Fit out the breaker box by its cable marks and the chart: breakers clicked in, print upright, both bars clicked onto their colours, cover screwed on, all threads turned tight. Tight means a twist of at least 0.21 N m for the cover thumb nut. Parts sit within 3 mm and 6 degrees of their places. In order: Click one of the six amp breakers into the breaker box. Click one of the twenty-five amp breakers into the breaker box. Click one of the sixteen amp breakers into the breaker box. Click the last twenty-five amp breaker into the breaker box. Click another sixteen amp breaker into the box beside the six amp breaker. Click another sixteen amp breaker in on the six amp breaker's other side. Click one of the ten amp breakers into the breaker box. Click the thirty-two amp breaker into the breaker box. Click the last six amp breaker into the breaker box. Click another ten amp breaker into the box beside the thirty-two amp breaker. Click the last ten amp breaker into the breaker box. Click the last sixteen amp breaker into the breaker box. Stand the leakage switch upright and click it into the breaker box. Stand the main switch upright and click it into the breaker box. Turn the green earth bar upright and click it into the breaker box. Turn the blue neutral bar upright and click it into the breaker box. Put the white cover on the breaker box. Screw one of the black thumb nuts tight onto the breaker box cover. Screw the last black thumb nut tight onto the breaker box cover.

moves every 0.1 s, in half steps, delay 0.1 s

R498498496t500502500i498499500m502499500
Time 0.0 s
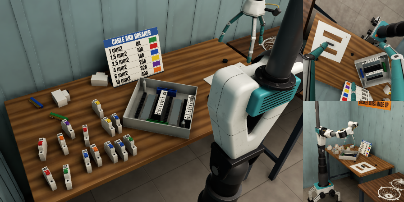C542 R592653503500600500412500452175t500404700i583548700m417548700e675594476

Rt500507500i493496501m507496501
Rt500512501i477487506m523487506
Rt500513502i474485506m526485506
Rt500515502i474485505m526485505
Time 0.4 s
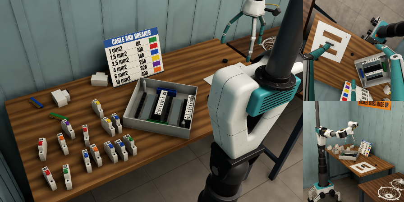C542 R592653503500600500412500452140t500416701i563536705m437536705e675594476

Rt500514501i474485502m526485502
Rt500511500i474485500m526485500
Rt500510499i474485498m526485498
Rt500510498i475486496m525486496
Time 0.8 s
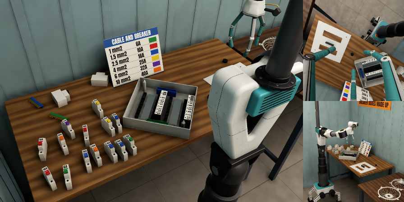C542 R592653503500600500412500452079t500432701i531518706m469518706e675594476

Rt500510498i481489495m519489495
Ri487492495m513492495
hold
hold
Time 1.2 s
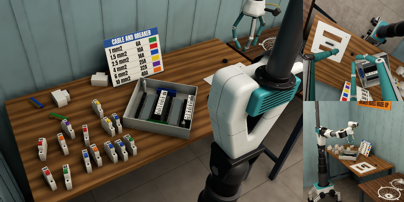C542 R592653503500600500412500452041t500442699i510505700m490505700e675594476

hold
hold
R498496496
R498494494
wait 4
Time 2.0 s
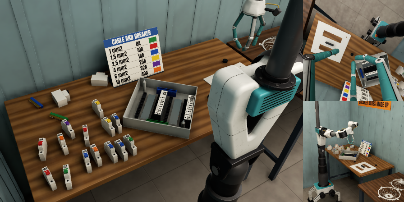C542 R592652503500600500412500452041t500442699i510505700m490505700e675593476

B499503501
B496510504
B491522507
B486535511
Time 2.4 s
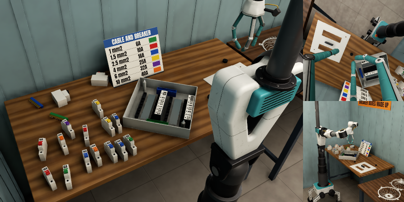C542 R590653501499600499413499451041t500442699i510505700m490505700e671593474

B482546515
B479553518
B476558520
B474561521
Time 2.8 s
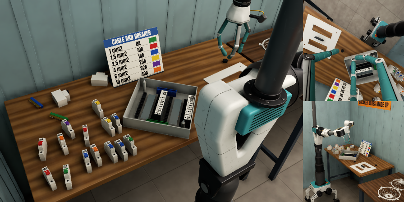C542 R568652483500600500415500447041t500442699i510505700m490505700e651591463

B474562521
B475560521
B477556520
B479550518
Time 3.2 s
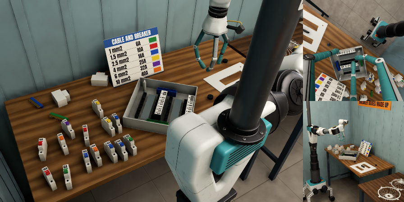C542 R545652462500600500419500442041t500442699i510505700m490505700e631593446

B482543515
B486533511
B491522507
B496510503
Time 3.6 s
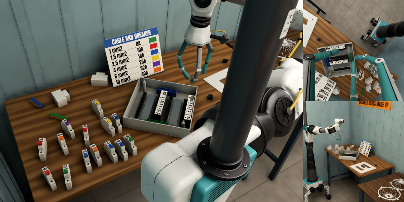C542 R532652448500600500421500439041t500442699i510505700m490505700e620594435

hold
hold
hold
hold
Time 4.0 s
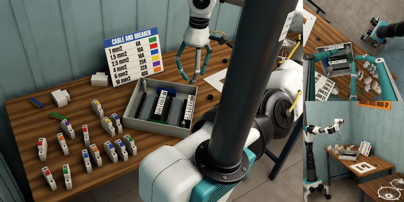C542 R534653450500600499421499439041t500442699i510505700m490505700e620595435

hold
hold
hold
hold
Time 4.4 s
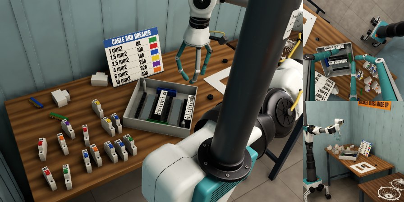C542 R533652449500600500421500439041t500442699i510505700m490505700e619593435

hold
hold
R500500496
R498508496e504532502
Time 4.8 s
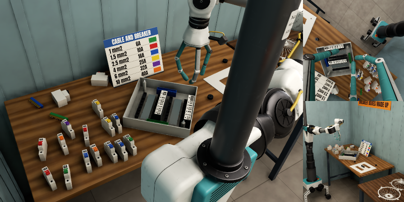C542 R533652449500600500421500439041t500442699i510505700m490505700e619593435

R498522496e502554504
R500538498e502576506
R500552498e502586506
R500562498e504588504
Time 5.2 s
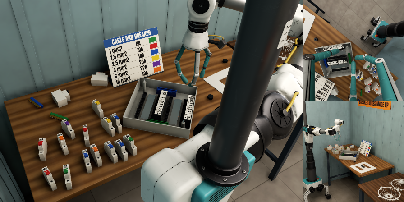C542 R533658449500600500421500439041t500442699i510505700m490505700e618602436

R500566496e502588504
R500562496e502584502
R498558498e502582504
R498552498e502574502
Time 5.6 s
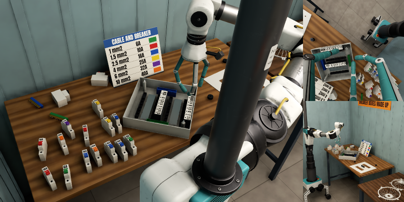C542 R533668449500600500421500439041t500442699i510505700m490505700e618615438

R498552498e502572502
R500556496e502576502
R500558496e502578504
R500558496e502578504
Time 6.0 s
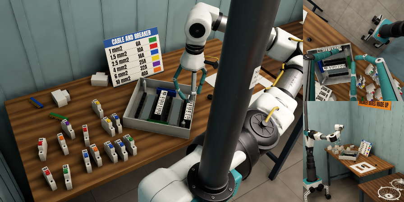C542 R533677449500600500421500439041t500442699i510505700m490505700e617627439

R500558498e502576504
R500558496e502576504
R498560498e502578504
R498558496e500580504
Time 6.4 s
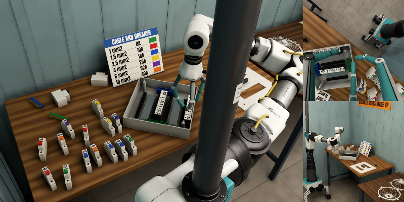C542 R532688449500600500421500439041t500442699i510505700m490505700e617638440

R500552496e500578506
R500538496e498568504
R500522496e500550502
R500508496e500528500
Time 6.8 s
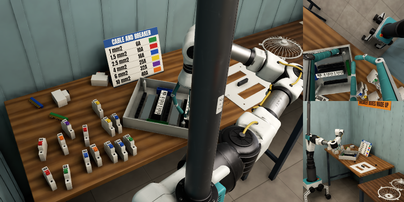C542 R532694449500600500421500439041t500442699i510505700m490505700e616649441

hold
hold
hold
hold
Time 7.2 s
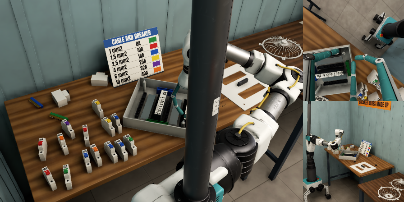C542 R533694449500600500421500439041t500442699i510505700m490505700e616651442

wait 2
R496498496
R490500492498500504500
R482502484496500506500
R472504476492498512500
R462504468488498516500
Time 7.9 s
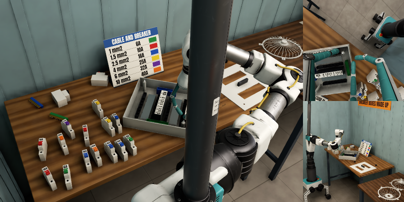C542 R531695447498600499421498439041t500442699i510505700m490505700e615651442

R450504461484500520500
R437502453482500524500
R427500443478502528500
R417496435474504532500
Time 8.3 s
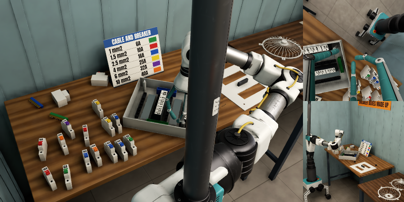C542 R522696441487599491422484439041t500442699i510505700m490505700e615652443

R411488427468506536500
R405480421462510538500
R399470417458512540500e510502494
R393458417452516543500
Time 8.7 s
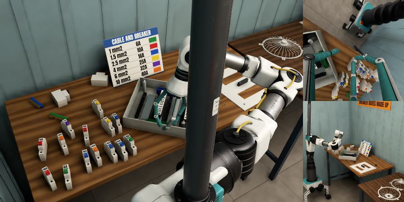C542 R507694429469592475425460447041t500442699i510505700m490505700e614654443

R389442419449522545500
R387430425443528545500
R387418437436534543500
R389408451430538541500
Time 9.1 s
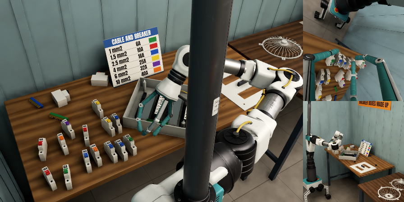C542 R488684416446572457433432471041t500442699i510505700m490505700e613655444

R392400473426544539500e508508494
R394396497422550537500e506510494
R398398525418556533500e506510494
R403408555414562527500e504512496
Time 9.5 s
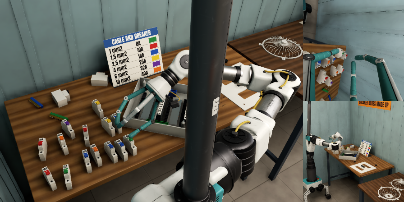C542 R470666411423540450447417516041t500442699i510505700m490505700e612657444

R411424585410566521500e504512496
R419448615408570513500e498514500
R430478637408574505500e496516502
R438514657410576497500e490514508
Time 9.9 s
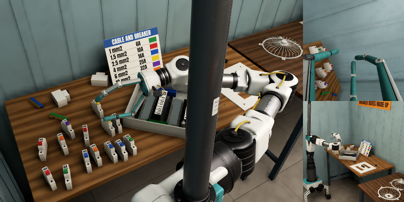C542 R455653426406511468470433568041t500442699i510505700m490505700e611658445

R450550661414576487500e484516510
R460582652424572477500e476516516
R472604630434564469500e472514518
R477614600448552461500e464508524
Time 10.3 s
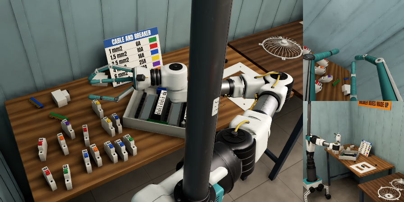C542 R447660453401511503500473596041t500442699i510505700m490505700e608660448

R481612570459538456500e460502526
R482604542471524454500e454494529
R482594520479514450500e446486533
R486580500487504448500e442478533
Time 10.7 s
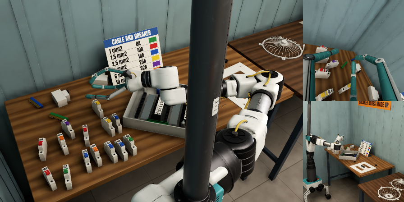C542 R444680466408535517516494598041t500442699i510505700m490505700e600660452

R492572484493496444500e440472533
R500564474499488440500e434468533
R514556464503482436500e432466531
R525546456505476432500e430464529
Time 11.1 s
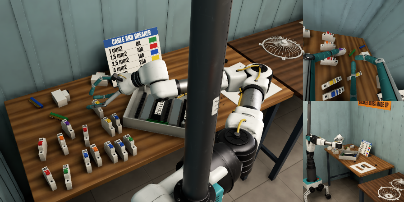C542 R444693465422561514513493599041t500442699i510505700m490505700e590656458

R537532452507472432500e430460525
R547520447507468434500e434460521
R553510447507466438500e438466519
R557500447505464442500e442466515
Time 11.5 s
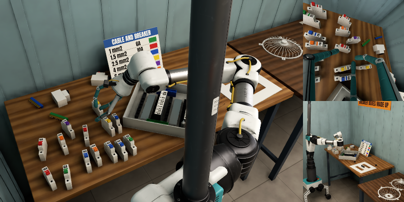C542 R452701457449586507491487599041t500442699i510505700m490505700e579650461

R559492449505464446500e450470513
R559482451505464450500e452466509
R559480455503464454500e456472507
R556478461504466458500
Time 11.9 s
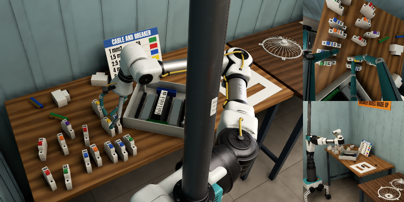C542 R462701450471596502472489595041t500442699i510505700m490505700e571645463

R552476467502468462500
R546476469502472468500
R538476476502476474500
R530480480500480478500
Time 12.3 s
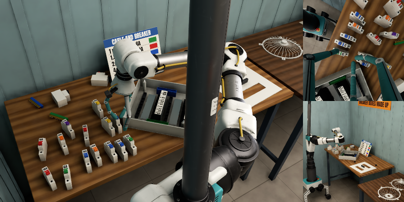C542 R472698445490600500454495589041t500442699i510505700m490505700e566641463

R524484484500486484500e486494500
R516488490500490488500e494502502
hold
hold
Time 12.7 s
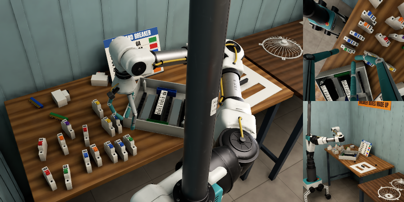C542 R476695443499600500447500585041t500442699i510505700m490505700e564640464

R500498496
hold
hold
hold
R500524496
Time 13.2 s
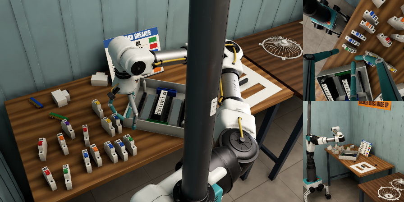C542 R476695443500600500446500584041t500442699i510505700m490505700e563640464

R500550496
R500574496
R498578498
R498558496
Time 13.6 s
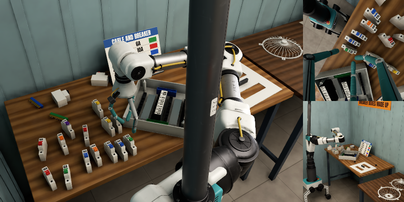C542 R476703443500600500446500584041t500442699i510505700m490505700e564645464

hold
hold
R500502498
hold
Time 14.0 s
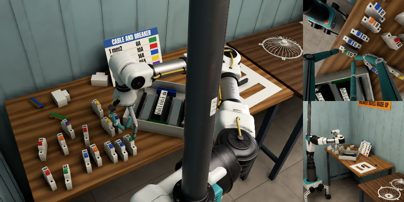C542 R476709442500600500446500584041t500442699i510505700m490505700e564647464

hold
R500528498502498500500
R500556500502494500500
R500572500
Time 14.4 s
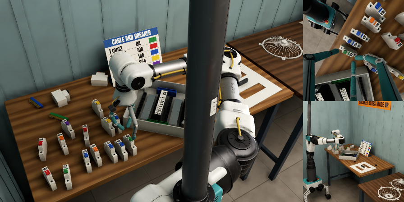C542 R476711443500600500446500584041t500442699i510505700m490505700e564649464

R500566498
R500544498
hold
hold
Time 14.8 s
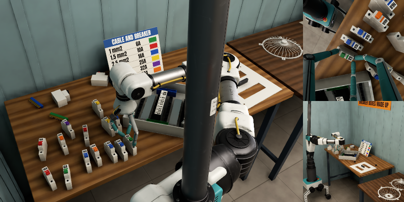C542 R476721443500600500444500583041t500442699i510505700m490505700e565653464

hold
hold
hold
Rt500509500i494497498m506497498
hold
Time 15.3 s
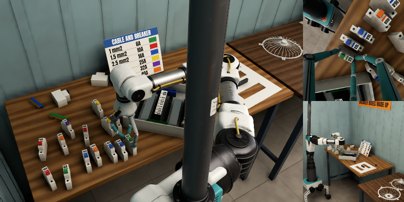C542 R476722443500600500444500583038t500444699i509505699m491505699e565654464

Rt500509500i494497499m506497499
Rt500509499i495497499m505497499
hold
Ri494495498m506495498
Rt500507500i494494497m506494497
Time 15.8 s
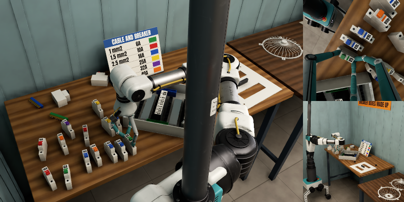C542 R476722443500600501444500583029t500450699i505504699m495504699e565654464

Ri494493497m505493497
Ri495493497m505492497
hold
hold
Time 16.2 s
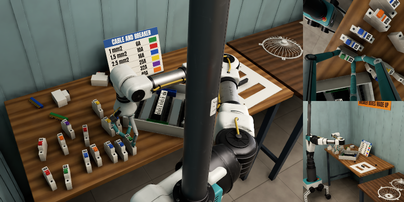C542 R476722443500600501444500583029t500449699i505503699m495503699e565654464

R500452496e502470498
R500408496500498500500
R500376500500484500500
R504378502500466500500
R508402512500440500500
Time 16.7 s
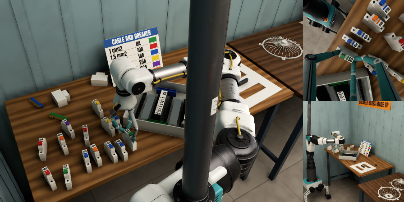C542 R476709443500600501441499581029t500449700i505503699m495502699e565646464

R512426520500418498500
R516446526500404498500
R520460532500398498500
R522468536500396498500e526500496
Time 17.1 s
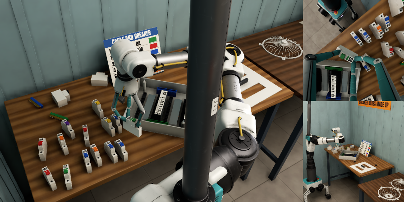C542 R478697447500600500413500549029t500449700i505503699m495502699e566643464

R524476540500394500500e530506496
R524480542500392500500e530508496
R527484544500392500500e530512496
R527488544500392498500e528512496
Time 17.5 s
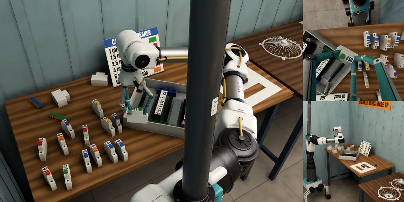C542 R482694453500600500400500494029t500449700i505503699m495502699e571644463

R527490544502394498500e528512496
R527492544502394498500e530502494
R527494544502394500500e534494492
R527494546500392500500e534496492
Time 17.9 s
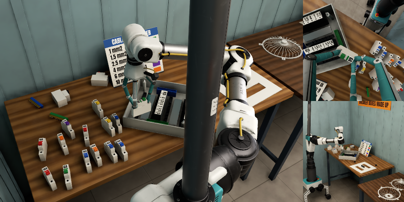C542 R486693461500600500420500441029t500449700i505503699m495502699e575644462

R529496544500392500500e532500492
R527498544500392498500
R527498546502394498500
R527498546502394500500
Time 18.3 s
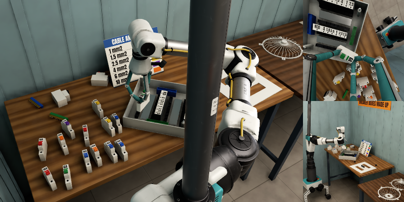C542 R491693468500600500465500406029t500449700i505503699m495502699e579645461

R529496546502394500500
R529496544500392500500
R529498544500392500500e522508494
R527498544500392500500
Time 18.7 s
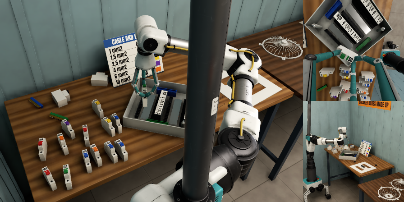C542 R495693476500600500522500402029t500449700i505503699m495502699e581647460

R527500544502392500500
R527500544502392500500
R527502546502394500500
R529508546500396500500
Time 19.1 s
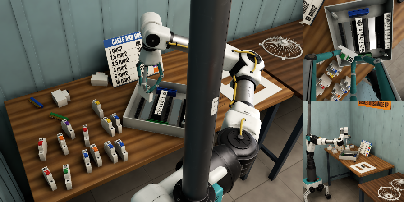C542 R499693483500600500572500431029t500449700i505503699m495502699e584648460

R526514542500404500500
R518512530502430500500
R510508516502460500500
hold
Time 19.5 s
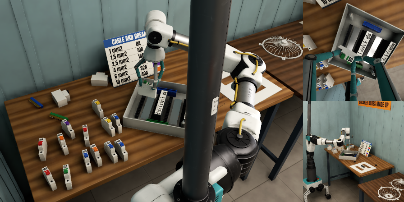C542 R503696490500600500596500472029t500449700i505503699m495502699e585650459

hold
hold
hold
R498508492500498500500e506498498
R496524488498498500500
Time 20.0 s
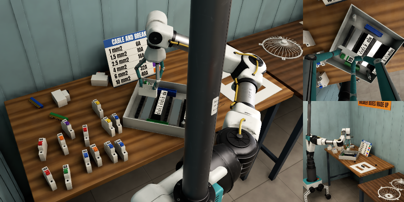C542 R503696490500600500597500476029t500449700i505503699m495502699e585650459

R496550486
R496574490
R498588494
R500588496
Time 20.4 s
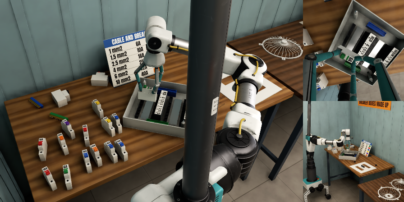C542 R503704489500600499597499477029t500449700i505503699m495502699e587653459

R500564496
hold
hold
hold
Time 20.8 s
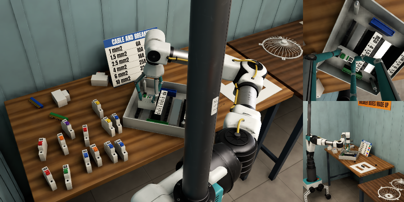C542 R503715489500600499597499477029t500449700i505503699m495502699e588656458

hold
hold
R500500498
R500504498
R500510498502500500500
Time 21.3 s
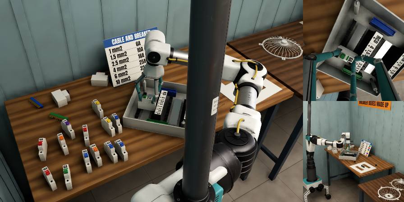C542 R503715489500600499597500477029t500449700i505503699m495502699e588656458

R500514498
R500518498
R500520496
R500524496
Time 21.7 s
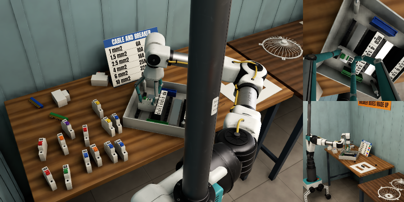C542 R503718489500600500597500477029t500449699i505502699m495502699e588657458

R500532496
R500542498
R500550498
Rt500505500
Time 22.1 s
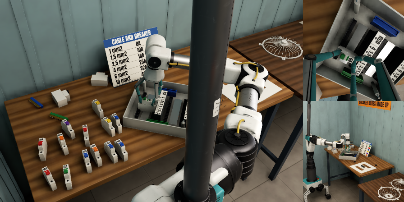C542 R503719489498600502597502477029t500449699i505503697m495503697e589658458

R500540500
R498514500
R498490498m503496500e492488504
R498484498i497497500
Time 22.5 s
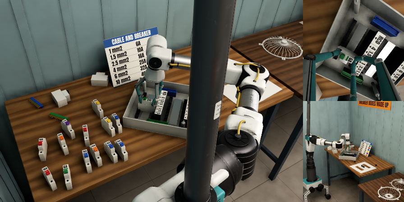C542 R503719489499600501597502477029t500448699i505502697m495502697e589658458

hold
R500486496
Rt500505500m505495498
hold
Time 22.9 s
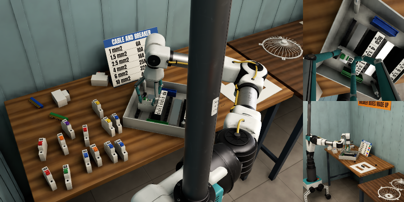C542 R503718489500600500597500477030t500449699i505503698m494503699e588657458

hold
Rt500491500i503502500m497502500
Ri503502499m497502499
Rt500491500
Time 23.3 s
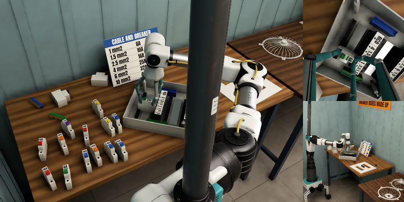C542 R503717489500600500597500477037t500442700i507504698m493504698e588656458

Rt500498500i503502500m496502500
R500500496t500501500i502501501m498501501
R500500496t500502500
Rt500502500i500500501
Rm501500501
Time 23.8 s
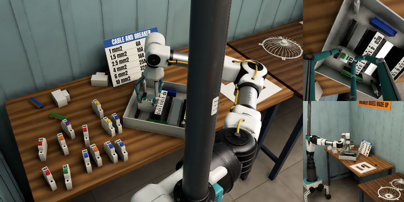C542 R503717489500600500597500477041t500441700i509506699m490506699e588656458

hold
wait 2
R488460496500502500500
R470426494500508500500
R432418491500520500500
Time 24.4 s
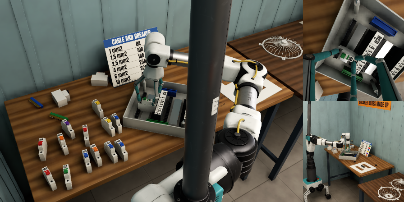C542 R502713489500600500597500475041t500441700i509506699m490506700e587655459

R398438487500534500500i501499501
R374464485500546500500
R362480486500550500500e372490527
R358490484502552500500e374492519
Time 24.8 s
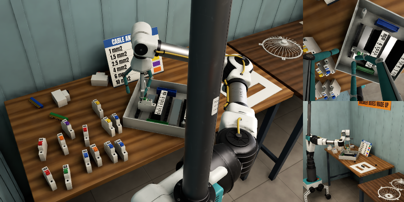C542 R484706487500600499590500456041t500441700i510505700m490506700e570653463

R358496482502552500500e370492514
R358498482502554500500e370494506
R358502482500554500500
R362514484500552502500
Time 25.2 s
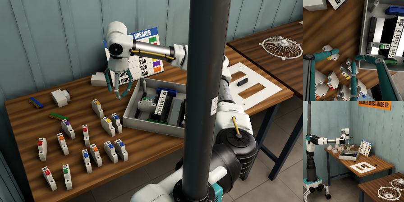C542 R462705485501600500573499432041t500441700i510505700m490506700e549651465

R372524483502546502500
R408522487502534502500
hold
hold
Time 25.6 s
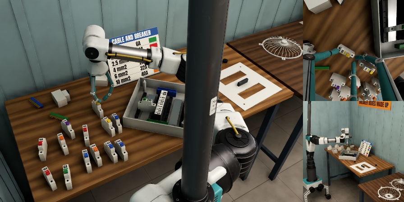C542 R445709483500600500558500418041t500441700i510505700m490506700e534653463

hold
hold
hold
R498528498
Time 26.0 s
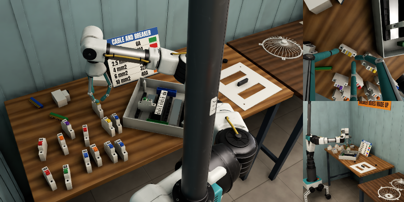C542 R445709483500600500557500418041t500441700i510505700m490506700e534653463

R496558498
R496576498
R496570498
R498544496
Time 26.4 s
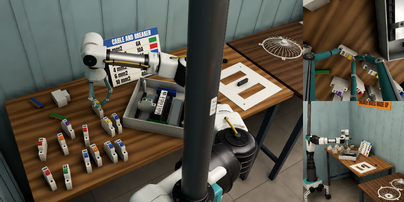C542 R444719484500600500557500418041t500441700i510505700m490506700e534658463

R500522496
hold
hold
hold
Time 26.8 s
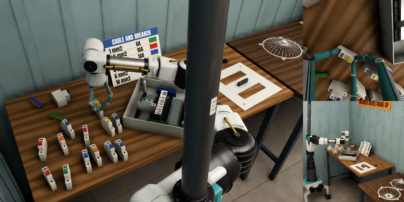C542 R444722484500600500557500418041t500441700i510505700m490506700e534659463

hold
Rt500509500i493497498m506496498
hold
Rt500509500i494497498m506496498
Rt500509500i496497499m504497499
Ri494496497m505496498
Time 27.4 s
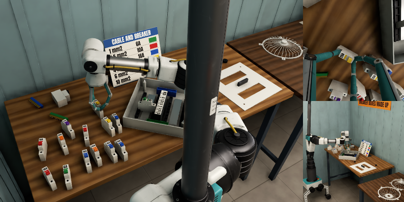C542 R444722484500600500557500418030t500449700i505504699m495504699e534659463

Ri493495497m506496498
Ri494494497m506495497
Ri494493497m506494497
Ri495493497m506493497
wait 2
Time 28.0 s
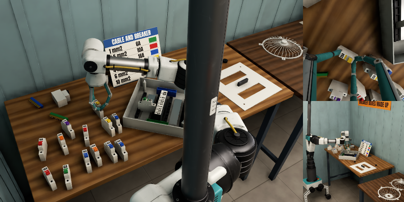C542 R444722484500600500557500418029t500449700i505503699m495503699e534659463

R500452498e494472502
R500406498500502500500e494450500
R504372500500514500500
R512368500500532500500
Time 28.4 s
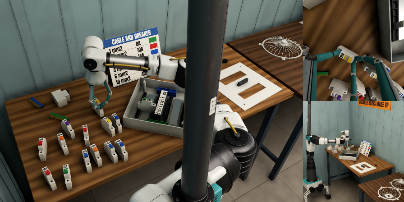C542 R444714484500600500556500417029t500449700i505503699m495503699e533653463

R528390508500558498500e516428500
R542414516500580498500e532436502
R560438523500596498500e550450503
R570454527500602500500e560472505
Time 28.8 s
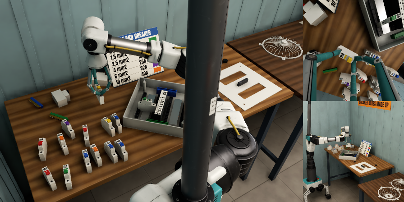C542 R449698486500600500528500404029t500449700i505503699m495503699e537643463

R576470529500604500500
R578480531500606500500
R580488531500606500500
R580492531500606500500
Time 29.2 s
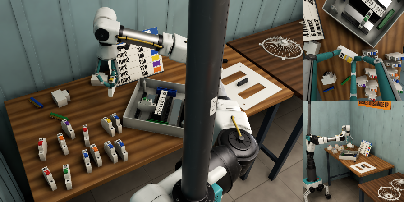C542 R460693491500600500473500404029t500449700i505503699m495503699e548642464

R580494531500606498500e568500499
R580496531500606498500e566498497
R580498533500606498500
R580498531500606500500
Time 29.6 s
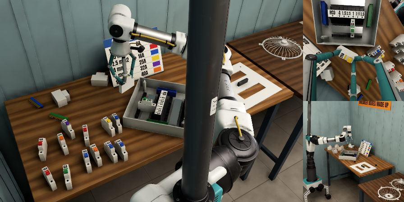C542 R473693496500600500425500434029t500449700i505503699m495503699e558642464

R580500531500606500500
R580502533500604500500
R580510533500602498500e558504491
R574516529502594498500
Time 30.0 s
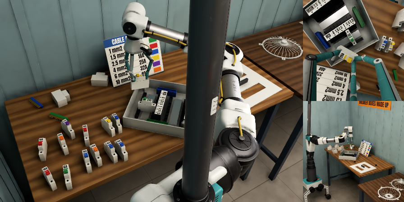C542 R486693502500600500401500486029t500449700i505503699m495503699e568643463

R554514519502568498500
hold
R512502502500516500500
hold
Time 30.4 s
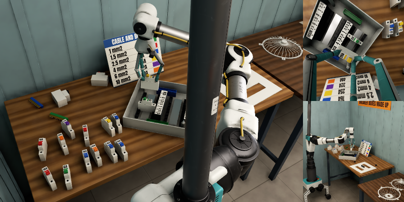C542 R494696505500600500402500522029t500449700i505503699m495503699e573643462

hold
hold
R500508502
R500522508
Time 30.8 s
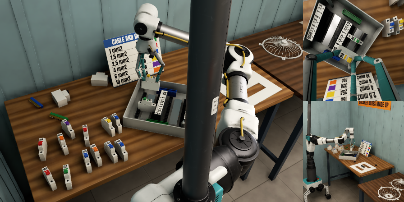C542 R494696506500600500403500523029t500449700i505503699m495503699e573643462

R500550508500502498500
R500572506
R500588500
R500586498502500500500
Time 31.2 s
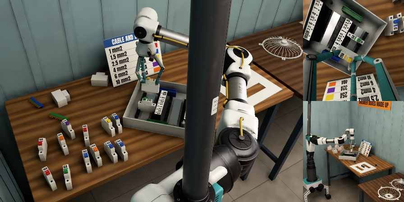C542 R495704507501600500403501523029t500449700i505503699m495503699e573647463

R500562496
R500534496
hold
hold
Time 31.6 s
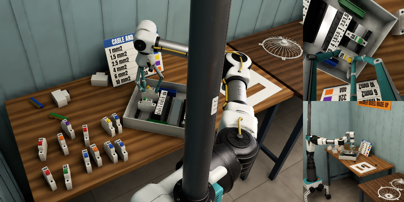C542 R494714507501600501403501523029t500449700i505503699m495503699e575651463

hold
hold
R500500496
R500504496
R500510498500498500500
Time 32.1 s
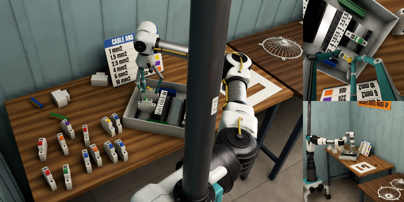C542 R495715507501600501403501523029t500449700i505503699m495503699e575651463

R500514498
R500518498
R500520496
R500524496
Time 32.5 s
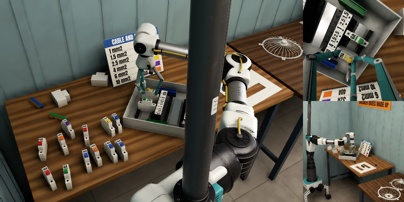C542 R495718507501600500403501522029t500449700i505503699m495503699e575652462

R500530496e496508502
R500540498
R500550498
Rt500505500
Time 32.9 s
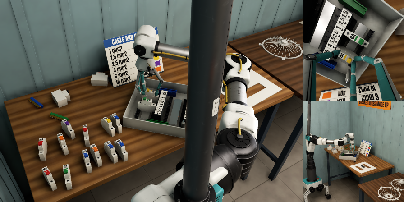C542 R494719507501600501403501522029t500448699i505501698m495501698e574652463

R504540498
R504514498
R506488496i497498500
R506482496m503498500
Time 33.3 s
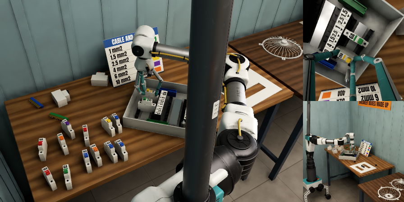C542 R494719507502600501402502522029t500447699i505500697m495500697e573652463

hold
Rt500505500
Rt500503500i495495498m503495498
R502488496500500500500
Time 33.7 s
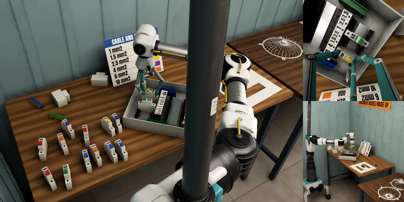C542 R495718507501600500403501522030t500449699i506503699m495503699e575652463

Rm504495498
Ri496496498m504496498
R500492496t500491500i503502500m497502500
Ri503502499
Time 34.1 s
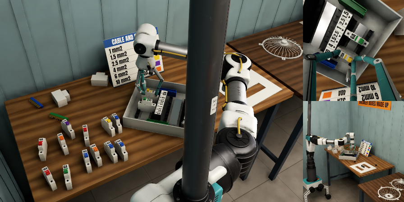C542 R495718507501600500403501522030t500448700i505503699m495503699e575652463

Rt500491500i503501499m497501499
Rt500498500i504501500m496500500
Rt500501500i502500501m498500500
Rt500502500
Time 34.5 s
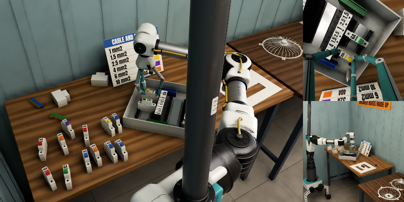C542 R495717507501600500403501522042t500440700i510505699m490505698e575652463

Rt500502500
Ri499500500
Rm501500500
hold
Rm500500501
Rt500501500
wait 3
R494462488500494500500
R488430476500482500500
R476422458500456500500e492470500
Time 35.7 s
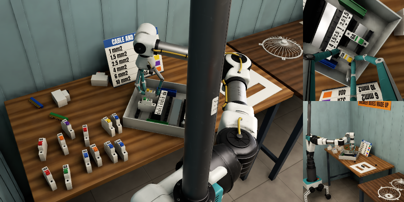C542 R494715507501600500402501521040t500442700i509505699m490505699e574650463

R469440444500428500500e488476502
R463466434500408500500e488486502
R459482430498400500500e488494502
R457488428498398500500
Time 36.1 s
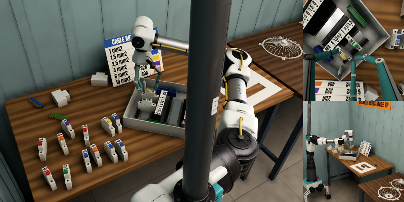C542 R490706499501600500401501484040t500442700i509505699m490505699e573647463

R457490426498396500500
R457494426500396500500
R457496428500396500500
R457498428500396500500
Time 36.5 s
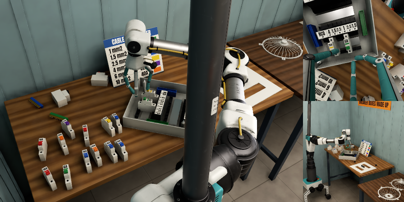C542 R483705488501600500425501434040t500442700i509505699m490505699e569647463

R457498428498396500500e476502504
R457500426498394500500e474500504
R459500426498394500500e472502504
R457500426500394500500e470506504
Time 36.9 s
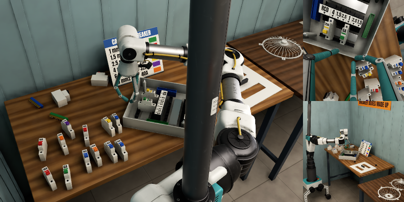C542 R476705477501600500473500404040t500442700i509505699m490505699e565647464

R457504428500396502500e470508504
R457514428500400502500e468508502
R461522432500406500500e470514502
R471518450500432500500
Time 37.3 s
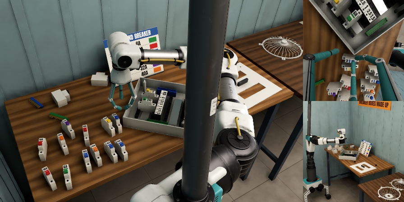C542 R470707466500600500528500404040t500442700i509505699m490505699e559648465

hold
hold
hold
R500498496
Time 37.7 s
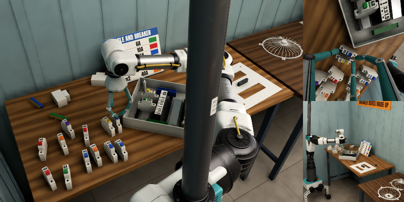C542 R467709461500600500549500413040t500442700i509505699m490505699e557649465

hold
R500504496
R500528496
R500556496
R500570496
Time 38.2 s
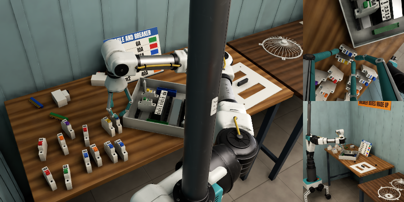C542 R467711461500600500549500413040t500442700i509505699m490505699e558651465

R500566498
R500544498
hold
R500508496
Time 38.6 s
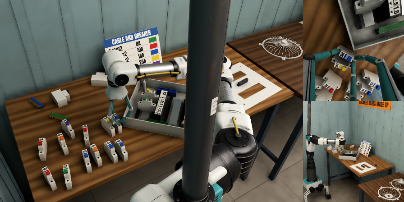C542 R467721461500600500549500413040t500442700i509505699m490505699e558656465

hold
hold
hold
Rt500509500i495497499m506497499
hold
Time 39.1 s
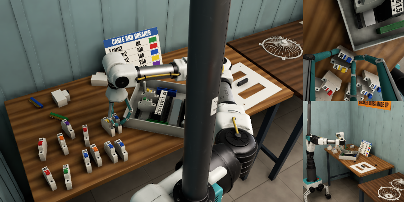C542 R467722461500600500549500413037t500444700i509505699m492504699e558656465

Rt500509500i495497499m506497499
Rt500509499i495498499m504497498
Ri494497498m506496497
Ri494496498m507495497
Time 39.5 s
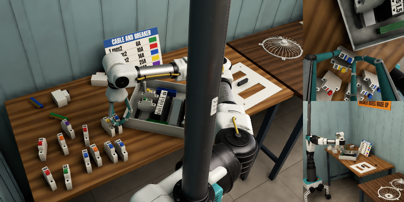C542 R467722461500600500549500413029t500450699i505504699m495504699e558656465

Rt500507500i494494497m506494497
Rm505493497
Ri495493497m505492497
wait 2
R500452498
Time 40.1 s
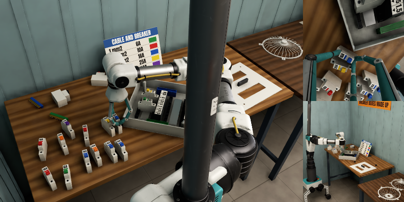C542 R467722461500600500549500413029t500449700i505503698m495503699e558656465

R500408498e498454500
R504372500500512500500
R514368504500528500500
R532386516498554500500
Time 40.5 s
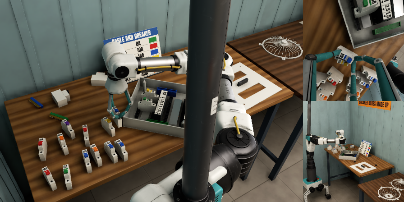C542 R467706462500600500545500411029t500449700i505503698m495503699e558648465

R552408531498576500500
R572434541500592500500
R585456549500598500500e580480487
R591474553500602498500
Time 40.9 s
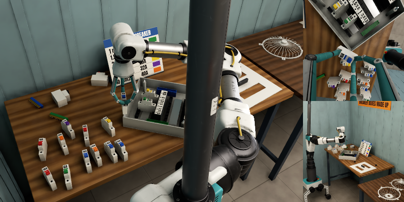C542 R477694468499600500502500400029t500449700i505503698m495503699e567643464

R593486555500602498500
R595492555500602498500
R595494557500602498500
R595496557500602498500
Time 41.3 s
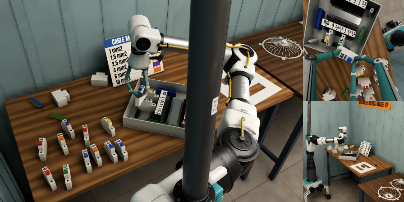C542 R492693477500600499449499414029t500449700i505503698m495503699e579643461

R595496557502602498500
R595498555502604498500
R595498555502604500500e572506471
R595498555500604500500e566504471
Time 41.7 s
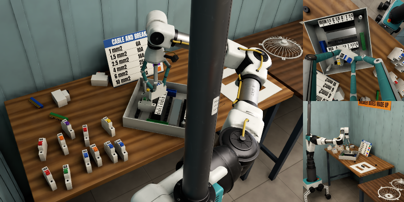C542 R509693487500600500408500461029t500449700i505503698m495503699e590644457

R595500555500602500500e562506471
R593510555500598498500e554508473
R587518551502592498500
R562516535502566498500
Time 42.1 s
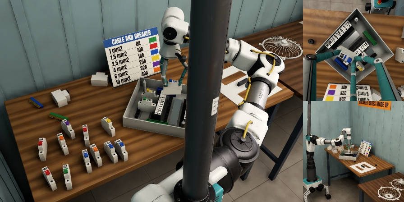C542 R521695495500600499400500507029t500449700i505503698m495503699e599645453

R536508518
hold
R502498500
hold
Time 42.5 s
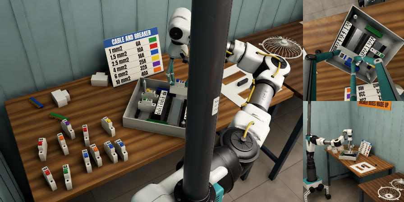C542 R526696498500600500403500523029t500449700i505503698m495503699e602645451

R500498498500500500500
hold
R500508502
R500524506
R500552506
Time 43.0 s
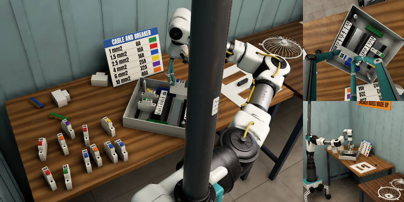C542 R526698499500600500403500523029t500449700i505503698m495503699e602646451

R500574502
R500588498
R500586496
R500562496
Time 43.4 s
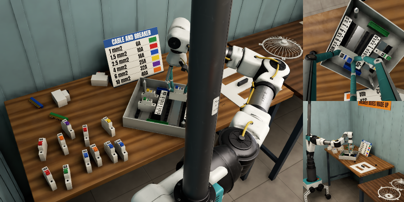C542 R526710499500600500403500523029t500449700i505503698m495503699e603650451

R500534496
hold
hold
hold
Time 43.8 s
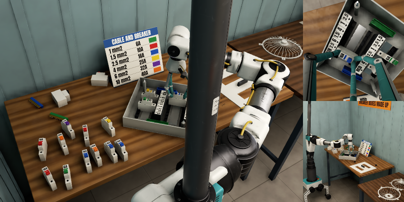C542 R526715499500600500403500523029t500449700i505503698m495503699e604651450

hold
R498500498502500498500
R498502498
R498508498502498498500
R498512498
R498516496
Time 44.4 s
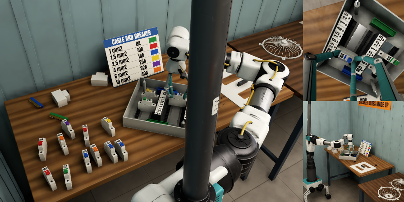C542 R526716500501600501403501522029t500449700i505503698m495503699e603651451

R498520496
R500526496
R500532498
R500542498
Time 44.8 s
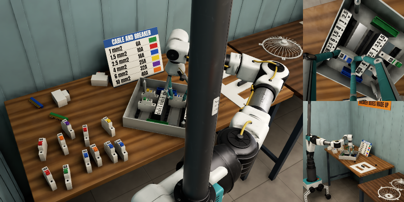C542 R526719499501600501402501522029t500448700i505502698m495502698e603652451

R500548498t500506500i497497499m503497499
hold
R504540498
R506514498
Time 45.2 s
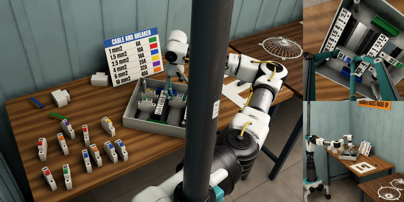C542 R525719500503600502402502522030t500446699i505500697m495500697e602652452

R506488496e514492492
R506482496t500505500i498499500m502499500
hold
Rt500503499i497496498
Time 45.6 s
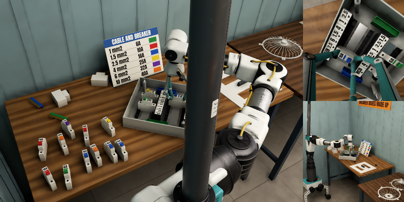C542 R526718500502600500402502522030t500448699i506502698m495502698e603651451

Rt500502500
hold
R500490496i496496498
Rt500494500i503502500m497502500
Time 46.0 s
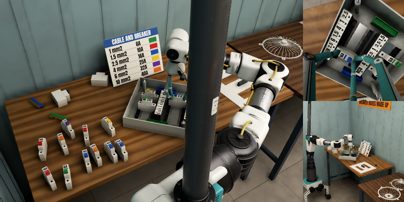C542 R526718500501600501402501522030t500447699i506502698m495502698e604651451

Rt500491500i503502499m497502499
hold
Rt500499500i504502500m497502500
Rt500503500i502501501m498501501
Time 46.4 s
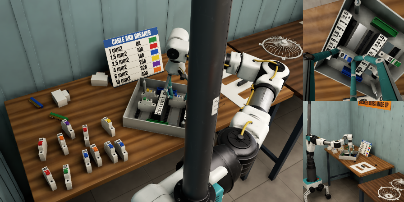C542 R526717499501600501402501522041t500439699i509505697m492505697e604651451

hold
Ri499500501m500500501
Ri499500501m500500501
hold
Ri500500501
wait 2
R490460490500494500500
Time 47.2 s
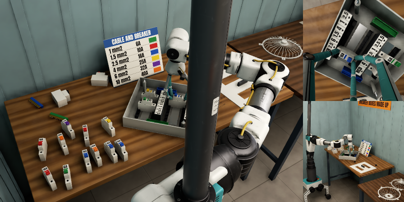C542 R526717499501600501402501522041t500442699i510505700m490505699e603651451

R478428482500484500500
R454420469500460500500
R433440455500434500500
R417466445498414500500
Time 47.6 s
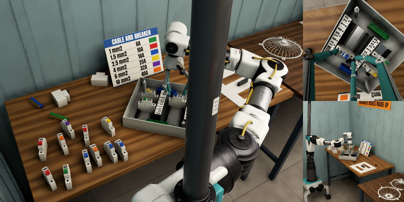C542 R521707496501600501400501505041t500442699i510505700m490505699e600649453

R411482441498404500500e446486527
R409490439498402500500
R409494437500400500500
R407494437500400500500
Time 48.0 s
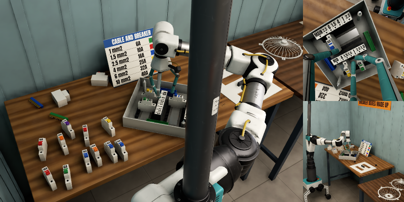C542 R507705487501600501411501455041t500442699i510505700m490505699e592647457

R407496437500400500500
R407498437498400500500
R407498439498400500500
R407498437498400500500e428496521
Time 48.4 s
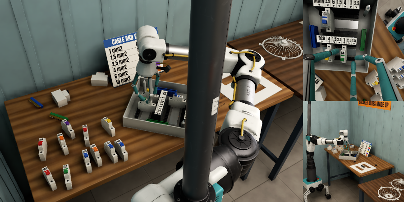C542 R492705478501600500447501415041t500442699i510505700m490505699e580647461

R407498437500400500500
R407498437500400502500
R407498437500400502500
R409500439498400502500
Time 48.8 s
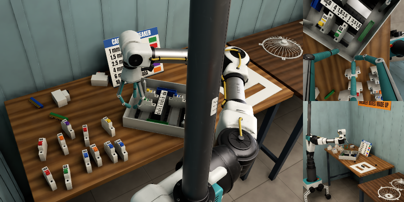C542 R477705468500600501499501400041t500442699i510505700m490505699e568646464

R409504439500402500500e416504509
R411514439500404500500e414504505
R417522443500412500500
R440520459500436500500
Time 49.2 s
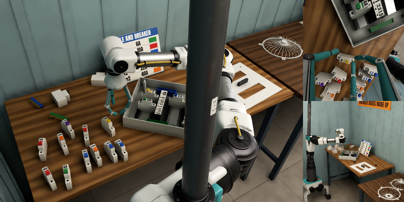C542 R464707459501600500549500413041t500442699i510505700m490505699e554647465

R466512476500464502500
hold
hold
hold
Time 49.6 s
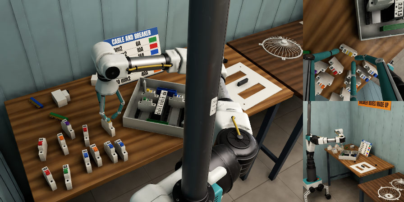C542 R459709457500600500563500422041t500442699i510505700m490505699e550648465

R500498496500500500500
R500504498
R502528498
R502556498
R502568498
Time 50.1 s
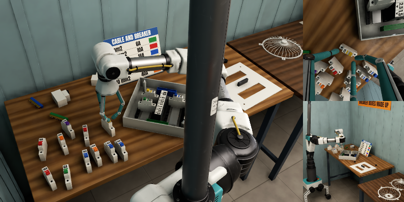C542 R459711456500600500563500422041t500442699i510505700m490505699e550650465

R500564498
R500542498
hold
R500508498
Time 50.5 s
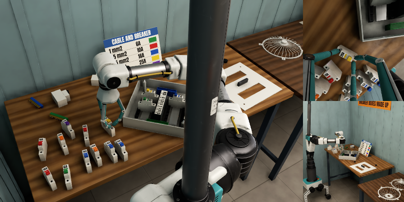C542 R460721457500600500563500422041t500442699i510505700m490505699e551654465

hold
hold
hold
Rt500509500i494497498m505497499
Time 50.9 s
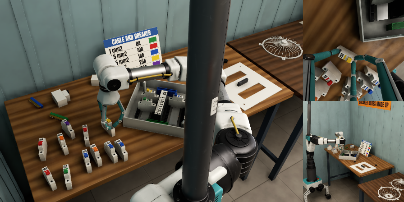C542 R460722457500600500563500422041t500442699i510505700m490505699e551654465

hold
Rt500509500i494497499m505497499
Rt500509500i495497499m505497499
Ri496496499m505497499
Ri495495498m506496498
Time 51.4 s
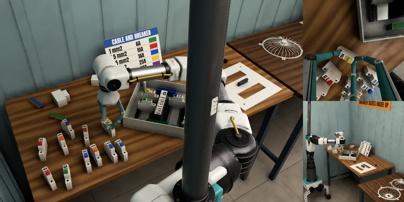C542 R459722457500600500563500422030t500450700i505504699m494504699e551654465

R500498496t500507499i494493497m506495497
Ri495492497m506494497
Rm506493497
hold
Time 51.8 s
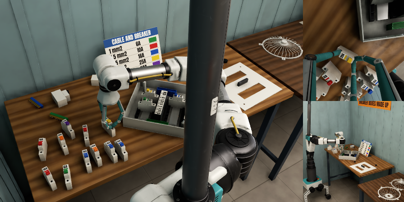C542 R459722457500600500563500422029t500449699i505503699m495503699e551654465

hold
R500450498
R500404498500502500500e498452500
R506368500500516500500e500432498
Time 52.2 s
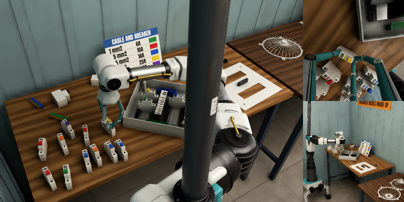C542 R459717457500600500562500422029t500449699i506502699m495503699e551652465

R518364502500534500500
R538384512500560500500
R560410523500584500500
R578440531500598500500
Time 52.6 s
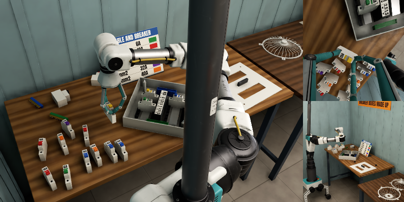C542 R464698458500600500540500408029t500449699i506502699m495503699e554642464

R590460535500606498500e588480491
R594476537500608498500
R598486537500608498500
R598492539500608500500
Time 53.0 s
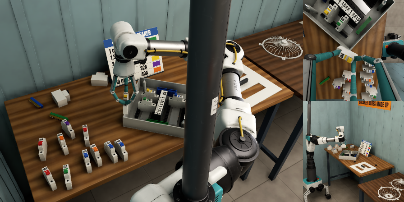C542 R478693465500600500484500401029t500449699i506502699m495503699e568640463

R598496539500608500500
R598496539500608500500
R598496539500608498500e590504473
R600496539500608498500
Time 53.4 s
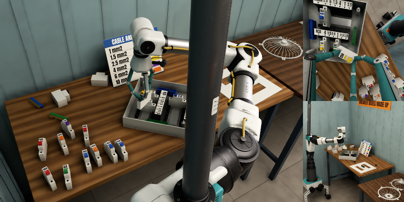C542 R494693471499600500432500427029t500449699i506502699m495503699e583641459

R598498539500610498500
R598498537500610498500
R598502537500608498500
R598510537502606498500
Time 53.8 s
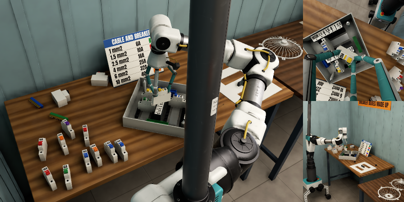C542 R510693478500600500403500478029t500449699i506502699m495503699e596642454

R592518535502598498500
R568516525502570500500
R538508512500540500500
hold
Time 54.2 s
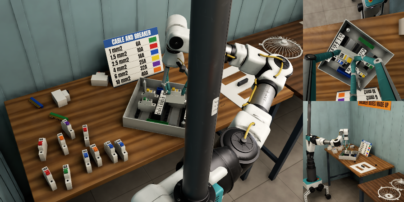C542 R522696483500600500402500521029t500449699i506502699m495503699e605645450

R502498498
hold
hold
R502508504
R502524508500502500500
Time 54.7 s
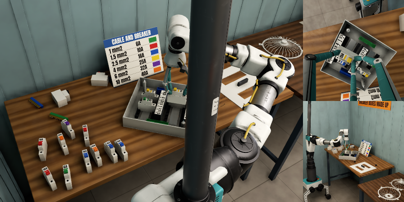C542 R522696483500600500403500523029t500449699i506502699m495503699e605645449

R502552510e512512494
R502574506e514514492
R500588500
R500588496
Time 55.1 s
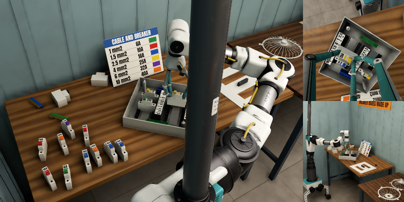C542 R523704485500600500403500524029t500449699i506502699m495503699e606647449

R500564496
hold
hold
hold
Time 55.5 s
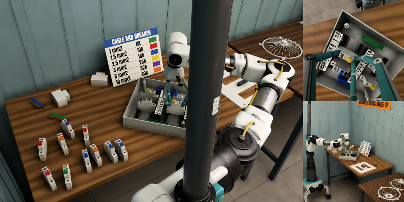C542 R523715485500600499403500524029t500449699i506502699m495503699e607649448

hold
R498502498
R498506498502500502500
R498510498
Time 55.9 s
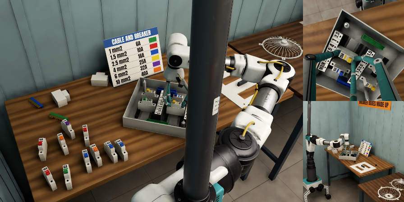C542 R523715485500600500403500524029t500449699i506502699m495503699e607649448

R498514496
R498516496
R498520496
R500524498
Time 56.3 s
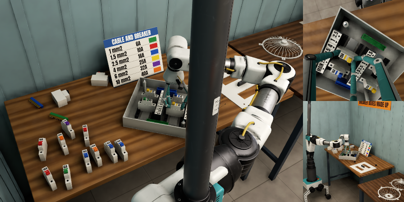C542 R522718485499600500403499524029t500449699i506502699m495503699e607650448

R500532496
R500542498
R500550498t500505500i497497499m504497499
hold
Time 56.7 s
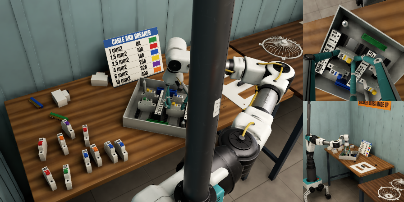C542 R522719485500600502403500524029t500447698i505501697m495501697e606650449

R502542498
R504516498
R506490496
R506484496t500504500i498499500m502499500
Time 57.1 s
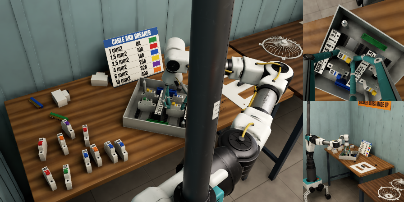C542 R522719485501600501403501524029t500447698i506501697m496501697e606651449

hold
Rt500502499i497496498
hold
R500490496t500501500
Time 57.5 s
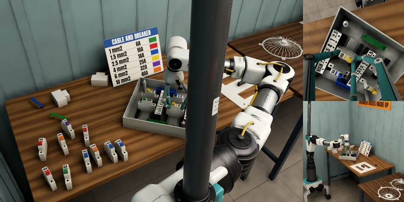C542 R522718485499600500403499524030t500447698i506502698m495503698e607651448

R500492496500500500500i497497499
Rt500502500
Rt500497500i503502500m496502500
Rt500495500m497502499
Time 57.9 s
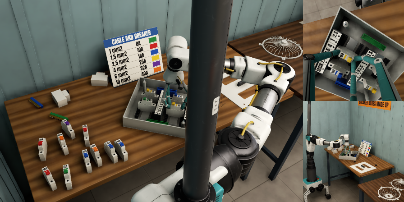C542 R522718485499600500403499524031t500447698i506503699m495503698e607650448

Rt500493500i503501499
Rt500498500i504501500m497502500
Rt500502500i502501500m499501501
hold
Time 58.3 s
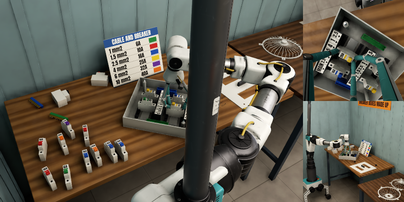C542 R522717485499600500403499524040t500443698i511505698m491505698e607650448

Rt500501501i499501501m500500501
Rt500499501
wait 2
R490460486500492500500
R478426474500480500500m500500501
R453418451500452500500t500499501e474474516
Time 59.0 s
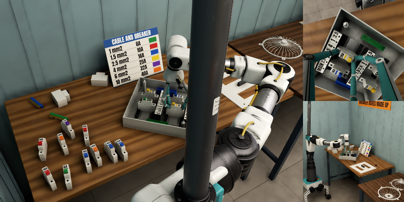C542 R521711483499600500402499518040t500442699i510505699m491505699e607650449

R435438429502426500500e460472522
R419464413502406498500e452482529
R415482405502396498500e444486531
R411490403500392500500
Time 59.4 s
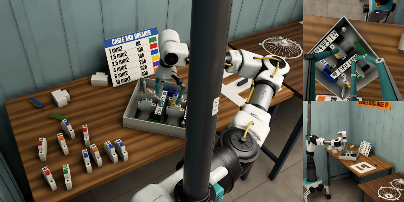C542 R510706472499600501403500477041t500441700i510505699m491505700e599646453

R411496401500392500500
R411498401500392500500
R411498401500392500500
R411498401500392500500e414492531
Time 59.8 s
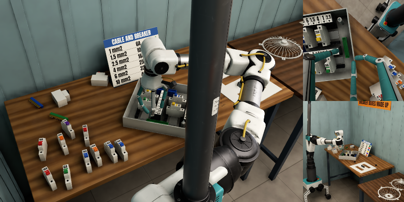C542 R496705457500600501432500427041t500441700i510505699m491505700e587644458

R411498401500392500500e406486527
R411498403500392500500
R411498403500392500500
R411500401500392500500
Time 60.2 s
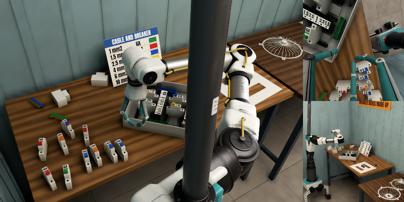C542 R483705442500600501484501401041t500441700i510505699m491505700e571642463

R411504403500394500500
R413514405500396500500
R421522411500404500500e392512503
R443522435500430500500
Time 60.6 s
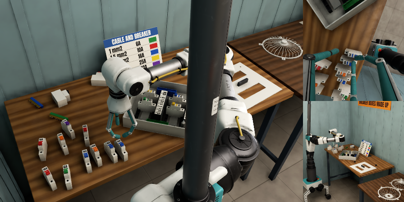C542 R469707428500600501540501408041t500441700i510505699m491505700e551643465

R468514462500460500500
R488504484
hold
hold
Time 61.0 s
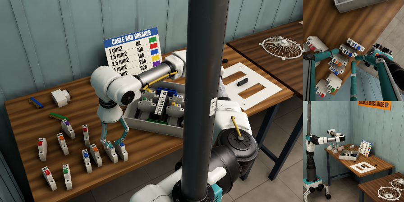C542 R465709423500600501556500417041t500441700i510505699m491505700e546644464

hold
R500526496
R500554496498500500500
R500572496
R500568498
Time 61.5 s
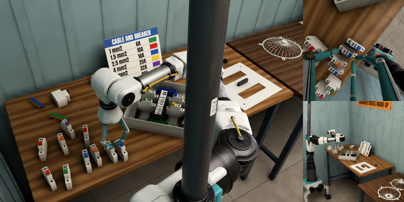C542 R465714423500600500556500417041t500441700i510505699m491505700e546648465

R500544498
hold
hold
hold
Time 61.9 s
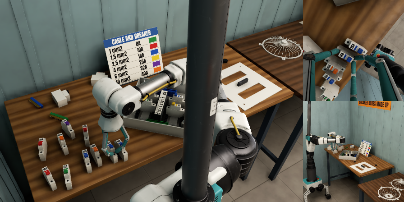C542 R465721423500600499556500417041t500441700i510505699m491505700e546651465

hold
Rt500509500i495497499m506496498
hold
Rt500509500i495498499
Rt500509499i495498499m504498498
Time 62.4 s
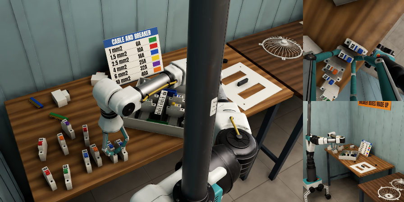C542 R465721423500600500556500417031t500448700i506503698m495503699e546651465

Rm506496498
Ri495497499m506495497
Ri495495498m506494497
Ri495494498m505493497
Ri495493497m505492497
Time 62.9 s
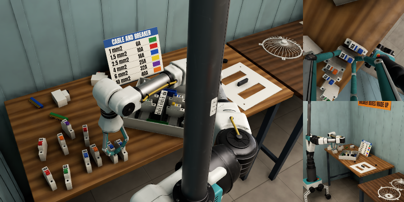C542 R465721423500600499556500417029t500450699i506504699m495504699e546651465

hold
hold
R500452496
R500408498500502500500e506446498
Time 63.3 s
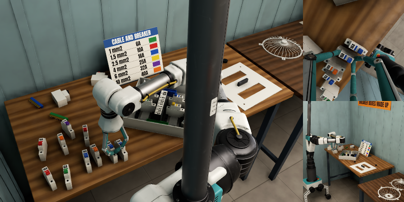C542 R465721423500600499556499417029t500449699i505503699m495502699e546651465

R502370506502514500500e510424496
R508366516500530500500e520424494
R516384540500556500500e538436494
R527408566500580500500e556450493
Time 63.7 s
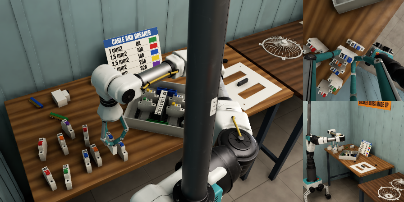C542 R465704425500600500548500412029t500449699i505503699m495502699e548639464

R533436588500596500500
R539458602500602500500
R541478608500604500500
R543488612500604498500
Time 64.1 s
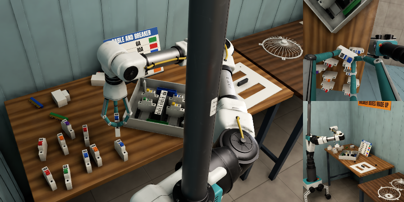C542 R470694438499600500500500400029t500449699i505503699m495502699e559636463

R543494612500604498500e564502493
R543496614502604498500
R543496614502606500500
R543498612502606500500
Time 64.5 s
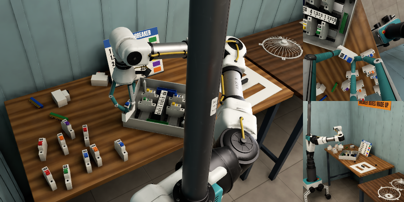C542 R477693456500600499446499416029t500449699i505503699m495502699e568636462

R543498612502606500500
R543498612502604500500e536506494
R543498612502604500500e528500494
R543500612502604500500
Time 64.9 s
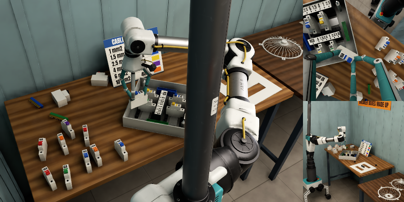C542 R484693475499600500409499459029t500449699i505503699m495502699e574637461

R541508612502602500500
R539516604500594500500
R529516576500568500500
hold
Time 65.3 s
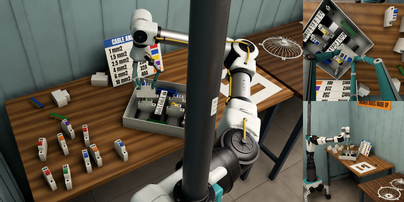C542 R490695492499600500401499512029t500449699i505503699m495502699e576638461

R506500512502516500500
hold
hold
hold
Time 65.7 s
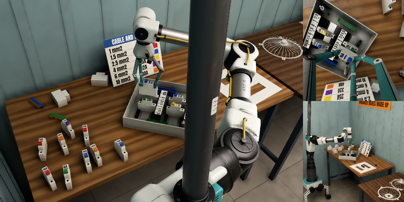C542 R492696496499600500403499523029t500449699i505503699m495502699e576638461

R500510502502498498500
R502524504502496496500
R502552504
R502574502e506528502
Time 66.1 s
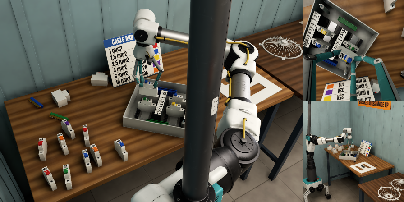C542 R492699497500600501402500522029t500449699i505503699m495502699e576640461

R502586500e506528502
R502586498
R500560498
R500534496
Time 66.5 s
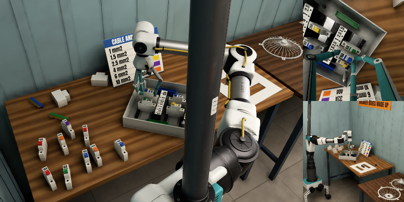C542 R492713497501600501402501521029t500449699i505503699m495502699e577644462

hold
hold
hold
hold
R500500498500500502500
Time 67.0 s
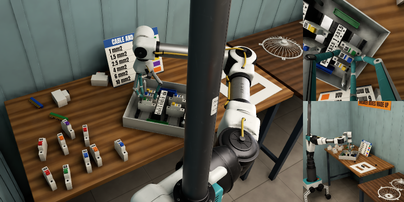C542 R492714497501600501402501521029t500449699i505503699m495502699e577645462

R498506496
R498512496
R498516496
R500516498
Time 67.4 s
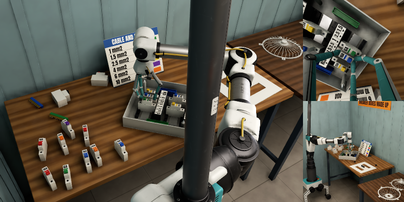C542 R492717497500600501402500521029t500449699i505503699m495502699e578645462

R500518498
R500524498
R500532496
R500544496
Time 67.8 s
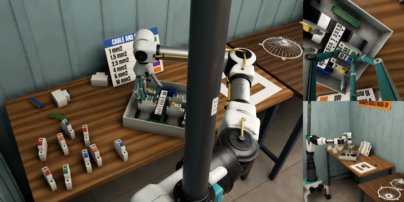C542 R492718497500600501402500521029t500448699i505502698m495501698e577647462

R500550496i497497499
Rt500506500
R502540498
R504514496
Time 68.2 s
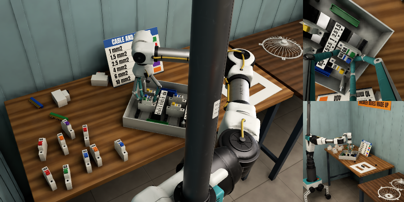C542 R491719497502600502402501521029t500447698i505500697m495500697e576647462

R506490496t500507501m503497499
R506484496
hold
R502486494t500505500
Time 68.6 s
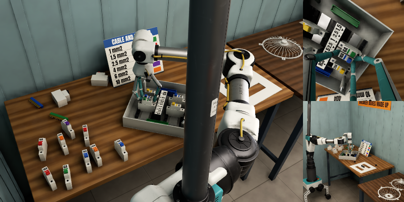C542 R492718497501600500402501521029t500448699i505503698m495502698e577647462

Ri496495498m503494498
Rt500504500
R500490496
Rt500492500i503502500m497502500
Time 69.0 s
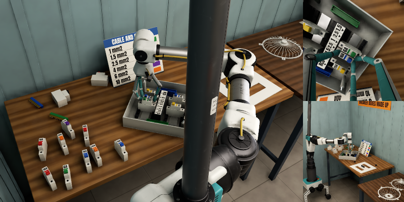C542 R492718497500600501402500521029t500448699i505503698m494502698e578647462

Rt500491500i503502499m497502499
Rt500491500
Rt500497500i503502500m497502500
Rt500501500i502501501m498501501
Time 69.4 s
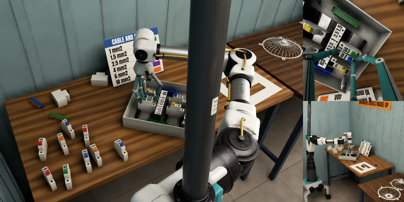C542 R492717497500600501402500521041t500439699i509505698m491505697e578647462

Rt500503500m499501501
Ri500500501m500500501
hold
hold
Rm500500501
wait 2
R498460484500492500500e502482498
R494428468500480500500e498468498
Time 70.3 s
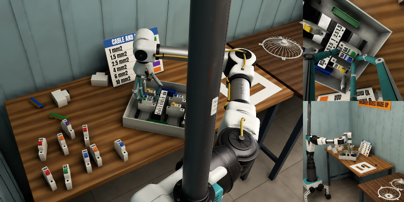C542 R492717497500600501402500521041t500442699i509505699m490505700e578646462

R485418440500454500500
R479438416500428500500
R475466400500408498500
R475482392500398498500
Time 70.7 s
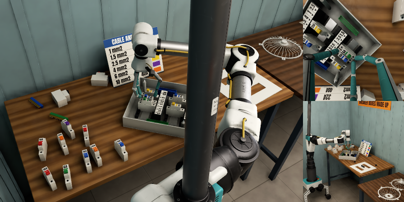C542 R489706486500600501401500489041t500442699i509505699m490505700e578642461

R473490388500394498500e494500502
R473494386498394500500e490498502
R473496386498394500500e490494502
R473498386498394500500
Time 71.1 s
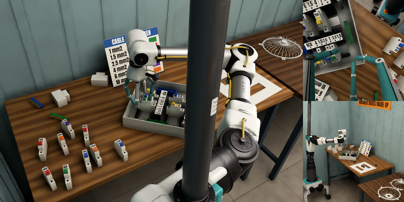C542 R485705469500600501422500437041t500442699i509505699m490505700e576641461

R473498386500394500500
R473498386500394498500
R473498388500394498500
R475498386498394498500e458496506
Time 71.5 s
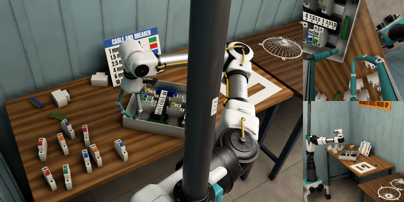C542 R481705452500600501470501405041t500442699i509505699m490505700e571641463

R475500386498394500500
R475504386498394500500
R475516390500396500500
R475524398500404500500
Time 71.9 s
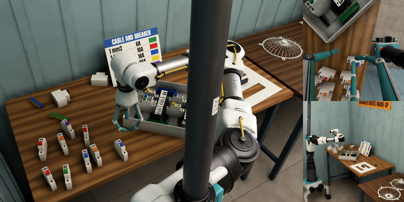C542 R477707432500600501533501406041t500442699i509505699m490505700e563641464

R481522426500432500500
R489512456498462500500
hold
hold
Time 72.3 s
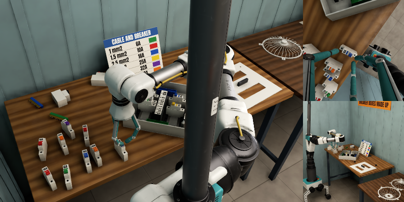C542 R475709425500600500554500416041t500442699i509505699m490505700e557642464

hold
R500498498500500500500
R500504498
R500528498e508512502
R498556498
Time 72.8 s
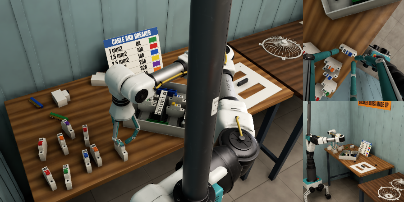C542 R475710425500600500554500416041t500442699i509505699m490505700e557643464

R498570498
R498566498
R500544496
hold
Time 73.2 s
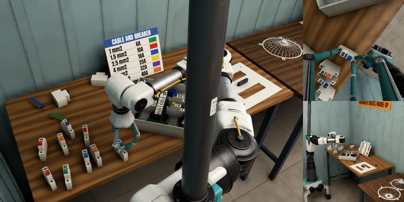C542 R475720425500600500554500416041t500442699i509505699m490505700e557648465

hold
hold
hold
Rt500509500i495497499m506497498
hold
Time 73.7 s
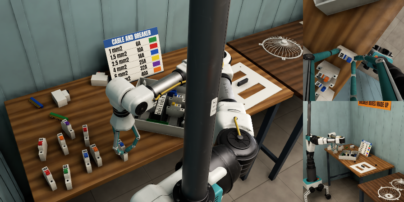C542 R475722425500600500554500416038t500444699i508505699m491505699e557649465

Rt500509500i495497499m506497499
R500498498t500509499i496497499m504497499
Ri495496499m505497499
Ri495496498m506495498
Rt500507500i494494497m506494497
Rm506493497
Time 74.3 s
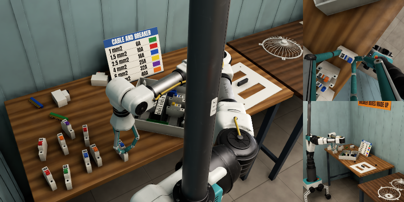C542 R475722425500600500554500416029t500450699i505503699m495503699e557649465

Ri495493497m505493497
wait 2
R498452498
R498408498500502500500
R500374504500514500500e508428492
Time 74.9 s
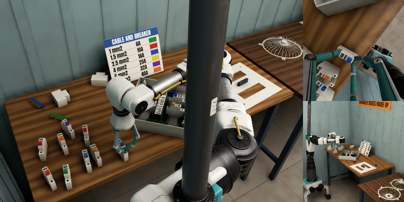C542 R475717426500600500554500416029t500449699i505503699m495503699e557646465

R504370510500530500500
R508388530500556500500
R515410550500578500500
R519436568500594500500
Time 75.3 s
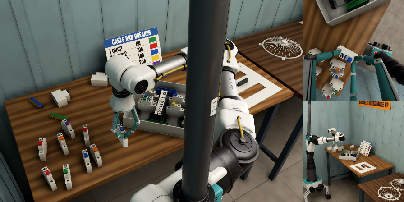C542 R475699429499600500532500405029t500449699i505503699m495503699e560636463

R521456582500602498500e554478491
R523472588500604500500
R523482594500604498500
R523490594502604500500
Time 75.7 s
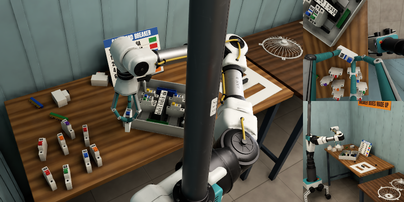C542 R479693443500600499477499403029t500449699i505503699m495503699e568633462

R523494594502604500500
R523496594502604500500
R525496594502604500500e534504494
R525498594502604500500e530502494
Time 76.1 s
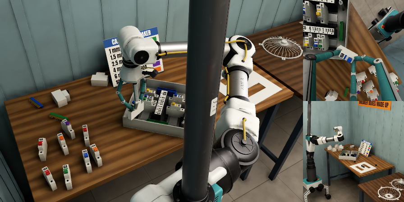C542 R483693458500600500429500430029t500449699i505503699m495503699e573634461

R525498596502604500500e524500494
R523500594502604500500e518502496
R523502594500604500500e516506498
R525510594500602500500e510506498
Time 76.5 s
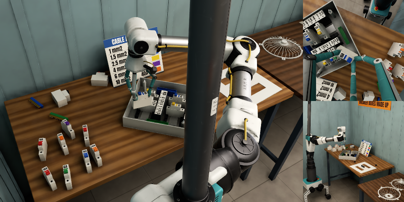C542 R486693474500600500402500479029t500449699i505503699m495503699e576634460

R523516588500594500500
R517514562502568500500
R508508534
hold
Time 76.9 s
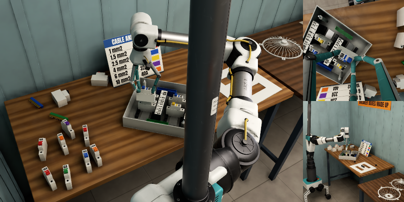C542 R489696486500600500402500522029t500449699i505503699m495503699e577635460

R500498500
hold
hold
R502510500500500498500
R502524504
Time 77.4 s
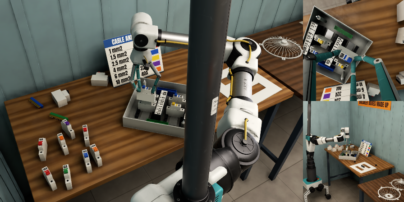C542 R490696486500600500403500523029t500449699i505503699m495503699e577635460

R502552504500500496500
R500574502
R500588498
R500588498
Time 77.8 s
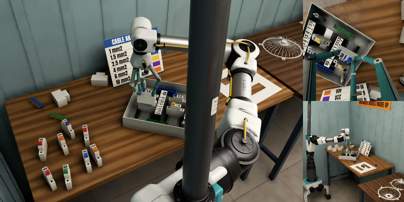C542 R490705487502600500403501523029t500449699i505503699m495503699e577640461

R502562498e504524502
R500534498e504508500
Re502504500
hold
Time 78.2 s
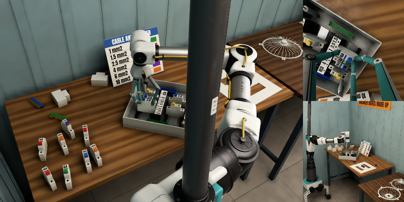C542 R490715487502600500403502523029t500449699i505503699m495503699e577642461

R500498496
hold
hold
R500498496500498502500
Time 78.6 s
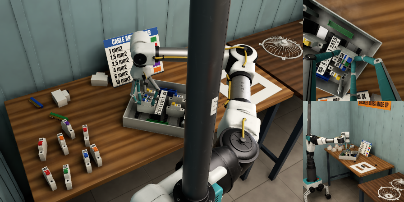C542 R490715487501600500403501523029t500449699i505503699m495503699e577643461

R500504498
R500510498
R500514498
R498516496
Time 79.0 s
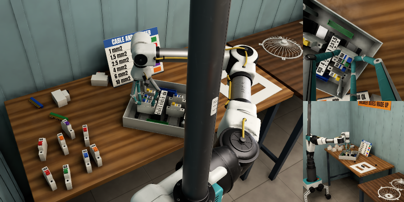C542 R490716487501600500402500522029t500449699i505503699m495503699e578643461

R500520496
R500530496
R502540496t500505500i496495498
R502552496
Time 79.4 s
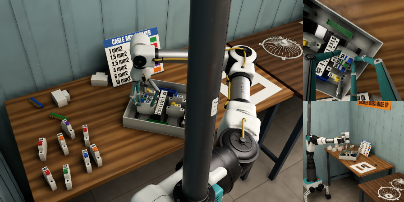C542 R489717487502600501402502522029t500450698i505504699m495504699e576644462

R504560498
hold
R506548496
R508522496t500503502m504495498e528508494
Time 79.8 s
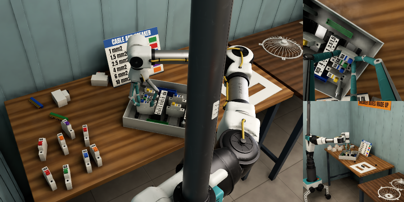C542 R489718487505600501402505522029t500450697i505503699m495503699e574644462

R508496496e534498492
R510490496e534498492
Re534500492
hold
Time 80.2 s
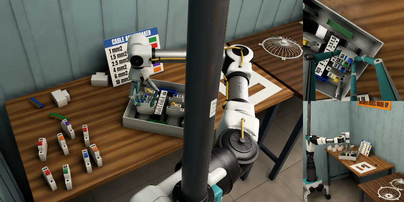C542 R490717487503600500402503522029t500449698i505503699m495503699e576643462

hold
R500498496
hold
R500496496t500505501i496496498
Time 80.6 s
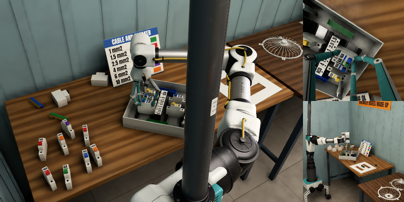C542 R490717487501600500402501522029t500448699i505503699m495503699e577643461

R500474496
R500446496
R498406496
R500380496
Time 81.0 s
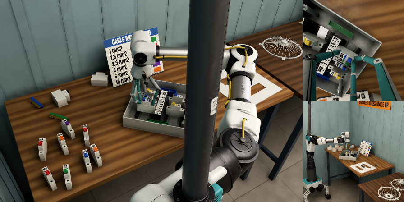C542 R490711487501600500402501522029t500448700i505502699m495502699e578641461

R498390490e492460496
R498420488e496470496
R498456488e496482498
Re500490498
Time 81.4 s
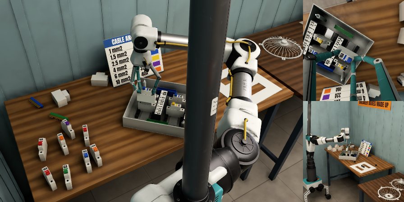C542 R490697486500600500402500522029t500448700i505502699m495502699e577636460

hold
hold
hold
hold
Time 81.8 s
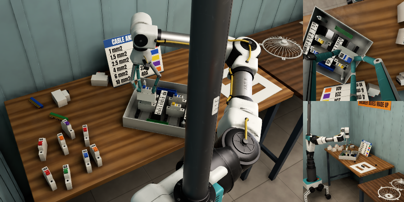C542 R490696486500600500402500522029t500448700i505502699m495502699e577635460

R500510502
R500524506502500498500
R500552506
R500576504
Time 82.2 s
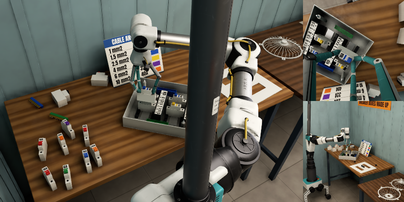C542 R490699487501600501402501522029t500448700i505502699m495502699e577636461

R500590500
R500588498
R500564498
R500536496
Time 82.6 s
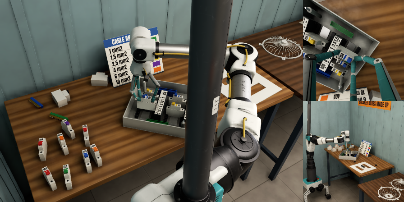C542 R490713487502600501402501522029t500448700i505502699m495502699e577642461

hold
hold
hold
hold
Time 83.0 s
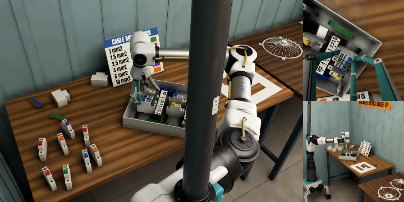C542 R490715487501600501402501522029t500448700i505502699m495502699e577643461

R500500496
R498504496500502500500
R498512496
R498516498
R500514498
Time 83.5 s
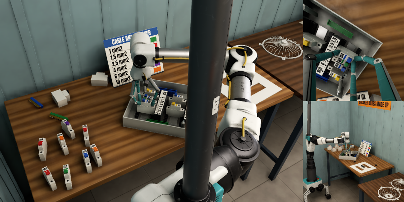C542 R490716487501600501403501523029t500448700i505502699m495502699e577644461

hold
hold
R500498496
hold
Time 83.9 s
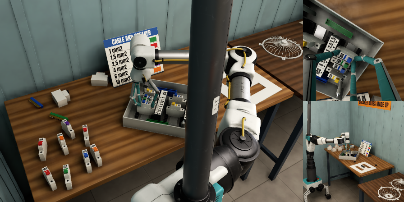C542 R490718487501600501403501523029t500448700i505502698m495502699e577644461

hold
R500502496
R500508496
R500520496
R500530498e504506500
R500540498
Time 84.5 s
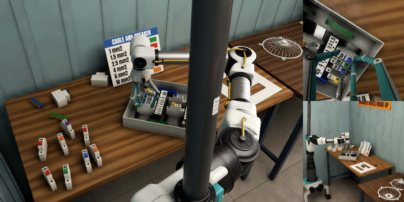C542 R489719487501600501403501523029t500448699i505502698m495502698e577644462

R502548498i497498499m502498499
Rt500504501
R504540498498500502500
R504514498
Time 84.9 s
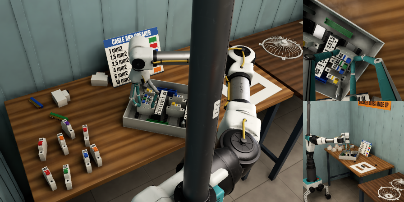C542 R489719487503600502403502523030t500446699i505501697m495501697e575644462

R504488496t500505501
R506482496i499499500m502499500
hold
hold
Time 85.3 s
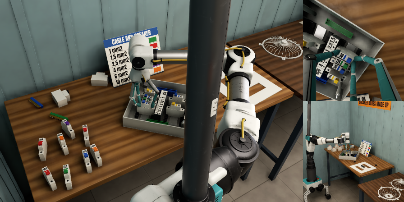C542 R490718487502600500403502523030t500448700i506503698m495503698e577644462

Rt500502500i498496498
Ri497496498
Ri497497499m502497499
Rt500491500i503502500m497502500
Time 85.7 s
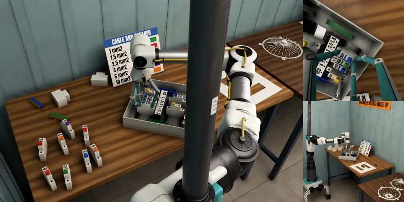C542 R490718487501600501403501523030t500448700i506503698m495503698e578644461

Ri503502499m497502499
Rt500491500
Rt500498500i504501500m497502500
Rt500502500i502501501m498501501
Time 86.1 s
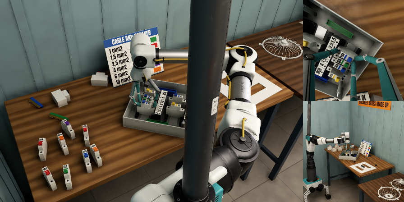C542 R490717487501600501403501523042t500438700i509505697m491505697e578643461

Ri500500502m499500502
hold
Rt500501500i499500501
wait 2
R488460490500492500500
R476428478500482500500
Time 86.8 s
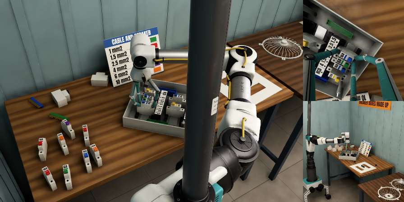C542 R490717487501600501403501523041t500441700i509505699m490505699e577643461

R452418459500454500500
R431438441500428500500e446474509
R415466427500408500500e430480511
R407482423500398500500e424488511
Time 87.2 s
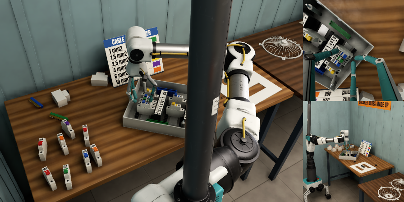C542 R482707481501600501400501498041t500441700i509505699m490505699e570639462

R405490419498396500500e422490509
R405494419498394500500
R405498419498394500500
R405498421500394500500
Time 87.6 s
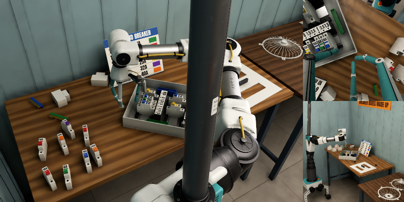C542 R468705469501600500417501444041t500441700i509505699m490505699e557637464

R405498419500394500500
R405498419500394500500e406500495
R405500419498394500500
R405504419498396502500
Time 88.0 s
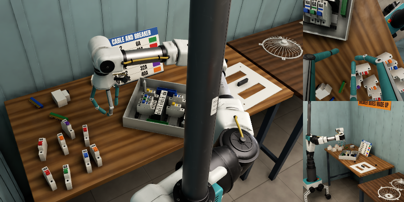C542 R453705457501600501461501408041t500441700i509505699m490505699e541637463

R407514421500398502500
R415522427500406502500
R439520447500432502500
R466512468
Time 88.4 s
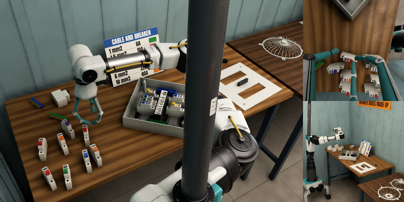C542 R438708445500600500514500401041t500441700i509505699m490505699e527640461

hold
hold
R500498498500498500500
hold
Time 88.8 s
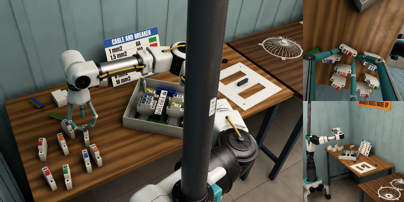C542 R436709443500600500525500403041t500441700i509505699m490505699e526641460

hold
hold
R500528498e502510502
R500556498
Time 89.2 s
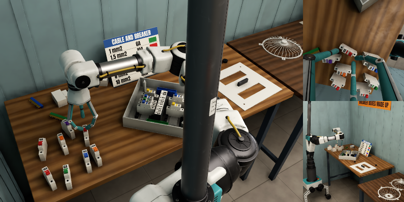C542 R436709443500600500525500403041t500441700i509505699m490505699e526641460

R500574498
R500568498
R500544496
R500522496
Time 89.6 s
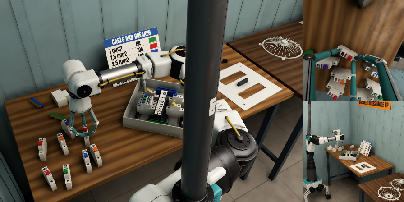C542 R436720443500600500525500403041t500441700i509505699m490505699e526646461

hold
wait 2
R500498498
Rt500509500i495497499m505497499
hold
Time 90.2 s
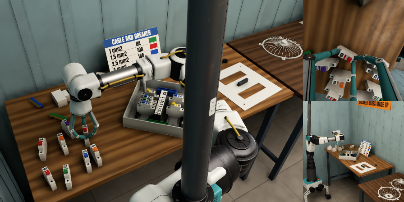C542 R436721443500600500525500403040t500442700i509505699m490505699e526647461

Rt500509500i495497499m505497499
Rt500509500i496497499m505497499
Ri495496498m506497498
Rm506496497
Ri494495497m506495497
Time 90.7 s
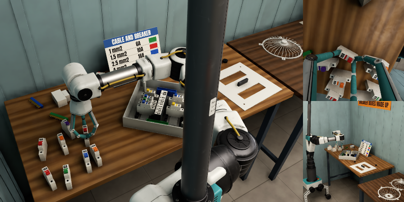C542 R436721443500600500525500403029t500450700i506504699m495504699e526647461

Ri494494497m506494497
Ri495493497m505493497
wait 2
R500452498
R502408498500504500500e502452496
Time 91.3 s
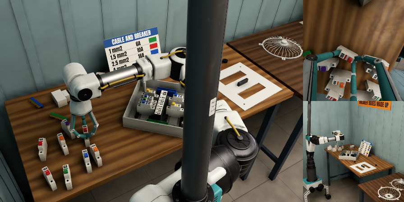C542 R436721443500600500525500403029t500449700i506503698m495503698e526646461

R506368504502514500500e508432494
R516360512502528500500e516428494
R540378536500554500500e540436500
R563404561500576500500
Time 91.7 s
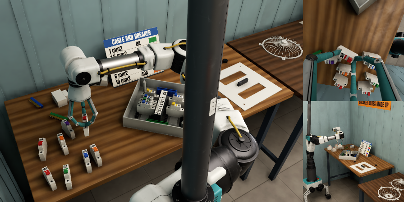C542 R438701445500600501513501401029t500449700i506503698m495503698e528635460

R585436583500592500500
R597462595500600500500
R603480599500602500500
R605490601500602500500e600498507
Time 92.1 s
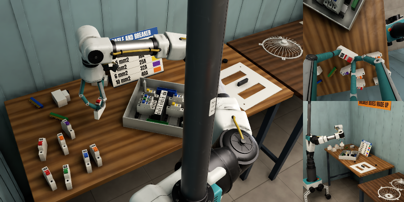C542 R452693459499600500462500408029t500449700i506503698m495503698e543632462

R605494601500602500500
R603496601500604498500
R603498599500604498500
R603498601500604498500
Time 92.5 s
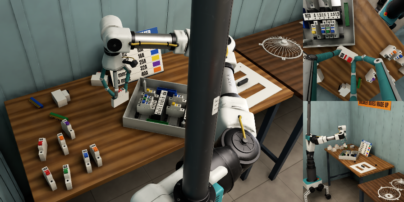C542 R468693476500600500419500442029t500449700i506503698m495503698e558632463

R603498601500602500500e580508493
R605500601502602500500e574508491
R603510599502600500500e566512491
R595518593502592498500e556514491
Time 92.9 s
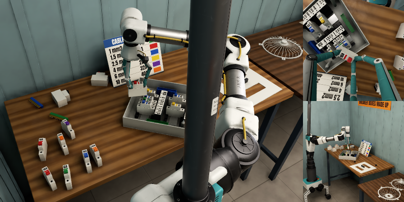C542 R484693492500600500400500494029t500449700i506503698m495503698e571634461

R569516565500566498500
R538508536
hold
R504498500502504500500
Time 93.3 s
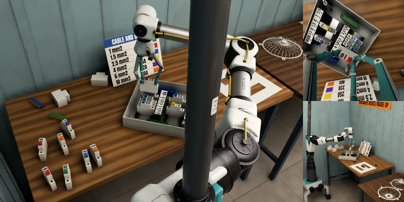C542 R493696501500600500403500522029t500449700i506503698m495503698e575635461

hold
hold
hold
hold
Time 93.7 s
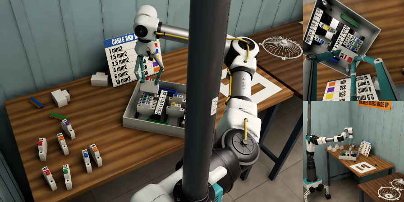C542 R493696501500600500403500523029t500449700i506503698m495503698e576635461

hold
R498510502498500498500
R498524506498500496500
R498552506
R500574502
R502588498500500498500
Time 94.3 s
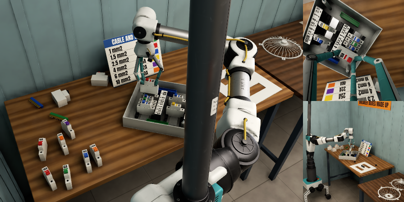C542 R493701502501600499403501523029t500449700i506503698m495503698e574638461

R500588496
R500562496e502522502
R500534498
R500510498
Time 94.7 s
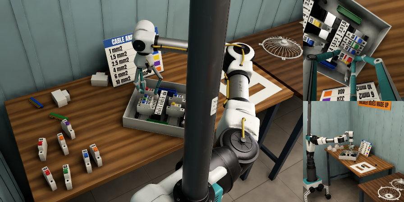C542 R493714502502600499403502523029t500449700i506503698m495503698e575642462

hold
hold
hold
R500498496
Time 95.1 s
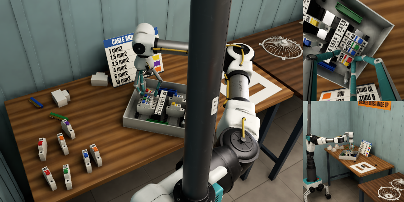C542 R493715502502600499403502523029t500449700i506503698m495503698e575642462

R500502496500502500500
R500510498
R500514498
R500518498
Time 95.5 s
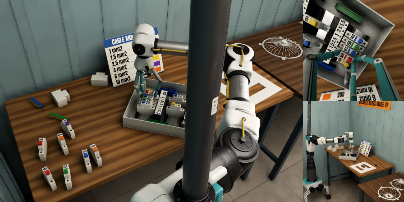C542 R493716502502600499403502523029t500449700i506503698m495503698e575642462

R500520496
R500526496
R500530496
R500542496
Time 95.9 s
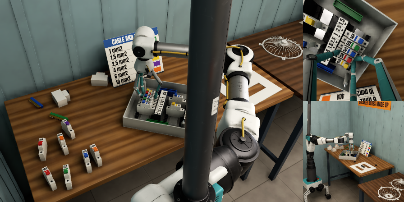C542 R493719502502600499403502524028t500448700i505502698m495502698e575643462

R500548496i497496499m503497499
Rt500505500i497497499
R504538496
R504512496
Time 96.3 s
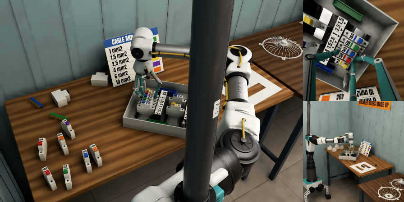C542 R493719502503600500403503523029t500447699i505500696m495500697e573644462

R506488496
R506482496i498499500m502499500
R504482494500500504500
R502484494
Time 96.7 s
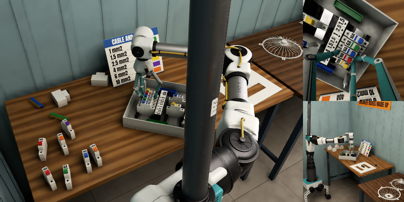C542 R493718502503600499403503523029t500449700i505503698m495503698e574644462

Rt500504500
Rt500503500
hold
Rt500492500i503502500m497502500
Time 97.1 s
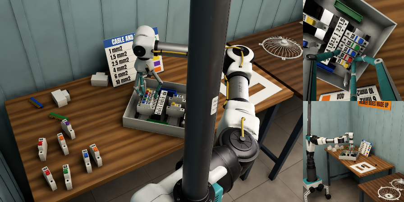C542 R493717502501600499403502523030t500449700i505503698m495503698e575644462

R500494496t500491500i503502499m497502499
Rt500491500
Rt500497500i503502500m497502500
Rt500501500i502501502m498501502
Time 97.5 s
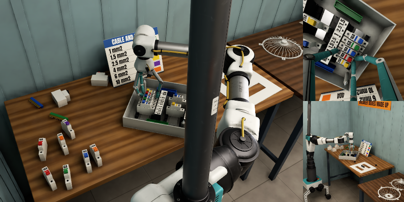C542 R493717502501600499403502523041t500439700i509505697m491505697e575643462

Ri500500501m500500501
Rt500502499i500499501m500499501
hold
Rt500501500i500500501m500500501
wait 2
R490460490500494500500e492482500
R476428482500484500500e482468500
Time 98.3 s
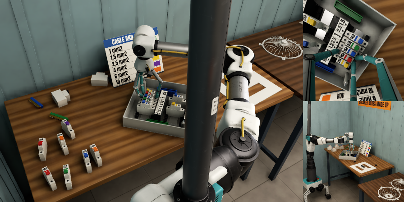C542 R493717502502600499403502523040t500442700i510506700m490506700e575643462

R450418465500458500500e466462502
R425438447500432500500
R407466435500412500500
R397482431500402500500
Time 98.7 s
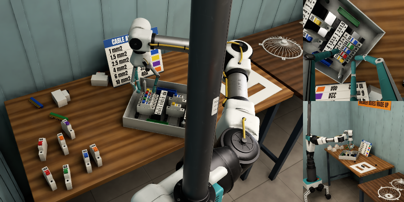C542 R484706496502600500400502494040t500442700i509506700m491506700e568638463

R395490427498398502500
R395494427498398502500e418500507
R395496427498398502500e420496503
R395498429500398502500
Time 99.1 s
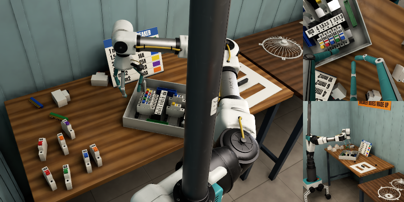C542 R469705486501600499415501448040t500442700i509506700m491506700e556637464

R395498427500398502500
R397498429500398502500
R397498429500398502500
R395496429500398502500e406502487
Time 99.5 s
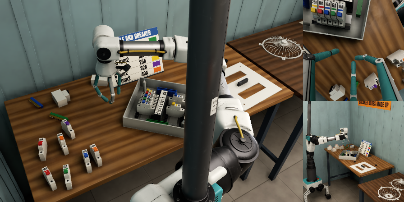C542 R451705474501600500461500408040t500442700i509506700m491506700e541638463

R395498427500398502500e404502483
R395498427500398502500e404504479
R395500427500398502500e402510475
R397504427500398502500e404512471
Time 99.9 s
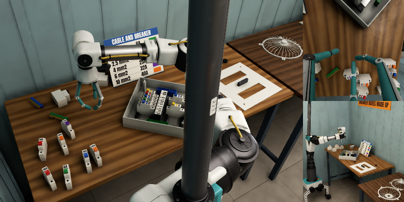C542 R434705463500600500516500401040t500442700i509506700m491506700e526638460

R399514429500400502500e402516467
R407522435500408502500e412520467
R431520453502434500500
hold
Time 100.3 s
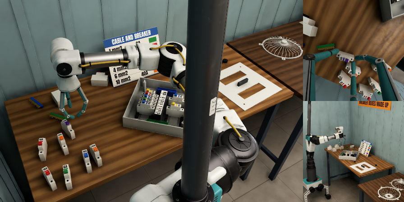C542 R421708454500600499558499418040t500442700i509506700m491506700e511640455

R486504488
R498500494500496502500
hold
R500498498
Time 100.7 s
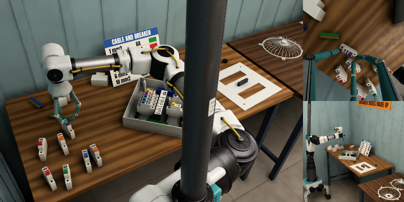C542 R418709452500600500566500425040t500442700i509506700m491506700e510641454

R500502498
R500526498
R502556500
R502572500
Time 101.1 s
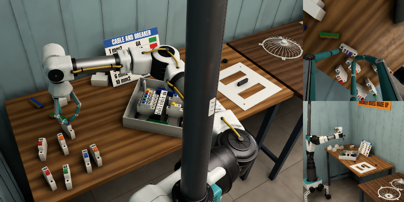C542 R418711452500600500566500425040t500442700i509506700m491506700e510643455

R502568498
R500544498
R500522496
hold
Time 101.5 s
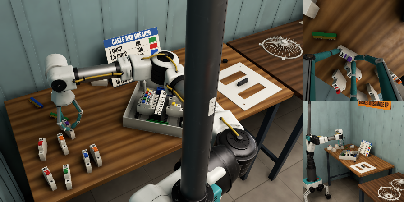C542 R418721453500600500566500425040t500442700i509506700m491506700e510648455

hold
hold
Rt500509500i494497498m506497498
hold
Rt500509500i495497499m505497499
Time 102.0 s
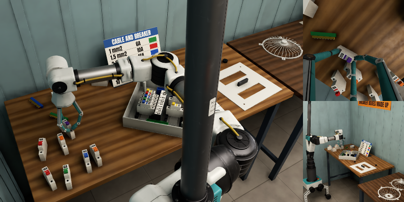C542 R418721453500600500566500425031t500448700i506504698m494504698e510648455

Rt500509500i496497499m504497499
Ri496496499m504496499
Ri495495498m505495498
Ri495493497m505493497
hold
Rt500507499i495492497m505492497
hold
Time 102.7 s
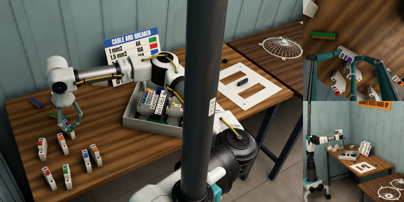C542 R418721453500600500566500425029t500449700i505503699m495503699e510648455

hold
R500454498e496474496
R500410498500502500500e498450494
R506370500500510500500
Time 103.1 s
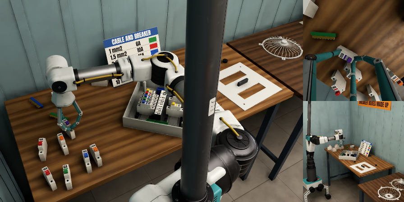C542 R418717453500600500566500425029t500448700i505502699m495502699e510645455

R520362502500524500500
R550378515500546500500
R582402527500566500500e576452523
R610434539500580500500e604466533
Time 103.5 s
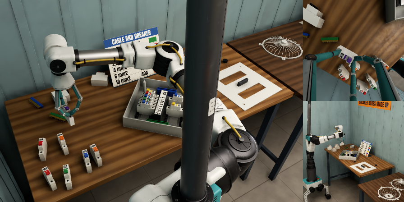C542 R424698455500600500550500413029t500448700i505502699m495502699e516635456

R627460545500588500500e620478535
R633478546500590498500e624488531
R635490548500590498500e628492525
R635494546500590498500e628498519
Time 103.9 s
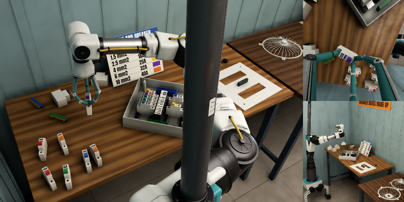C542 R444693463499600500505500400029t500448700i505502699m495502699e536632461

R637498546500590498500e630502512
R637498546500590500500e632506506
R635498548500590500500e630504498
R635498548498590500500
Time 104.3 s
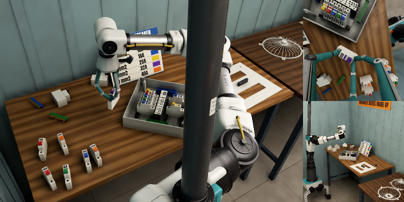C542 R465693471499600501457500410029t500448700i505502699m495502699e557632463

R635496548498590498500
R637496546498590498500
R637498546500590498500
R635498546500590498500
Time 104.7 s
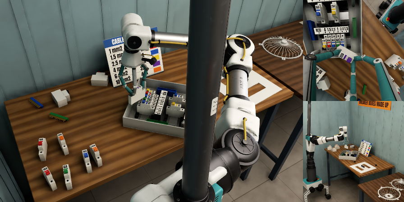C542 R489693480499600500416499446029t500448700i505502699m495502699e576634460

R635496546500590498500
R635498548500590498500
R635500548500590500500e600520459
R633510546502588500500e594524457
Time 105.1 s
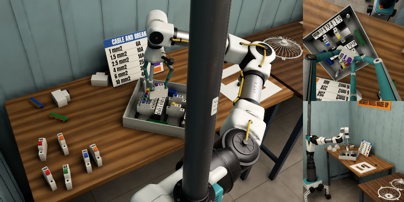C542 R508693487499600500401499486029t500448700i505502699m495502699e593638455

R625516543502580498500e585522455
R590516529500558498500
R550508517
hold
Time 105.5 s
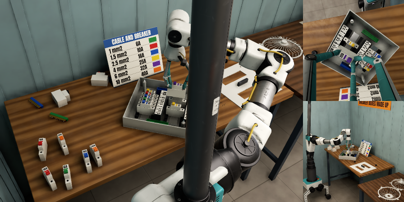C542 R524696493500600500402500522029t500448700i505502699m495502699e604640450

hold
R500496496
hold
R500498496
R498508502502498500500
R498524506
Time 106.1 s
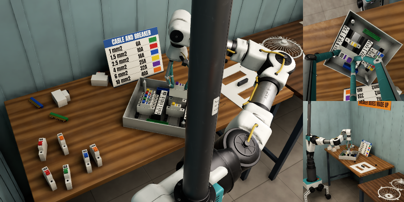C542 R525696493500600500403500523029t500448700i505502699m495502699e604641449

R500552506502498498500
R500576502
R500588500
R500588498
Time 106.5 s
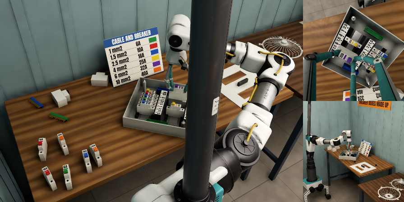C542 R525706494501600501402501522029t500448700i505502699m495502699e604644450

R500562496
R500534496
hold
hold
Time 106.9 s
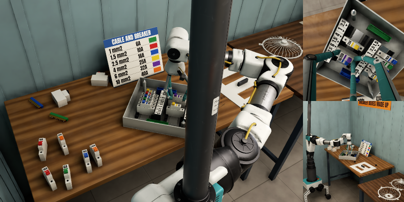C542 R525714494501600501402501522029t500448700i505502699m495502699e605646449

hold
hold
R500500498
R500504498500498502500
R500510498
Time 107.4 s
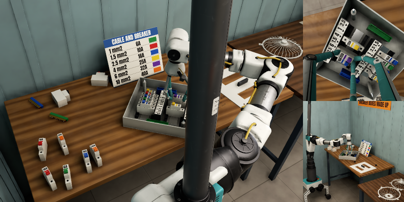C542 R525715494501600501402500522029t500448700i505502699m495502699e605646449

R500516498
R500518496500500500500
R498520496
R500524498
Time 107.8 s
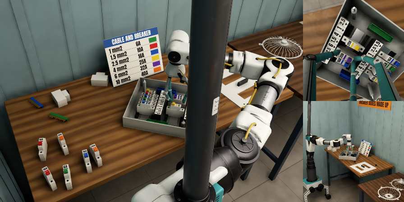C542 R525718494500600501402500521029t500448700i505502698m495502699e605647449

R500532498
R500544498
R500552498t500506500
R502548498
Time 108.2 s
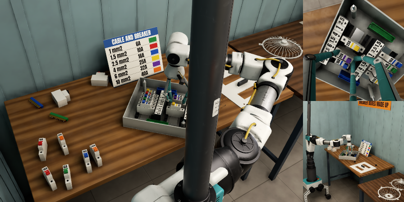C542 R524719494501600502402501522029t500447699i505501697m495501698e604647450

R504540498
R506514498
R508490496e516494490
R508484496t500505501i497498500m503498500
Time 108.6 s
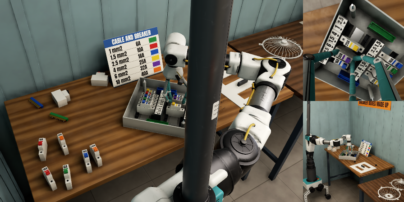C542 R524719495502600501402502521030t500446699i505499697m495499697e604647450

R506484496
Rt500503500
Rt500502500i495495498
hold
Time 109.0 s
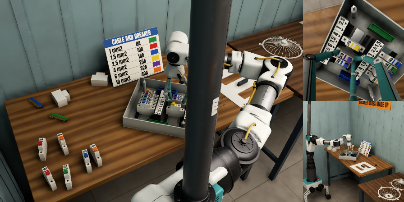C542 R525718495500600500402500522030t500447699i506502699m495502698e605646449

hold
Rt500492500i503502499m497502499
Rt500491500
Rt500492500
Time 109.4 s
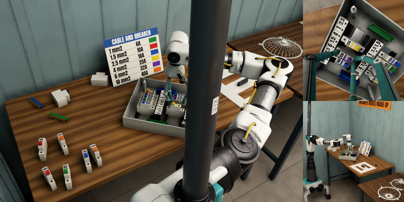C542 R525717495500600501402500522037t500441700i507503698m493503698e605646449

Rt500501500i505502501m496502501
Ri503501501m498501501
Rt500504500i501500501m499500501
Rm500500501
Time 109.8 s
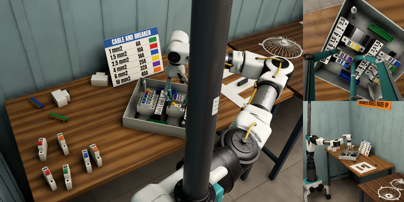C542 R525717494500600501402500522040t500442700i510504699m490505699e605646449

Ri499500501
hold
Rt500499500
Rm500501500
Ri500501500
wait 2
R490460486500496500500
R478426474500490500500
R451418449500474500500
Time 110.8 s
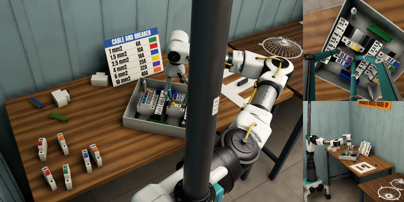C542 R524713493500600501402500520041t500442700i510506700m490506699e605645449

R427436423500458500500
R409464405500444498500e456478525
R401482395500438498500e444478529
R399490393500438500500e438480529
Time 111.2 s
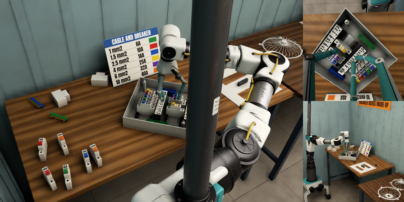C542 R511706481500600501400500495041t500442700i510506700m490506699e598641453

R397496391500438500500e434478529
R399496391498438500500
R397498391498436500500
R397500389498436500500
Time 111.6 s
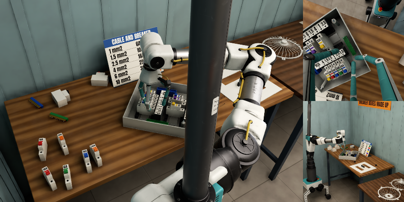C542 R495705464500600501408501461041t500442700i510506700m490506699e586638458

R397500393498436500500e402484527
R397498393500436500500e398478523
R399496391500438502500
R399498391500438500500
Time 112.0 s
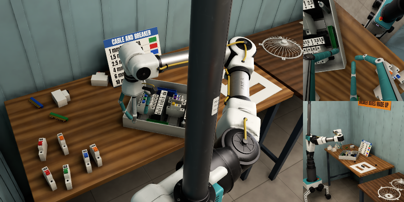C542 R479705448501600501427501432041t500442700i510506700m490506699e569634462

R399498391498438500500
R399498391498436500500
R397498391498436502500e374490495
R399498391498436502500
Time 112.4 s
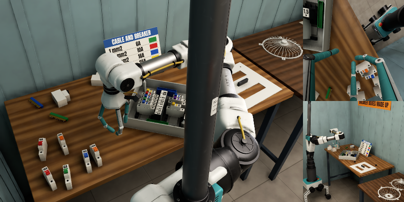C542 R463705431501600501454501411041t500442700i510506700m490506699e548632463

R399498391500438502500
R399498391500438500500
R397498391500438500500
R397500391500436500500e370504460
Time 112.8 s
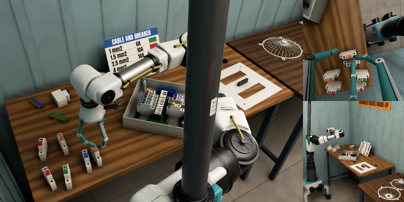C542 R447705415501600501486501401041t500442700i510506700m490506699e526631459

R399502393500436502500e375508453
R401514395500438502500e379512447
R409524403498444502500e391518447
R435522429498460500500e424518461
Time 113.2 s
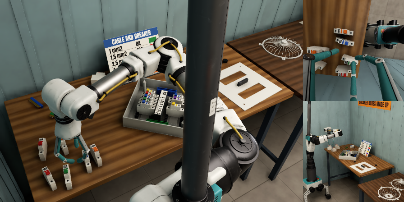C542 R432707399500600501520501402041t500442700i510506700m490506699e506632451

R464514458
hold
R498500494500498502500
hold
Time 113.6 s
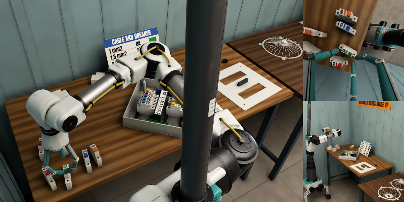C542 R427709394500600500529500404041t500442700i510506700m490506699e501634448

hold
R500528500
R500556500
R500574502
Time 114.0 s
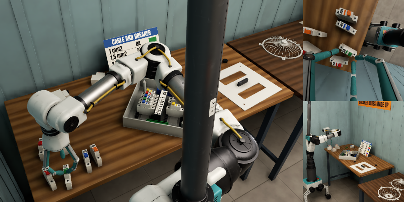C542 R427712394500600500530500404041t500442700i510506700m490506699e501636448

R498568500
R498544498
R500524496
hold
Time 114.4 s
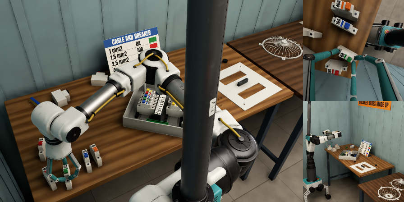C542 R427721394500600500529500404041t500442700i510506700m490506699e500641449

hold
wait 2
Rt500509500i494496498m505497499
hold
Rt500509500i494497498m505497499
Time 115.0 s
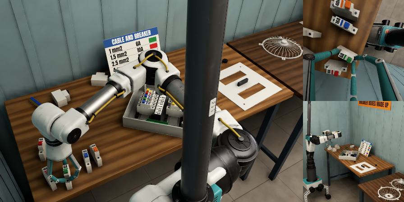C542 R427722394500600500529500404034t500446700i507504699m492504699e500641449

Rt500509500i496498499m504498499
Ri494496498m506496498
hold
Ri494494497m506494497
Ri495493497
Ri495492497m505493497
hold
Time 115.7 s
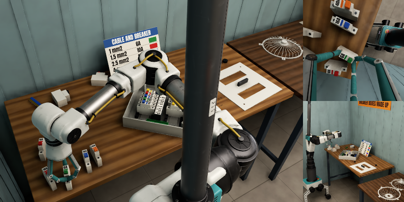C542 R427721394500600500529500404029t500450700i505503699m494503699e500641449

hold
R500454498
R500410498e508448496
R506370504500508502500
R518362512502518500500
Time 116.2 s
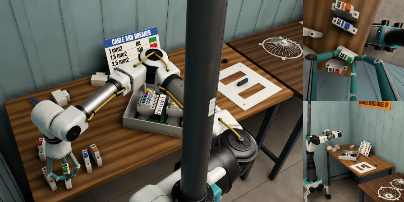C542 R427714394500600500529500404029t500449700i505503699m494503699e501635448

R542378534500536500500
R567404555500550500500
R587436575500560500500
R601460587500566500500e627472547
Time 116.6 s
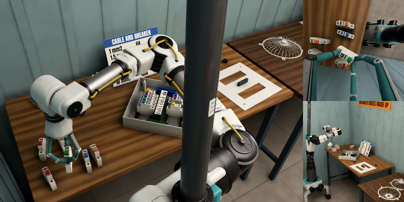C542 R433696400499600500511500401029t500449700i505503699m494503699e512626452

R607480593500568498500e633484544
R609490593500568498500e636490538
R609496593500568498500e638500532
R607498593500568498500e640502524
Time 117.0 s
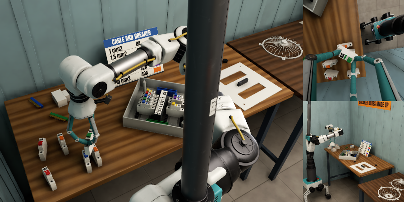C542 R450693415499600500474500403029t500449700i505503699m494503699e534624459

R609498593500568498500
R609498593500568498500
R609498593500568498500
R609498593500568498500
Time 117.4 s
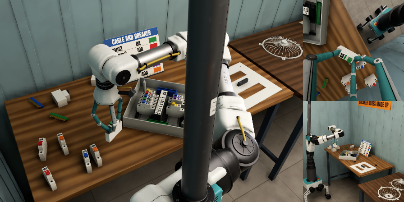C542 R467693430499600500441499419029t500449700i505503699m494503699e556626461

R609498593500568498500e634522488
R607496593502568500500e634522480
R609496595502568500500
R609496595502568498500
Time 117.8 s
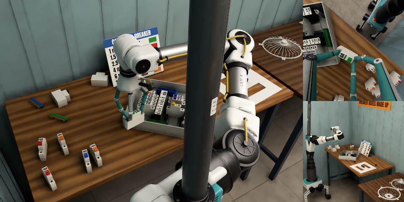C542 R484693445499600500416499447029t500449700i505503699m494503699e577629459

R609498595500568498500
R609498593500568498500
R609498593500568498500e598534463
R609500593502568498500e590532461
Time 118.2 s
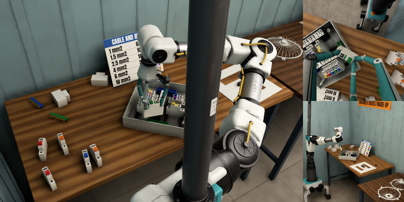C542 R501693461499600500402499481029t500449700i505503699m494503699e594635454

R607510593502566498500e578532463
R599518585502560498500e568534465
R571518561502544500500e548524473
Re530516484
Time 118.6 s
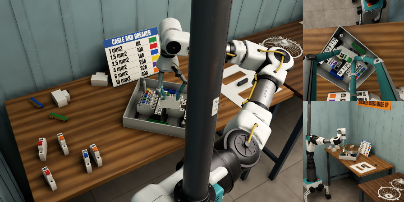C542 R518695475500600500401500516029t500449700i505503699m494503699e605640449

hold
R504496500
R500496498500500498500
hold
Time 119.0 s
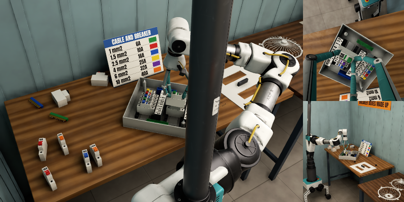C542 R521696478499600500403499523029t500449700i505503699m494503699e606640448

hold
R500510500500498498500
R500526504498498496500
R500552504
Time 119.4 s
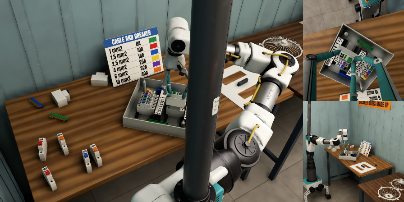C542 R521697479500600500403500522029t500449700i505503699m494503699e606641448

R500574502
R500588498
R502588496
R500562496
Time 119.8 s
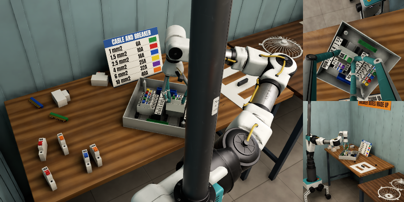C542 R521708479502600499402502522029t500449700i505503699m494503699e606644448

R498534496
hold
hold
hold
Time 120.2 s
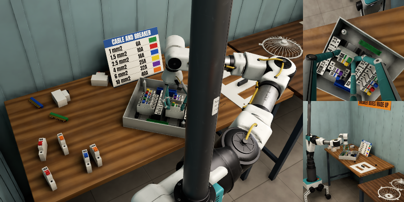C542 R521715479502600499402502522029t500449700i505503699m494503699e606646448

hold
R500500498
R500504500502500500500
R500510500
R500514498
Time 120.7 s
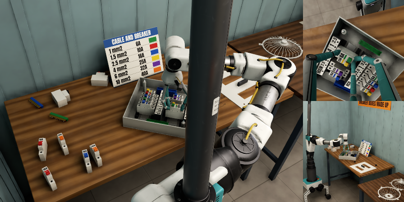C542 R521716480501600499402502522029t500449700i505503699m494503699e607646448

R500516496
R500518496
R500524498
R500532498
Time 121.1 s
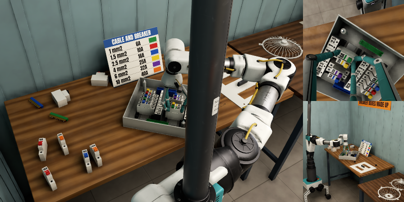C542 R521718480501600500402501522029t500449700i505502698m495502698e607647448

R500542498
R502550498m503497499
Rt500506500
R504540498
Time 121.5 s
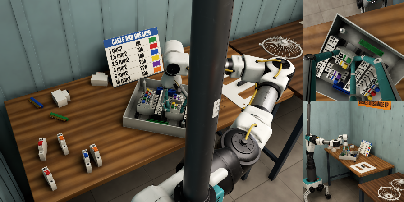C542 R521719480503600501402502522029t500447699i505500697m495500697e605647449

R506514498e514500492
R508488498i497498500
R508482496m502499500
hold
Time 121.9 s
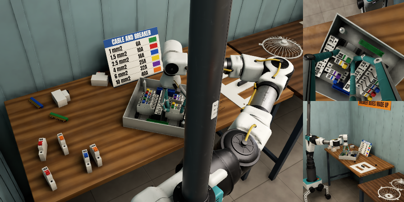C542 R521719480503600500402503522029t500448699i505501697m495502698e606646449

Rt500504500i496495498m502496498
Rt500503500i495494497
hold
hold
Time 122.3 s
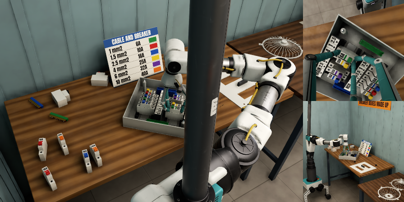C542 R521718480501600500402502522030t500449700i505503698m495503698e607646448

Rt500491500i503502499m497502499
hold
Rt500491500
Rt500498500i505502501m497502501
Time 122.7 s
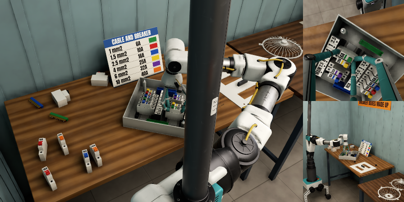C542 R521717480501600500402501522039t500440700i507505697m492505697e607646448

Rt500502500i503501501m498501501
Ri501500501m499500501
Rm500500501
Ri499500501
Rm500500501
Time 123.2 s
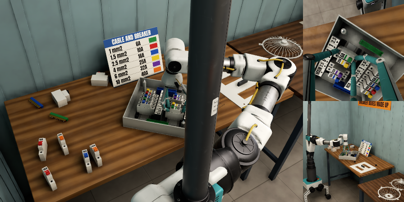C542 R521717479502600500402502522041t500441700i510506699m490506699e607646448

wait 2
R484460492500496500500
R466426482500488500500
R428416467500472500500
R397438451500456500500
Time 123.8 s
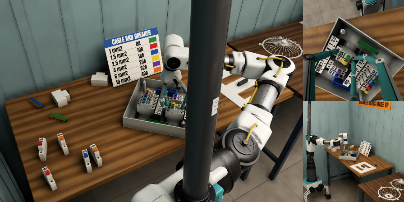C542 R517710478501600500401501517041t500441700i510506699m490506699e603643450

R371466441500444500500e403462547
R361484438498438500500e391466547
R357492434498436500500e380466543
R357496434498436502500
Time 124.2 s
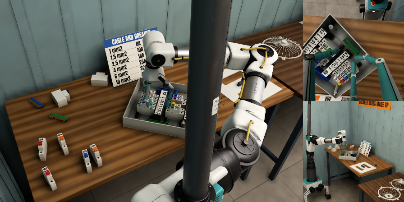C542 R494705468502600500402502481041t500441700i510506699m490506699e586637458

R357498434500436502500
R357498434500436502500
R357498434500434502500e368488520
R357496434500434502500e366488512
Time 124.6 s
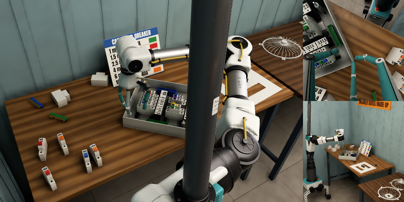C542 R474705459501600500412501452041t500441700i510506699m490506699e565634462

R359498434500436502500e362492504
R357498434500436502500e360494496
R357498434500436502500
R357498434500436502500
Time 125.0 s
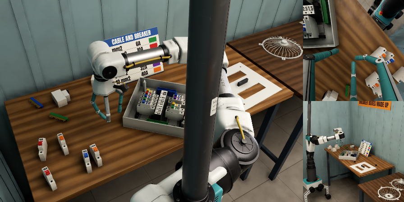C542 R452705449501600500434501425041t500441700i510506699m490506699e542632462

R357496434500436502500
R359498434500436502500e362510464
R357498434500436502500e361510454
R357498434500436502500e365512446
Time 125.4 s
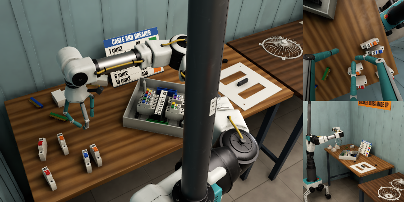C542 R430705439501600500464500407041t500441700i510506699m490506699e519633457

R357500434500436502500e365514436
R359504434500436502500e369518428
R363514436500438502500e373522419
R373522439502442502500
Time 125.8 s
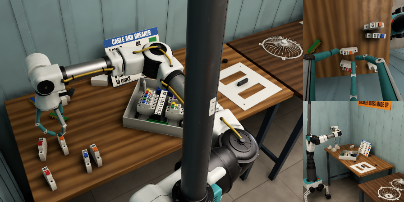C542 R407706430501600500498500400041t500441700i510506699m490506699e497635446

R409522455502458502500
R448514475
hold
hold
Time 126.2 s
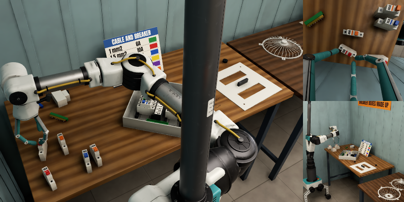C542 R396709424501600500516500401041t500441700i510506699m490506699e487638438

hold
hold
R502528498
R502556500
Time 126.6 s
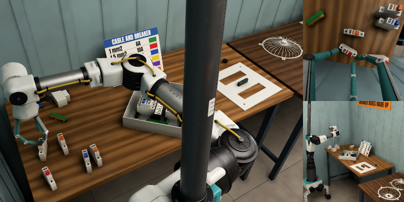C542 R396710424500600500517500401041t500441700i510506699m490506699e487639438

R502574500
R500570500
R500546498
R500524498500500502500
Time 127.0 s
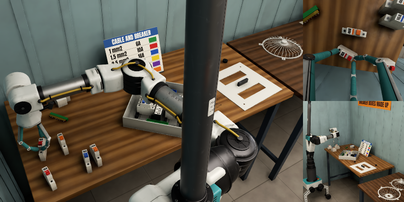C542 R396721425500600500517500401041t500441700i510506699m490506699e487645439

Re500500500
hold
hold
hold
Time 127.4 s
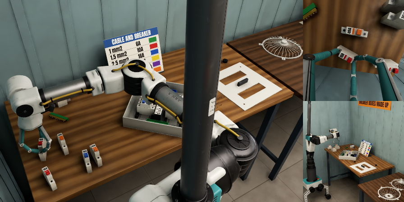C542 R396722425499600500517500401041t500441700i510506699m490506699e487645439

Rt500509500i495497499m505497499
hold
Rt500509500i495497499m505497499
Rt500509499i496497499m505497499
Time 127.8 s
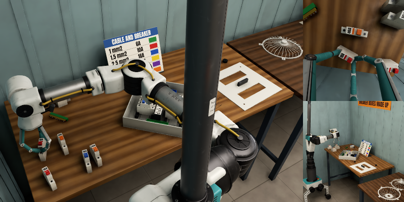C542 R396722425499600500517500401030t500449700i506504699m494504699e487645439

Ri495496499
Rm505496499
Rt500507500i495494497m505495498
Ri495493497m505493497
Ri495492497m505492497
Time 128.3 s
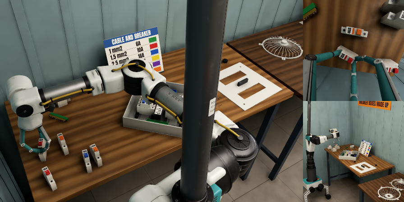C542 R396722425499600500517500401029t500450699i505504699m495504699e487645439

Ri495492497
hold
hold
R500452498
R502406498500502500500
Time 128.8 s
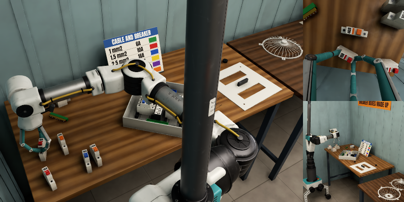C542 R396721425500600500517500401029t500449700i506502699m495502699e487644439

R510366502500508500500
R524358508500518500500e518426502
R554378521500532498500
R584404539500544498500
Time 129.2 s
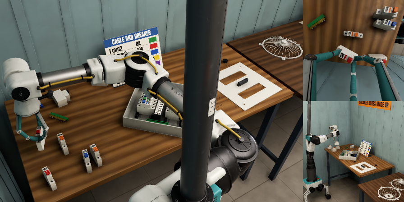C542 R399701426499600500509500400029t500449700i506502699m495502699e491634440

R613438551500552500500
R627464561500556500500e617474571
R633482562500558500500e629480569
R635492562500558498500
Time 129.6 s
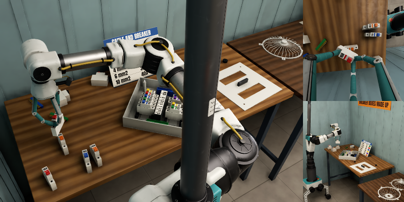C542 R417693435499600500480500402029t500449700i506502699m495502699e508628451

R635494562500558498500
R635498562498558498500
R635498562500558498500e634500538
R635498564500558498500e636500530
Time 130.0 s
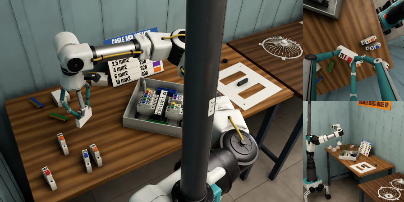C542 R438693446499600500450500413029t500449700i506502699m495502699e530628459

R635496562500558498500e636500522
R635498562500558498500e634506514
R635498562500558498500e632510508
R635498562500558498500e634512500
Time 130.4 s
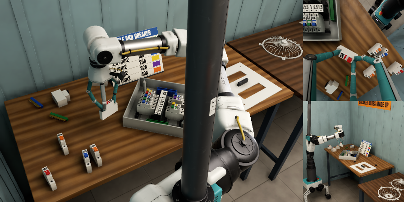C542 R459693456499600500425500433029t500449700i506502699m495502699e551628462

R635498562500558498500e632518494
R635496562500558498500e628520489
R633496562500558498500e624522483
R633496564500558498500e620524477
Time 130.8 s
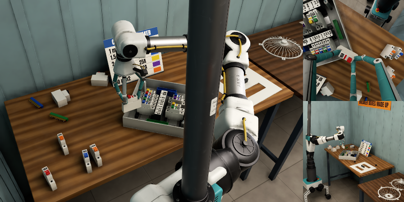C542 R481693467500600500408500460029t500449700i506502699m495502699e572630460

R635498564500558498500e618524471
R635500562500558500500e612526467
R635498562500558500500
R635500562502558498500
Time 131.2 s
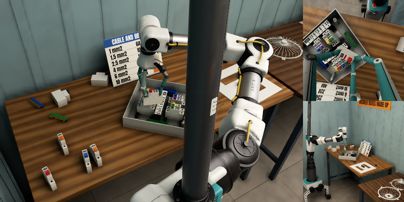C542 R502693478499600500400499491029t500449700i506502699m495502699e590634455

R631508562502556498500
R623518559502552498500
R588516541500538498500
R550510521
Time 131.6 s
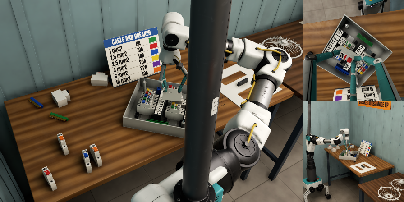C542 R522696488500600500402500521029t500449700i506502699m495502699e604640450

R518502506
hold
hold
R500508500502500500500
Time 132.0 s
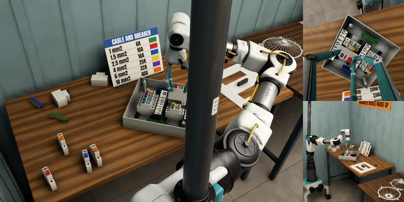C542 R524696488501600500403500523029t500449700i506502699m495502699e605641449

R500524504
R500552504
R500572502502500498500
R500586500e508522498
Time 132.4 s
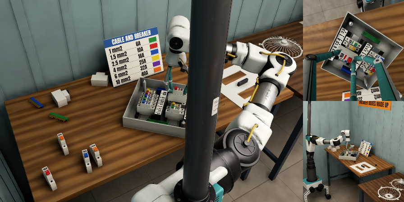C542 R524703489501600501403500523029t500449700i506502699m495502699e605643449

R500586498e506518498
R500562498
hold
R500512496
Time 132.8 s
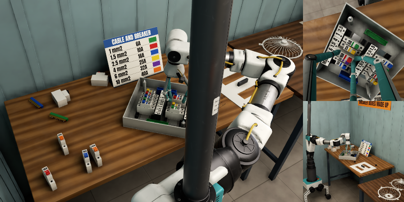C542 R524715490501600501403501523029t500449700i506502699m495502699e606645449

hold
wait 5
R498494498
hold
hold
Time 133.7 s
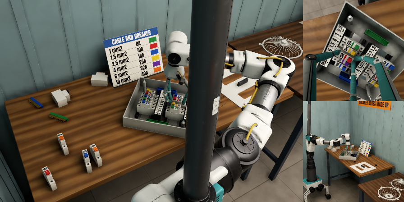C542 R524715490501600501403501523029t500449700i506502699m495502699e606645449

R498500496500500502500
R498504496498500502500
R500510496
R500514498
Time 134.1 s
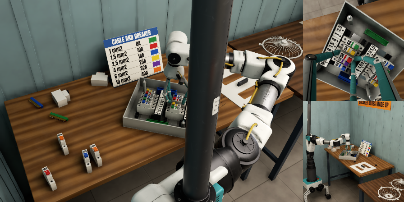C542 R523715490500600501403500523029t500449700i506502699m495502699e606645449

R500516498
R500520498
R498528496
R498532498
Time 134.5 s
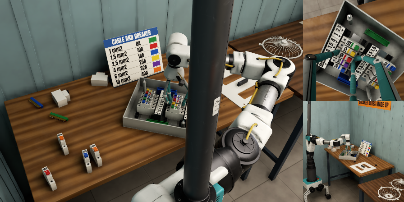C542 R523718490500600501403500523029t500448700i505501698m495501698e606646449

R500540496
R500548496t500507500m503497499
R502546496
R504538496
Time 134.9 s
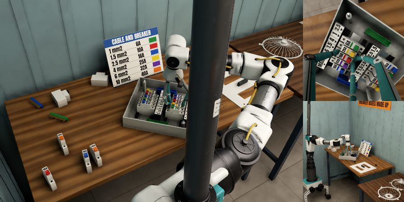C542 R523719490502600502403501523030t500446699i505499697m495500697e604646450

R506512496
R506488496
R506482496t500505500i497498499m502499500
R504482494
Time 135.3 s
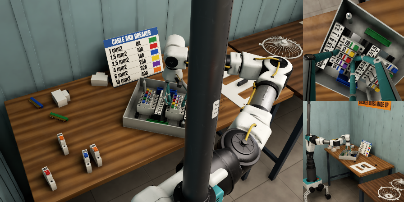C542 R523719490502600500403502522029t500447699i505501698m495501698e605646449

hold
Rt500503500
Rt500502500
Rt500503500
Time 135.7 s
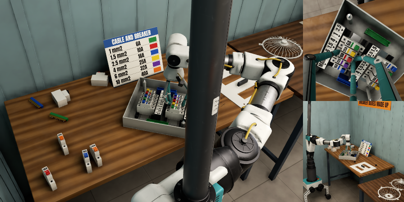C542 R524718490500600500403500523030t500447699i506502698m495502698e606646449

Rt500494500i503502500m497502500
Rt500491500i503502499m497502499
Rt500491500
Rt500498500i504502500m497502500
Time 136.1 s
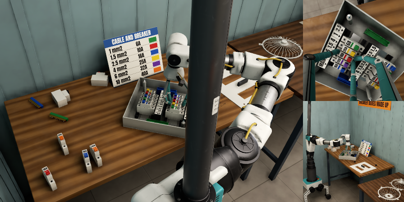C542 R524717489500600500403500523038t500440699i508504697m492504698e606646449

Rt500503500i502501501m498501501
Rm499501501
Ri499500501m500500501
Ri499500501
hold
R500498498m500500501
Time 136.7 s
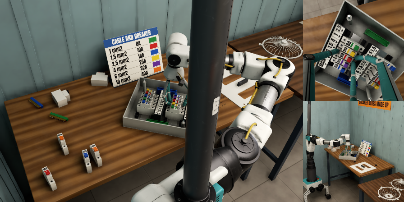C542 R524717489500600500403500523040t500442699i509505699m490505700e606646449

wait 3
R488460486500494500500
R472426472500486500500e486476508
R441418449502468500500e470466516
R417438425500450500500e454464525
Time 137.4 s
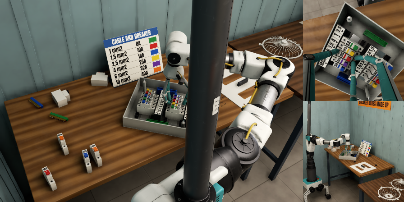C542 R521711488500600500402500519040t500442699i509505699m490505700e604643450

R397466407500436498500
R389484399500428498500
R385492397500426500500
R385496395498426500500
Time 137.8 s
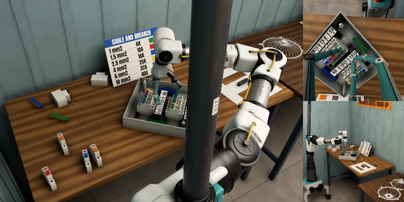C542 R506705474501600501401501486040t500442699i509505699m490505700e593639455

R385496395498426500500e402474533
R385498395498424500500
R385498397500424502500
R385498397498424502500
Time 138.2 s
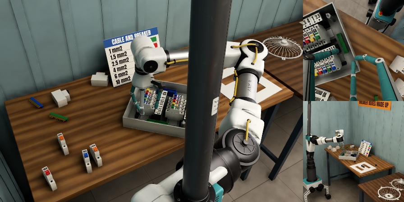C542 R488705458501600501415501447040t500442699i509505699m490505700e576634460

R385498397498426500500e382484519
R385498395498426500500e372484511
R385498395500426500500e370486506
R385496395500426502500e368490498
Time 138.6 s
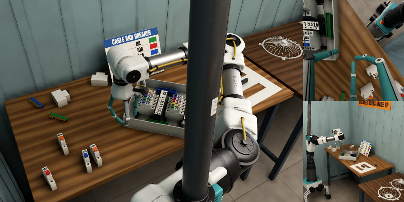C542 R467705441501600500447501415040t500442699i509505699m490505700e555631463

R385498395500426502500e366498492
R385498397500426502500e366498484
R385498397500426500500e364500476
R385498397500426500500e364504468
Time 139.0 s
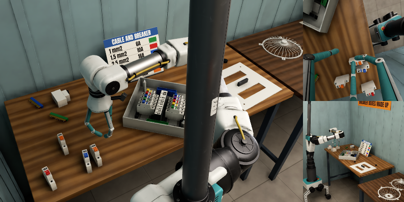C542 R452705427500600501480501402040t500442699i509505699m490505700e533630460

R385498395500426500500e364510460
R385498395498426502500e371510453
R385498397498426502500
R387502397498426502500
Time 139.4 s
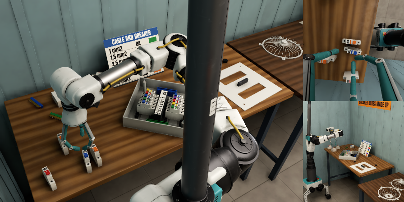C542 R433705411501600500520500402040t500442699i509505699m490505700e511631453

R389514399500428502500
R397524405500432502500e391524431
R425524431500452502500e421520447
Re462512472
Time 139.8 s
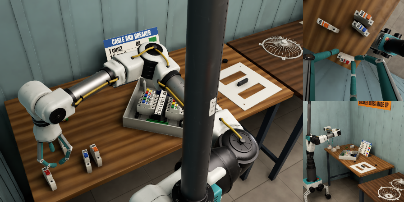C542 R416708396500600500556500417040t500442699i509505699m490505700e493634442

R486504484500490502500
hold
hold
hold
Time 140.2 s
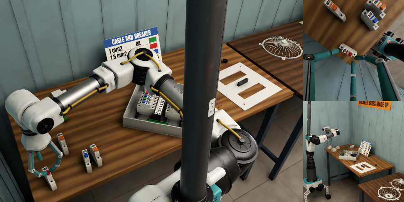C542 R413709393500600500562500422040t500442699i509505699m490505700e492635441

hold
hold
R500500498
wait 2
R498530498502502500500
R498558498502504500500
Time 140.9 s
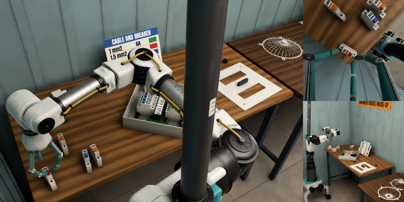C542 R413710393500600500562500421040t500442699i509505699m490505700e492635441

R498576498
R500570498500504498500
R500546496
hold
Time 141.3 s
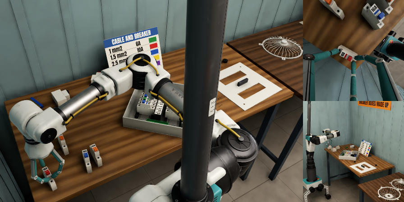C542 R413721393500600500560500420040t500442699i509505699m490505700e490642441

hold
hold
hold
Rt500509500i495498499m507497498
hold
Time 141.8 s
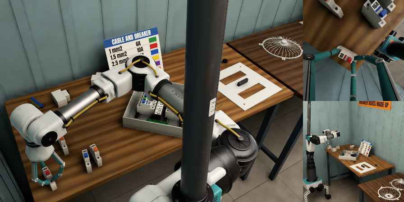C542 R413722393500600500560500420033t500447699i507504699m493504699e490642441

R500498498t500509500i495497499
Rt500509500i495497499m504497499
Rm506495498
Ri495496498m506494497
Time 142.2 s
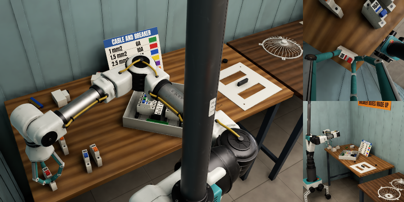C542 R413722393500600500560500420029t500450700i505504699m495504699e490642441

Ri494494497
Rm505493497
Rt500507499i495493497
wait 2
R500454498
R500408498500502500500e508452498
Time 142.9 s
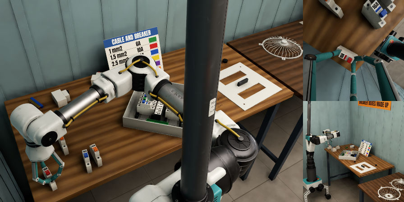C542 R413722393501600500560500420029t500449699i505503699m495503699e490642441

R504370504500510502500e514430498
R514362514500524502500e524422502
R536378538500544500500e546430517
R559402565500564500500e574440537
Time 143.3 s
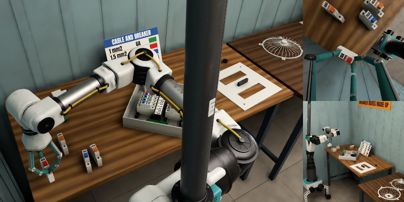C542 R414704394500600500554500416029t500449699i505503699m495503699e494631442

R579434587500578500500
R591460599500584500500
R595480605500586498500
R595492607500588498500e617486553
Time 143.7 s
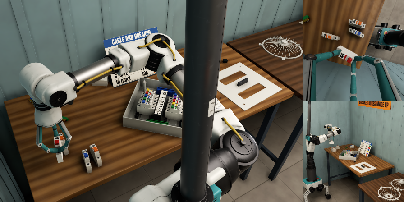C542 R426693408499600500517500401029t500449699i505503699m495503699e510625451

R595496609500588498500
R595498607500588500500
R597498607500586500500
R595498607500586500500e620498527
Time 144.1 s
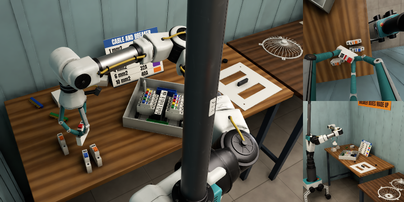C542 R441693426499600500469500405029t500449699i505503699m495503699e530624458

R595496607500586498500
R595496609500588498500
R595496609500588498500
R597498609500586498500e612508505
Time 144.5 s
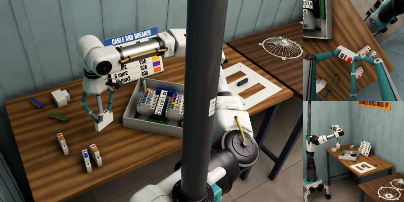C542 R456693443499600500429499429029t500449699i505503699m495503699e548624461

R597498607500586498500
R597496607502586498500
R597498607502588498500
R595502609500586500500
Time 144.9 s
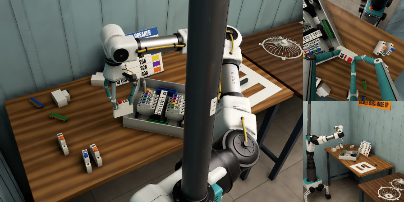C542 R471693461500600499405499469029t500449699i505503699m495503699e565626460

R593512605500584500500e582524491
R587520599500578500500e574520489
R563518569502556498500e550514491
R536508538e528512496
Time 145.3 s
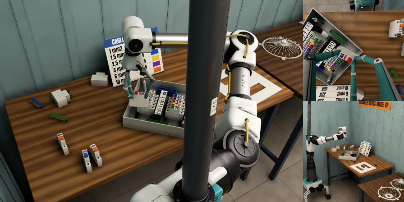C542 R485695478499600499401499514029t500449699i505503699m495503699e577629459

Re508508500
hold
R498496498
hold
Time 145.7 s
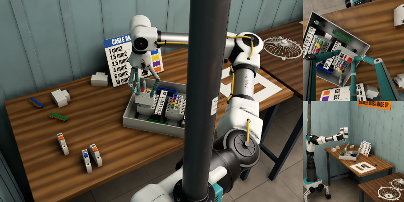C542 R488696481500600500403500523029t500449699i505503699m495503699e578630459

R498500498
R500510502
R502524506500500498500
R502550504
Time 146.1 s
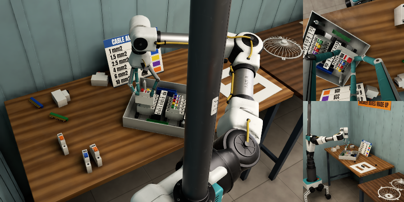C542 R488697481500600500403500523029t500449699i505503699m495503699e577630459

R502572502
R500588498e506532506
R500586498
R500562496
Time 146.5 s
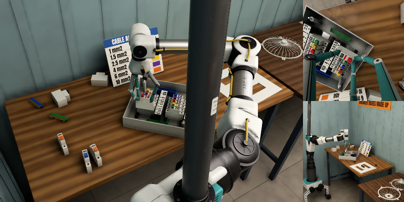C542 R489708482501600500403501523029t500449699i505503699m495503699e577635460

hold
hold
hold
hold
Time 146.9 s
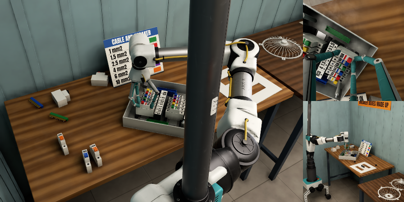C542 R489715482501600500403501523029t500449699i505503699m495503699e578636460

R500502498
R500506498
R500512498
R498516498500498500500
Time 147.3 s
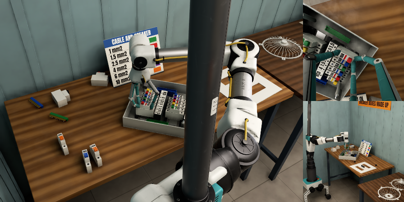C542 R489716482501600500403501523029t500449699i505503699m495503699e578637460

R498518498
R500520498
R500528498
R500530496
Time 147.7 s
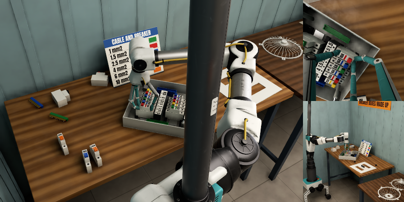C542 R488718482501600500402501522029t500449699i505502698m495502698e577638461

R500542496
R502550496t500506500
hold
R504540496i497498500m503498500
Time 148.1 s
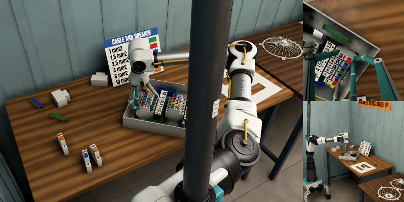C542 R488719482501600501402501522029t500446698i505500697m495500697e576639461

R506514496i497498500
R506488496
R506484496t500505500e518490494
R504484496e510492496
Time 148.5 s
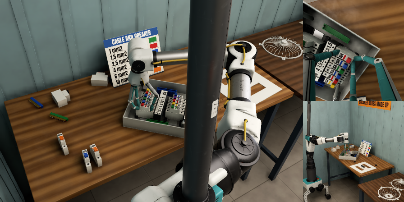C542 R488719482502600500402502522029t500448699i505502698m495502698e576639461

Rt500503500m503496499
Rt500502500i496495498
hold
Ri496496498m503496498
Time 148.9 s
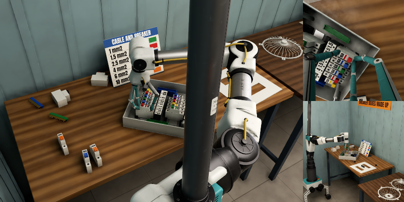C542 R488718482501600500402501522030t500448699i506502698m495502699e577638461

Rt500494500i503502500m497502500
Rt500491500i503502499m497502499
Rt500491500
Rt500499500i504502500m497502500
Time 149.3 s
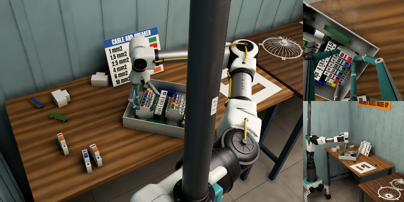C542 R488717482501600500402501522039t500439699i508504698m492504698e577637461

Rt500503500i502501501m498501501
hold
Rm500500501
Rt500500501i499500501
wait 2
R494460488500496500500
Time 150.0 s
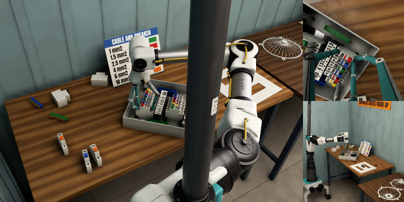C542 R488717482501600500402501522040t500442700i509505699m491505699e577637461

R486428474500486500500
R465418446500460500500
R449438419500434500500e466474504
R435464399500414500500e450478505
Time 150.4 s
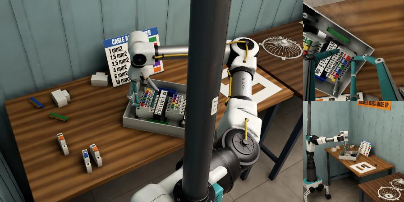C542 R486708478500600500401500511040t500442700i509505699m491505699e575634461

R431482391500406500500e444482507
R429492387500402500500e438488509
R429496387498400500500e432494509
R427498387498400500500e424494507
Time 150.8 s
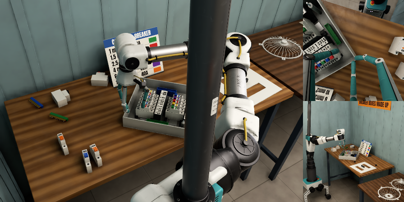C542 R475705461501600500408501462040t500442700i509505699m491505699e565631462

R427498387498402500500e420494505
R427498387500402502500e416494501
R427498387500402502500
R429498387500400502500
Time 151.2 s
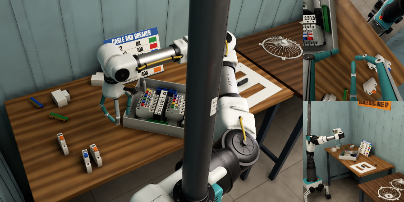C542 R463705444500600500441501420040t500442700i509505699m491505699e551629462

R429498387498400500500
R429500387500400500500
R429504387500402500500e398504483
R431514391500404500500
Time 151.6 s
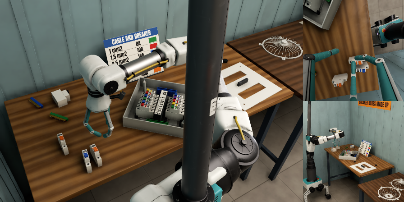C542 R452705427500600500491500400040t500442700i509505699m491505699e534630460

R435522399500412502500
R453522425498436502500
hold
hold
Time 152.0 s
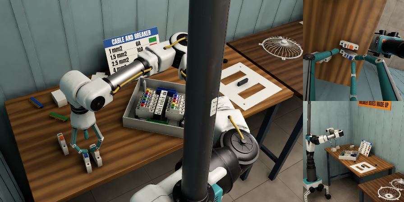C542 R443709412500600500535500406040t500442700i509505699m491505699e522632457

hold
hold
hold
R498528500502502500500
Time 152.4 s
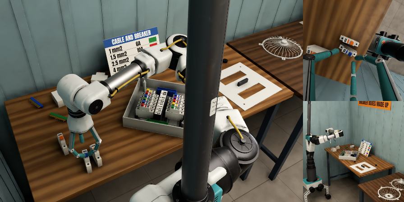C542 R442709411500600500538500407040t500442700i509505699m491505699e522632458

R498558500
R500574500502502498500e494538506
R500570498e496536506
R500544498
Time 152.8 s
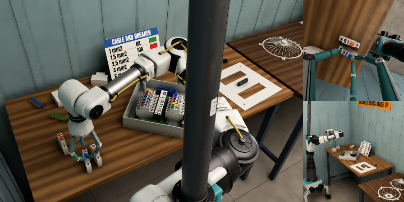C542 R442717412500600500537500407040t500442700i509505699m491505699e520637458

R500524496
hold
hold
hold
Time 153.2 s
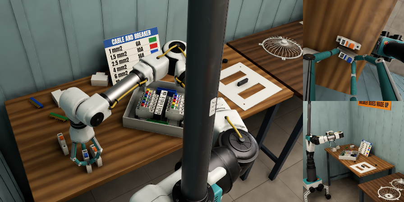C542 R442722412500600501537500407040t500442700i509505699m491505699e520638458

hold
Rt500509500i494497499m506497499
hold
Rt500509500i495497499m505497499
Rt500509499i496497498m504497498
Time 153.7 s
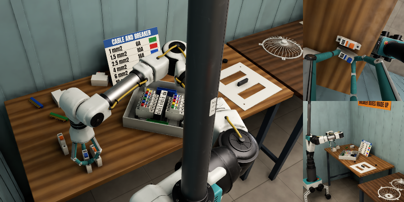C542 R442722412500600501537500407030t500449700i506504699m494504699e520638458

Ri494496497m507496497
Ri493495497m507495497
Rt500507500i494494497m506494497
Ri494493497m506493497
Ri495493497m505493497
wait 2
R500450498
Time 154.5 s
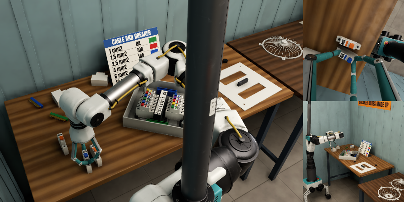C542 R442722412500600501537500407029t500449700i505503699m495503699e520638458

R502402498500502500500
R508364506500514500500e528424494
R524356514500530500500
R552378537500554500500
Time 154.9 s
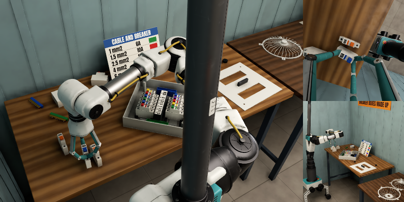C542 R443708412500600500534500406029t500449700i505503699m495503699e523629457

R579406559500574500500
R603442579500588500500
R615466589500592500500e644486516
R621484591500594498500e652498512
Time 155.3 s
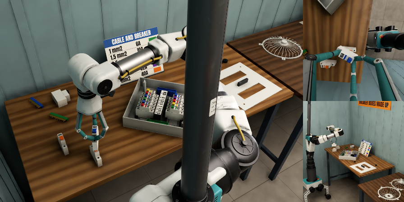C542 R454694422499600500496500400029t500449700i505503699m495503699e541623460

R623492591500594498500e654504504
R621496591500596498500e648510496
R621496593500596498500
R621498593500596498500
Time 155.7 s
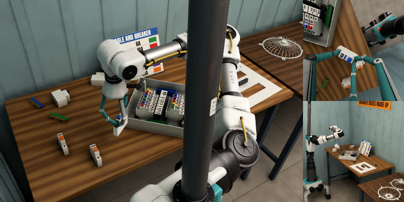C542 R474693437500600500447500415029t500449700i505503699m495503699e565624460

R621498593500594498500
R623498593500594498500
R621496593500594498500e628536465
R623498593502596498500e622536459
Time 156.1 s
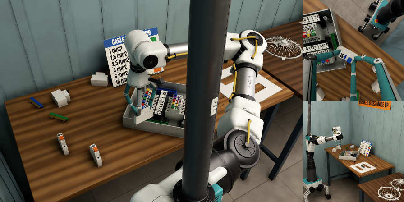C542 R493693452500600499412499453029t500449700i505503699m495503699e586630456

R621500593502594498500
R619510591502592498500
R611520585500584498500
R581518559500562498500
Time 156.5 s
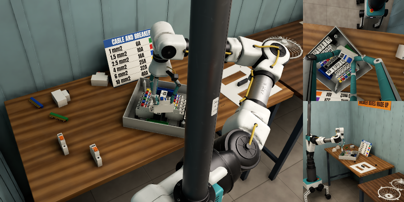C542 R514694469500600499400500508029t500449700i505503699m495503699e602636450

R546512531
hold
hold
hold
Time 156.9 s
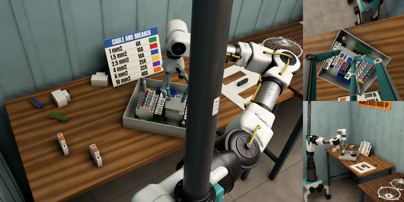C542 R520696473500600499403500523029t500449700i505503699m495503699e606639448

R500508502502500498500
R500524506
R500552506502498498500
R500574502
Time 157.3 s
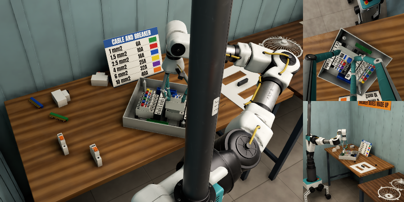C542 R520698474501600500403501523029t500449700i505503699m495503699e606640448

R502588498e508526498
R500588498502500500500e508522498
R500562498
hold
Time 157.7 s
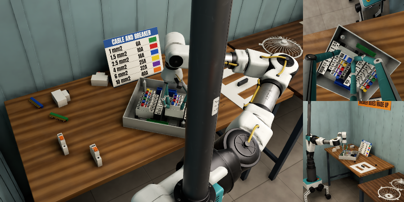C542 R520713475501600500403501523029t500449700i505503699m495503699e607643448

hold
R500500496
hold
hold
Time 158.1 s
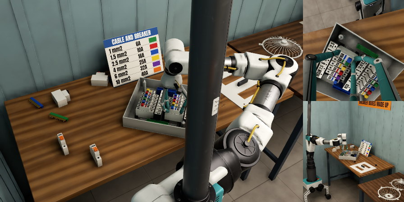C542 R520715475501600501403501523029t500449700i505503699m495503699e607643448

R498502498
R498506498498500500500
R498512498
R500516496
R500518496
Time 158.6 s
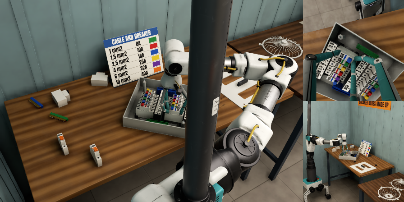C542 R520716475501600500403501523029t500449700i505503699m495503699e607644448

R500520496
R500524496
R500532496
R500542496
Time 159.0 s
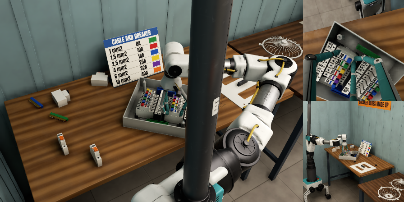C542 R520719475501600500403501523029t500448699i505502698m495502698e607644448

R502550498t500505500
hold
R504540496
R508514496
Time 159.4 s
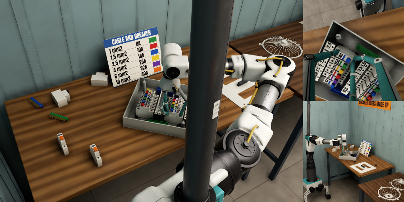C542 R519719475503600501403503522030t500445698i505499696m495499696e605644449

R508490496i497499500m503499500
R508484496t500505501
hold
Rt500502500i496495498
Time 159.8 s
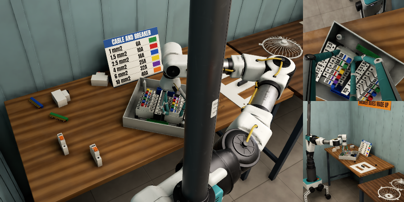C542 R520719475502600499403502522030t500448699i506502698m495502697e607645448

Rt500501500
hold
Ri495495498m503496499
R500492496t500494500i503502500m497502500
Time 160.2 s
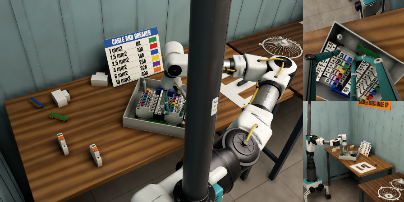C542 R520718475501600499403501523030t500447700i506502698m495502698e607645448

Rt500491500i503502499m497502499
hold
Rt500499500i504502500m497502500
Rt500503500i502501501m498501501
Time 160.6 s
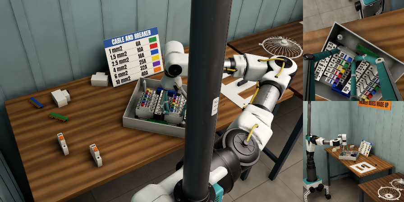C542 R520717475501600500403501523040t500439700i508504697m492504697e607645448

hold
Ri500500501m500500501
Ri499500501m500500501
hold
Rm500500501
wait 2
R500470496
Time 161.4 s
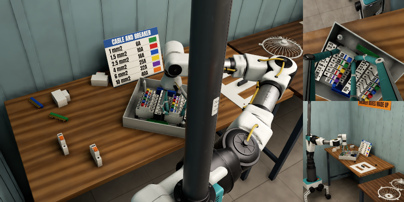C542 R520717475501600500403501523040t500442700i509505699m490506699e607645448

R500440496
R500416498
R498412498e496474498
R498434498e496474498
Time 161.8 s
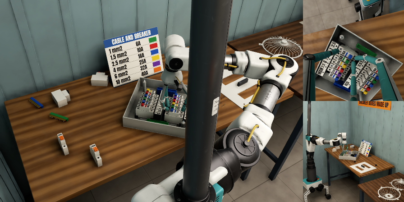C542 R520706475501600500403501523040t500442700i509505699m490505700e607642448

Re498486500
hold
R500494498
R500496498
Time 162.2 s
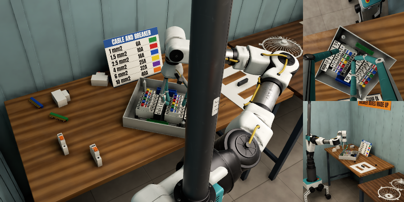C542 R520703475501600500403501523040t500442700i509505699m490505700e606640448

hold
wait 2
B504500505
B514500518
B528500537
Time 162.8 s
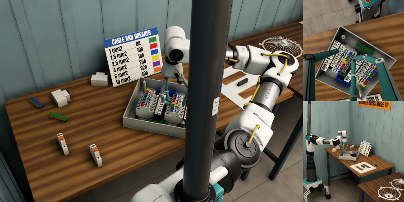C542 R518703475501600500402501522040t500442700i509505699m490505699e602640451

B541500552
B547500560
B547499560
B540499552
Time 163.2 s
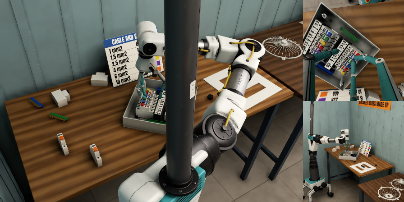C542 R485703487501600499400501507040t500442700i509505699m490505699e570640477

B528499536
B512500517
hold
hold
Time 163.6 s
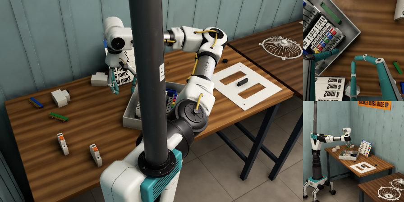C542 R465703491502600500400502498040t500442700i509505699m490505700e556640485

hold
hold
hold
hold
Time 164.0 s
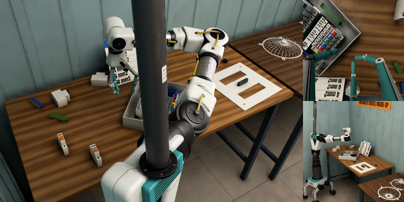C542 R466703490501600500400501498040t500442700i509505699m490505700e556640485

hold
hold
Ri503502500m497502499
hold
Ri504502500
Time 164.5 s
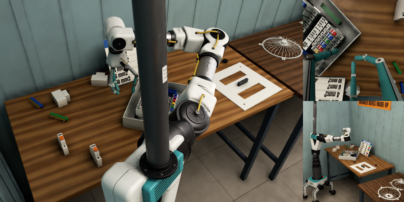C542 R466703490501600500400501498042t500442700i511506699m489506699e557640485

Ri504502500m495503500
Ri504502500m495503501
Ri504503500m495503501
Ri505503500m495503501
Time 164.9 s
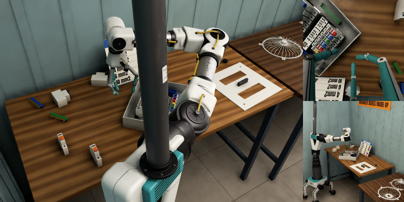C542 R466703490501600500400501498050t500442700i515509699m484509699e556640485

Ri505503500m495503500
Ri505503500m495503500
Ri505503501m495503500
Ri506503500m495503500
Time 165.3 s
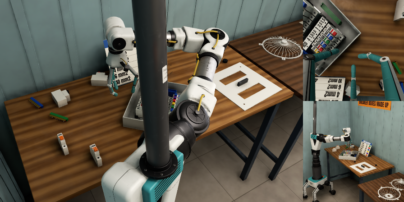C542 R466703490501600500400501498059t500442700i521513699m478513700e556640485

Ri506503500m495503500
Ri505503500m495503500
Ri505503500m495503500
R496498498500506500500i505503500m495503500
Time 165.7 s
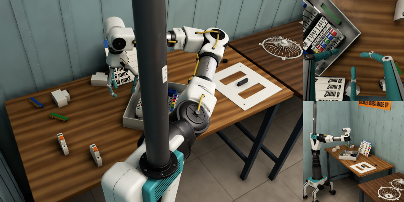C542 R466703490501600500400501498070t500442700i529517699m471517700e556640485

R470498506500532500500
R442500515502562500500
R416500521502588500500
R404502523502600500500e414472517
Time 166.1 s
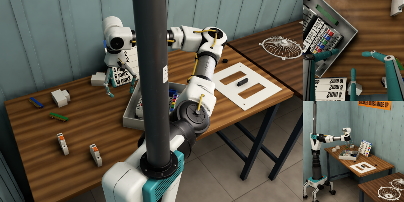C542 R460703492501600500403502523076t500442700i532519699m468519700e550638487

R402500525502604502500
R404500525502606502500
R402500527502606502500
R404502525502606502500
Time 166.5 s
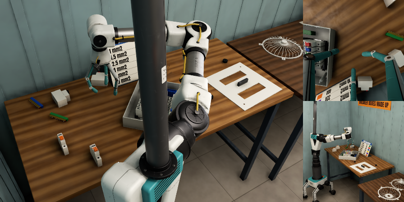C542 R446704496501600500426501567076t500442700i532519699m468519700e535634489

R402502525502606502500e406480501
R402500525502606502500
R402500525502606502500
R402500525502606502500
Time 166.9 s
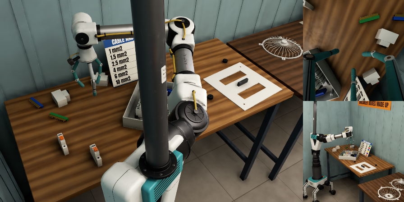C542 R431704501501600499474501597076t500442700i532519699m468519700e519631489

R404502525502606500500
R404502525502604502500e398496483
R404504525502604502500e398492477
R404506525502604502500
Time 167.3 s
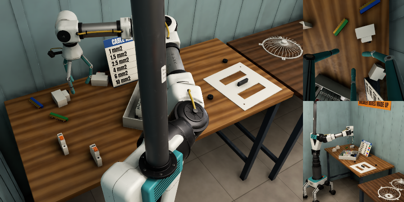C542 R415705505501600499531500595076t500442700i532519699m468519700e503629487

R406516525502602502500
R412524523502596502500
R436522517502568502500
hold
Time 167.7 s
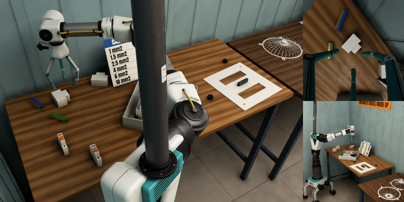C542 R401708509500600499575500566076t500442700i532519699m468519700e488631482

R488502500502516500500
hold
hold
hold
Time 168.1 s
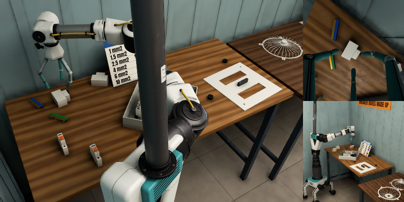C542 R398709510500600500582500557076t500442700i532519699m468519700e486631481

R500530498
R500564498500500502500
R498594498e492544506
R498602498
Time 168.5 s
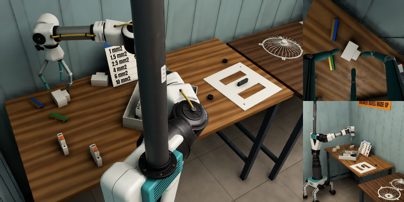C542 R398715510500600500583500556076t500442700i532519699m467519700e485635482

R500588498
R500568496
R502542498
hold
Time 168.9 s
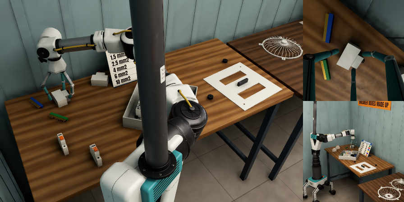C542 R397729510500600500583500556076t500442700i532519699m467519700e485640482

hold
hold
hold
hold
hold
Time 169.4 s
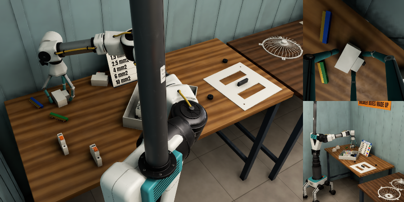C542 R397731510500600500583500556076t500442700i532519699m467519700e485641483

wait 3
Ri495497500m505497500
hold
Ri495497500m505497500
Ri495497500m505497500
Rm505497500
R502496496i495498500m506497500
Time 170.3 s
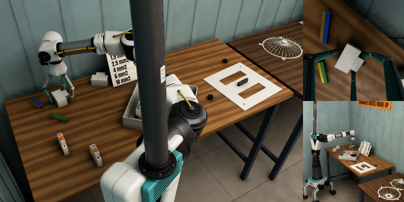C542 R397730511500600500583500556068t500442700i528515700m472515700e485641483

Ri494498500m507497499
Ri493499499m508498498
Ri491499498m509499498
Rm510500498
Ri490500498
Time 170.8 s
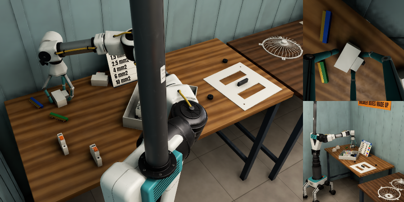C542 R398730510500600500583500556066t500442700i527515700m473514700e485641483

hold
hold
R498488496i494499499m506499499
R496478494
R492464492
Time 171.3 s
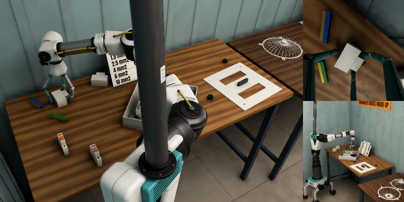C542 R397730510500600500583500556067t500442700i527515700m473515700e485640483

R490458490
R490454488
R490454490i495499499m505500499
R494464492
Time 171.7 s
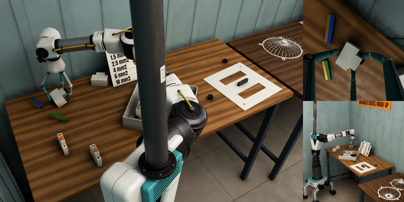C542 R396724509500600500583501557067t500442700i527515700m473515700e484638482

hold
hold
R500494496
hold
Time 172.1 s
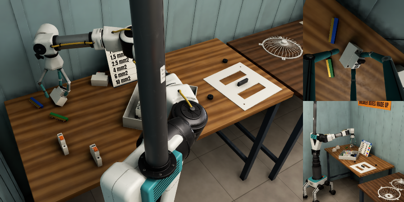C542 R395721509500600500583501556067t500442700i527515700m473515700e484637482

R500496496
R498498496502500498500
R490498490508500490500e460498480
R480498482514500480500e430496461
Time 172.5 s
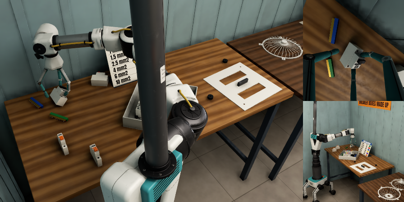C542 R395721509500600500583500556067t500442700i527515700m473516700e482637481

R468496474520500472500
R462496470524500466500
R460500468526500464500
R460506468526500464500
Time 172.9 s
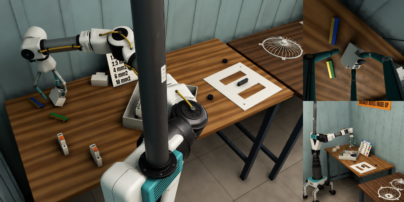C542 R391721506515598510581482556068t500442700i527516700m473516700e466637471

R462510470526500466500
R466512472524500468500
R478508478516500476500
hold
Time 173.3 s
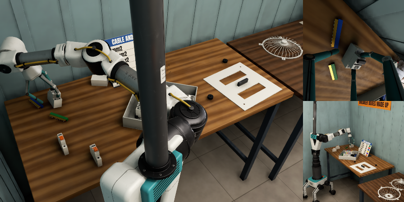C542 R386722503533592522576461552068t500442700i527515700m473516700e448645454

hold
hold
R506500498
hold
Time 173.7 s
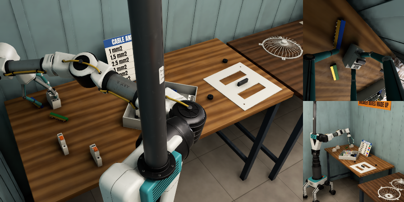C542 R385722502536590524574456551067t500442700i527515700m473516700e445647450

Ri504502500m496502500
hold
Ri504503500m496502500
Ri503502500m497502500
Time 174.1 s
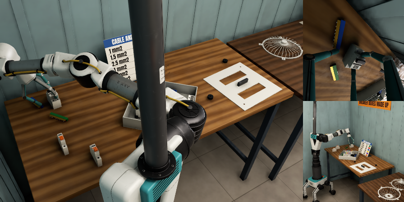C542 R385722503536590524574456551072t500442700i530517700m470517700e445647451

hold
hold
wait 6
R506498494
hold
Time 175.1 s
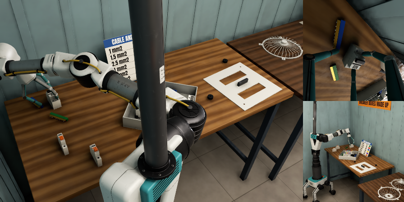C542 R385722502536590524574456551075t500442700i532518700m468519700e445647451

hold
R506496496
hold
hold
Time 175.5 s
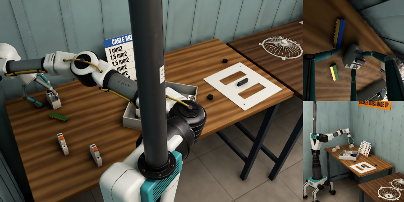C542 R386722502536590524574456551075t500442700i532518700m468519700e446647452

hold
R504462496498494500500
R504432496494484500500
R506424500482464502500
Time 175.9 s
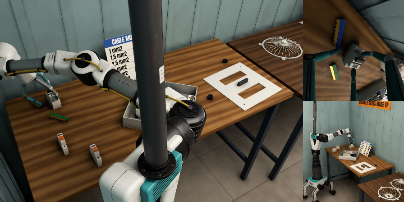C542 R386719502536590524573457553075t500442700i532518700m468519700e447644453

R508442502470442502500e538452540
R508462506462426502500
R506472508460416502500
R506476510462412504500
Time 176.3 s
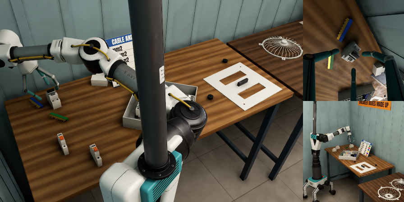C542 R386711503527594519549469581075t500442700i532518700m468519700e455636460

R506480514464410506500
R506486518466410508500
R504490520468408510500e540502534
R504494520472408512500e538506534
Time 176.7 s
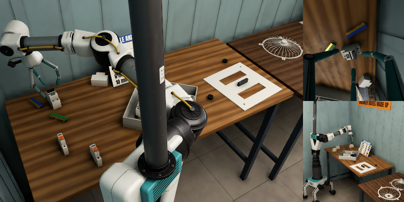C542 R386709506516598511505488599075t500442700i532518700m468519700e462635467

R504494520474408514500e540508532
R504496520478406518500e540514536
R504496520482410518500e536516532
R504496514488434514500e524510520
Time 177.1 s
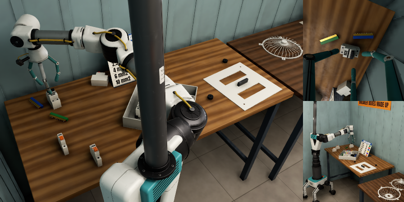C542 R385709509504600503457499590075t500442700i532518700m468519700e470636473

hold
hold
hold
hold
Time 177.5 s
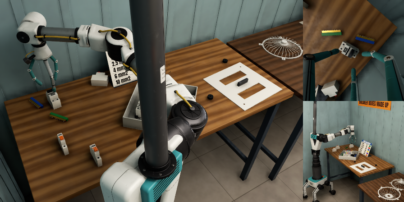C542 R385709510500600501443500582075t500442700i532518700m468519700e472636475

R502498498500500500500
hold
hold
Ri493496500m507496500
Ri495498501m505497501
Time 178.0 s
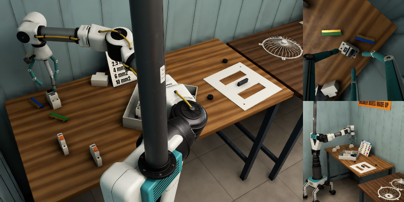C542 R385709510500600500443500582074t500442700i531518700m469518700e472636474

Ri495498501m505497501
Ri495497501m505497501
Ri494496500m506496500
Ri494496500m506496500
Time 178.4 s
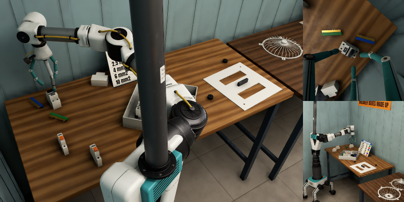C542 R385709510500600500443500582062t500442700i524514701m476514701e472636474

Ri494496500m507496500
Ri494496500m507496500
Ri493496499m507496499
Ri493496499m507496499
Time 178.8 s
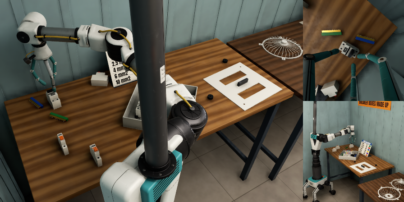C542 R385709510500600500443500582050t500442700i516509701m485509701e472636474

Ri493497499m506497499
hold
hold
hold
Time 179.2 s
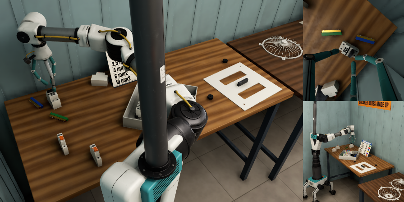C542 R385709510500600500443500582040t500442700i509506700m490506700e472636474

hold
hold
R500496496
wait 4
R496522494
R492546492
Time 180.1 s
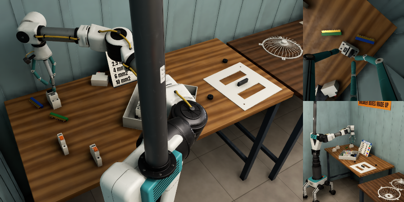C542 R385709510500600500443500582040t500442700i509506700m490506700e471636474

R492568492
R496570494
R500550496
hold
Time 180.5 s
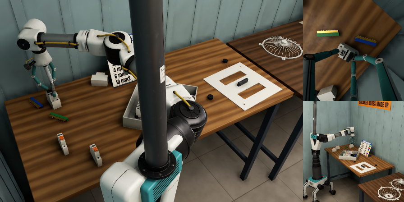C542 R384719509500600500443500582040t500442700i509506700m490506700e470642475

R502508496
hold
hold
hold
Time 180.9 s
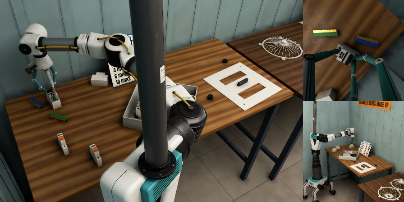C542 R384722509500600500443500582040t500442700i509506700m490506700e470643475

Rt500511500i494496498m507496498
hold
Rt500511499
Rt500511499i495497498m504497498
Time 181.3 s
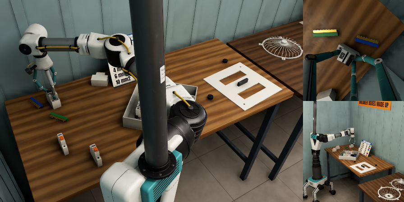C542 R384722509500600500443500582030t500449700i506504699m495504699e470643475

Ri494495498m506494497
Ri494494498m507493497
Ri494492498m507491497
Ri494491497m506490496
Ri494490496m506490496
hold
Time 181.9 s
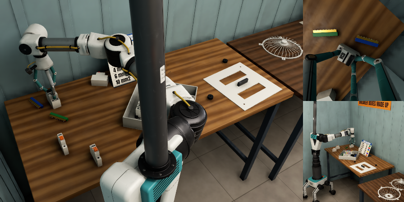C542 R384722509500600500443500582029t500450699i505503699m495503699e470643475

hold
R500452496
R502408496e490462488
R508370496500498500500e498444488
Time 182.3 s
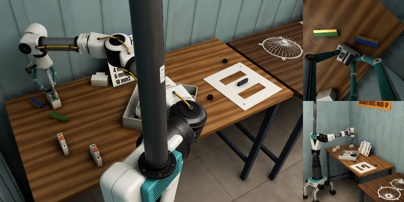C542 R384715510500600500443500582029t500449699i505502699m495502699e470640475

R524360496500494500500e510434494
R554378497498486500500
R588402501498480500500
R618432503500476500500
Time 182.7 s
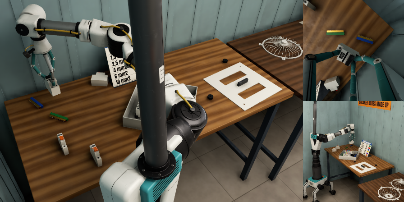C542 R390698509500600500438500579029t500449699i505502699m495502699e477630477

R634458502500476500500
R642478502500474498500
R644490502500474498500e642500540
R644494502500474498500e642506532
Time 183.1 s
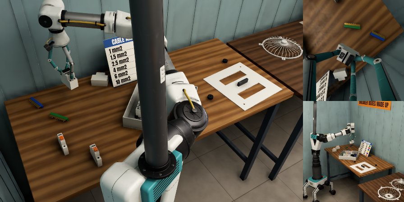C542 R411693511499600501428499569029t500449699i505502699m495502699e501628486

R644496502498474498500e638512524
R644496502498474498500e636516516
R644496502498474500500
R644496502500474498500
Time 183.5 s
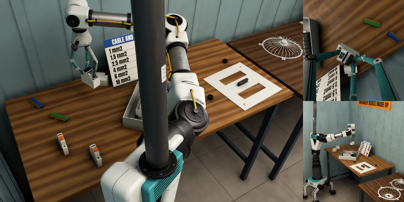C542 R434693512499600501419499558029t500449699i505502699m495502699e524630489

R644496502500474498500
R642496502500474498500
R642496502500474498500
R644496502500474498500
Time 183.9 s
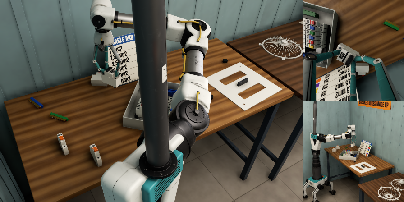C542 R456693513499600501411499546029t500449699i505502699m495502699e545635488

R644496502500474498500
R644496502498474500500
R644500502498474498500
R640508502500474498500
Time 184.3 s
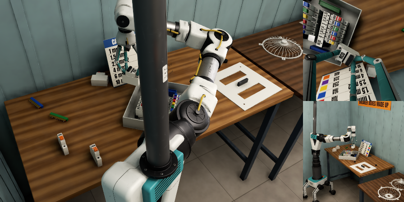C542 R479693514499600500406499533029t500449699i505502699m495502699e564642483

R630518502500476498500
R594516501
R554510499
R520500496500496498500
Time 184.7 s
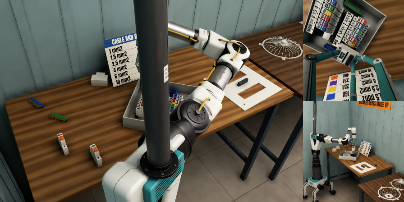C542 R496696515499600500403499523029t500449699i505502699m495502699e576649476

hold
hold
hold
hold
hold
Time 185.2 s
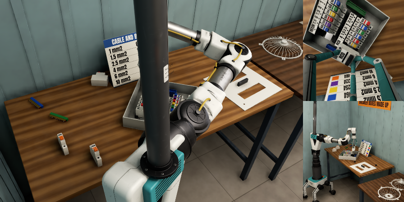C542 R497696515500600500403500522029t500449699i505502699m495502699e577649476

R498496498
hold
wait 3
R498508496
R498524496
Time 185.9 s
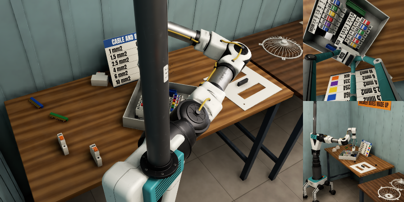C542 R496696515500600500403500522029t500449699i505502699m495502699e576649476

R498552496
R500572496
R500584496
R500584496
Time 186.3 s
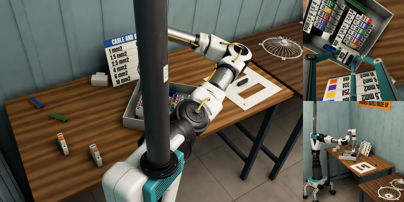C542 R496707515500600500403500523029t500449699i505502699m495502699e578651475

R500560496
hold
hold
hold
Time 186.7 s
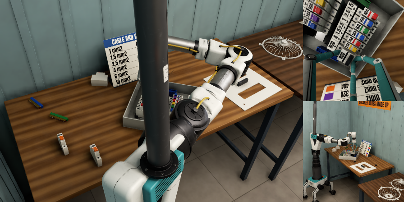C542 R496715515500600500403500522029t500449699i505502699m495502699e579652475

hold
R502502496500498498500
R502506496
R502512496
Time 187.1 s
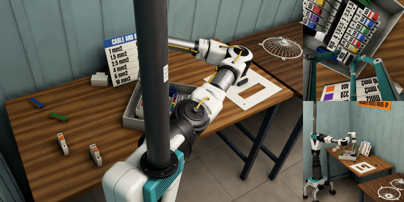C542 R496715514500600500402500522029t500449699i505502699m495502699e579652475

R500514496
R500516498
R500520496
R500524498
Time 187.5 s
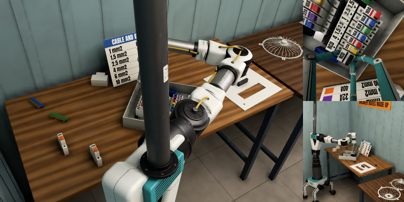C542 R496718515500600500402500522028t500449699i505502698m495502698e579652475

R502530496
R502542498
R502550498m504496498
Rt500509500
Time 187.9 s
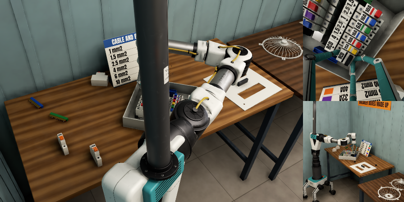C542 R496719514502600501402501521029t500447698i505501697m495500697e578652475

R504540498m504496499
R506512498
R508488498
R508482496i497496499
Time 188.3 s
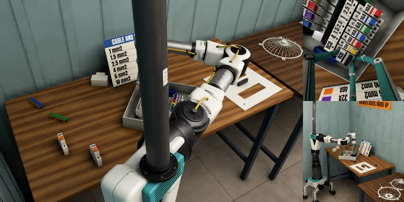C542 R496719515502600500402502521029t500447699i505501697m495501697e577652476

hold
hold
R502488496t500507500
hold
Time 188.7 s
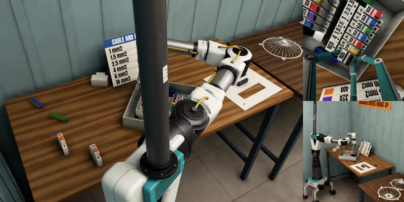C542 R496718515501600500402501522029t500449699i506503698m495503698e579652475

Ri495493497
Rt500491500i505503500m495503500
Rt500489500i504502499m496502499
Rt500489500
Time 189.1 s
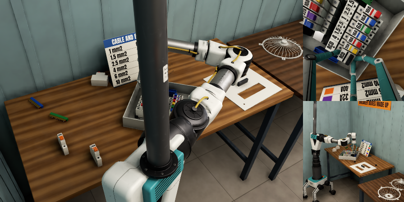C542 R496717515500600500402500522038t500442700i508504698m492504698e579652475

R500498496t500497500i503502500m497502500
Rt500502500i501501501m499501501
Rt500504500i500500501m500500501
Ri499500501
Ri499500501m501500501
Rm500500501
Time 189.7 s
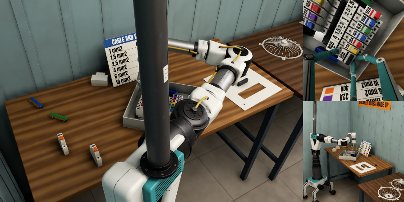C542 R496717514501600500402501522041t500441700i510506699m490505700e579652475

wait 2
R488462498500498500500
R470430498502492498500
R434422493502478498500
R402442485502462496500
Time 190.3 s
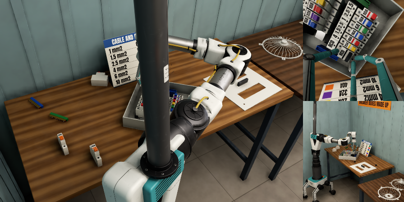C542 R493710515501600501402501518041t500441700i510506699m490505700e575650477

R376466481504452496500
R364480480504444496500
R360486482504440496500e385468545
R360490484504438496500e380468539
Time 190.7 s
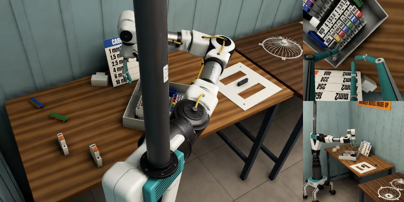C542 R473706512503600503401503490041t500441700i510506699m490505700e558645485

R360494492502432496500
R362496498504428494500
R366498512502418492500
R374498523504412492500
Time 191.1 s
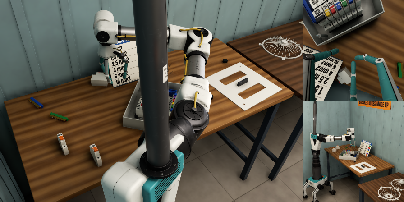C542 R451705512505600505412507453041t500441700i510506699m490505700e537641490

R394498539502406490500e388488505
R417500555502404490500
R445504573502404488500
R469510584502404488500
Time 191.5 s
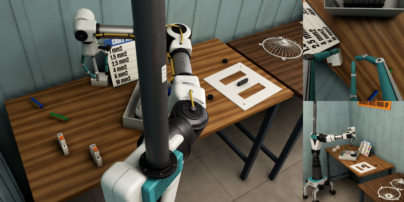C542 R436706520507599509446511416041t500441700i510506699m490505700e520639491

R495530590502406486500
R513544586502414486500
R517540562502438490500
R510524534e498508500
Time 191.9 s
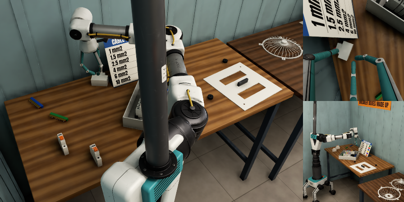C542 R436711535509599512491513401041t500441700i510506699m490505700e515642491

hold
R502498500
hold
hold
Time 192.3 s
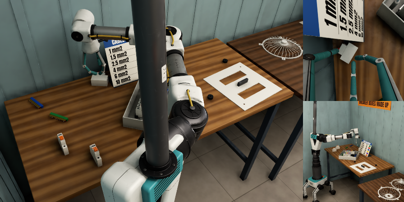C542 R437713536509599514497514401041t500441700i510506699m490505700e516642491

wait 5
Rt500490499i504502499m497502499
hold
Rt500491500i504502500m496502500
Rt500495500i506503501m495503500
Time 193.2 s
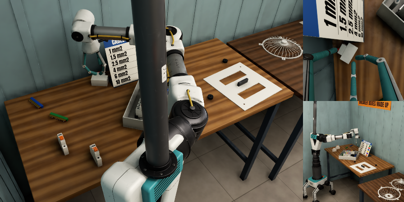C542 R437713536509599514497514401051t500432699i513507698m488507699e516642491

Rt500496500i506504501m495503500
Rt500496500m495503500
Rt500497500i505503500m494503500
Rt500497500i505502500m494503500
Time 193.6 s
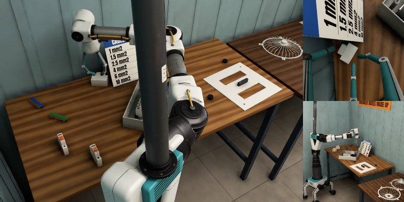C542 R437713536509599514497514401064t500427699i519511699m482510699e516642491

Rt500497500
Ri502501500
Rt500497500
hold
hold
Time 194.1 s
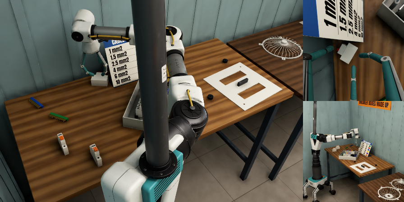C542 R437713536509599514497514401074t500422699i523513699m477513699e516642491

hold
R506526502
R508554508
R510578508
R506582506
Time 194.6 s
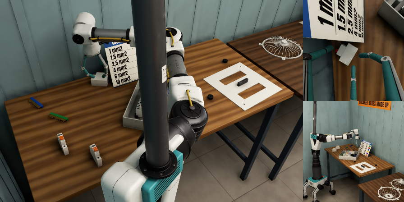C542 R438719537509599514497514401075t500422699i523513699m477513699e516645491

R504572500
R500556498
R500534498
hold
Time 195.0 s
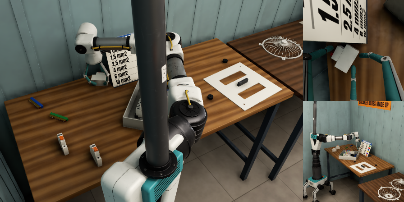C542 R438730538509599514497514401075t500422699i523513699m477513699e516649491

hold
hold
hold
Rt500510501i496498501m503499501
hold
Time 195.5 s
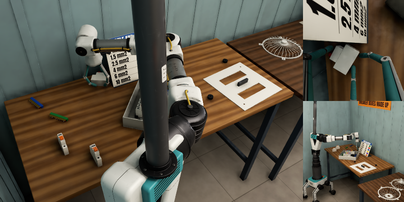C542 R438731538509599514497514401069t500428700i522512700m478513699e516650491

Rt500510501i496498500m503498501
Rt500509501i495497500m504497500
Rt500510501i494497500m505497500
Rt500510501i495497500m505497500
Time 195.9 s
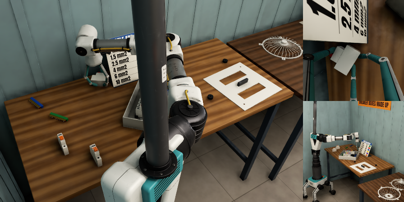C542 R438730538509599514497514401059t500434701i517511701m481511700e516649491

Ri494495499m505497500
Ri493493498m506495499
Ri494492497m507493497
Ri495491497
Rt500509500i495490497m506492497
Rm505491497
hold
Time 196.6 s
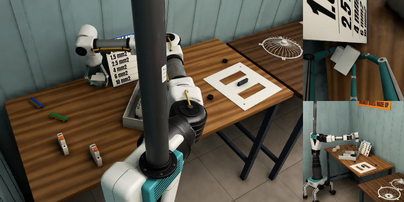C542 R438731538509599514497514401056t500433700i516509700m485509700e516650491

hold
R488492484
R474488472e478496498
R455488457e466494496
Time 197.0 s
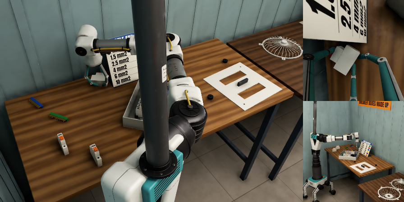C542 R437730536509599513497514401056t500433700i516509700m485508699e515649491

R445488449e460492494
R441492443
R443496445
R451500451
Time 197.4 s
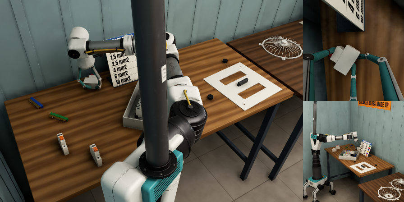C542 R428730529509599514497514401055t500433700i516509700m485508699e509648490

R462504460
R476504474
hold
hold
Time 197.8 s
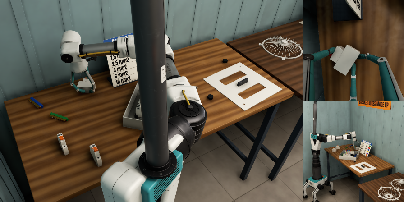C542 R423731524510599514497514401055t500433700i516509700m485508699e505649490

hold
hold
Rt500494500i505503500m496503500
Rt500493500
Rt500492499i504502499m497502499
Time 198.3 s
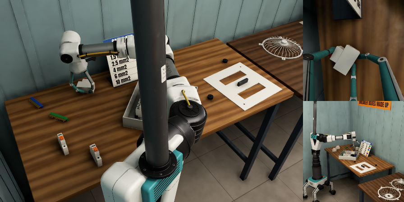C542 R423731524509599514497514401063t500429700i519511700m483510699e505649490

Rt500493500i505503500m496502500
Rt500495500i505503500m495503500
Rt500498500i506504500m494504501
Ri505503500m494504501
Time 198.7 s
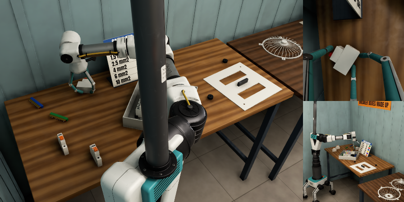C542 R423731524509599514497514401076t500422700i525514700m477513699e505649490

Ri505503500m494503501
Ri505503500m494503500
Ri505503500m495503500
Rm495503500
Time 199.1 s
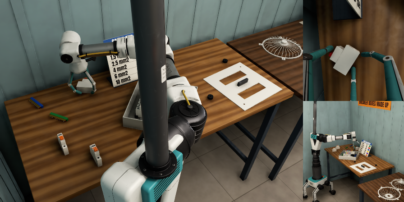C542 R423731524509599514497514401086t500422700i531518700m470517700e505649490

hold
hold
hold
R502450496
R502410496500504502500
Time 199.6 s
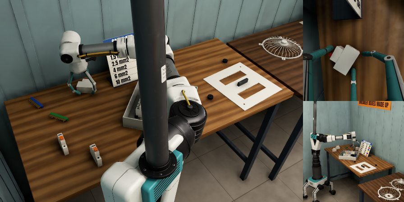C542 R423731524509599514497514401089t500422700i533519700m467519700e505649490

R500398498502528506500e502460498
R502422496502558510500e500468498
R502454498504584512500e498480498
R500470498504596514500
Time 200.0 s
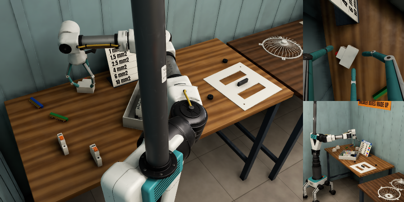C542 R423717524508599513479515403089t500422700i533519700m467519700e506643489

R502476498504602514500
R500476500502604514500
R500478502502606514500
R500478502502606514500e500492498
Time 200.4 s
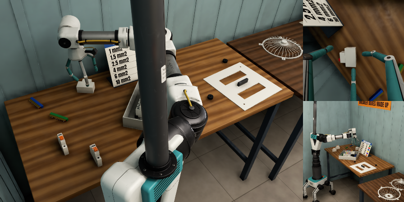C542 R423714524507599511431513429089t500422700i533519700m467519700e506642489

R502480502502606514500
R500478504502606512500
R500482508502606512500
R498484512500606510500
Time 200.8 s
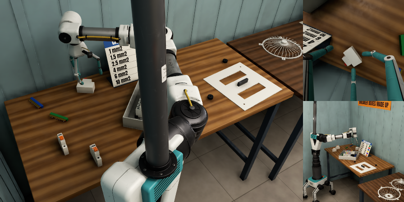C542 R423711525505600508403507478089t500422700i533519700m467519700e506641489

R498488512500606510500e492498498
R500488514500606510500e492496498
R500490514500606510500e494494498
R498492516500606508500
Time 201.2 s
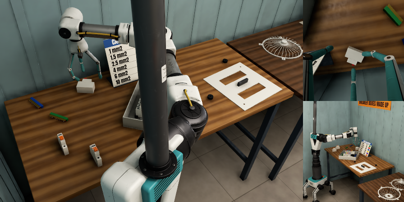C542 R422709527504600505406502535089t500422700i533519700m467519700e506640489

R498496516498606508500
R498498516498606506500
R498498516498608506500
R500496516498608506500e488502498
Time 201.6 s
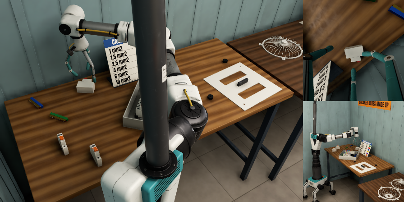C542 R422709530502600503440499580089t500422700i533519700m467519700e504641489

R500496516498608506500e486498498
R500496516498602504500
R498496510498574504500
hold
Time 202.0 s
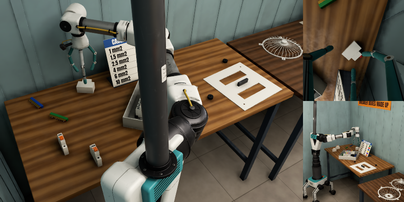C542 R421709533501600501493500600089t500422700i533519700m467519700e503640488

hold
hold
R502496498500502500500
hold
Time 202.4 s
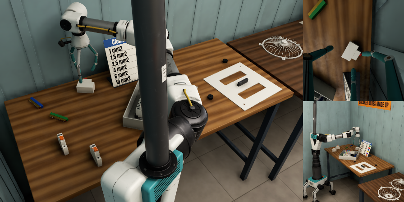C542 R421709533500600500505500600089t500422700i533519700m467519700e503640488

hold
Rt500506501
Rt500509502
Rt500509501
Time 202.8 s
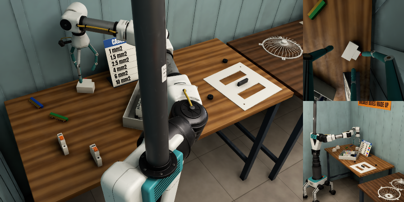C542 R421709534500600500506500600087t500425700i533519700m467519700e503640488

Rt500506500
hold
Rt500504500
Rt500504500
hold
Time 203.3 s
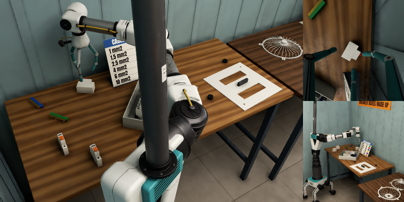C542 R421709534500600500506500600081t500435701i533519700m467519700e503640488

Rt500503499
hold
Rt500503499
Rt500503500
Rt500503500
hold
R500502496
R500530496
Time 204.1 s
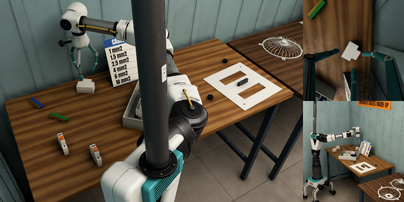C542 R421709534500600500506500600076t500442700i533519700m467519700e503640488

R502562498
R502590498
R502600498e498544502
R500588496
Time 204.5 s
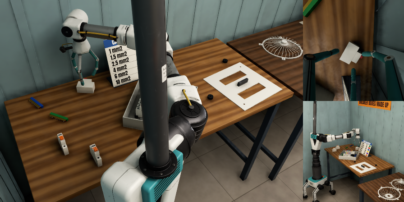C542 R421721534500600500506500600076t500442700i533519700m467519700e503646489

R502570496
R502542496
hold
R500504498
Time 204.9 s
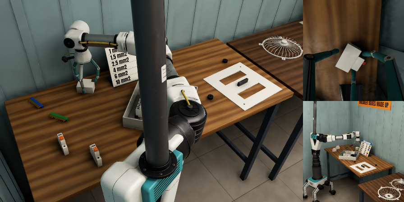C542 R421730534500600500506500600076t500442700i533519700m467519700e503649489

hold
hold
hold
Ri495497500m506497500
hold
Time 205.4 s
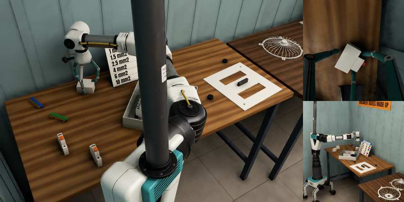C542 R421730534500600500506500600075t500442700i532518700m468519700e503649489

Ri495497500m506497500
Ri495497500m506496500
Ri495497500m506496499
Ri494498500m507495499
Ri492498499m508496499
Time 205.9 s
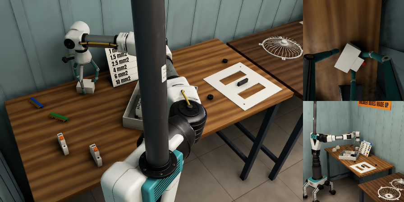C542 R421730534500600500506500600066t500442700i527514700m473514700e503649489

Ri491499498m508498498
Ri490500498m509499498
Ri490501498m510501498
hold
hold
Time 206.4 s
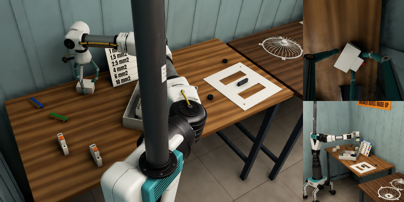C542 R421730534500600500506500600066t500442700i527515700m473514700e503649489

R502488494i494499499m506499499
R502476490
R500464486
R500456484
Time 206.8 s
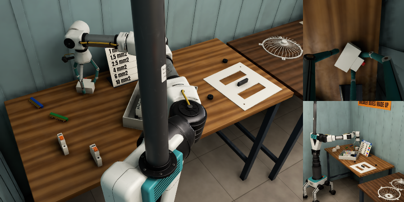C542 R421728533500600500506500600067t500442700i527516700m473515700e504648489

R500454484
R500454484i495499499m505499499
R500466488
hold
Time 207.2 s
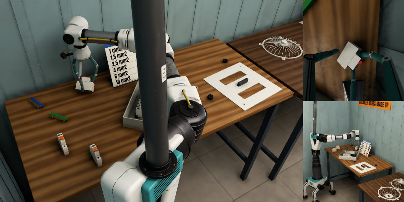C542 R421722531500600500506500600067t500442700i527516700m473514700e505646489

hold
R500494496
hold
hold
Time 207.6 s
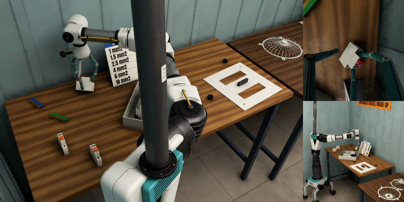C542 R421721531500600500506500600067t500442700i527516700m473514700e504646489

R500496486510500498500
R500494476520500498500
R500494464530500498500e532488504
R500494458534500498500
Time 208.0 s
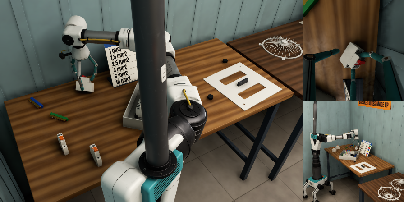C542 R421721529501600508506492600067t500442700i527516700m473514700e507645490

R499498456536500498500
R497500454536500498500
R497504454536500498500
R499506456536500498500
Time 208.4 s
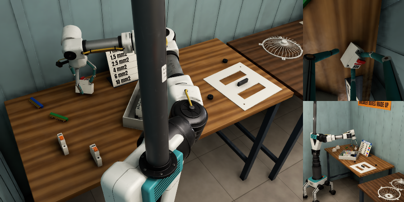C542 R421721524502596528505472596067t500442700i528516700m473514700e510643490

R500508458534500500500
R500510462532500500500
R500508472522500500500
R500504484
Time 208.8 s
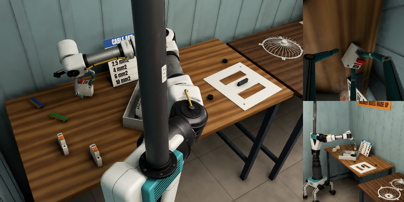C542 R421722519503590544505456590067t500442700i528516700m473514700e510644490

hold
hold
hold
Ri504502500m496502500
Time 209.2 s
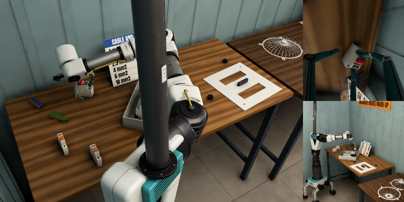C542 R421722519503589546505454589067t500442700i528516700m473514700e510645490

hold
Ri504503500m496503500
Ri503502500m496503500
hold
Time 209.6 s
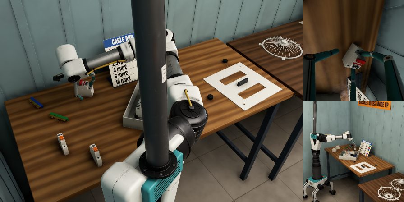C542 R421722519503589545505454589074t500442700i532518700m469517700e510645490

hold
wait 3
R500464498500494498500
R500432498496486494500e506468498
R498424500488466484500
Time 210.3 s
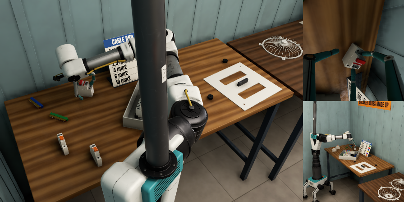C542 R420720519503589545504455589076t500442700i533519700m467518700e510643490

R498440502480444476500
R496462506474428470500
R494474508472420470500
R492476510472416472500e492484496
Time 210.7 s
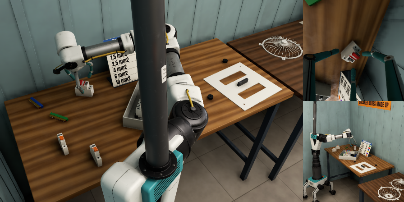C542 R420711519502594535467468589076t500442700i533519700m467518700e511639490

R490480510472412476500
R486484514472410478500
R484490514472410482500
R484492514472410484500
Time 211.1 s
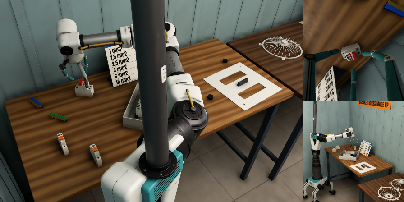C542 R418709521501598520427487567076t500442700i533519700m467518700e508637489

R484496514472410488500
R484496516472410492500e458510492
R484496514474414496500e458506490
R488496510482436498500
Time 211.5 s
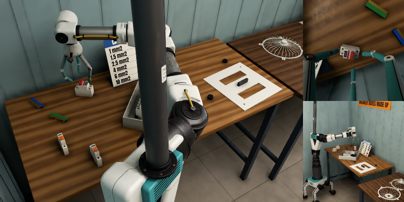C542 R416709522501600506405499531076t500442700i533519700m467518700e502638488

R494496504490462500500
hold
hold
hold
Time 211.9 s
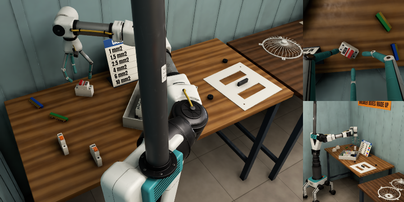C542 R414709523500600500400500510076t500442700i533519700m467518700e500638488

hold
Ri492496500m507496500
Ri495497501m505498501
Ri495497501m505498501
Ri495497501m505498501
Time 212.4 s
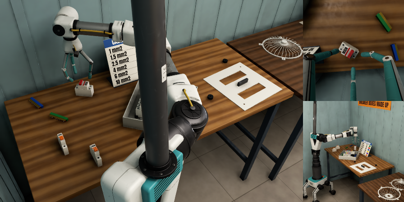C542 R414709523500600500400500510068t500442700i528516701m472516701e500638488

Ri494497500m506497500
Ri493496500m506496500
Ri493496499m507496499
Ri493496499m507496499
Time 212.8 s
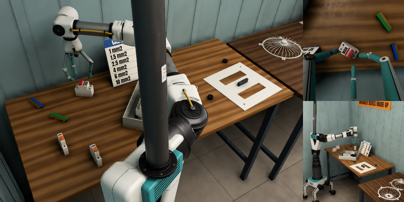C542 R414709523500600500400500510058t500442700i521512701m478512701e500638488

Ri493496499m507496499
Ri494496500m506497500
Ri494497499m506497499
Rm505497500
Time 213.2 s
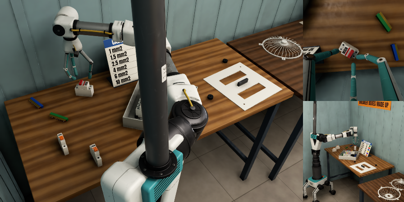C542 R414709523500600500400500510046t500442700i513507700m487508700e500638488

hold
Ri499499500m501499500
R500502496
R500526494
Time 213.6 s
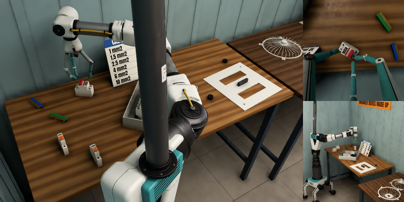C542 R414709523500600500400500510040t500442700i510506699m491505700e500638488

R500554492500502500500
R500568492
R500566494
R500544496
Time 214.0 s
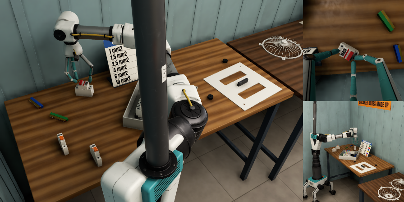C542 R414717523500600500401500510040t500442700i509505700m490505700e500642488

hold
hold
hold
hold
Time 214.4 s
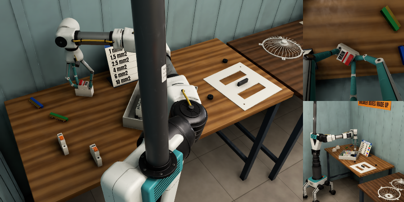C542 R414721523500600500401500510040t500442700i509505700m490505700e500644488

Rt500511500i494496498m507496498
hold
Rt500511500
Rt500511500i495497499m504497499
Rt500511499i493496498m507495497
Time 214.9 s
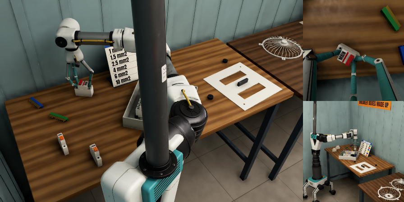C542 R414722523500600500401500511030t500450700i506504699m495504699e500644488

Rt500511499i493495498m507494497
Rt500511499i493493497m507492496
Rt500511499i493491496m507491496
Ri494490496m506490496
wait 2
R502452496
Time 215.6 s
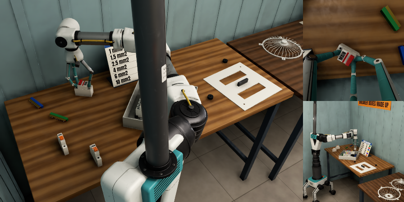C542 R414722523500600500401500510028t500450700i505503699m494503699e500644488

R502408496e498460494
R508368496
R524356492
R556376487500502500500
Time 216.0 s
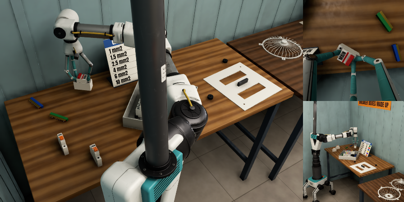C542 R415706522500600500401500510029t500450700i505503699m494503699e502637488

R588402485500504498500
R618434481e612482513
R636460478500504498500e632494512
R642478478500504500500e640506506
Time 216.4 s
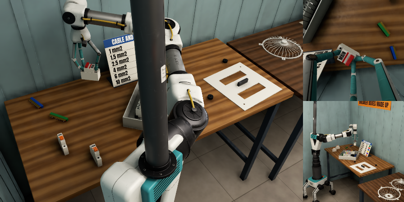C542 R431694520500600501401500512029t500450700i505503699m494503699e518633489

R646490476498504500500e640518500
R644494476498506500500e638526492
R644496476e634526484
R644496476500506498500
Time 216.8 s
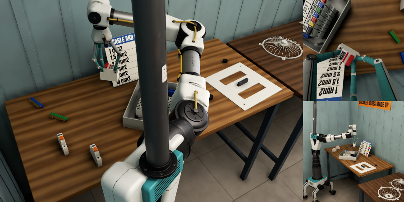C542 R456693517499600500401499515029t500450700i505503699m494503699e541636489

R646496474
R646496474500504498500
R646496476498504498500
R644496476498504498500
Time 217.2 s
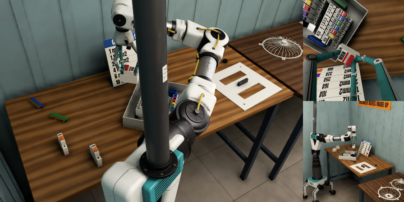C542 R476693514499600501402499517029t500450700i505503699m494503699e561642484

R644496476498504498500
R644496476500504498500
R644496476500506498500
R644498476
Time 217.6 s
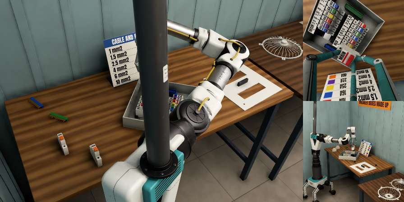C542 R499693511499600500402499520029t500450700i505503699m494503699e579650475

R644500476500506498500e591556425
R642510476e591552419
R632518478500504498500e583538417
R596516483e561520437
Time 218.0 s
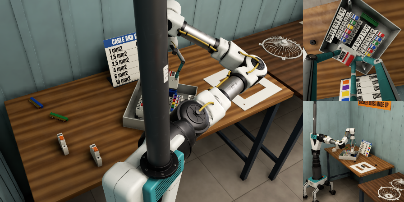C542 R521695508499600501402499522029t500450700i505503699m494503699e593658462

Re534504464
R520500494
hold
hold
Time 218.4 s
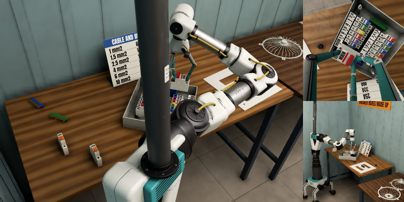C542 R528696507500600500403500523029t500450700i505503699m494503699e597658458

hold
R500508494
R500526492
R500552492
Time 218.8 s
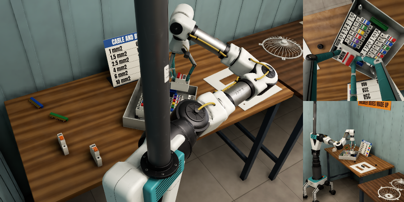C542 R528697507500600500403500523029t500450700i505503699m494503699e598658457

R500574494e522472472
R500586496e522472474
R502584496500498500500e518474478
R502560496e510490486
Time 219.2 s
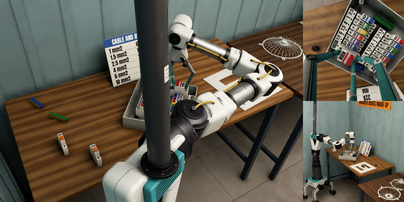C542 R528710507501600500403501523029t500450700i505503699m494503699e601655453

Re506498492
hold
hold
hold
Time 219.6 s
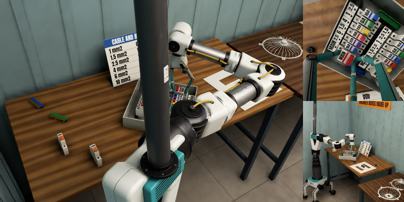C542 R528715507500600500402500522029t500450700i505503699m494503699e602655452

hold
R498500498
R498504500
R498510500
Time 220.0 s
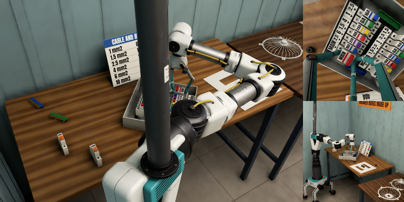C542 R528715507500600500402500522029t500450700i505503699m494503699e602655452

R498514498
R500516496
R500518496
R500524498
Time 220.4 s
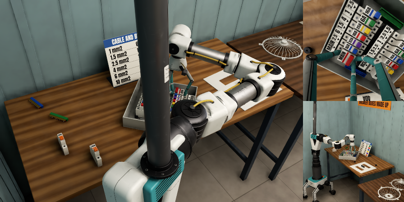C542 R528718507500600500402500522028t500450700i505503699m495503698e602655452

R500530498
R500542498
R500548498t500507500m505494498
hold
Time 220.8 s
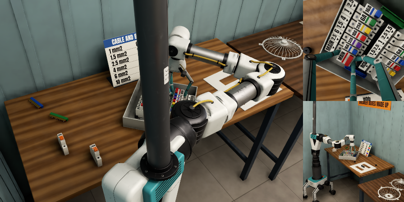C542 R527719507502600501402502522028t500448699i504501697m495501697e601654453

R504538498
R506512498
R508488496e510510486
R508482496i497496499m503497499
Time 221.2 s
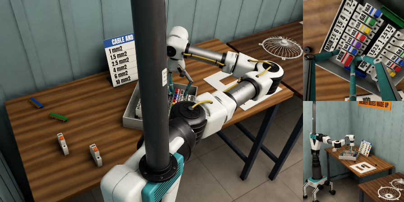C542 R527719507502600500402502522028t500448699i504501697m495501697e601654454

hold
R504486496t500507500
Rt500505500i495492497
hold
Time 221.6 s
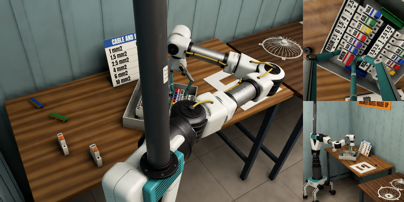C542 R528718507500600500402500522029t500449700i506503698m495503698e602655453

Ri494493497
Rt500489500i505503500m495503500
Ri504502499m496503499
Rt500489500
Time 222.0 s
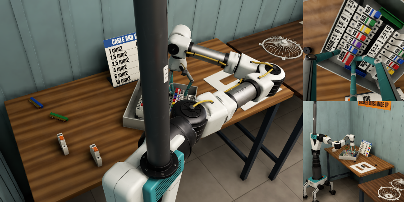C542 R528717507500600500402500522039t500441700i508505698m492505698e602655452

R500498496i504502500m498502500
Rt500501500m499500501
Ri501500501m500500501
Rt500504499
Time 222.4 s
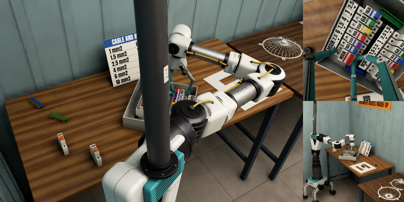C542 R528717507500600500402500522043t500440700i511506699m490506698e602655452

Ri498499501m501499501
hold
Rt500501500m500500501
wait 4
R500498498
hold
hold
R498470498
R500440498
R498416498
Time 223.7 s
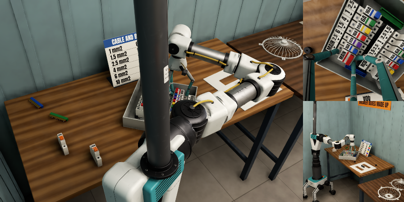C542 R528716507500600500402500522041t500442699i510505699m490506699e601655453

R500412496
R500434496
hold
hold
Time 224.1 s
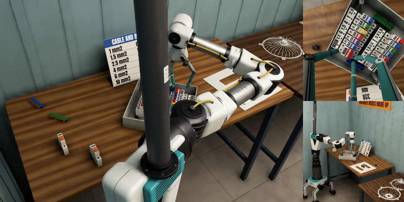C542 R528704507500600500402500522041t500442699i510505699m490506699e600654455

R500492498
hold
hold
Rt500511500i505503500m496502499
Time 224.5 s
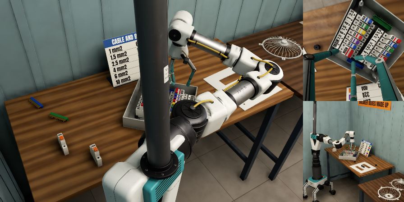C542 R528703507500600500402500522041t500442699i510505699m490506699e600654455

Rt500510500i507504501m493504501
Rt500511500i509506503m491505503
Rt500511499i509506502m491505502
Rt500511499i509506502m491505502
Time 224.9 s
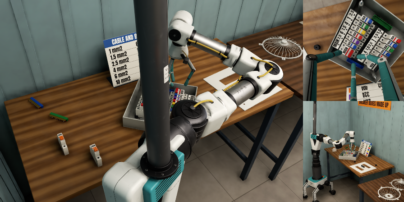C542 R528703507500600500402500522046t500456699i519511701m481511701e600654455

Rt500511499i508504501m492505501
Rt500511498i508504501m492505501
Rt500511498i508504500m493504500
Rt500511498i507504500m493504500
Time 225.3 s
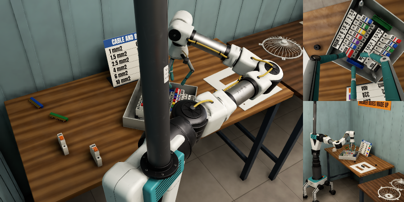C542 R528703507500600500402500522051t500471697i529517702m471517702e600654455

Rt500511498i507504500m493504500
Rt500511497i507504500m493504500
Rt500510497i507504500m493504500
Rt500510496i506504499m493504499
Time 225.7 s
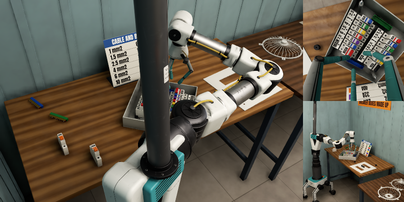C542 R528703507500600500402500522055t500485694i538522702m463522702e600654455

Rt500510496i506504499m494504499
R492498494t500509497i505503499m495503499
R456498487504488498500t500508496i506503499m494503499
R412498479510474496500t500508496i506503499m494503499
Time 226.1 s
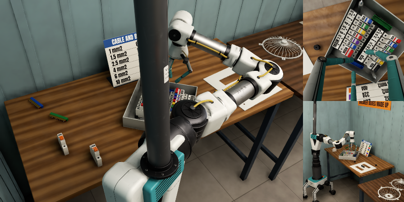C542 R527703507500600500402500521058t500497689i545526701m456526701e599654456

R374500471514462492500t500508496i506503499m494503499
R356500468514456492500t500508496i506503499m494504499
R352502464514454490500t500508496i506503499m494504499
R352500464514454490500t500508495
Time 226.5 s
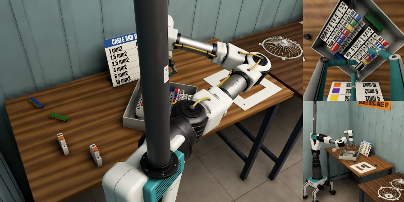C542 R506703503504600508400504500072t500508683i552530700m448530700e588651468

R354500464514456490500t500508495
R354500464512456490500t500508495m499500500e373486581
R354500466512456488500t500507495e365484574
R354500466512456486500t500507495e357480566
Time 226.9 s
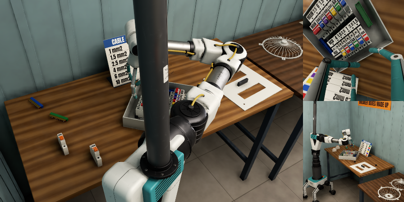C542 R483704499508598516403511476082t500518677i554531700m446531700e568649481

R354500466512456486500t500506496
R352502464512456486500t500505497
R352502464512456484500t500505498
R352504464510456484500t500505498e336478524
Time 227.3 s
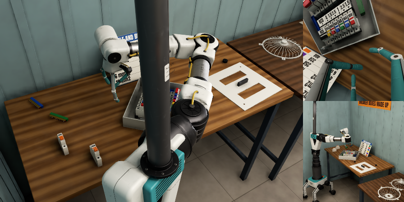C542 R460704494511596525413521455087t500525672i554531700m446531700e542647490

R352502464510456482500t500505498e338450510
R354500464510456482500t500505497e338426494
R354498466512458480500t500505497e342426482
R356500466510458480500t500505497e340432468
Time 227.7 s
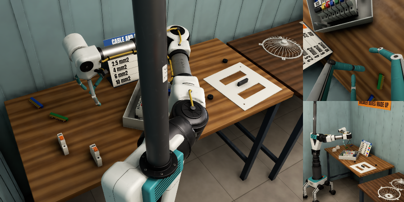C542 R437705490515593532429533438092t500532669i554531700m446531700e515638490

R356502468510458480500t500505497e341440456
R356506468508458478500t500505497e343462448
R356514468510460478500t500505497e345482440
R362528468508460478500t500505497
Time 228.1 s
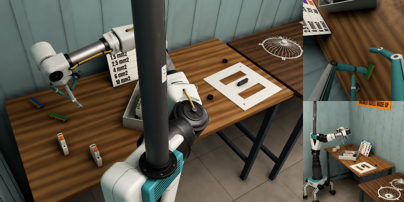C542 R415706486518590540449543426096t500538665i554531700m446531700e489630482

R392562473508468482500t500505497
R426586481506476486500t500505497
R462578488504486492500t500505497
Rt500505496
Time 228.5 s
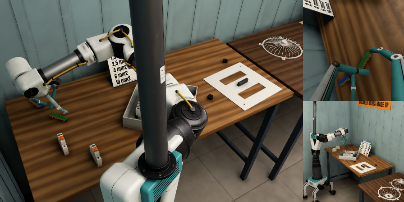C542 R400717483520587546465550421100t500545661i554531700m446531700e472636475

Rt500505496
R500502496500498502500t500505496
Rt500504496
Rt500504497
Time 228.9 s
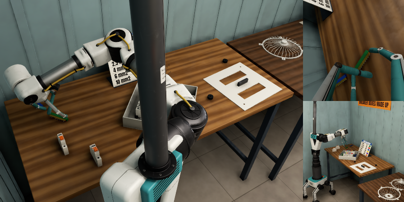C542 R399719482520586546466550420105t500551656i554531700m446531700e472637475

R500502498
R500524498
R500548498500498500500
R500558498
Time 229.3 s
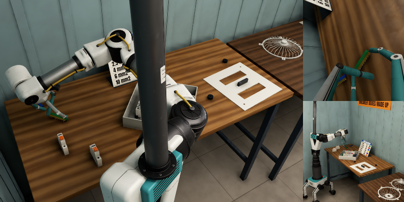C542 R399722483519587546466550420106t500554654i554531700m446531700e472639475

R500552498
R500532498e498516500
Re496506498
hold
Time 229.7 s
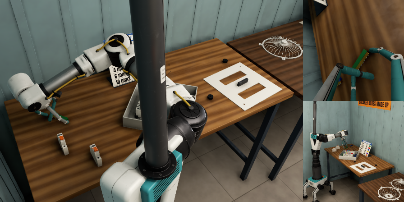C542 R399729483519587546467550420106t500554654i554531700m446531700e471642475

Ri500501500
Rm500501500
Ri500502500m500502500
Ri491497500m509496500
hold
Rm508497500
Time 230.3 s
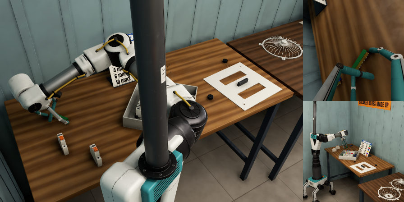C542 R399729483519587546467550420100t500554654i550529700m450529700e471642475

Ri496499500
Rm504499500
Ri495499500m505498500
Ri494499500m506498500
hold
Rm505499500
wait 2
R504496504486500506500
R506496510472500512500
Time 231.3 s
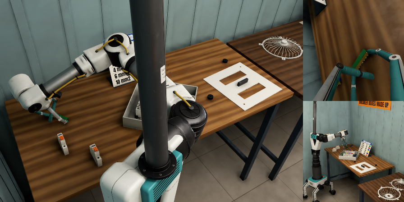C542 R399729483519587545467549419095t500554654i547528700m453527700e471642475

R508496516460500516500
R510496520456500519500
R508496518456500519500
R508498518456500519500
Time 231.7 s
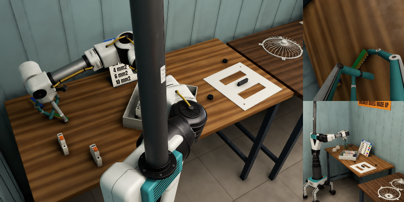C542 R400730484510596525463527411095t500554654i547528700m453527700e482644482

R508500518454500519500
R508502518454500521500
R508502518454500521500e558526523
R508504516454500521500e550528519
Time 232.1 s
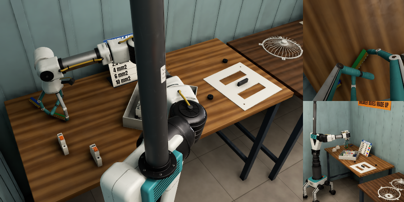C542 R400731486500600500462500407095t500554654i547528700m453527700e492647486

R508506516456500519500e542528514
R508506516456500519500e536532512
R508508516456500519500
R508512514456500521500
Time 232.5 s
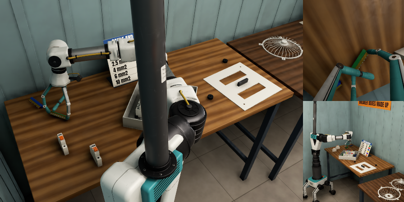C542 R401732487490597476463474411095t500554654i547528700m453527700e499652488

R506514514456500519500
R506514512460500516500
R506512514472500510500
R506508512
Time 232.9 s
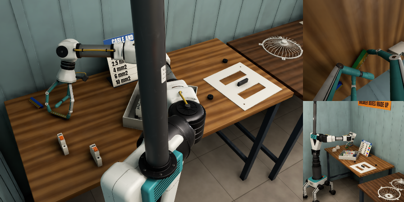C542 R401733488482588456467452419096t500554654i547529700m453528700e501658489

R506506512
R506506510
hold
R504504502
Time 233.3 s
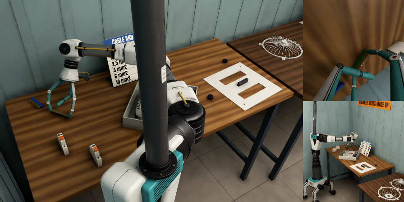C542 R402734490481586453468449420096t500554654i547530699m454529700e501659489

hold
hold
hold
Ri507504500m493504500
Ri508505500m492505500
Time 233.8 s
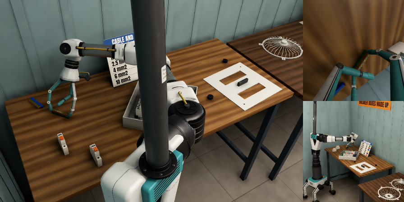C542 R402734490480586453468449420096t500554654i547530699m453529700e501659489

Ri508505500m492505500
Ri505502500m495502500
Ri501499500m499499500
Ri499497500m501498500
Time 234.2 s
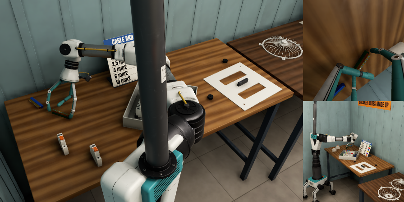C542 R402735490481587454467450420110t500554654i556534700m444534700e501659489

hold
Rm501499500
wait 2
R500490494514502496500
R498484492526502490500
R496478488538500486500e494460498
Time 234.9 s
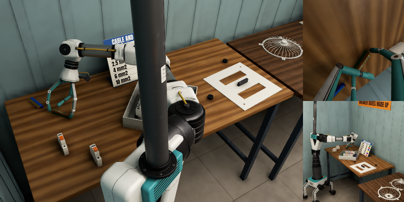C542 R402735490482588456466453419107t500554654i555532700m446532700e502658489

R496478486544500481500e484456496
R494478486546500481500e478456494
R496480486546500481500e472462492
R496480486544500481500
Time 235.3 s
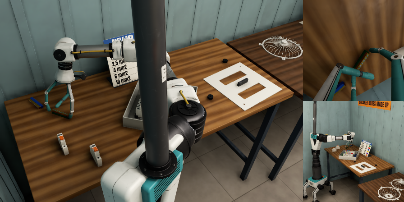C542 R402732490490597477463475410107t500554654i554532700m446532700e499651488

R496482484542500482500
R496486488532502488500
R498492492
hold
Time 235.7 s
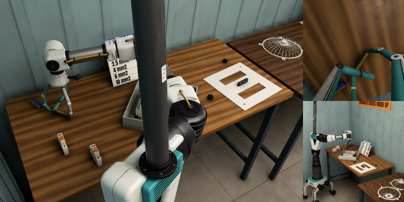C542 R402730490499600498461498408107t500554654i554532700m446532700e494647487

hold
hold
hold
Ri491495500m509495500
hold
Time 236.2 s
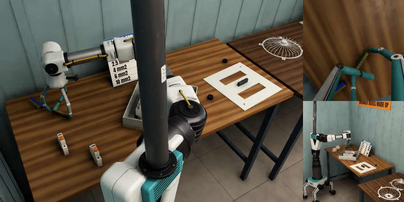C542 R402730490499600500461500408107t500554654i554532700m446532700e494647487

Ri491495500m509495500
Ri493496500m506496500
Ri491495500m509495500
Ri491495500m509495500
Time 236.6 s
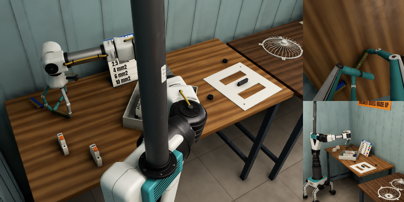C542 R402730490499600500461500408094t500554654i547526700m453526700e494647487

Ri490496500m510497500
Ri489498500m511499500
Ri488501500m512501500
hold
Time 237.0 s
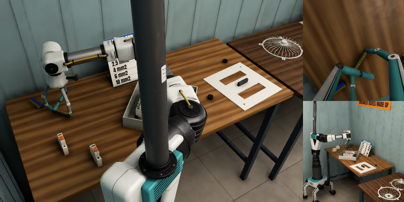C542 R402730490499600500461500408093t500554654i546524700m454525700e494647487

hold
R500462496
R500424496
R500390498e500452496
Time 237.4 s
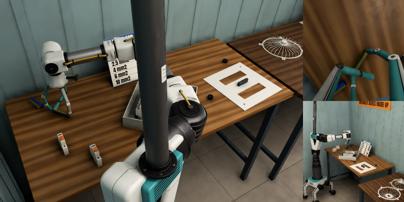C542 R402726490499600500461500408094t500554654i546526700m454526700e495645487

R502376498e500444494
R500376498
R498382498
R500414496
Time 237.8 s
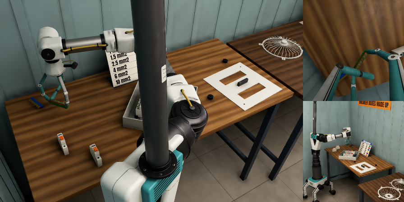C542 R402708490499600500461500408094t500554654i546526700m454527700e495636486

R500448496
hold
hold
hold
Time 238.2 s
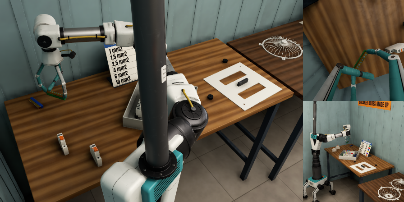C542 R402702490499600500461500408094t500554654i546526700m454527700e495634485

hold
B496501500
B485504501
B470509501
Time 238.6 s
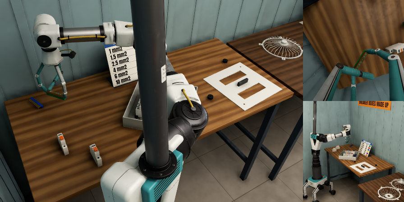C542 R403702489500600500461499408094t500554654i546526700m454527700e496634483

B457514501
B448517502
B445517502
B449515502
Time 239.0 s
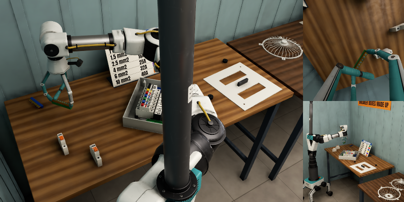C542 R414701470499600500462500408094t500554654i546526700m454527700e506634466

B459512501
B473508501
hold
hold
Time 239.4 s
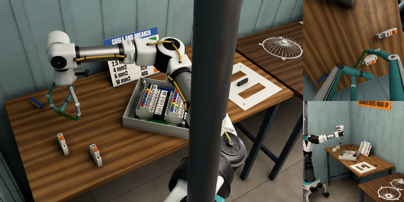C542 R421701459499600500462500408094t500554654i546526700m454527700e514634455

hold
hold
hold
hold
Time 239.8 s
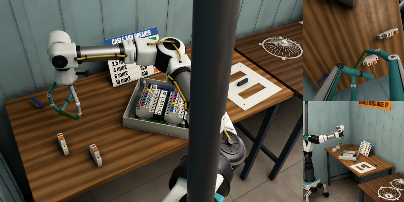C542 R421702460499600500462500408094t500554654i546526700m454527700e514634456

hold
hold
hold
hold
R544496501500498500500
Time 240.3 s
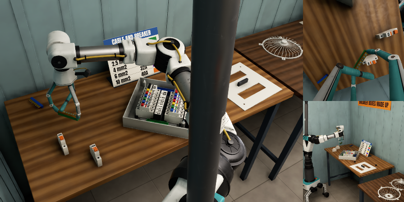C542 R421702460499600500462500408094t500554654i546526700m454527700e514634456

R586496507500496500500
R624496513500494500500
R640496516500494500500
R640498516500492500500e634510518
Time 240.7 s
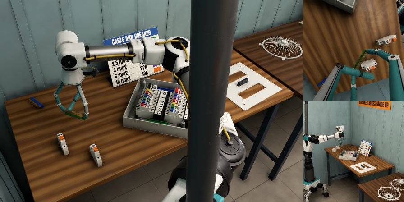C542 R433701461499600500464500407094t500554654i546526700m454527700e529635460

R640498514
R640496512500492498500
R640496512500494498500
R640498514498492498500
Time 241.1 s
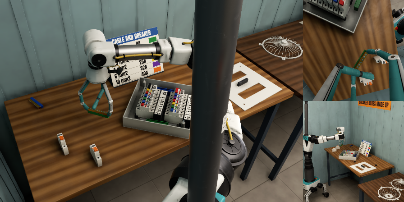C542 R458702465499600501468500405094t500554654i546526700m454527700e551637461

R640498514498494498500
R642496514498492498500
R640496512
R640498514500494498500
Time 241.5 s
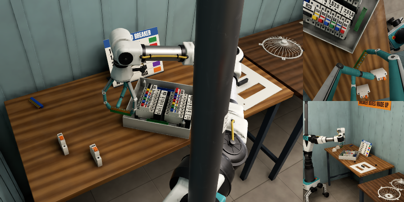C542 R478702467499600500471499404094t500554654i546526700m454527700e572642458

R638502514500494500500
R638510514500492500500
R630524512
R596550507500494498500
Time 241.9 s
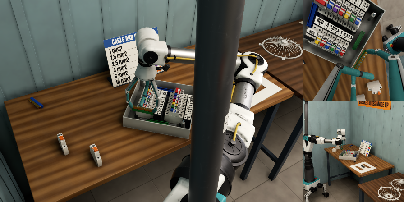C542 R499703470499600500475499403094t500554654i546526700m454527700e591648450

R556570503
R522562500
R506538498
hold
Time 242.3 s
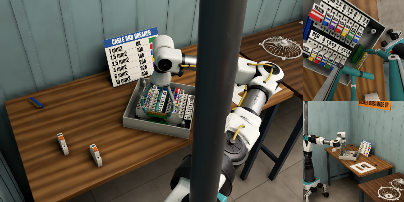C542 R509713471500600499476499403094t500554654i546526700m454527700e597650446

hold
hold
hold
R500510504506502500500
R502522508510502498500
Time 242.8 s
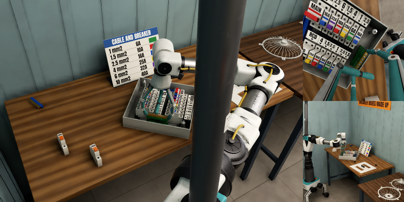C542 R509713471500600500476500403094t500554654i546526700m454527700e597651446

R502534510
R500536504
R500532500
R500524498
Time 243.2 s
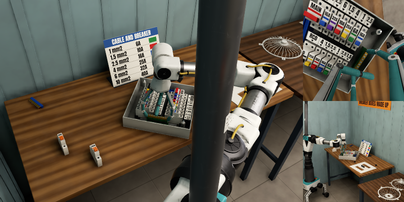C542 R509719473501600504476504403094t500554654i546526700m454527700e597651446

hold
hold
R500500498
hold
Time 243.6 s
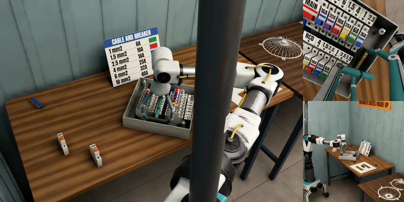C542 R509721473501600504476504403094t500554654i546526700m454527700e598651446

hold
hold
Ri509505500m491505500
hold
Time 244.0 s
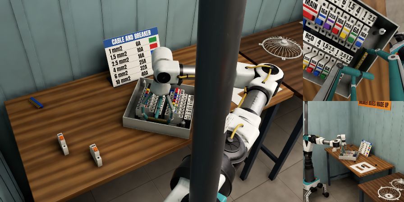C542 R509721473501600504476504403095t500554654i547527700m453527700e598651446

Ri509505500m491505500
Ri506503499m495503499
Ri501501499m499500499
Ri499500499m501499499
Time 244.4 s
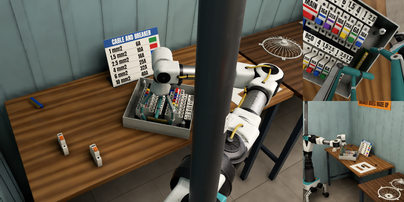C542 R509721473501600504476504403107t500554654i555532700m446531699e598651446

Ri498499500
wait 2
R498484492496500500500
R498474488492498502500
R498472488
hold
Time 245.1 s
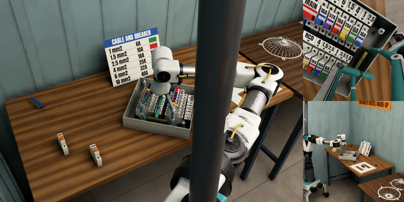C542 R509720472500600501476501403107t500554654i554532700m446531699e598651446

hold
hold
hold
Ri491495500m509495500
hold
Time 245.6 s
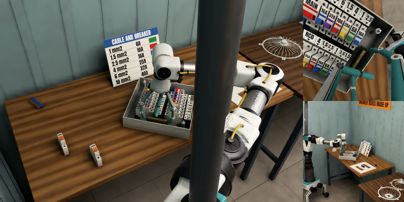C542 R509718472500600500476500403104t500554654i553531700m447530699e598651446

Ri491495500m509495500
Ri491495500m509495500
Ri491495500m508495500
Ri492495500m508496500
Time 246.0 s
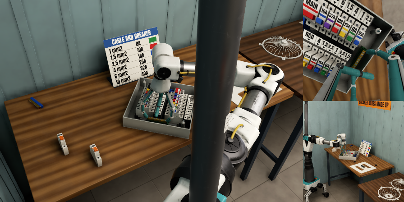C542 R509718472500600500476500403085t500554654i540523700m460523699e598651446

Ri493496500m507496500
Ri495497500
hold
hold
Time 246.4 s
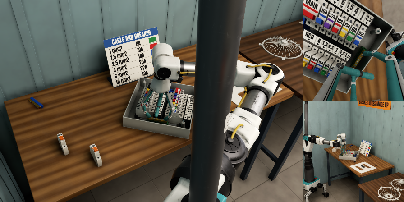C542 R509718472500600500476500403074t500554654i533519700m466519699e598651446

hold
R500506498
R500516498
R500524496
R500526496
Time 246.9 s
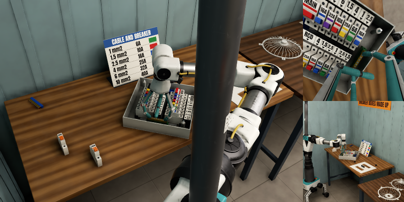C542 R509719472499600500477500403074t500554654i534519699m467519699e598651446

R502534496
R500538498
R502540498500500498500
R502536498
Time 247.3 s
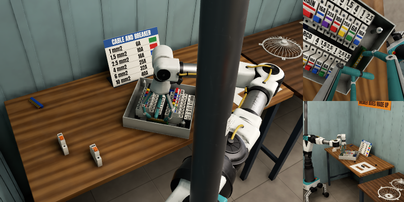C542 R509720471499600500477500403074t500554654i535518697m467518697e597651447

R504518498
R504500498
R504496500
R502498498
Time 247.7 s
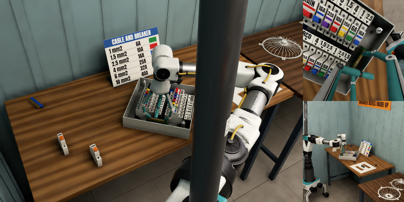C542 R509720472500600499477499403074t500554654i533519699m466519698e597651447

Ri500500501
Ri500499501m501499501
hold
Rm500499501
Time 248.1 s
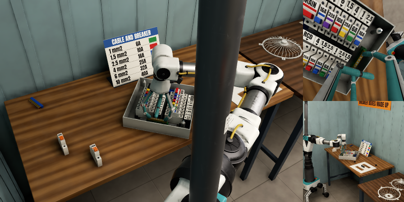C542 R509719472500600500477500403074t500554654i533519699m467519699e597651447

Ri508505501m492505501
Ri509505501m491505501
hold
Ri509505501m491505501
Ri509505501m491505501
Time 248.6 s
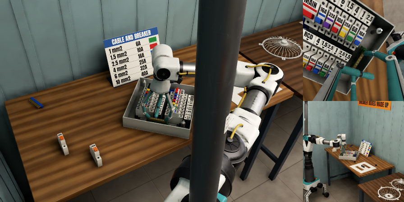C542 R509719472500600500477500403081t500554654i538522700m462522700e597651446

Ri509505501m491505501
Ri509505500m491505500
Ri509506500m492505499
hold
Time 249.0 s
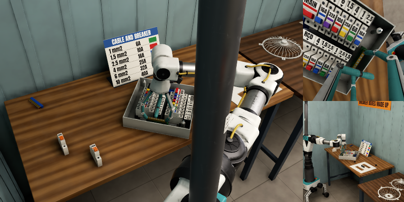C542 R509720472500600500477500403092t500554654i543524700m452527700e597651447

Ri509506500m495503500
Rm498501500
Ri505502500
hold
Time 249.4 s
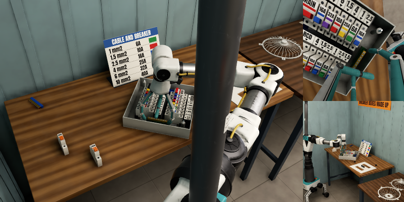C542 R509720472500600500477500403106t500554654i554532700m447531700e597651446

Rm499501500
hold
R500492498
R500464498
R500430498
R500404496
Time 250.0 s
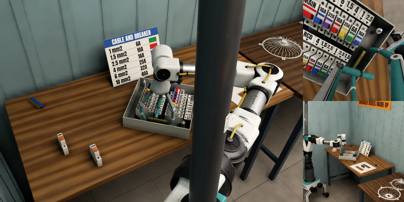C542 R509718472500600500477500403106t500554654i555531700m446531700e597651447

R500398496
R500422496
hold
hold
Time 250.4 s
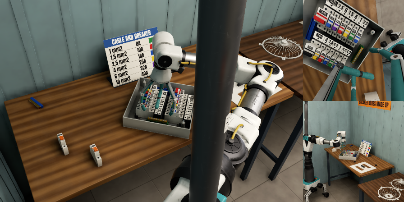C542 R509704472500600500477500403106t500554654i555531700m446532700e596649447

hold
hold
hold
B503498502
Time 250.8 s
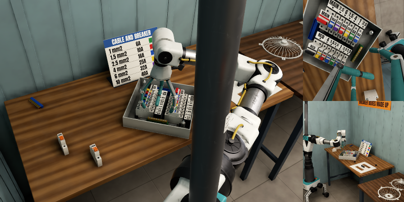C542 R509703472500600500477500403106t500554654i555531700m446532700e596649448

B513494506
B526487512
B539480519
B549475524
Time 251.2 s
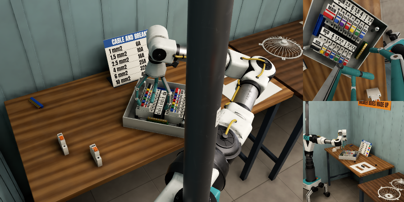C542 R499702480500600500480500402106t500554654i555531700m446532700e587649459

B555473526
B555473526
B551476525
B544480522
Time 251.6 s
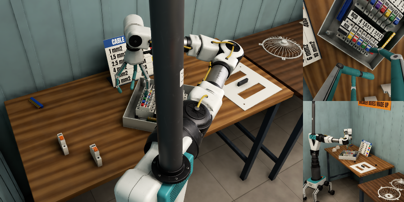C542 R477703501500600500487500401106t500554654i555531700m446532700e565649486

R500492490 B533485516
B519491510
hold
hold
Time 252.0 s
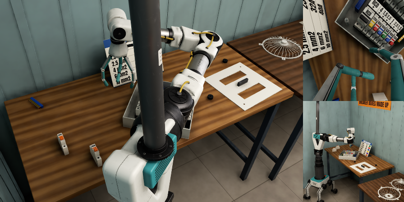C542 R466703508500600500490500400106t500554654i555531700m446532700e555649496

hold
hold
hold
hold
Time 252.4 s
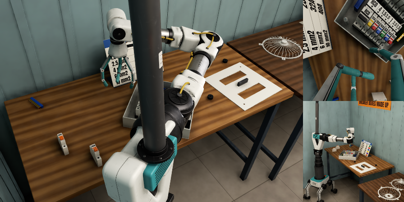C542 R466703507500600500490500400106t500554654i555531700m446532700e555649496

hold
hold
hold
hold
R454498495506508496500
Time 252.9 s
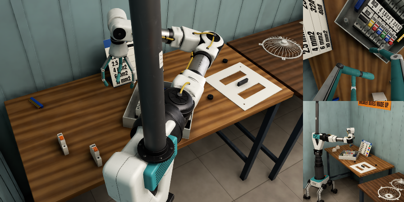C542 R466703508500600500490500400106t500554654i555531700m446532700e555649496

R406500491512516492500
R364502490516522488500
R348502488518526486500
R346500486520526488500e322480530
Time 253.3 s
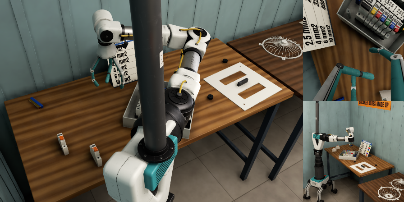C542 R450703508506600506481507402106t500554654i555531700m446532700e536646502

R348500486522526490500e320480516
R346502486522526490500e320478502
R346502486522526490500e320480488
R346502486522526492500e324470474
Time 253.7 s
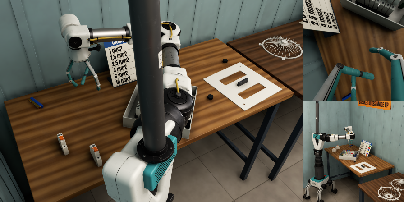C542 R426704507515598516468519407106t500554654i555531700m446532700e507643504

R346504486522526492500e321454456
R348502488524526494500e327450442
R348500490526526494500e323464426
R348502490526524494500e325488412
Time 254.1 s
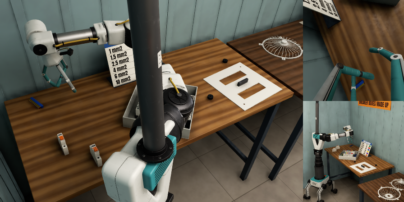C542 R402705506522594524456532416106t500554654i555531700m446532700e478636496

R348506490526524496500e321506396
R354516488526522496500
R362526490526522496500
R390554489522518498500
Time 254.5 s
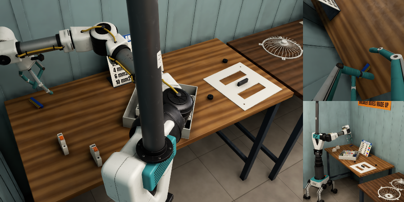C542 R379706505530590533447544427106t500554654i555531700m446532700e450637478

R422586491518514498500
R458582494
R482556498
hold
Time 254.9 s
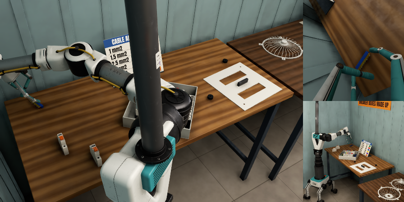C542 R369718505533587537444550434106t500554654i555531700m446532700e437648464

hold
hold
hold
hold
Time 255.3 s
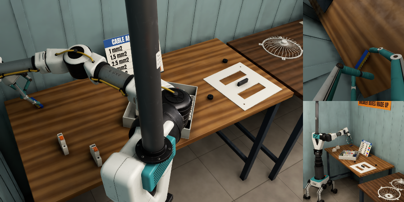C542 R369719505533587538444550434106t500554654i555531700m446532700e437648464

hold
hold
R504498496
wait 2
R504496496
hold
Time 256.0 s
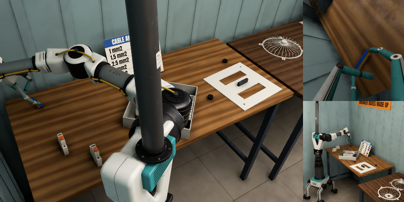C542 R369719505533587538444550434106t500554654i555531700m446532700e437648464

hold
hold
R502524498
R502548498
R502562498
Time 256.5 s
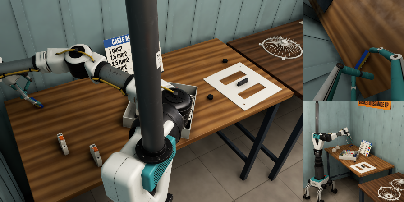C542 R369720505533587538444550434106t500554654i555531700m446532700e437650464

R502552498e492530488
R502532498
hold
hold
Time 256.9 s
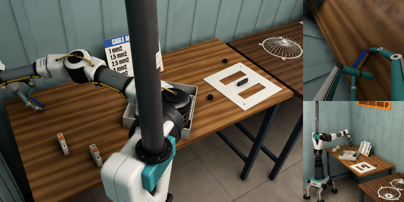C542 R369729505533587538444550434106t500554654i555531700m446531700e436653463

Rm499500500
Ri499501499m499501499
hold
Ri492497500m508496500
Ri491497500m509496500
hold
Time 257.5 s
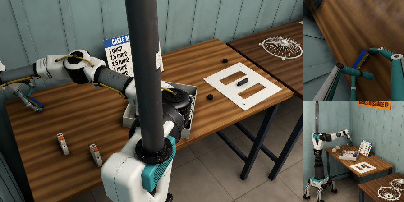C542 R369729505533587538444550434101t500554654i551530699m450529699e436653463

hold
Rm503499500
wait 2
Ri497499500
hold
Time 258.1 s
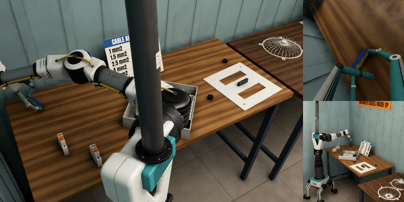C542 R369729505533587538444550434096t500554654i547528699m453527699e436653463

hold
R510496498492500508500
R518496500484500516500
R524494502476500522500
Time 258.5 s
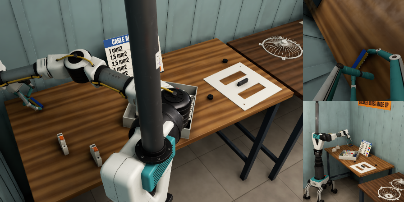C542 R369729505530589535442546433096t500554654i547528699m453527699e439652467

R526496502472500524500
R524496500470500524500
R524496500470500524500
R524496498470500526500
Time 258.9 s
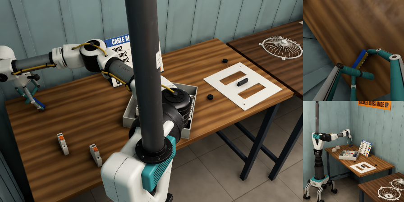C542 R373730504516597519437525427096t500554654i547528699m453527699e451650480

R524498500470500526500e577500559
R524500500470500526500
R524500500470500524500
R524500500470500524500
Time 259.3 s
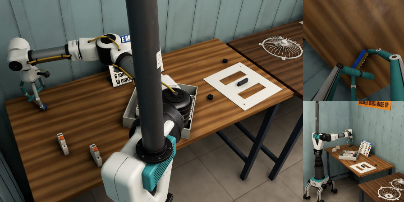C542 R375730504504600506435507424096t500554654i547528699m453527699e464650489

R524502500470500524500
R522504500470500526500
R522504500470500526500
R522504498470500526500
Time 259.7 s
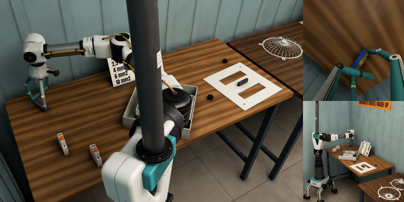C542 R378732503489599488436483425096t500554654i547528699m453527699e476653496

R522506498470500524500
R520506498472500524500
R520508498472500524500
R518510502472500524500
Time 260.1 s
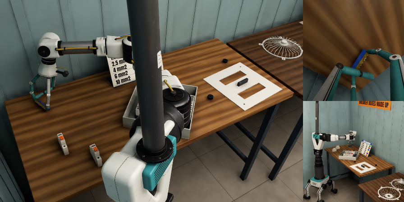C542 R380733502476593473439464429096t500554654i547528699m453527699e486657500

R516512504472500524500
R514510508478500518500
R512508510e514512504
R512506510
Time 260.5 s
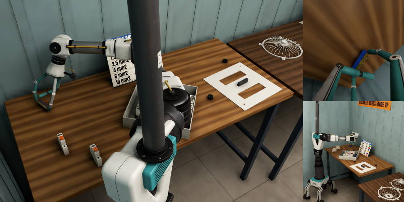C542 R381734503468587463443451434096t500554654i547529699m453528699e492661501

R510504508
R508504506
hold
hold
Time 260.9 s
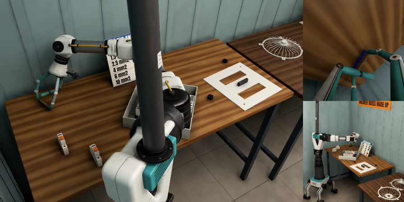C542 R382734504467586462444450434097t500554654i547529699m453528699e493661502

hold
Ri507504500m493504500
Ri508505500m492505500
Ri508505500m492504500
Ri504501500
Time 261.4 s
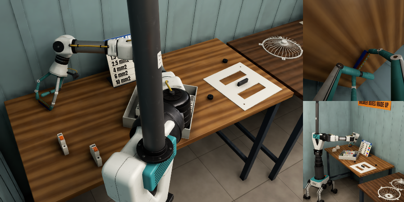C542 R382735504467587462444450434107t500554654i554533699m446532699e493661501

Ri500499500m500499500
Ri499498500
Ri498498500
hold
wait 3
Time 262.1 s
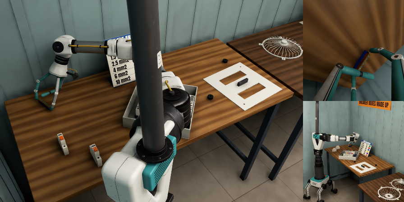C542 R382735504468587462444450434107t500554654i554532699m445532699e493661501

R500496498
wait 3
R500490494512500492500
R498486492522500482500
R494480488532500474500
R492480488536500470500
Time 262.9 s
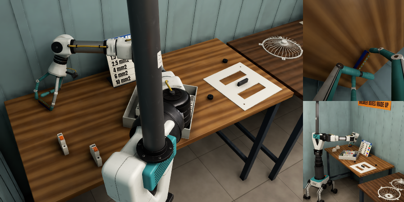C542 R382734504472590468441457431107t500554654i554532699m445532699e490659501

R492478488536500470500
R494478488538500468500
R494478488538500468500e430466473
R492480488536500470500e430468471
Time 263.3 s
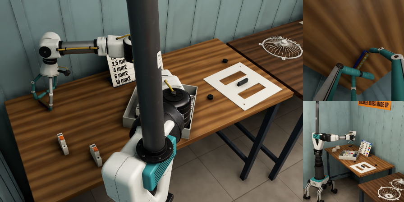C542 R382732504488598486436482425107t500554654i554532699m445532699e481654498

R494484490526500478500
hold
hold
hold
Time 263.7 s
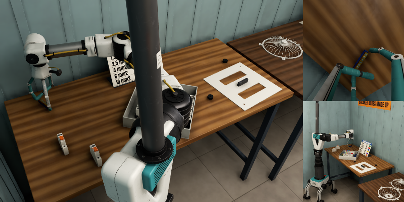C542 R382730504500600499435499424107t500554654i554532699m445532699e474650495

hold
hold
R502498498502502500500
R504498500
hold
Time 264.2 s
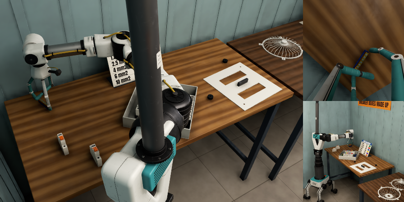C542 R382730504500600500435500424107t500554654i554532699m445532699e474650495

hold
R502498498
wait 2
Ri491495500m509495500
hold
Ri491495500m509495500
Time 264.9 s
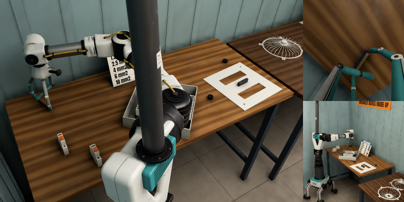C542 R382730504500600500434500425100t500554654i550529699m450529699e474650495

Ri493496500m506496500
Ri492495500m508495500
Ri491495500m509495500
Ri490496500m510497500
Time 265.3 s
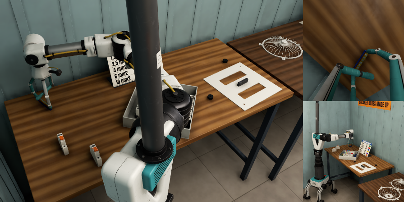C542 R382730504500600500434500425093t500554654i546525699m453525699e474650495

Ri489498500m511499500
Ri488501500m512501500
hold
hold
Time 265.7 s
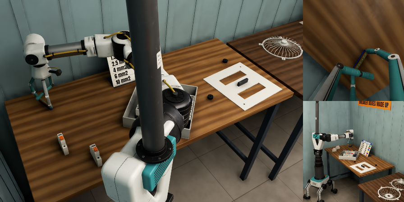C542 R382730504500600500434500425093t500554654i546525700m453526700e474650495

R500454496
R502408496
R510368498500498502500
R528358500500496502500e522440506
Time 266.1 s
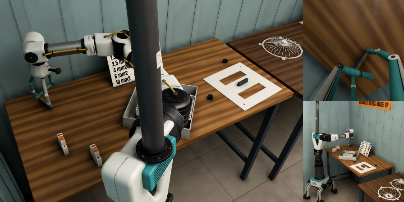C542 R382723504500600500434500425094t500554654i546526700m453527700e475646496

R560378505500492500500
R592404511500490500500
R620438515500488498500
R636464518500486498500
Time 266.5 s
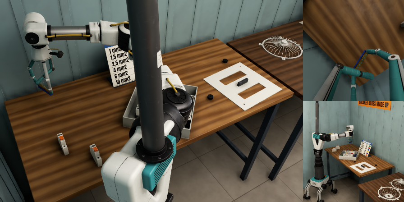C542 R391705506499600501438500422094t500554654i546526700m453527700e487639499

R644480518500486498500
R646490518500486500500
R648494518500486500500e640514516
R648496518500486498500e642510506
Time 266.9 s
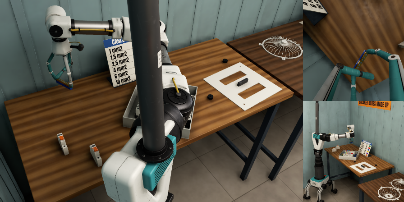C542 R414702509499600501444500417094t500554654i546526700m453527700e509641504

R646498518500486498500e640512498
R646496518500486498500e638518490
R646498516500486498500
R646498518500486498500
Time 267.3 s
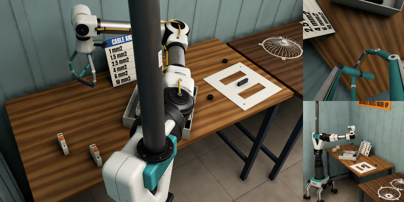C542 R437702513499600501450501413094t500554654i546526700m453527700e531643503

R646498518498486498500
R646496518498486498500
R648496518500486498500
R646498518500486498500
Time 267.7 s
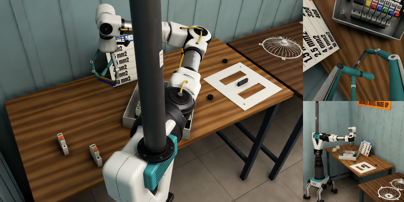C542 R460702516499600501457500410094t500554654i546526700m453527700e551648498

R646498518500486500500e619534443
R646496518500486500500e609536439
R646498518500486500500e605540435
R646496518500486498500e595538431
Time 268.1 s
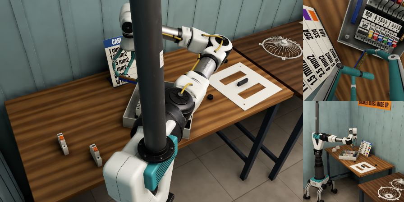C542 R483702520499600501464500407094t500554654i546526700m453527700e569653488

R646500516500486498500e591530425
R646502516500486498500e591508419
R644510518500486498500e591482413
R638522518500488498500e583460413
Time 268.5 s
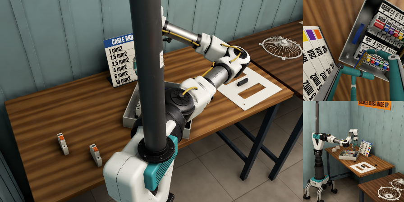C542 R505702523499600500472500404094t500554654i546526700m453527700e584656476

R602548513e565452427
R562568507502494498500
R528560502
R510538498
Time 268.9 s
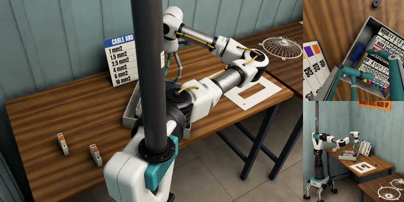C542 R521710525500600500476500403094t500554654i546526700m453527700e592650466

hold
hold
hold
hold
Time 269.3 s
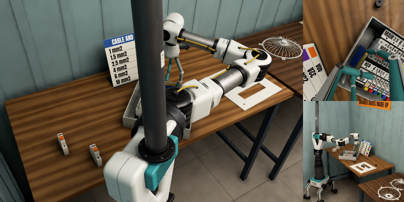C542 R522714525500600501477501403094t500554654i546526700m453527700e593649466

hold
R502508506500502500500
R504520514
R504534514
R504538510502502502500
R502534502
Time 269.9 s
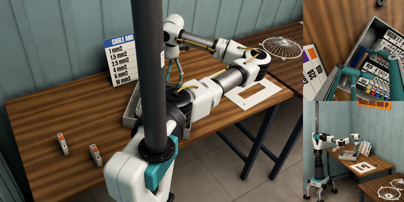C542 R522718528500600501476501403094t500554654i546526700m453527700e592649466

R502524498
R500514496500500500500
hold
hold
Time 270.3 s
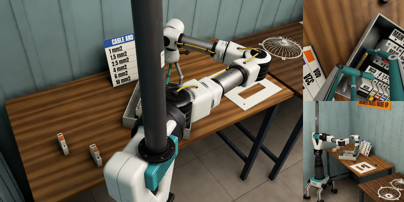C542 R522722528500600501475501403094t500554654i546526700m454527700e593649466

hold
Ri509505500m491505500
hold
Ri509505500
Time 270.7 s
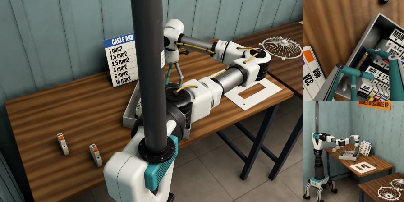C542 R522722528500600501476501403102t500554654i552530700m448530700e593649466

Ri506503499m495503499
Ri501501500m499501500
Ri499500500m501500500
Ri498499500m502499500
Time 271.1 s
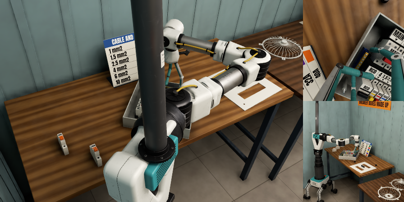C542 R522722528500600501476501403107t500554654i554531700m446532700e593649466

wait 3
R500484490500498500500
R498474486498498500500
R498472486
hold
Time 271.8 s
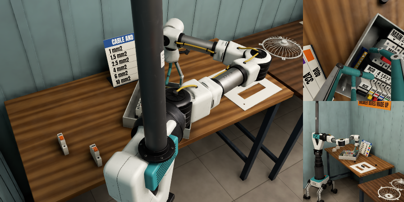C542 R522719526500600501476500403107t500554654i554531700m446532700e593649466

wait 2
R500496496
hold
Ri491495500m509495500
hold
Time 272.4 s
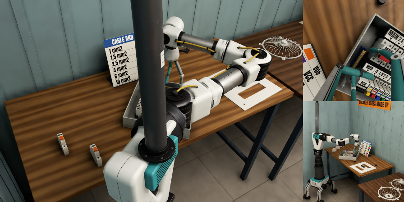C542 R522718526500600500476500403104t500554654i553530700m448531700e593649466

Ri491495500m509495500
Ri491495500m509495500
Ri491495500m508495500
Ri492495500m508495500
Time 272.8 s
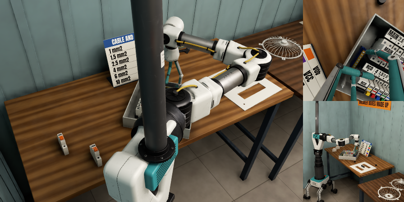C542 R522718526500600500476500403085t500554654i540523700m460524700e593648466

Ri493496500m507496500
Rm505497500
hold
hold
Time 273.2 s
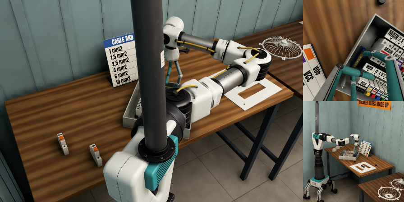C542 R522718526500600500476500403074t500554654i533519700m467519700e593648466

hold
R500506498
R500516498
R500522498e498506502
R502528496e500508500
R502536498
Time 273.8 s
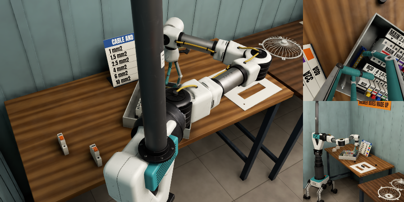C542 R522719526499600500476500403074t500554654i534519699m467519699e593649466

R502540498
R502542498
R502538500
R502520500
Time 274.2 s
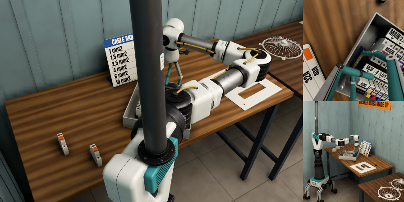C542 R522720525499600500476499403073t500554654i534518697m467518697e592649466

R502502500
R502498500
hold
Ri500499501
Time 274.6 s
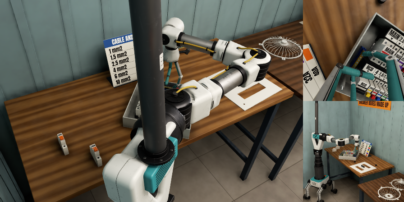C542 R522720526499600499476499403075t500554654i533520699m466520699e592649466

Rm501498501
hold
Ri500499501m500499501
Ri508505501m492505501
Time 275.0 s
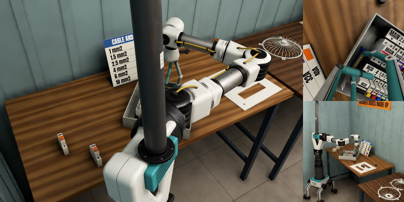C542 R522720526499600500476500403074t500554654i533519699m467519699e593649466

Rm491505501
Rm491505501
Ri509505501m491505501
Ri509505501m491505501
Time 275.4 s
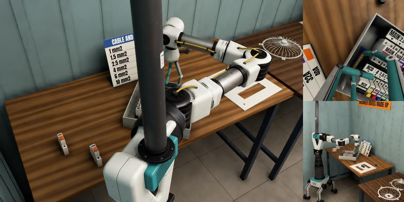C542 R522719526499600500476500403081t500554654i537522699m462522700e593649466

Ri509505501m491505501
Ri509505500m491505500
R500504496i509505500m492505500
Rm493504499
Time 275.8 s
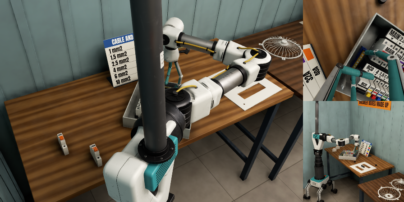C542 R522720526500600500476500403095t500554654i546526700m452528700e593649466

Ri509505500
Rm496502499
hold
Ri501501500
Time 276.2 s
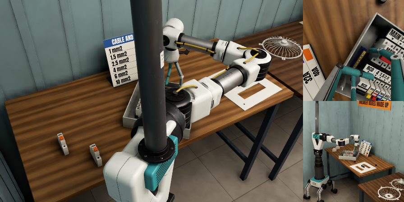C542 R522720526500600500476500403106t500554654i554531700m446531699e593649466

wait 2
R500464496
R500430496e494502506
R500400496e494506508
R500394496
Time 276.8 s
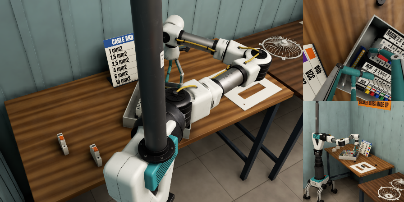C542 R522713526500600500476500403106t500554654i554531700m446531699e593649466

R500420498
hold
hold
hold
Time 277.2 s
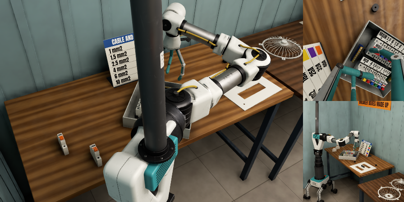C542 R522703526500600500476500403106t500554654i554531700m446531699e592649467

hold
R502496496
Rt500494507i491495500m509495500
hold
Rt500494507i491495500m509495500
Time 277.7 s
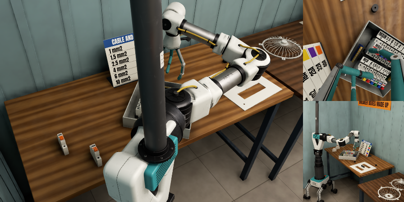C542 R522703526500600500476500403093t500549660i548528700m453527699e592649467

Rt500493507i491495500m509495500
Rt500493507i491495500m508495500
Rt500493507i492495500m507496500
Rt500493507i493496500m507496500
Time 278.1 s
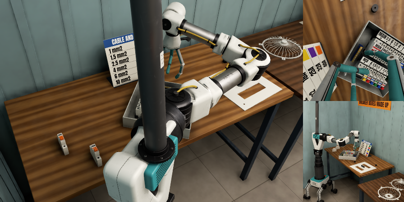C542 R522703526500600500476500403072t500541668i537522700m462522699e592649467

Rt500493507i493496500m506496500
Rt500493506i495497500m505497500
Rt500492506
Rt500492506
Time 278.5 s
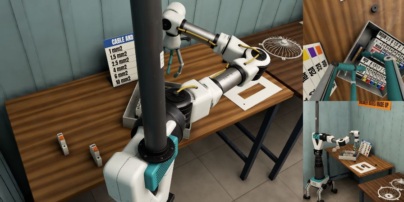C542 R522703526500600500476500403056t500531677i531518700m468518699e592649467

Rt500492506
Rt500492506
Rt500492505
Rt500491505
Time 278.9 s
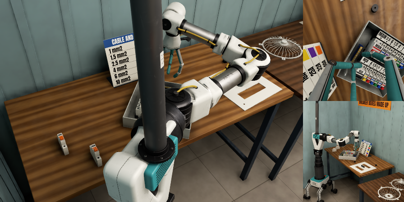C542 R522703526500600500476500403049t500521685i531518700m468518699e592649467

Rt500491505
Rt500491505 B497497500
Rt500491505 B491493500
Rt500491504 B483487500
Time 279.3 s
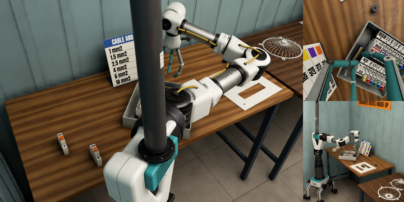C542 R524703526500600500476500403040t500507692i531518700m468518699e593649468

Rt500491504 B476481500
Rt500491504 B469475500
Rt500490504 B464471500
Rt500490504 B458468500
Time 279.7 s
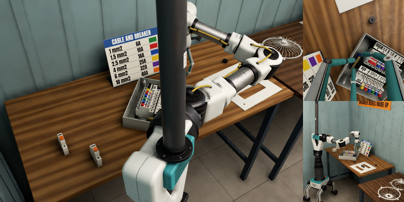C542 R539703528500600500476500403037t500497697i531518700m468518699e608649470

Rt500491502 B454464500
Rt500493502 B450461500
Rt500494501 B447458500
B444456500
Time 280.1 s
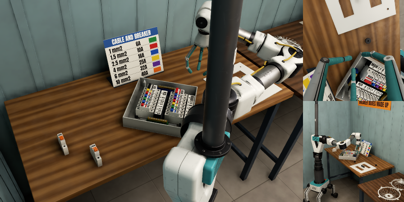C542 R568703533500600500476500403045t500486700i531518700m468518699e634649474

B442455500
B441455500
B442455501
B443455501
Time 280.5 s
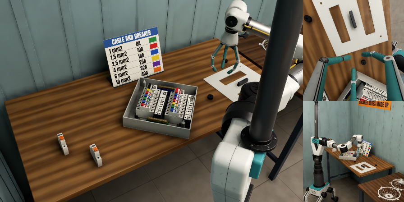C542 R598703537500600500477500403045t500484700i531518700m468518699e664649478

B445456500
B447459499
B451462500
B456466500
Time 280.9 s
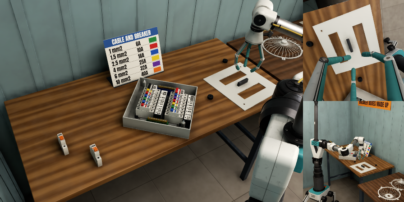C542 R623703541499600500476500403045t500484700i531518700m468518699e692649482

B461469500
B466474500
B472479500
B479484500
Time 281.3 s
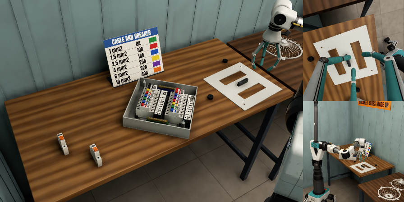C542 R641703543499600500476500403045t500484700i531518700m468518699e710649484

R496496496 B487489500
B494494500
hold
hold
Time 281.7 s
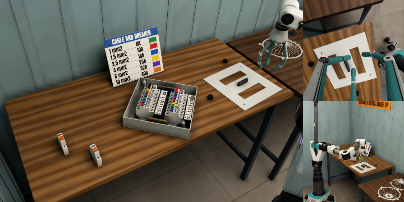C542 R645703544500600500476500403045t500484700i531518700m468518699e715649485

hold
hold
hold
R470502502500472500500
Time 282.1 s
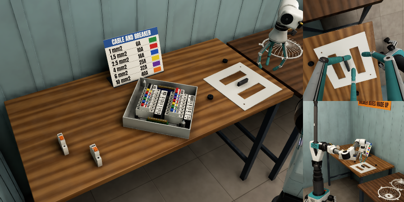C542 R645703544500600500476500403045t500484700i531518700m468518699e715649485

R440506507500444500500
R412510509500418500500
R402514511500410500500
R406524509500406500500
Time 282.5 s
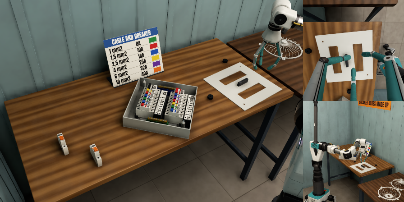C542 R634704545500600500511500401045t500484700i531518700m468518699e708649493

R414540507500410500500e451508549
R438568503500426500500
R462586500502446502500
R484572498
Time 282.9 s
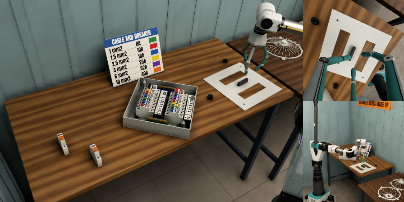C542 R623714546500600499552499414045t500484700i531518700m468518699e701649499

R496544498502486502500
hold
hold
R500498496500500500500
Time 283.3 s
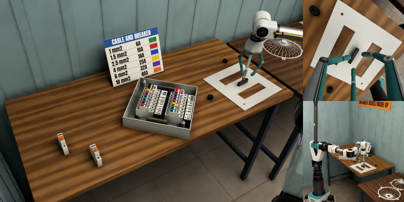C542 R622719547500600500557500418045t500484700i531518700m468518699e702649499

R500496496
hold
R500500498
R498526496
R496552496
R498566496
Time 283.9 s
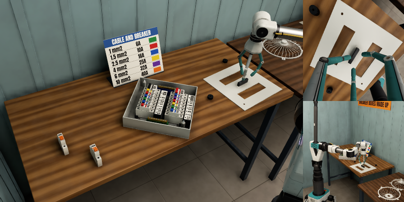C542 R622721547500600500557500418045t500484700i531518700m468518699e701649499

R498560496
R500540498
hold
hold
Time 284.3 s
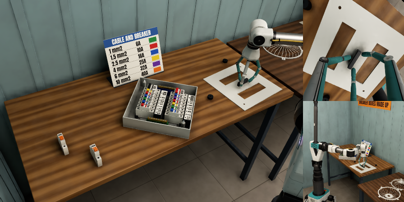C542 R621730546500600500557500418045t500484700i531518700m468518699e701649500

hold
hold
Rt500514498i490494500m510494500
Rt500517496
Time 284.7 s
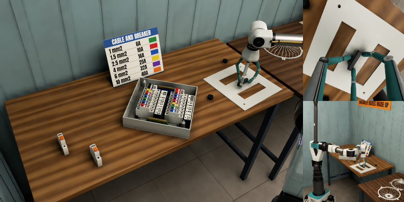C542 R621731546500600500557500418040t500488699i529517700m470517699e701649500

Rt500516496
Rt500519493i494495499m508495499
Rt500520492i491491498m511491498
Ri488486496m514486497
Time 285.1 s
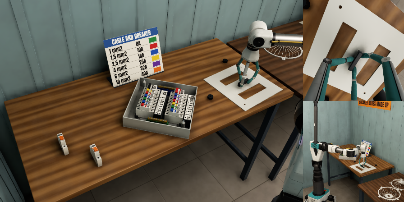C542 R621731546500600500557500418030t500496698i524518700m476518700e701649500

Ri486481495m513482496
Ri486477494m513478495
Ri487475493m513475493
hold
hold
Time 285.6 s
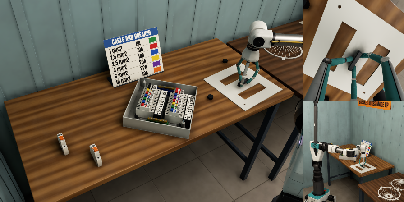C542 R622731546500600500557500418027t500492699i523513700m478513700e701649500

R500472496
R500444496e500506500
R500402496e500506500
R498372494e498506502
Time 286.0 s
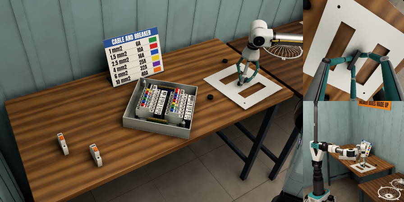C542 R621727546500600500557500418027t500490700i523511700m478512700e701649499

R482362486502494500500e482504514
R458368476500488500500
R424396461500482500500
R397426447500478500500
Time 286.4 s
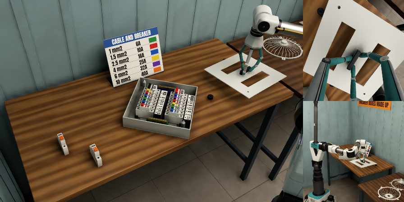C542 R616705544500600500561500421027t500490700i523511700m478512700e697650502

R379456437500476500500
R369476434500474502500
R365488432500474502500
R365494432500474502500
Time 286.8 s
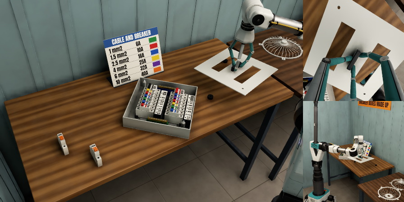C542 R599700536499600500570501428027t500490700i523511700m478511700e683649511

R365494430500474502500
R365494432500474502500e388496543
R365494432500474502500e382498537
R367494432502474502500e380498531
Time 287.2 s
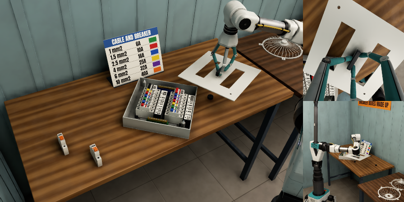C542 R578701526499600500579501439027t500490700i523511700m478512700e665649519

R367494432502474502500e378502525
R365496430502474502500e370498518
R365494432500476502500
R365496430500474502500
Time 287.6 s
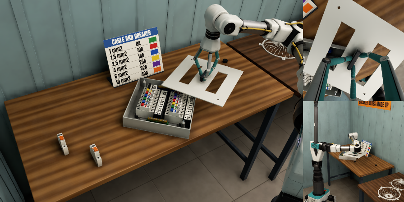C542 R557700516498600501587502451027t500490700i523511700m478511700e644649522

R367496432500474504500
R367496432502474504500
R367498432502474504500e370500482
R369502432502476502500e368498474
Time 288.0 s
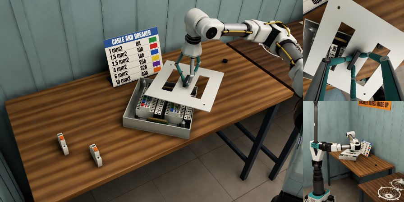C542 R535701505497600500593503463027t500490700i523511700m478511700e622649521

R379514437502478502500e384504471
R397524445502480502500e402510471
R432522463e440512481
R464512478500492502500e472508490
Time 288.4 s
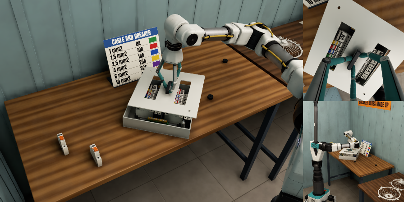C542 R517704496497600501597503475027t500490700i523511700m478512700e605650516

hold
hold
hold
R504504496500502502500
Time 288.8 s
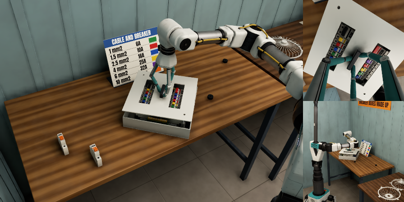C542 R514705494496600501597504477027t500490700i523511700m478511700e604650516

R508512496500502504500
R508522496
R506526498
R504520496
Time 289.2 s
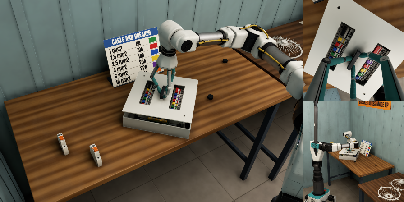C542 R514708494495600500597505476027t500490700i523511700m478512700e606652517

hold
hold
hold
hold
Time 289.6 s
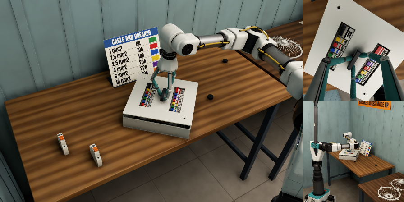C542 R515710494495600500597505476027t500490700i523511700m478512700e606653517

R500502498502502500500
R500508498
R500514496
R500518496
R500520496
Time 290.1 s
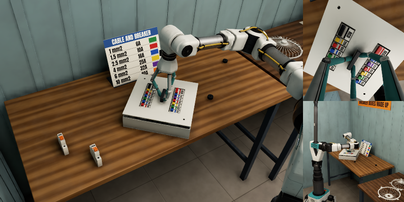C542 R514712494495600501597505475027t500490700i523511700m478512700e606654517

R500518498
R500512498
hold
hold
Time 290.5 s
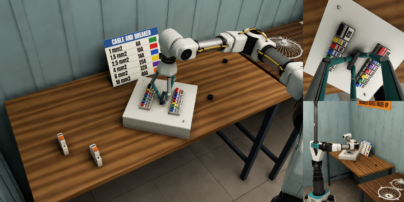C542 R514715494495600501597505475027t500490700i523511700m478512700e606655517

hold
Rt500488500i513508500m487507500
Rt500490499i514508500m486508500
Rt500490498i515509500m485509500
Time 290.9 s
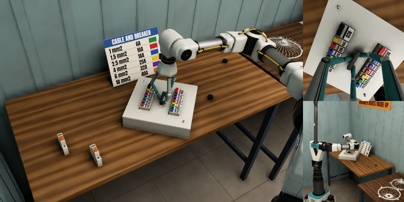C542 R514715494495600501597505475044t500483699i531515700m470515700e606655517

R502500496t500496500i507505500
Rt500502501i497500500m502500500
Rt500504501i494498500m505498500
Rt500505501i494498500m506498500
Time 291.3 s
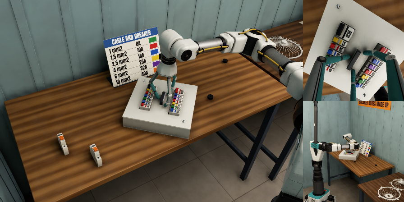C542 R514716494495600501597506475051t500482700i534518700m466519700e606655517

hold
Rt500501500
R500496498
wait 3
R518462504t500487500i493496500m507496500
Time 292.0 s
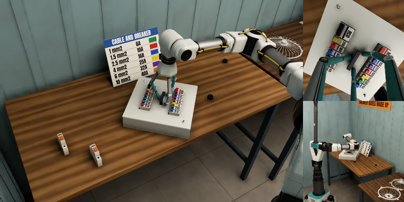C542 R514716494495600501597505475046t500484700i532518700m469518700e606655517

R538432512i493497500
R574426525500498498500
R606446537e596476525
R629474545500496496500e622486527
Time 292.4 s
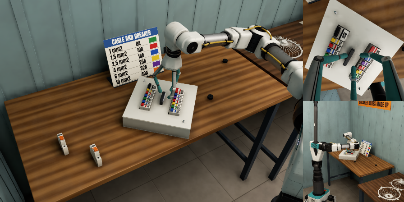C542 R526706499495600501597505476044t500472700i525515700m476514700e614652519

R637488548500496496500
R641494548498496496500
R641496550498496494500
R641498550
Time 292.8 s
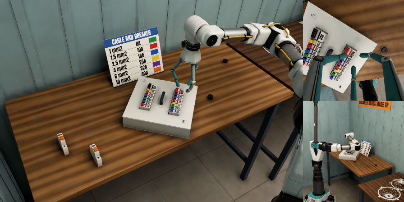C542 R545706506496600501597504478044t500471700i525515700m476514700e636651522

R641502548500496494500
R639512548
R633530544500496496500
R602564535
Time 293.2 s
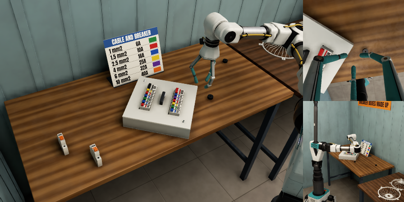C542 R567708514498600500598502480044t500471700i525515700m476514700e658651520

R566592521500498496500
R534582510
hold
hold
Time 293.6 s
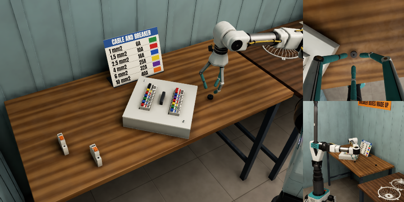C542 R575720517500600500598500481044t500471700i525515700m476514700e667653518

R502502496
hold
hold
hold
hold
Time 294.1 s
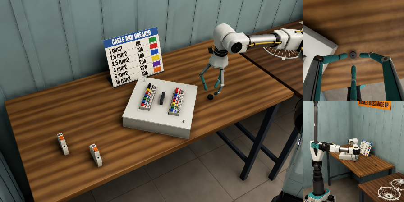C542 R575721517500600500598500481044t500472700i525515700m476514700e667653518

hold
R498498498
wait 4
R500524496
R500550494
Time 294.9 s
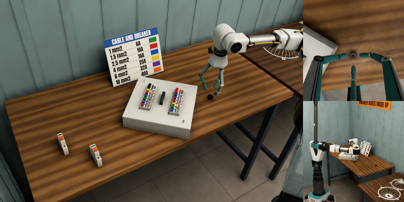C542 R575721517500600500598500481044t500471700i525515700m476514700e666654518

R500564494
R502558496500498502500
R502538496
hold
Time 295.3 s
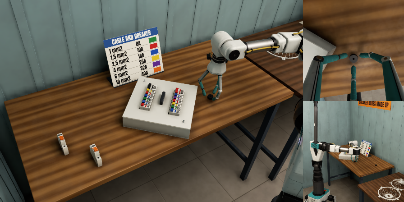C542 R575731517500600500598500481044t500471700i525515700m476514700e667655518

hold
R500500498
hold
hold
hold
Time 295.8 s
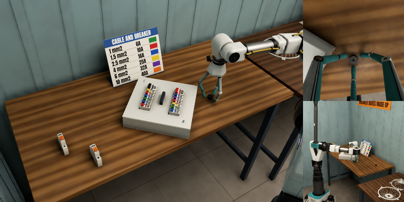C542 R575732517499600500598501481044t500471700i525515700m476514700e667656518

Rt500503500i497498500m503498500
Rt500509500i492495500m505497500
Rt500505500i495497500m505497500
Rt500505500i495497500m505497500
Rt500503499i497498499m504498499
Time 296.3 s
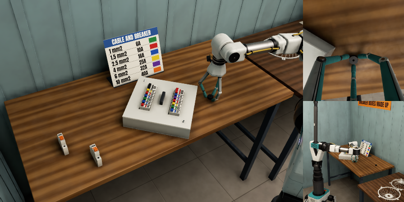C542 R575732517499600500598501481030t500478700i519511700m481511700e667656518

Rt500508498i491495497m508495497
Rt500501500i498499500m502499500
Rt500505499i493496498m507496498
Rt500509497i487492495m514492495
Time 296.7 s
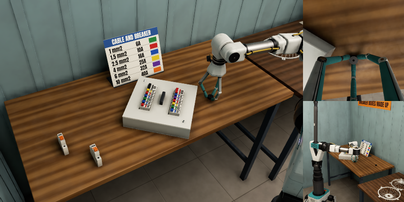C542 R575732517499600500598501481024t500481699i516509699m484509699e667656518

Rt500513495i483490493m517490493
Rt500511496i484491494m515491494
Rt500511497m516492495
Ri484490494m516492494
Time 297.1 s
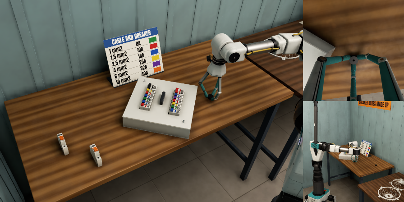C542 R575732517499600500598501481021t500483698i515509699m485508699e667656518

hold
hold
R500452498
R500408496
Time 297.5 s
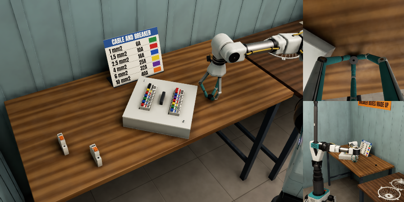C542 R575731517500600500598500481021t500483698i515509699m486508699e667655518

R494370488500494500500e490472504
R486364474500488500500
R467380450500478498500
R449404425500470498500
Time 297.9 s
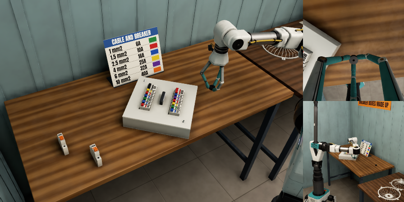C542 R572710513499600500599501488021t500483698i515509699m486508699e664651519

R433434401500466498500
R423460387500464498500
R419478381500462500500
R419490377500462500500e382496507
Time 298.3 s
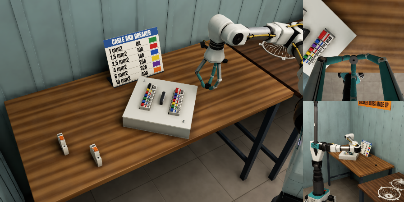C542 R562703498500600500600500505021t500483698i515509699m486508699e648650522

R419494377500462500500e378496501
R419498377500462500500e376494495
R417500377500464500500e374498489
R417502379498464500500e374498481
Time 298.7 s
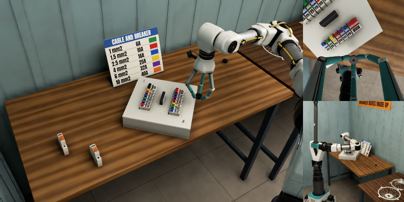C542 R549703480500600501597499526021t500483698i515509699m486508699e627649522

R421510381498464500500
R427520391498466502500
R447536421500476502500
R469544452
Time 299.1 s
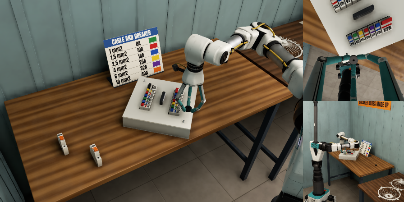C542 R537706463500600500590500543021t500483698i515509699m486508699e608650517

R490536478
Ri483490493m516493494
hold
hold
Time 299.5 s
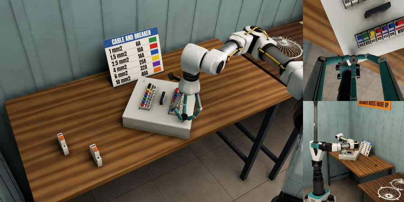C542 R535711460500600500589500545021t500483698i515508699m486509699e606653517

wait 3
R500500498500496500500
R500500498500484500500
R500502498500470500500
R500504496500462500500
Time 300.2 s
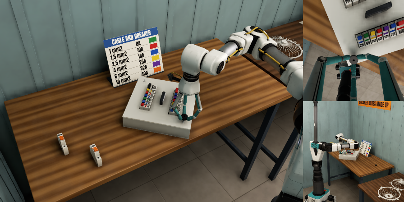C542 R535711460500600500588500548021t500483698i515508699m486509699e606653517

R502508496500462500500
R502510496500472500500
R500512498
R500514498
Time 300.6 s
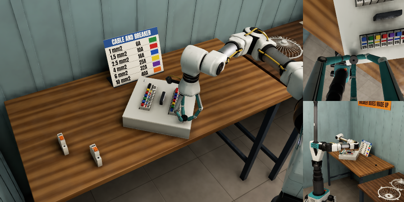C542 R535712460500600500577500564021t500483698i515508699m486509699e606654517

R500514498
R502512496
hold
hold
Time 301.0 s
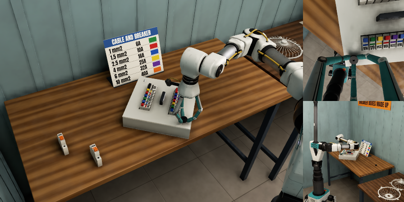C542 R535715460500600500576500565021t500483698i515509699m486509699e606656517

hold
R500502498500546498500e504496502
R500502498500592498500
R500502498500632498500i482491494m515492495
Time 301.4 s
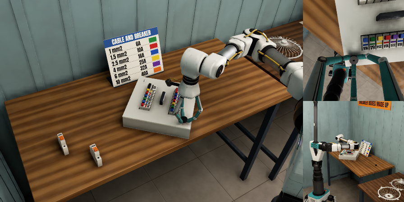C542 R535715460500600500582500557021t500483698i516508699m487509698e606655517

R500502498500648500500
R502502498500652500500e506498502
R502502498500654500500
R502502496500654500500
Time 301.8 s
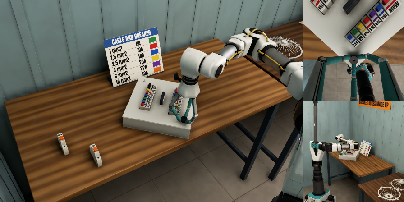C542 R535715460500600500599500484021t500483698i516508699m486509698e606654517

R502502496500656498500
R502502496500656498500t501511497i482492494m514492495e504496502
R502502496500656498500
R504502496500654500500t501511496i481492493
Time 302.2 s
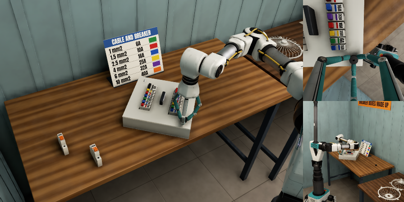C542 R535715461500600500555500417021t500483698i516508699m486509698e606654517

R504502496500654500500
R504502496500654500500e506496502
R502502496500656498500
R502502496500656498500
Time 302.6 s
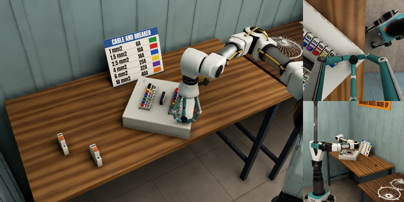C542 R535715461500600500476500403021t500483698i515508698m486508699e606653517

R502502494500656500500
R502502494500654500500e506496502
R502502494500654500500
R502502494498654500500
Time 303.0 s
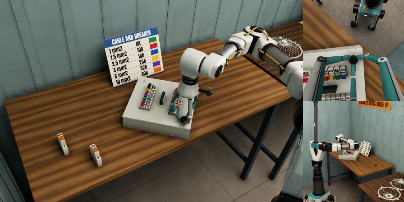C542 R535715461500600500412500452021t500483698i515509698m485508699e606652517

R502502494498654500500
R502502494500654500500e504496502
R502502494500656500500
R500502494500656500500
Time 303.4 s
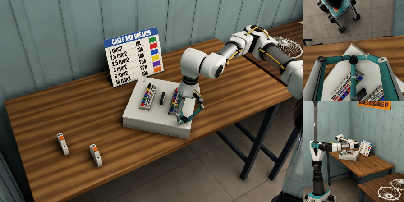C542 R535715461500600500405500532021t500483698i514509698m485508699e606651517

R500502496500656500500
R500502496498654500500t501510498i483490494m517493495e508496502
R500502496500654500500
R500502496500654500500
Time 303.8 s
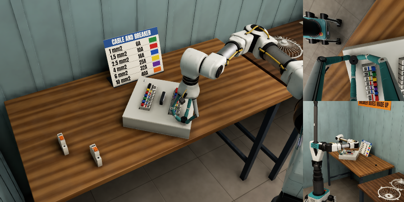C542 R535715461500600500459500591021t500483698i514509698m485509699e607650517

R500502496500648500500
R500502496500610500500
hold
R500502496500528500500
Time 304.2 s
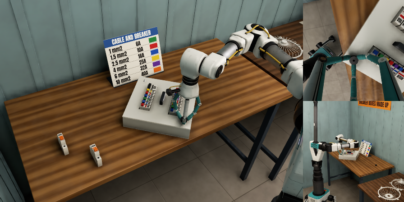C542 R535715460500600500532500595021t500484698i515509699m486509699e606650517

hold
hold
hold
R500498498
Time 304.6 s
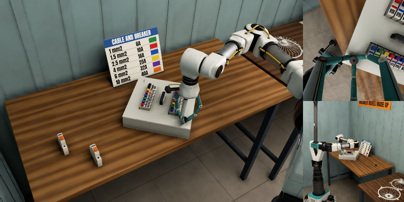C542 R535715460500600500536500593021t500484698i515509699m486509699e606650517

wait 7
Rt501509497i484491494m515493494
Rt500504499i492495498m507496498
Rt500499500i500500501m500500501
Ri501501500m499501500
Rt500498500i501501500m499501500
Rt500498500i502501499m498501499
Rt500497500i502501500m498501500
Rt500498500m498501500
Rt500498500i502501500m498501500
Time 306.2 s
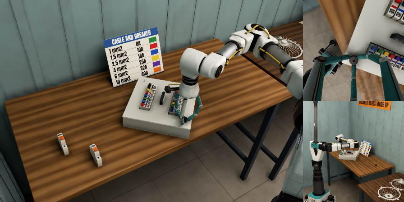C542 R535715461500600500536500593029t500479699i518511699m482511699e607650517

R502498496500472500500t500498500m498501500
R502502496500426500500t500498501
R502502496500386500500
R500502496500360500500m499500500
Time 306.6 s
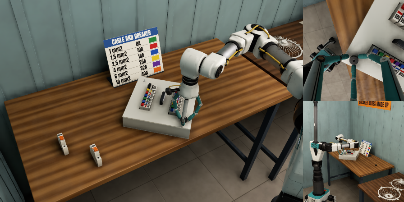C542 R535715460500600500508500600033t500477699i520512699m480512699e607651517

R500500496500352500500e504506502
R500498496500348500500
R500498498500348500500i501500501
R502498498500346500500
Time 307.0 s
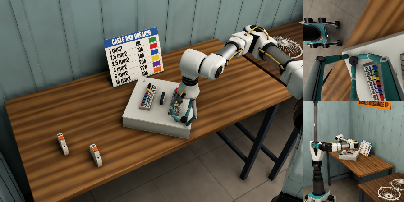C542 R535716460500600500434500575034t500477700i520512699m480512699e606652517

R502498498500346500500e506504502
R502498498500346500500
R500498498500348500500
R500498498500348500500
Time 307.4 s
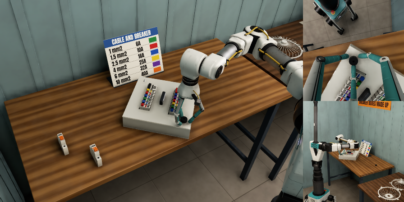C542 R535716460500600500400500502034t500477700i521512700m480512699e607653517

R500498498500348500500
R502498496500346500500e504504502
R502498496500346500500
R500496496500346500500
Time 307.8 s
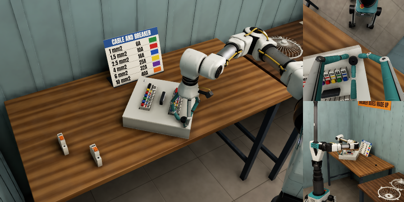C542 R535716460500600500431500428034t500477700i521512700m480512699e606654517

R500498498500346500500
R500498498500346500500e502504500
R500498498500348502500
R500498496500348502500
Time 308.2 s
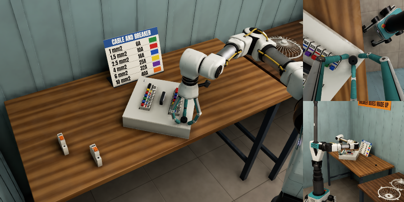C542 R535716460501600500507500400034t500477700i521512700m480512699e606654517

R502498496500348502500
R502498496500346500500e504502502
R500498498500346500500
R500498498500346500500
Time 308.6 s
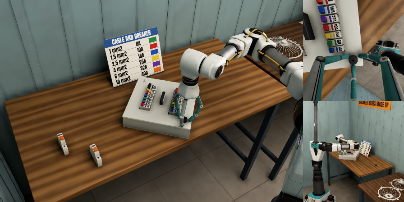C542 R535716460500600500578499437034t500477700i521512700m480512699e606655517

R500498498500346500500
R502498498500346502500e504504500
R502498496500348502500
R502496496500348502500
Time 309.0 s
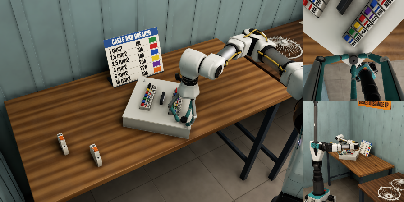C542 R535716460500600500599500515034t500477700i521512700m480512699e606655517

R500498498500376500500
R500498498500420500500
hold
hold
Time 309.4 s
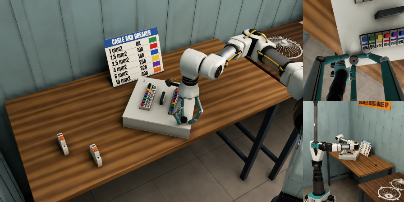C542 R535716460500600500577500564034t500477700i521512700m480512699e606656516

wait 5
R502498498
hold
hold
hold
Rt500504500i496498500m502498500
Rt500505500i495497500m504498500
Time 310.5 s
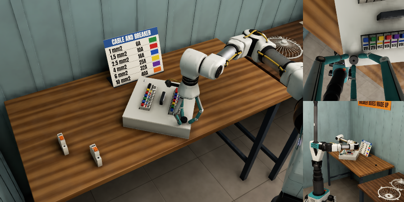C542 R535716460500600499576500565034t500477700i521512700m480512699e606656517

Rt500505500i495497500m504498500
Rt500503500m504498500
Rt500504499i494496498m504497499
Rt500508497i488493495m509495497
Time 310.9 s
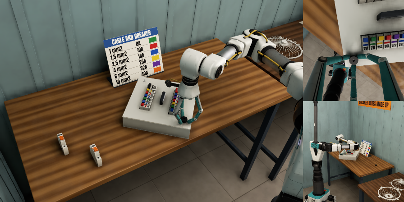C542 R535716460500600500576500565024t500482700i517510700m485509699e606656517

R500498496502510500500i489494496m507496497
R500498496502550500500i489493496m508495497
R502496496502594500500t500509497i486492495m510494496e504494502
R502496498500628500500t500511496i483490494m512491495
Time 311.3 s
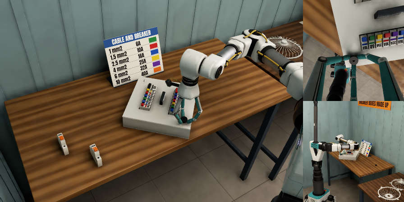C542 R535716460500600500588500548022t500483699i516509699m486509698e606656516

R502496498500644500500t500512496i483490493m512491495
R502496498500650500500
R500496498500652500500e506494502
R502496498500654500500
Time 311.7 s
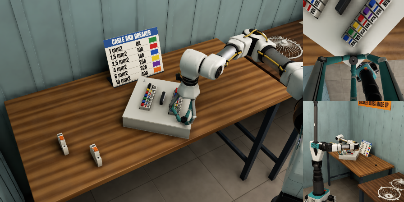C542 R535716460500600500596500472021t500483699i515509699m486508698e606656517

R502496498502654500500
R502496498502654500500
R502496498500654500500t500513496m514492495e506494502
R502494498500654500500t500515495i481489492m517490493
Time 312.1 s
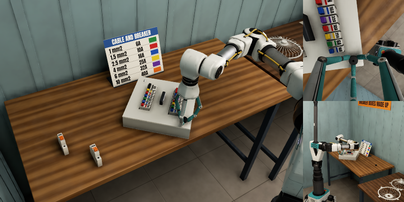C542 R535716461500600500544500410021t500483699i515509699m485508698e606655517

R502494498500654500500t500517494i479487491m519489492
R502494498500652498500t500518493i478486490m521488491
R502494496500652500500t500518494i479486491
R502494496500652500500m520487491e504492502
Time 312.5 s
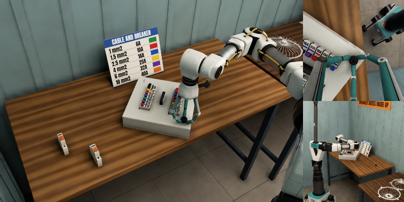C542 R535716461500600500464500407021t500484698i514509699m486509698e607654517

R502494496500654500500
R502494496500654500500
R502494496500654500500
R502494496500654500500
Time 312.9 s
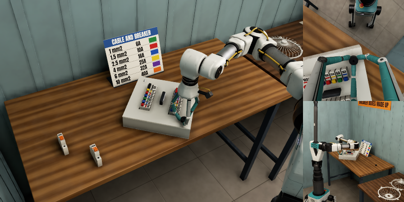C542 R535716461500600500407500463021t500484698i515509699m486509698e607653517

R502494496500654500500e506492502
R502494496500654500500t500517494i479485490
R502494496500652500500
R500494496500652500500
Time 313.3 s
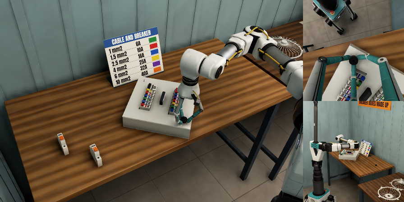C542 R535716461500600500410500544021t500484698i515509699m486509698e607652517

R500492496500652500500e504494502
R500492496500654500500e504492502
R500492496500654500500t500511497i485489494m512490495e504490502
R500492496500654500500e506492502
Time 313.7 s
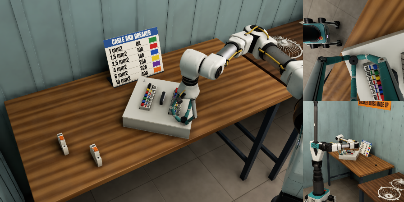C542 R535716461500600500471500596021t500483698i515509699m486509698e607652517

R500492496500644500500t500513496i483488493m515489494e506494502
R500494496500604500500t500516494i481486491m518488492
Rt500518494i478485490m520486491
hold
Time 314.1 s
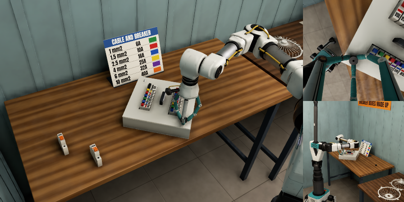C542 R535716461500600500533500594021t500483698i515509699m486509698e607651517

hold
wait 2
Rt500512496i485489494m514490494
Rt500504499i496497499m504497499
Rt500499500i501500500m499500500
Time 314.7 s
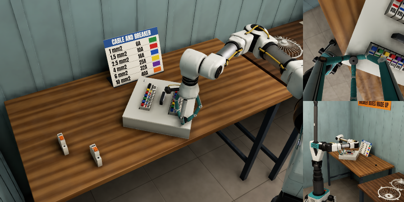C542 R535716461500600500536500593022t500483699i516509700m485509699e607651517

Rt500499500i501501500m499501500
Rt500498500i501501500m499501500
R502496498t500498500i502501500m499500500
Rt500497500m498501500
R502498498t500498500
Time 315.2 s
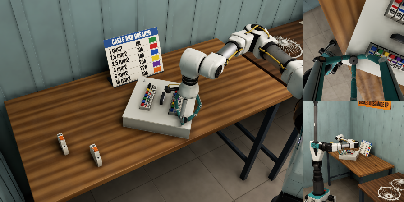C542 R535715461500600500536500593029t500479699i518511700m482511699e607651517

Ri502501500
Rt500499501m499500500
R502498498500490500500t500498501i502501500m498500500
R502498498500450500500
R500498498500406500500m499501500
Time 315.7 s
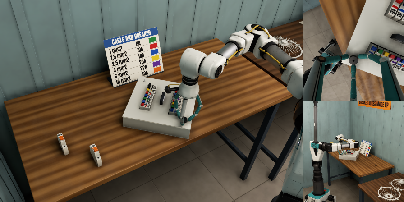C542 R535715461500600500530500595033t500477700i520512700m480511699e607651517

R500498498500372500500t500499500
R500498496500356500500e504504502
R500498496500350500500
R500496496500346502500
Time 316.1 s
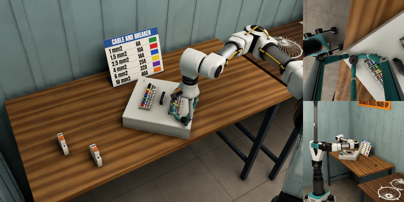C542 R535715461500600500451500587035t500476700i520512700m480512699e607652517

R500496496500346500500
R502498498500346500500
R502498498500348500500e504504502
R502498498500348500500
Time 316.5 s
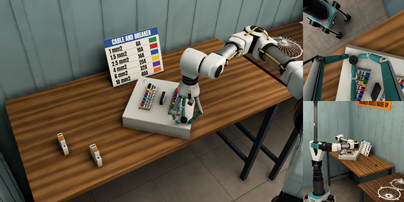C542 R535715461500600500405500532035t500476700i520512700m480512699e607653517

R502498498500348500500
R500498498500346500500
R500498496500346500500e502504500
R500498496500346500500
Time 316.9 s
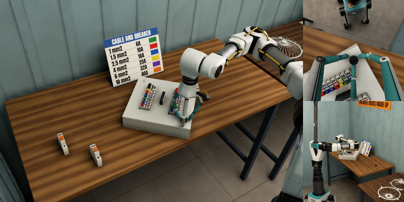C542 R535715461500600500412500452035t500476700i520512700m480512699e607654517

R500496496500346500500
R502498498500348500500
R500498498500348500500e504504502
R500498498500348502500
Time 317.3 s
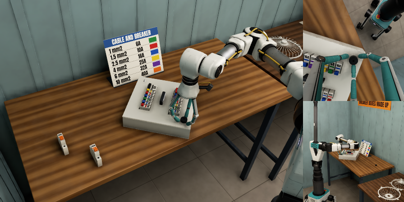C542 R535715461501600500476500403035t500476700i520512700m480512699e606654517

R500496496500346502500
R500496496500346500500
R502498498500346500500e506504502
R502498498500348500500
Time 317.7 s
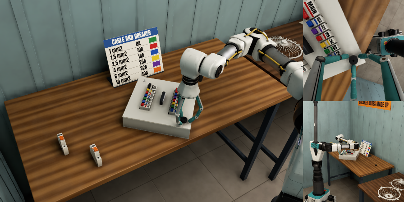C542 R535715461500600500563500423035t500476700i520512700m480512699e606655517

R502498498500348500500
R502498496500348500500
R500498496500346500500e504504502
R500498498500346502500
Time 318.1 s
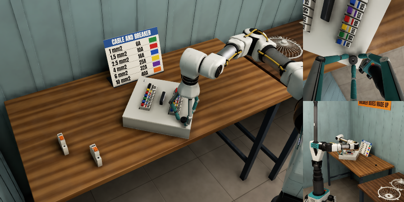C542 R535715461501600500599499484035t500476700i520512700m480512699e606656517

R500498498500346502500
R500498498500358502500
R500498498500398500500
R500496496500442500500
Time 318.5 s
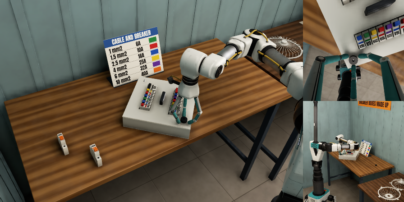C542 R535715461500600500583500556035t500476700i520512700m480512699e606656517

hold
hold
hold
hold
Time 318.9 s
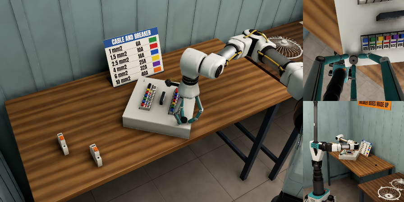C542 R535715461500600500576500565035t500476700i520512700m480512699e606656517

Rt500504500i497498500m502498500
Rt500506500i495497500m504497500
hold
Rt500503500i497498500m504498500
Rt500505498i493496497m505497498
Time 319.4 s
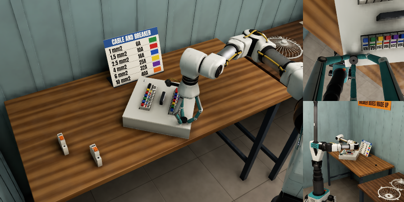C542 R535715461500600500576500565025t500481700i517510700m484509699e606656517

R502498498t500510496i488492495m511494496
R502498498500510500500t500512496i486491494m512493495
R502498498500550500500t500512496i485491494m514492495e506494502
R502498498500594500500t500512496i484491494
R502498498502628500500i483492494
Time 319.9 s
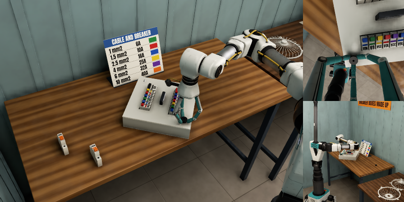C542 R535715461500600499584500555021t500483699i516508699m486509698e607656517

R502498498502644500500t500512496i483493494m513491495
R502496498502650500500
R502496498500654500500e502494500
R502496498500654500500
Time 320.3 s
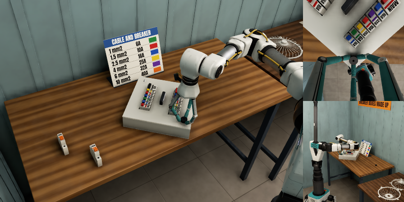C542 R535715461500600500598500482021t500483699i515508699m485508698e606656517

R502496498500654500500
R502498496500654500500
R500498496500654500500e504494502
R500496496500654500500
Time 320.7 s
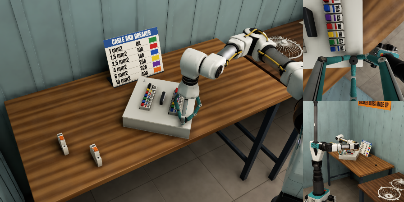C542 R535715461500600500544500410021t500483699i515509699m485508699e607655517

R500496496500652500500
R500496496500652500500
R500496498500652500500
R500496498500654500500e506494502
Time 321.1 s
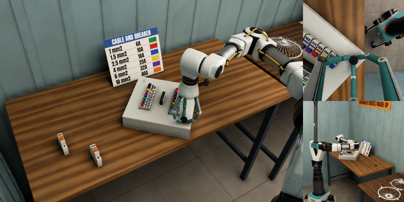C542 R535715461500600500474500403021t500483699i515509699m485509699e607654517

R500496498500654500500
R500496498500654500500
R500496498500654500500
R500496498500654500500e504494502
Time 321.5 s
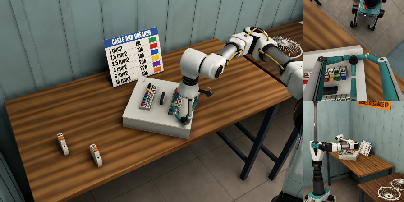C542 R535715461500600500407500463021t500483698i515508699m485509699e607653517

R500496498500654500500t500513496i482493493m515490494
R500496498500654500500t500515495i479491492m517488492
R500496498500654500500t500517494i477490491m520487491
R500496498500654500500i476489490m521487491e506494502
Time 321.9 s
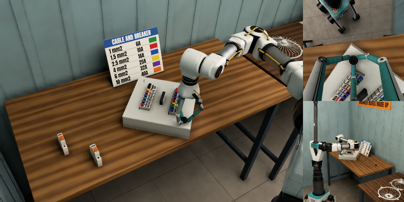C542 R535715461500600500406500534021t500483698i515509699m485508698e607653517

R502496498500652500500
R502496498500652500500t500517494
R502496498500652500500
R502496498500654500500e504492500
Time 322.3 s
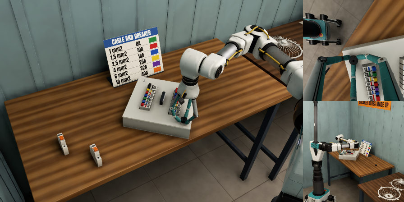C542 R535716461500600500461500592021t500483698i515508699m485508698e607652517

R502496498500644500500
R502496498500604500500
hold
Rt500511497i483494494m514490494
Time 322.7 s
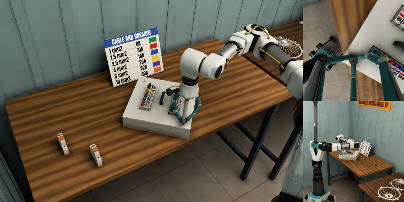C542 R535716461500600500531500595021t500483698i515508699m485508698e607651517

Rt500512497i482494494m515490494
Rt500511497i483494494m514491494
hold
Rt500508497i488496496m510494496
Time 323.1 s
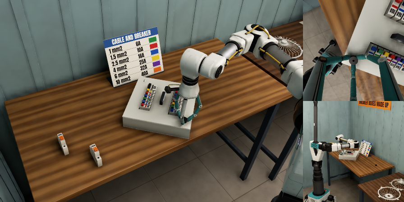C542 R535715461500600500536500593026t500480699i517510699m483509699e607651517

Rt500502499i496499499m503498499
Rt500499500i501500500m499500500
Rt500499500i501501500m499501500
Rt500499500i501501500m498501500
Rt500498500i501502500m498501500
Rt500497500i502502500m498501500
hold
Ri502501500m498501500
Rt500499500
R500498496500490500500i501500500m498501500
R500498496500450500500i501500500m499501500
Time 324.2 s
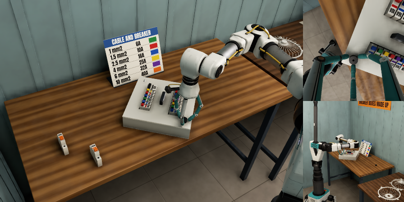C542 R535715461500600500536500593033t500477699i520512699m480511699e607651517

R500498496500406500500m499501501
R500498498500372500500
R500496498500356500500e504502502
R500496498500350500500
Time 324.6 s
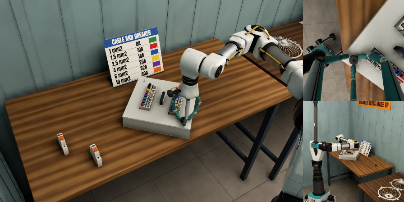C542 R535715461500600500489501599034t500477699i520512699m479512700e607652517

R500496498500348500500
R500498496500348500500
R500498496500348500500
R502498498500346502500e504504500
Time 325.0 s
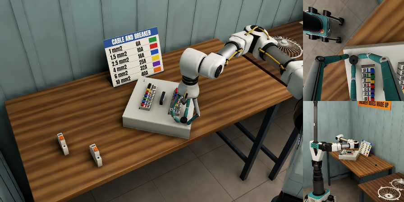C542 R535715461500600500414501551034t500477699i520512699m479512700e607653517

R502498498500346502500
R502498498500346500500
R502498498500348500500
R500498496500348500500e504504502
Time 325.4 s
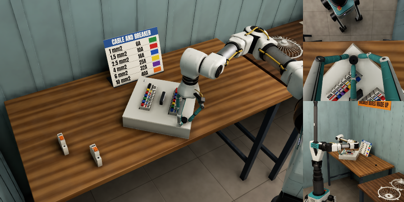C542 R535715461500600500402500481034t500477699i520512699m479512700e607653517

R500498496500348500500
R500496496500346500500
R500498498500346500500
R500498498500346500500e504504502
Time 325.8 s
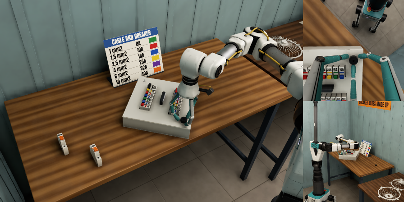C542 R535715461501600500447500415034t500477699i520512699m479512700e606654517

R500498498500348502500
R502496496500348502500
R502496496500348502500
R502498498500346500500
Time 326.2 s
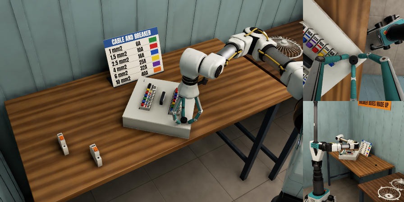C542 R535715461500600500526500403034t500477699i520512699m479512700e607655517

R500498498500346500500e502502500
R500498498500346500500
R500498496500348500500
R502498496500348502500
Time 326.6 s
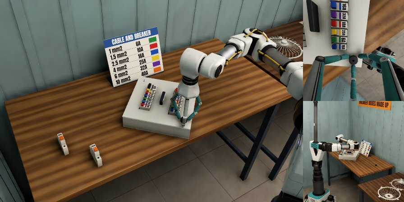C542 R535715461501600500589499454034t500477699i520512699m479512700e606655517

R500498498500348502500e506504502
R500498498500346502500
R500498498500358500500
R502498498500396500500
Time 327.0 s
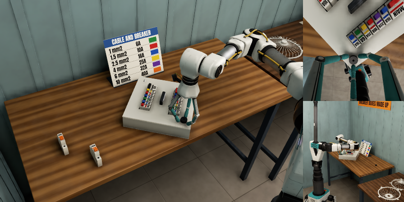C542 R535715461500600500594500534034t500477699i520512699m479512700e606656517

hold
hold
hold
R500498496
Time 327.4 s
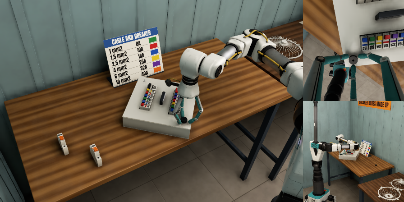C542 R535715461500600500577500564034t500477699i520512699m479512700e606656517

hold
Rt500502500i497498500m503498500
Rt500504500i496498500m505498500
Ri496498500m505498500
Rt500504500i497498500m504498500
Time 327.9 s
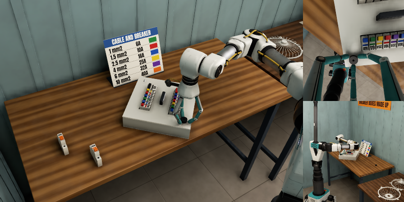C542 R535715461500600500577500564028t500480699i517510699m482510700e606656517

Ri496497499m505497499
Rt500513496i483490493m518490493
Rt500519493i475485489m526485489
Rt500517494i477487491m523487490
R500496498502510500500t500515495i478488491m521488491
R500496498502550500500i479488491m520489491
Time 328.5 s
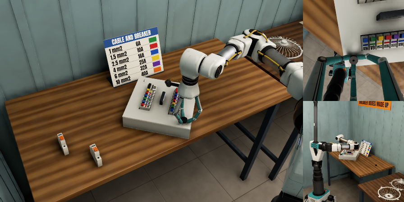C542 R535716461501600499577500564021t500483698i515509699m486508699e606656517

R500496498502594500500t500514495i480488492m520489492e504494502
R500496498500630500500i480489492m520490492
R500496498500646500500
R500496498500652500500t500515495i478488491m521488491
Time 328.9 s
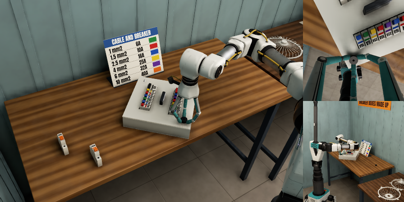C542 R535716461501600500598500522021t500483698i515508699m486508699e606656517

R502496498502652500500t500516495m522488491e504496502
R502496498502652500500i477487490m522488490
R502496498502652500500
R502496498500654500500t500518494i475486489m525486489
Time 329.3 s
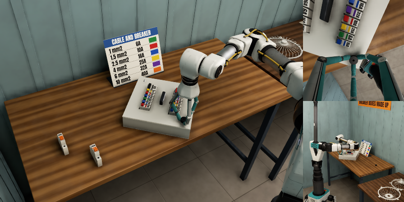C542 R535716461500600500582500443021t500483698i515508699m486508699e606655517

R502496498500654500500t500520492i472485487m527485487e506494502
R502496498500654500500
R502496498500654500500t500520493
R502496498500654500500t500520493i471483487m529484487
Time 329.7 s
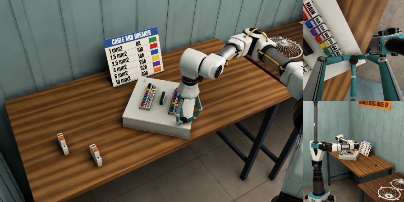C542 R535716461500600500514500401020t500484698i515509699m486508699e607654517

R502496496500654500500t500521492i470482485m530484485e504492502
R502496496500652498500
R502494496500652498500i470483486m529484486
R502494496500652498500
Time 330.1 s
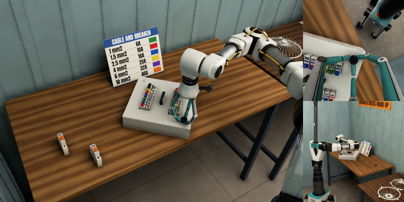C542 R535716461500600500437500423020t500484698i515508699m486508699e607653517

R502494496500654500500t500522492i468482485m530484486
R502494496502654500500e504494502
R502494496502654500500
R502494496500654500500
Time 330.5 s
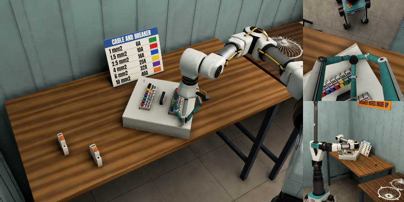C542 R535716461500600500400500494020t500484698i515509699m486508699e607653517

R500494496500654500500t500521492i470483486
R500494496500654500500e506492502
R500494496500652500500
R500494496500652500500
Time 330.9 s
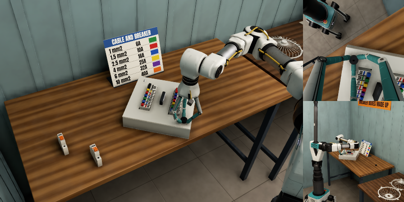C542 R535716461500600500428500570020t500484698i515508699m486508699e607652517

R500494496500654500500i469483485
R500494496500654500500e506494502
R500494496500644500500
R500494498500602500500
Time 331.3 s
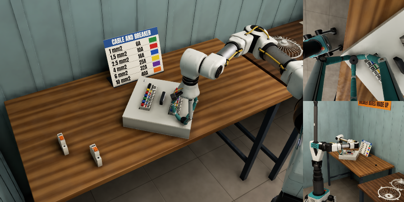C542 R535716461500600500503500600020t500484698i515509699m486508699e607651517

R500494498500558500500
hold
hold
hold
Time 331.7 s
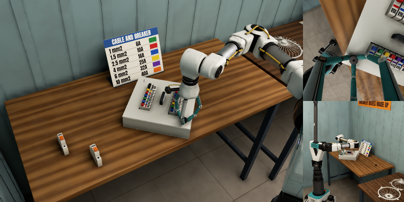C542 R535716461500600499536500593020t500484698i515509699m486508699e607651517

hold
Rt500515495i477488491m522489491
Rt500504499i493496498m507497498
Rt500499500i501500500m499500500
Rt500499500i501501500m499500500
Rt500499500i502501500m499501500
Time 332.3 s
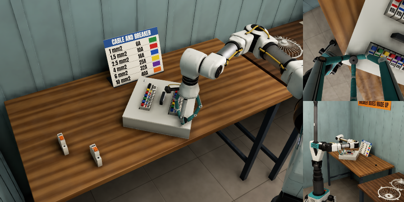C542 R535715461500600500537500593025t500481698i516509699m484509700e607651517

Rt500498500i502501500m499501500
Rm499501499
hold
Ri501501500m499501500
Rt500499500i502501500m497502500
R500498496502490500500t500498501
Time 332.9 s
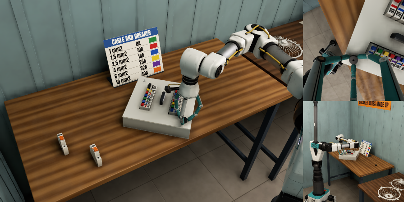C542 R535715461500600499537500593030t500479698i519511699m482511699e607651517

R500498498502450500500t500498501m498501500
R500498496500406500500t500498501
R502498496500372500500e504504502
R502498496500356500500
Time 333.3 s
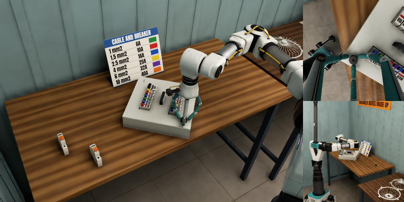C542 R535715461500600500499500600034t500477700i520511699m480512699e607652517

R502498498500350500500
R500498498500348500500
R500498498500346500500e506504502
R500496498500346500500
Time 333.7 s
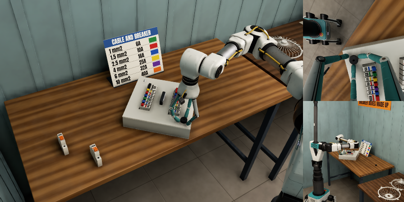C542 R535715461500600500420500560034t500477700i520511699m480512699e607652517

R500496498500346500500
R502498496500346500500
R500498498500346500500
R502498496500346500500e504504502
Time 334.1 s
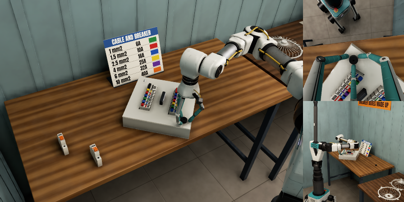C542 R535715461500600500400500492034t500477700i520511699m480512699e607653517

R500498496500348500500
R500498496500348500500
R500498498500348500500
R500498498500346500500e502504500
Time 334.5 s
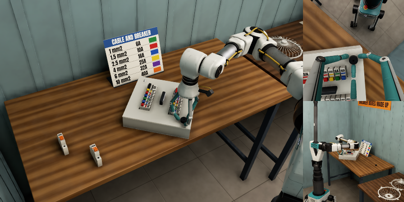C542 R535715461500600500438500421034t500477700i520511699m480512699e606654517

R502498498500346500500
R502498496500346500500
R502498496500346500500
R500496498500346502500e506504502
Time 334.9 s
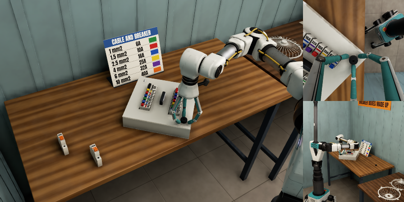C542 R535715461501600500526500404034t500477700i520511699m480512699e606655517

R500498498500346502500
R500498498500348500500
R502498498500348500500
R500498496500348500500e502504500
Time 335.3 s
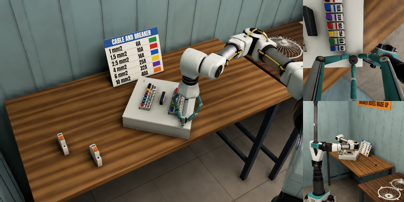C542 R535715461500600500584499445034t500477700i520511699m480512699e606655517

R500498496500346500500
R500496498500346502500
R500498498500346502500
R502498498500358500500e506502502
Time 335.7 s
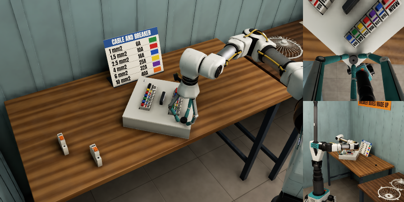C542 R535715461500600500597500525034t500477700i520511699m480512699e606656517

R502498498500398500500
R502496496500442500500
hold
hold
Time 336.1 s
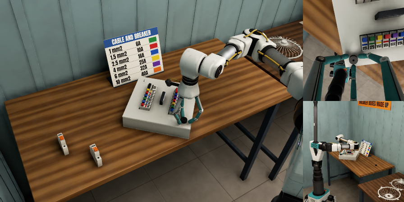C542 R535715461500600500577500564034t500477700i520511699m480512699e606656517

R500498498
hold
Rt500504500i497499500m502499501
Rt500505500i496498500m503498501
Rt500505500m504498500
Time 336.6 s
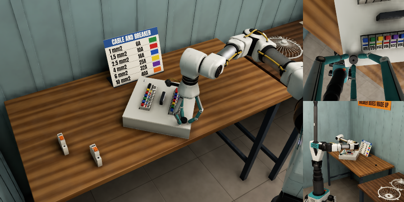C542 R535715461500600500576500564031t500479700i519511699m481511700e606656517

Rt500502500i499499500m502499500
Rt500510497i488493496m512493496
Rt500518493i479488491m521487491
R500498498500510500500t500511496i487492495m513492495
R502496496502550500500t500511496i487491495m513492495
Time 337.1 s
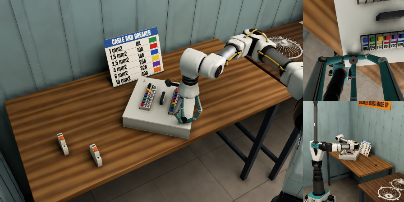C542 R535716461500600500577500564021t500483699i515509698m486509699e606656517

R502496498502594500500t500513496i485490494m515490494
R500496498502628500500t500515495i482489493m517488493
R500496498500644500500t500517494i480489492m518487492e504496502
R500496498500650500500m519487492
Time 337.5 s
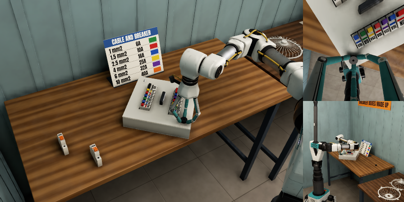C542 R535716461500600500600500502021t500483698i515509698m486509699e606656516

R500496498500652500500i480488492
R502496498500654500500t500517494i479487491m520486491
R502496498502654500500t500518494m521485491e506494502
R502496498502654500500i478486490m521484490
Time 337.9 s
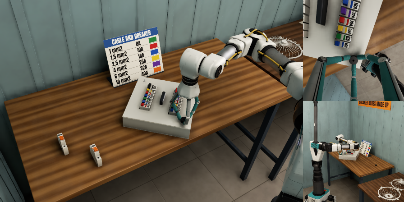C542 R535716461500600500576500436021t500483698i514509698m486509699e607655517

R502496498502652500500t500519494i477486490m522484490
R502498498500652500500t500521492i475484488m525482488
R500498498500648500500t500522492i474483488m526482487e504496502
R500496498500628500500t500521492m525482488
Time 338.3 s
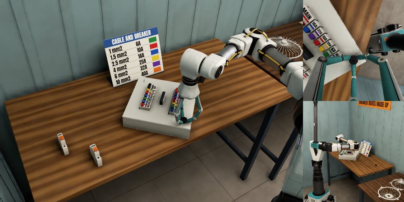C542 R535716461500600500505500400020t500484698i514509698m486509699e607655517

R502496498500606500500
R502496498500588500500m525481488
R502496498500580500500
R502496498500578500500t500522492i473483487m525480487
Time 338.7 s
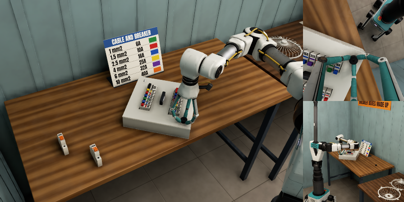C542 R535716461500600500453500412020t500484698i514509698m486510699e607654517

R502496498500578500500
R502496498500576500500e502494500
R502496496500576500500
R502496496500576500500
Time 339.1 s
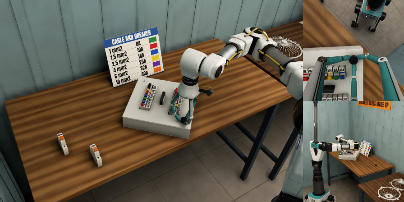C542 R535716461500600500421500438020t500484698i515508698m487510698e607654517

R502498496500578500500i471485487m524478487
R502498496500578498500
R502498496500576498500i469486487m522476487
R502498496500576498500
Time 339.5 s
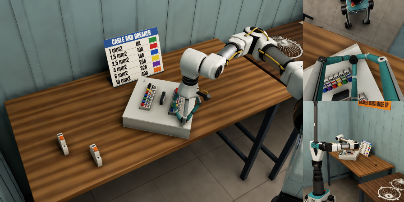C542 R535716461500600500402500480020t500483698i516506698m489511698e607654517

R502496496500574500500i469488487m520475488
R502496494500560500500e504494502
R502498494500546500500i468490487m518473488
R502498494500534500500
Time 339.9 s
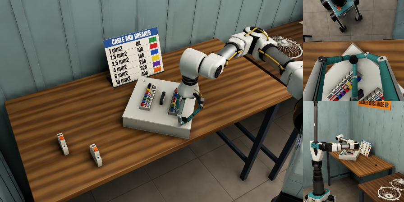C542 R535716461500600500400500509020t500483698i517505699m490512698e607653517

R502498494500530500500t500521492i467492487m516472488
R500498496500494500500
Ri466493487m515470488
hold
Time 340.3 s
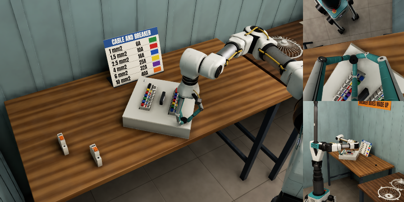C542 R535716461500600500401500512020t500483698i516506698m489510698e607653517

hold
hold
Rt500513496i480494493m510482494
Rt500502499i496499499m502497499
Rt500499500i501500500m499500500
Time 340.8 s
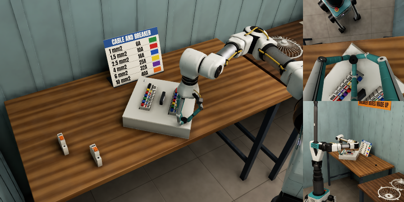C542 R535716461500600500401500510021t500482698i517506699m488511698e607653517

Rt500499500i501501500m499500500
Rt500498500i501502500m498500500
Rt500498500i501502500m498500500
Rt500498500m497500500
Rt500499500i501501500
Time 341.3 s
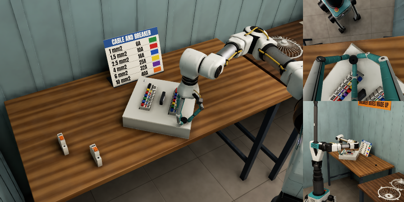C542 R535716461500600500401500511029t500479699i520508699m484512699e607653517

Rt500501500i501500500m499500500
Rt500499500i501502500m497500500
Ri501503501m496500501
Rt500498501
Rm498500501
Rt500499501i500501500m499500500
Rm499500500
R504484502500498500500t500496500i503502500m496502500
R512452516500496500500t500495500i504503500m495502500
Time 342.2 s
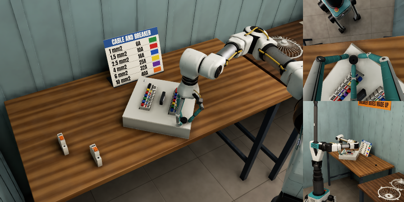C542 R535716461500600500401500511034t500476700i521512700m480512700e607653517

R524428538500490500500
R541432572502482500500
R557454597500472500500
R565478615500466500500
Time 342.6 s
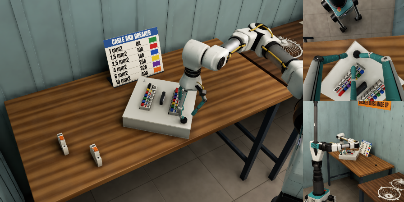C542 R539707468500600500400500505044t500472700i524514700m475514700e616649520

R569490623500462500500
R571494623502462500500e622504513
R571496625502462500500e620502507
R571496623502462500500e616500501
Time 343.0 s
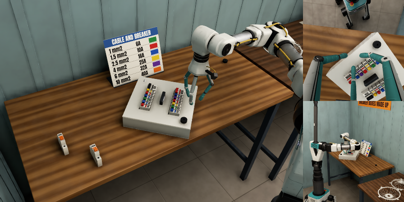C542 R549705488500600499401500485044t500471700i524514700m475514700e635650522

R571498625502462500500
R571498625502462500500
R573498625502462498500
R571496625502462498500
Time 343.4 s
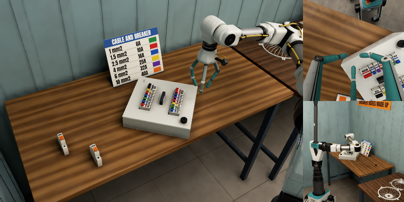C542 R561705508500600499406499465044t500471700i524514700m475514700e652650521

R571496623502462500500
R571496623502462500500
R573498623502462500500
R571496625502462500500
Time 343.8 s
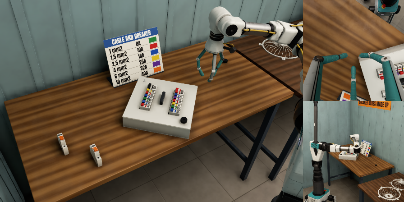C542 R572705528500600499416499446044t500471700i524514700m475514700e663651519

R571496625502460500500
R571496625502460500500
R571496625502460500500
R573496625502462498500
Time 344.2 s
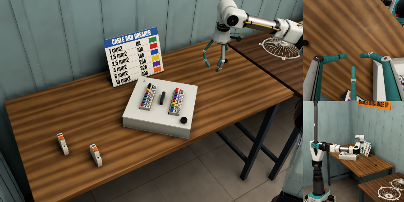C542 R583705548500600499429499430044t500471700i524514700m475514700e669651518

R571496623502462498500
R571496623502462500500
R571498623502462500500
R571500623502462500500e482494506
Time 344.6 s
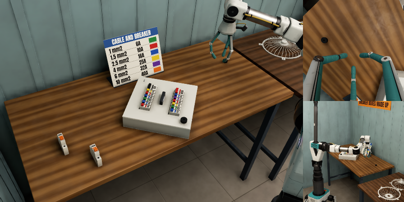C542 R594705568500600499445499417044t500471700i524514700m475514700e669651518

R571506623502462500500
R569516621504462500500
R563538607504464500500
R547574575504472500500
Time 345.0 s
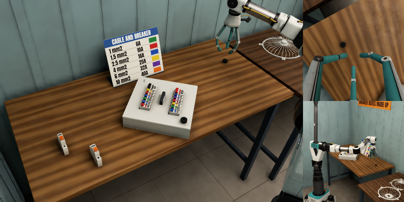C542 R606708590500600499465499406044t500471700i524514700m475514700e664650519

R529590544502482498500
R514570518
R506538504502496500500
hold
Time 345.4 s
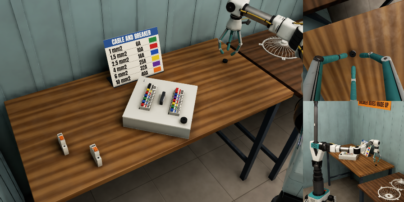C542 R609720596500600499472499404044t500471700i524514700m475514700e662653519

R502500496
hold
hold
hold
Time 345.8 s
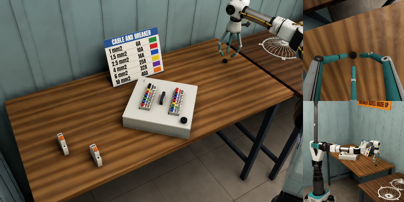C542 R609720596500600500473500404044t500471700i524514700m475514700e663653519

hold
R500494496
hold
hold
R500496494
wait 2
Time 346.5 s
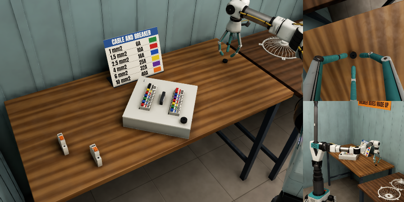C542 R609720596500600500473500404044t500471700i524514700m475514700e663653519

hold
R500526498
R498554500
R498570500
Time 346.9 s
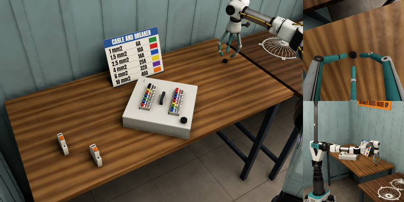C542 R609723596500600500473500404044t500471700i524514700m475514700e663654519

R500564500
R500540498
R502520496
hold
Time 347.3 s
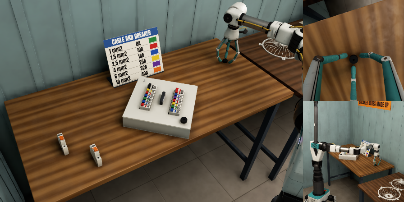C542 R609732596500600500473500404044t500471700i524514700m475514700e662655519

hold
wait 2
Rt500506500i495497500m505497500
Rt500511500m509495500
Rt500506500m504498500
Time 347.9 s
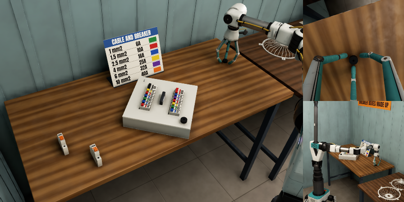C542 R609732596500600500473500404038t500475700i522513700m478513700e662656519

Rt500505500i495497500m505497500
Rt500503499i497498499m503498499
Rt500508498i492495497m509495497
Rt500501500i499499500m501499500
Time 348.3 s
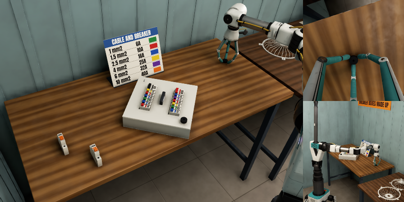C542 R609732596500600500473500404025t500482699i517510699m484509699e662656519

Rt500505498i493496498m506496498
Rt500510497i487492496m512493496
Rt500513496i484491494m516491494
Rt500511497i485491495
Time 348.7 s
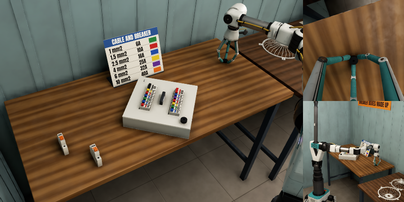C542 R609732596500600500473500404022t500484699i516509699m484509699e662656519

Rt500510497i487492495m514491495
Rt500509498i488492496m512492496
Rt500508498i489493496m511493496
Ri490494497
Rt500507498i491495497m509495497
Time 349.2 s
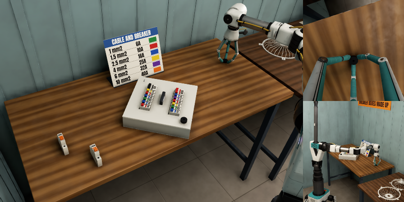C542 R609732596500600500473500404022t500483699i516509699m485509699e662656519

Rt500506498i492495497m508495497
R500470496t500505499i494496498m507496498
R500426496
R494384494500496500500
R484360486500488498500m506496498
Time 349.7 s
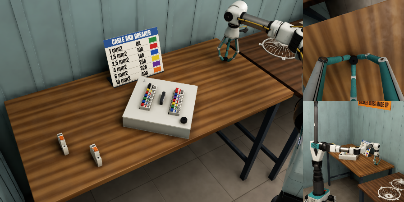C542 R609724596500600500473500404023t500483699i516509699m484509699e662654519

R460366472500476498500t500504498i495497498
R431388455500468498500t500503499i496498499m505497499e460478508
R405418437500460500500m504497499e460478508
R385448427500458500500t500506498i492496497m508495497e452488509
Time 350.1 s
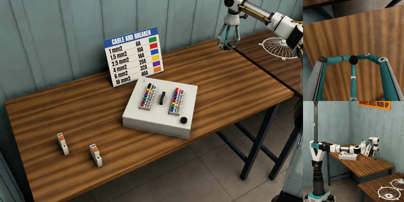C542 R598705590500600500490500400023t500483699i516510699m484509699e658650520

R375472421500456500500t500508497i490494496m511494496e448492509
R371488419500456500500t500508498i491494497m510494496e438500511
R369494418498456500500t500509498i489493497m512493496
R369496416498456500500t500511497i486492495m515491494
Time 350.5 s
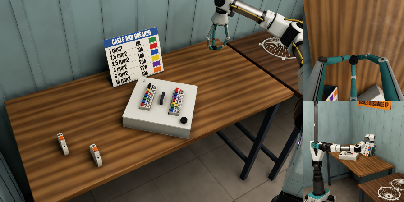C542 R580703579500600500511500401022t500483699i516509699m485509699e650650522

R369496418498456500500m514491495
R371498417500456500500t500509497i489493496m512493496
R369498418500456502500t500507498i491494497m510494497
R369498418500456502500i492495497m509494497e412498497
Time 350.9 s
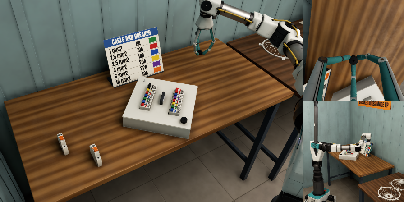C542 R560703567501600500535500406022t500484699i515509699m485509699e638650522

R369498418500456502500t500506498
R369496418500456502500m508494497
R369496418500456500500
R369496420500456500500t500507498i491495497m510494496
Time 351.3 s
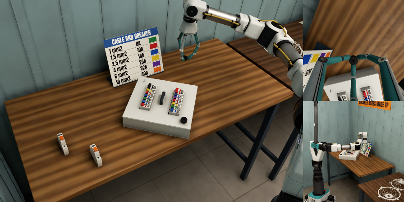C542 R539703554500600500556500417022t500483699i515509699m484509699e623650521

R369496418500456500500t500509498i490494497m512493496
R371498417500456502500e386492467
R371498417500456502500
R371498417502456502500t500508497m511494496
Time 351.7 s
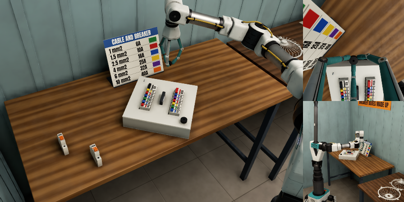C542 R518703542500600500574499433022t500483699i516509699m485509699e605649516

R371504419502456502500t500506498i492495497m509495497
R375514421502456500500t500505499i493496498m507495498
R397526435500464500500t500505499
R431542455500476500500t500507498i491495497m509494497
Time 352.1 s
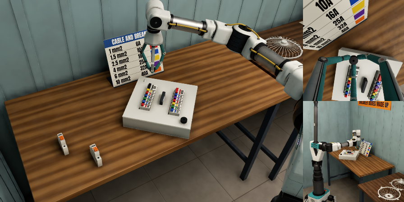C542 R497705529501600500589499454023t500483699i516509699m484509699e586648507

R466544476t500506498i493495498m508495497
Rt500505498i494496498m507496497
Rm507496498
R502502496
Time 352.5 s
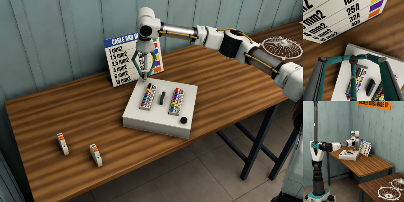C542 R494710528500600500590500457023t500483699i516509699m484509699e583651504

Rt500508498i490494497m511493497
Rt500510497i487493496m514492495
hold
Rt500509497i489493496m512493495
Rt500508498i490494497m511493496
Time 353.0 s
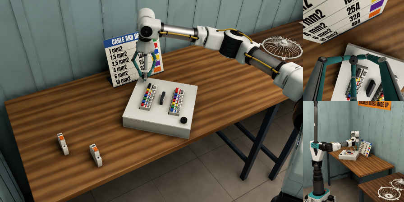C542 R494711528500600500590500457022t500483699i515509699m485509699e583651505

Rt500507498i491494497m510493496
R504498498
hold
hold
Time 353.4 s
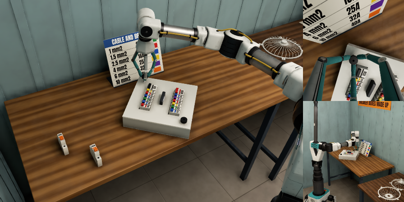C542 R494711528500600500590500457022t500483699i516509699m485509699e583651505

hold
hold
R500498498500492500500
R500500498500478500500
R498502498500466500500
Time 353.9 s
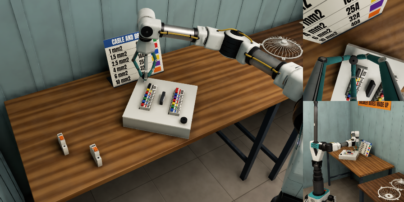C542 R494711528500600500591500458022t500483699i516509699m485509699e583651505

R498506498502464500500e492498494
R498508498502470500500
R500510498
R502512498500490500500i491495497m509494497
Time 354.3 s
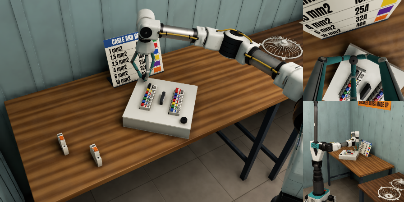C542 R493712528500600500597500475022t500483699i516509699m485509699e583651504

R502514498
R502512498
hold
hold
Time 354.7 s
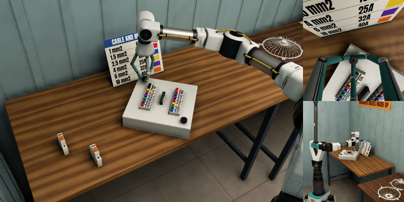C542 R494715528500600500598500478022t500483699i515509699m485509699e583652504

R500500496500508500500
R500500496500546500500
R500500496500592502500
R500500498500628502500e496504500
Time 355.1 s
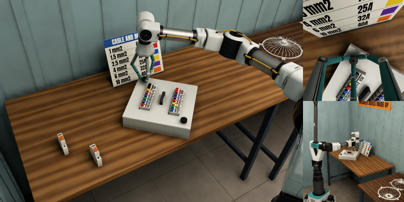C542 R494715528500600500592500461022t500483699i516509699m485509699e582652504

R502500498500646500500
R502500498500652500500i490495496m509491496
R500500498500654500500
R500500498500654500500
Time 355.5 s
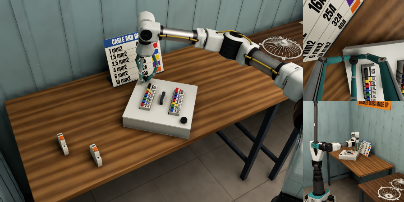C542 R494715528500600500546500411022t500483699i516509699m485509699e583653504

R500500498500654500500t500509497i486493495m511490495e494506494
R502500496500654500500t500511497i483492495m513488495
R502500496500654500500t500512497i482492494m514488494
R502500496500656500500
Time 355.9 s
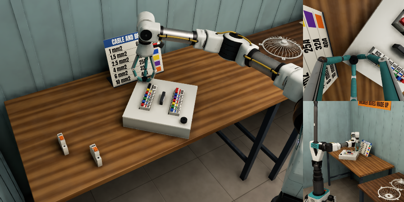C542 R493715528500600500466500406021t500483699i516509699m486509699e583654504

R500500498500654500500i484492494m513488494e492506494
R500500498500654500500t500511497i486493495m512489495
R500500498500654500500t500510497i487493496m511490495
R500500498500654500500t500509497i488494496m510491496
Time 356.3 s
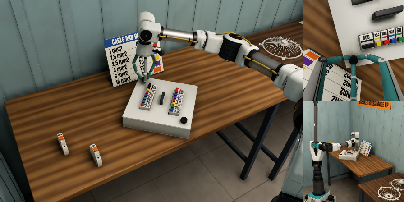C542 R494715528500600500408500461021t500483699i516509699m486508699e582655504

R500500498500654500500e494508494
R502500496500654500500i488495496m509491496
R502500496500654500500t500512497i486494496m511490496
R502500496500654500500t500514496i484493495m513489494
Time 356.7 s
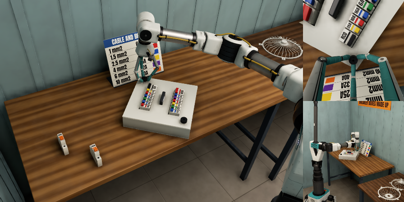C542 R493715528500600500409500542022t500482699i515509699m485508699e582657504

R502500496500654500500m514489494e494510494
R500500498500654500500t500512496i486492495m514489494
R502500498500654500500t500511497i487492496m513489495
R502500498500654500500
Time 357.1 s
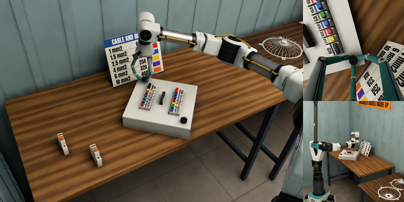C542 R494715528500600500469500595021t500483699i515509699m485508699e581658503

R502500496502654500500i488493496m512490495e496510496
R500500496502654500500t500510497i489494496m511491495
R500500496502652500500m510491496
R500500496500652502500t500509498i490494497
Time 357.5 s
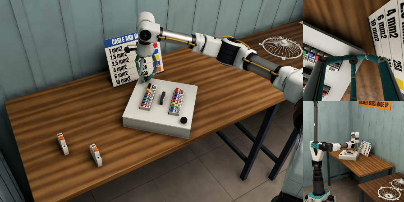C542 R494715528500600500550500587022t500483699i515509699m485508699e581660503

R500500496500646502500m511491496e494512494
R502500496500608500500t500510497i490493496
Rt500509498
R500500496500526500500t500508498i492494497m510492496
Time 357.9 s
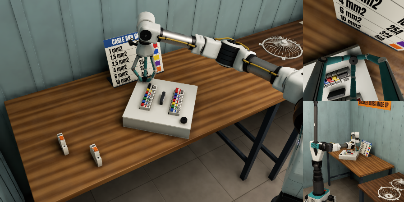C542 R494715528500600500594500533022t500483699i515509699m484508699e581661502

Rt500507498i492495497m509492497
Ri493495498m508493497
Rt500506498i493496498
Rt500505499i495497499m506495498
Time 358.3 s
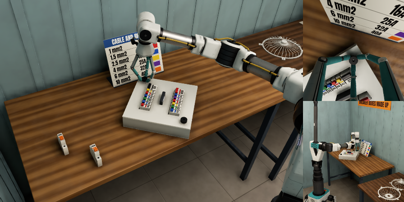C542 R494715528500600500597500526023t500483699i516509699m484509699e581661502

Rt500501499i498499499m502498499
Rt500499500i501500500m499500500
Rt500499500i501500500m499500500
Rt500498500i502501500m498500500
Rt500497500i502501500m498501500
Rt500496500i503502500m497501500
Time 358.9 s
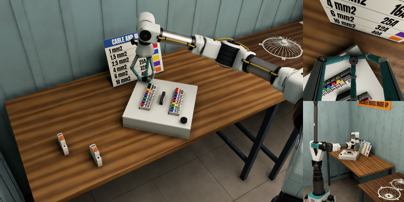C542 R493715528500600500596500526028t500480699i518510699m482510699e581662502

Ri502501500
R502496498500492500500t500498500m499501500
R502498498500454500500m499501500
R502498498500410500500
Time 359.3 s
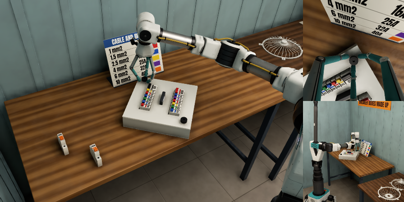C542 R493715528500600500595500532033t500477699i520511699m480511699e581661502

R502498496502374500500i501500500
R502496496502356500500t500499500e500486502
R502496496502350500500
R502496498500348500500
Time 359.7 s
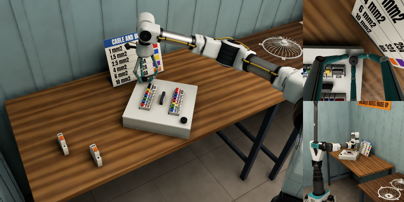C542 R493715528500600501551500586034t500476699i521511699m479512699e581660503

R502498498500348500500
R502498498500348500500e498486502
R502496496500348500500
R502496496500348500500
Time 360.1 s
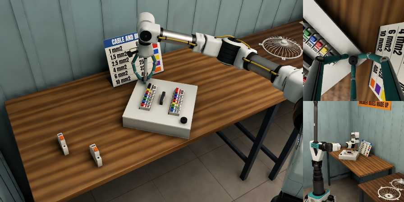C542 R493715528500600500472500596035t500476699i521511699m479512699e582658504

R502496496500348500500
R500498496500346500500
R500498496500346500500e494488498
R502498496502346500500
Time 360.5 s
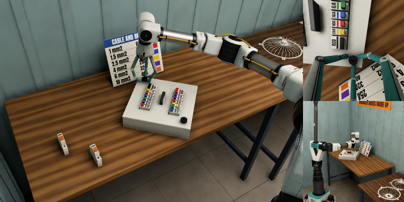C542 R493716528500600500410500544035t500476699i521511699m479512699e582657504

R502496498502348500500
R502496498502348500500
R502496498500348498500
R502498496500348498500e494490494
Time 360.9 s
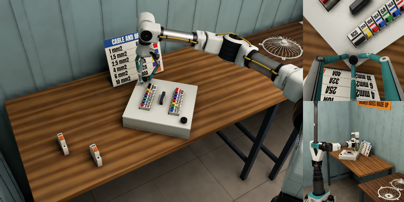C542 R493715528500600500407500465035t500476699i521511699m479512699e583656504

R502498496500348498500
R502496496500348500500
R502496496500348500500
R500496496500346500500e496496496
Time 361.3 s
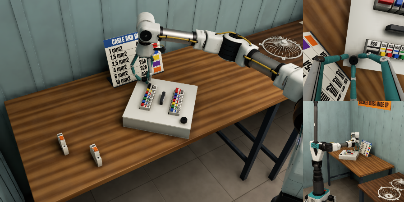C542 R494715528500600500462500407035t500476699i521511699m479512699e582654504

R500498496500346500500
R502496498500346500500
R502498498500348500500e498492498
R502498498500348500500
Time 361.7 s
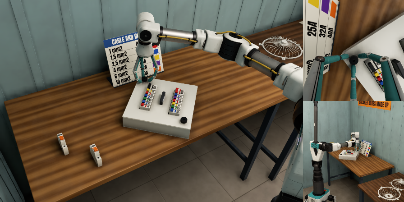C542 R493716528500600500552500414035t500476699i521511699m479512699e582654504

R502498496500348500500
R502496496500356500500
R502496496500394502500
R502496496500438502500
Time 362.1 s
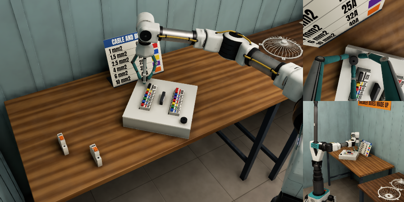C542 R493715528500600500594500465035t500476699i521511699m479512699e583653504

hold
hold
hold
hold
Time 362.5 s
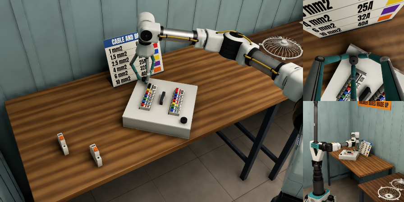C542 R493715528500600500597500476035t500476699i521511699m479512699e583653505

Rt500502500i498499500m502499500
Rt500504500i496498500m504498500
hold
Rt500504500i496498500m504498500
Rt500499500i499500500m501500500
Rt500505499i493496498m506497498
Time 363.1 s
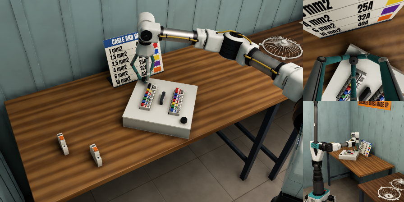C542 R494716528500600500597500475022t500482699i515508699m485509698e583653505

Rt500510497i486492495m513493495
Rt500511497i486492495m514492495
R500496498502506500500t500511496i484491494m515491494
R500496498502544500500i484491494m516491495e492496494
R502496496500590500500
R502496496500626500500m516490494
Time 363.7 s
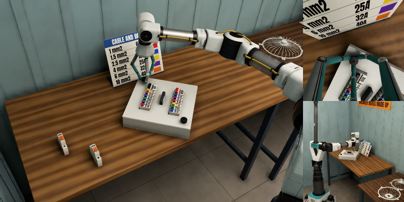C542 R493716528500600500591500459021t500483698i516508699m486509699e583653505

R502496498500644500500i482492494
R502496498500650500500e492506494
R502496496500652500500t500511497i481493493m516489493
R502496496500652500500i480492493m516488493
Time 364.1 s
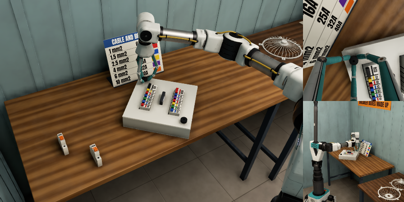C542 R494716528500600500535500406021t500483698i516508699m486509699e583654504

R502496496500652500500t500512496i479492492e494502496
R502496496500652500500m517488493
R500494496500652500500t500513496i479492492m518488492
R500494496500652500500i478492492
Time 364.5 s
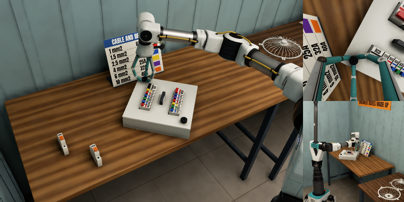C542 R494716528500600500455500410021t500483698i515508699m486509699e583654504

R500494496500652500500m519487492e492506494
R500494496502654500500t500514495i477492491
R500494496502654500500t500516495i475491490m521486491
R500494498500654500500
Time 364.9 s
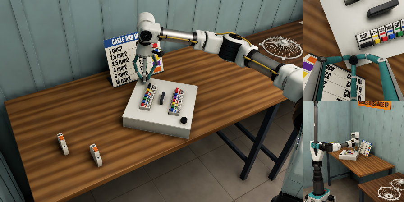C542 R494716528500600500404500472021t500483698i515507699m486508698e582656504

R500494498500652502500e494502496
R502494498500652502500
R502494498500652500500
R502494498500652500500
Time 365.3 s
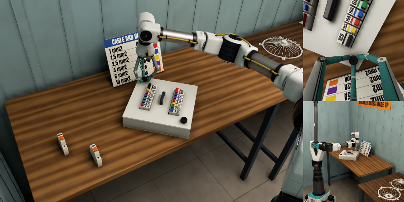C542 R494716528500600500414500551021t500483698i515507699m486508699e582656504

R502494498500652500500i475492491
R502494498502652500500e492508494
R502494498502654500500
R502494498500654500500
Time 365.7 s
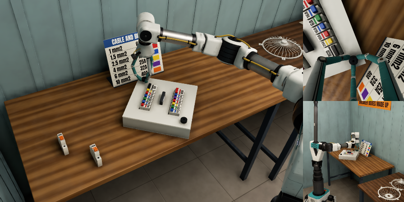C542 R494716528500600500479500598021t500483698i515508699m485508699e582658504

R502494498500654500500
R502494498500652500500e494506492
R502492496502652500500
R504492496502652500500
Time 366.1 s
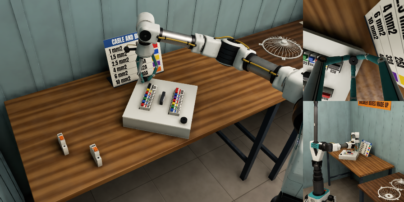C542 R493716528500600500557500582021t500483698i514508699m485508699e581660503

R504492496502646500500
R504492496500608502500
hold
Ri476492490m523487490
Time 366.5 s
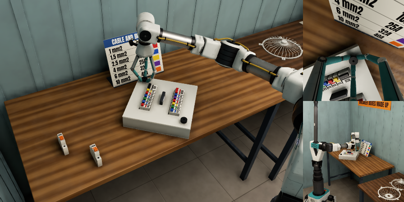C542 R494716528500600500595500531021t500483698i514508699m485508699e581662503

R502492496500508500500
hold
hold
hold
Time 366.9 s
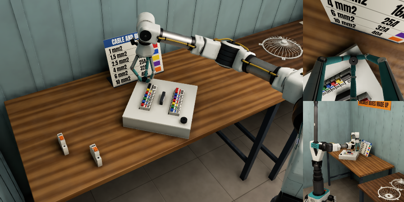C542 R494716528500600500596500528021t500483698i514508699m485508699e581662502

Rt500511496i482494493m518490493
Rt500504499i494498498m506497498
Rt500499500i501500500m499500500
Rt500499500i501501500m499501500
Rt500498500i501501500m499501500
Rt500498500i501501500m499501500
Rt500498500i502501500m498501500
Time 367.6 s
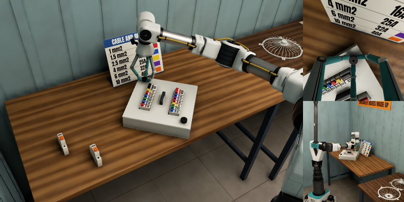C542 R494715528500600500596500528026t500480699i517509699m483510699e581662502

hold
Rt500499500i503502500m498501500
Rt500499500m498501500
R502498496500492500500t500498501
R502498496500454500500i501501500m499501500e498490500
R502498498502410500500
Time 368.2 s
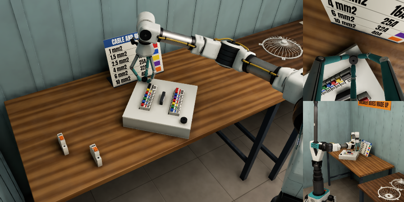C542 R494715528500600500596500530033t500477699i520511699m480511699e581662502

R502496498502374500500
R502496498500358500500
R502498496500350500500e498484502
R502498498500348500500
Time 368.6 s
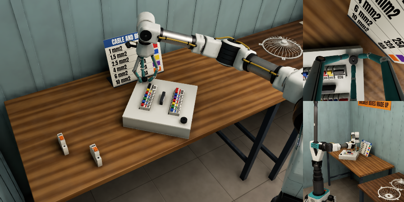C542 R494715528500600500559500581034t500476700i520512699m479512699e581660503

R502496498500348500500
R502496496500348500500
R502496496500348500500
R502498496500348500500e498490500
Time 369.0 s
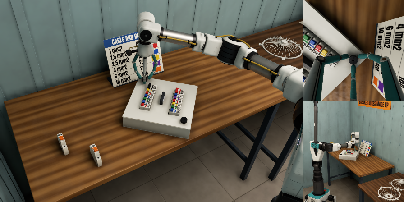C542 R494715528500600500481500598034t500476700i520512699m479512699e582658504

R502496496500348500500
R502496496500348500500
R500496496500348500500
R502496498500348500500e496490498
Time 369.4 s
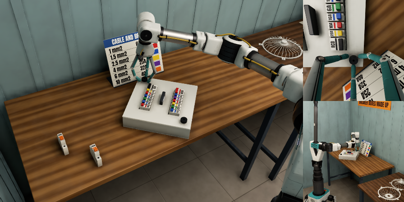C542 R494715528500600500415500553034t500476700i520512699m479512699e582657504

R502498498500348500500
R502498498502346500500
R502498496502346500500
R502496496500348500500e496488498
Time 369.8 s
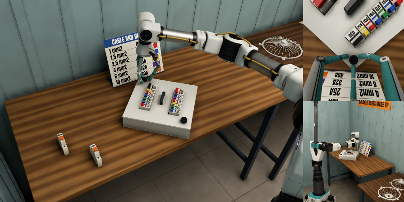C542 R494715528500600500403500474034t500476700i520512699m479512699e583655504

R502496496500348500500
R502496498500348500500
R502496498500348500500
R502498496502348500500
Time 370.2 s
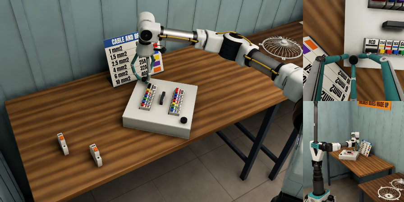C542 R494715528500600500454500411034t500476700i520512699m479512699e583654505

R502498496502348500500e494494498
R502498496502348500500
R502496498500348500500
R500496498500348500500
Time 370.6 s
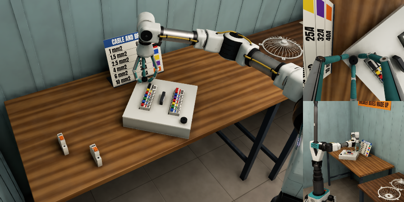C542 R494715528500600500533500406034t500476700i520512699m479512699e583653505

R500496498500346500500e494494496
R500496496500354500500
R502496496500392500500
hold
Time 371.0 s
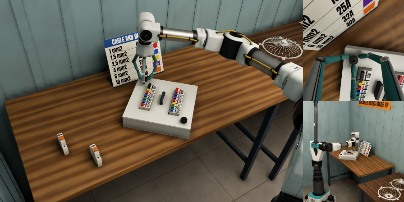C542 R494715528500600500591500459034t500476700i520512699m479512699e583652505

hold
hold
hold
hold
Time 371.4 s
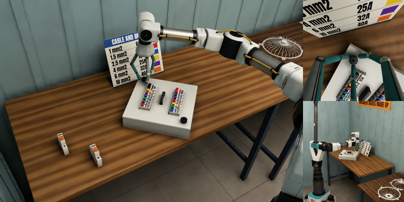C542 R494715528500600500597500476034t500476700i520512699m479512699e583652505

Rt500503500i498499500m502499500
Rt500505500i496498500m504498500
Rt500505500
Rt500504500i496498500m504498500
Rt500505498i495497498m506497498
Rt500510497i488493496m513493496
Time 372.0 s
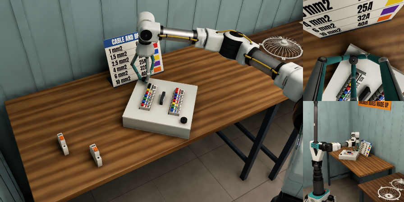C542 R494715528500600500597500476024t500482700i516509699m483510699e583652505

R502498496502506500500t500511496i487492495m514492495
R502496496502544500500t500513496i485491495m516491494
R502496498500590500500
R502496498500626500500i485492494e494504494
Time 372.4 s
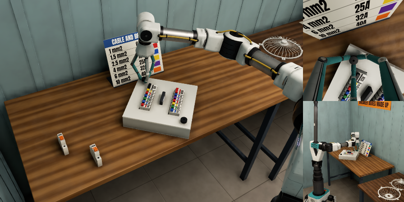C542 R494715528500600500591500459021t500483699i515508699m485509699e583653505

R502496498500644500500m514491494
R502496498500650500500
R502496498500652500500e494506494
R502496496500652500500
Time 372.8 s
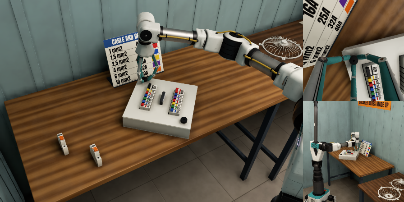C542 R493715528500600500535500406021t500484699i515509699m485509699e583654504

R502496496500652500500
R502496496500652500500e494502496
R502496496500652500500
R502496496500654500500
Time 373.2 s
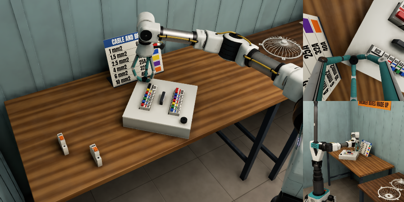C542 R494715528500600500447500415021t500483699i515509699m485509699e583654504

R502496496500654500500
R502496496500654500500e494506494
R502496496500652500500
R502496496500652500500
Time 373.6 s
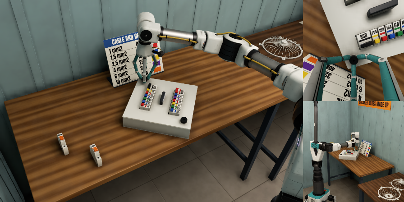C542 R494715528500600500404500472021t500483699i515509699m485509699e583655504

R502496496500652500500i484492494m513490495
R500496496500652500500e492506494
R500496496500652500500
R500494496500654500500
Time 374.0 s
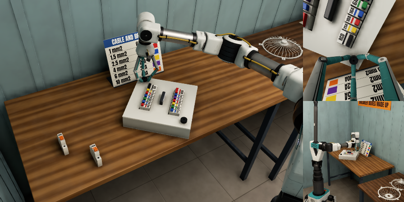C542 R494715528500600500414500551021t500483699i515509699m485508699e582656504

R500496496502654500500
R500496498502654500500t500514495i482491493m516490493e494508494
R502496498502652500500t500512496i484493494m514491494
R502494498500652502500t500514495i482491493m517490493
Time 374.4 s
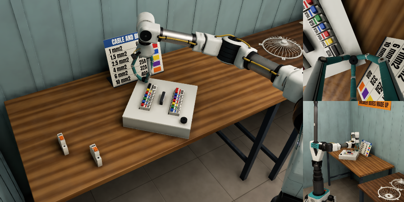C542 R494715528500600500479500598021t500483699i515509698m485508699e582658504

R502494498500652502500t500516494i480490492m519489492
R502494498500652500500t500518494i478488491m522488491e492508492
R502494498500654500500
R502494498500654500500
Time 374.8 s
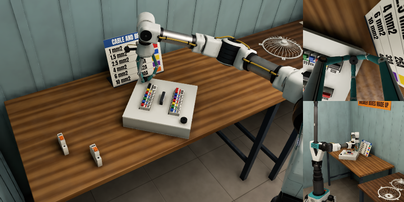C542 R494715528500600500557500582021t500484698i514509698m485508699e581660503

R502494498502646500500t500515495i480489492m519489492
R502494498502606500500t500511497i485492495m515491495e492506492
R502494498502562500500t500513496i483490493m517490493
Rt500511496i485492494m515492494
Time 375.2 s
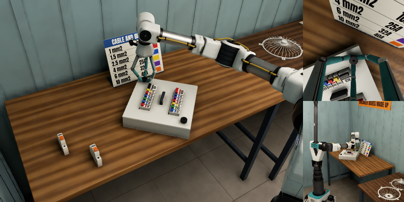C542 R494715528500600500595500531021t500483699i515509699m485508699e581661503

Rt500514495i483490493m518490493
Rt500516495i480489492m520489492
Rt500517494i478487490m523487490
R502494498500500500500t500513496i483490494m517490494
Rt500504499i494497498m506497498
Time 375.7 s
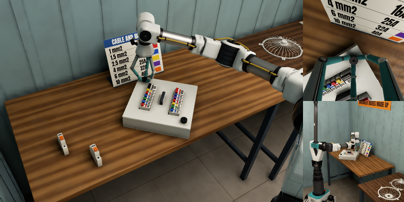C542 R494715528500600500596500527022t500483699i515509699m484509699e581661503

Rt500499500i501500500m499500500
Rt500499500i501501500m499501500
Rt500498500i502501500m499501500
Rt500498500i502501500m499501500
Rt500498500i503501500m498501500
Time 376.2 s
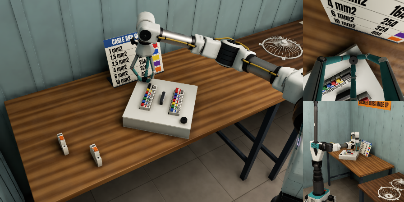C542 R494715528500600500596500527028t500480699i518511699m481510699e581661502

Ri502501500
R502498496t500499500m499501500
Rt500498500i501501500m499501500
R502498496500492500500i502501500
R502498496500454500500t500498500
R502498496500410500500
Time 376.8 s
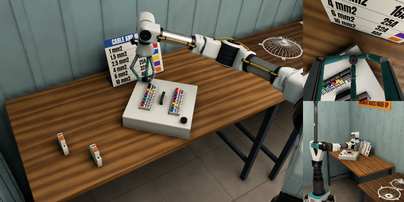C542 R494715528500600500595500532033t500477699i520512699m480511699e581661502

R502496496500374500500e500486502
R502496498500356500500
R502496498500350500500
R502496498500348500500
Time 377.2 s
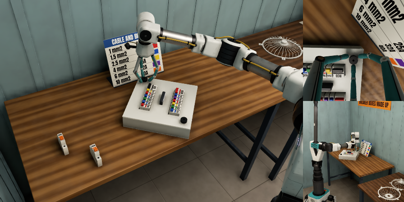C542 R494715528500600500550500586034t500476699i520512699m480511699e581659503

R502496496500348500500e500488500
R502496496500348500500
R502496496500348500500
R502498496500348500500
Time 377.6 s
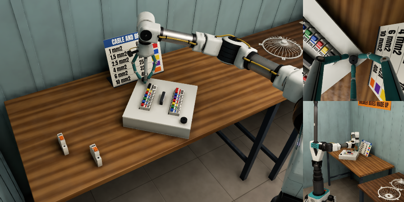C542 R494715528500600500471500596034t500476699i520512699m480511699e582658504

R500498496500348500500e496490498
R500498496500348500500
R502496496500346500500
R502496498500346500500
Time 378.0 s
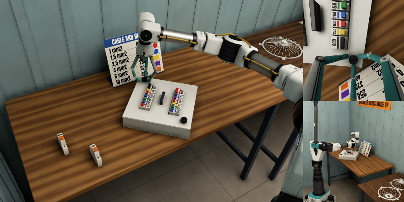C542 R494715528500600500410500544034t500476699i520512699m480511699e582656504

R502496498500346500500e496490498
R502498498500348500500
R502498496502348500500
R502498496502348500500
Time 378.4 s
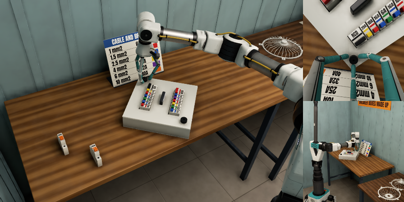C542 R494715528500600500407500464034t500476699i520512699m480511699e583655504

R502496496502348500500e496490500
R502496496500348500500
R502496498500348500500
R502496498500348500500
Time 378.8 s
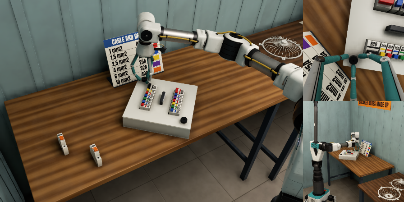C542 R494715528500600500463500407034t500476699i520512699m480511699e583654505

R502498498502346500500
R502498496502346500500e494494498
R502498496502346500500
R502496496500348500500
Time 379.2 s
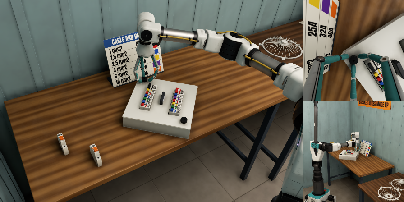C542 R494715528500600500553500415034t500476699i520512699m480511699e583653505

R500496496500348500500
R500496498500356500500e494494496
R500496496500394500500
R502496498502438500500
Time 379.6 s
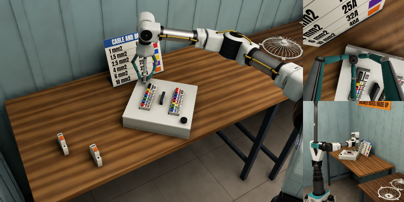C542 R494715528500600500594500465034t500476699i520512699m480511699e583652505

hold
hold
hold
R502498496
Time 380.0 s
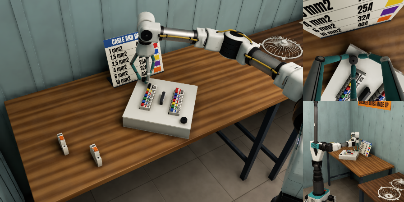C542 R494715528500600501597500476034t500477699i520512699m480511699e583652505

R502498496500500500500t500502500i499499500m502499500
Rt500504500i497498500m504498500
Rm504498500
Rt500504500i497498500m504498500
Rt500503501i497498501
Rt500501500i498499500m503498499
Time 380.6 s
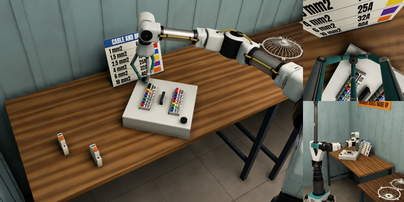C542 R494715528500600500597500476026t500481699i517510699m483510700e583652505

Rt500509497i488493496m514492495
Rt500515494i482489492m520488492
R502496498500508500500i482489492m520488491
R502496498500546500500
R502496498500590500500t500514495i482489493m520487492
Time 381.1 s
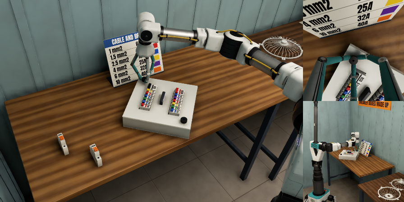C542 R494715528500600500596500471021t500483698i515508698m486509699e583652505

R502496498500626500500t500516494i479488491m522485490e492504494
R502496498500644500500t500518493i478487490m523484489
R502496498500650500500i476487490m524483489
R502496498500652500500t500522492i472484487m529480486
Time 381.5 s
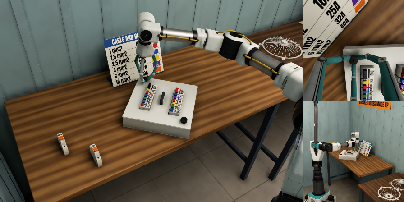C542 R494715528500600500554500416020t500484698i515509698m486509699e583653505

R502496498502652500500t500524491i470483485m531479484e494506494
R502496496502652500500t500525490i468481484m533478483
R502496496502652500500m533477483
R502496498500652500500m532477483e494504494
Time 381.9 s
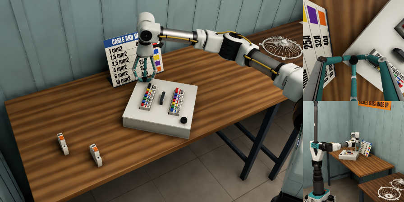C542 R494715528500600500475500403020t500484698i514509698m487509699e583654504

R502496498500652500500
R502496498500654500500
R502496498500654500500e494506494
R502496498500654500500
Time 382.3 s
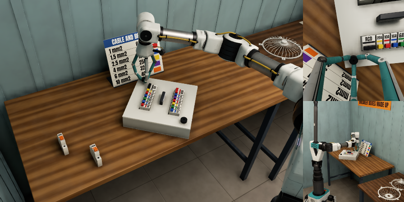C542 R494715528500600500412500453020t500484698i515509698m487509699e583655504

R502496496500652500500
R502496496500652500500m531476483e494508494
R502496496500652500500
R502496496502652500500
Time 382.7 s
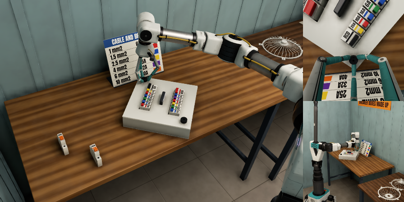C542 R494715528500600500405500532020t500484698i515508698m487509699e582656504

R502496496500652500500e494506494
R502496496500652500500
R502496498500654500500
R502496496500654500500e492508494
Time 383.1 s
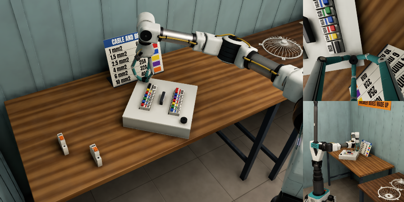C542 R494716528500600500459500591020t500484698i515508698m487509699e582658504

R502496496500654500500m530475483
R502496496500652500500
R502496496500652500500
R502496496502652500500i468481483m532476482e492508494
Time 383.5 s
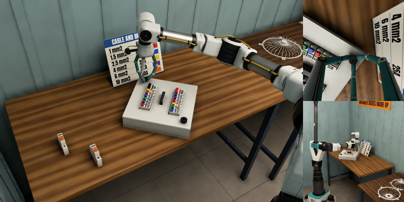C542 R494716528500600500539500592020t500483698i514508698m486508699e582659503

R502496496502652500500
R502496496502646500500
R502496496500608500500
hold
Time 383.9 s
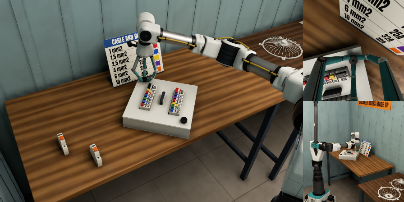C542 R494716528500600500592500538020t500483698i514508698m486508699e581661503

hold
hold
hold
Rt500527490i468480484m531475482
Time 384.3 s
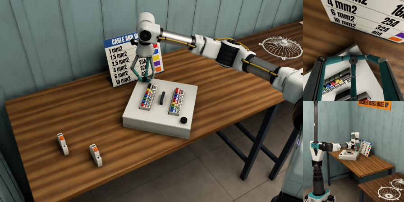C542 R494716528500600500596500528020t500483698i514508698m486508699e581661502

Rt500520493i476485489m524481488
Rt500507498i492495497m509493497
Rt500499500i501500500m500501500
Rt500499500i501501500m499501500
Rt500498500i501501500m499501500
Rt500498500i501501500m498500500
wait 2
R500498498500494500500i502501500m498502500
R500498498500456500500t500499501m497502500
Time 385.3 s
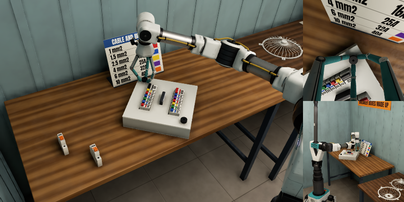C542 R494715528500600500596500528027t500479698i517510698m483510699e581661502

R500496496500410500500t500498501i503501501e500486500
R502496496500374500500t500498501i502501501
R504496496500356502500
R504498498500352500500t500499500
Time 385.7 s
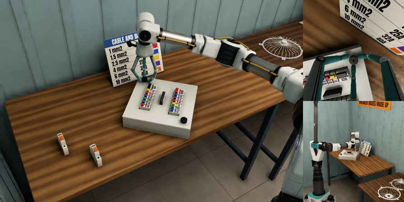C542 R494715528501600500574500568033t500477699i520511699m480512699e581660503

R502496498500348500500
R500496496500348500500e498486498
R500496496500348500500
R502496498500348500500
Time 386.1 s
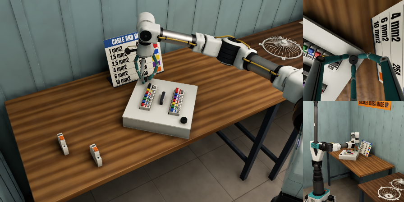C542 R494715528500600500501500600034t500477699i520512699m480512699e582658504

R502498496500348500500
R502498496500348500500
R502498496500348500500e498488500
R502496498500348500500
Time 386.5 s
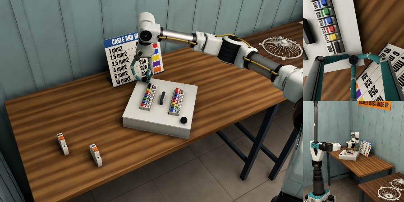C542 R494716528500600500428500569034t500477699i520512699m480512699e582657504

R502496498500348500500
R502496496500348500500
R502498496500348500500
R500496496500348500500e496492496
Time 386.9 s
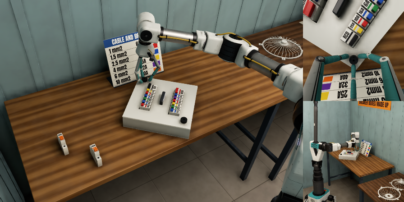C542 R494715528500600500400500494034t500477699i520512699m480512699e583656504

R502496496500348500500
R502496498502348500500
R502498498502346500500
R502498498502346500500e496494498
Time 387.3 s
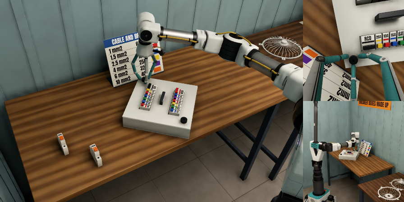C542 R494715528500600500436500423034t500477699i520512699m480512699e583655505

R502496496500348500500
R502496496500348500500
R502496496500348500500
R502498498500348500500e494490498
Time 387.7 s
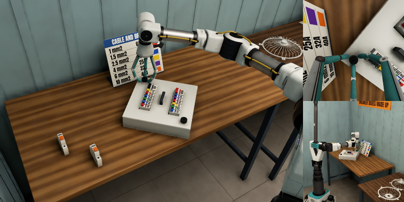C542 R494715528500600500513500401034t500477699i520512699m480512699e583654505

R500498498500348500500
R502496496502348500500
R502496496502354500500
R502496496502392500500
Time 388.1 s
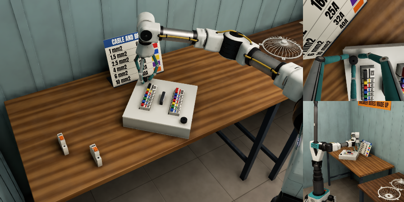C542 R494716528500600500582500442034t500477699i520512699m480512699e583652505

R502496498500438500500
hold
hold
R500498496
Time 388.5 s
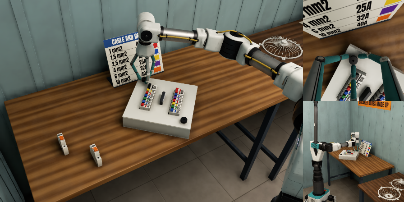C542 R494715528500600500597500475034t500477699i520512699m480512699e583652505

hold
Rt500502500i498499500m502499500
Rt500504500i496498500m504498500
Rt500504500
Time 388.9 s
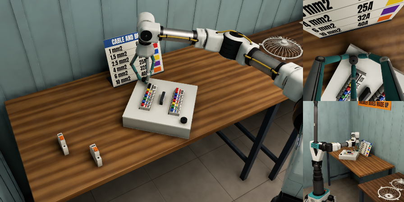C542 R494716528500600500597500476032t500478699i519511699m481511699e583653505

Rt500504500i496498500m504498500
Rt500503499i495497499m504497499
Rt500512496i484490494m516491494
Rt500522491i471483486m529483486
Rt500526490i467481484m533481484
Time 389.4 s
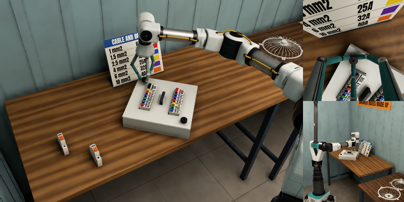C542 R494716528500600500597500475021t500483698i515508699m485509699e583653505

R502496496500506500500t500524491i468483485
R502494496500544500500t500525490i467482483m534481483
R502494496500590500500t500524491i467483484e496502494
R502494496500626500500m533480484
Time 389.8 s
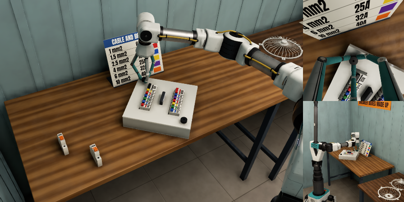C542 R494716528500600500591500459020t500484698i515506698m486510698e583653505

R502494496502644500500e496498496
R502496496502650500500
R502496496502652500500i466486484m531479484
R502496496500652500500
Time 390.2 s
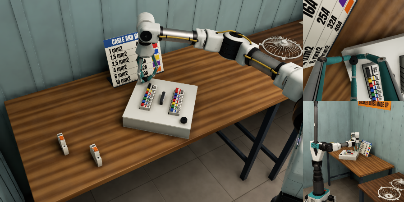C542 R494716528500600500535500406020t500484698i515507699m486509698e583653505

R502496496500652502500
R502496496500652502500e494506496
R502496496500652500500
R500496496500652500500t500523491i465486484m531479484
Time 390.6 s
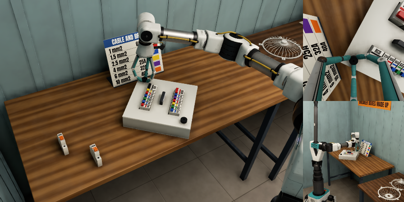C542 R494716528500600500456500410020t500484698i515507698m486509698e583654505

R500496496500648500500e490504494
R500496498500630500500
R500494498500608500500t500524491i464486483m532478483
R500494498500590500500
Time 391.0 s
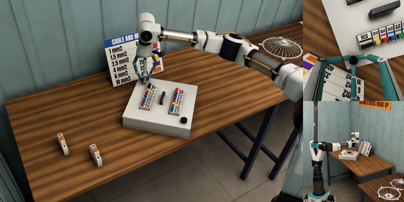C542 R494716528500600500407500463020t500484698i515507698m486509698e583655504

R500494498502580500500
R500496498502578500500
R500496498502576500500
R502496498500576500500i464487483e496500496
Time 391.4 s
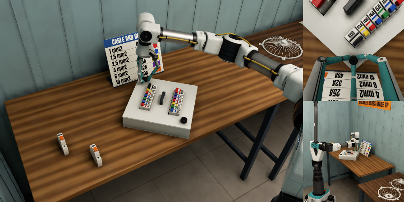C542 R494716528500600500400500505020t500484698i515507698m486509698e582656504

R502494498500576502500
R502494498500576502500
R502494498500576500500
R502494498500576500500i463488483
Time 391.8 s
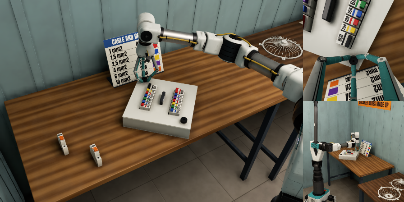C542 R494716528500600500410500544020t500484698i515507698m486509698e583656504

R502496498500576500500
R502494498500578500500i462490483m530476483
R500494498500574500500e492502492
R500494498500562500500t500523492i461493483m527474484
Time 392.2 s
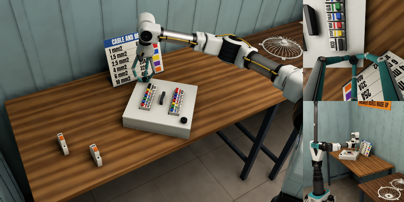C542 R494716528500600500436500576020t500484698i516505698m488511698e582658504

R500494498502548500500
R502494498502536500500i460496484m526472484
R502494498502530500500
R502494498500526500500t500522492i460497484m526471484
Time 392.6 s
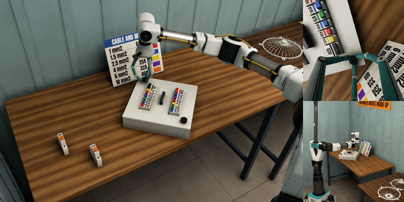C542 R494716528500600500456500590020t500484698i516504698m488511698e582658504

R502496498500526500500
R502496498500526500500i460499484m524470484
R502496496500496500500
Rt501521492i459500484m523469484
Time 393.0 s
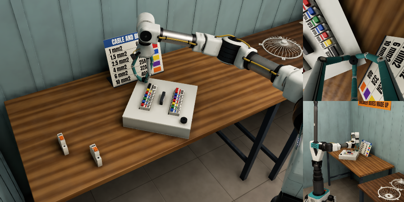C542 R494716528500600500464500593020t500484698i516504698m488511698e582658504

hold
hold
Rt501521493i460500484m524469484
Rt501515495i471499490m519479490
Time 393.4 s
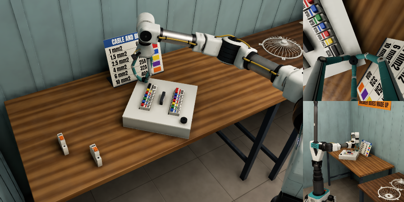C542 R494716528500600500458500591020t500484698i515506698m486511698e582658504

Rt500504499i491500498m505493498
Rt500499500i501500500m499500500
Rt500499500i501501500m499500500
Rt500498500i501502500m498500500
Rt500498500i501502500m498500500
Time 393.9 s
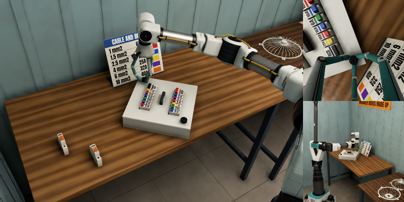C542 R494716528500600500459500591026t500481698i519506699m485512699e582658504

Rm498500500
Ri500502500
Rt500501500i500501500
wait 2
Rt500497501i501502500m498500500
Rt500496501i501503500m497500500
Rt500496501i501503500
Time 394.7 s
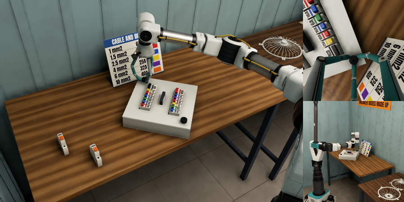C542 R494716528500600500459500591031t500478699i520510699m481512699e582658504

hold
R502488498m499500500
R502456496i500501500
R502418496t500499500
R506388490
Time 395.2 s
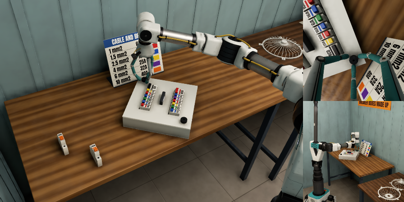C542 R494713528500600500459500591033t500477699i520512699m480512699e581656503

R510376484e492436494
R524384468e514436508
R535400450e536432522
R551432425502502500500e564438537
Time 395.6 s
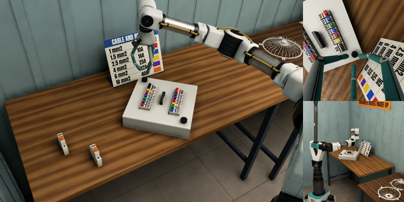C542 R495695525500600500459500591034t500476699i520512699m480512699e583646505

R559462415e576444541
R549486431e560462531
hold
hold
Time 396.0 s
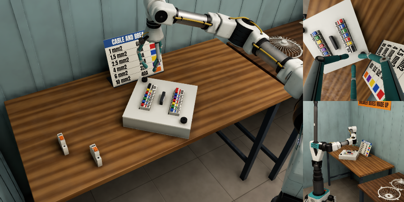C542 R503689515500600502459498591034t500476699i520512699m480512699e593639510

hold
hold
hold
hold
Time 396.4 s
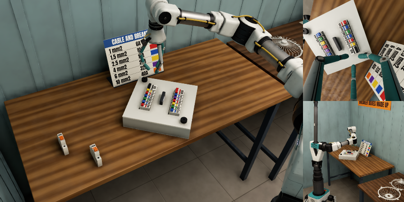C542 R504689514500600501460499591034t500476699i520512699m480512699e594638510

hold
hold
hold
hold
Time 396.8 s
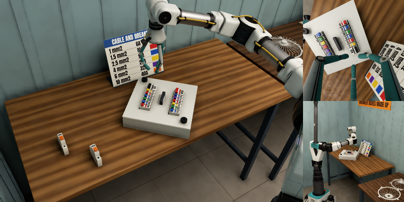C542 R504689514500600501460499591034t500476699i520512699m480512699e594638510

hold
hold
hold
hold
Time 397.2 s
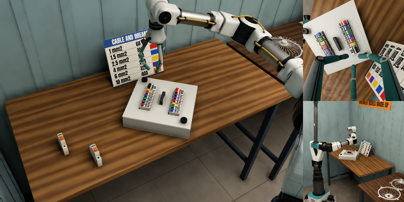C542 R504689514500600501460499591034t500476699i520512699m480512699e594638510

done
